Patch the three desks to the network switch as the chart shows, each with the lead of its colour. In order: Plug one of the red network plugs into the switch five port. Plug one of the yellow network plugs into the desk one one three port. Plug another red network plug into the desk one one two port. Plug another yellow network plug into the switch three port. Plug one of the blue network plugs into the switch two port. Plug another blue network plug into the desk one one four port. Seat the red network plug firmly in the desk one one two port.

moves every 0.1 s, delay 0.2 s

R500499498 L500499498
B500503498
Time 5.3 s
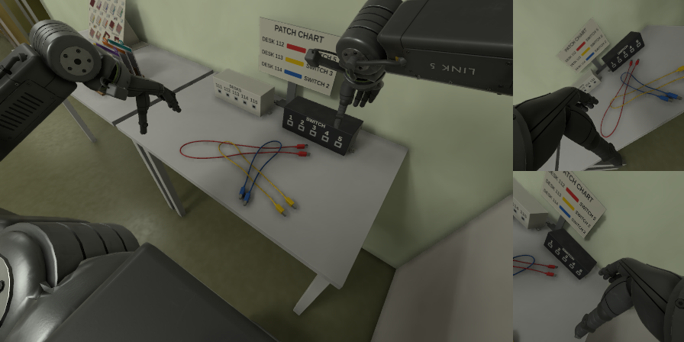C550 R547570347500600500555500583080t513490603i518589604m503590605r489590602l476588586e572515261 L443577352500600500445500417081t513510603i518411604m503410605r489410602l476412586e384563282 E533549

B501510492
B503519484
B505528477
B506537471
B507545465
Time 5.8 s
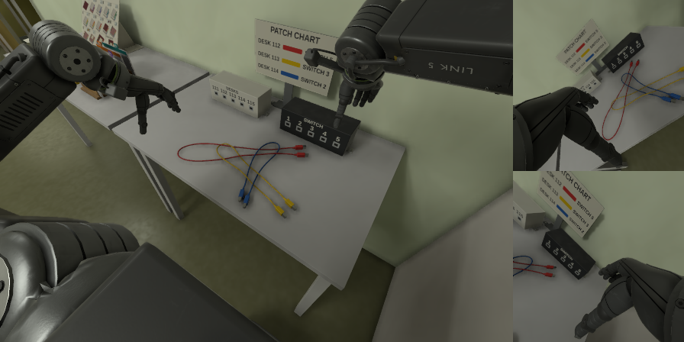C550 R546569347500600500555500583080t513490603i518589604m503590605r489590602l476588586e571515262 L442577352500600500445500417081t513510603i518411604m503410605r489410602l476412586e383563283 E533549

B508550460
B509553456
L501499499 B510556455
B510557454
B509555455
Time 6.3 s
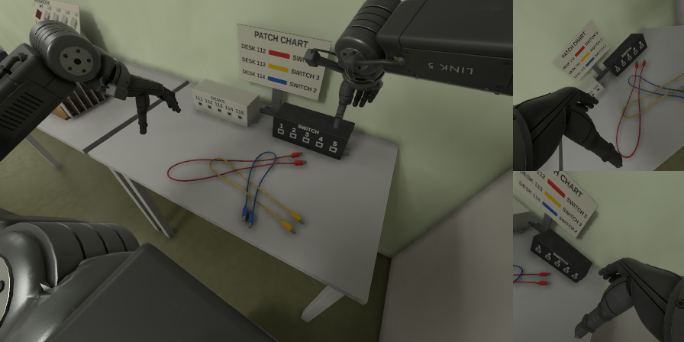C550 R546570347500600500555500583080t513490603i518589604m503590605r489590602l476588586e572515262 L443577352500600500445500417081t513510603i518411604m503410605r489410602l476412586e384563282 E533549

B509552458
B508547462
B507541467
B505534472
B504526479
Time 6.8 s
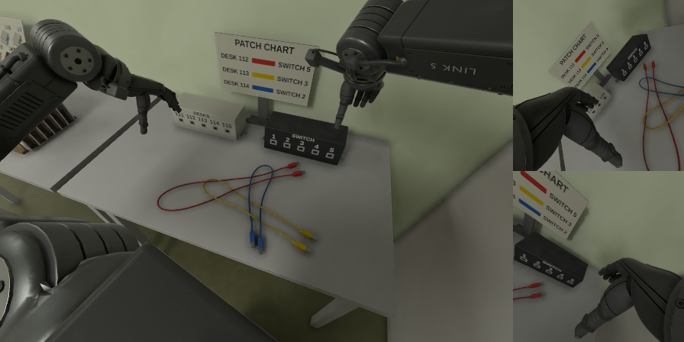C550 R547570347500600500555500583080t513490603i518589604m503590605r489590602l476588586e573515260 L443577352500600500445500417081t513510603i518411604m503410605r489410602l476412586e385563281 E533549

B502516487
hold
R502499497
hold
hold
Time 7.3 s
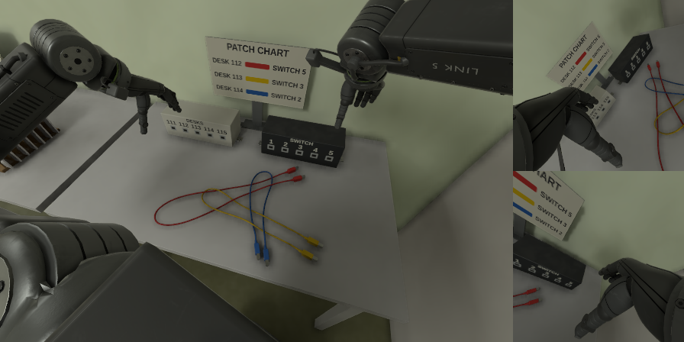C550 R547570346500600500555500583080t513490603i518589604m503590605r489590602l476588586e573514260 L443577351500600500445500417081t513510603i518411604m503410605r489410602l476412586e384563281 E533549

hold
hold
hold
hold
hold
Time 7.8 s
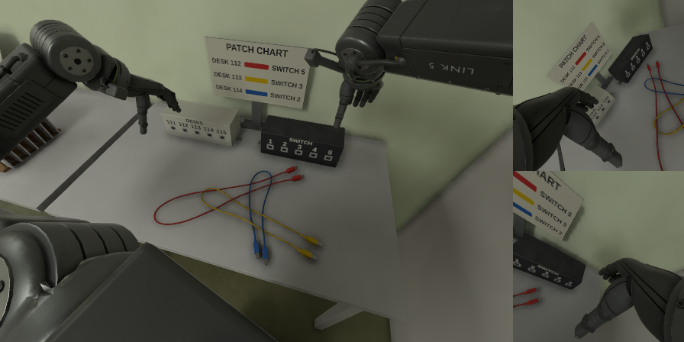C550 R547570347500600500555500583080t513490603i518589604m503590605r489590602l476588586e572515261 L443577352500600500445500417081t513510603i518411604m503410605r489410602l476412586e384563281 E533549

hold
Li501500500r500507501l500501501
Lm501500500r500532497l501517506
Li502500500m502500500r501553476l505544499
Lr502547460l506553476
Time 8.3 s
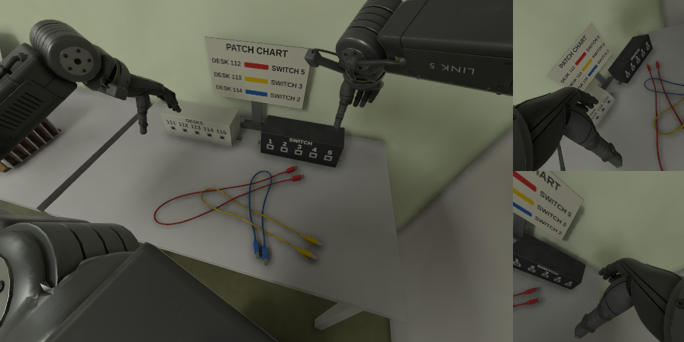C550 R547570347500600500555500583080t513490603i518589604m503590605r489590602l476588586e572515261 L443577352500600500445500417081t513510603i518411604m504410605r489421603l477416588e384563282 E533549

Lr501524458l504536460
Ll501512466
Lr500500493l500499485
Lr501500498l500500496
Lr501500498l501500498
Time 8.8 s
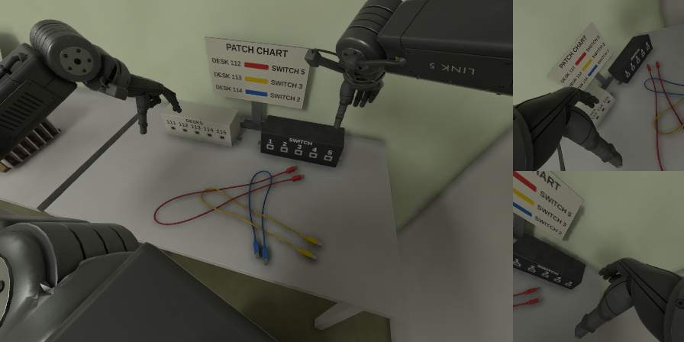C550 R547570347500600500555500583080t513490603i518589604m503590605r489590602l476588586e572515261 L443577352500600500445500417081t513511603i520411604m505410605r491467557l482467552e384563282 E533549

L501501498500499499500r500500498
L502503498499498498500
L503506499497497497500e501506501
L504510499496495495500e502509501
L506513499495494494500e504513503
L509517499493492492500e505516504
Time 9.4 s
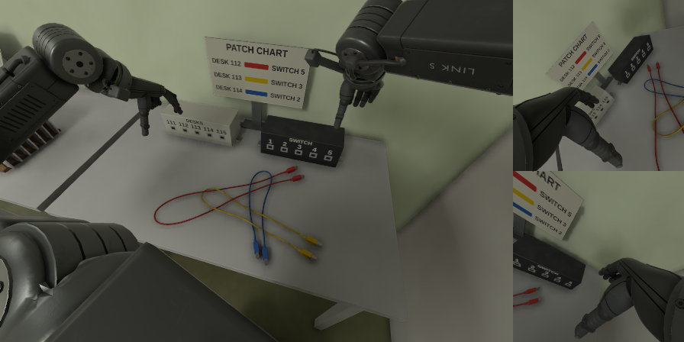C550 R547570347500600500555500583080t513490603i518589604m503590605r489590602l476588586e572515261 L444579352503600497447499415081t513511603i520411604m505410605r491467556l482467550e384564282 E533549

L513520498492491490500e506519504
L517523498490490489500e508522506
L522525498489489488500e510524507
L528527497488489487500e512526509
L535528496486489486500e514527511
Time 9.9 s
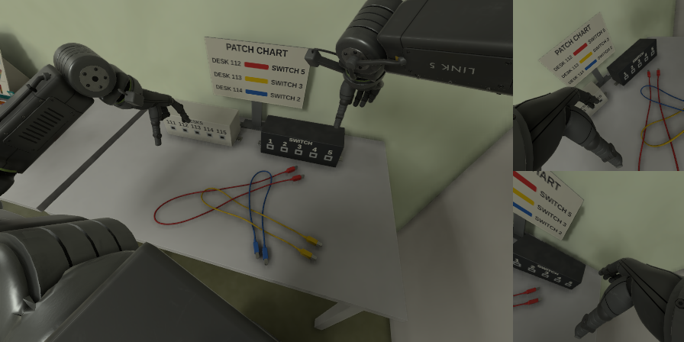C550 R547570347500600500555500583080t513490603i518589604m503590605r489590602l476588586e572515261 L449587351517598487458495410081t513511603i520411604m505410605r491467556l482467550e387572283 E533549

L542529495485489485500e518530514
L550528494484490485500e522531517
L558526493484491485500e526532521
L566523490483492486500e530530525
L573520487483493487500e534528528
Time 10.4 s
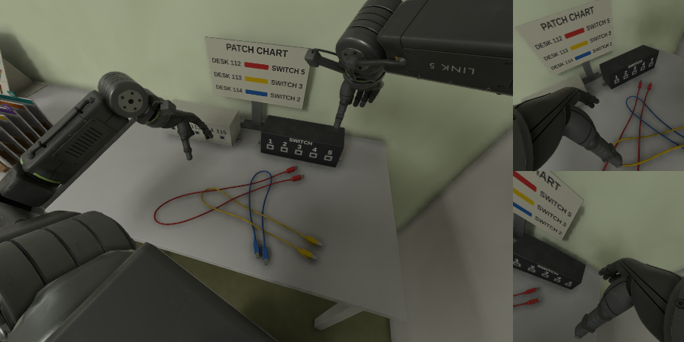C550 R547570347500600500555500583080t513490603i518589604m503590605r489590602l476588586e572515261 L466599349538588471469483406081t513511603i520411604m505410605r491467556l482467550e394583289 E533549

L579516483483495488500e538525531
L584511479483496490500e542521535
L586507475484498492500e545515538
L587503470486499494500e548508540
L585500466488500497500e550501541
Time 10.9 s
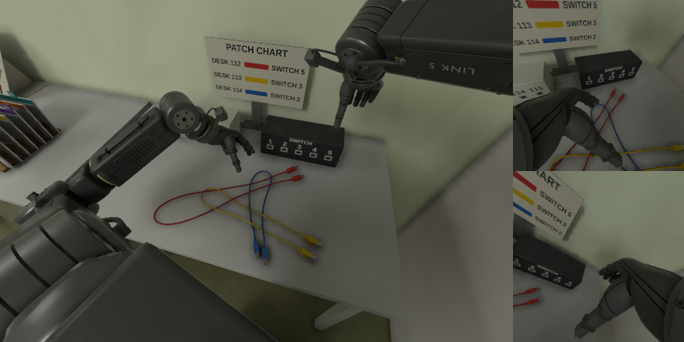C550 R546570347500600500555500583080t513490603i518589604m503590605r489590602l476588586e572515261 L497605342552572455472465411081t513511603i520411604m505410605r491467556l482467550e409592301 E533549

L581498463490501500500e551493542
L575497460493501503500e551485542
L567498460496500506500e550477541
L558501462499499508500e548469539
L548504466502498510500e546463536
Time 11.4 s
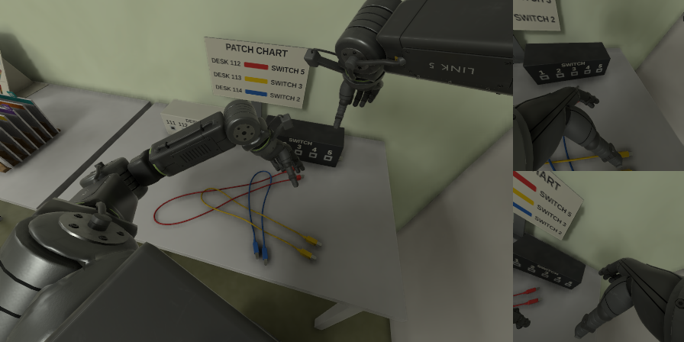C550 R546570347500600500555500583080t513490603i518589604m503590605r489590602l476588586e571515261 L528605328552566445472453416081t513511603i520411604m505410605r491467556l482467550e429590317 E533549

L537507472505496511500e543456533
L527509480508495512500e539451529
L517511489511493512500e535448524
L507512499513491512500e531444519
L499512510515489512500e527442515
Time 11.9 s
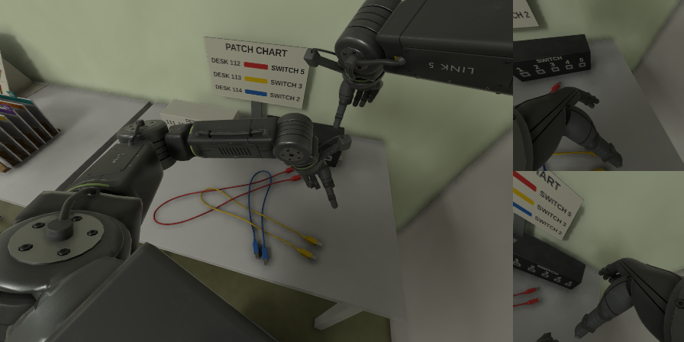C550 R546570347500600500555500583080t513490603i518589604m503590605r489590602l476588586e571515261 L543608318544576453483455412081t513511603i520411604m505410605r491467556l482467550e445573330 E533549

L492510520517488511500e522440511
L485507529518486510500e519443507
L480503536519486509500e516445502
L476499540519485508500e513447499
L474494542519485506500e511449496
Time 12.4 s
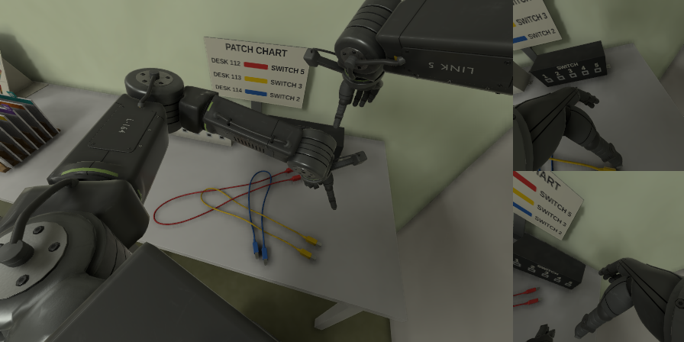C550 R546570347500600500555500583080t513490603i518589604m503590605r489590602l476588586e571515261 L540613326538590478504475403081t513511603i520411604m505410605r491467556l482467550e454551334 E533549

L472490543518486505500e507453494
L472487542517487504500e505458493
L472485539516488503500e503463492
L474484535514489502500e503468492
L477485530512490502500e501475493
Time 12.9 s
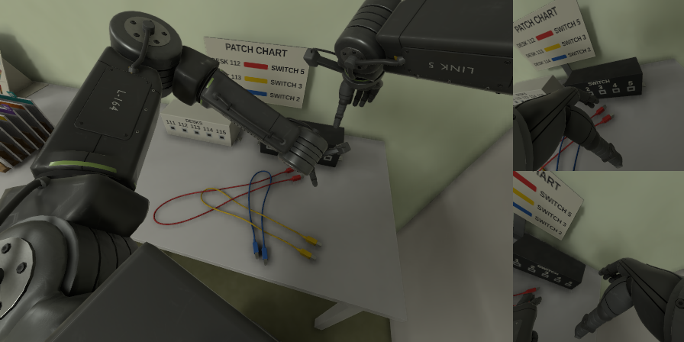C550 R546570347500600500555500583080t513490603i518589604m503590605r489590602l476588586e571515261 L530609344535594507523499403081t513511603i520411604m505410605r491467556l482467550e456532332 E533549

L481486524510492501500e503479493
L485489518508494501500e502485495
L490492512505496501500e503489496
L494495506503497501500e502495498
hold
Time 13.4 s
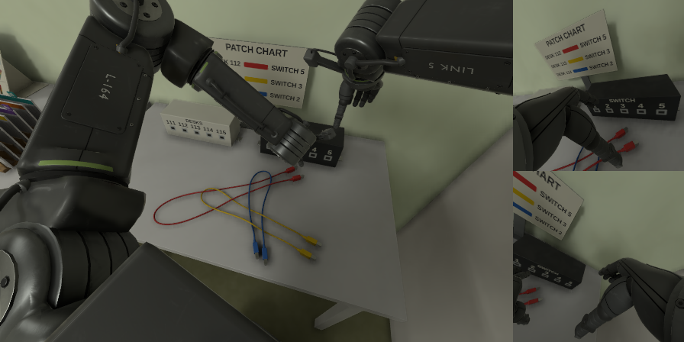C550 R546570347500600500555500583080t513490603i518589604m503590605r489590602l476588586e571515261 L522605355532592523533512406081t513511603i520411604m505410605r491467556l482467550e455524329 E533549

hold
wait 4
L501499497
hold
hold
hold
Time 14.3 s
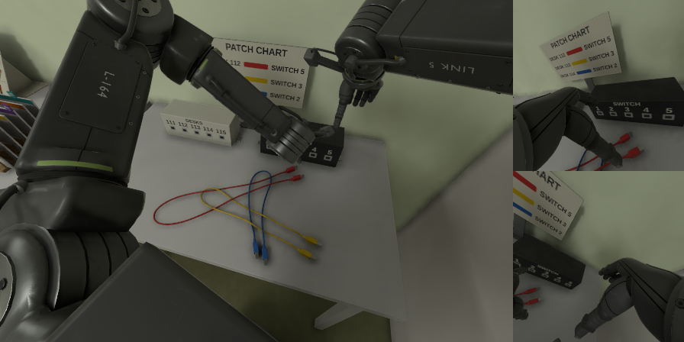C550 R546569347500600500555500583080t513490603i518589604m503590605r489590602l476588586e571515261 L522604356531592524534513407081t513511603i520411604m505410605r491467556l482467550e456523329 E533549

L500514498t500498500i500504501m500502500e501517506
L500531498t500493501i500510501m500507500e503530510
L500548498t500488501i500514501m500512500e505545513
L500555499t500485501i500512500m500512500e505552512
L500553498t500487500i500511500m500512500e505551509
L499546498t500488500i500511500m500512500e501546506
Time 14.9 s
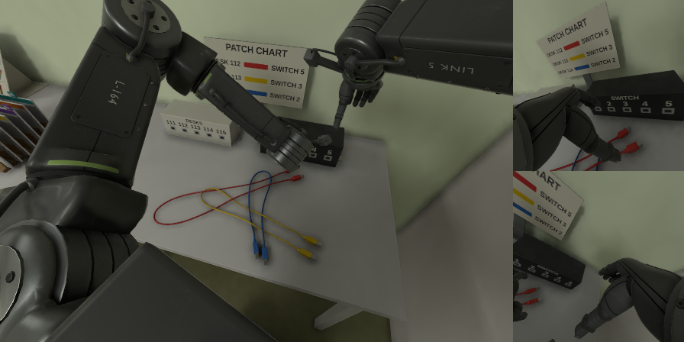C550 R546570347500600500555500583080t513490603i518589604m503590605r489590602l476588586e571515261 L522612356531592524534513407072t513504604i520421606m505417605r491467556l482467550e457530331 E533549

L499536498t500487500i500511500m500512500e501539503
L499526498t500488500i500512500m500512500e498529502
L500516498t500490500i500506500m500511500
Lt500497500i500505500m500505500
Lt500497500m500504500
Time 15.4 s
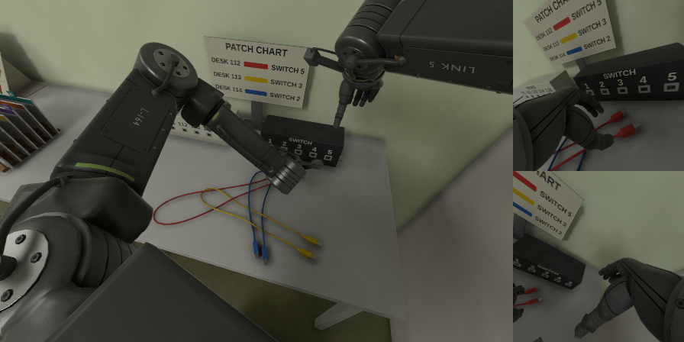C550 R546569347500600500555500583080t513490603i518589604m503590605r489590602l476588586e571514261 L522630355531592524534513407031t513483605i520440606m505438605r491467556l482467550e457548334 E533549

Lt500496499i500504499m500502499r500499499l500500499
Lt500499500i500501500m500501500l500500499
Ll500501500
Lt500501500i500499500l500500501
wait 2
L505503500
L511506502
L515512503
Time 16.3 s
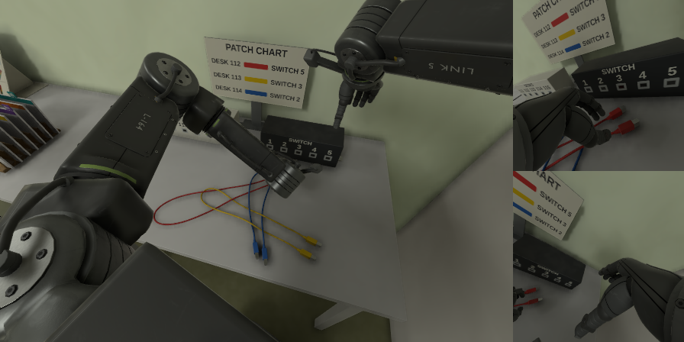C550 R546570347500600500555500583080t513490603i518589604m503590605r489590602l476588586e571515261 L522631355531592524534513407023t513479604i520443605m505443605r491466555l482467551e458550334 E533549

L517515503500499500500
L514517502
L510517501
L506514500e506518498
L503511500e499515499
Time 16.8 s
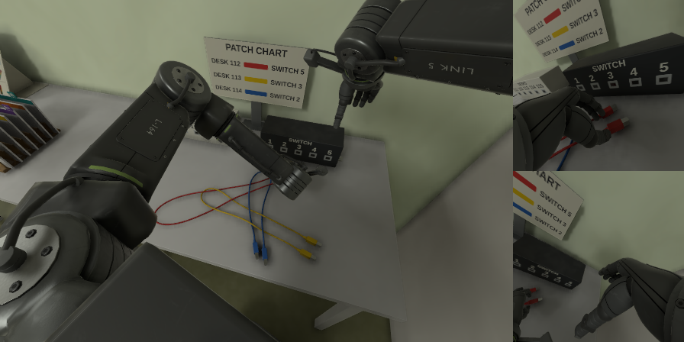C550 R546570347500600500555500583080t513490603i518589604m503590605r489590602l476588586e571515261 L527637357531592524535513407023t513479604i520443605m505443605r491466555l482467551e464555333 E533549

Le498512499
hold
hold
hold
hold
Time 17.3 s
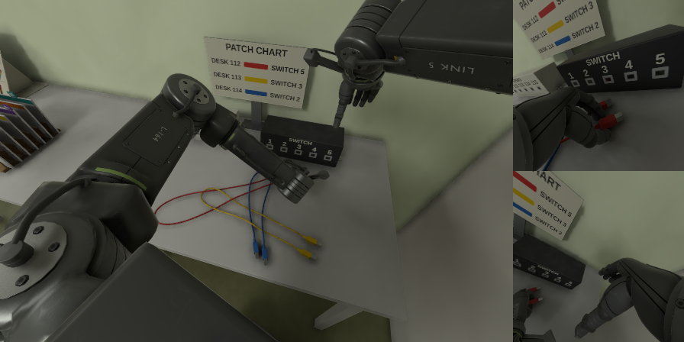C550 R546570347500600500555500583080t513490603i518589604m503590605r489590602l476588586e571515261 L528640357531592524535513407023t513478604i520443605m505443605r491466555l482467551e464559333 E533549

Lt500496500i500504500m500505500
hold
Li500504500m500505500
Lt499497500i500504500m500505500
L500500499t499497500i500504500m500505500
Li500505500m500505500
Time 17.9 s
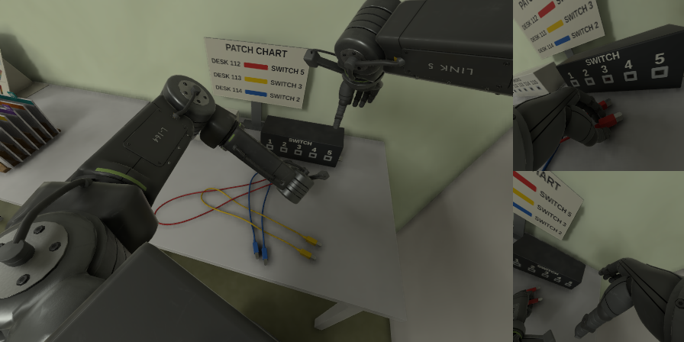C550 R546570347500600500555500583080t513490603i518589604m503590605r489590602l476588586e571515261 L528640357531592524535513407015t513475604i520447605m505448605r491466555l482467551e464559333 E533549

Lt500497500i500505500m500506499
Lt500501500i500500499m500506499
Lt500497499i499502499m500503499l500500499
Lt501488496i499506498m499505497r500500499l500500498
Lt502480493i498510497m499508495r500500497l501500498
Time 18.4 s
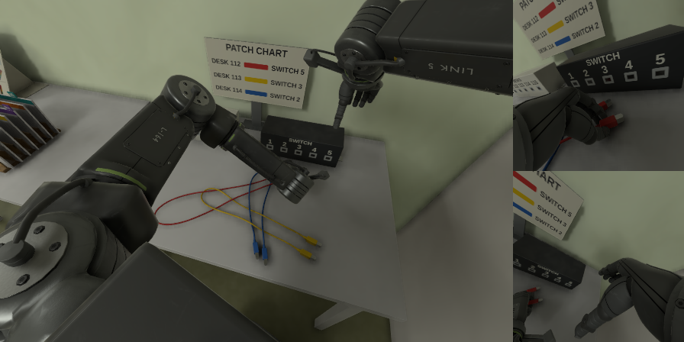C550 R546570347500600500555500583080t513490603i518589604m503590605r489590602l476588586e571515261 L529640357531592525535513407010t513474605i520451605m506452606r491466555l482467551e464559333 E533549

Lt502478492i498510496m499510495l501500498
Li498510496l501499498
Lt502481493i498511496r500500498l501500498
Lr500500498l500500498
Lr500500498l500500498
hold
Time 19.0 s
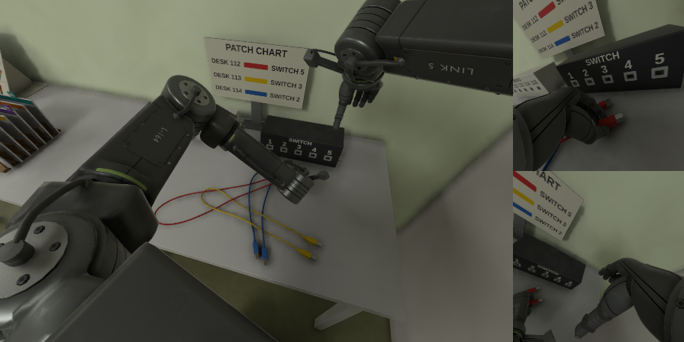C550 R546570347500600500555500583080t513490603i518589604m503590605r489590602l476588586e571515261 L529640357531592524535513407007t513472604i520452605m505452605r492466551l482467546e464559333 E533549

Lt502481492r500500498l500499498
hold
L500499499
L500496499r500499498l500499499
L500489499
L500481499t501487496i499508497m500506498l500499499
L500475499r500499499
L500473498m499507497e493483502
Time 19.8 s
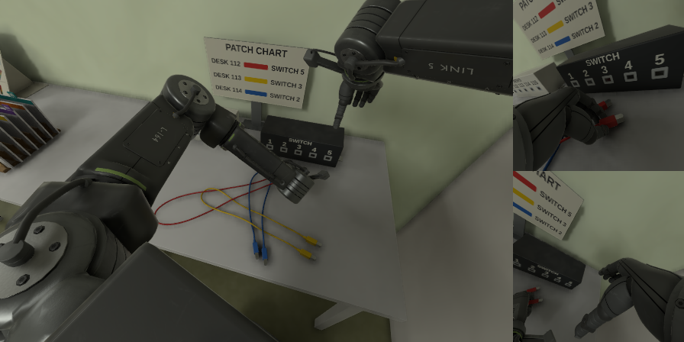C550 R546570347500600500555500583080t513490603i518589604m503590605r489590602l476588586e571515261 L528639357531592524535513407007t513471604i520452606m505452605r492465547l482465543e463558333 E533549

L500477499e497486501
L500485499
hold
hold
hold
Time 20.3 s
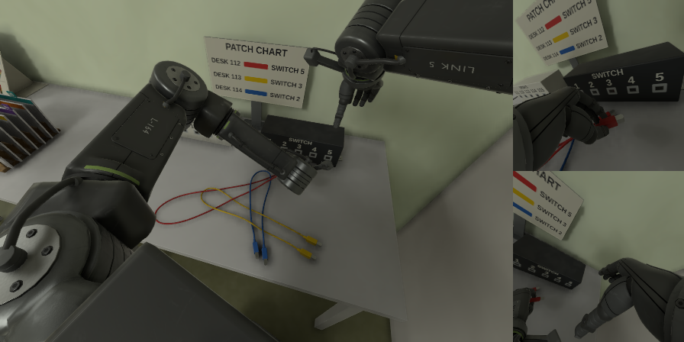C550 R546570347500600500555500583080t513490603i518589604m503590605r489590602l476588586e571515261 L528631357531592524535513407007t512472604i520452605m505452605r492464547l481465543e461553334 E533549

hold
L503492494497498497500
L505487490494496494500
L508484488488492489500
L510486489483489484500
L512489492479486480500e487502500
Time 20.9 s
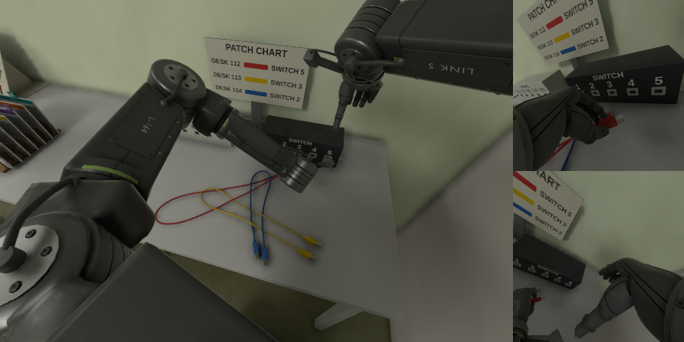C550 R546570347500600500555500583080t513490603i518589604m503590605r489590602l476588586e571515261 L529628356534592522538508408007t512472604i520452605m505452605r492464547l481465543e459552334 E533549

L513493494476484477500e484503500
L514495497474483476500t503486495i498508497m500506497
L514497497473482475500t503484494i498509496m500507497
L514498499473482474500t503482493i497510496m500508496
L514500499473482474500t503480492i497511496m500509496
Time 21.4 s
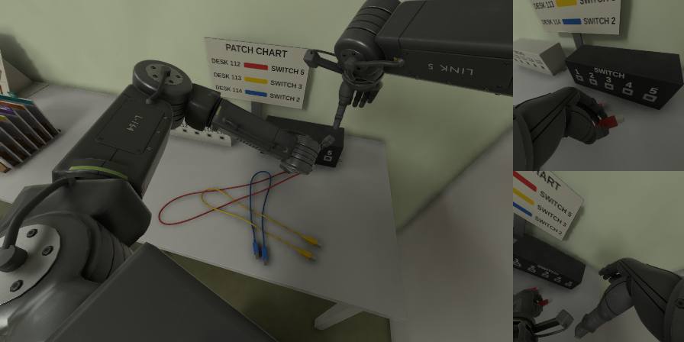C550 R546570347500600500555500583080t513490603i518589604m503590605r489590602l476588586e571515261 L535625353556583504552469421007t512472604i520452605m505452605r492464547l481465543e453553334 E533549

L514501501473482474500e488514498
L515503501473482475500i498511495
L515504502473482475500
L515506503473482474500
L515508505473482474500
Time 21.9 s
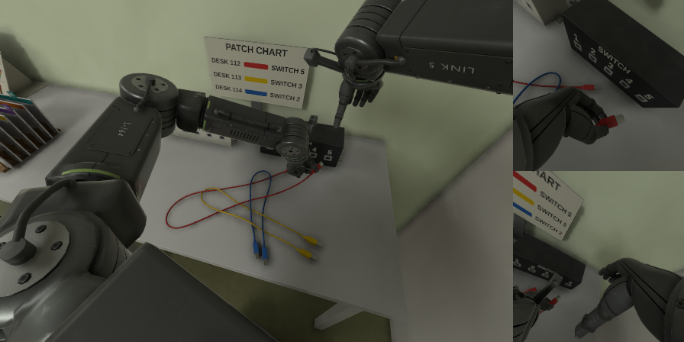C550 R546570347500600500555500583080t513490603i518589604m503590605r489590602l476588586e571515261 L542625352581558494550426454007t512471604i519452605m505452605r492464547l481465543e448559333 E533549

L516510506474482475500
L516512508475483477500
L515513509478485479500
L514514511482487482500
L511515513487490486500
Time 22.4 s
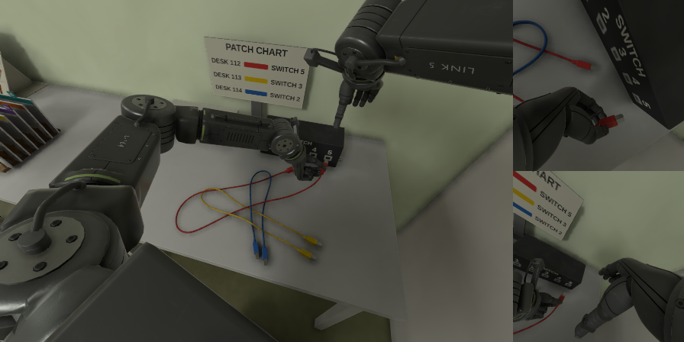C550 R546570347500600500555500583080t513490603i518589604m503590605r489590602l476588586e571515261 L549627355596527500527404496007t512471604i519452605m505452605r492464547l481465543e446570331 E533549

L509514513492494491500
L507512511496497496500
hold
Lt503484494i499510496m499507496r500499500
L501501500t503487495i499508497m499506497
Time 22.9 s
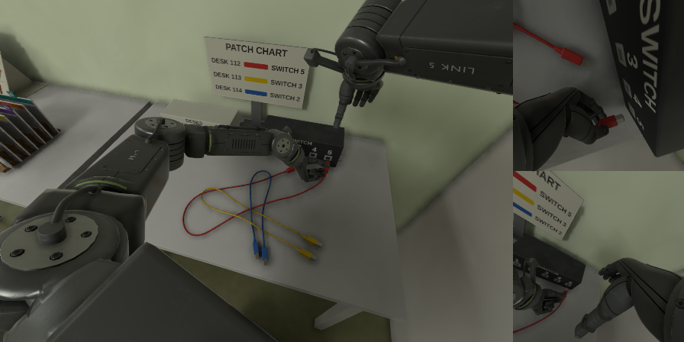C550 R546570347500600500555500583080t513490603i518589604m503590605r489590602l476588586e571514261 L553633361599513507512402513007t512471604i519452605m505452605r492464547l481465543e450578328 E533549

L500500499
hold
hold
hold
hold
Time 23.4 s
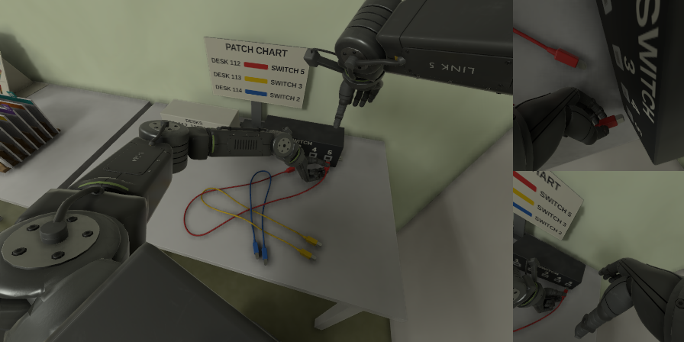C550 R546570347500600500555500583080t513490603i518589604m503590605r489590602l476588586e571514261 L553633361599513507512402513007t512472604i520452605m505452605r492464547l481465543e450578328 E533549

L501499501499499499500
L502500503499498498500
L503500504499498498500
L503499504
L502498504
L501498503
L501499503
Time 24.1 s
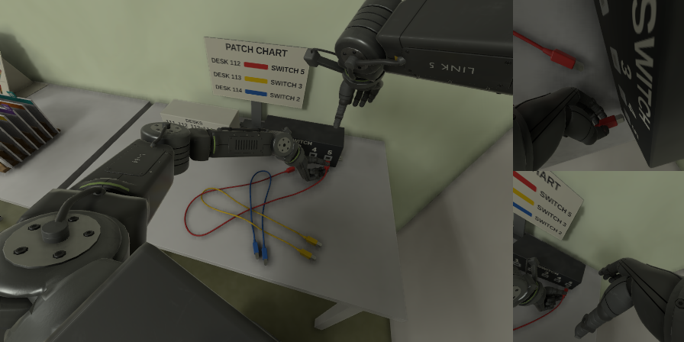C550 R546570347500600500555500583080t513490603i518589604m503590605r489590602l476588586e571515261 L554633363599511509510402515007t512472604i520452605m505452605r492464547l481465543e451579328 E533549

L501499502500500500500
L501499503
L501498503
Lt501486495m500505498
Lt501485495i498509497
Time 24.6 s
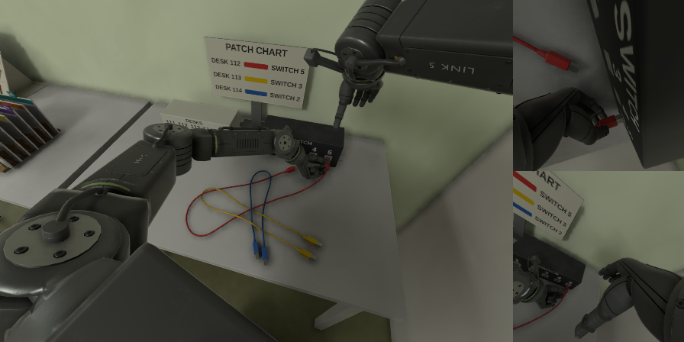C550 R546570347500600500555500583080t513490603i518589604m503590605r489590602l476588586e571514261 L554633365599511509510402515007t513472604i520452605m504452605r492464547l482465543e452580328 E533549

Lt502483494i498510496m500506497
Lt502481493i498511496m500507497
Li498512495m500508496
hold
Lt503478490i498514494m500510495
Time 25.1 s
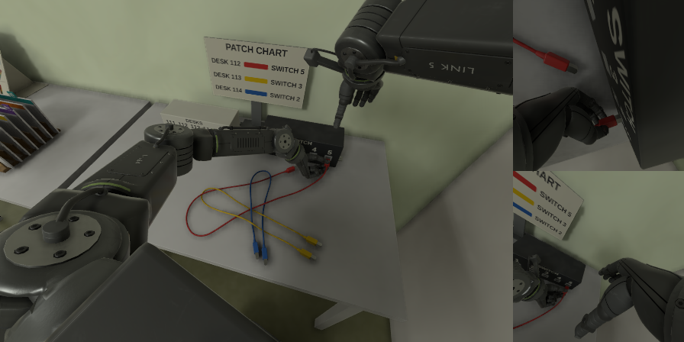C550 R546570347500600500555500583080t513490603i518589604m503590605r489590602l476588586e571515261 L554633365599511509510402515007t512471604i520451605m504452605r492464547l482465543e453580328 E533549

L502499500501499500500t504472486i497517492m500513494
L502499501502499500500t504471485i497518492m500514493
L502498502t504470485m499515493
L502497503i497519491
L502498503t504469484i501518492m497514493
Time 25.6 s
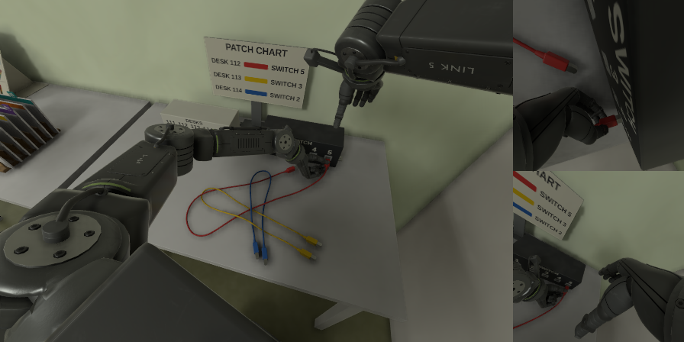C550 R546570347500600500555500583080t513490603i518589604m503590605r489590602l476588586e571515261 L554633366599511509510402514006t513471604i516452605m507453605r492464547l481465543e453580328 E533549

L502497505i501517492
L503497507
L503496508
L503496509
L503495510
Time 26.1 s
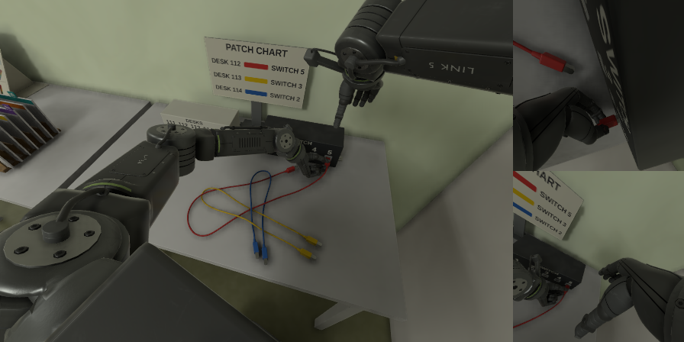C550 R546569347500600500555500583080t513490603i518589604m503590605r489590602l476588586e571515262 L555633367599511509510402514006t513471604i518452605m507453605r492464547l482465543e454580328 E533549

L503495509
Lm496517490
L501496502
L501497500e501496501
L500499498
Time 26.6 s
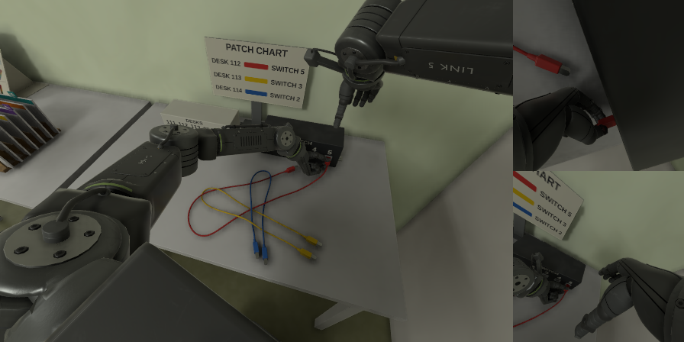C550 R546570347500600500555500583080t513490603i518589604m503590605r489590602l476588586e571515262 L555633368599512509510402514007t511470603i517452605m507451606r492464547l482465543e455580328 E533549

L500499496
hold
L500499497
hold
hold
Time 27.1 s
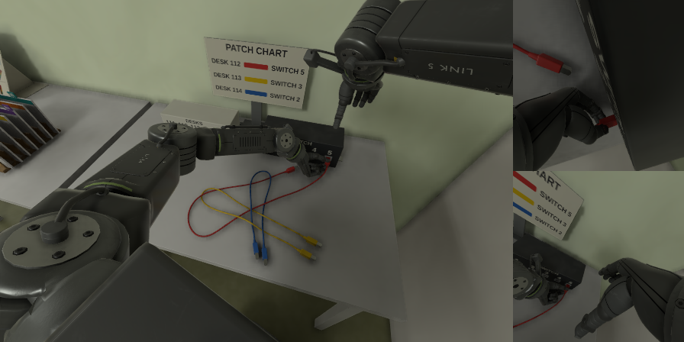C550 R546570347500600500555500583080t513490603i518589604m503590605r489590602l476588586e571515261 L555634367599511510510401514007t512471604i518452605m507451605r492464547l482465543e454579328 E533549

Lt502479491i499512495m498511495
Lt500492498i500504499m499504499
Lt500501500i500499500m500499500
Lt500501500i500499500
Lt500501499i499498499m500498499
Lt500502500i499498500
Lt500505500i500494500m500494500r500501501l500501501
Lt500506500i501494500m500494500r500500503l500500502
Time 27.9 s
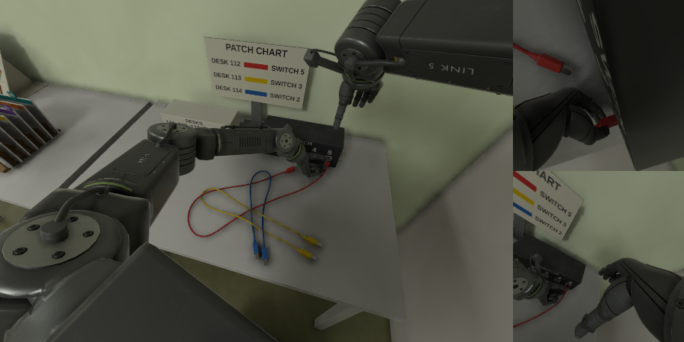C550 R546570347500600500555500583080t513490603i518589604m503590605r489590602l476588586e571515261 L555634367599511510510401514012t512473604i518449605m507449605r492464547l482465543e454579328 E533549

Lt500504500r500501504l500501503
Li501497500m499498500r500503504l501502505
Li501499500m499498500r500502505
Lm499498500l500500502
Li501500500m498497500l500500501
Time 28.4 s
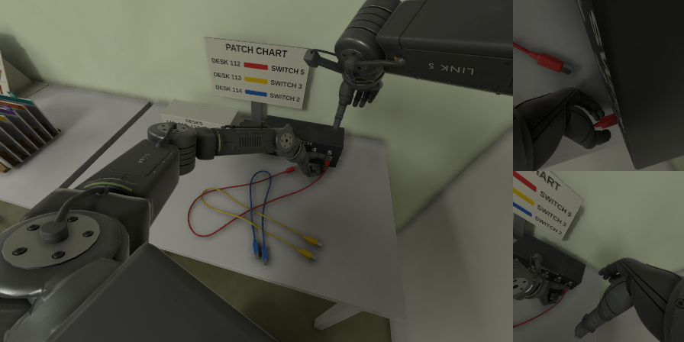C550 R546570347500600500555500583080t513490603i518589604m503590605r489590602l476588586e571515261 L555633367599511510510401514022t512479604i519443605m507444605r492466551l482467547e454579328 E533549

L500499498r500500502l500500501
L499499498
L497499497m499497501
L495498496
L492498494m500497501
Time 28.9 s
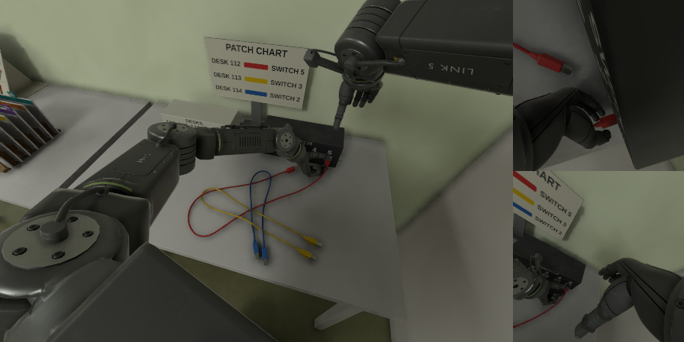C550 R546570347500600500555500583080t513490603i518589604m503590605r489590602l476588586e571515261 L555633367599511510510401514023t512479604i520443605m505443605r492466555l482467549e454579328 E533549

L488498493l500500501
L485494492
L484489492m501500500
L486479491m501501500
L488470490m501502499
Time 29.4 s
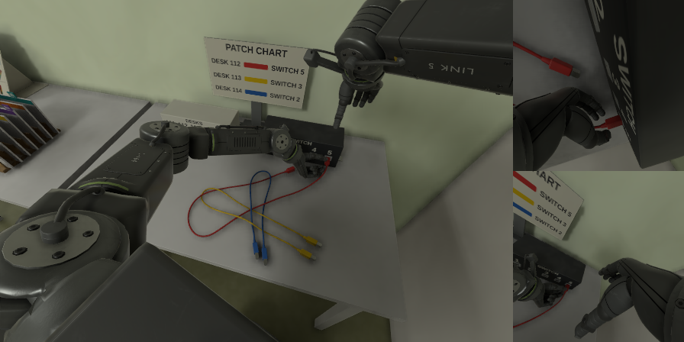C550 R546570347500600500555500583080t513490603i518589604m503590605r489590602l476588586e571515261 L551633365599511510510401514024t512479604i520443605m504441606r492466556l482467550e448577328 E533549

L491466487
L493463483m500501500
L494457480
L494450477e482471503
L494448478
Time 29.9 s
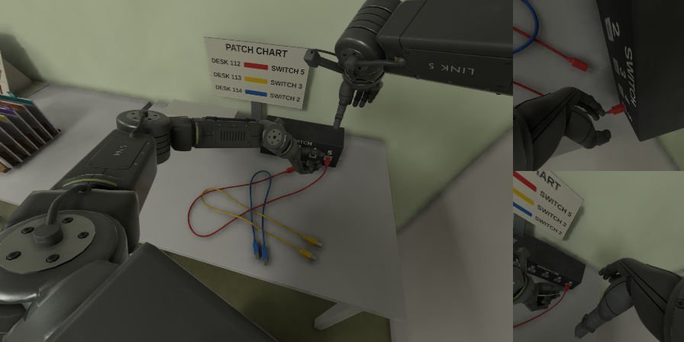C550 R546570347500600500555500583080t513490603i518589604m503590605r489590602l476588586e571515261 L546621361599511510510401514023t512479604i520443605m505443605r492466556l482467550e440570330 E533549

L496449479e487462503
L497454482e496446505
Re499501501 L497460485e501434504
L497467489e504439501
L496474492e502454498
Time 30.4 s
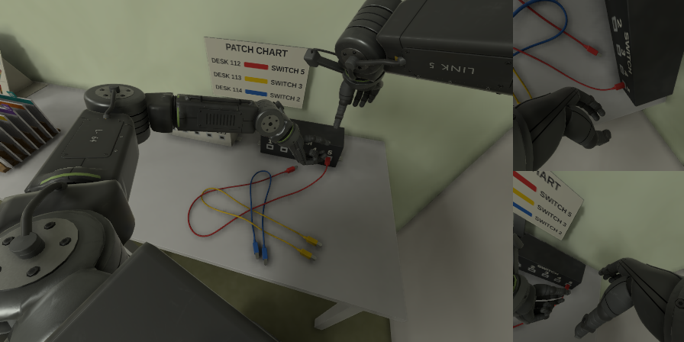C550 R546570347500600500555500583080t513490603i518589604m503590605r489590602l476588586e571515261 L545602353599511510509401513023t512479604i520443605m505443606r492466556l482467550e435552331 E533549

L497482494e502472498
L498489496
hold
hold
hold
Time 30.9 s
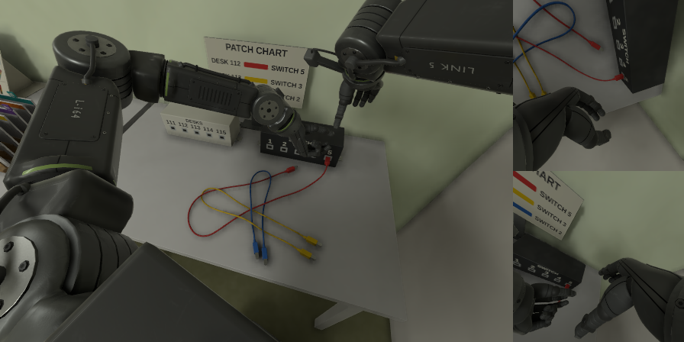C550 R546570347500600500555500583080t513490603i518589604m503590605r489590602l476588586e571514261 L543594351599511510509401514023t512479604i520443605m505443606r492466556l482467550e435540330 E533549

hold
B499503498
B495510492
B490521484
B485533476
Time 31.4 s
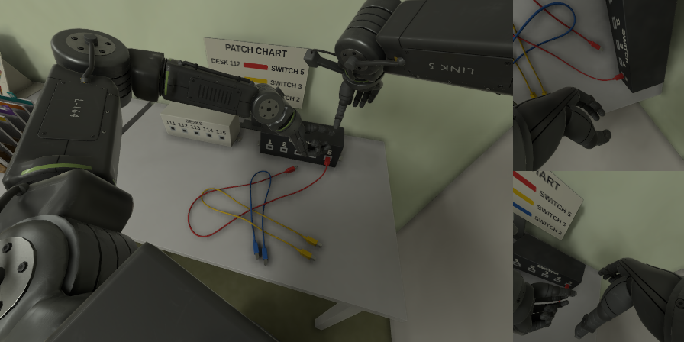C550 R546570347500600500555500583080t513490603i518589604m503590605r489590602l476588586e570514261 L543594351599511510510401514023t512479604i520443605m505443606r492466556l482467550e434539330 E533549

B480543469
B477550463
B475555459
B475558457
B475558457
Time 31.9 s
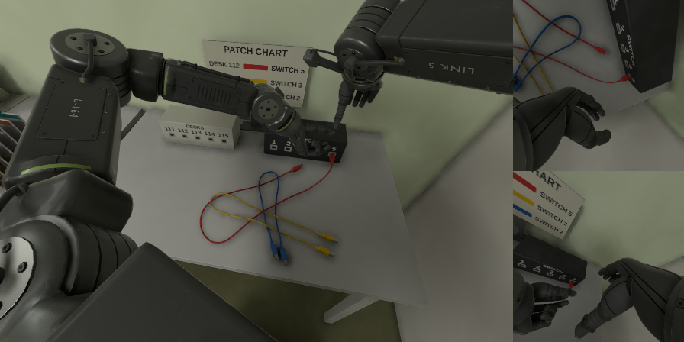C550 R546570347500600500555500583080t513490603i518589604m503590605r489590602l476588586e571514261 L543593351599511510509401514023t512479604i520443605m505443606r492466556l482467550e435540331 E533549

B476555459
B478549463
B481542469
B485533476
B489523483
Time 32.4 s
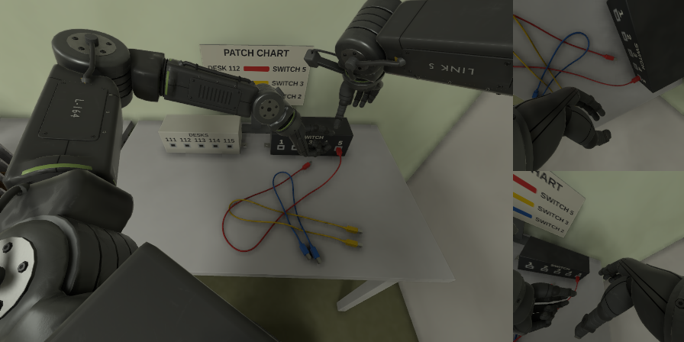C550 R547570347500600500555500583080t513490603i518589604m503590605r489590602l476588586e572515261 L544593351599511510509401514023t512479604i520443605m505443606r492466556l482467550e437540330 E533549

B494511491
hold
hold
hold
hold
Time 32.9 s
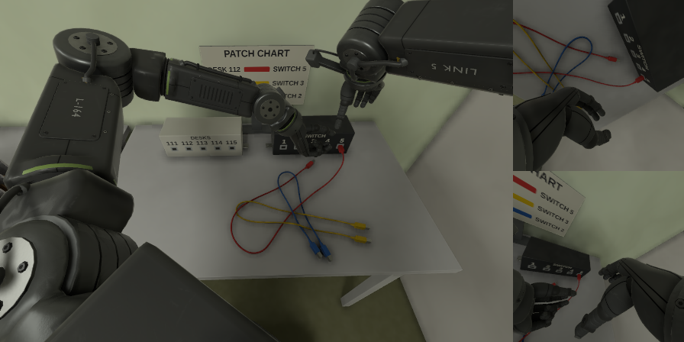C550 R547570347500600500555500583080t513490603i518589604m503590605r489590602l476588586e572515261 L544594351599511510510401514023t512479604i520443605m505443606r492466556l482467550e436539331 E533549

hold
hold
hold
hold
R510499489502500501500 L502500495503504504500
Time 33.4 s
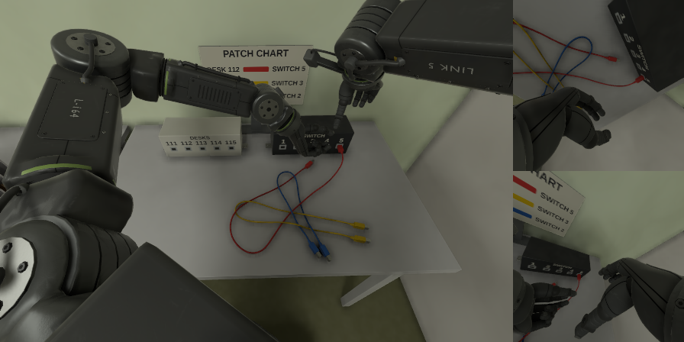C550 R546570347500600500555500583080t513490603i518589604m503590605r489590602l476588586e571514261 L543594351599511510509401514023t512479604i520443605m505443606r492466556l482467550e435540330 E533549

R519498480504500501500 L502501492506509508500
R533497467507501501500 L504503487511516514500
R544496458508501502500 L507505482514520518500
R552495450509501502500 L509508479517524522500
R557494445510501503500 L511510477520526523500
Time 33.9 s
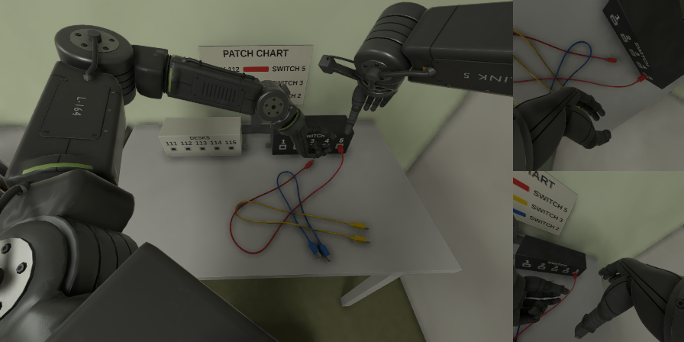C550 R554569339499600506556495583080t513490603i518589604m503590605r489590602l476588586e582511252 L544595347597522498522403502023t512479604i520443605m505443606r492466556l482467550e439537331 E533549

R559494442510501503500e555496432 L511512475522528524500e542479501
R559494441511501503500 L511513474523528523500e546478499
R559494441510501503500 L511514473524528522500
R560494441510502502500 L511516472525528521500
R560494441510502502500 L511517472527528520500e545493496
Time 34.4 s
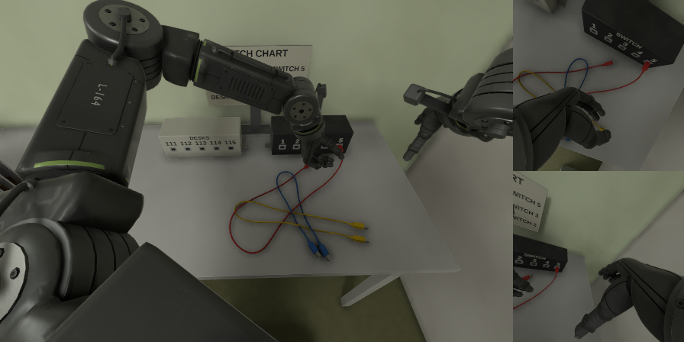C550 R577567318496598521557485581080t513490603i518589604m503590605r489590602l476588586e602509226 L548601338580554476544418462023t512479604i520443605m505443606r492466556l482467550e454530331 E533549

R560494442510501502500 L512518471528528518500e542503497
R560494442509501502500e525548412 L512519471528528516500e539513499
R559494443508501502500 L512521470529529514500e536522500
R555495447507501502500 L511522469529529512500e536523498
R549496452506501501500 L511523468530529509500
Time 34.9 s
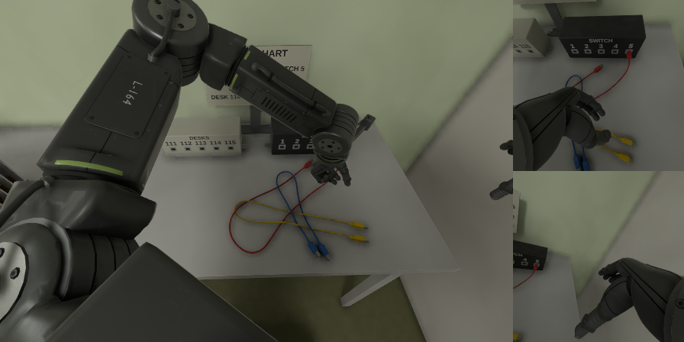C550 R598565298494594533559477578080t513490603i518589604m503590605r489590602l476588586e613519198 L551609328556579474539448424023t512479604i520443605m505443606r492466556l482467550e467529330 E533549

R541496460 L511525468530529506500
R533497468503501500500 L510527468530529504500
R524497476 L509528470527528502500e535524491
R517498483 L507528473524525500500e526536494
R509498490 L506526477520521499500e517540497
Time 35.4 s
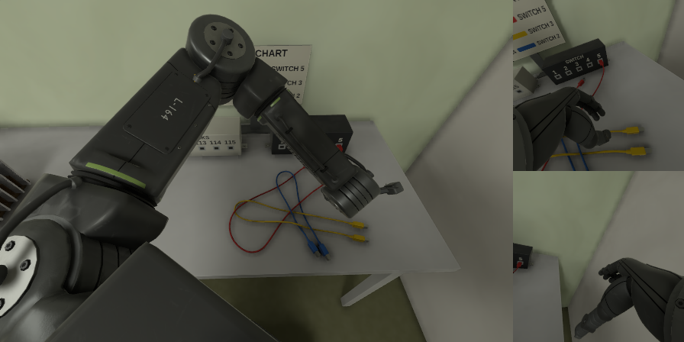C550 R616563281493591540560472575080t513490603i518589604m503590605r489590602l476588586e613540171 L555620315538592494503492400023t512479604i520443605m505443606r492466556l482467550e485537327 E533549

L504525481516517498500e511540499
L503521486511511498500e505535499
L501518491506506499500e502529499
L500512495e499521500
Le499511500
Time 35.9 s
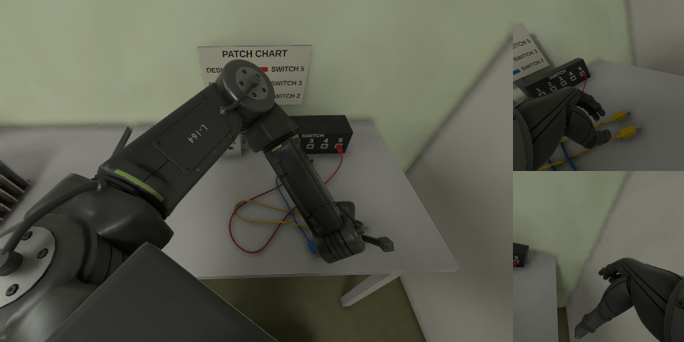C550 R619563278493591540560472575080t513490603i518589604m503590605r489590602l476588586e612542168 L557630309539592504482513402023t512479604i520443605m505443606r492466556l482467550e490552326 E533549

hold
hold
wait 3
R498499500 L498500501
R497498500 L497500502
hold
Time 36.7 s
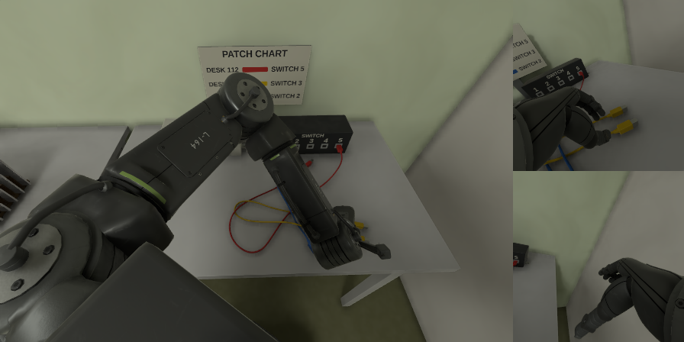C550 R619563278493591540560472575080t513490603i518589604m503590605r489590602l476588586e612542168 L557632308539592505481513403023t512479604i520443605m505443606r492466556l482467550e490554326 E533549

hold
hold
hold
L504502498
L509506497
L514511495499499499500e509516494
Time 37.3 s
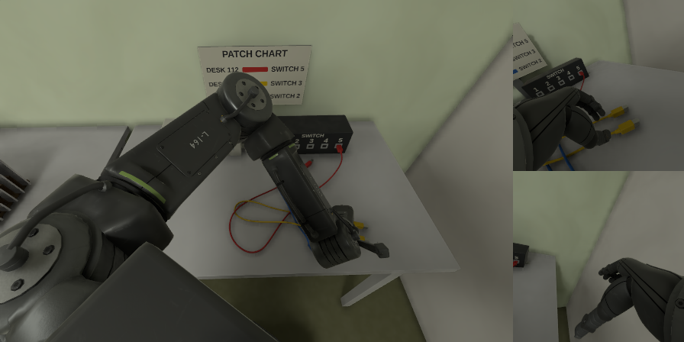C550 R619562278493591540560472575080t513490603i518589604m503590605r489590602l476588586e613542168 L557632309539592505481513403023t512479604i520443605m505443606r492466556l482467550e489554326 E533549

L515514494e506525494
L512516495e505525494
L509516497e505520494
L505514498
L502511499
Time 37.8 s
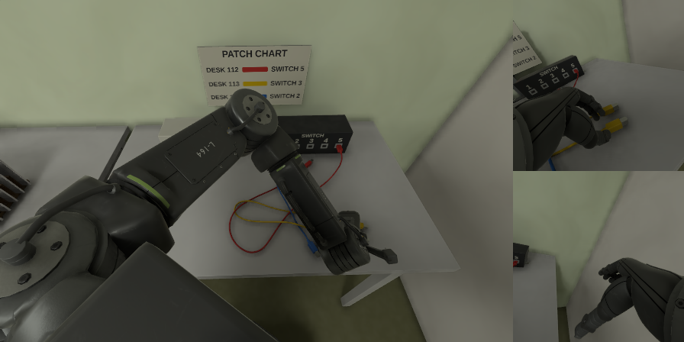C550 R619562278493591540560472575080t513490603i518589604m503590605r489590602l476588586e612542168 L562637307539592504482512402023t512479604i520443605m505443606r492466556l482467550e492562324 E533549

hold
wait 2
Lt500499501
hold
L499500500
Lt500497500i500502500m500503500
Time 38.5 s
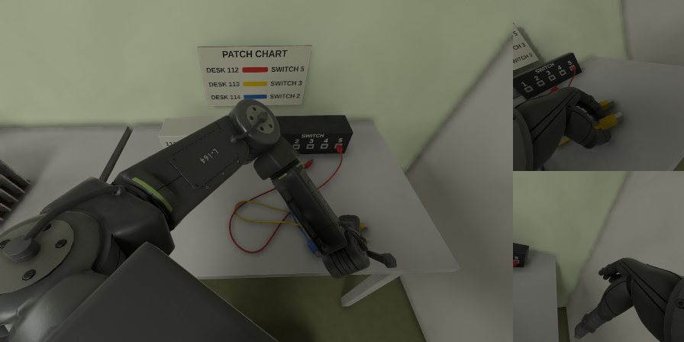C550 R619563278493591540560472575080t513490603i518589604m503590605r489590602l476588586e613542169 L563640307540592504482512402023t513478605i520443605m505443606r492466556l482467550e493564323 E533549

Lt500494500i500505500m500506500
hold
Lt500494500i500505500m500506500
Lt500494500i500505500m500506500
Lt499494500i500505500m500506500
Lt500495498i500502499m500503498
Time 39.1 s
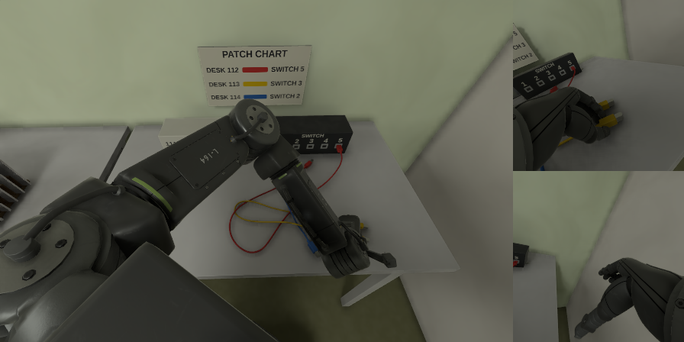C550 R619563278493591540560472575080t513490603i518589604m503590605r489590602l476588586e613542169 L563640307540592504482512402011t513473605i520449605m505449606r492466556l482467550e493564323 E533549

Lt501487495i499505498m499506497r500500498l501500498
Lt502479491i498509496m499509495
Lt501484494i499507498m499507497r500500497
Lt501485494i499508497m500508496l501500498
Lt501486495m500507496r500500498
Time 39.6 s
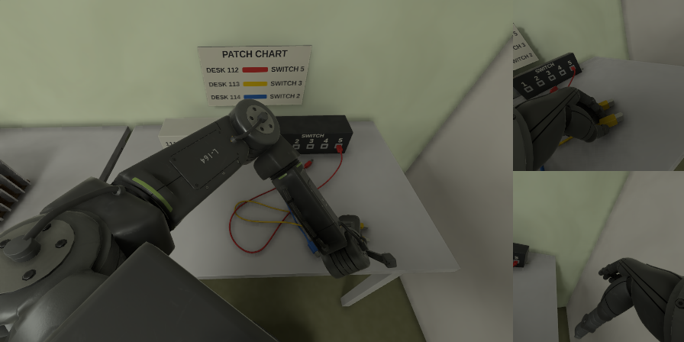C550 R619563278493591540560472575080t513490603i518589604m503590605r489590602l476588586e612542169 L563640307540592504482513402007t513470604i520450605m505451605r492466554l482467549e493565323 E533549

Lr500500498l500500498
Lr500500498l500500498
Li498507498r500500498l500500498
Lr500500498l500500498
hold
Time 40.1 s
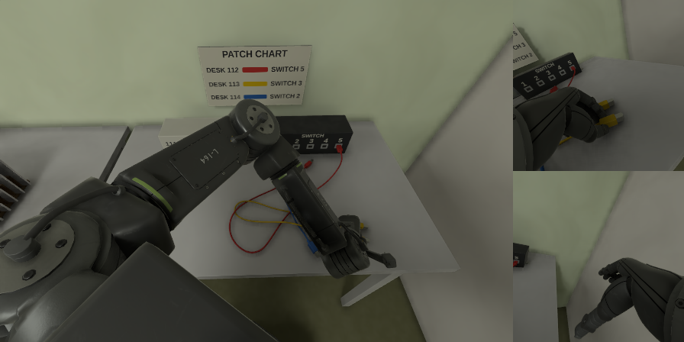C550 R619563278493591540560472575080t513490603i518589604m503590605r489590602l476588586e612542168 L563641307540592504482512402007t513471604i520450605m505451605r492467551l482467546e493565323 E533549

Lm499506497r500499498l500499498
L499496500
L499493500
L499485500
L499479499i499508497r499499499l500499499e500484503
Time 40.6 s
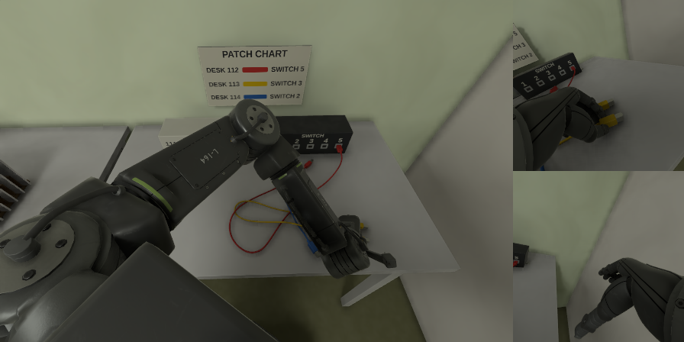C550 R619563278493591540560472575080t513490603i518589604m503590605r489590602l476588586e612542168 L563640307540592504482512402007t513470604i520450605m504451605r492466548l482466543e492564323 E533549

L499475499e501479503
L499475499e504476501
L499482499
L499489500
hold
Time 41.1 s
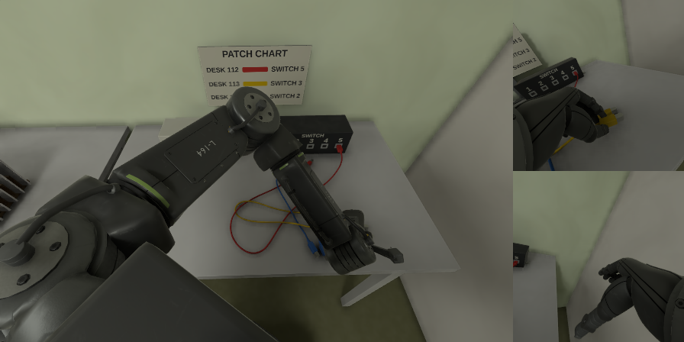C550 R619562278493591540560472575080t513490603i518589604m503590605r489590602l476588586e613542168 L563632307540592505482513402007t513470604i520450605m504451605r491465547l482465543e493557324 E533549

hold
hold
hold
L498485499e501487500
Re500498501 L498471499e501473500
L499460500e500462500
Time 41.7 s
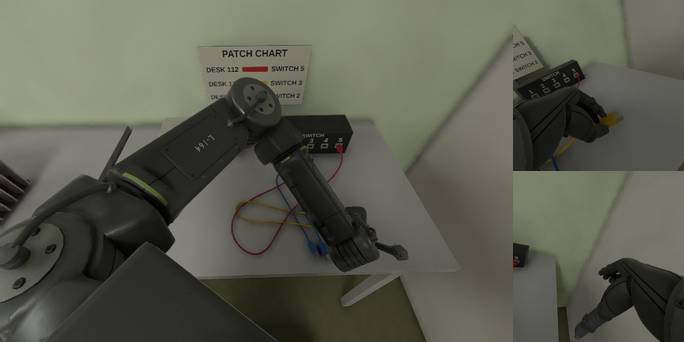C550 R619562278493591540560472575080t513490603i518589604m503590605r489590602l476588586e613542168 L563630307540592504482512402007t513470604i520450605m504451605r491465547l482465543e493556324 E533549

L499456499e497462500
L499454500e494461500
L499454500e493463499
L499453499t502484494i498509497m501506498r500499500e494460496
L499456499t503482493i498510496m500507497e496456492
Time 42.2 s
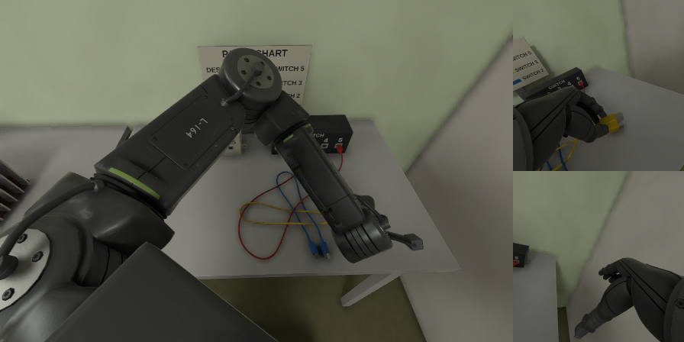C550 R619562278493591540560472575080t513490603i518589604m503590605r489590602l476588586e612542168 L563616307540592504482513402007t513470604i520450605m504451605r491465547l482465543e492543325 E533549

L499467499t503480492i498511496m500508497e498465492
Li498511495m499509496
hold
hold
hold
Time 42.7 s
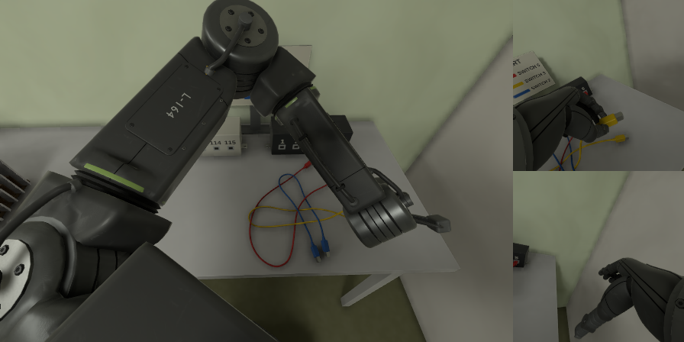C550 R619563278493591540560472575080t513490603i518589604m503590605r489590602l476588586e612542169 L563602307540592504482512402007t513470604i520450605m505451605r491464547l482465542e490529323 E533549

L498499500
hold
hold
hold
R498503499e500504501 L499503500e501504499
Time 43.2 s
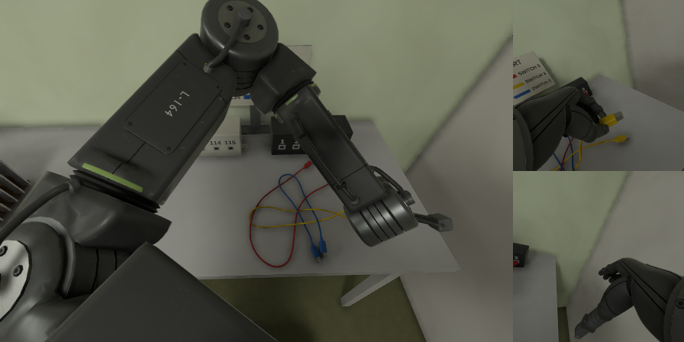C550 R619563278493591540560472575080t513490603i518589604m503590605r489590602l476588586e612542168 L563602307540592504482512402007t513470604i520450605m504452605r491464547l482465542e490528322 E533549

R498510499e500511501 L499510500e501511499
R499519499e500520501 L499519500e501520499
R499527500e500527501 L498528500e501528500
R499534500e500531501 L498535500e502534501
R498533500e500530500 L498534499e502533501
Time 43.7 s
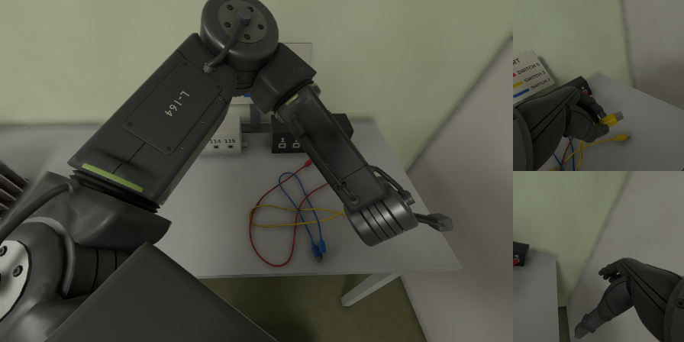C550 R619563278493591540560472575080t513490603i518589604m503590605r489590602l476588586e613543168 L563602307540592504482512402007t513470604i520450605m504452605r491464547l482465542e490529322 E533549

R498530499e500528500 L499530499e502531500
R498527499e500527501 L499527499t502483493i498510496m501507497e501529500
R498526499e500527501 L499526499t502486495i498508497m501505498e500528500
R499526500e500528501 L498527500e500528500
R499525500e500527501 L498525500i499508497e499527500
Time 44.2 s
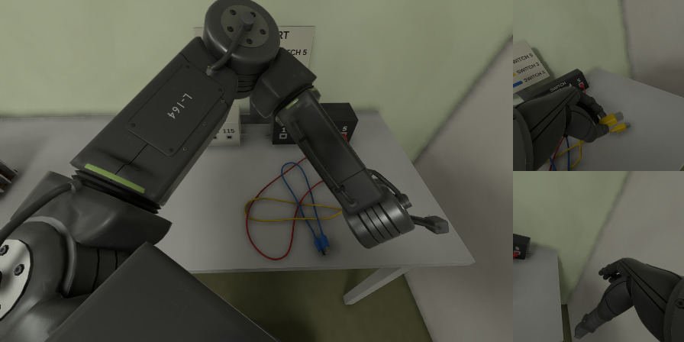C550 R619564278493591540560472575080t513490603i518589604m503590605r489590602l476588586e612542168 L563603307540592504482513402007t513470604i520450605m505451605r491464547l482465542e491529323 E533549

R499519500e500524502 L498520500e498522499
R498511500 Le499514499
hold
hold
L499500500
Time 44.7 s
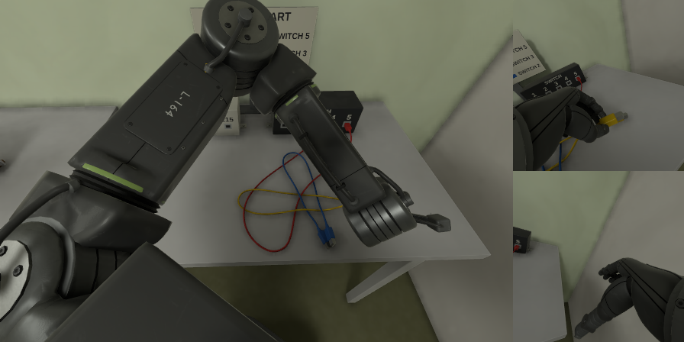C550 R619562278493591540560472575080t513490603i518589604m503590605r489590602l476588586e612542168 L563601307540592504482512402007t513470604i520450605m506451605r491464547l482465542e490528322 E533549

hold
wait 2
L488496505
L476492511499499499500e477486506
L462489519495494495500e461481510
L451490523489489491500t501485495i499509497m499506497e445486515
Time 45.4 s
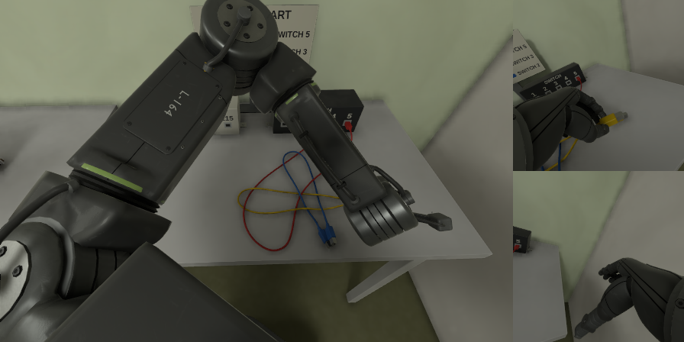C550 R619562278493591540560472575080t513490603i518589604m503590605r489590602l476588586e612541169 L562601307540592504482512402007t513470604i520450605m506451605r491464547l482465542e487527323 E533549

L443492527484485488500t501483493i498510496m499507496e427502521
L439494529481482485500t502481492i498511496m499508496
L437496530480480484500t502480492m500509496
L437498529479479483500
L438499528478479483500e396541496
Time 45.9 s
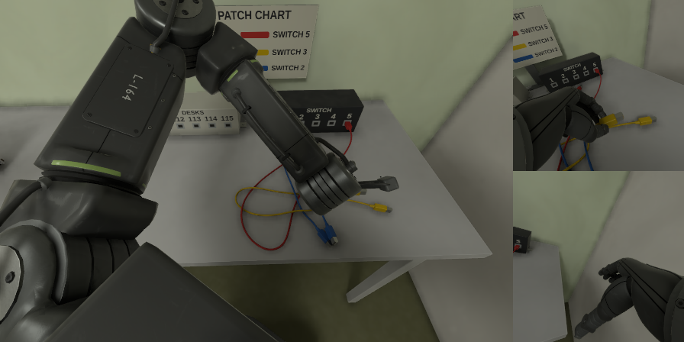C550 R619562278493591540560472575080t513490603i518589604m503590605r489590602l476588586e613542168 L543597317552585497499497400007t513470604i519450605m505451605r491464547l482465542e459527331 E533549

L438500528478479482500t502484493i498510496m499508496e396548483
L438501529478478482500t502487495i498508497m499506497e398547471
L438502529478478482500
L439503529478478483500i499508497
L440503528478478483500
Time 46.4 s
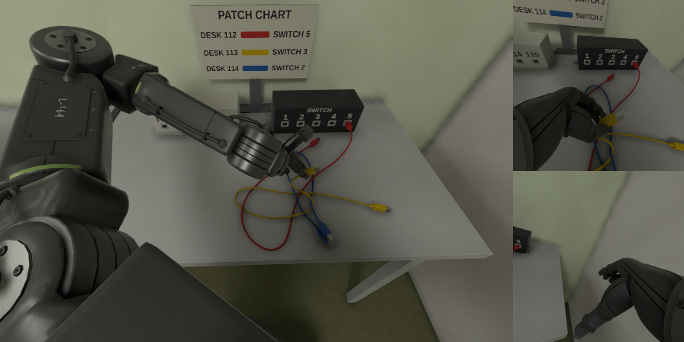C550 R619562278493591540560472575080t513490603i518589604m503590605r489590602l476588586e613542168 L520597329572568491522464409007t513470604i519450605m506451605r491464547l482465542e419543325 E533549

R500500499 L440504528479478483500
L441504528478478482500
L442505528478478482500t501484494i498510496m499507497
L442506528478478482500t501482493m499508496
L443506528478478482500t502480492i498511496m499509496
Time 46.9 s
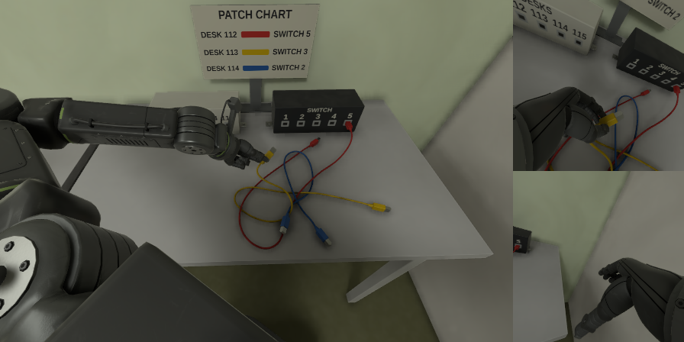C550 R619562278493591540560472575080t513490603i518589604m503590605r489590602l476588586e613541168 L497597341588547497534433434007t514470604i520450605m506451605r491464547l482465542e394552304 E533549

L443506528479478482500e480513460
L444507529478478482500e485512467
L445508529478478482500e489512473
L446510530478478482500e493509481
L447511531478478482500e496510487
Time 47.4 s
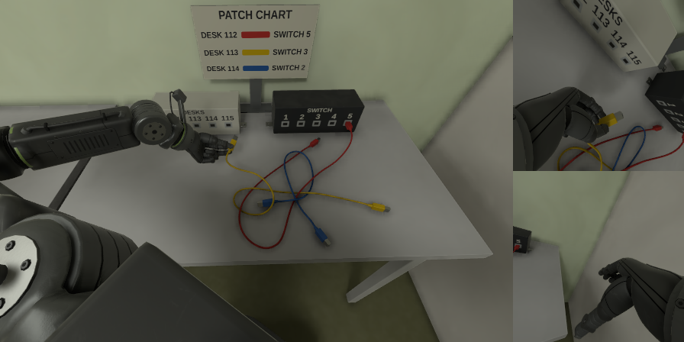C550 R619562279493591540560472575080t513490603i518589604m503590605r489590602l476588586e613542169 L476600353596526514529410469007t513470604i519450605m505451605r491464547l482465542e385557288 E533549

L451511530480480483500
L457512529482482485500
L465512526486486489500
L472512524490490492500
L481511520
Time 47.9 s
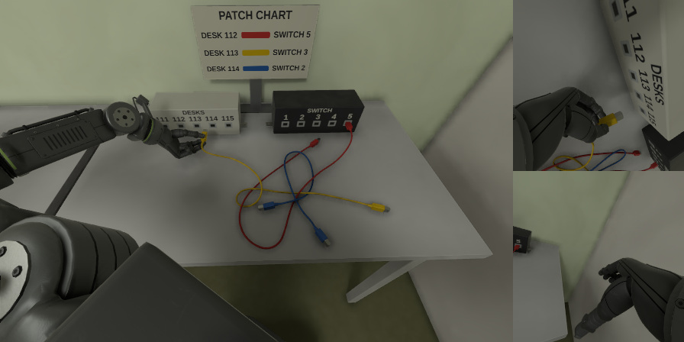C550 R619563279493591540560472575080t513490603i518589604m503590605r489590602l476588586e613542169 L456604366593511534511401502007t513470604i519450605m505451605r491464547l482465542e385560286 E533549

L488509516498496498500
L494506510
Lt501484494i499510496m500507497
Lt501487496i499509497m500506498
hold
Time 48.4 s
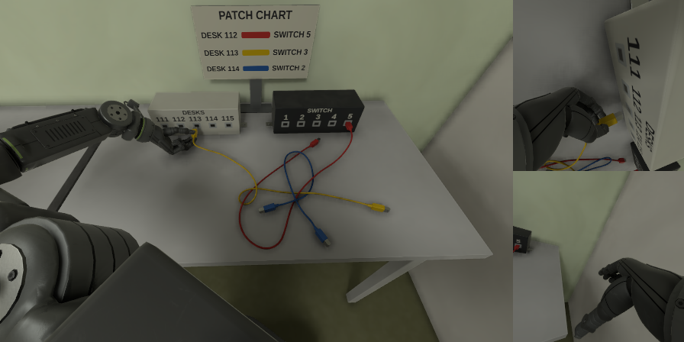C550 R619563278493591540560472575080t513490603i518589604m503590605r489590602l476588586e613542168 L450608374591509541505401509007t513470604i519450605m505451605r491464547l482465542e386560290 E533549

Lm500506497
Lt501486495
hold
hold
L501499498
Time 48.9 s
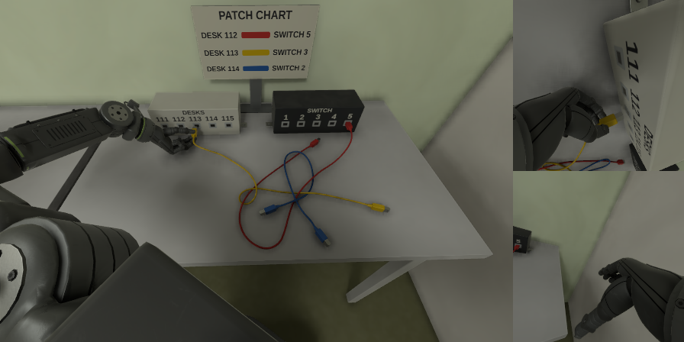C550 R619563278493591540560472575080t513490603i518589604m503590605r489590602l476588586e613542168 L450608374591509541506401509007t513471604i519450605m505451605r491464547l482465542e386560290 E533549

L501500497
hold
hold
L500499499
hold
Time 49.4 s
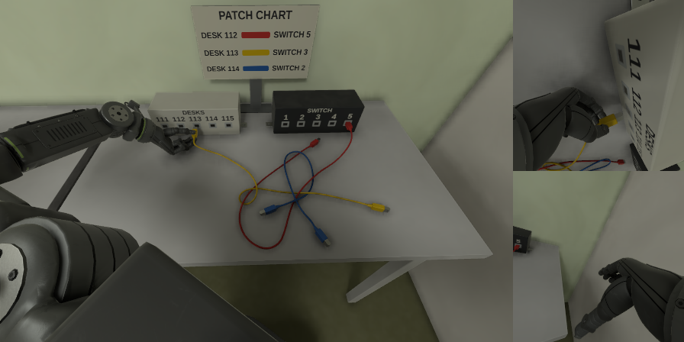C550 R619563279493591540560472575080t513490603i518589604m503590605r489590602l476588586e613542168 L450608373591509541506401509007t513471604i519450605m505451605r491464547l482465542e386560289 E533549

hold
L500501503498504498500
L499502506496507496500
L499501508496507496500
L499500508498504497500
L500499506
L500498504
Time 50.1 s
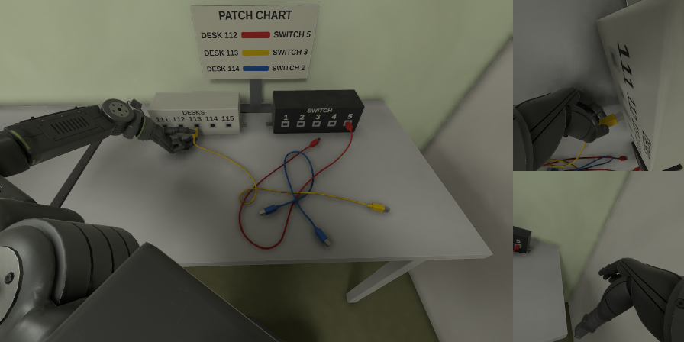C550 R619563278493591540560472575080t513490603i518589604m503590605r489590602l476588586e613541168 L450609375594507535503401513007t513471604i519450605m505451605r491464547l482465542e388559294 E533549

L500499503t502486495
L500499503e502495505
L500499503e502493505
L500499503e503494507
Le502495505
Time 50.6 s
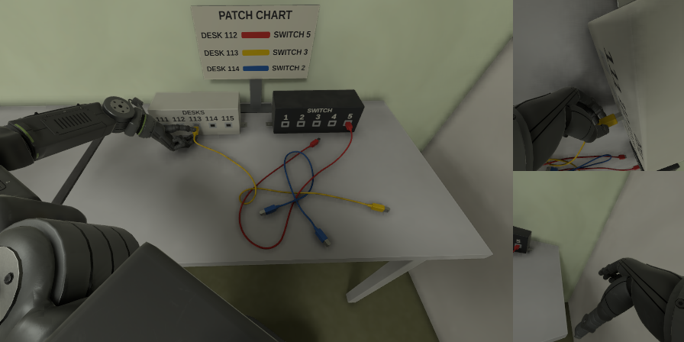C550 R619562278493591540560472575080t513490603i518589604m503590605r489590602l476588586e613542168 L450609377594507534502401512007t513471604i519450605m505451605r491464547l482465542e389558296 E533549

Lt502485494
L500499501t502483493i499510496m500507497
Lt502481492i498511495m500508496
Lt503480492m500509496
hold
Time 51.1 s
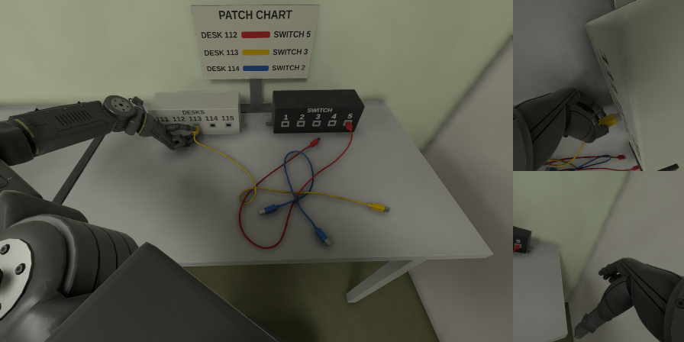C550 R619562279493591540560472575080t513490603i518589604m503590605r489590602l476588586e613541169 L450609378594507534502401513007t513470604i520450605m505451605r491464547l482465542e390556297 E533549

Lt503477490i498513495m499511495
L499499500t504475488i498514494m499511494
L499498501500501501500t503479491i499512495m499510495
hold
L500498502t503479491
L500499504t504475489i498514494m500511494
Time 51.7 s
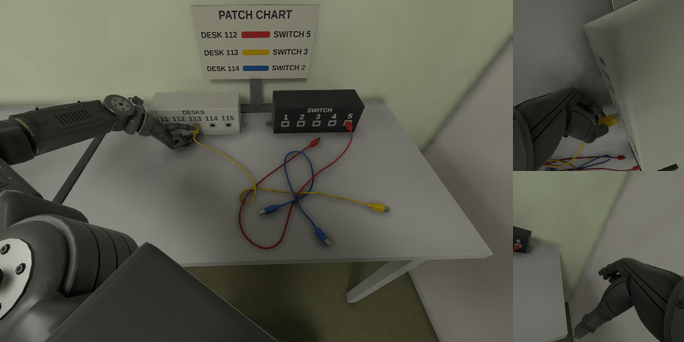C550 R619562279493591540560472575080t513490603i518589604m503590605r489590602l476588586e613541169 L450608378594507534503401513007t512470604i519450605m504451605r491464547l482465542e390556297 E533549

L500498506t504473486i497516493m500513493
L500498507t505470484i497517492m500514492
L500497508
L500497509t506471485m500515492
L500497510
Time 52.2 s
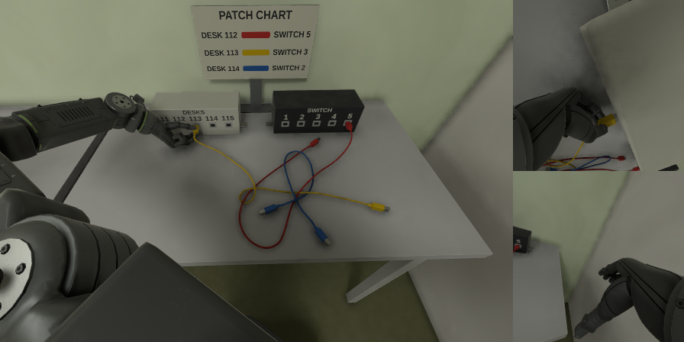C550 R619562279493591540560472575080t513490603i518589604m503590605r489590602l476588586e613541169 L450608380594508533504401513006t511469604i516450605m504451605r491464547l482465542e391555299 E533549

L500497510t506470484i502516494
L500497509
L500498506
L501500502
L500500498
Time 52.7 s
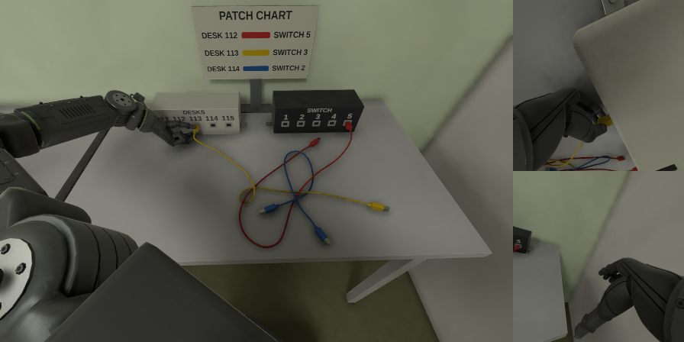C550 R619562279493591540560472575080t513490603i518589604m503590605r489590602l476588586e613541169 L450608381594508533504401513006t511467603i520449605m504449605r491464547l482465542e392555301 E533549

L500501497
hold
L500500498
hold
Lt504474486i497514494m500515492
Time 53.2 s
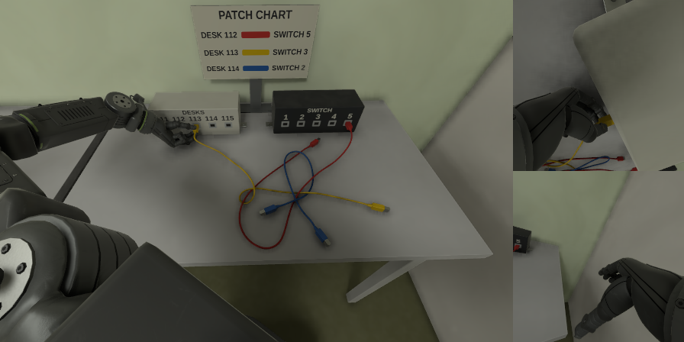C550 R619562279493591540560472575080t513490603i518589604m503590605r489590602l476588586e613541169 L450608380594508534503401513006t512468603i520449605m505450606r491464547l482465542e391555299 E533549

Lt503479491i498511496m500512494r500499499
hold
Lt501483493i498509497m498510496
Lt500494498i499503499m500503499r500501500
Lt500500499i500499500m501499500
Lt500501500i500499500m501498500
Lt500501500i500498500m501498500
Lt500502500i500498500m500497500
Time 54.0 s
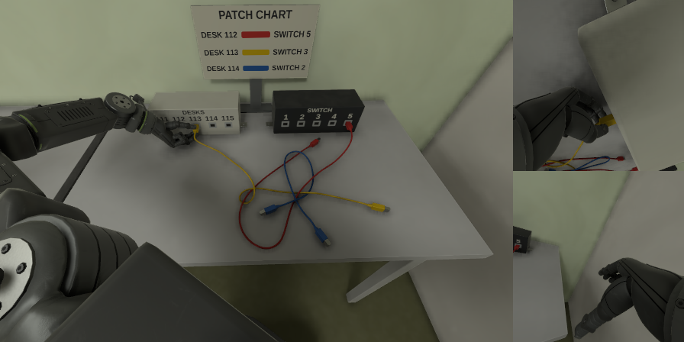C550 R619562278493591540560472575080t513490603i518589604m503590605r489590602l476588586e613541169 L450608380594507534503401513010t513471604i520447606m506448606r492464547l482465542e391555299 E533549

Lt500506500i500495500m500494500r500500501l500500501
Lt500507500m500494499r500502503l500501503
Li500498500m499496500r500501505l500502505
Lm499497500r500501503l500501503
Lr500500502
Lm499497500r500500502l501501502
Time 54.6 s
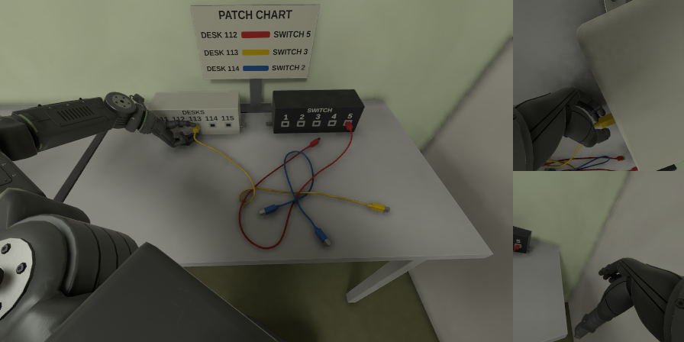C550 R619562278493591540560472575080t513490603i518589604m503590605r489590602l476588586e613541169 L450608380594507534503401512021t512477604i520443606m506444605r492466551l482467546e391555299 E533549

Ll501501503
L500500498
L499500497m500496501r500500502
L498499496l500500501
L496499495m500496501r500500502
L493499493
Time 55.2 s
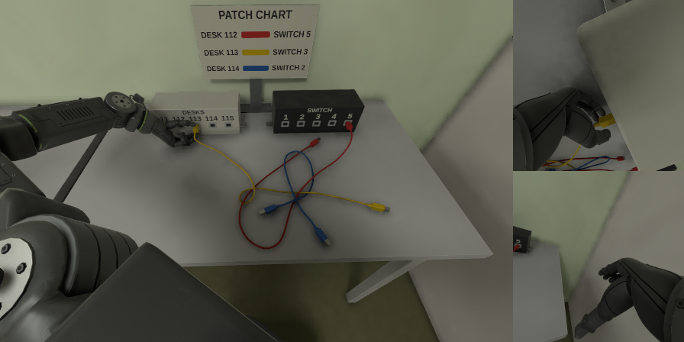C550 R619562278493591540560472575080t513490603i518589604m503590605r489590602l476588586e613541169 L450608380594508534504401512022t512478604i520443606m505443605r492466554l482467549e391555299 E533549

L489499491m500497500
L487495489
L486490488
L488479488m501499500
L492472488m500502500
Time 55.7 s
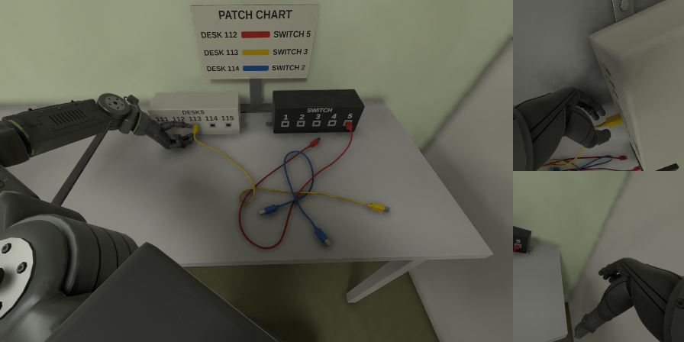C550 R619562278493591540560472575080t513490603i518589604m503590605r489590602l476588586e613541168 L446607377594508534503401513024t512478604i520443606m505440605r492466555l482467550e388556295 E533549

L504471487501500501500m500503500
L519476487502501503500
L535481487505504509500
L547485489508508516500
L556488491511511522500
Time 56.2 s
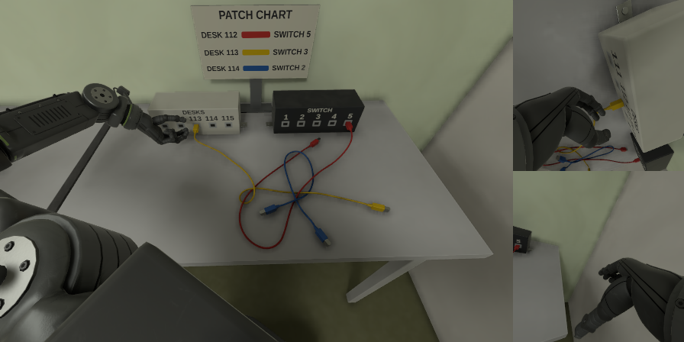C550 R619562279493591540560472575080t513490603i518589604m503590605r489590602l476588586e613541169 L449598372594510533507401511022t512478604i520443606m505443605r492466555l482467550e386556289 E533549

L561490492513512526500
L563492494515513528500
L563494495516513529500
L562496496516514529500
L562497497517514530500
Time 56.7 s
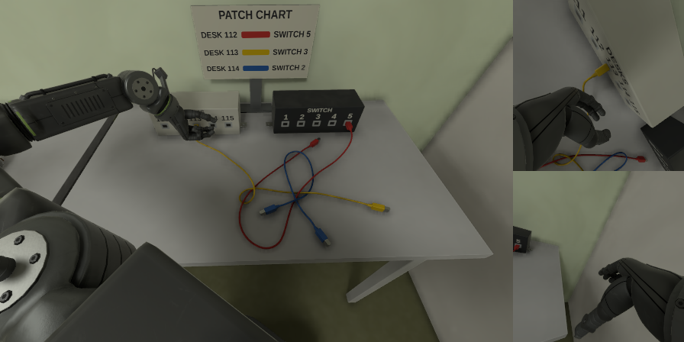C550 R619562279493591540560472575080t513490603i518589604m503590605r489590602l476588586e613541169 L472595369590538522540409491022t512478604i520443606m505443605r492466555l482467550e392552301 E533549

L562498498517514530500
L562499498517514530500e560483552
L562499498517513530500e568482550
L562501498517513531500e577478546
L561502498517513531500e584473539
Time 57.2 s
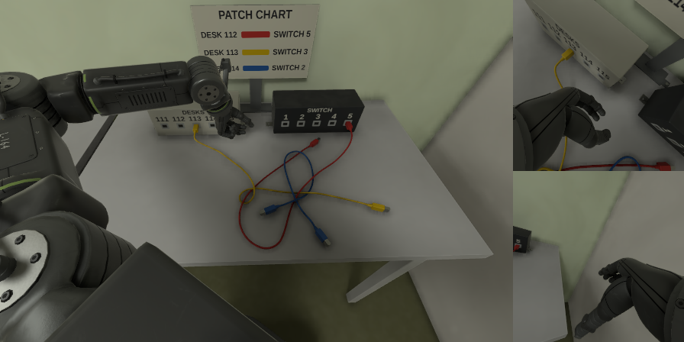C550 R619562278493591540560472575080t513490603i518589604m503590605r489590602l476588586e613541168 L496596367572567517568437462022t512478604i520443606m505443605r492466555l482467550e412547321 E533549

L561504498516514531500e591465530
L560506498516514531500e600461520
L559507499516514530500e605459508
L554509499516513528500e602467498
L549510499514512526500e594475489
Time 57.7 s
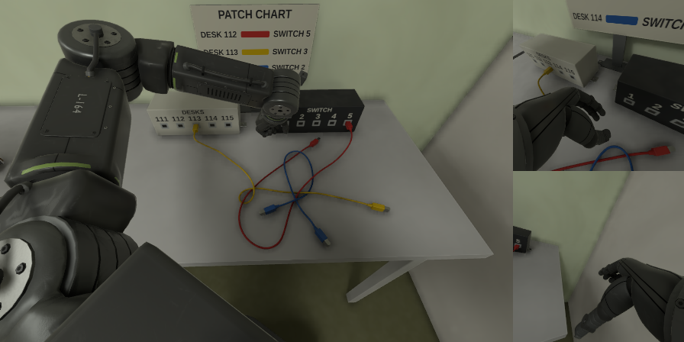C550 R619562278493591540560472575080t513490603i518589604m503590605r489590602l476588586e613542168 L519599367543587524576479439022t512478604i520443606m505443605r492466555l482467550e448534332 E533549

L540511499512510521500e579488486
L532511499510508517500e564497486
L522513499e545503489
L514513499e530504492
L507509499501501502500
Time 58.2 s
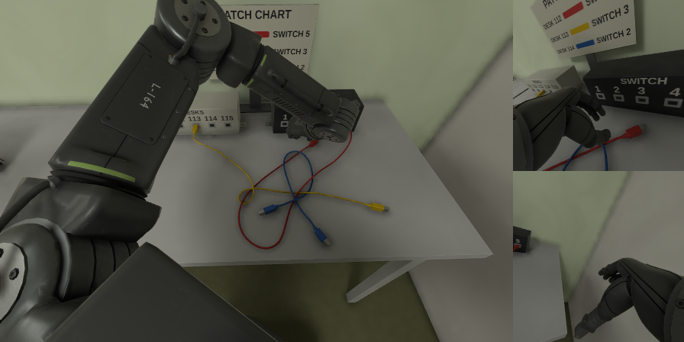C550 R619563278493591540560472575080t513490603i518589604m503590605r489590602l476588586e612542168 L534604367521592534569511428022t512478604i520443606m505443605r492466555l482467550e477528328 E533549

L502505499
hold
hold
hold
hold
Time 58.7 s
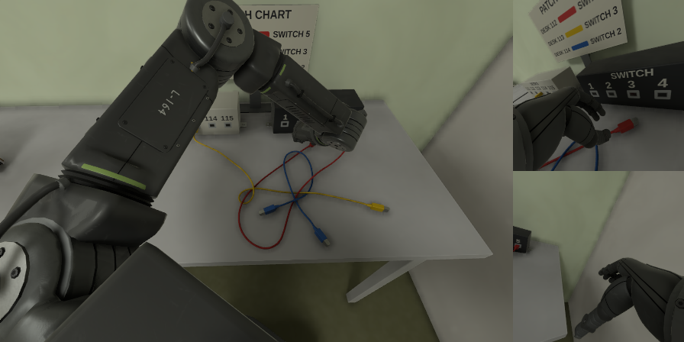C550 R619562278493591540560472575080t513490603i518589604m503590605r489590602l476588586e613542168 L536607367519592535568513428022t512478604i520443606m505443605r492466555l482467550e482529326 E533549

hold
L498499500
L497499501
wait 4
L503503503
L508507507
L511512510500499500500
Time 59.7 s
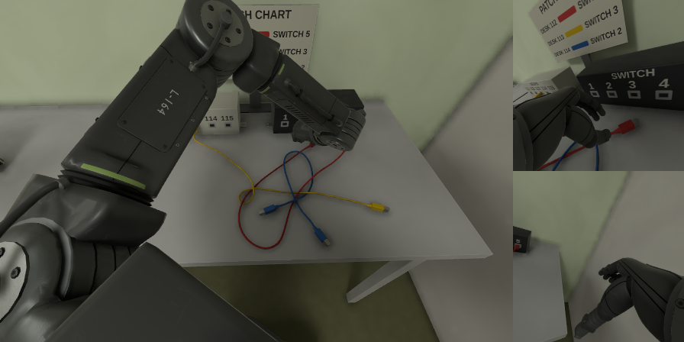C550 R619562278493591540560472575080t513490603i518589604m503590605r489590602l476588586e613542168 L536607367519592535568513428022t512478604i520443606m505443605r492466555l482467550e481529327 E533549

L512515511500498499500
L510517509
L507517507
L503515504
L501511502
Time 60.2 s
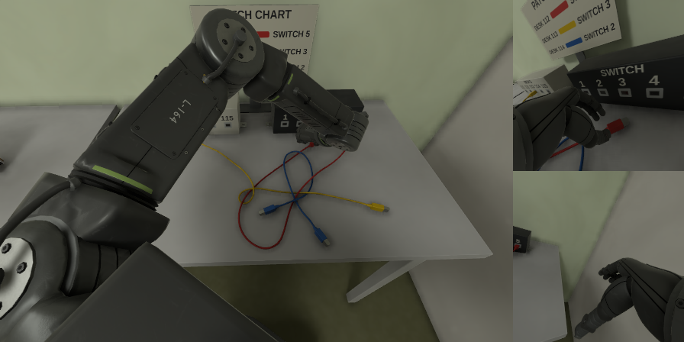C550 R619563278493591540560472575080t513490603i518589604m503590605r489590602l476588586e612542168 L540611371519592535569513429022t512478604i520443606m505443605r492466555l482467550e485534326 E533549

L500507501
hold
hold
Lt500501501
hold
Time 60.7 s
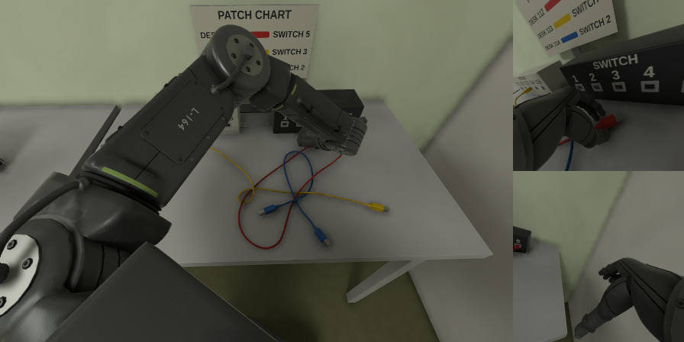C550 R619562278493591540560472575080t513490603i518589604m503590605r489590602l476588586e613542168 L541615372519592535569513429022t512478604i520443606m505443605r492466555l482467550e487538326 E533549

hold
Lt500499501i500504500m500503500
Lt500496500i500506500m500505500
Lt500495500i500506500m500505500
Lt500495500i499506500m500506500
Lt500495500i499506500m500506500
L498501500t500495500m500506500
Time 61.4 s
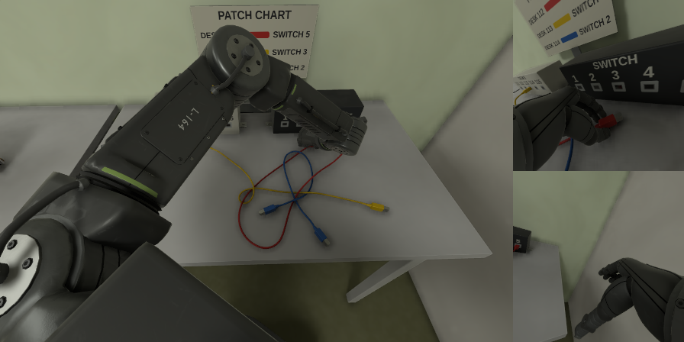C550 R619563278493591540560472575080t513490603i518589604m503590605r489590602l476588586e613542169 L541615372519592535569512429013t513474605i520449606m505448606r492466555l482467550e487538327 E533549

Lt500498499i500503499m500501499
Lt500489496i499506497m500504497r500500499l500500499
Lt501481493i498509496m499508496r500500497l501500498
Lt502477490i498511495m499510495
Lt502478491l501500498
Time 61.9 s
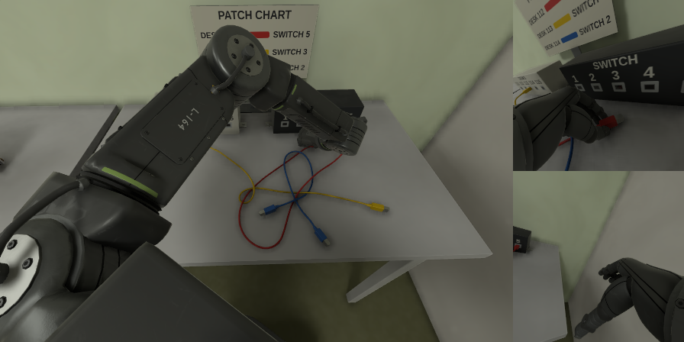C550 R619562278493591540560472575080t513490603i518589604m503590605r489590602l476588586e613542168 L541615372519592535569512429009t513473605i520452606m505451605r492466555l482467549e487538326 E533549

Li498512496r500500498l501500498
Lr500500498
Li497512495r500500498l500500498
hold
Lr500500498l500500498
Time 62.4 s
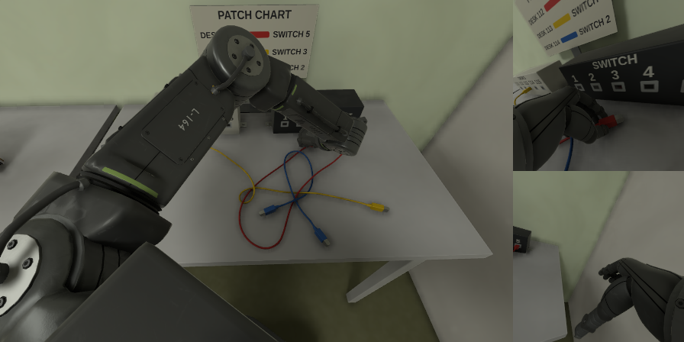C550 R619562278493591540560472575080t513490603i518589604m503590605r489590602l476588586e613542168 L541616372519592535569513429007t513471604i521452606m504452605r492466551l483467546e487538326 E533549

hold
hold
L498498499r500499498l500499499
L498494499
L498485500e500489498
L499478500t502485495i497509497m501506498r499499499l500499499
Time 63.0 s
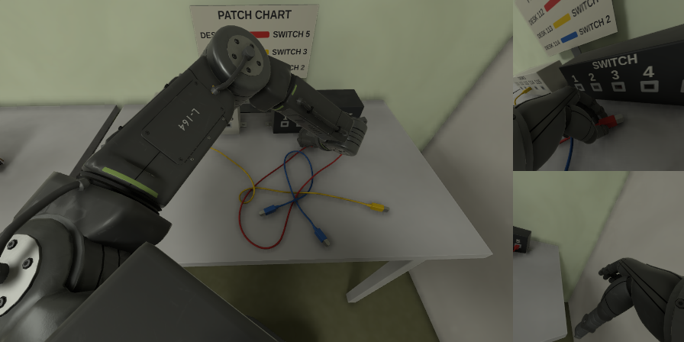C550 R619562278493591540560472575080t513490603i518589604m503590605r489590602l476588586e612542168 L541615372519592535569513429007t512471604i521452605m504452605r492466548l482467544e487538326 E533549

L499473500
L499474499
L499481500r500499499l500499500
L499489500
hold
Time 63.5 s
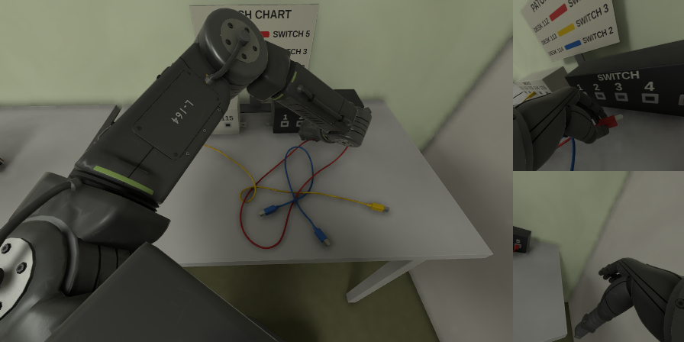C550 R619562278493591540560472575080t513490603i518589604m503590605r489590602l476588586e612542168 L541607372519592535569513429007t512472604i520452606m506451605r491465547l482466543e486532326 E533549

hold
L498499499
hold
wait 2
L488495495499499499500
L475490491498498497500t503485495
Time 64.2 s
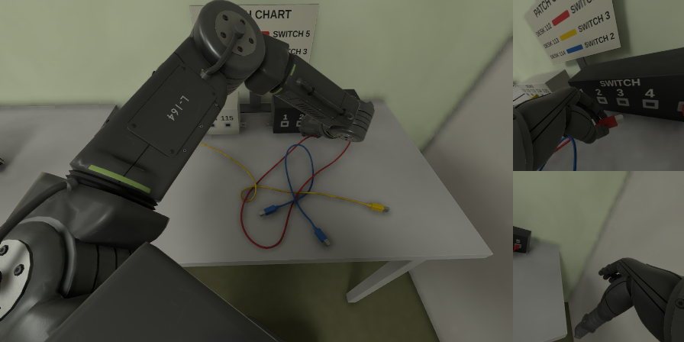C550 R619562278493591540560472575080t513490603i518589604m503590605r489590602l476588586e613542168 L541605372519592535569513429007t512472604i520452606m506451605r492464547l482465543e485531326 E533549

L458487489496496492500
L445487489492493485500t504483493i498510496m499507496e436479510
L434489490489489479500t504480493i498511496m499508496
L428491490486487475500t504479491i498512495m499509495
L426494491485485472500m499509496
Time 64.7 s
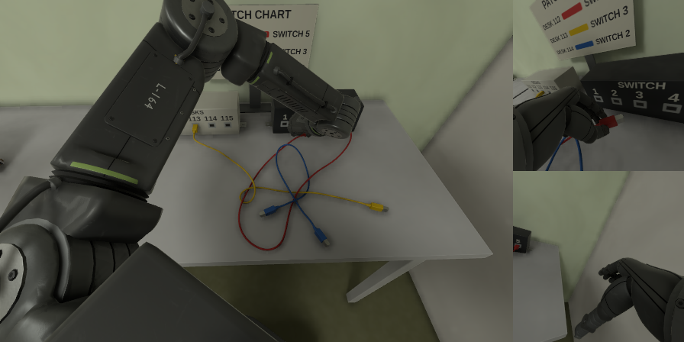C550 R619562278493591540560472575080t513490603i518589604m503590605r489590602l476588586e612542168 L529602369527591531573502432007t513472604i520452606m506452605r492464547l482465543e467524329 E533549

L426496492484485471500e388521490
L428498493484484470500e386538480
L428499494484484469500e390552468
L428500496484484470500e400557457
L428501497484484470500
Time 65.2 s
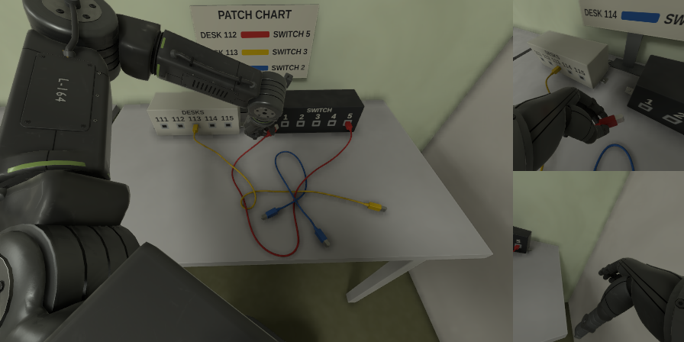C550 R619562278493591540560472575080t513490603i518589604m503590605r489590602l476588586e613542168 L502599366555581521578460451007t513471604i521452606m505452605r492464547l482465543e424533325 E533549

L428503498484484470500
L429504499485484469500t503482494i497511496m500507497
L430506500485484469500t502486495i497510496m500506497
L431507501485484469500e463537442
L432508502484484470500e473535448
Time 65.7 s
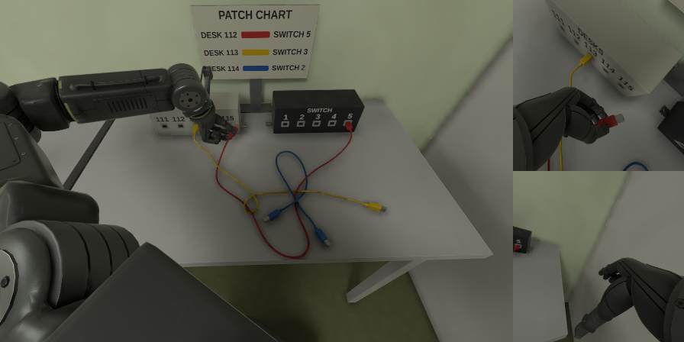C550 R619562278493591540560472575080t513490603i518589604m503590605r489590602l476588586e613542168 L475600366579557520561423480007t513471604i520452606m505452605r492464547l482465543e394552303 E533549

L434510504484484470500
L439511506486485472500t503483494
L446513508488486474500t503481493i498511496m500507497
L455513510490489480500t503479491i498512495m500508496
L465514511492492485500
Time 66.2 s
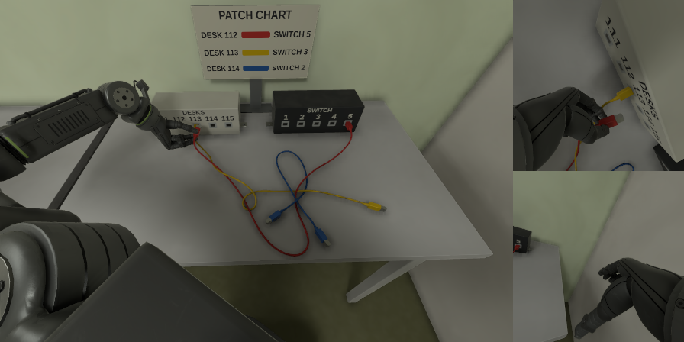C550 R619562279493591540560472575080t513490603i518589604m503590605r489590602l476588586e613542169 L449603368592528529526404509007t513472604i520452606m505452605r492464547l482465543e386564287 E533549

L476513512495495491500t503479492
L486511511
L493507508
Lt502485495i498509496m499506497
hold
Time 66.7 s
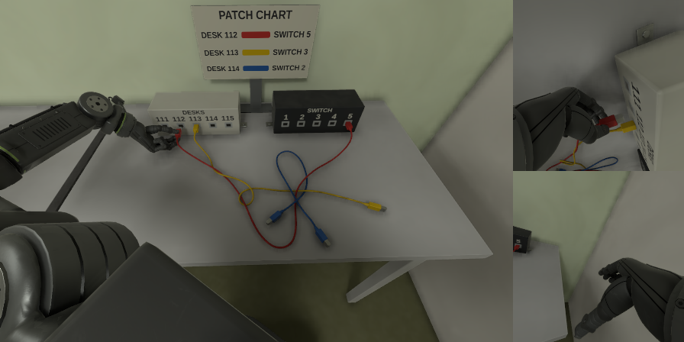C550 R619562279493591540560472575080t513490603i518589604m503590605r489590602l476588586e613541168 L438608373592515536508402519007t513471604i520452606m506452605r492464547l482465543e386565288 E533549

hold
Li498509497m499505498
hold
hold
hold
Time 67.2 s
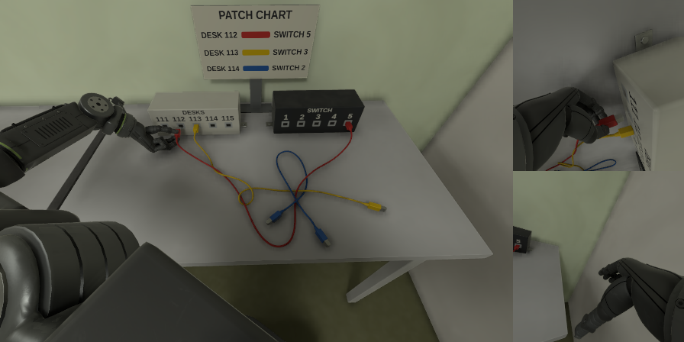C550 R619562279493591540560472575080t513490603i518589604m503590605r489590602l476588586e613541169 L437608374592515536508402519007t513472604i520452605m505452605r492464547l482465543e387564289 E533549

L500499498
L501499498
hold
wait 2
L500500502500504497500
L499501506500507495500e506489517
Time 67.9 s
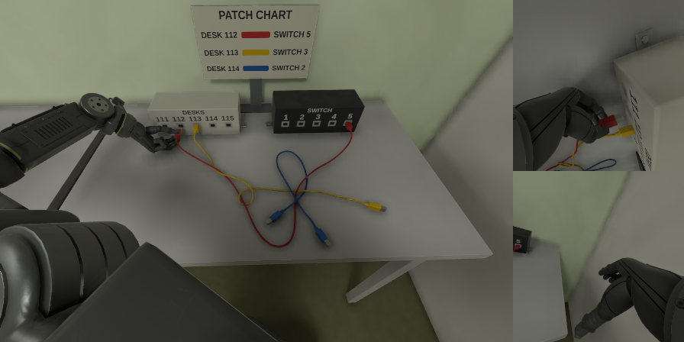C550 R619562279493591540560472575080t513490603i518589604m503590605r489590602l476588586e613541169 L438608374592515536508402519007t513471604i520452606m505451605r492464547l482465543e387565288 E533549

L499501508e507487520
L499500508e505486515
L499500505e504490512
L500499504e503492508
L500499503e503494508
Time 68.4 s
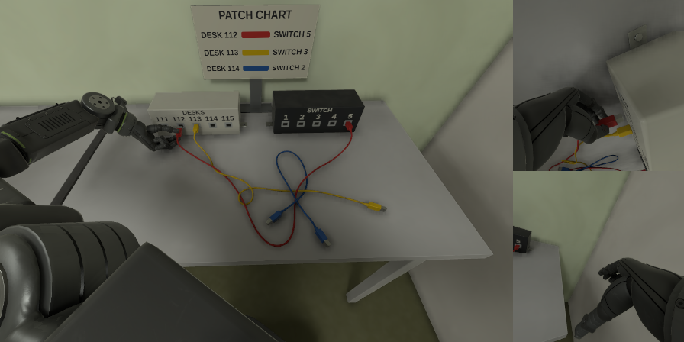C550 R619562278493591540560472575080t513490603i518589604m503590605r489590602l476588586e613541168 L438609376595511530505402519007t513471604i520452606m505451605r492464547l482465543e389560294 E533549

L500499503e502493505
L500499503e502492505
L500499503
L500498502
hold
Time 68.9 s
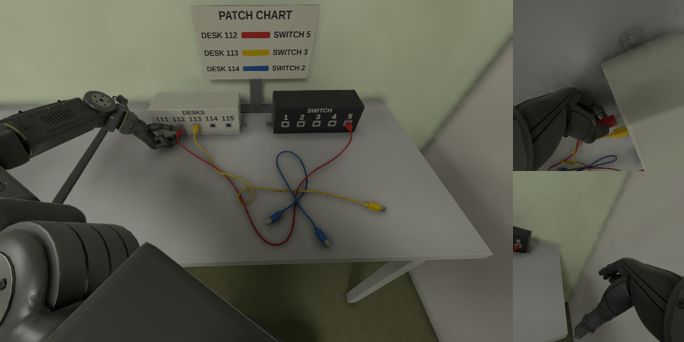C550 R619562278493591540560472575080t513490603i518589604m503590605r489590602l476588586e613542168 L438609377595511530505402519007t513471604i520452606m505451605r492464547l482465543e389558296 E533549

Lt504483494i497511496m500507497
Lt504481493i497513495m500508496
Lt504479491i497514494
Lm500509496
L500499501t504476489i497515493m500510495
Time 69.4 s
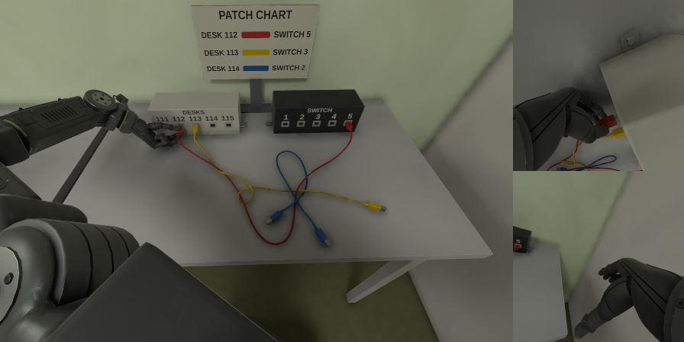C550 R619562279493591540560472575080t513490603i518589604m503590605r489590602l476588586e613541169 L438609378595511530505402519007t513471604i519452606m505452605r492464547l482465543e390557297 E533549

L500499501501500501500t505470485i497518491m500513493
L499499502t506469484i498519491m500514493
L499499503501500502500i498519491
L499498504501500501500t505469484
L499498504
L500498506t504468483e503493508
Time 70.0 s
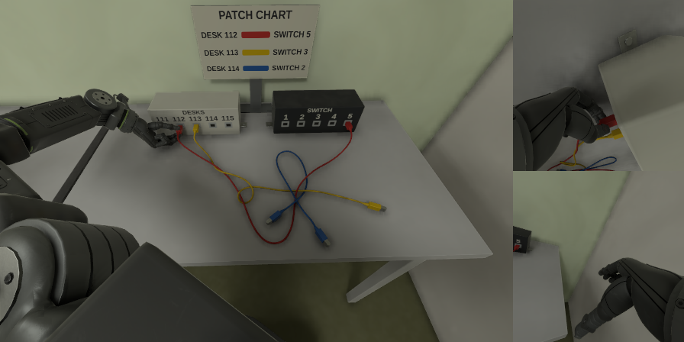C550 R619562279493591540560472575080t513490603i518589604m503590605r489590602l476588586e613541169 L437609378595512530507402519007t514471604i519452605m508452605r492464547l482465543e390557297 E533549

L500497508m496514492
L500497509
L500497510
L500496511m495516492
L500496510t505470484i497518492
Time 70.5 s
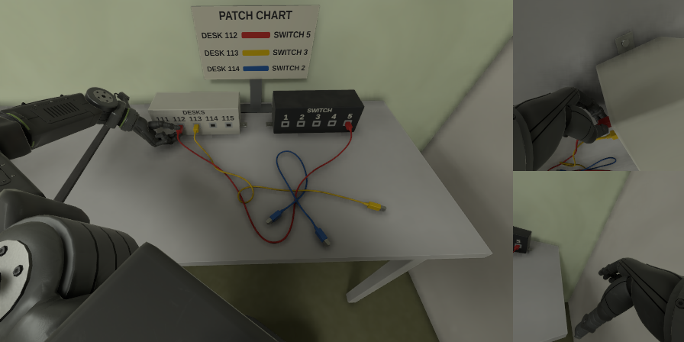C550 R619562279493591540560472575080t513490603i518589604m503590605r489590602l476588586e613541169 L437608380595512530507402519007t512470604i520452605m509450605r492464547l482465543e391555300 E533549

hold
L501497506
L501499501
L502500498
L502500496
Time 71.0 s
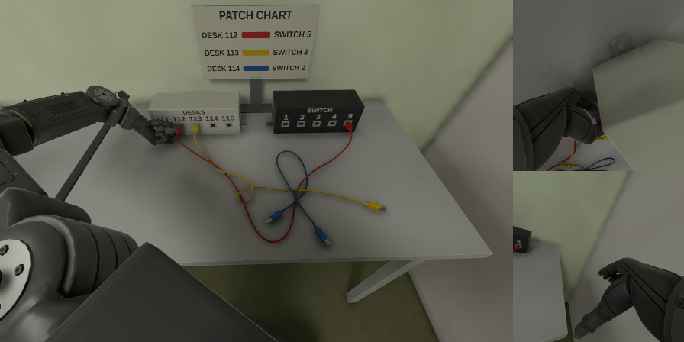C550 R619562279493591540560472575080t513490603i518589604m503590605r489590602l476588586e613541169 L437608381595513530507402519007t509469603i516451606m508450606r492464547l482465543e392555300 E533549

hold
hold
hold
hold
L501498498501500501500t504477490i501513495m497511494
L501498498501499502500t504475489i501514495m497512494
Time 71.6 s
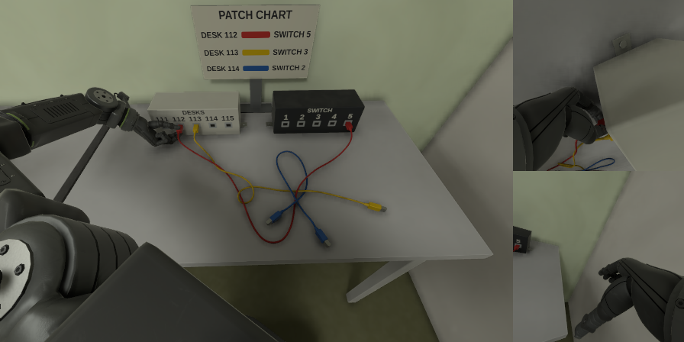C550 R619562278493591540560472575080t513490603i518589604m503590605r489590602l476588586e613541168 L437609380594512530507402518007t511470604i516452605m508451605r492464547l482465543e391555299 E533549

Lt505471486i500516493m497514493
L501498500t505469483i499518492m498516491
L500498502
L500497502
L501497502t506469484
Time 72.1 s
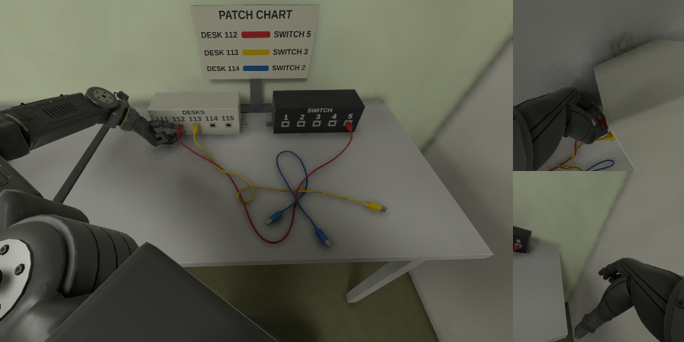C550 R619562278493591540560472575080t513490603i518589604m503590605r489590602l476588586e613541168 L437609380594514532508402517007t510470604i514451605m503450605r492464547l482465543e390555298 E533549

L501497504
L501497505
L500496506m504517491
hold
L501495505t506471485
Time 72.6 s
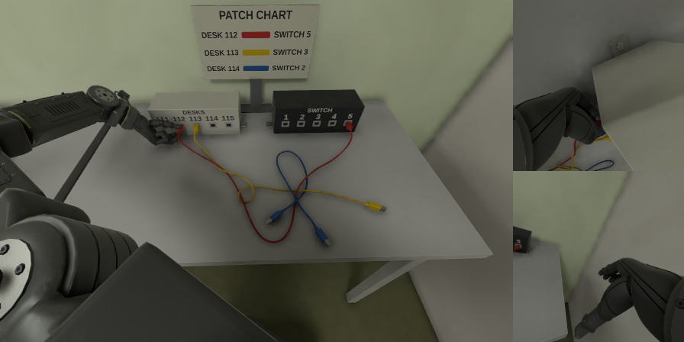C550 R619562279493591540560472575080t513490603i518589604m503590605r489590602l476588586e613541169 L437608381594514531509402518006t508469603i513450606m500450605r492464547l482465543e392555300 E533549

L501497501
L501499497
L501500495
L501501494
hold
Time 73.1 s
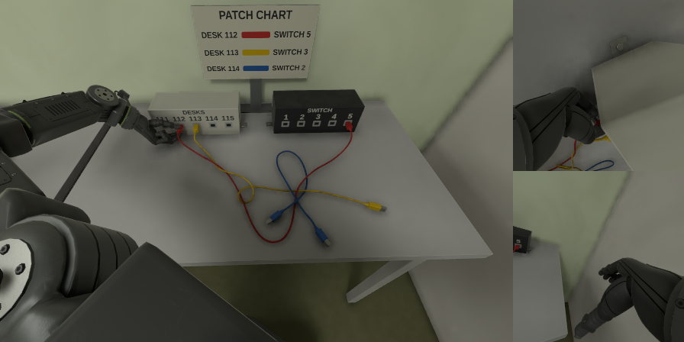C550 R619562279493591540560472575080t513490603i518589604m503590605r489590602l476588586e613541169 L437608381594514531509402518007t508469603i513450606m503449606r492464547l482465543e391555299 E533549

hold
Lt503470484i503518492
hold
hold
L500498497500501501500
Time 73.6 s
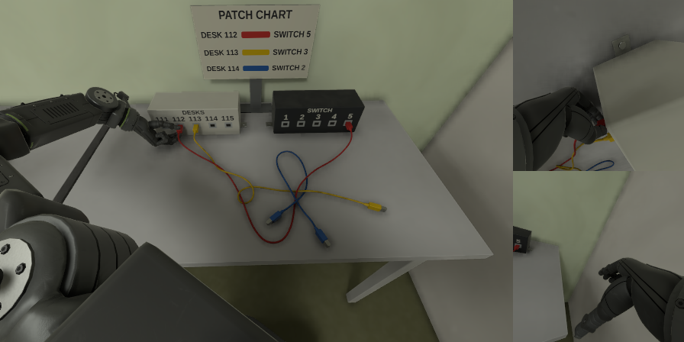C550 R619562278493591540560472575080t513490603i518589604m503590605r489590602l476588586e613541168 L437609380594513532508402517007t509471604i513452605m503451605r492464547l482465543e391555298 E533549

L500497497500502502500
hold
L500497499
L500497500t502469484i503517493m501516491
L500496502
L500496504
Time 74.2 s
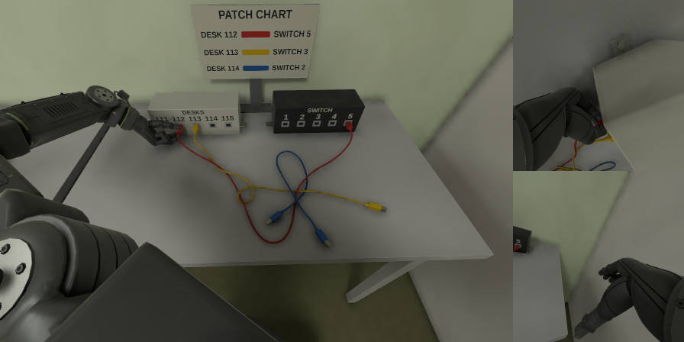C550 R619562278493591540560472575080t513490603i518589604m503590605r489590602l476588586e613542168 L437609380594515530510402517007t509470604i514452605m503451605r492464547l482465543e391555298 E533549

L500496507t501470484i494518491m499516491
L500495508
L501494508i493519491m498516492
L501494507t504472485m498516492
L501494504
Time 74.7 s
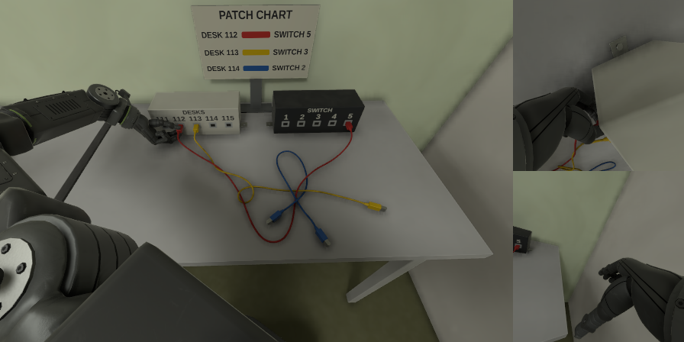C550 R619562279493591540560472575080t513490603i518589604m503590605r489590602l476588586e613541169 L437608382594516529511402518006t507468603i520451606m506449606r492464547l482465543e392554301 E533549

L501497499t506473487i499520491m500519490
L501499495t507474487m498518491
L501500493
L501500493
L501500494t506472486i500519492m497514494
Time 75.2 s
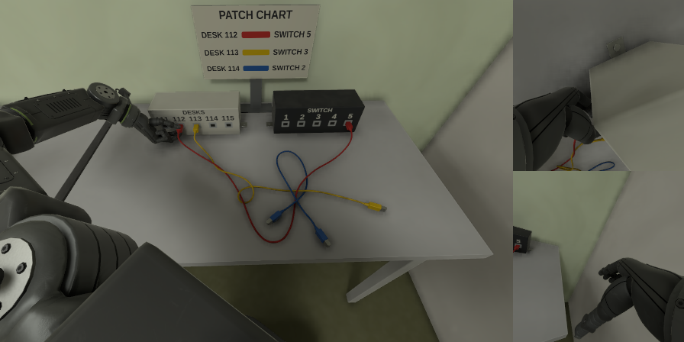C550 R619562279493591540560472575080t513490603i518589604m503590605r489590602l476588586e613541168 L437608381594516530510402518006t506469603i516450606m508449606r492464547l482465543e392555300 E533549

hold
hold
hold
hold
Lt506471485
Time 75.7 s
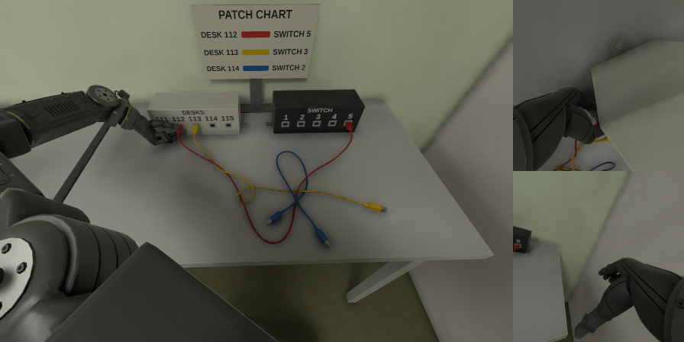C550 R619562278493591540560472575080t513490603i518589604m503590605r489590602l476588586e613542168 L437609380594515530510402517006t508469603i517451606m509449606r492464547l482465543e391555299 E533549

Lt504477490i500514494m497510495
Lt501492498i500505499m499504499
Lt500501500i499500500m500499500
Lt500501500i498499500
Lt499501499i499498499m500498499
Lt499502499i499498499m501498499
Lt500505500i499495500m500495500r500501501l500500501
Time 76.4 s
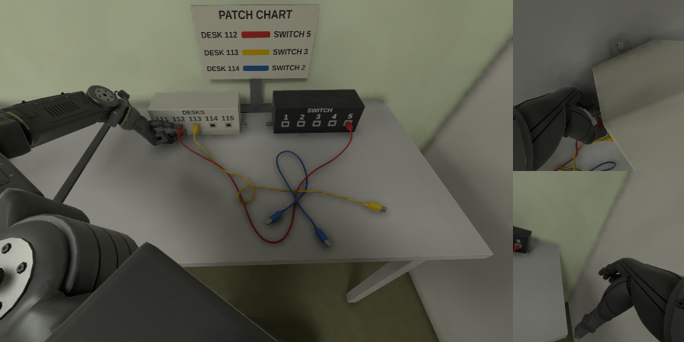C550 R619562278493591540560472575080t513490603i518589604m503590605r489590602l476588586e613542168 L437609380594515530510402517011t508472604i518449606m508448607r492464547l482465543e391555299 E533549

Lt502507501i500494500m499495500l500500502
Lt504505501i501495500m499497499r500502505l500501503
Lm499499499r500501504l501502505
Lm499500500l500501503
Lt501500500i501499500m498500500r500500502
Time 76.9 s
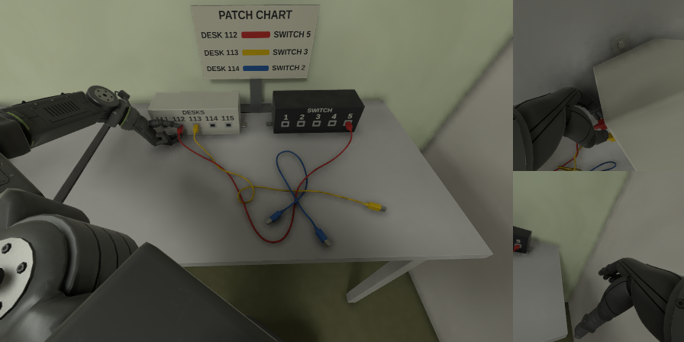C550 R619562278493591540560472575080t513490603i518589604m503590605r489590602l476588586e613542168 L437609380594515530510402517022t510478604i518444606m507443605r492466550l481466545e391555299 E533549

Lt501500500l500500501
L500498499i501500500m498500500r500500502
L499498498l501500501
L498497497r500500502l501500501
L496498496
L493498494m501500500r500500502
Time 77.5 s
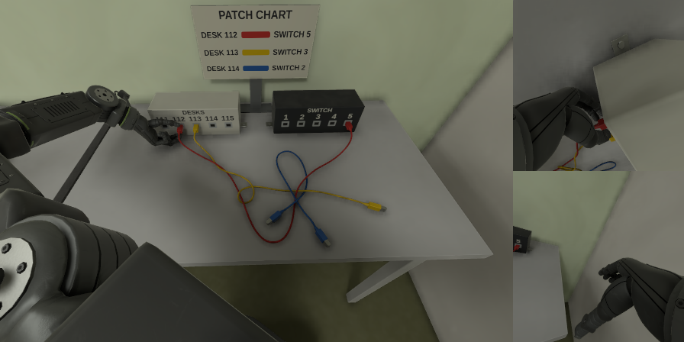C550 R619562278493591540560472575080t513490603i518589604m503590605r489590602l476588586e613541168 L437608380594515530510402517023t512478604i520443606m505443605r492466554l482466549e391555298 E533549

L490498492l500501501
L488495490
L486489489
L488479488
L492472487
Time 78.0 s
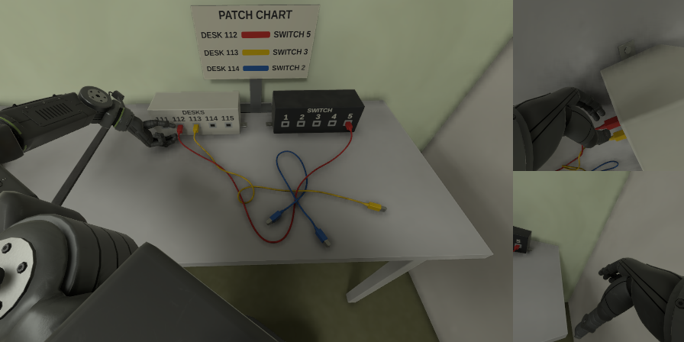C550 R619562278493591540560472575080t513490603i518589604m503590605r489590602l476588586e613541168 L434607377594515530510402517023t512478604i520443606m506443605r492466556l482467550e389556295 E533549

L504472484
L517478481500501501500
L533483477500506505500
L546487474501511511500e499499498
L555489472502517516500
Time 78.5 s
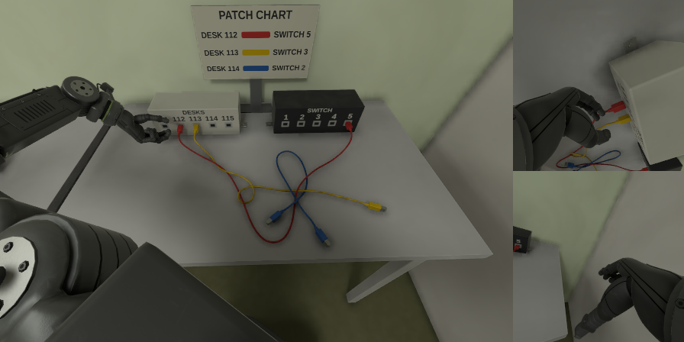C550 R619562279493591540560472575080t513490603i518589604m503590605r489590602l476588586e613541169 L436598371594517529512402517023t512478604i520443606m506443605r492466556l482468550e385557288 E533549

L561490472504520520500
L563491472506522523500
L563493473508523524500
L563494474510524524500
L563495475511524523500
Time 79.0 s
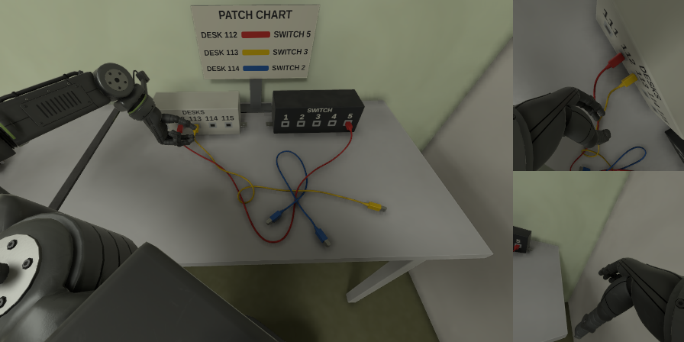C550 R619562279493591540560472575080t513490603i518589604m503590605r489590602l476588586e613541169 L457596361592538509538408507023t512478604i520443606m506443605r492466556l482468550e387554292 E533549

L563496475513524522500
L563497475515524521500
L563497475517525520500e542484545
L563498475518525519500e548479546
L562499476519526517500e555474544
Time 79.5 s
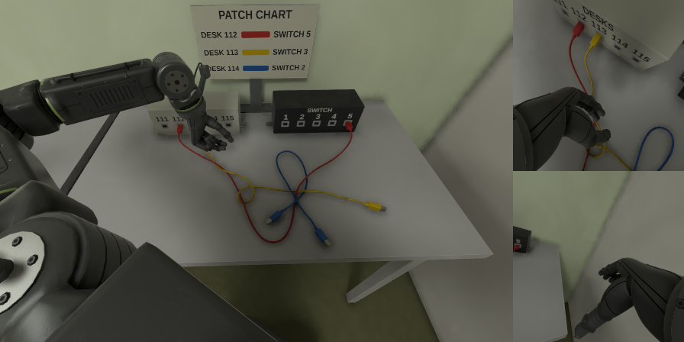C550 R619562278493591540560472575080t513490603i518589604m503590605r489590602l476588586e613541168 L483595349573568489563427472023t512478604i520443606m506443605r492466556l482468550e400549311 E533549

L561500476520526516500e561465540
L560500476522526514500e567457534
L559501475522527512500e573450526
L558502476522527510500e576452519
L557503477522528509500e577462513
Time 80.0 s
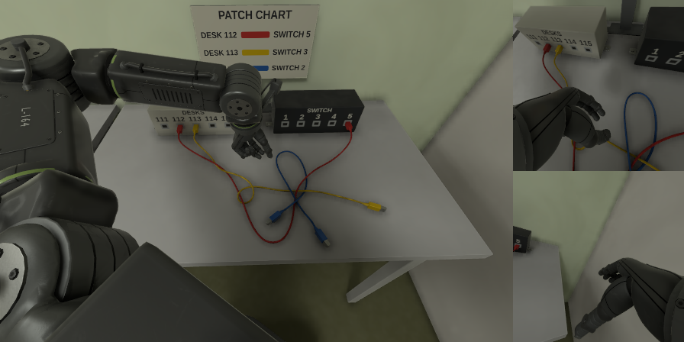C550 R619563278493591540560472575080t513490603i518589604m503590605r489590602l476588586e613542168 L507596339552585488559455433023t512478604i520443606m506443605r492466556l482468550e425535326 E533549

L557503477522529507500e574475509
L558504477522530505500e571485505
L558505476520531503500
L557507477519532502500
L556508477518533501500e555502497
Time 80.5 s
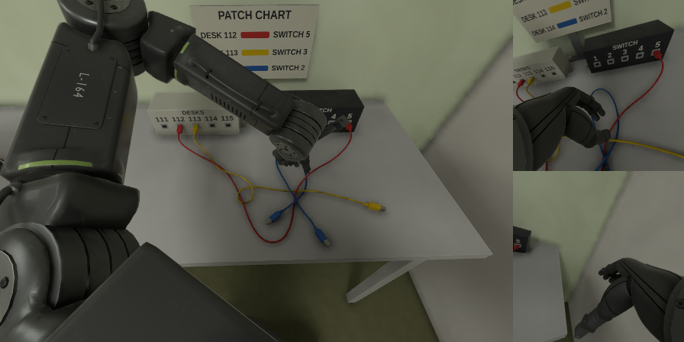C550 R619563278493591540560472575080t513490603i518589604m503590605r489590602l476588586e613542168 L530598331540592497529484406023t512478604i520443606m506443605r492466556l482468550e454524330 E533549

L555509478517533500500e549506496
L551510480515532499500e539512498
L546510482512529499500
L538511486510524498500
L530511489507519498500
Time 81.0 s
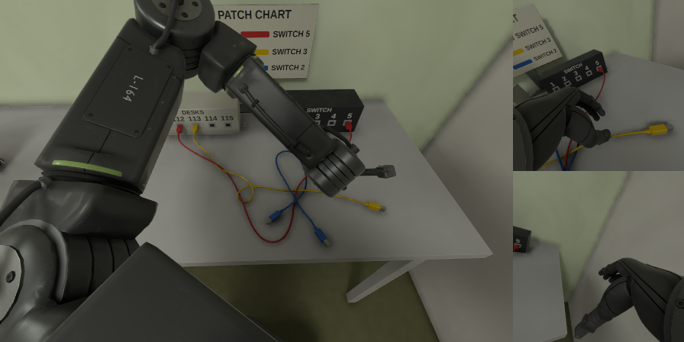C550 R619562278493591540560472575080t513490603i518589604m503590605r489590602l476588586e612542168 L551602323538592501486506401023t512478604i520443606m506443605r492466556l482468550e472526329 E533549

L521512492504512499500
L514512495502507499500
L508508497
hold
hold
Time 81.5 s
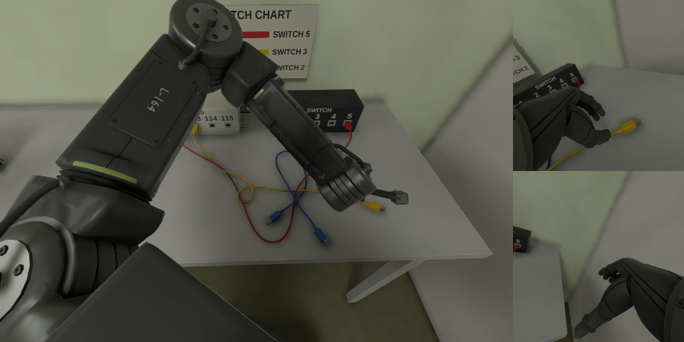C550 R619562278493591540560472575080t513490603i518589604m503590605r489590602l476588586e613542168 L560606319539592500469513406023t512478604i520443606m506443605r492466556l482468550e479531328 E533549

L499500500
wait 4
L497500501
hold
hold
hold
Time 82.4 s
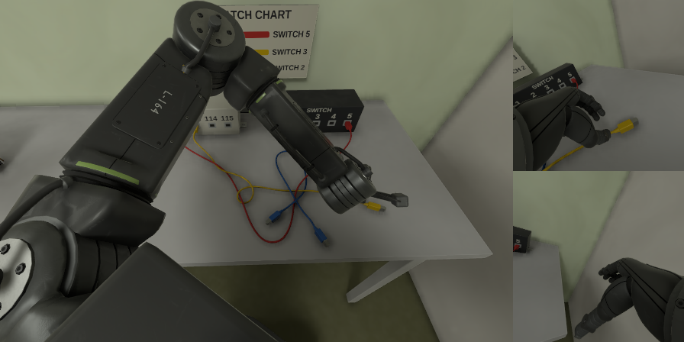C550 R619562278493591540560472575080t513490603i518589604m503590605r489590602l476588586e613542168 L561607319540592500469513406023t512478604i520443606m506443605r492466556l482468550e479532328 E533549

L499499500
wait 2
L504502498500499500500
L509506496e514504496
L514511494e521508494
L515515493500499500500
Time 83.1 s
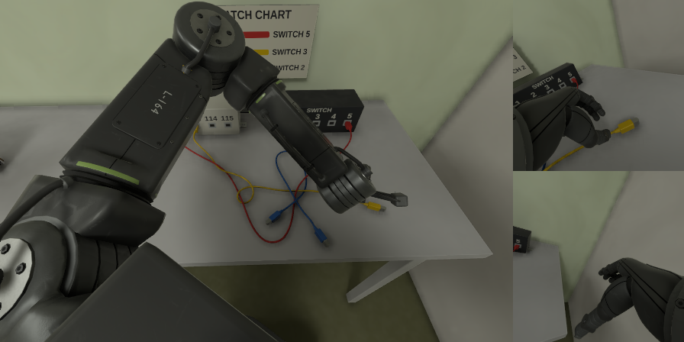C550 R619562278493591540560472575080t513490603i518589604m503590605r489590602l476588586e613542168 L561607319540592500470513406023t512478604i520443606m506443605r492466556l482468550e479532328 E533549

L513516494
L509516495
L505514497
L502511499e502515502
hold
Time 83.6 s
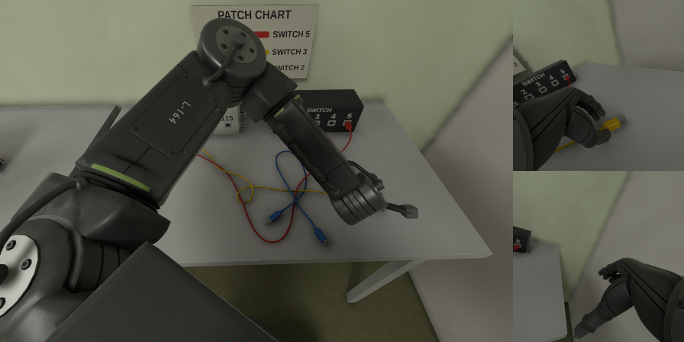C550 R619563278493591540560472575080t513490603i518589604m503590605r489590602l476588586e612542168 L566613317539592500470513405023t512478604i520443606m506443605r492466556l482468550e486536326 E533549

L500503499
hold
hold
hold
Lt500499501i500504500m500503500
Lt500497501i500506500m500505500
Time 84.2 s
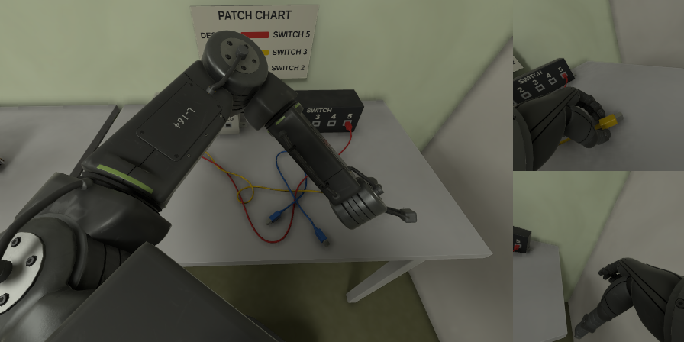C550 R619563278493591540560472575080t513490603i518589604m503590605r489590602l476588586e613542168 L567615317539592500471513405022t512478604i520443606m506443605r492466556l482468550e487540327 E533549

Li500506500m500505500
Lt500495500i500506500m500505500
Lt500494500i500506500m500505500
Lt500494500i500506500m500506500
Lt500499499i500501499m500506499
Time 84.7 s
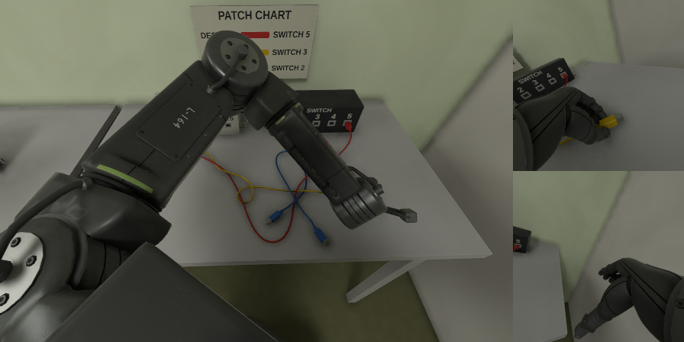C550 R619563278493591540560472575080t513490603i518589604m503590605r489590602l476588586e613542169 L567615317539592500470513405011t513474605i520450606m506450606r492466556l482468550e487540327 E533549

Lt500493498i499505498m499503498
Lt501485495i498508497m499505497r500500498l500499498
Lt502476491i498511496m499508495l501500498
Lt502476490i498512495r500500497l501500498
Lt502477491i497513495m500509496l501500498
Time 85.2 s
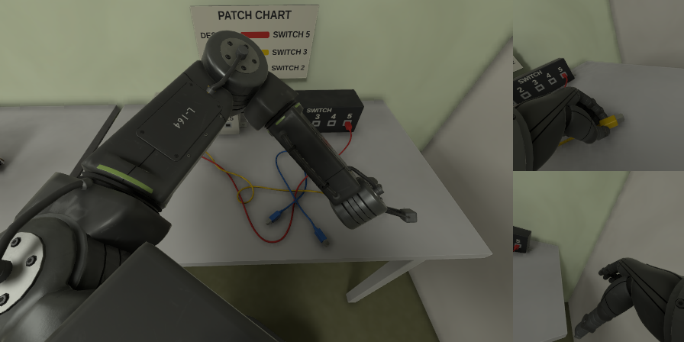C550 R619563278493591540560472575080t513490603i518589604m503590605r489590602l476588586e613542168 L567615317539592500471513405007t513472605i520452606m505452605r492466554l482467549e487540327 E533549

Lt502481493i497511496m500507497r500500498
Lt501483494i497510496r500500498l500500498
Lt502481493i498512495m499508496r500500498l500500498
Lt501484494i498510496m499506497r500500498
Lr500500498l500500498
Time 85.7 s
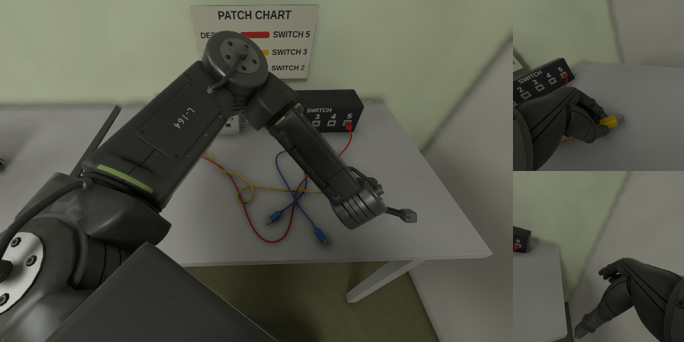C550 R619563278493591540560472575080t513490603i518589604m503590605r489590602l476588586e613542168 L567615317539592500471513405007t513472605i520452606m506452605r492466551l482467546e487540327 E533549

L499499500r500500498l500499498
L499497500r500499498
L499493500
L499486500
L499479500
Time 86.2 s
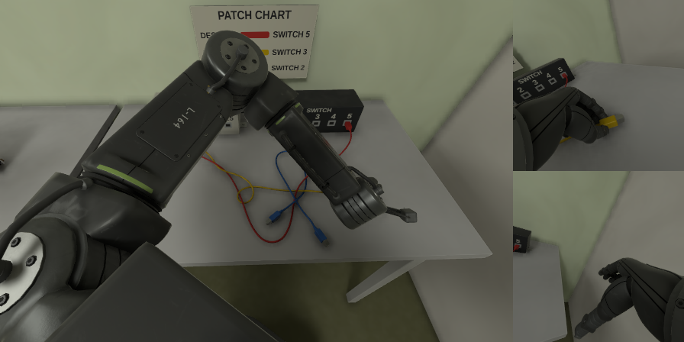C550 R619563278493591540560472575080t513490603i518589604m503590605r489590602l476588586e612542168 L567615317539592500471513405007t512472604i520452606m505452605r492466548l482466543e487539327 E533549

L499475500r499499499l500499499
L498475500e494483499
L499481499e497486498
hold
hold
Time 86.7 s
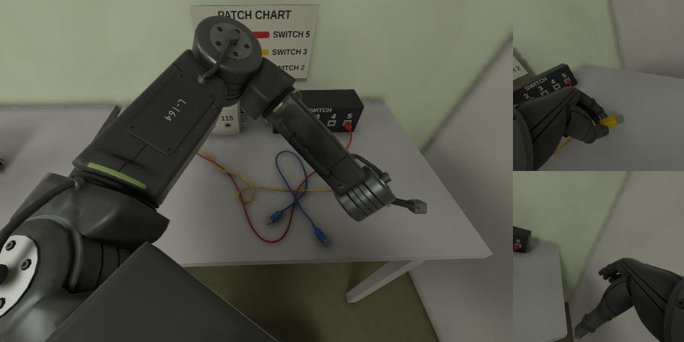C550 R619562278493591540560472575080t513490603i518589604m503590605r489590602l476588586e613542168 L567607317539592500471513405007t512472604i520452606m505452605r491465547l482465543e485534327 E533549

hold
hold
hold
L495494508498498498500t503484494r500499499
L491488516494494496500
L487486523488488492500
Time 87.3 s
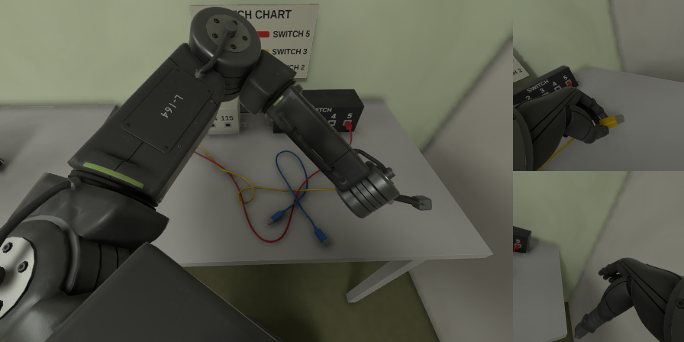C550 R619562278493591540560472575080t513490603i518589604m503590605r489590602l476588586e612542168 L567605317540592500471513405007t512472604i520452606m505452605r491464547l482465543e484533327 E533549

L484487527483483489500
L483491529478478486500e464510512
L483493531475475484500e463511511
L483495531473474482500
L482497530473473482500t503483494i498511496m500507497
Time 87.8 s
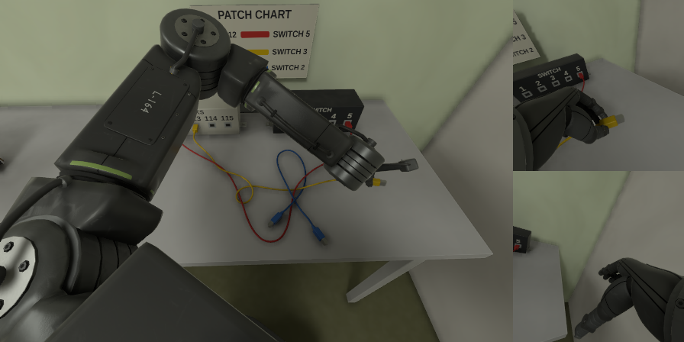C550 R619562278493591540560472575080t513490603i518589604m503590605r489590602l476588586e613542168 L563601326551585491490496401007t512472604i520452606m505452605r491464547l482465542e474534330 E533549

L482498530473473482500t503481493i497512495m500508496
L482499529473473482500t504479492i497513495m499509496
L483500529473473482500t504478491
L484501528472472482500e470527502
L484503528472472482500e471532501
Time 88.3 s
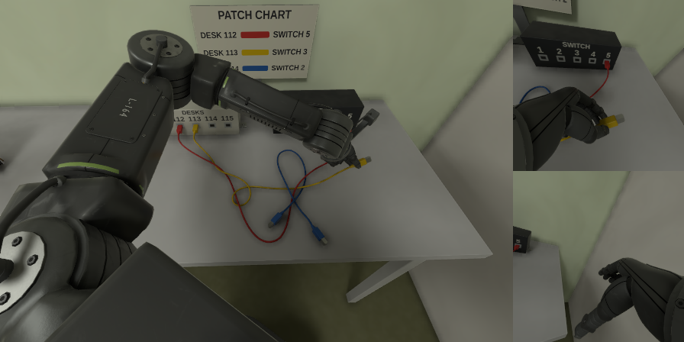C550 R619563278493591540560472575080t513490603i518589604m503590605r489590602l476588586e613542168 L557599339576563486522454414007t513472604i520452606m505453605r491464547l482465542e457543334 E533549

L484504528472472482500e472535499
L485504528473473482500e474546496
L486504527473473481500e477563491
L486504528473473481500e482580483
L484507530473473482500e490588475
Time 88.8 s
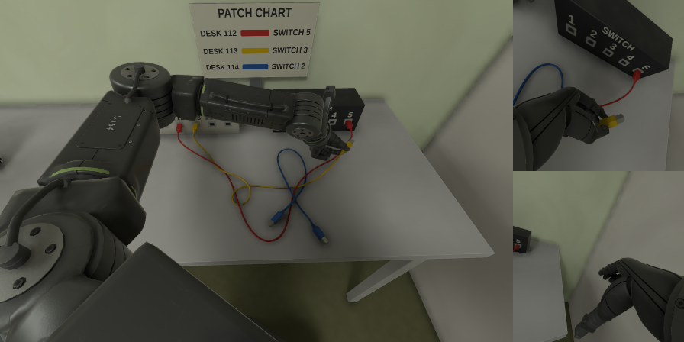C550 R619562278493591540560472575080t513490603i518589604m503590605r489590602l476588586e613541168 L553599350592539498533420450007t513472604i520452606m505453605r491464547l482465542e446558334 E533549

L483508532473472482500e501589468
L483510533473472482500e513584463
L484513533474473483500e521572462
R499499499 L485514531477476485500t503478492i497514494e526558465
L488516528481481488500e523539473
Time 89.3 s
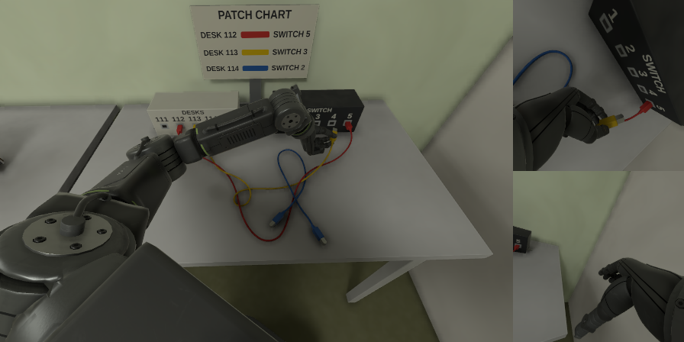C550 R619562278493591540560472575080t513490603i518589604m503590605r489590602l476588586e613542168 L548601363596520522522403494007t513472604i520452606m505453605r491464547l482465542e447591322 E533549

L491516525486485491500e518523483
L494514521491491494500e513511492
L496511517496495497500
L498507511t503481492i497512495m500507496
Lt503484494i497511496m500506497
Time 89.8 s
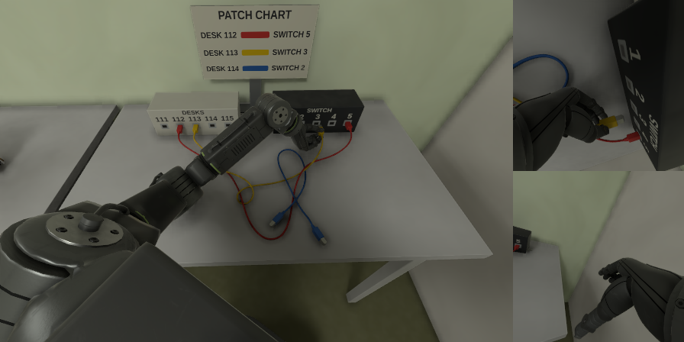C550 R619562278493591540560472575080t513490603i518589604m503590605r489590602l476588586e613542168 L544607374592515536509402516007t512472605i520453606m505452605r491464547l482465542e453601315 E533549

hold
hold
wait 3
L500499499
hold
hold
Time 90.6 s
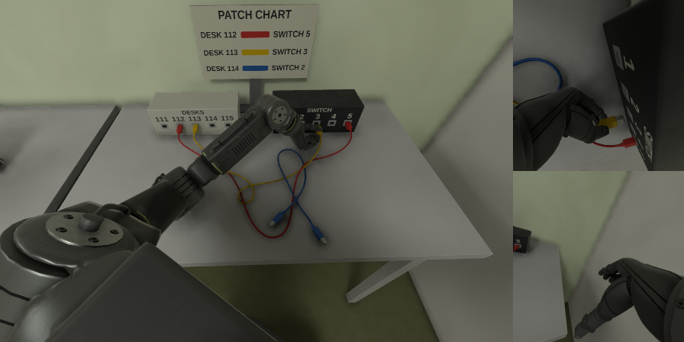C550 R619562278493591540560472575080t513490603i518589604m503590605r489590602l476588586e613542168 L544608375592514537509402516007t512472605i519452606m505452605r491464547l482465542e454601315 E533549

hold
L499500502498498498500
L499501505496496497500
L499501506497496497500
L500501506498497498500
L500500505
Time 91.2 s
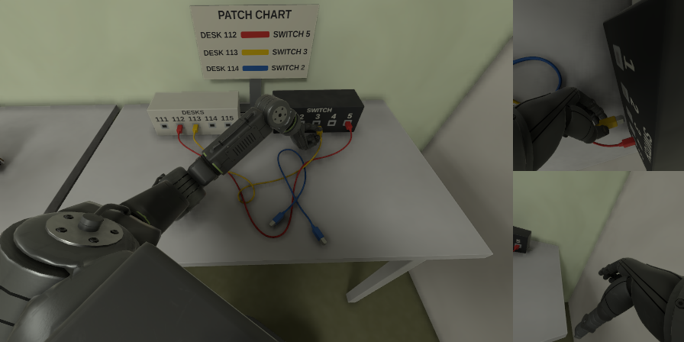C550 R619562278493591540560472575080t513490603i518589604m503590605r489590602l476588586e613542168 L545609376591514539507402519007t512472605i519452606m505452605r491464547l482465542e454601315 E533549

L499500504
L499499503
L499499503
L499499504
L499499504
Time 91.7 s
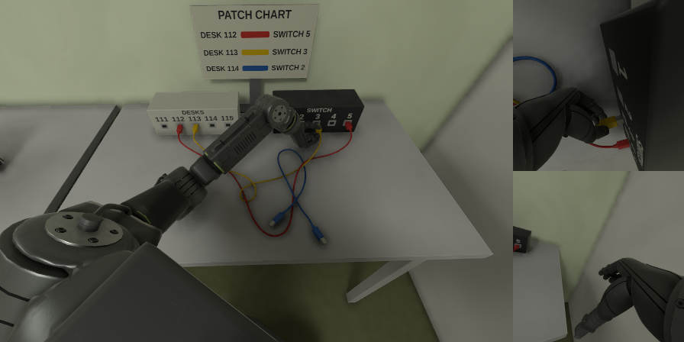C550 R619562278493591540560472575080t513490603i518589604m503590605r489590602l476588586e613542168 L545609378591513540505402520007t512472605i519452606m505452605r491464547l482465542e455601316 E533549

hold
Lt503483494i498512495
Lt504481493i498513495m500507497
Lt504479492i498514494m500508497
Lt504478491m500508496
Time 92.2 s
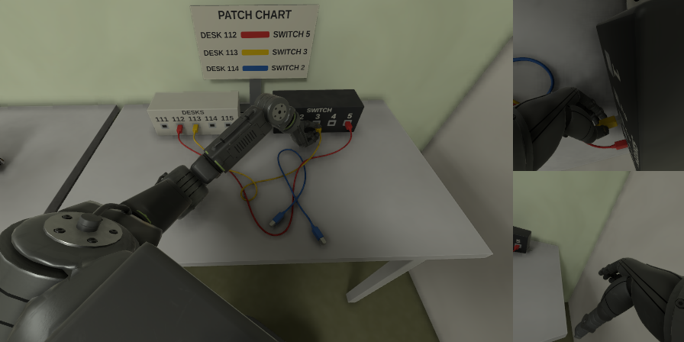C550 R619562278493591540560472575080t513490603i518589604m503590605r489590602l476588586e613542168 L545609379591513540505402520007t512472605i519452606m505452605r491464547l482465542e455600316 E533549

hold
Lt505474489i496516493m500510495
L499498502501501499500t506468484i495519490m499513493
Lt506468483i495520490
L498498503m499514493
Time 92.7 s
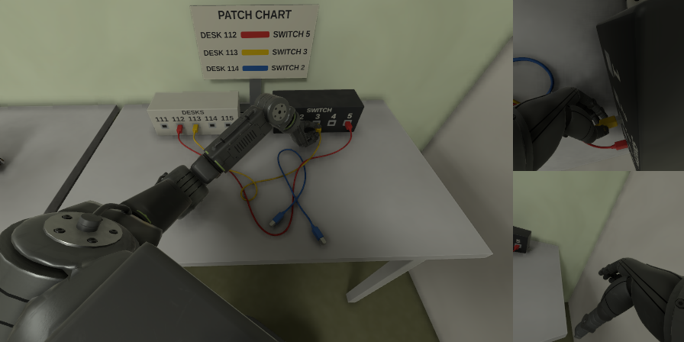C550 R619562278493591540560472575080t513490603i518589604m503590605r489590602l476588586e613542168 L545609379591513540505402520006t512471604i520453606m506452605r491464547l482465542e456600316 E533549

L498498504501501500500
L498498505
L499498506
L499497508
L499497509
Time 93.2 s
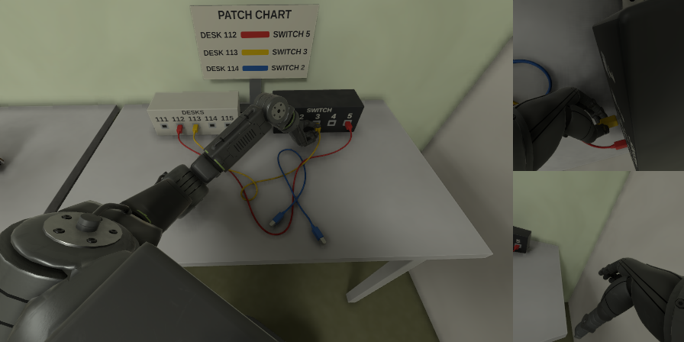C550 R619562278493591540560472575080t513490603i518589604m503590605r489590602l476588586e613542168 L544609380591513539505402519006t513471604i520452606m508452605r491464547l482465542e456600317 E533549

L499497509
L498496509
L498495509
L499495508t504469483i496518491m497516491
L499496505
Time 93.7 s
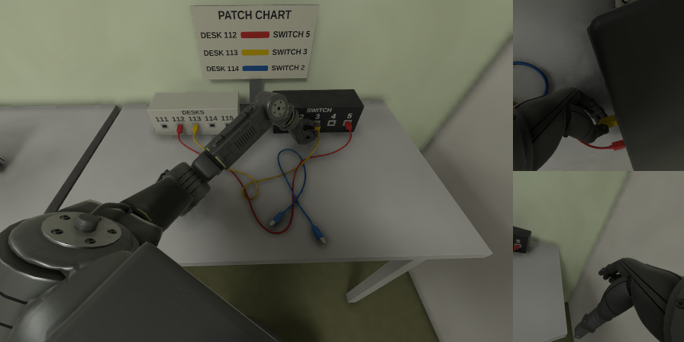C550 R619562278493591540560472575080t513490603i518589604m503590605r489590602l476588586e613542169 L544609382592513538506402520006t512470604i520452606m507451605r491464547l482465542e457599318 E533549

L499498502
L499500498
L499500496
hold
L499500497t506472486i498518492m502515492
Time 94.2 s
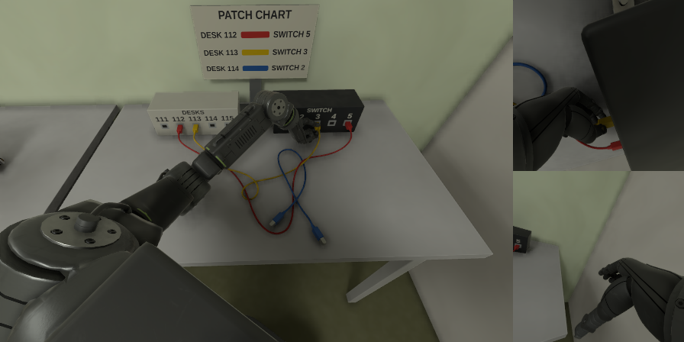C550 R619562278493591540560472575080t513490603i518589604m503590605r489590602l476588586e613542168 L544609382591513539506402519006t510469603i518451606m503451605r491464547l482465542e456599317 E533549

Lt505476490i499516494m502513494
Lt505473487i498517493m502514493
Lt505474488
Lt504474488i494515494
Lt504473488
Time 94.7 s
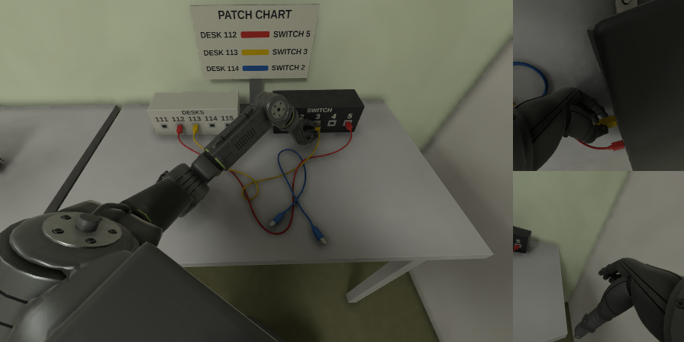C550 R619562278493591540560472575080t513490603i518589604m503590605r489590602l476588586e613542168 L544609381591513539505402519006t512470604i524453606m504452605r491464547l482465542e456599317 E533549

Lt502480492i494511496m501509495r500500501l500500501
Lt501496498i499499499m502499499r500502505l501501503
Lt501506500i500492499m501492500r500501505l501502506
Lt501508500i500491499m501491500r500502507l500501504
Lt501508500i500491499m501491500
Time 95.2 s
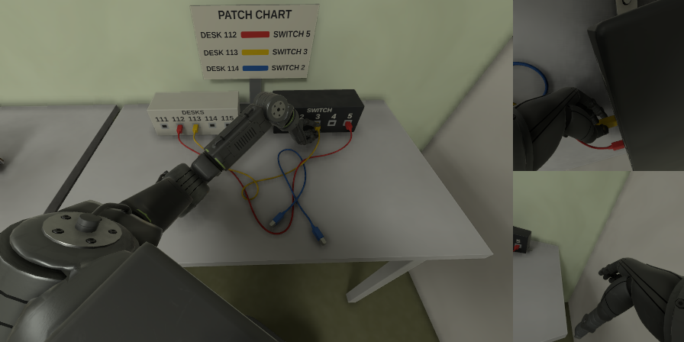C550 R619562278493591540560472575080t513490603i518589604m503590605r489590602l476588586e613542168 L544609381591512539505402519008t512471604i520451606m504451605r491465549l482466544e456599317 E533549

Lt500505500i500496500m501496500l500500501
Lt500501500i500499500l500500501
Lm501499500
Li500501500l500500501
hold
hold
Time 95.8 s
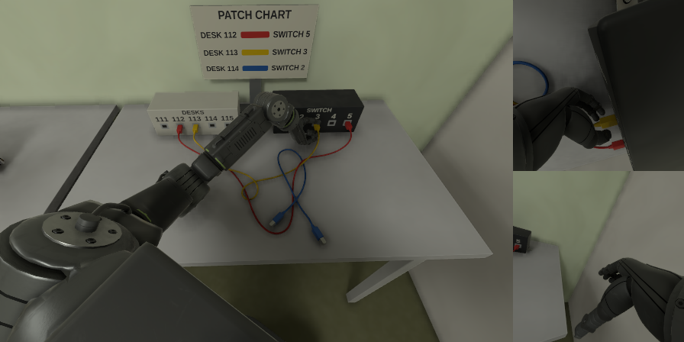C550 R619562278493591540560472575080t513490603i518589604m503590605r489590602l476588586e613542168 L544609381591513539505402519023t513479604i520443605m505444605r491467555l482467549e456599317 E533549

L498499499m501498501l501500501
L497498498
L495498496
L492498494
L489498491m499500500
L487494489
L486490488
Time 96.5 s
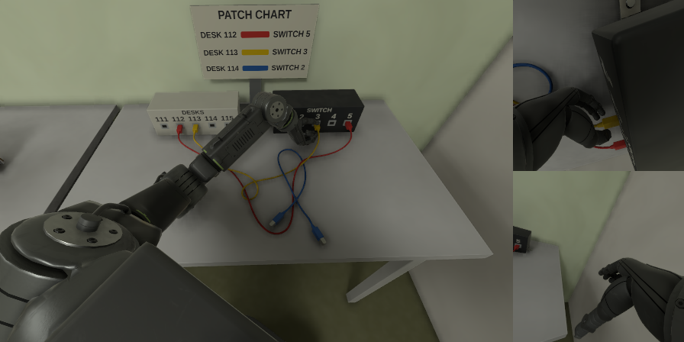C550 R619562278493591540560472575080t513490603i518589604m503590605r489590602l476588586e613542168 L543608380591513539505402519024t513479604i520443605m506442606r491467555l482467550e454600316 E533549

L488480488
L490472487e495499501
L489469486502502501500e495498501
L486470484505505503500e490496502
L484474484512511507500e478487507
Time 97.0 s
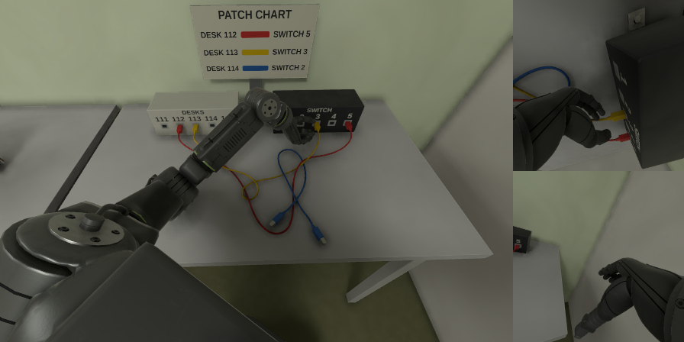C550 R619562278493591540560472575080t513490603i518589604m503590605r489590602l476588586e613542168 L538601375591513539506402518024t513479604i520443605m505442606r491467555l482467550e450601315 E533549

L482476486518516510500e467475514
L481477489524521513500e459462518
L480479490527524515500e456453519
L480480492528526517500e460451517
L479481493529526518500e464453513
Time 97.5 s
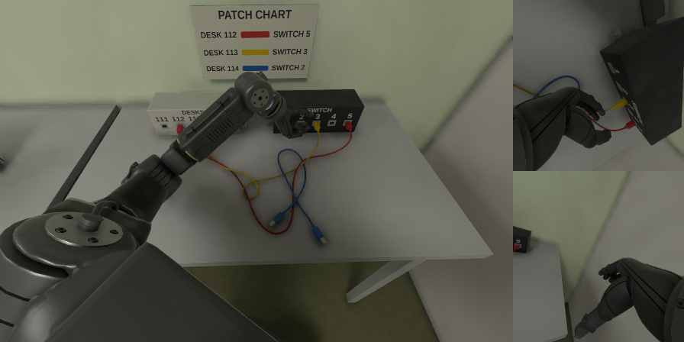C550 R619562278493591540560472575080t513490603i518589604m503590605r489590602l476588586e613542168 L532591369596518523520402491024t513479604i520443605m505442606r491467555l482467550e438591320 E533549

L480481494529526518500e472462508
L480481494529526517500e475464505
L481481494529526517500e478467503
L481482494529526517500e480471501
L482482494530526518500
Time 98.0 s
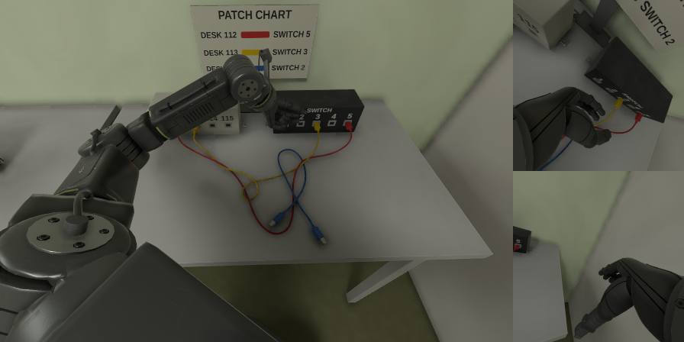C550 R619562278493591540560472575080t513490603i518589604m503590605r489590602l476588586e613542168 L524584366593536500530422446024t513479604i520443605m505442606r491467555l482467550e425575324 E533549

L482482495530526518500
L483482495530526518500
L483481494529527517500
L483481494529527517500
L482481493530526517500
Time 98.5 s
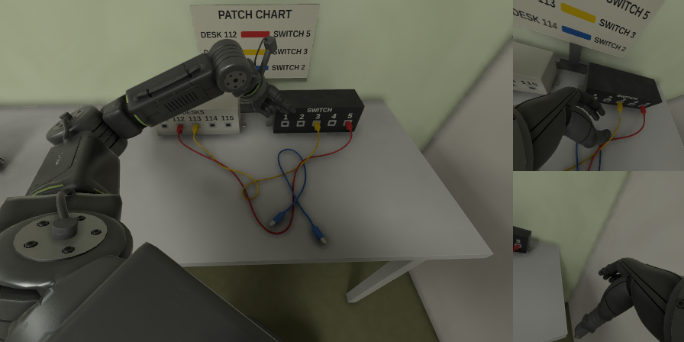C550 R619562278493591540560472575080t513490603i518589604m503590605r489590602l476588586e613542168 L518579364581558489521454414024t513479604i520443605m505442606r491467555l482467550e420568324 E533549

L482482493530526517500
L482482493530526517500
L481481493530526518500
L480481492529526517500
L481481492527524516500
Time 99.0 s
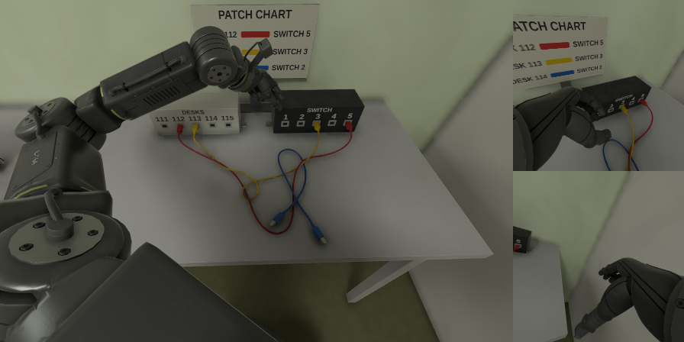C550 R619562278493591540560472575080t513490603i518589604m503590605r489590602l476588586e613542168 L510572362559581492489499401024t513479604i520443605m505442606r491467555l482467550e412561320 E533549

L481482492524522515500
L483483493521518512500
L484485493517515510500
L485486494511510506500
L487488494
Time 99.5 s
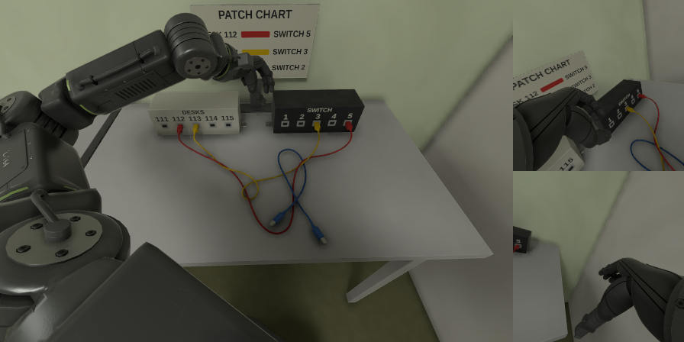C550 R619562278493591540560472575080t513490603i518589604m503590605r489590602l476588586e613542168 L503566360543590505461524411024t513479604i520443605m505442606r491467555l482467550e406556316 E533549

L491492495
hold
hold
hold
B500500501
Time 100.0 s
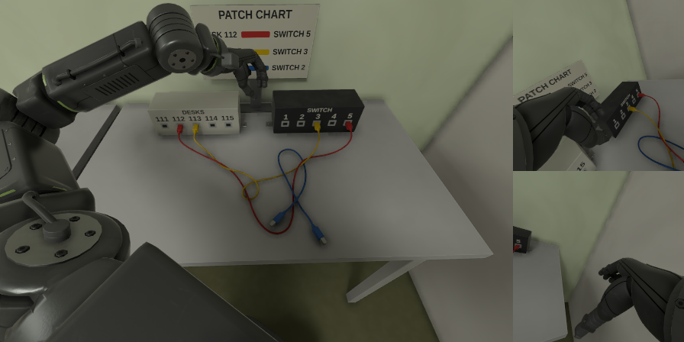C550 R619562278493591540560472575080t513490603i518589604m503590605r489590602l476588586e613541168 L499562358540591509454528416024t513479604i520443605m505442606r491467555l482467550e402553313 E533549

L499499499 B502499507
B505499519
B509498533
B513498545
B517498556
B519497565
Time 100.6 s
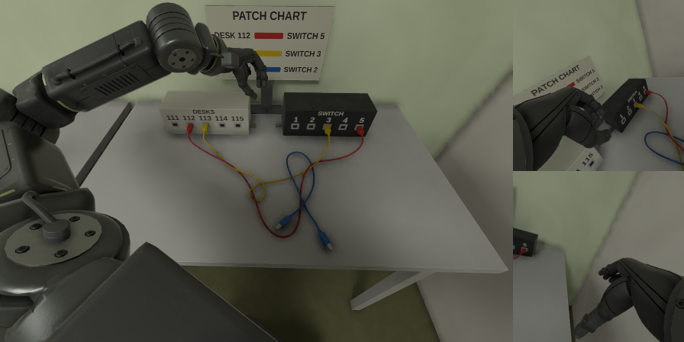C550 R619562279493591540560472575080t513490603i518589604m503590605r489590602l476588586e613541169 L499562359540591509454528416024t513479604i520443605m505442606r491467555l482467550e402553313 E533549

B520497571
L499499499 B521497575
B522497576
B521497574
B520497570
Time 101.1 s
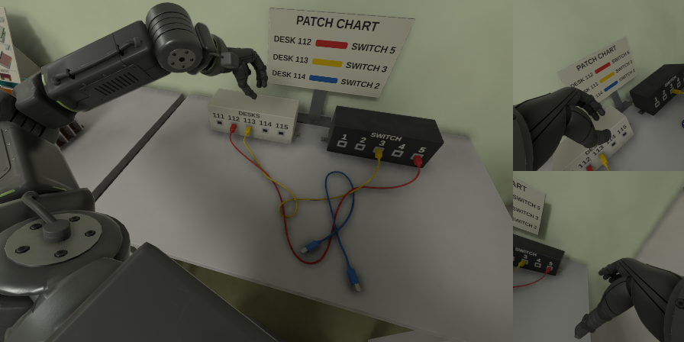C550 R619562278493591540560472575080t513490603i518589604m503590605r489590602l476588586e611541164 L499562358540591509454528416024t513479604i520443605m505442606r491467555l482467550e404553315 E533549

B518497564
B516498555
B512498543
B509498531
B505499518
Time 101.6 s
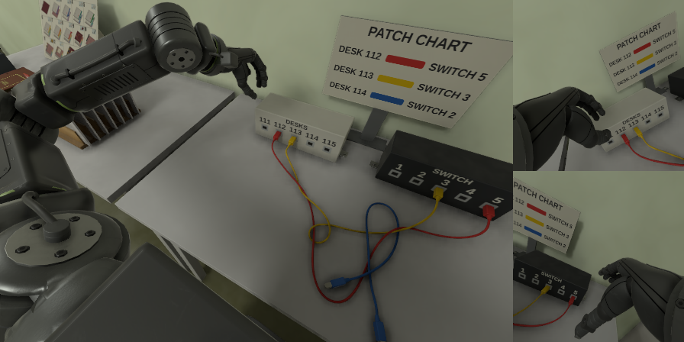C550 R619562278493591540560472575080t513490603i518589604m503590605r489590602l476588586e612541166 L498562358540591509454528416024t513479604i520443605m505442606r491467555l482467550e403553313 E533549

hold
hold
hold
hold
hold
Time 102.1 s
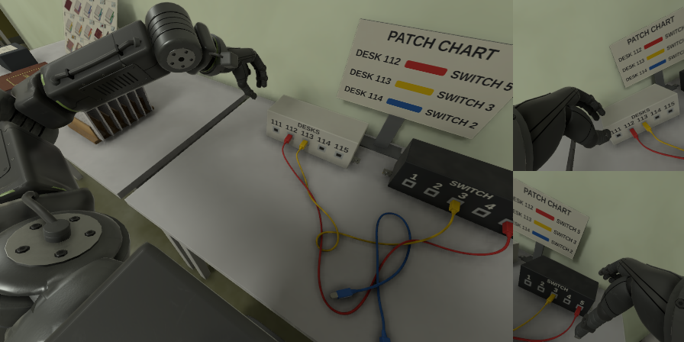C550 R619562278493591540560472575080t513490603i518589604m503590605r489590602l476588586e613542168 L499562358540591509454528416024t513479604i520443605m505442606r491467555l482467550e402553313 E533549

E493501
E472506
E439512
E405519
E381523
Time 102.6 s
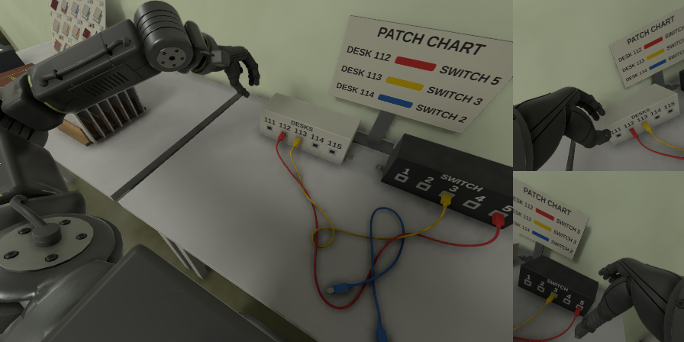C551 R613562290489591539553472580080t513490603i518589604m503590605r489590602l476588586e618541180 L486562358539591513463528412024t513479604i520443605m505442606r491467555l482467550e394552303 E527551

E372525
E381523
E405519
E441512
hold
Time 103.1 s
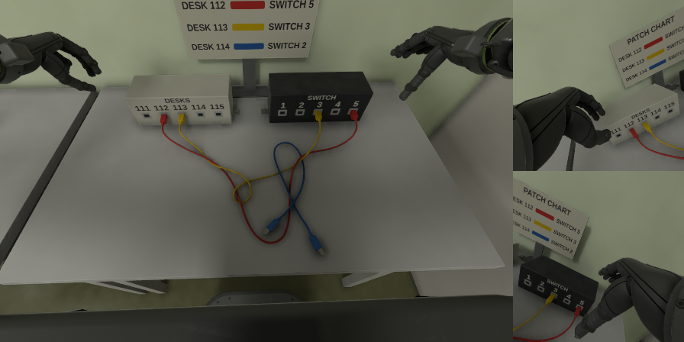C558 R554559348468591526496472596080t513490603i518589604m503590605r489590602l476588586e622538261 L410559329524591533521528406024t513479604i520443605m505442606r491467555l482467550e367550231 E492557

hold
hold
hold
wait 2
L508500494499506501500
L517502490499512502500
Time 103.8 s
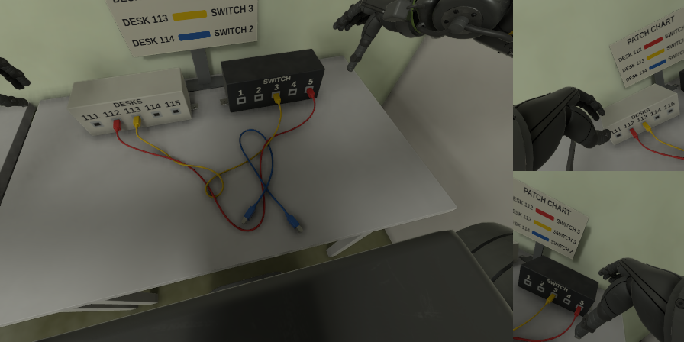C559 R541558353466591522487472595080t513490603i518589604m503590605r489590602l476588586e617538274 L400558320521591535530528409024t513479604i520443605m505442606r491467555l482467550e368549218 E486559

L528504486498520503500
L537507484497526503500
L544510484495532504500
L549513484495535504500
L552515485495538504500
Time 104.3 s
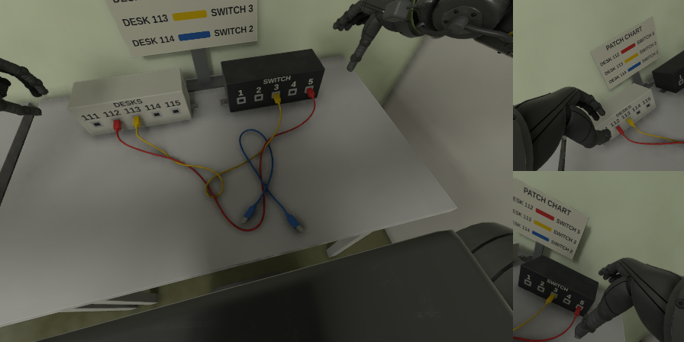C559 R541558353466591522487472595080t513490603i518589604m503590605r489590602l476588586e617538274 L409560316524593528509526404024t513479604i520443605m505442606r491467555l482467550e368549217 E486559

L554516486495539504500
L554516487495539505500
L555517487495539505500
L555517488495539505500
L555518488494539504500
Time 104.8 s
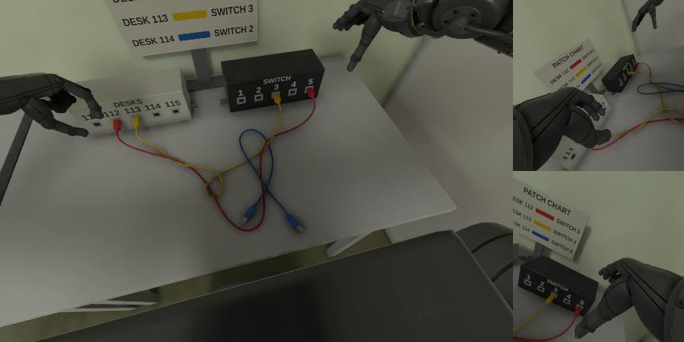C559 R541558353466591522487472595080t513490603i518589604m503590605r489590602l476588586e617538274 L432567309527596505455517413024t513479604i520443605m505442606r491467555l482467550e369555230 E486559

L555519488494538504500e518514555
L555520488495538505500e519503554
L555520489495538505500e521493554
L555520489495538505500e524486555
L555521489495538504500e529482556
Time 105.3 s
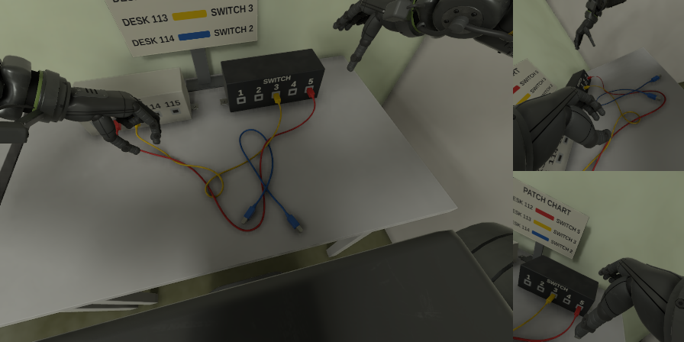C559 R541558353466591522487472595080t513490603i518589604m503590605r489590602l476588586e617538274 L453575304518597486416507446024t513479604i520443605m505442606r491467555l482467550e375560251 E486559

L555522489495538504500e535479557
L555523489495538505500e541478557
L555524489496537505500e549475557
L554525489496537505500e556474555
L553526489496536504500e562475551
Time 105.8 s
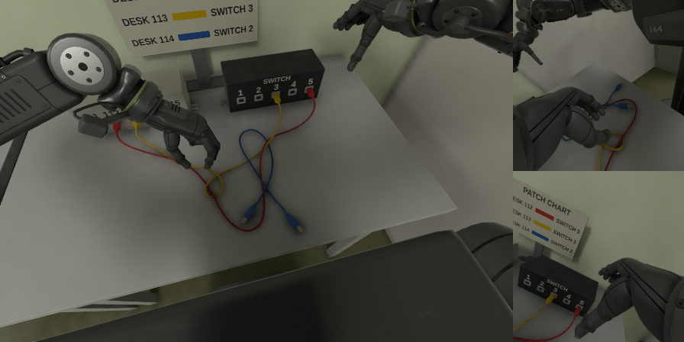C559 R541558353466591522487472595080t513490603i518589604m503590605r489590602l476588586e617538273 L475584300500596474400499496024t513479604i520443605m505442606r491467555l482467550e390552273 E486559

Re499497501 L549526490496534504500e565478544
L544525491496530504500e565484537
L536524492497525503500e555493527
L528521493498520502500e545501519
L519519495499513501500
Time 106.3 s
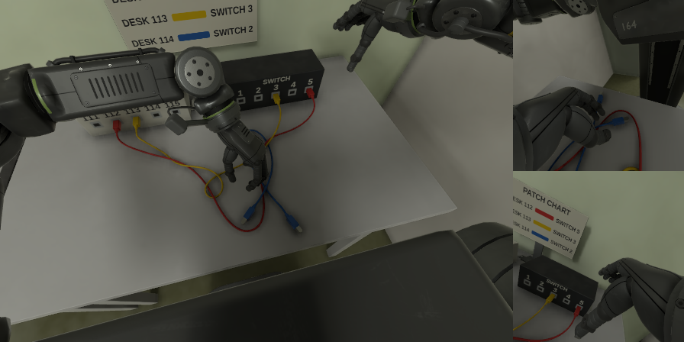C559 R541559353466591522487472595080t513490603i518589604m503590605r489590602l476588586e617537273 L492594296483594472407495537024t513479604i520443605m505442606r491467555l482467550e409545288 E486559

L512516496
L506511498
hold
L501502499
hold
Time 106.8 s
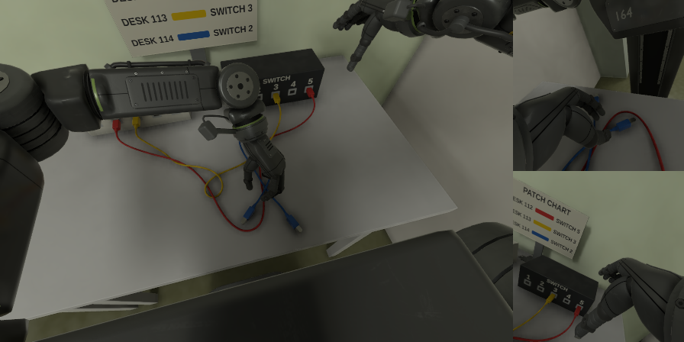C559 R541558353466591522487472595080t513490603i518589604m503590605r489590602l476588586e617537273 L498600295477594473414494551024t513479604i520443605m505442606r491467555l482467550e422546293 E486559

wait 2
L496502495499500497500
L494505492498500494500
L491509490497500491500
L491511490496501488500
L491514490495501488500
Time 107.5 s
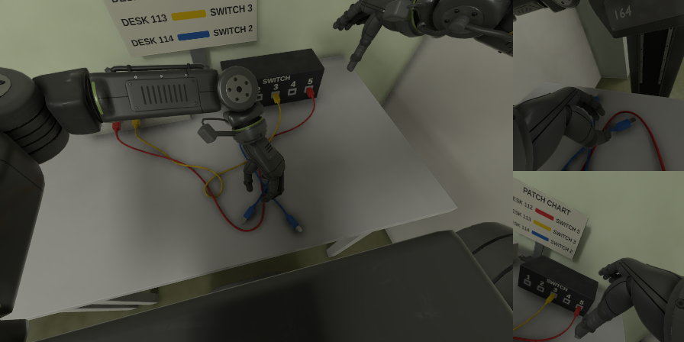C559 R541558353466591522487472595080t513490603i518589604m503590605r489590602l476588586e617537273 L498601294481594472414498551024t513479604i520443605m505442606r491467555l482467550e419549292 E486559

L492516490496501488500
L493518492497500492500
L495518494
L496515496
L498511497e500504499
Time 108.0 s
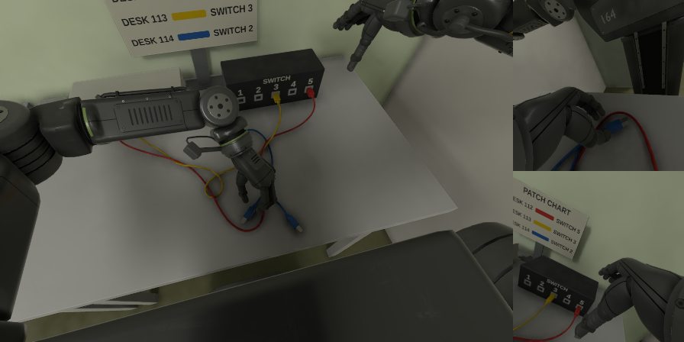C559 R541558353466591522487472595080t513490603i518589604m503590605r489590602l476588586e617537273 L495607290494594467415513551024t513479604i520443605m505442606r491467555l482467550e413558289 E486559

hold
hold
hold
hold
hold
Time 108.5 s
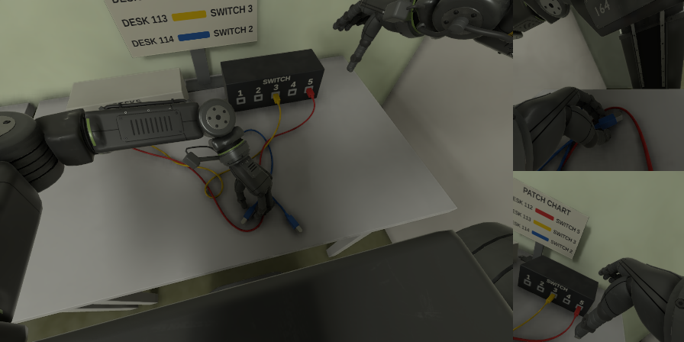C559 R541559353466591522487472595080t513490603i518589604m503590605r489590602l476588586e617537273 L495611290495594467415513551024t513479604i520443605m505442606r491467555l482467550e413560288 E486559

hold
Lt500496500i500504500m500506499
hold
Li500504500
Lt500497500i500504500m500504500
Lt500497500i500504500m500504500
Lt500497500i500504500m500504500
Lt500497500i500505500m500504500
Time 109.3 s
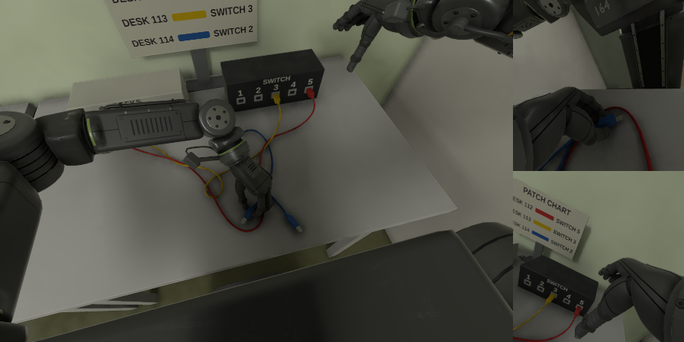C559 R541559353466591522487472595080t513490603i518589604m503590605r489590602l476588586e617537273 L495611290495594467415513551013t513474604i520448605m505449605r491467555l482467550e413559288 E486559

Lt500499500i499500500m501500500
Lt501491497i499503498m500503498r500500499
Lt502483494i498506497m499506496r500500498l500500498
Lt502479491i498510496m499510495
Lt502481493r500500497
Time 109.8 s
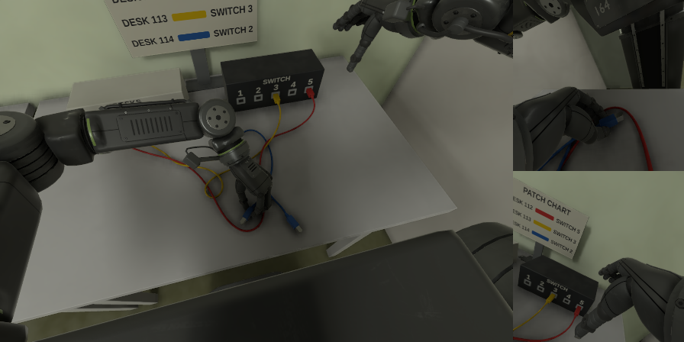C559 R541559353466591522487472595080t513490603i518589604m503590605r489590602l476588586e617537273 L495611290495594467415513551009t513472604i520450605m506451605r491467555l482467550e413559288 E486559

Ll501500498
Li498511496r500500498
Lr500500498l501500498
Lt501482493r500500498l500500498
hold
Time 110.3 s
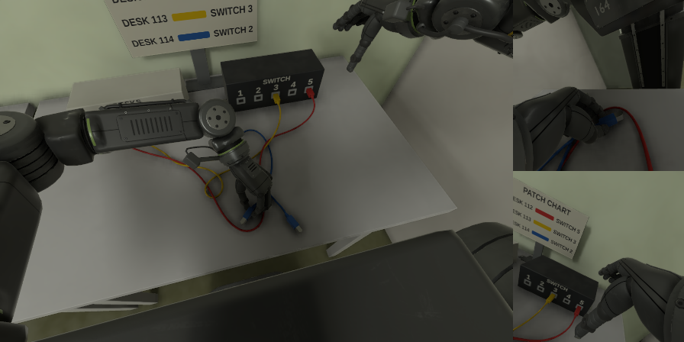C559 R541559353466591522487472595080t513490603i518589604m503590605r489590602l476588586e617537273 L495611290495594467415513551007t513471604i519451605m505452604r492467551l483467546e413559288 E486559

Lr500500498l500500498
hold
L500498499
L500495499
L500487499i499510497r500499499l500499499
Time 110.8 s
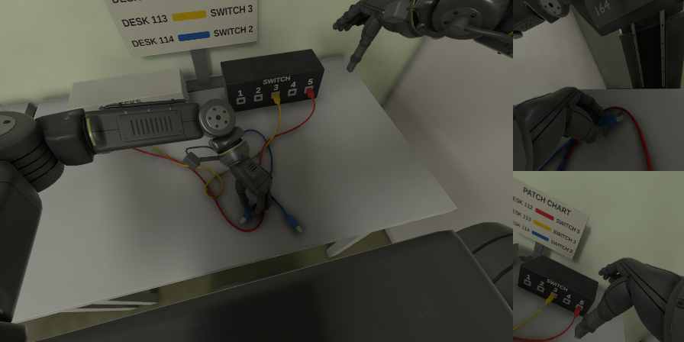C559 R541559353466591522487472595080t513490603i518589604m503590605r489590602l476588586e617537273 L495611290495594467415513551007t513471604i519451605m505452604r492467549l482467544e413559288 E486559

L499479499
L499472499
L499469499
L499473499
Lr500499499l500499500e499489501
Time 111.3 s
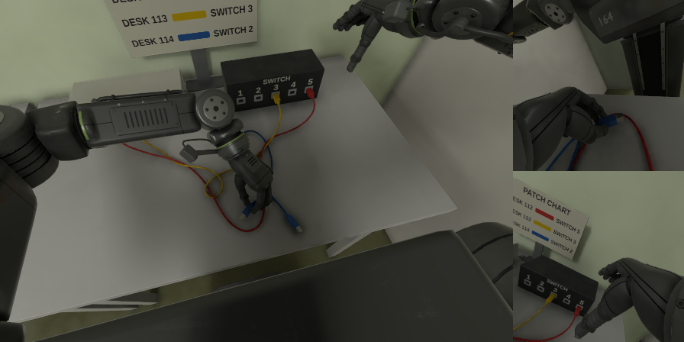C559 R541559353466591522487472595080t513490603i518589604m503590605r489590602l476588586e617537273 L495604290495594467415513551007t512471604i520451605m505452605r492466548l482466543e412556289 E486559

hold
hold
hold
Lt503482493r499499500
hold
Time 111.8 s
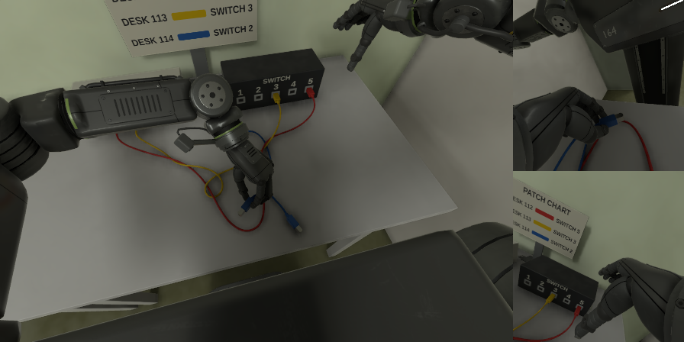C559 R541558353466591522487472595080t513490603i518589604m503590605r489590602l476588586e617537273 L495599290495594467415513551007t512471604i520451605m505452605r492465547l482465543e412553289 E486559

L500496503502500500500
L501491510505499501500
L502488516512497503500
L504488520520494506500
L504490521529492508500
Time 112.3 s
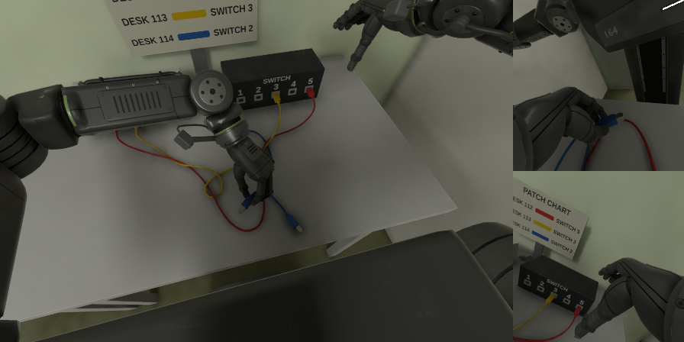C559 R541558353466591522487472595080t513490603i518589604m503590605r489590602l476588586e617537273 L495597293494596471414510551007t513471604i520451605m505452605r491464547l482465543e412550289 E486559

L504491521535491508500e501455498
L504493521539493507500e504452497
L504495521541495506500
L504496521542498505500
L504498520543500504500
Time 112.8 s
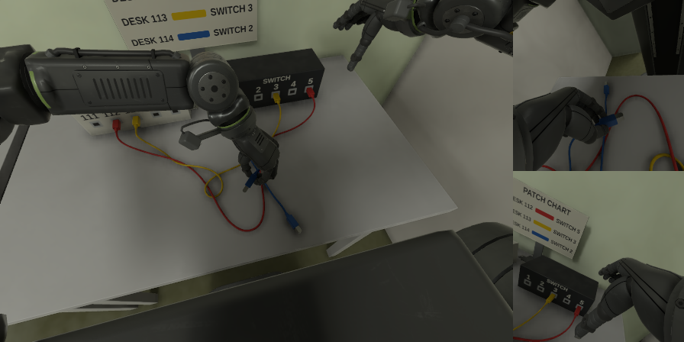C559 R541558353466591522487472595080t513490603i518589604m503590605r489590602l476588586e617537273 L497595303485598515410480539007t513471604i520451605m505452605r491464547l482465543e413534289 E486559

L504499521543503503500
L504500520542507502500
L504501521542511502500
L503502522541514502500
L503503522539517503500
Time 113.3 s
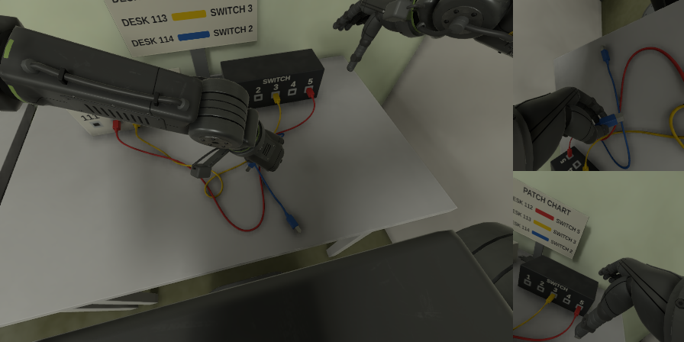C559 R541558353466591522487472595080t513490603i518589604m503590605r489590602l476588586e617537273 L498594314483573566413457525007t513471604i520451605m505452605r491464547l482465543e417524288 E486559

L502504523538520504500
L501504524536523505500
L500505525534526507500
L499505526532528509500
L499506527529530511500
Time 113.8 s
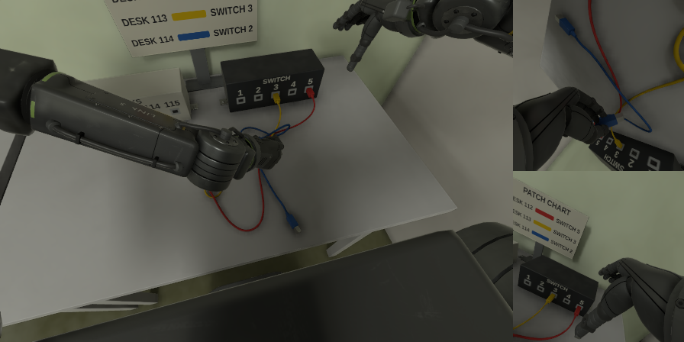C559 R541558353466591522487472595080t513490603i518589604m503590605r489590602l476588586e617537273 L500595324503531595422442522007t513471604i520451605m505452605r491464547l482465543e416532289 E486559

L498506527527531513500e489506496
L498506528524532516500
L498506529522532519500
L498506530519532521500
L497507531517531523500
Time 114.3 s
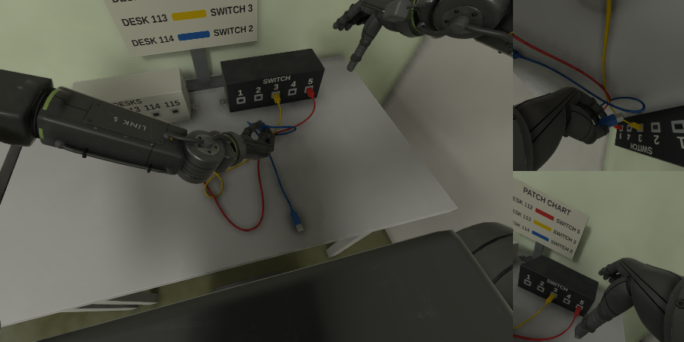C559 R541558353466591522487472595080t513490603i518589604m503590605r489590602l476588586e617537273 L501596336541500591445421525007t513471604i520451605m505452605r491464547l482465543e412534288 E486559

L497507532515530526500
L497507532513527527500
L498507530511524527500
L498507528508519524500
L497508526506515520500
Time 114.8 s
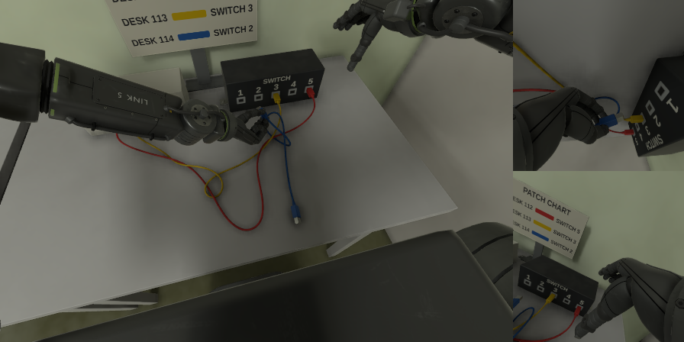C559 R541558353466591522487472595080t513490603i518589604m503590605r489590602l476588586e617537273 L502599348574503568485404521007t513471604i520451605m505452605r491464547l482465543e419528290 E486559

L497509522504510514500
L497510519
L497509513t503482493i497510496
hold
hold
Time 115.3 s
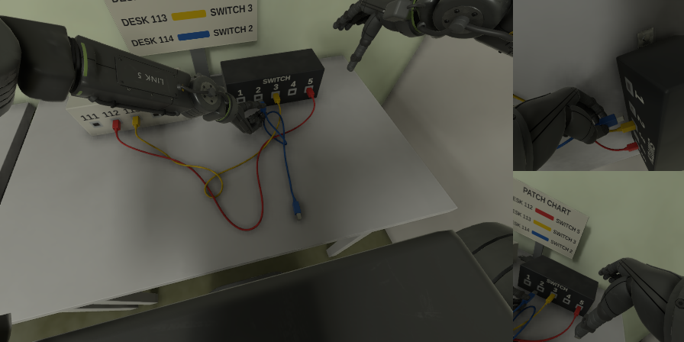C559 R541558353466591522487472595080t513490603i518589604m503590605r489590602l476588586e617537273 L501603356581514557506402516007t513471604i520451605m505452604r491464547l482465543e427528292 E486559

Lm499508497
hold
hold
L499500502504499501500
L499500504507498501500
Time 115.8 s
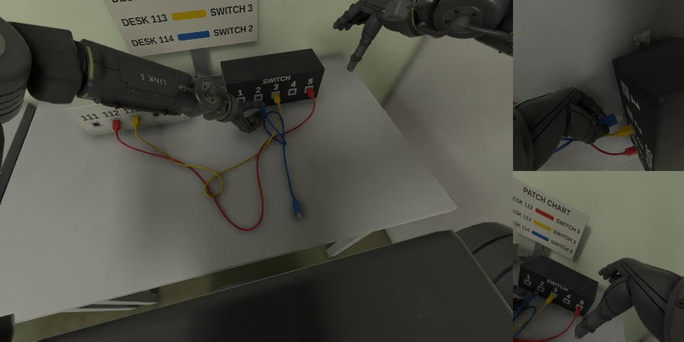C559 R541558353466591522487472595080t513490603i518589604m503590605r489590602l476588586e617537273 L501604357581514557506402516007t513471604i519451605m504453605r491464547l482465543e427529292 E486559

L498500505507498501500
L498499504
L498499504
L498499503
L499499503t501482493i499511495m500507497
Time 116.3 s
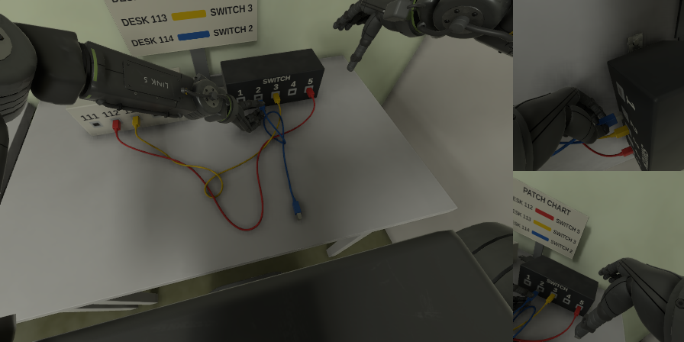C559 R541558353466591522487472595080t513490603i518589604m503590605r489590602l476588586e617537273 L501604359580512559507401510007t513471604i519451605m504453605r491464547l482465543e428529293 E486559

L499499503
L499499503
L498499503
hold
hold
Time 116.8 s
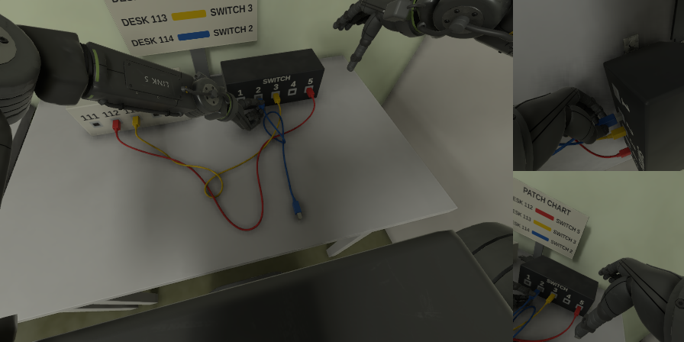C559 R541558353466591522487472595080t513490603i518589604m503590605r489590602l476588586e617537273 L500604361580512559507401510007t513471604i520451605m504452605r491464547l482465543e428530293 E486559

hold
L498498501501501500500t502478491i498512495m500509495
L498498502501502500500t503472486i497516493m500512493
L497498503501502499500m500513493
L497498503t503471485i497518492m500514492
L497498505m499515492
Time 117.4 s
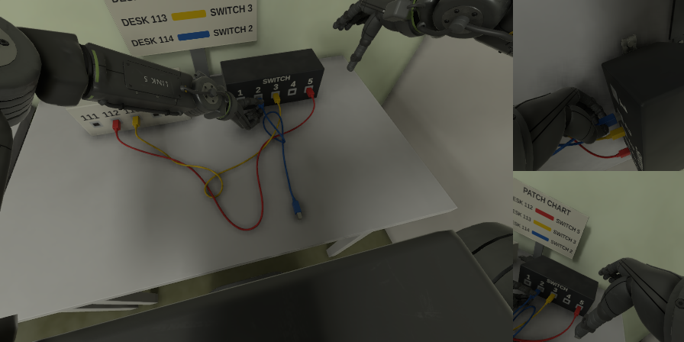C559 R541558353466591522487472595080t513490603i518589604m503590605r489590602l476588586e617537273 L500604361581511558507401510006t513470604i519451605m505452605r491464547l482465543e427531293 E486559

L498498505
L498498506t505470485i498517493
L497497508
L496496509501500500500
L496496509
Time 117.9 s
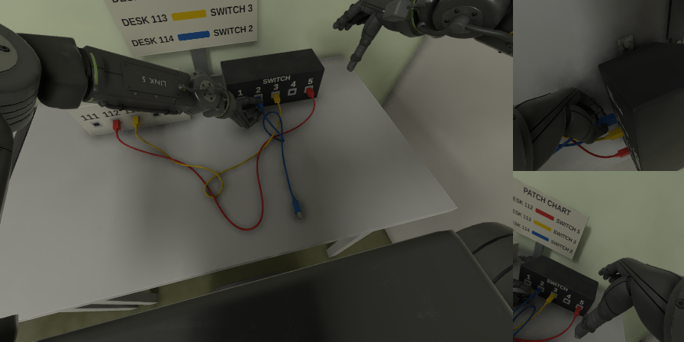C559 R541558353466591522487472595080t513490603i518589604m503590605r489590602l476588586e617537274 L500604363581511557506401510005t513469603i521450605m505452605r491464547l482465543e426533293 E486559

L496495508
L496495507
L497496505
L497498502
L498499500
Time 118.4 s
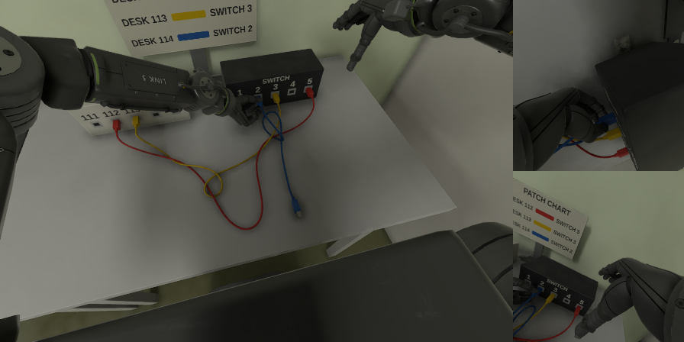C559 R541558353466591522487472595080t513490603i518589604m503590605r489590602l476588586e617537274 L499604364582511556507401510005t513468603i523450606m505452606r491464547l482465543e426534294 E486559

L498500498
hold
hold
hold
hold
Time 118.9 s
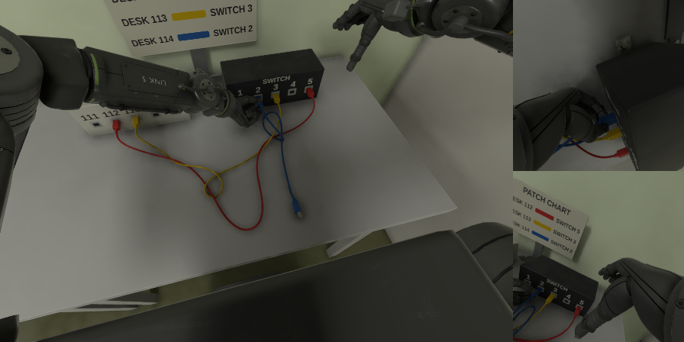C559 R541558353466591522487472595080t513490603i518589604m503590605r489590602l476588586e617537273 L500604363581511557506401510005t514469604i523450605m506452606r491464547l482465543e426533293 E486559

hold
Ri501500500r500493501l500499501
Rm501500500r500468497l501483506
Ri502500500m502500500r501447476l505456499
Rr502454458l506447476
Rr501476461l504464460
Rr500496477l501488466
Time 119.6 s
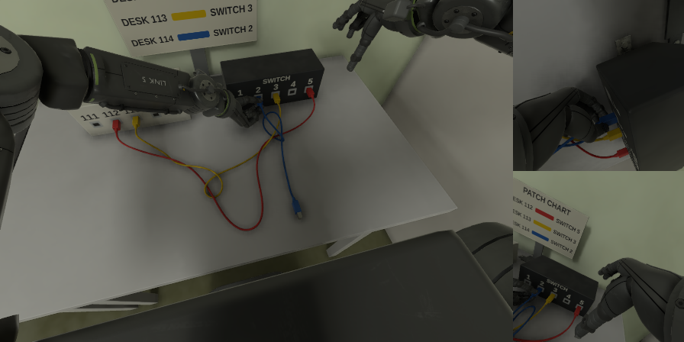C559 R541558353466591522487472595080t513490603i519589604m505590605r491546591l480557590e617537273 L500604363581511557506401509005t514469604i523450605m506452606r491464547l482465543e426533293 E486559

Rr500499494l500501485
Rr501500498l501500497
Rt500505501i500492501m500494500r501500497l501500498 Lt501484494i497509497m499508496
Rt500511501i500486501m500489500 Lt499500500i500501500m500501500
Rt500511501i500486501m500488500 Lt500501500i500499500m500499500
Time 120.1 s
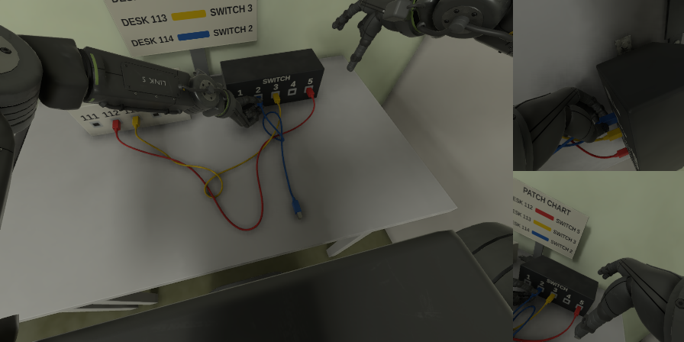C559 R541558353466591522487472595080t513489603i520589604m505590605r491533559l482533552e617537273 L500604363581511557506401509005t514469604i523450605m506452606r491464547l482465543e426533293 E486559

Rt500513500i500489500m500488500r500500499 Lt500501500i500498500m500498500
Rt500512500i500489500m500488500 Lt500501499i500498499m500497499
Rt500512500i500489500m500488500 Lt500502500i500498500m500497500
Rt500513500i500489500m500488500 Lt500507500i500493500m500491500r500500502l500502502
Rt500511500i500495500m500488500 Lt499506501i498495500m500491500r500501503l500501502
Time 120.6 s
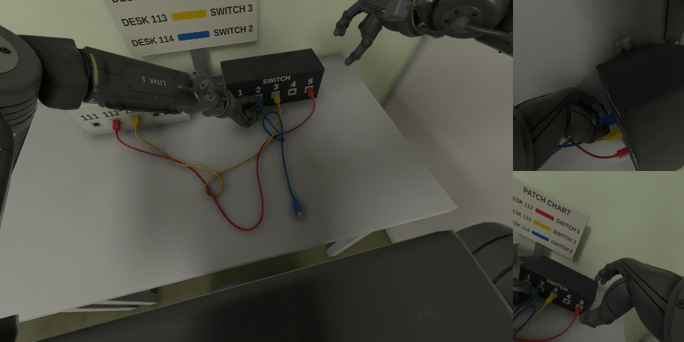C559 R541558353466591522487472595049t513508605i520568606m505571605r492534556l482533550e617537273 L499604363581511557506401509011t514472604i523447605m505449605r491464547l482465543e426533293 E486559

Rt500509500i500494500m500495500 Li498497500m500494500r501502504l501502504
Rt500503500m500495500 Li498500500r500501505
Rt500499500i500498500m500499500 Lm500497500l500500501
Rt500505499i500496499m500495499r500500499l500500499 Lr500500503l500500501
Rt500502500i500499500m500499500l499500500 Ll500500501
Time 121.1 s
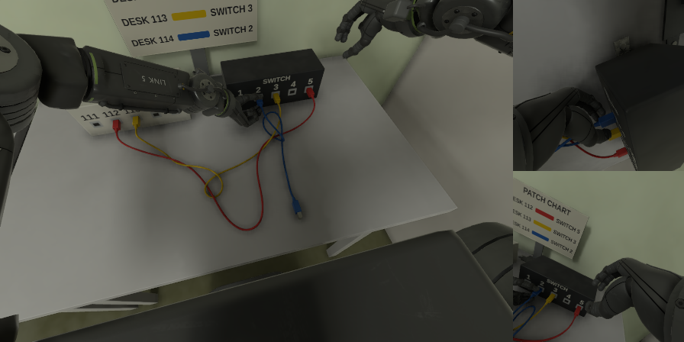C559 R541558353466591522487472595025t513520605i520558606m505559605r492534556l482533550e617537273 L499604363581511557507401509022t513478605i521442606m505444605r492466552l482467547e426533293 E486559

Rt500504499i500498499m500498499l500500499 Li499500500r500500502
Rt500499500i500501500m500501500l500500501 L499500498m500496501l500500501
Ll500500501
L499499496m500495501l500500501
L497499495l501500501
L495499492
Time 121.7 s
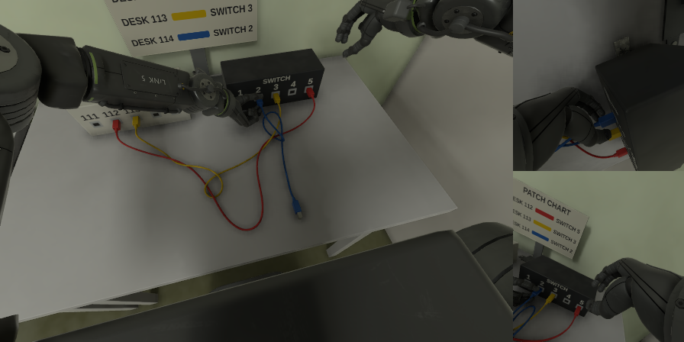C559 R541558353466591522487472595022t513522604i520557605m505557605r492534555l482533550e617537273 L499604363581511557507401509023t513478605i520443606m505443605r491466555l482467549e426533293 E486559

L493499489l501500501
L491497487
L489493485m500498500
L489485485m500499500
L491474485m500502500
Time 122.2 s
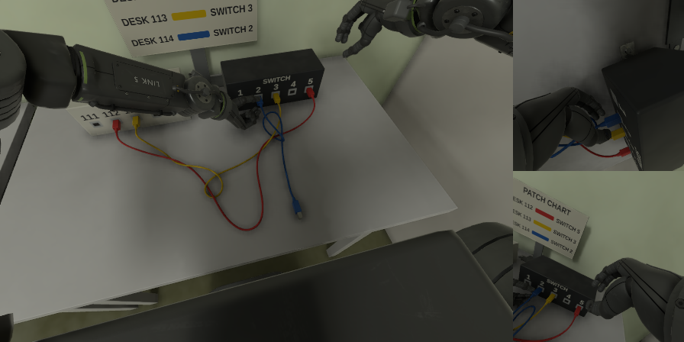C559 R541558353466591522487472595022t513522604i520557605m505557605r492534555l482533551e617537273 L497603360581511557507401509024t513478605i520443606m505440606r491466556l482467550e424531292 E486559

R499499496498502502500 L490470484m500503500
R500500493495504506500 L485471482501501502500
R499501490490508512500 L476475479503504506500
R499503487485512517500 L467477478506509512500
R498504484480516521500 L460477477510513518500
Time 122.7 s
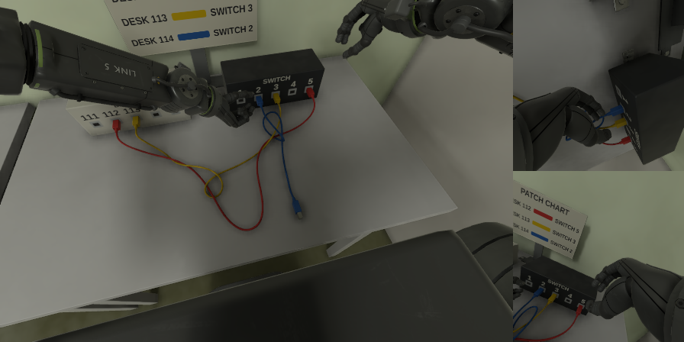C559 R541558352462590519492476597022t513522604i520557605m505557605r492534555l482533551e617538273 L491593353582512557509401508023t513478605i520443606m505443606r491466556l482467550e418519286 E486559

R497506483477518524500 L456476478512516523500
R497507482476520525500 L454477479514518527500
R497509482475521526500 L454478480515519528500e489465470
R497509482474522525500 L453478482515520529500e482474469
R496510482474523524500 L453479483515520529500e475483469
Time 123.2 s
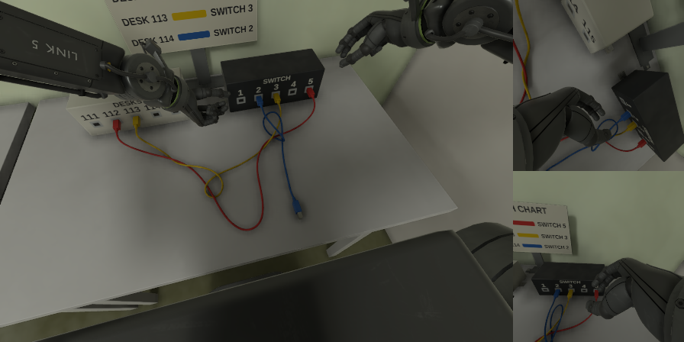C559 R540561345437577507519506598022t513522604i520557605m505557605r492534555l482533551e619542270 L475585345586529542537408487023t513478605i520443606m505443605r491466556l482467550e414503275 E486559

R495510483473523523500 L453480484516520530500e472488468
R494511483473524522500 L454480485516520530500e470492468
R494511483473524521500 L454480485516520530500e469496467
R494511482473525520500 L454480485516520530500e469499466
R494511482472526519500 L454481485516520530500e468503465
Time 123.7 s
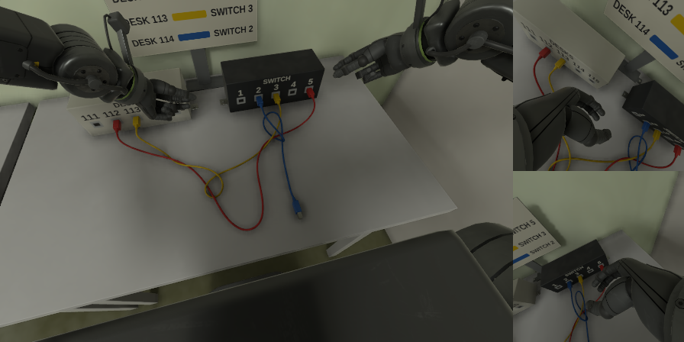C559 R537565339417555506539549578022t513522604i520557605m505557605r492534555l482533551e620545268 L457578338579554528561434456023t513478605i520443606m505443605r491466556l482467550e403498263 E486559

R494511482472526519500 L454481484516520530500e466508464
R494511483472527518500 L454481484516519529500e463514462
R493510482472527517500 L454481484516519529500e462521460
R493510482471527515500 L454482484516519529500e461527459
R493510482471527514500 L453482483515519529500e462533456
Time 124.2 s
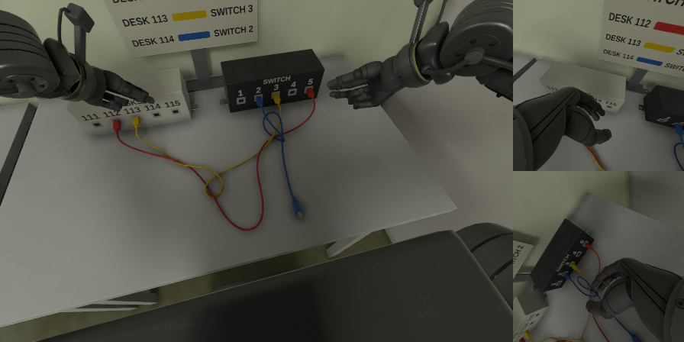C559 R535569333409537521542582538022t513522604i520557605m505557605r492534555l482533551e620547266 L438572332560577524564472428023t513478605i520443606m505443605r491466556l482467550e389501248 E486559

R493511483471527513500 L452482483515519529500e462541454
R492511483471528512500 L450481482515519528500e464550451
R492510483471528511500 L450482482514518527500e467557452
R492510483470529511500 L451482482513516524500e474558454
R492510484470529510500 L455484483510513520500e481553459
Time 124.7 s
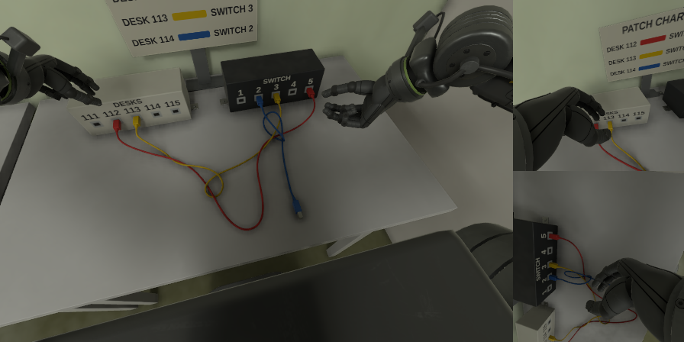C559 R532573327415532541530595488022t513522604i520557605m505557605r492534555l482533551e620546267 L419565326534589529546511412023t513478605i520443606m505443605r491466556l482467550e374517229 E486559

R492510484470529509500 L460486484507509514500e488546466
R492509484469529507500 L468489487504505509500
R492509484469529506500 L475491490
R492509485469529505500 L484494493501501502500
R492509485469529505500 L491496496
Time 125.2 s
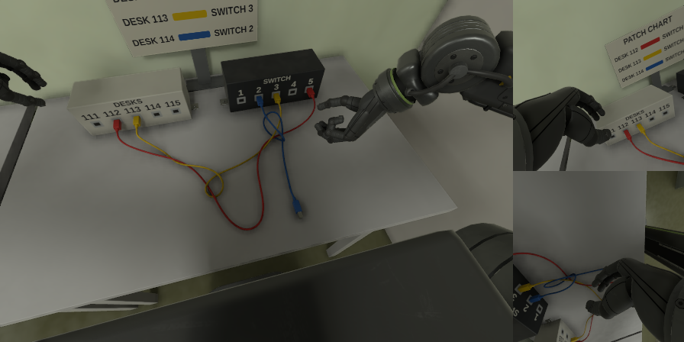C559 R529577322430543557505582443022t513522604i520557605m505557605r492534555l482533551e619543271 L403560321521591535531528409023t513478605i520443606m505443605r491466556l482467550e369535217 E486559

R492509486469529504500
R492509486469529503500
R492510486469528502500
R491510487469528501500e491494516
R491510487468528499500
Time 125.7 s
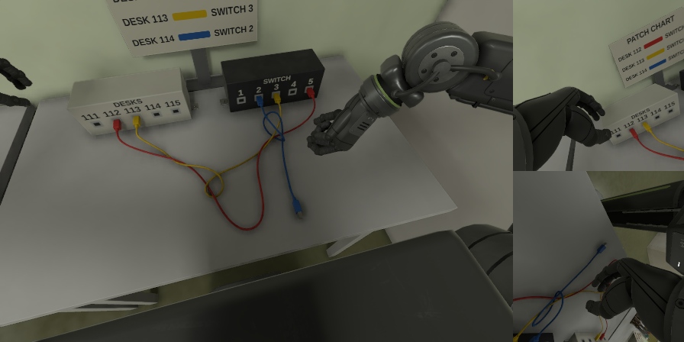C559 R526581317451565558472551419022t513522604i520557605m505557605r492534555l482533551e617539276 L401559321521591535530528409023t513478605i520443606m505443605r491466556l482467550e368536215 E486559

R491510488468528498500
R492510488468528498500
R492511488468528497500
R492512489468527496500
R492512489468527495500
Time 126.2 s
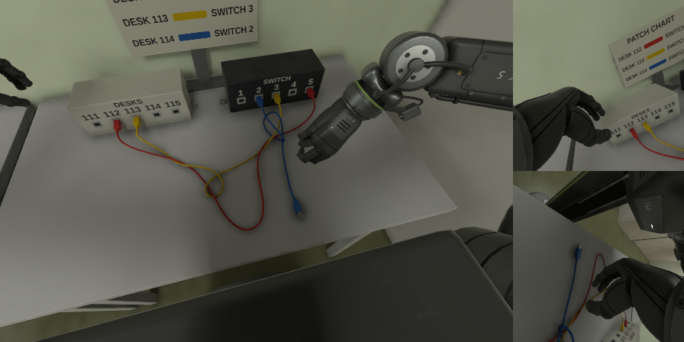C559 R524587311472588539441516421022t513522604i520557605m505557605r492534555l482533551e613537282 L401559321521591535530528409023t513478605i520443606m505443605r491466556l482467550e368536215 E486559

R492513490467526494500
R492513490467526493500
R493514491467526492500
R493515491467525491500e489508516
R493516491469524491500
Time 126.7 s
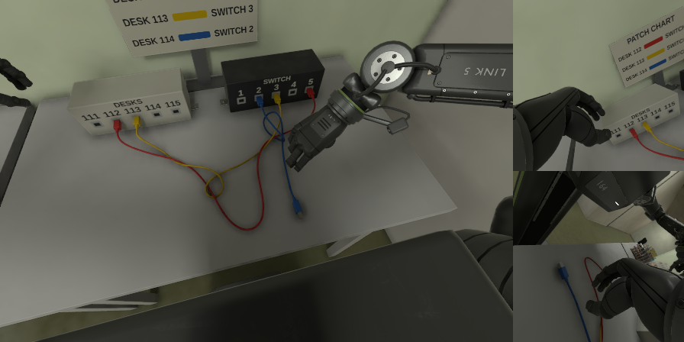C559 R521592307488599503416491446022t513522604i520557605m505557605r492534555l482533551e609536288 L401559320521591535530528409023t513478605i520443606m505443605r491466556l482467550e368536215 E486559

R494516492471522492500
R495513494478517493500
R497508495486510496500
R499504497
hold
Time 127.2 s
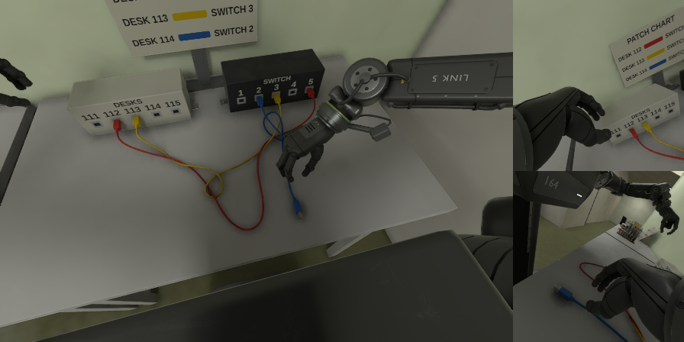C559 R519598303494595470404486475022t513522604i520557605m505557605r492534555l482533551e606538293 L401559320521591535530528409023t513478605i520443606m505443605r491466556l482467550e368536215 E486559

hold
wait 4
R502500500
hold
hold
hold
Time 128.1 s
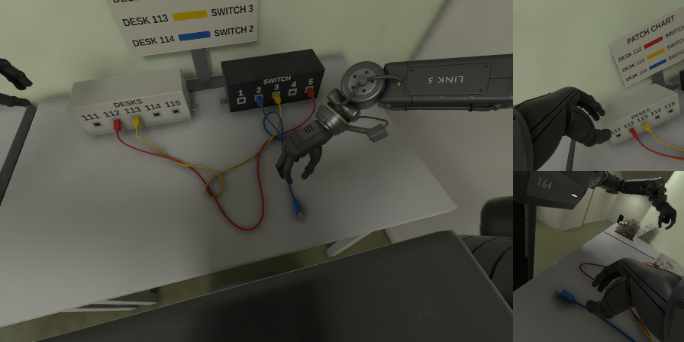C559 R519598303494595468404486477022t513522604i520557605m505557605r492534555l482533551e606539293 L401559320521591535530528409023t513478605i520443606m505443605r491466556l482467550e368536215 E486559

R500499499
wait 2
R499504498495504498500
R499508497491506497500
R498512496492506497500
R498513496
R499510496498502499500
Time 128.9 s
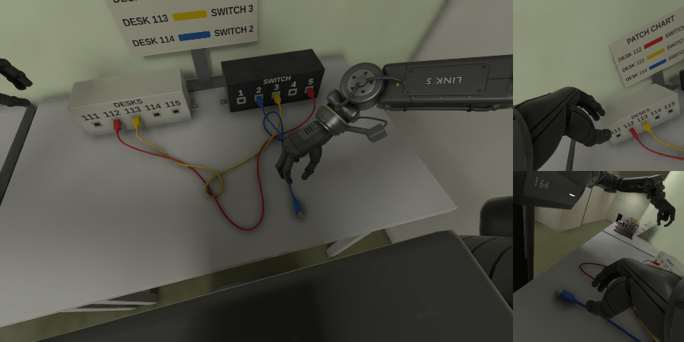C559 R519600302495593463403487481022t513522604i520557605m505557605r492534555l482533551e605539294 L401559320521591535530528409023t513478605i520443606m505443605r491466556l482467550e368536215 E486559

hold
hold
hold
hold
R502503494
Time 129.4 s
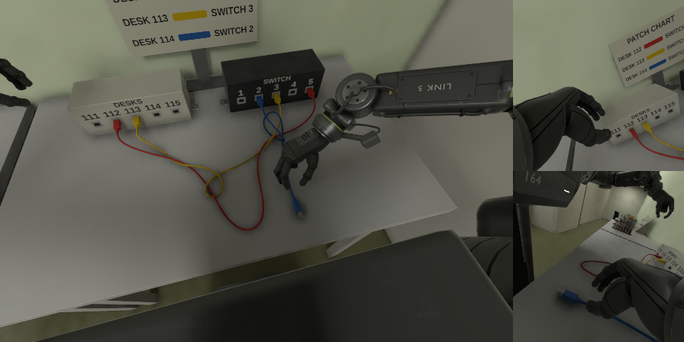C559 R518603301495592461402488484022t513522604i520557605m505557605r492534555l482533551e605540294 L401559320521591535530528409023t513478605i520443606m505443605r491466556l482467550e368536215 E486559

R503506489e507508494
R505511484500501501500e507512492
R505514482e509511491
R505516484
R504516487
R502514492
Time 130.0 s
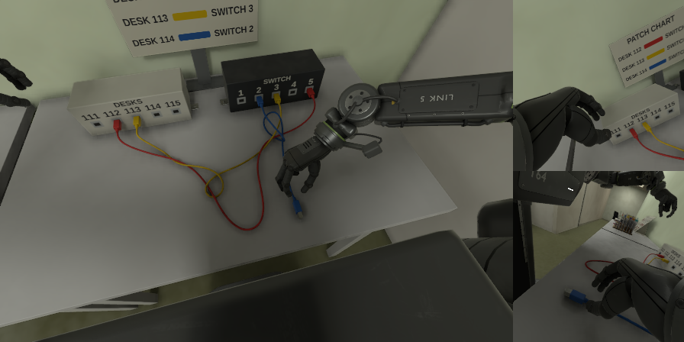C559 R519606297494592461402487485022t513522604i520557605m505557605r492534555l482533551e607543292 L401559320521591535530528409023t513478605i520443606m505443605r491466556l482467550e368536215 E486559

R501511495
R501507497
hold
hold
hold
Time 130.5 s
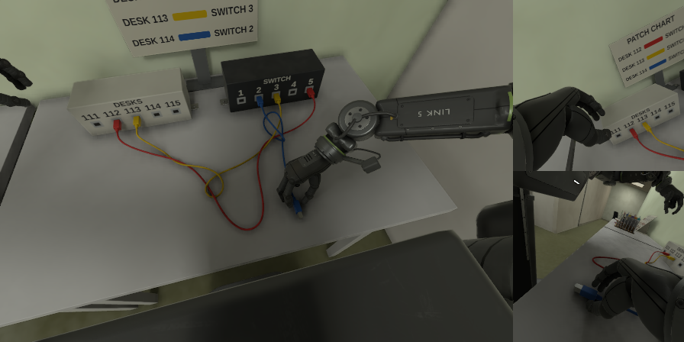C559 R520611294494592461402487485022t513522604i520557605m505557605r492534555l482533551e607545292 L401559320521591535530528409023t513478605i520443606m505443605r491466556l482467550e368536215 E486559

Rt500502500i500498500m500498500
Rt500504500i500496500m500496500
Ri500496500m500496500
Ri500495500m500496500
Rt499503500i500495500m500496500
Ri500495500m500496500
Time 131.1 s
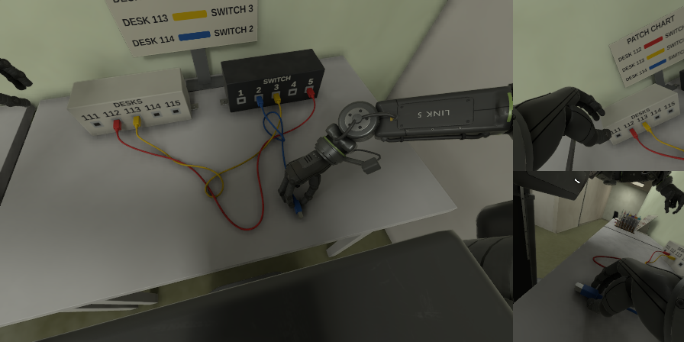C559 R520611294494592461402487485015t513525604i520553605m505553605r492534555l482533551e607545292 L401559320521591535530528409023t513478605i520443606m505443605r491466556l482467550e368536215 E486559

Rt499503500i500495500m500496500
Rt500499500i500500499m500495500
Rt500501500i500498500m500499500
Rt501509497i499495498m500497498r500500499l500500499
Rt501518494i498491497m500494496r500500498l501500498
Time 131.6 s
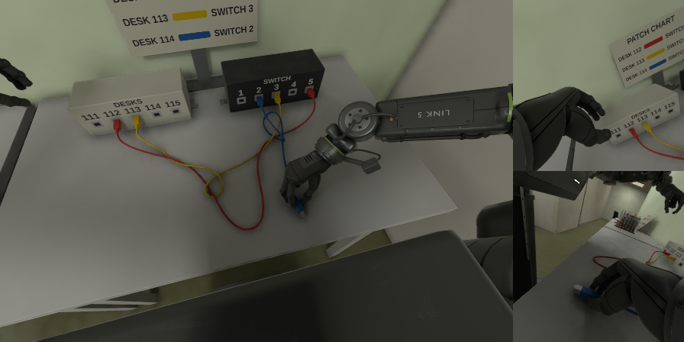C559 R520611294494592461402487485011t513526604i520549605m505549606r492534555l482533551e607545292 L401559321521591535530528409023t513478605i520443606m505443605r491466556l482467550e369536215 E486559

Rt502522491i498489495m499491495r500500497
Rt501514495i499493497m499495497l501500498
Rr500500498l501500498
Rt502513496m500495498r500500498l500500498
Rr500500498l500500498
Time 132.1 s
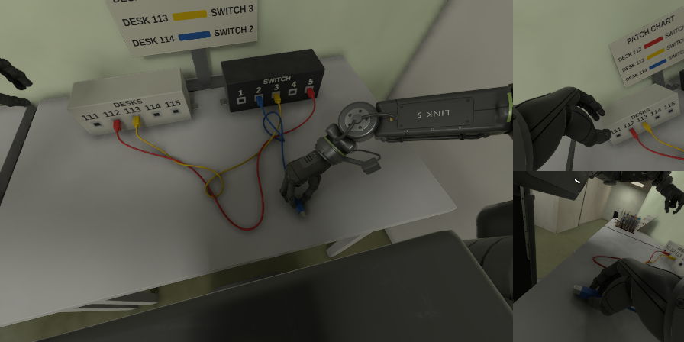C559 R520611294494592461402487485007t512528604i521548605m505548604r492534552l483533548e607545292 L401559320521591535530528409023t513478605i520443606m505443605r491466556l482467550e368536215 E486559

hold
Rr500500498l500500498
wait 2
R500497499r500501498l500501498
R500493500
R500486500
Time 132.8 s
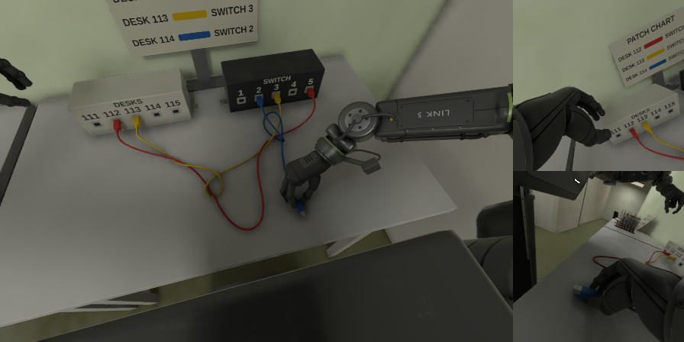C559 R520611294494592461402487485007t512528604i521548605m505548605r492533549l482533545e607545292 L401559320521591535530528409023t513478605i520443606m505443605r491466556l482467550e368536215 E486559

R500479499
R500475499i498492497r499501500l500501500
R500475499
R501482499
hold
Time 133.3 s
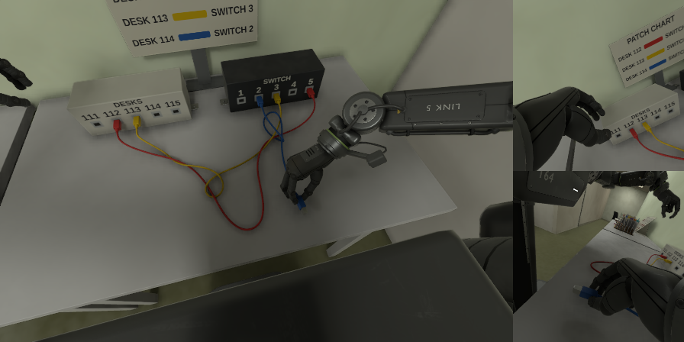C559 R520604294494592461402487485007t512528604i521548605m505548605r492535547l482535543e609543290 L401559320521591535530528409023t513478605i520443606m505443605r491466556l482467550e368536215 E486559

Rr500501499l500500499
R500498499
hold
hold
R493490503500501500500
R485481507498502501500
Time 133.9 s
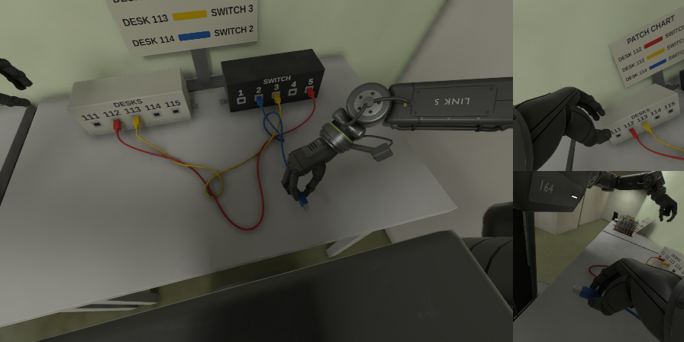C559 R520601294494592461402487485007t512528604i520548605m505548605r491536547l481535542e609543289 L401559320521591535530528409023t513478605i520443606m505443605r491466556l482467550e368536215 E486559

R477476512491507503500
R471476515484513505500
R468480517477519506500t503514495i498491497m500494497
R467484517473522506500t503516494i497490496m500493497
R467488517470524506500t503518493i497489496m500492496
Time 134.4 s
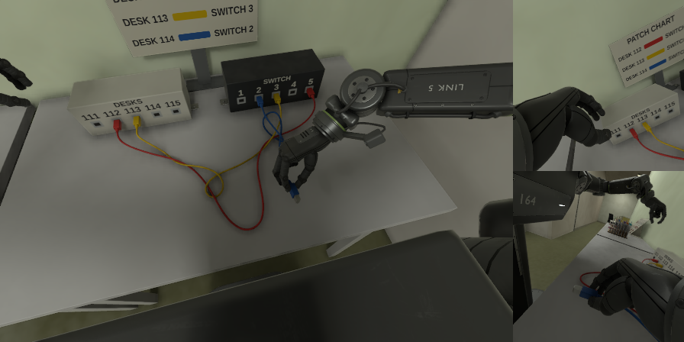C559 R512594298487587452402483495007t512528604i520548605m505548605r491536547l481535542e605541294 L401559321521591535530528409023t513478605i520443606m505443605r491466556l482467550e369536215 E486559

R467491516469526506500t503519492
R468494516469527505500
R468496516470527503500
R469498515469527502500
R470499514469527501500
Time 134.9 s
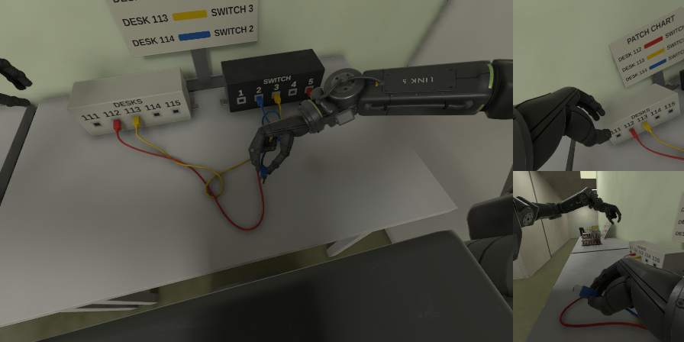C559 R498589304462561430408481534007t513529604i519549605m506548604r491536547l481535542e600546299 L401559320521591535530528409023t513478605i520443606m505443605r491466556l482467550e369536215 E486559

R470499513469527500500
R471500513469527498500
R471501513469527497500e487507510
R471501513469527496500e485506511
R471502512468526495500e484505512
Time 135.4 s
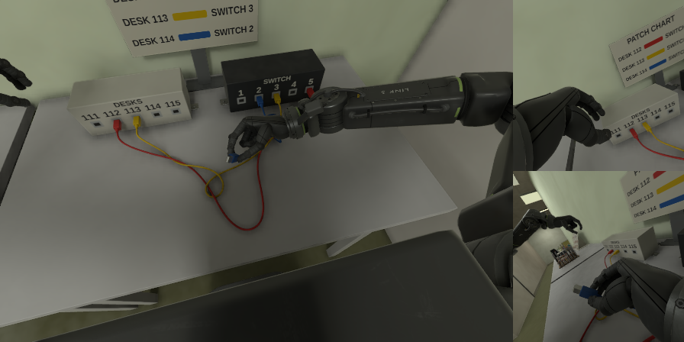C559 R485587310436530429427503568007t513529604i519549605m506548604r491536547l481535542e596550303 L401559320521591535530528409023t513478605i520443606m505443605r491466556l482467550e369536215 E486559

R471503511468526495500
R471504511468525494500
R471505512468525493500e484534506
R471505512467524493500e481540505
R471506511467523492500e478549502
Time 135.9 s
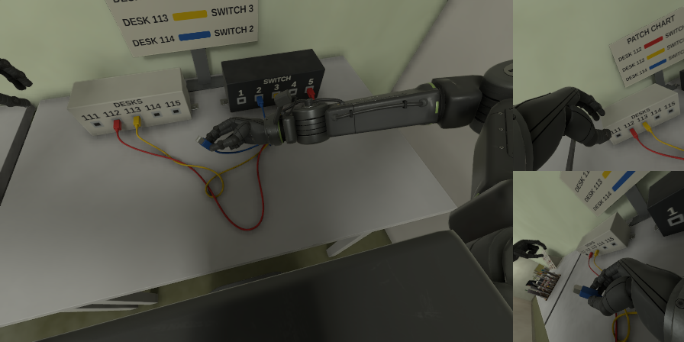C559 R473587316415508448455540580007t513529604i519549605m506548604r491536547l481535542e590555307 L401559320521591535530528409023t513478605i520443606m505443605r491466556l482467550e369536215 E486559

R471506511466522492500e472551501
R471506512466522492500e466552500
R470506513466521492500e460551499
R470507514466520492500e454549498
R470508515465520492500e448546496
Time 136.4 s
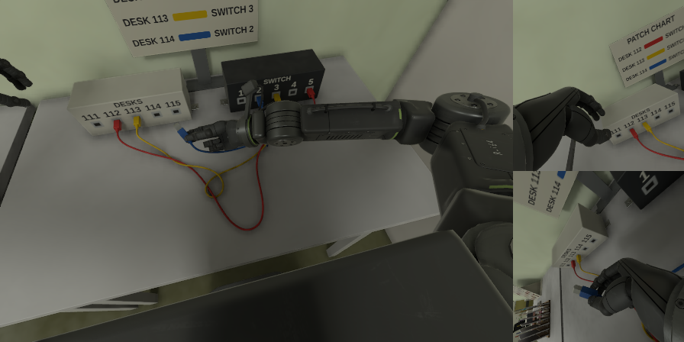C559 R460589322403499475483576563007t513529603i519549605m506548604r491536547l481535542e579574308 L401559320521591535530528409023t513478605i520443606m505443605r491466556l482467550e369536215 E486559

R470510517465519492500e443543494
R469511519465518492500e438539491
R469514520465517492500e437530491
R470517521467515492500
R473519521470513493500
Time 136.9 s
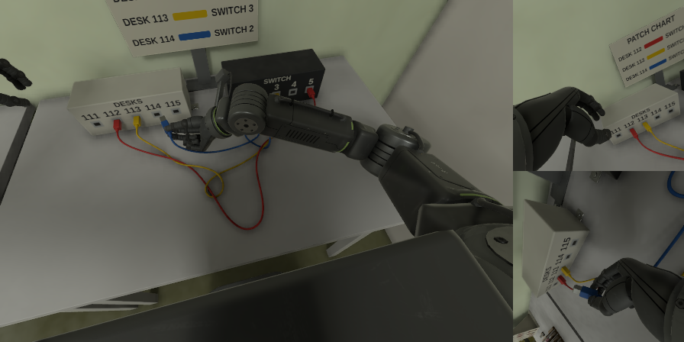C559 R448593331400504500504597522007t513529603i519549605m506548604r491536547l481535542e557590306 L401559320521591535530528409023t513478605i520443606m505443605r491466556l482467550e369536215 E486559

R478521522478509495500e465495504
R483521521486506497500t502518494i498488495e475493504
R489519518
R494515514
R497509508
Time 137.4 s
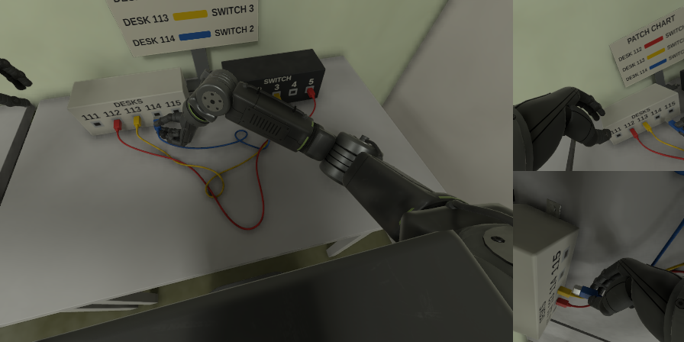C559 R439601339401513510512599488007t513529604i520548605m506548604r491536547l481535542e544590307 L401559320521591535531528409023t513478605i520443606m505443605r491466556l482467550e369536215 E486559

R499505504500501500500t502513496i499492497m499496499
R500501501m499496498
hold
Rt502513495m500495498
hold
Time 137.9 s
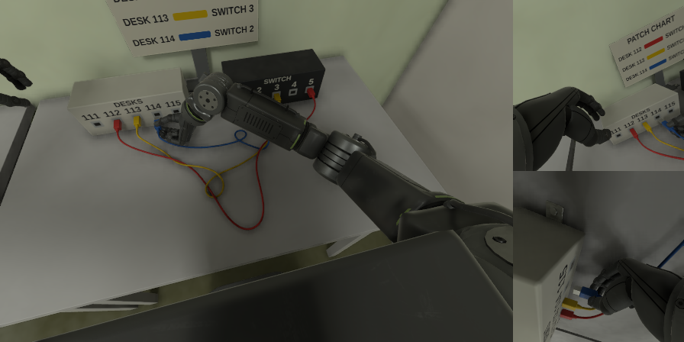C559 R437605343402514511512598486007t512528604i520548605m505548605r491536547l481535542e542590307 L401559320521591535530528409023t513478605i520443606m505443605r491466556l482467550e369536215 E486559

hold
R500499501498503503500
R499499503497506505500
R498499504497506505500
R499499504498504503500
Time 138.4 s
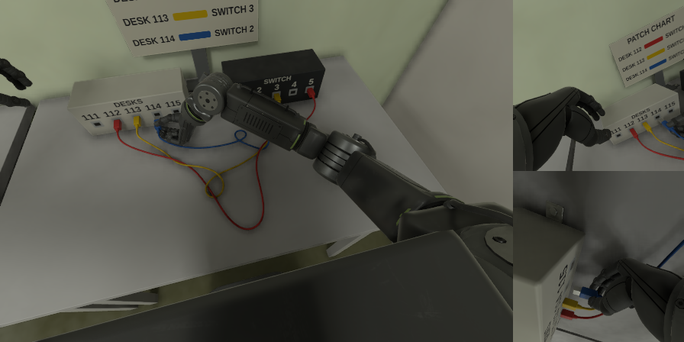C559 R437605343402513513511598485007t512528604i520548605m505548605r491536547l481535542e542591306 L401559320521591535530528409023t513478605i520443606m505443605r491466556l482467550e369536215 E486559

R499499504
R500499504
R500499504
R500499503
R500498503
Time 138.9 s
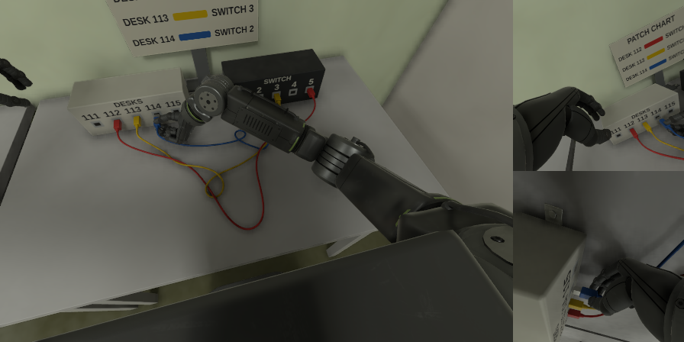C559 R436605345402510517507598482007t512528604i520548605m505548605r491536547l481535542e541591306 L401559320521591535530528409023t513478605i520443606m505443605r491466556l482467550e369536215 E486559

R500498503t503513496
hold
hold
R501499501t502515495i498491497m500493497
Rt502518494i498490497m499492497
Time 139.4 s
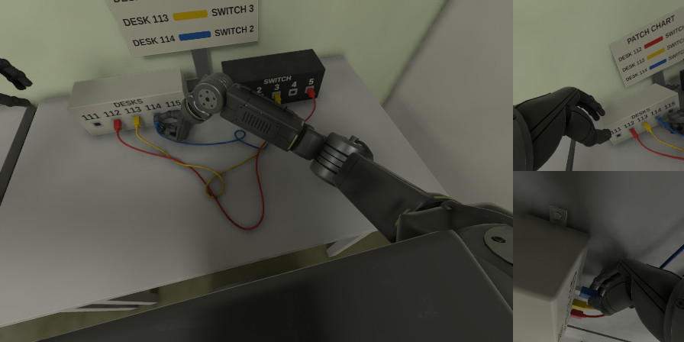C559 R435605346402510517507598482007t513528604i520548605m505548605r491536547l481535542e540591306 L401559320521591535530528409023t513478605i520443606m505443605r491466556l482467550e369536215 E486559

Rt502520493i497489496m499491496
Rt502521492i497488496m499490496
Rt503524489i497486494m500488494
R500499500501501500500t503521491i498487495m500490495
R500499501t504525489i497486494m499488494
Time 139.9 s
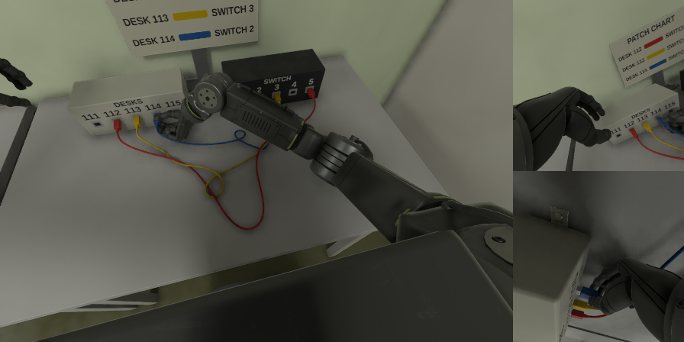C559 R435605347402510517507598482006t512529604i520548606m505548605r491536547l481535542e540591306 L401559320521591535530528409023t513478605i520443606m505443605r491466556l482467550e369536215 E486559

Rt504528486i495484493m499486492
R500498502t504531484i495483492m499485492
R500498503t505532483i495482491m501484491
R499498505t504525489i499484494m501487494
R499498507t504526488i501484493m498487493 L501499499
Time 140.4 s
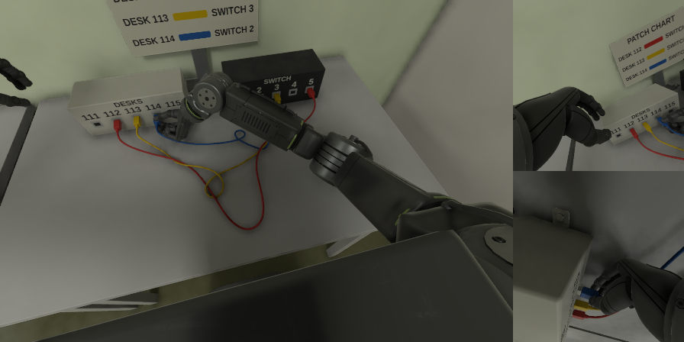C559 R435605347402510518507598482006t512529604i516548606m506548605r491536547l481535542e540590306 L401559320521591535530528409023t513478605i520443606m505443605r491466556l482467550e369536215 E486559

R499497508t504529486i497482492m498485492
R499497508t505532483i495481491m499483490
R499496508501501500500
R499495509m496483491
R499495508
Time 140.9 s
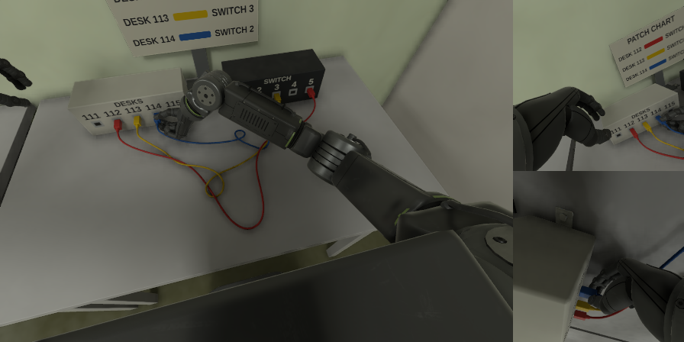C559 R435605349402511517508598482006t513530604i521548606m507549605r491536547l481535542e538590307 L401559320521591535530528409023t513478605i520443606m505443605r491466556l482467550e369536215 E486559

R500497505
R500498502
R501500499
R501500498
hold
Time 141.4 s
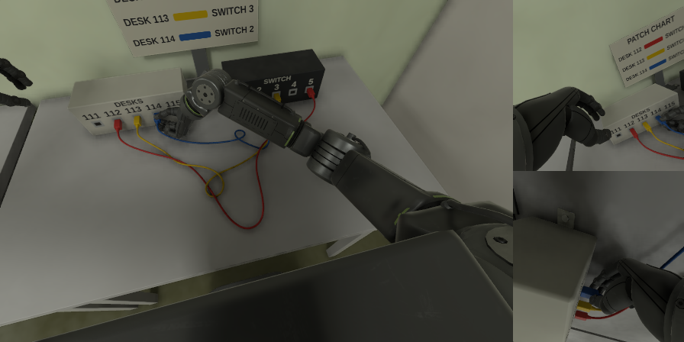C559 R435605349402511518508598482005t512531604i521549606m505549606r491536547l481535542e538589307 L401559321521591535530528409023t513478605i520443606m505443605r491466556l482467550e369536216 E486559

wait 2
Rt503524489i497485494m499487493
Rt501509497i499495498m500495498
Rt500499500i499501500m500501500
Rt500499500i499502500m500502500
Rt500499500i499502500m500502500
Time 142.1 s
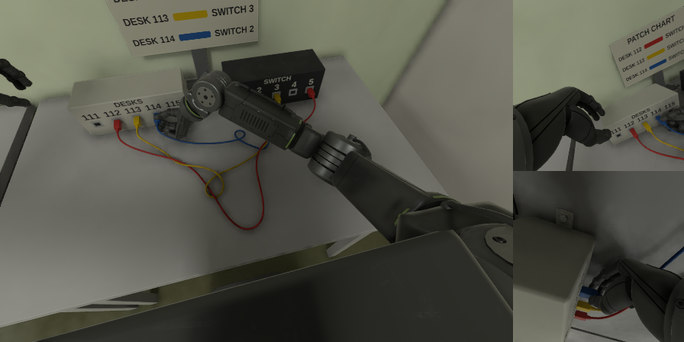C559 R435605348402510518507598483008t512529604i521549606m505549606r491536547l481535542e539590307 L401559320521591535530528409023t513478605i520443606m505443605r491466556l482467550e369536215 E486559

R501500499t500498500i500502500m500502500
Rt500495500i500506500m500506500r500499501l500500501
Rt500493500i500507499m500508500l500499503
Rt500495500i499505499r500500504l501498505
Rm500503500r500499504l501499503
Rm500503500r500499506
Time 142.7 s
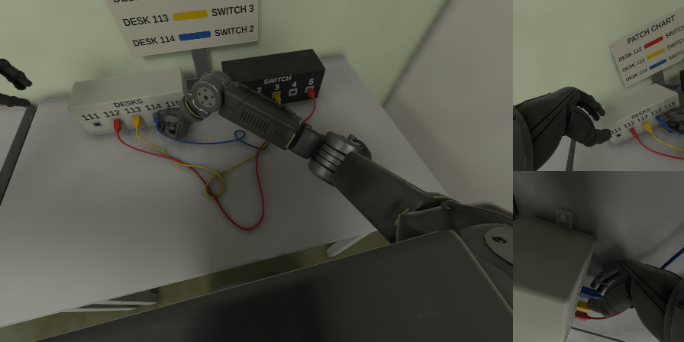C559 R435605348402510519507598483020t512523604i521557606m505555605r492535548l481534544e539590306 L401559320521591535530528409023t513478605i520443606m505443605r491466556l482467550e369536215 E486559

Ri500499500l500500501
Rr500500504
R502500499m500504500r500500502l500500501
R502499498l500500501
R504499498l500500501
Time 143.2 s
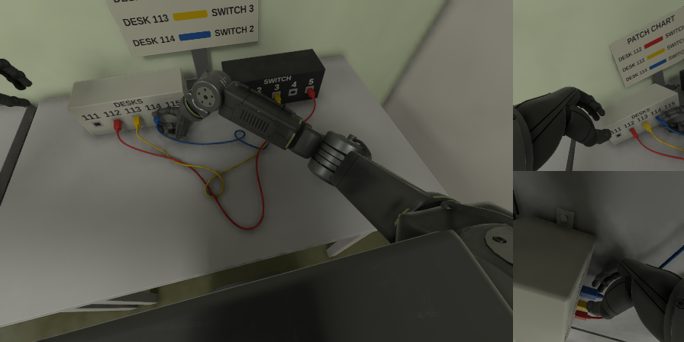C559 R435604348402510519507598483022t512521604i520557605m505555605r492534555l482533547e539590307 L401559320521591535530528409023t513478605i520443606m505443605r491466556l482467550e369536215 E486559

R506499497m500504501l500500501
R510499495m500504501l500500501
R513499493
R516495492l501500501
R517490491m500502500
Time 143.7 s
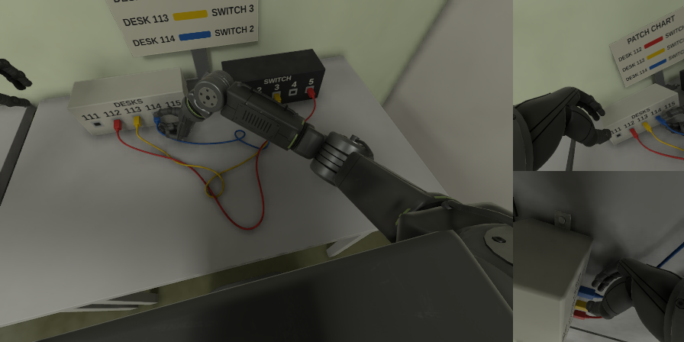C559 R437604347402510519507598483024t512521604i520557605m505559605r492534555l482533549e541591306 L401559320521591535530528409023t513478605i520443606m505443605r491466556l482467550e369536215 E486559

R515480491m500499500e510503499
R514471490500499500500m500497500l500500501e502507495
R519469491501499500500e503508494
R524473492502498499500e508507495
R521483494
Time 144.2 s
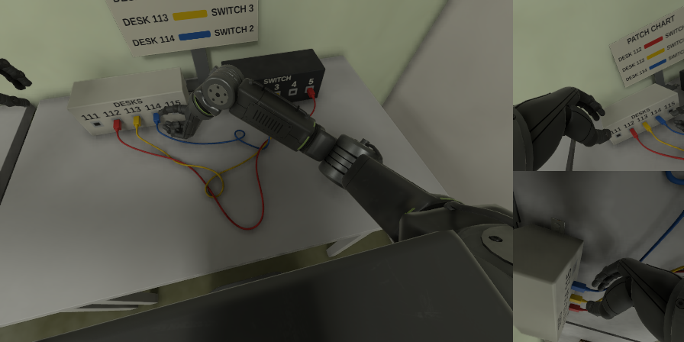C559 R443597344402511518507598483023t512521604i520557605m505558606r492534555l482533550e545593305 L401559320521591535530528409023t513478605i520443606m505443605r491466556l482467550e369536215 E486559

hold
hold
hold
hold
hold
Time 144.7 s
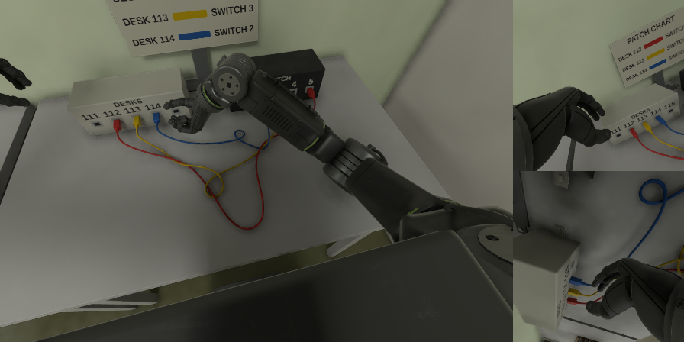C559 R448592342402511517509598485023t512521604i520557605m505557606r492534555l482533550e548594304 L401559320521591535530528409023t513478605i520443606m505443605r491466556l482467550e369536215 E486559

R517492500507495496500t501497500i500504500m500503500e517486509
R531485500515489491500t501491500i500509500m500509500e534471518
R544479502522484486500t500486500i500514500m500514500e548453525
R550478503525481484500t500483500i500517500m500517500e553442525
R551477504527479482500t500482500i500518500m500517500e552435521
R551478505527479481500t500484500i500517500m500518500e550433514
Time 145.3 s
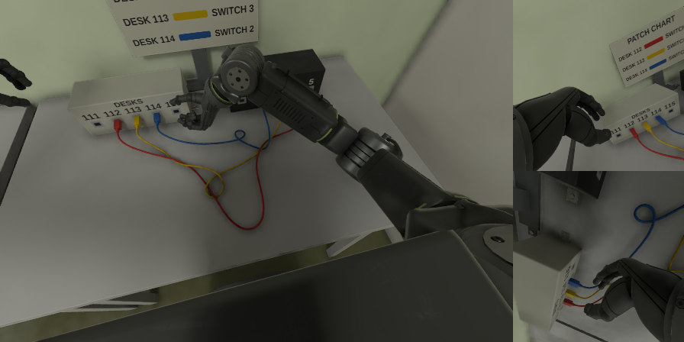C559 R457589342402519508519598502044t513511604i520568605m505568606r492534555l482533550e560583310 L401559320521591535530528409023t513478605i520443606m505443605r491466556l482467550e369537215 E486559

R550479506528479481500t500486498m500513499e544432508
R549479506528479481500i500506499e543433501
R549480507528478481500t500496499i500503499e539443495
R548480507528478481500m500501500e534448491
R547480507527478481500e533460487
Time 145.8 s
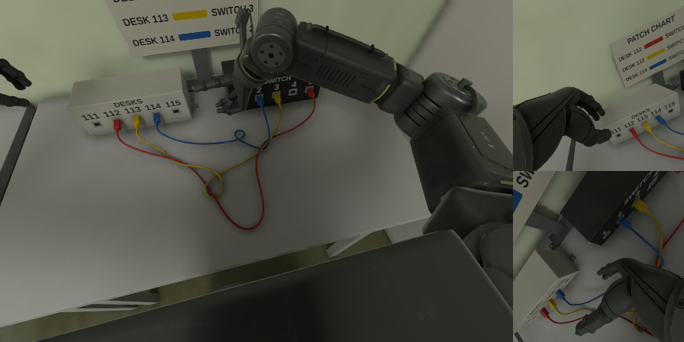C559 R476581344410543493536582545080t513490603i520588605m505589605r492534555l482533550e578557313 L401559320521591535530528409023t513478605i520443606m505443605r491466556l482467550e369537215 E486559

R547480506528479481500e531469484
R547481506528479481500 L501499499
R547481506528479481500
R547481506528479481500
R548482506528479481500
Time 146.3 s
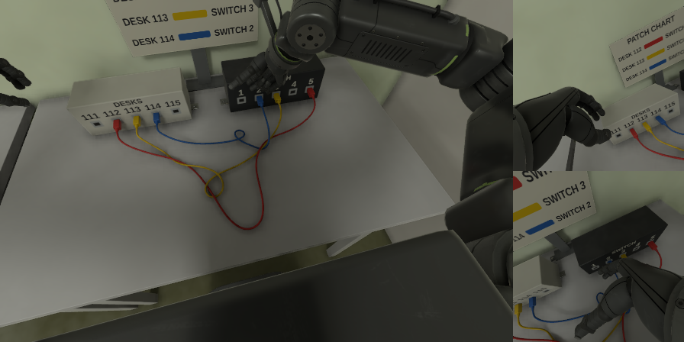C559 R493575346425566490535552578080t512489603i520589604m505590605r492534555l482533550e589546308 L401559320521591535530528409023t513478605i520443606m505443605r491466556l482467550e369536215 E486559

R549482506528479482500
R549482506528479482500
R551481506528479482500
R552481506527480482500
R552481506525482483500
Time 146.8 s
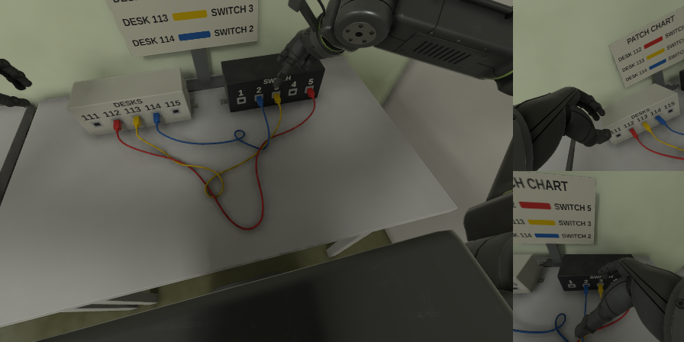C559 R514568350448586502514506599080t512489603i520589604m505590605r492534555l482533550e605543295 L401559320521591535530528409023t513478605i520443606m505443605r491466556l482467550e369537215 E486559

R550482506522484485500
R545484505516488489500
R539486504511491492500
R531489503
R523491502
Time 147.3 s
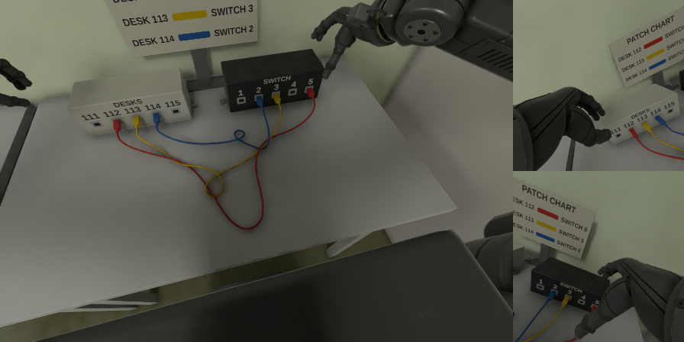C559 R534561353464591520490475596080t512489603i520589604m505590605r492534555l482533550e615544280 L401559320521591535530528409023t513478605i520443606m505443605r491466556l482467550e368536215 E486559

R514495501
R507497500501500500500
hold
hold
hold
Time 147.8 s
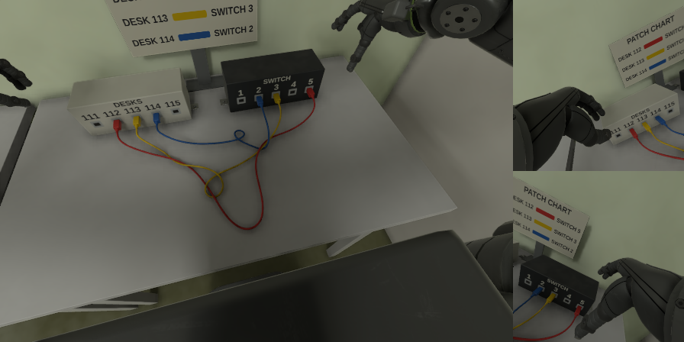C559 R542559354466591522486472595080t512489603i520589604m505590605r492534555l482533550e617544275 L401559320521591535530528409023t513478605i520443606m505443605r491466556l482467550e368536215 E486559

hold
Lt500504500i500496501m500503498
Lt499513502i498485502m499514488
Lt500524500i497476500m499521472
Lt500527498i494475497m500517463
Lt500521497i495482497m501506473
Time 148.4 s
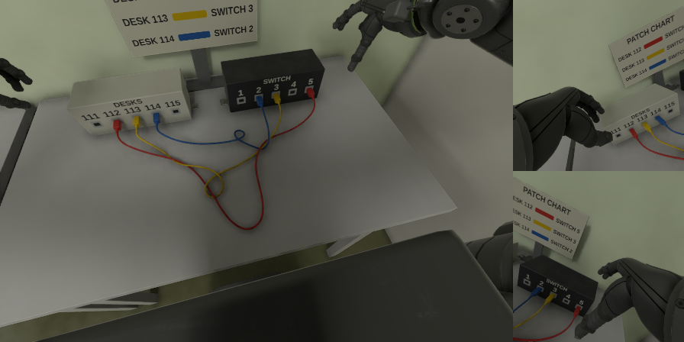C559 R542559354466591522486472595080t512489603i520589604m505590605r492534555l482533550e617544275 L401559320521591535530528409035t512490606i518429607m504457593r491466556l482467550e368536215 E486559

Lm501501487
Lm500500495
Li499500500m500500496
L500500499500500499500t500498501i499503501
L501500497498497495500t500492501i499508501
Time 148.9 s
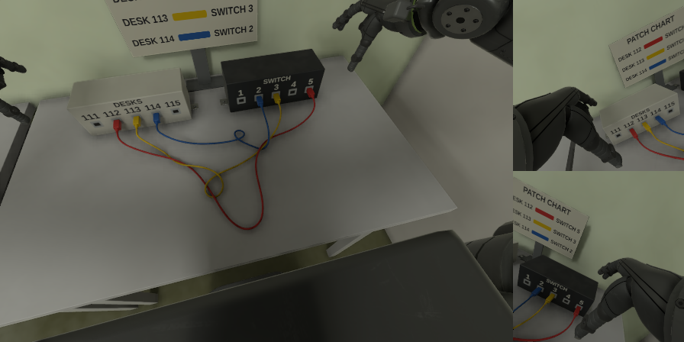C559 R542559354466591522486472595080t512489603i520589604m505590605r492534555l482533550e617544275 L401559320521591535530528409060t512511603i513412604m505464564r491466556l482467550e368536215 E486559

L501502496495493490500t501489501i500512501e499503502
L501505496492488483500t500488501i500512500e499504505
L501509497489484478500i500510500
L501512500487481473500i500511500
L501514502485479470500t500496498i500512500
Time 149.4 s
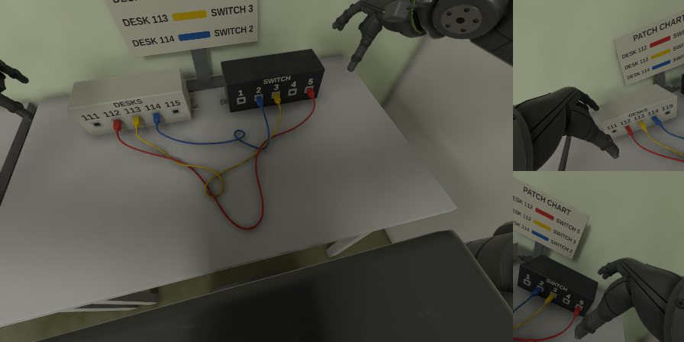C559 R542559354466591522486472595080t512489603i520589604m505590605r492534555l482533550e617544275 L401560319531590531543516411039t512497606i513427605m505463562r491466556l482467550e368537216 E486559

L500516505485477469500t500493499i500511500
L500518506484477468500t500490500i500505500
L500520507484477468500t500489500i500505500
L500521507484477468500t500489500
L500521508485477468500t500498500i500505499
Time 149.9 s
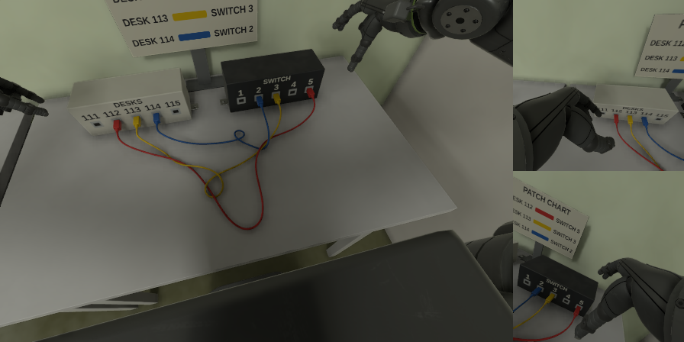C559 R542559354466591522486472595080t512489603i520589604m505590605r492534555l482533550e617544275 L402567321558577527566475429023t512487605i513440606m505464562r491466556l482467550e368536221 E486559

L500522508485477468500t501488498i502515496m500500498r500500498l500500499
L500523508485477468500t500497500i500501500m500500501r500501500l500500501
L500524508484477468500t501492499i501505499m500500499r500500499l500501500
L500525509484477468500t500501501i499493502m500500501r500500501l500500501e501500513
L500526509484477468500
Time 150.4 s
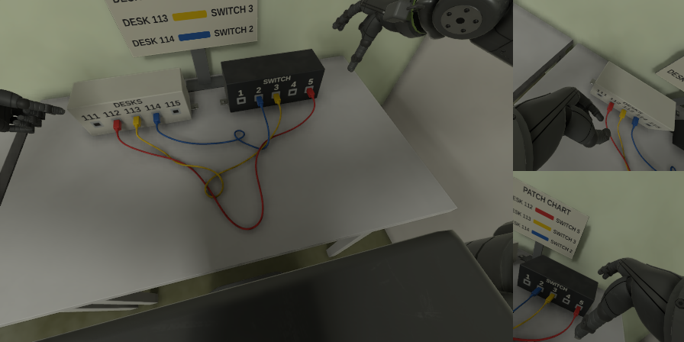C559 R542559354466591522486472595080t512489603i520589604m505590605r492534555l482533550e617544275 L403575325578552534563433460009t513477604i514448604m505464562r491467555l482467550e369536226 E486559

L500527509485477468500
L501528509485477469500
L501528509486479471500
L501528508487481474500
L501526507490484478500
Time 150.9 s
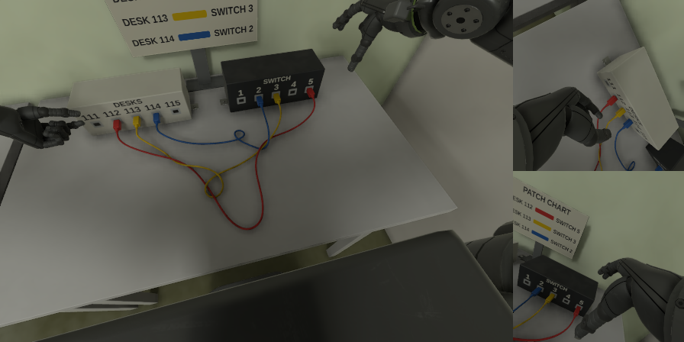C559 R542559354466591522486472595080t512489603i520589604m505590605r492534555l482533550e617544275 L404585330582526551534406494012t513478605i513444606m505464562r491466556l482467550e369538231 E486559

L501524505492487482500
L500521503495491488500
L500520502
L502524504
L504529507
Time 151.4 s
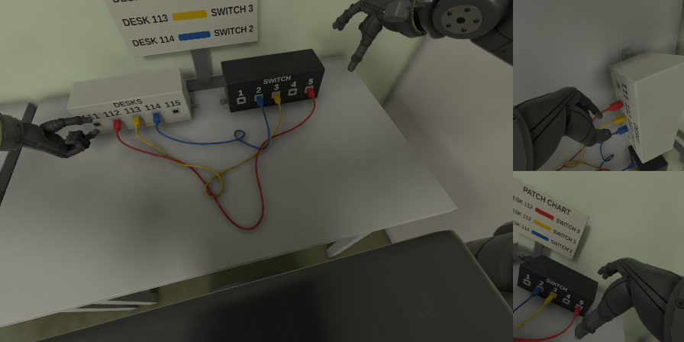C559 R542559354466591522486472595080t512489603i520589604m505590605r492534555l482533550e617544275 L404594332577514562511401508012t513478605i513444606m505464562r491466556l482467550e369542235 E486559

L506527511
L508522513
L509513514e506501521
L510506513
L509503511
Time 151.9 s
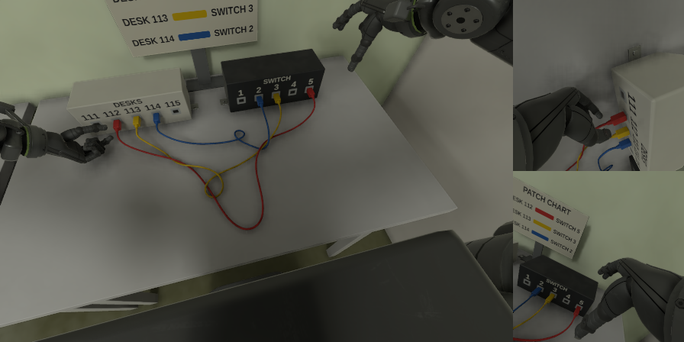C559 R542559354466591522486472595080t512489603i520589604m505590605r492534555l482533550e617544275 L406603336577513562510401508012t513478605i513444606m505464562r491466556l482467550e370545240 E486559

L507502508
L504501505
hold
hold
hold
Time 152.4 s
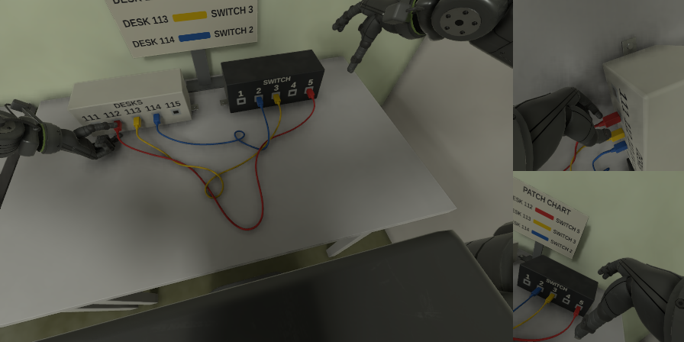C559 R542559354466591522486472595080t512489603i520589604m505590605r492534555l482533550e617544275 L408605340577514562511401508012t513478605i513444606m505464562r491466556l482467550e372545245 E486559

L501499499
L501499498
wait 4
Lt500493500i500506500
hold
Lt500493500i500506500
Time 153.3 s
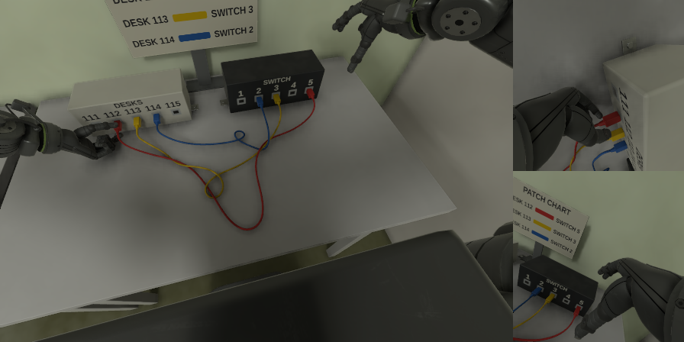C559 R542559354466591522486472595080t512489603i520589604m505590605r492534555l482533550e617544275 L409605340577514562511401508010t513477605i513444606m505464562r491466556l482467550e372545245 E486559

Lt500494500i501506500
Lt500498500i501506500
Lt500493498i501507498
Lt501485494i502515494m500500498r500500498l500500498
L501499500t503477490i504521489m500500497l501500498
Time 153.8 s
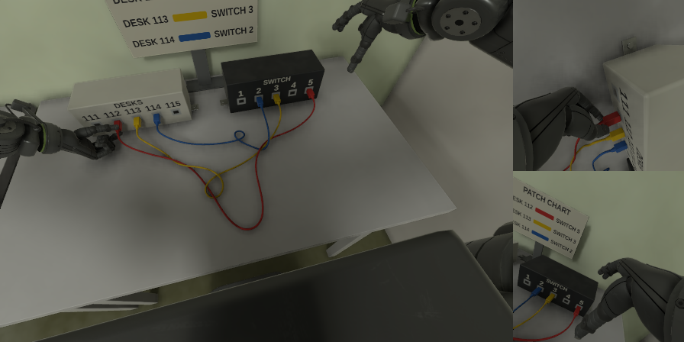C559 R542559354466591522486472595080t512489603i520589604m505590605r492534555l482533550e617544275 L408605340577514562511401508001t513471605i513451607m505464562r491466556l482467550e372545245 E486559

Lt503482492i503518491r500500497
Lt503479491i504521490m500500497l501500498
L499499500500500500500t503477490i503524488m500500497r500500498
Lt502475488i501527486r500500498l500500498
L500499500t504473485i505529483m500500497r500500498l500500498
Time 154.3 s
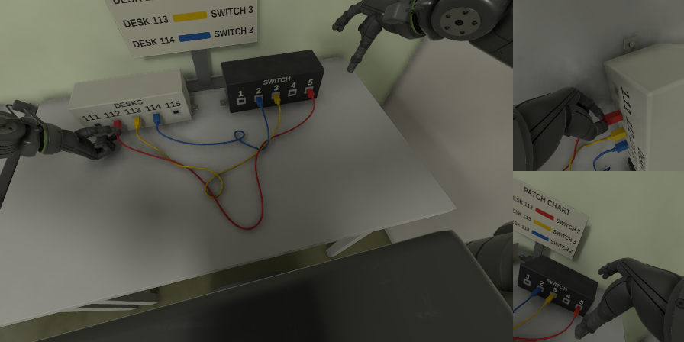C559 R542559354466591522486472595080t512489603i520589604m505590605r492534555l482533550e617544275 L409605340577514562511401509000t513466604i516452605m505463559r492466553l482467548e372545246 E486559

Li505529483r500500498
Lm500500498r500500498l500500498
Ll501501500
Lt504474486m500500499
hold
hold
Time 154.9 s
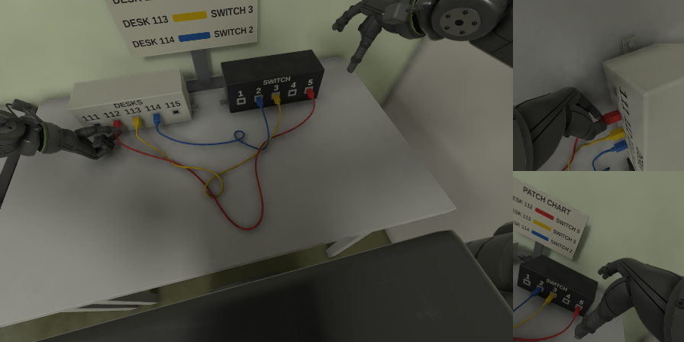C559 R542559354466591522486472595080t512489603i520589604m505590605r492534555l482533550e617544275 L409605340577514562511401509000t512465603i514453605m505463554r492467550l483468546e372545246 E486559

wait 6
L500498500499499500500
L500497501498498499500
L500496502
L500497503
L499497504
hold
L499497505
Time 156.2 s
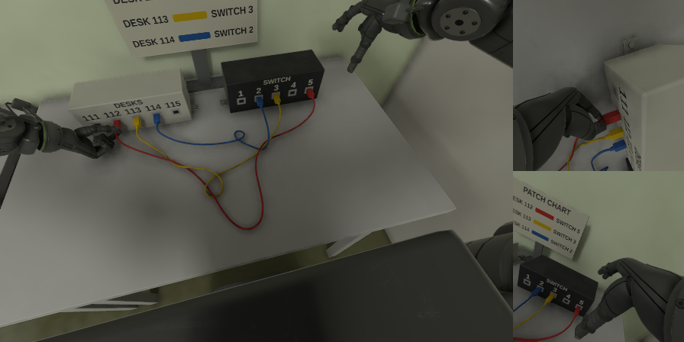C559 R542559354466591522486472595080t512489603i520589604m505590605r492534555l482533550e617544275 L409605340576514563510401511000t512465603i513453605m505463554r492467550l483468546e372544246 E486559

Li505525487
L498497506
hold
Lt505477487
Lt505476487
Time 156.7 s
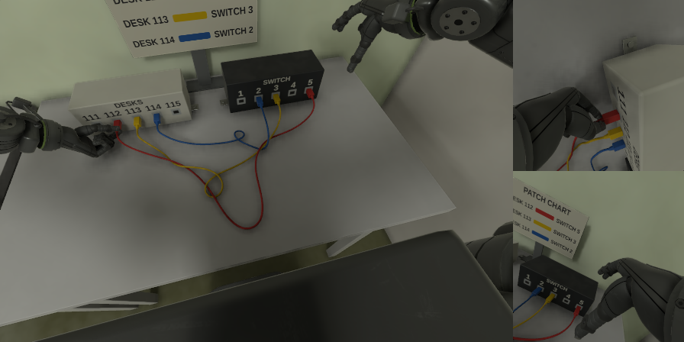C559 R542559354466591522486472595080t512489603i520589604m505590605r492534555l482533550e617544276 L409604341576515563510401511000t511463603i513451606m505463554r492467550l483468546e372544248 E486559

Li504519492
hold
hold
hold
L499500504
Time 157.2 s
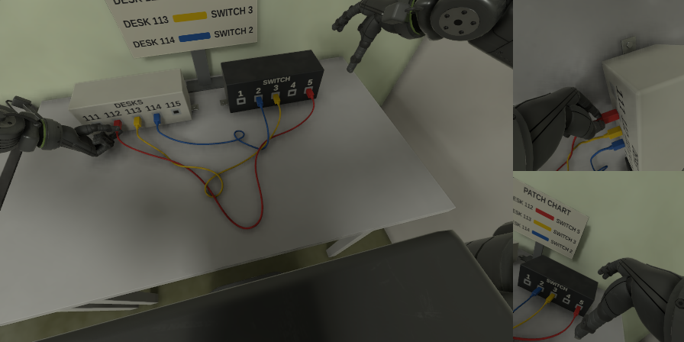C559 R542559354466591522486472595080t512489603i520589604m505590605r492534555l482533550e617544276 L408604342576515563510401512000t511461602i513449606m505463554r492467550l483468546e372544248 E486559

L499500503
L499501501
L499501500
L500501499
L500501498
L500501497
hold
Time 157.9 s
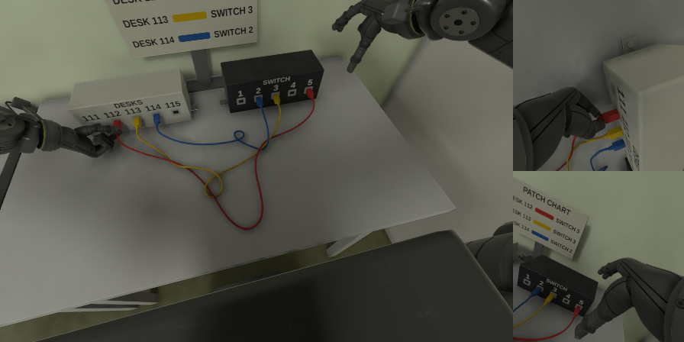C559 R542559354466591522486472595080t512489603i520589604m505590605r492534555l482533550e617544276 L409604341576515563510401511000t511462602i513449606m505463554r492467550l483468546e372544246 E486559

L500500497i503519492
Li503518493
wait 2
L500500499t501514502i500498499m500500504r500500503l500500503
L499500500t501522502i499492499
Lt501524501i499491499r500500503
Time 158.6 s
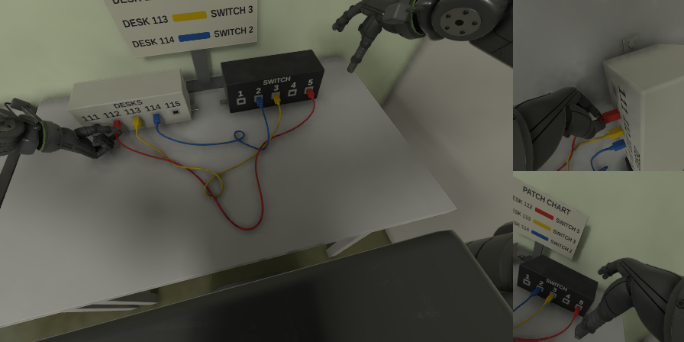C559 R542559354466591522486472595080t512489603i520589604m505590605r492534555l482533550e617544275 L409604340576514563510401511000t512463603i513449606m505463555r492467550l483468546e372544245 E486559

Lt501514501i500492500m500500502r500500502
Lt500501500i500498500m500500502r500500502l500500501
L500499498t499495500i500501500
L499498496m500500502l500500501
L498498494t500497500m500500502r500499501
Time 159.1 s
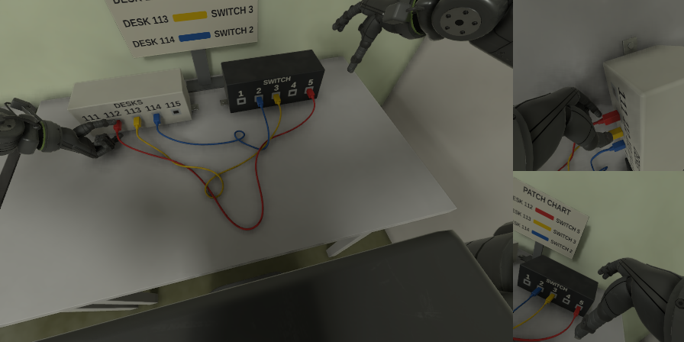C559 R542559354466591522486472595080t512489603i520589604m505590605r492534555l482533550e617544275 L409605340576514563510401511016t513481604i513441605m505463560r492467554l482468549e372544246 E486559

L496498490l500499501
L494498487m500500502
L492494484
L491489483
L492480484
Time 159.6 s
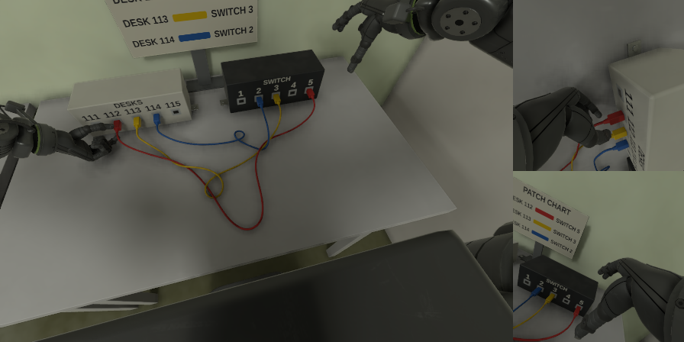C559 R542559354466591522486472595080t512489603i520589604m505590605r492534555l482533550e617544275 L407604337576514563510401511013t513479604i512442605m506464562r492466555l482467550e371544243 E486559

L494472484
L498469482
L502471479
L503480482
hold
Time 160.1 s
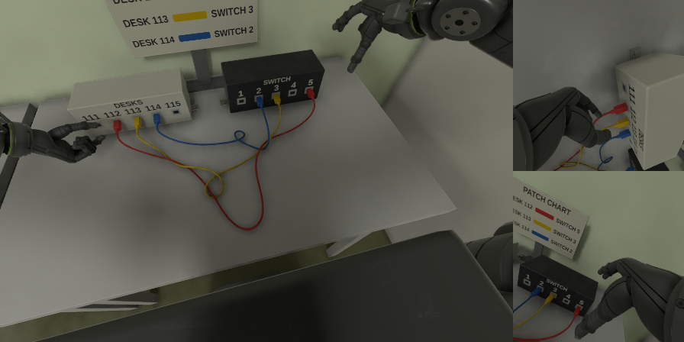C559 R542559354466591522486472595080t512489603i520589604m505590605r492534555l482533550e617544275 L405594330576514564510401511013t513479604i512442605m506464562r492466555l482467550e369542233 E486559

hold
hold
L501499499
hold
L501497497t500504500i500497500
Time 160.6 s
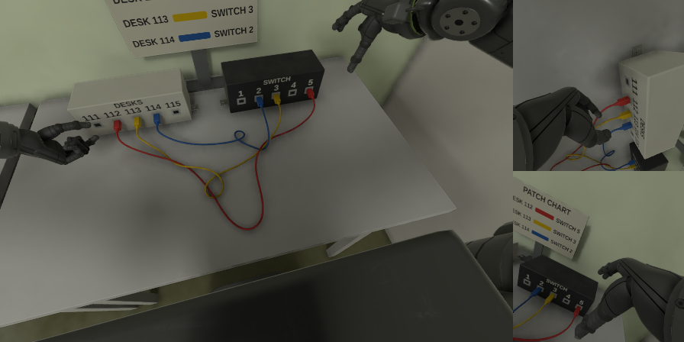C559 R542559354466591522486472595080t512489603i520589604m505590605r492534555l482533550e617544275 L405592328576514563510401511013t513479604i512442605m506464562r492466555l482467550e368541229 E486559

L503485486t500510500i500491500
L506471473t500515500i500486500
L509458461t500518500i500483500
L511451455t500519500i500482500
L511450456t500517499i500485500
L510453460t500512498i500489498
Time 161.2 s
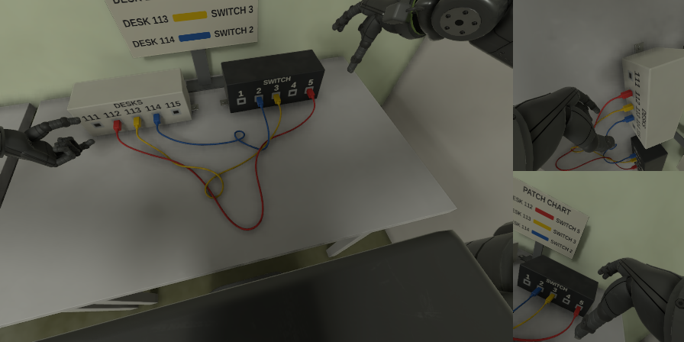C559 R542559354466591522486472595080t512489603i520589604m505590605r492534555l482533550e617544275 L407585321576514564510401511034t513492605i512428605m506464563r492466555l482467550e368542221 E486559

L509460466
L507467472
L505475479t500501500
L504482485
L502489490
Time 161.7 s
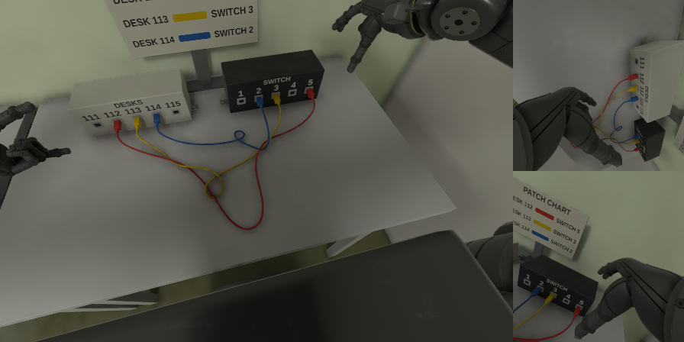C559 R542559354466591522486472595080t512489603i520589604m505590605r492534555l482533550e617544275 L410567306576514564510401511060t513510603i512412603m506464563r492466555l482467550e369547206 E486559

hold
hold
hold
hold
hold
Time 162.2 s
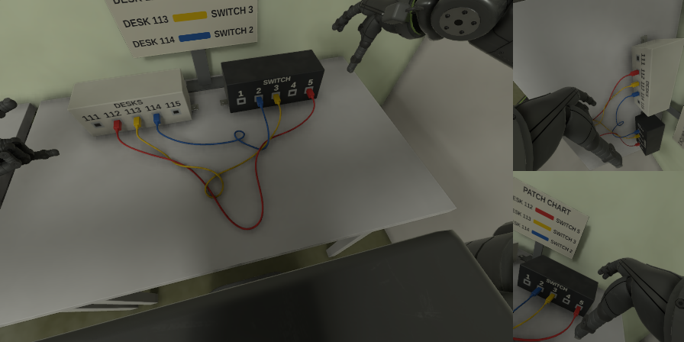C559 R542559354466591522486472595080t512489603i520589604m505590605r492534555l482533550e617544275 L411563303576514563510401511060t513510603i512412603m506464563r492466555l482467550e369548204 E486559

hold
hold
hold
hold
hold
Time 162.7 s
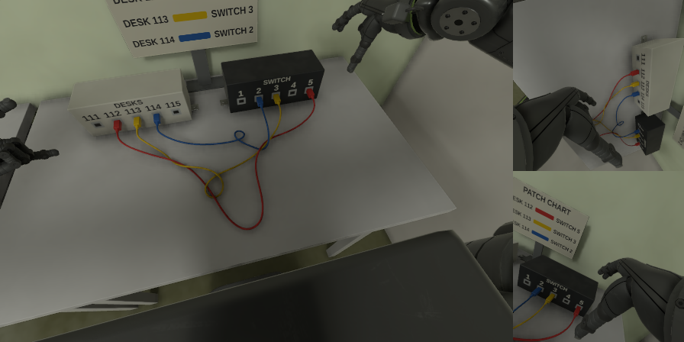C559 R542559354466591522486472595080t512489603i520589604m505590605r492534555l482533550e617544275 L411563303576514563510401511060t513510603i512412603m506464563r492466555l482467550e369548204 E486559

hold
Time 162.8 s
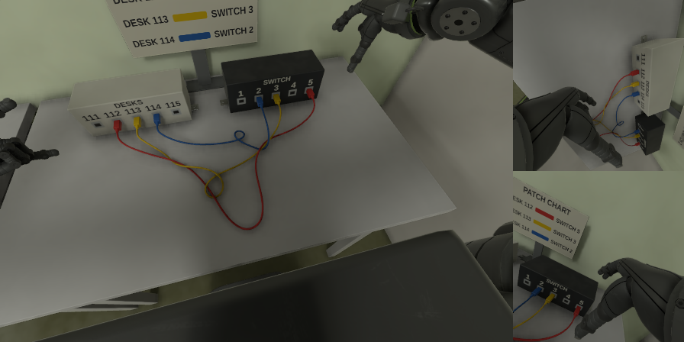C559 R542559354466591522486472595080t512489603i520589604m505590605r492534555l482533550e617544275 L411563303576514563510401511060t513510603i512412603m506464563r492466555l482467550e369548204 E486559

hold
hold
hold
hold
hold
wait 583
done
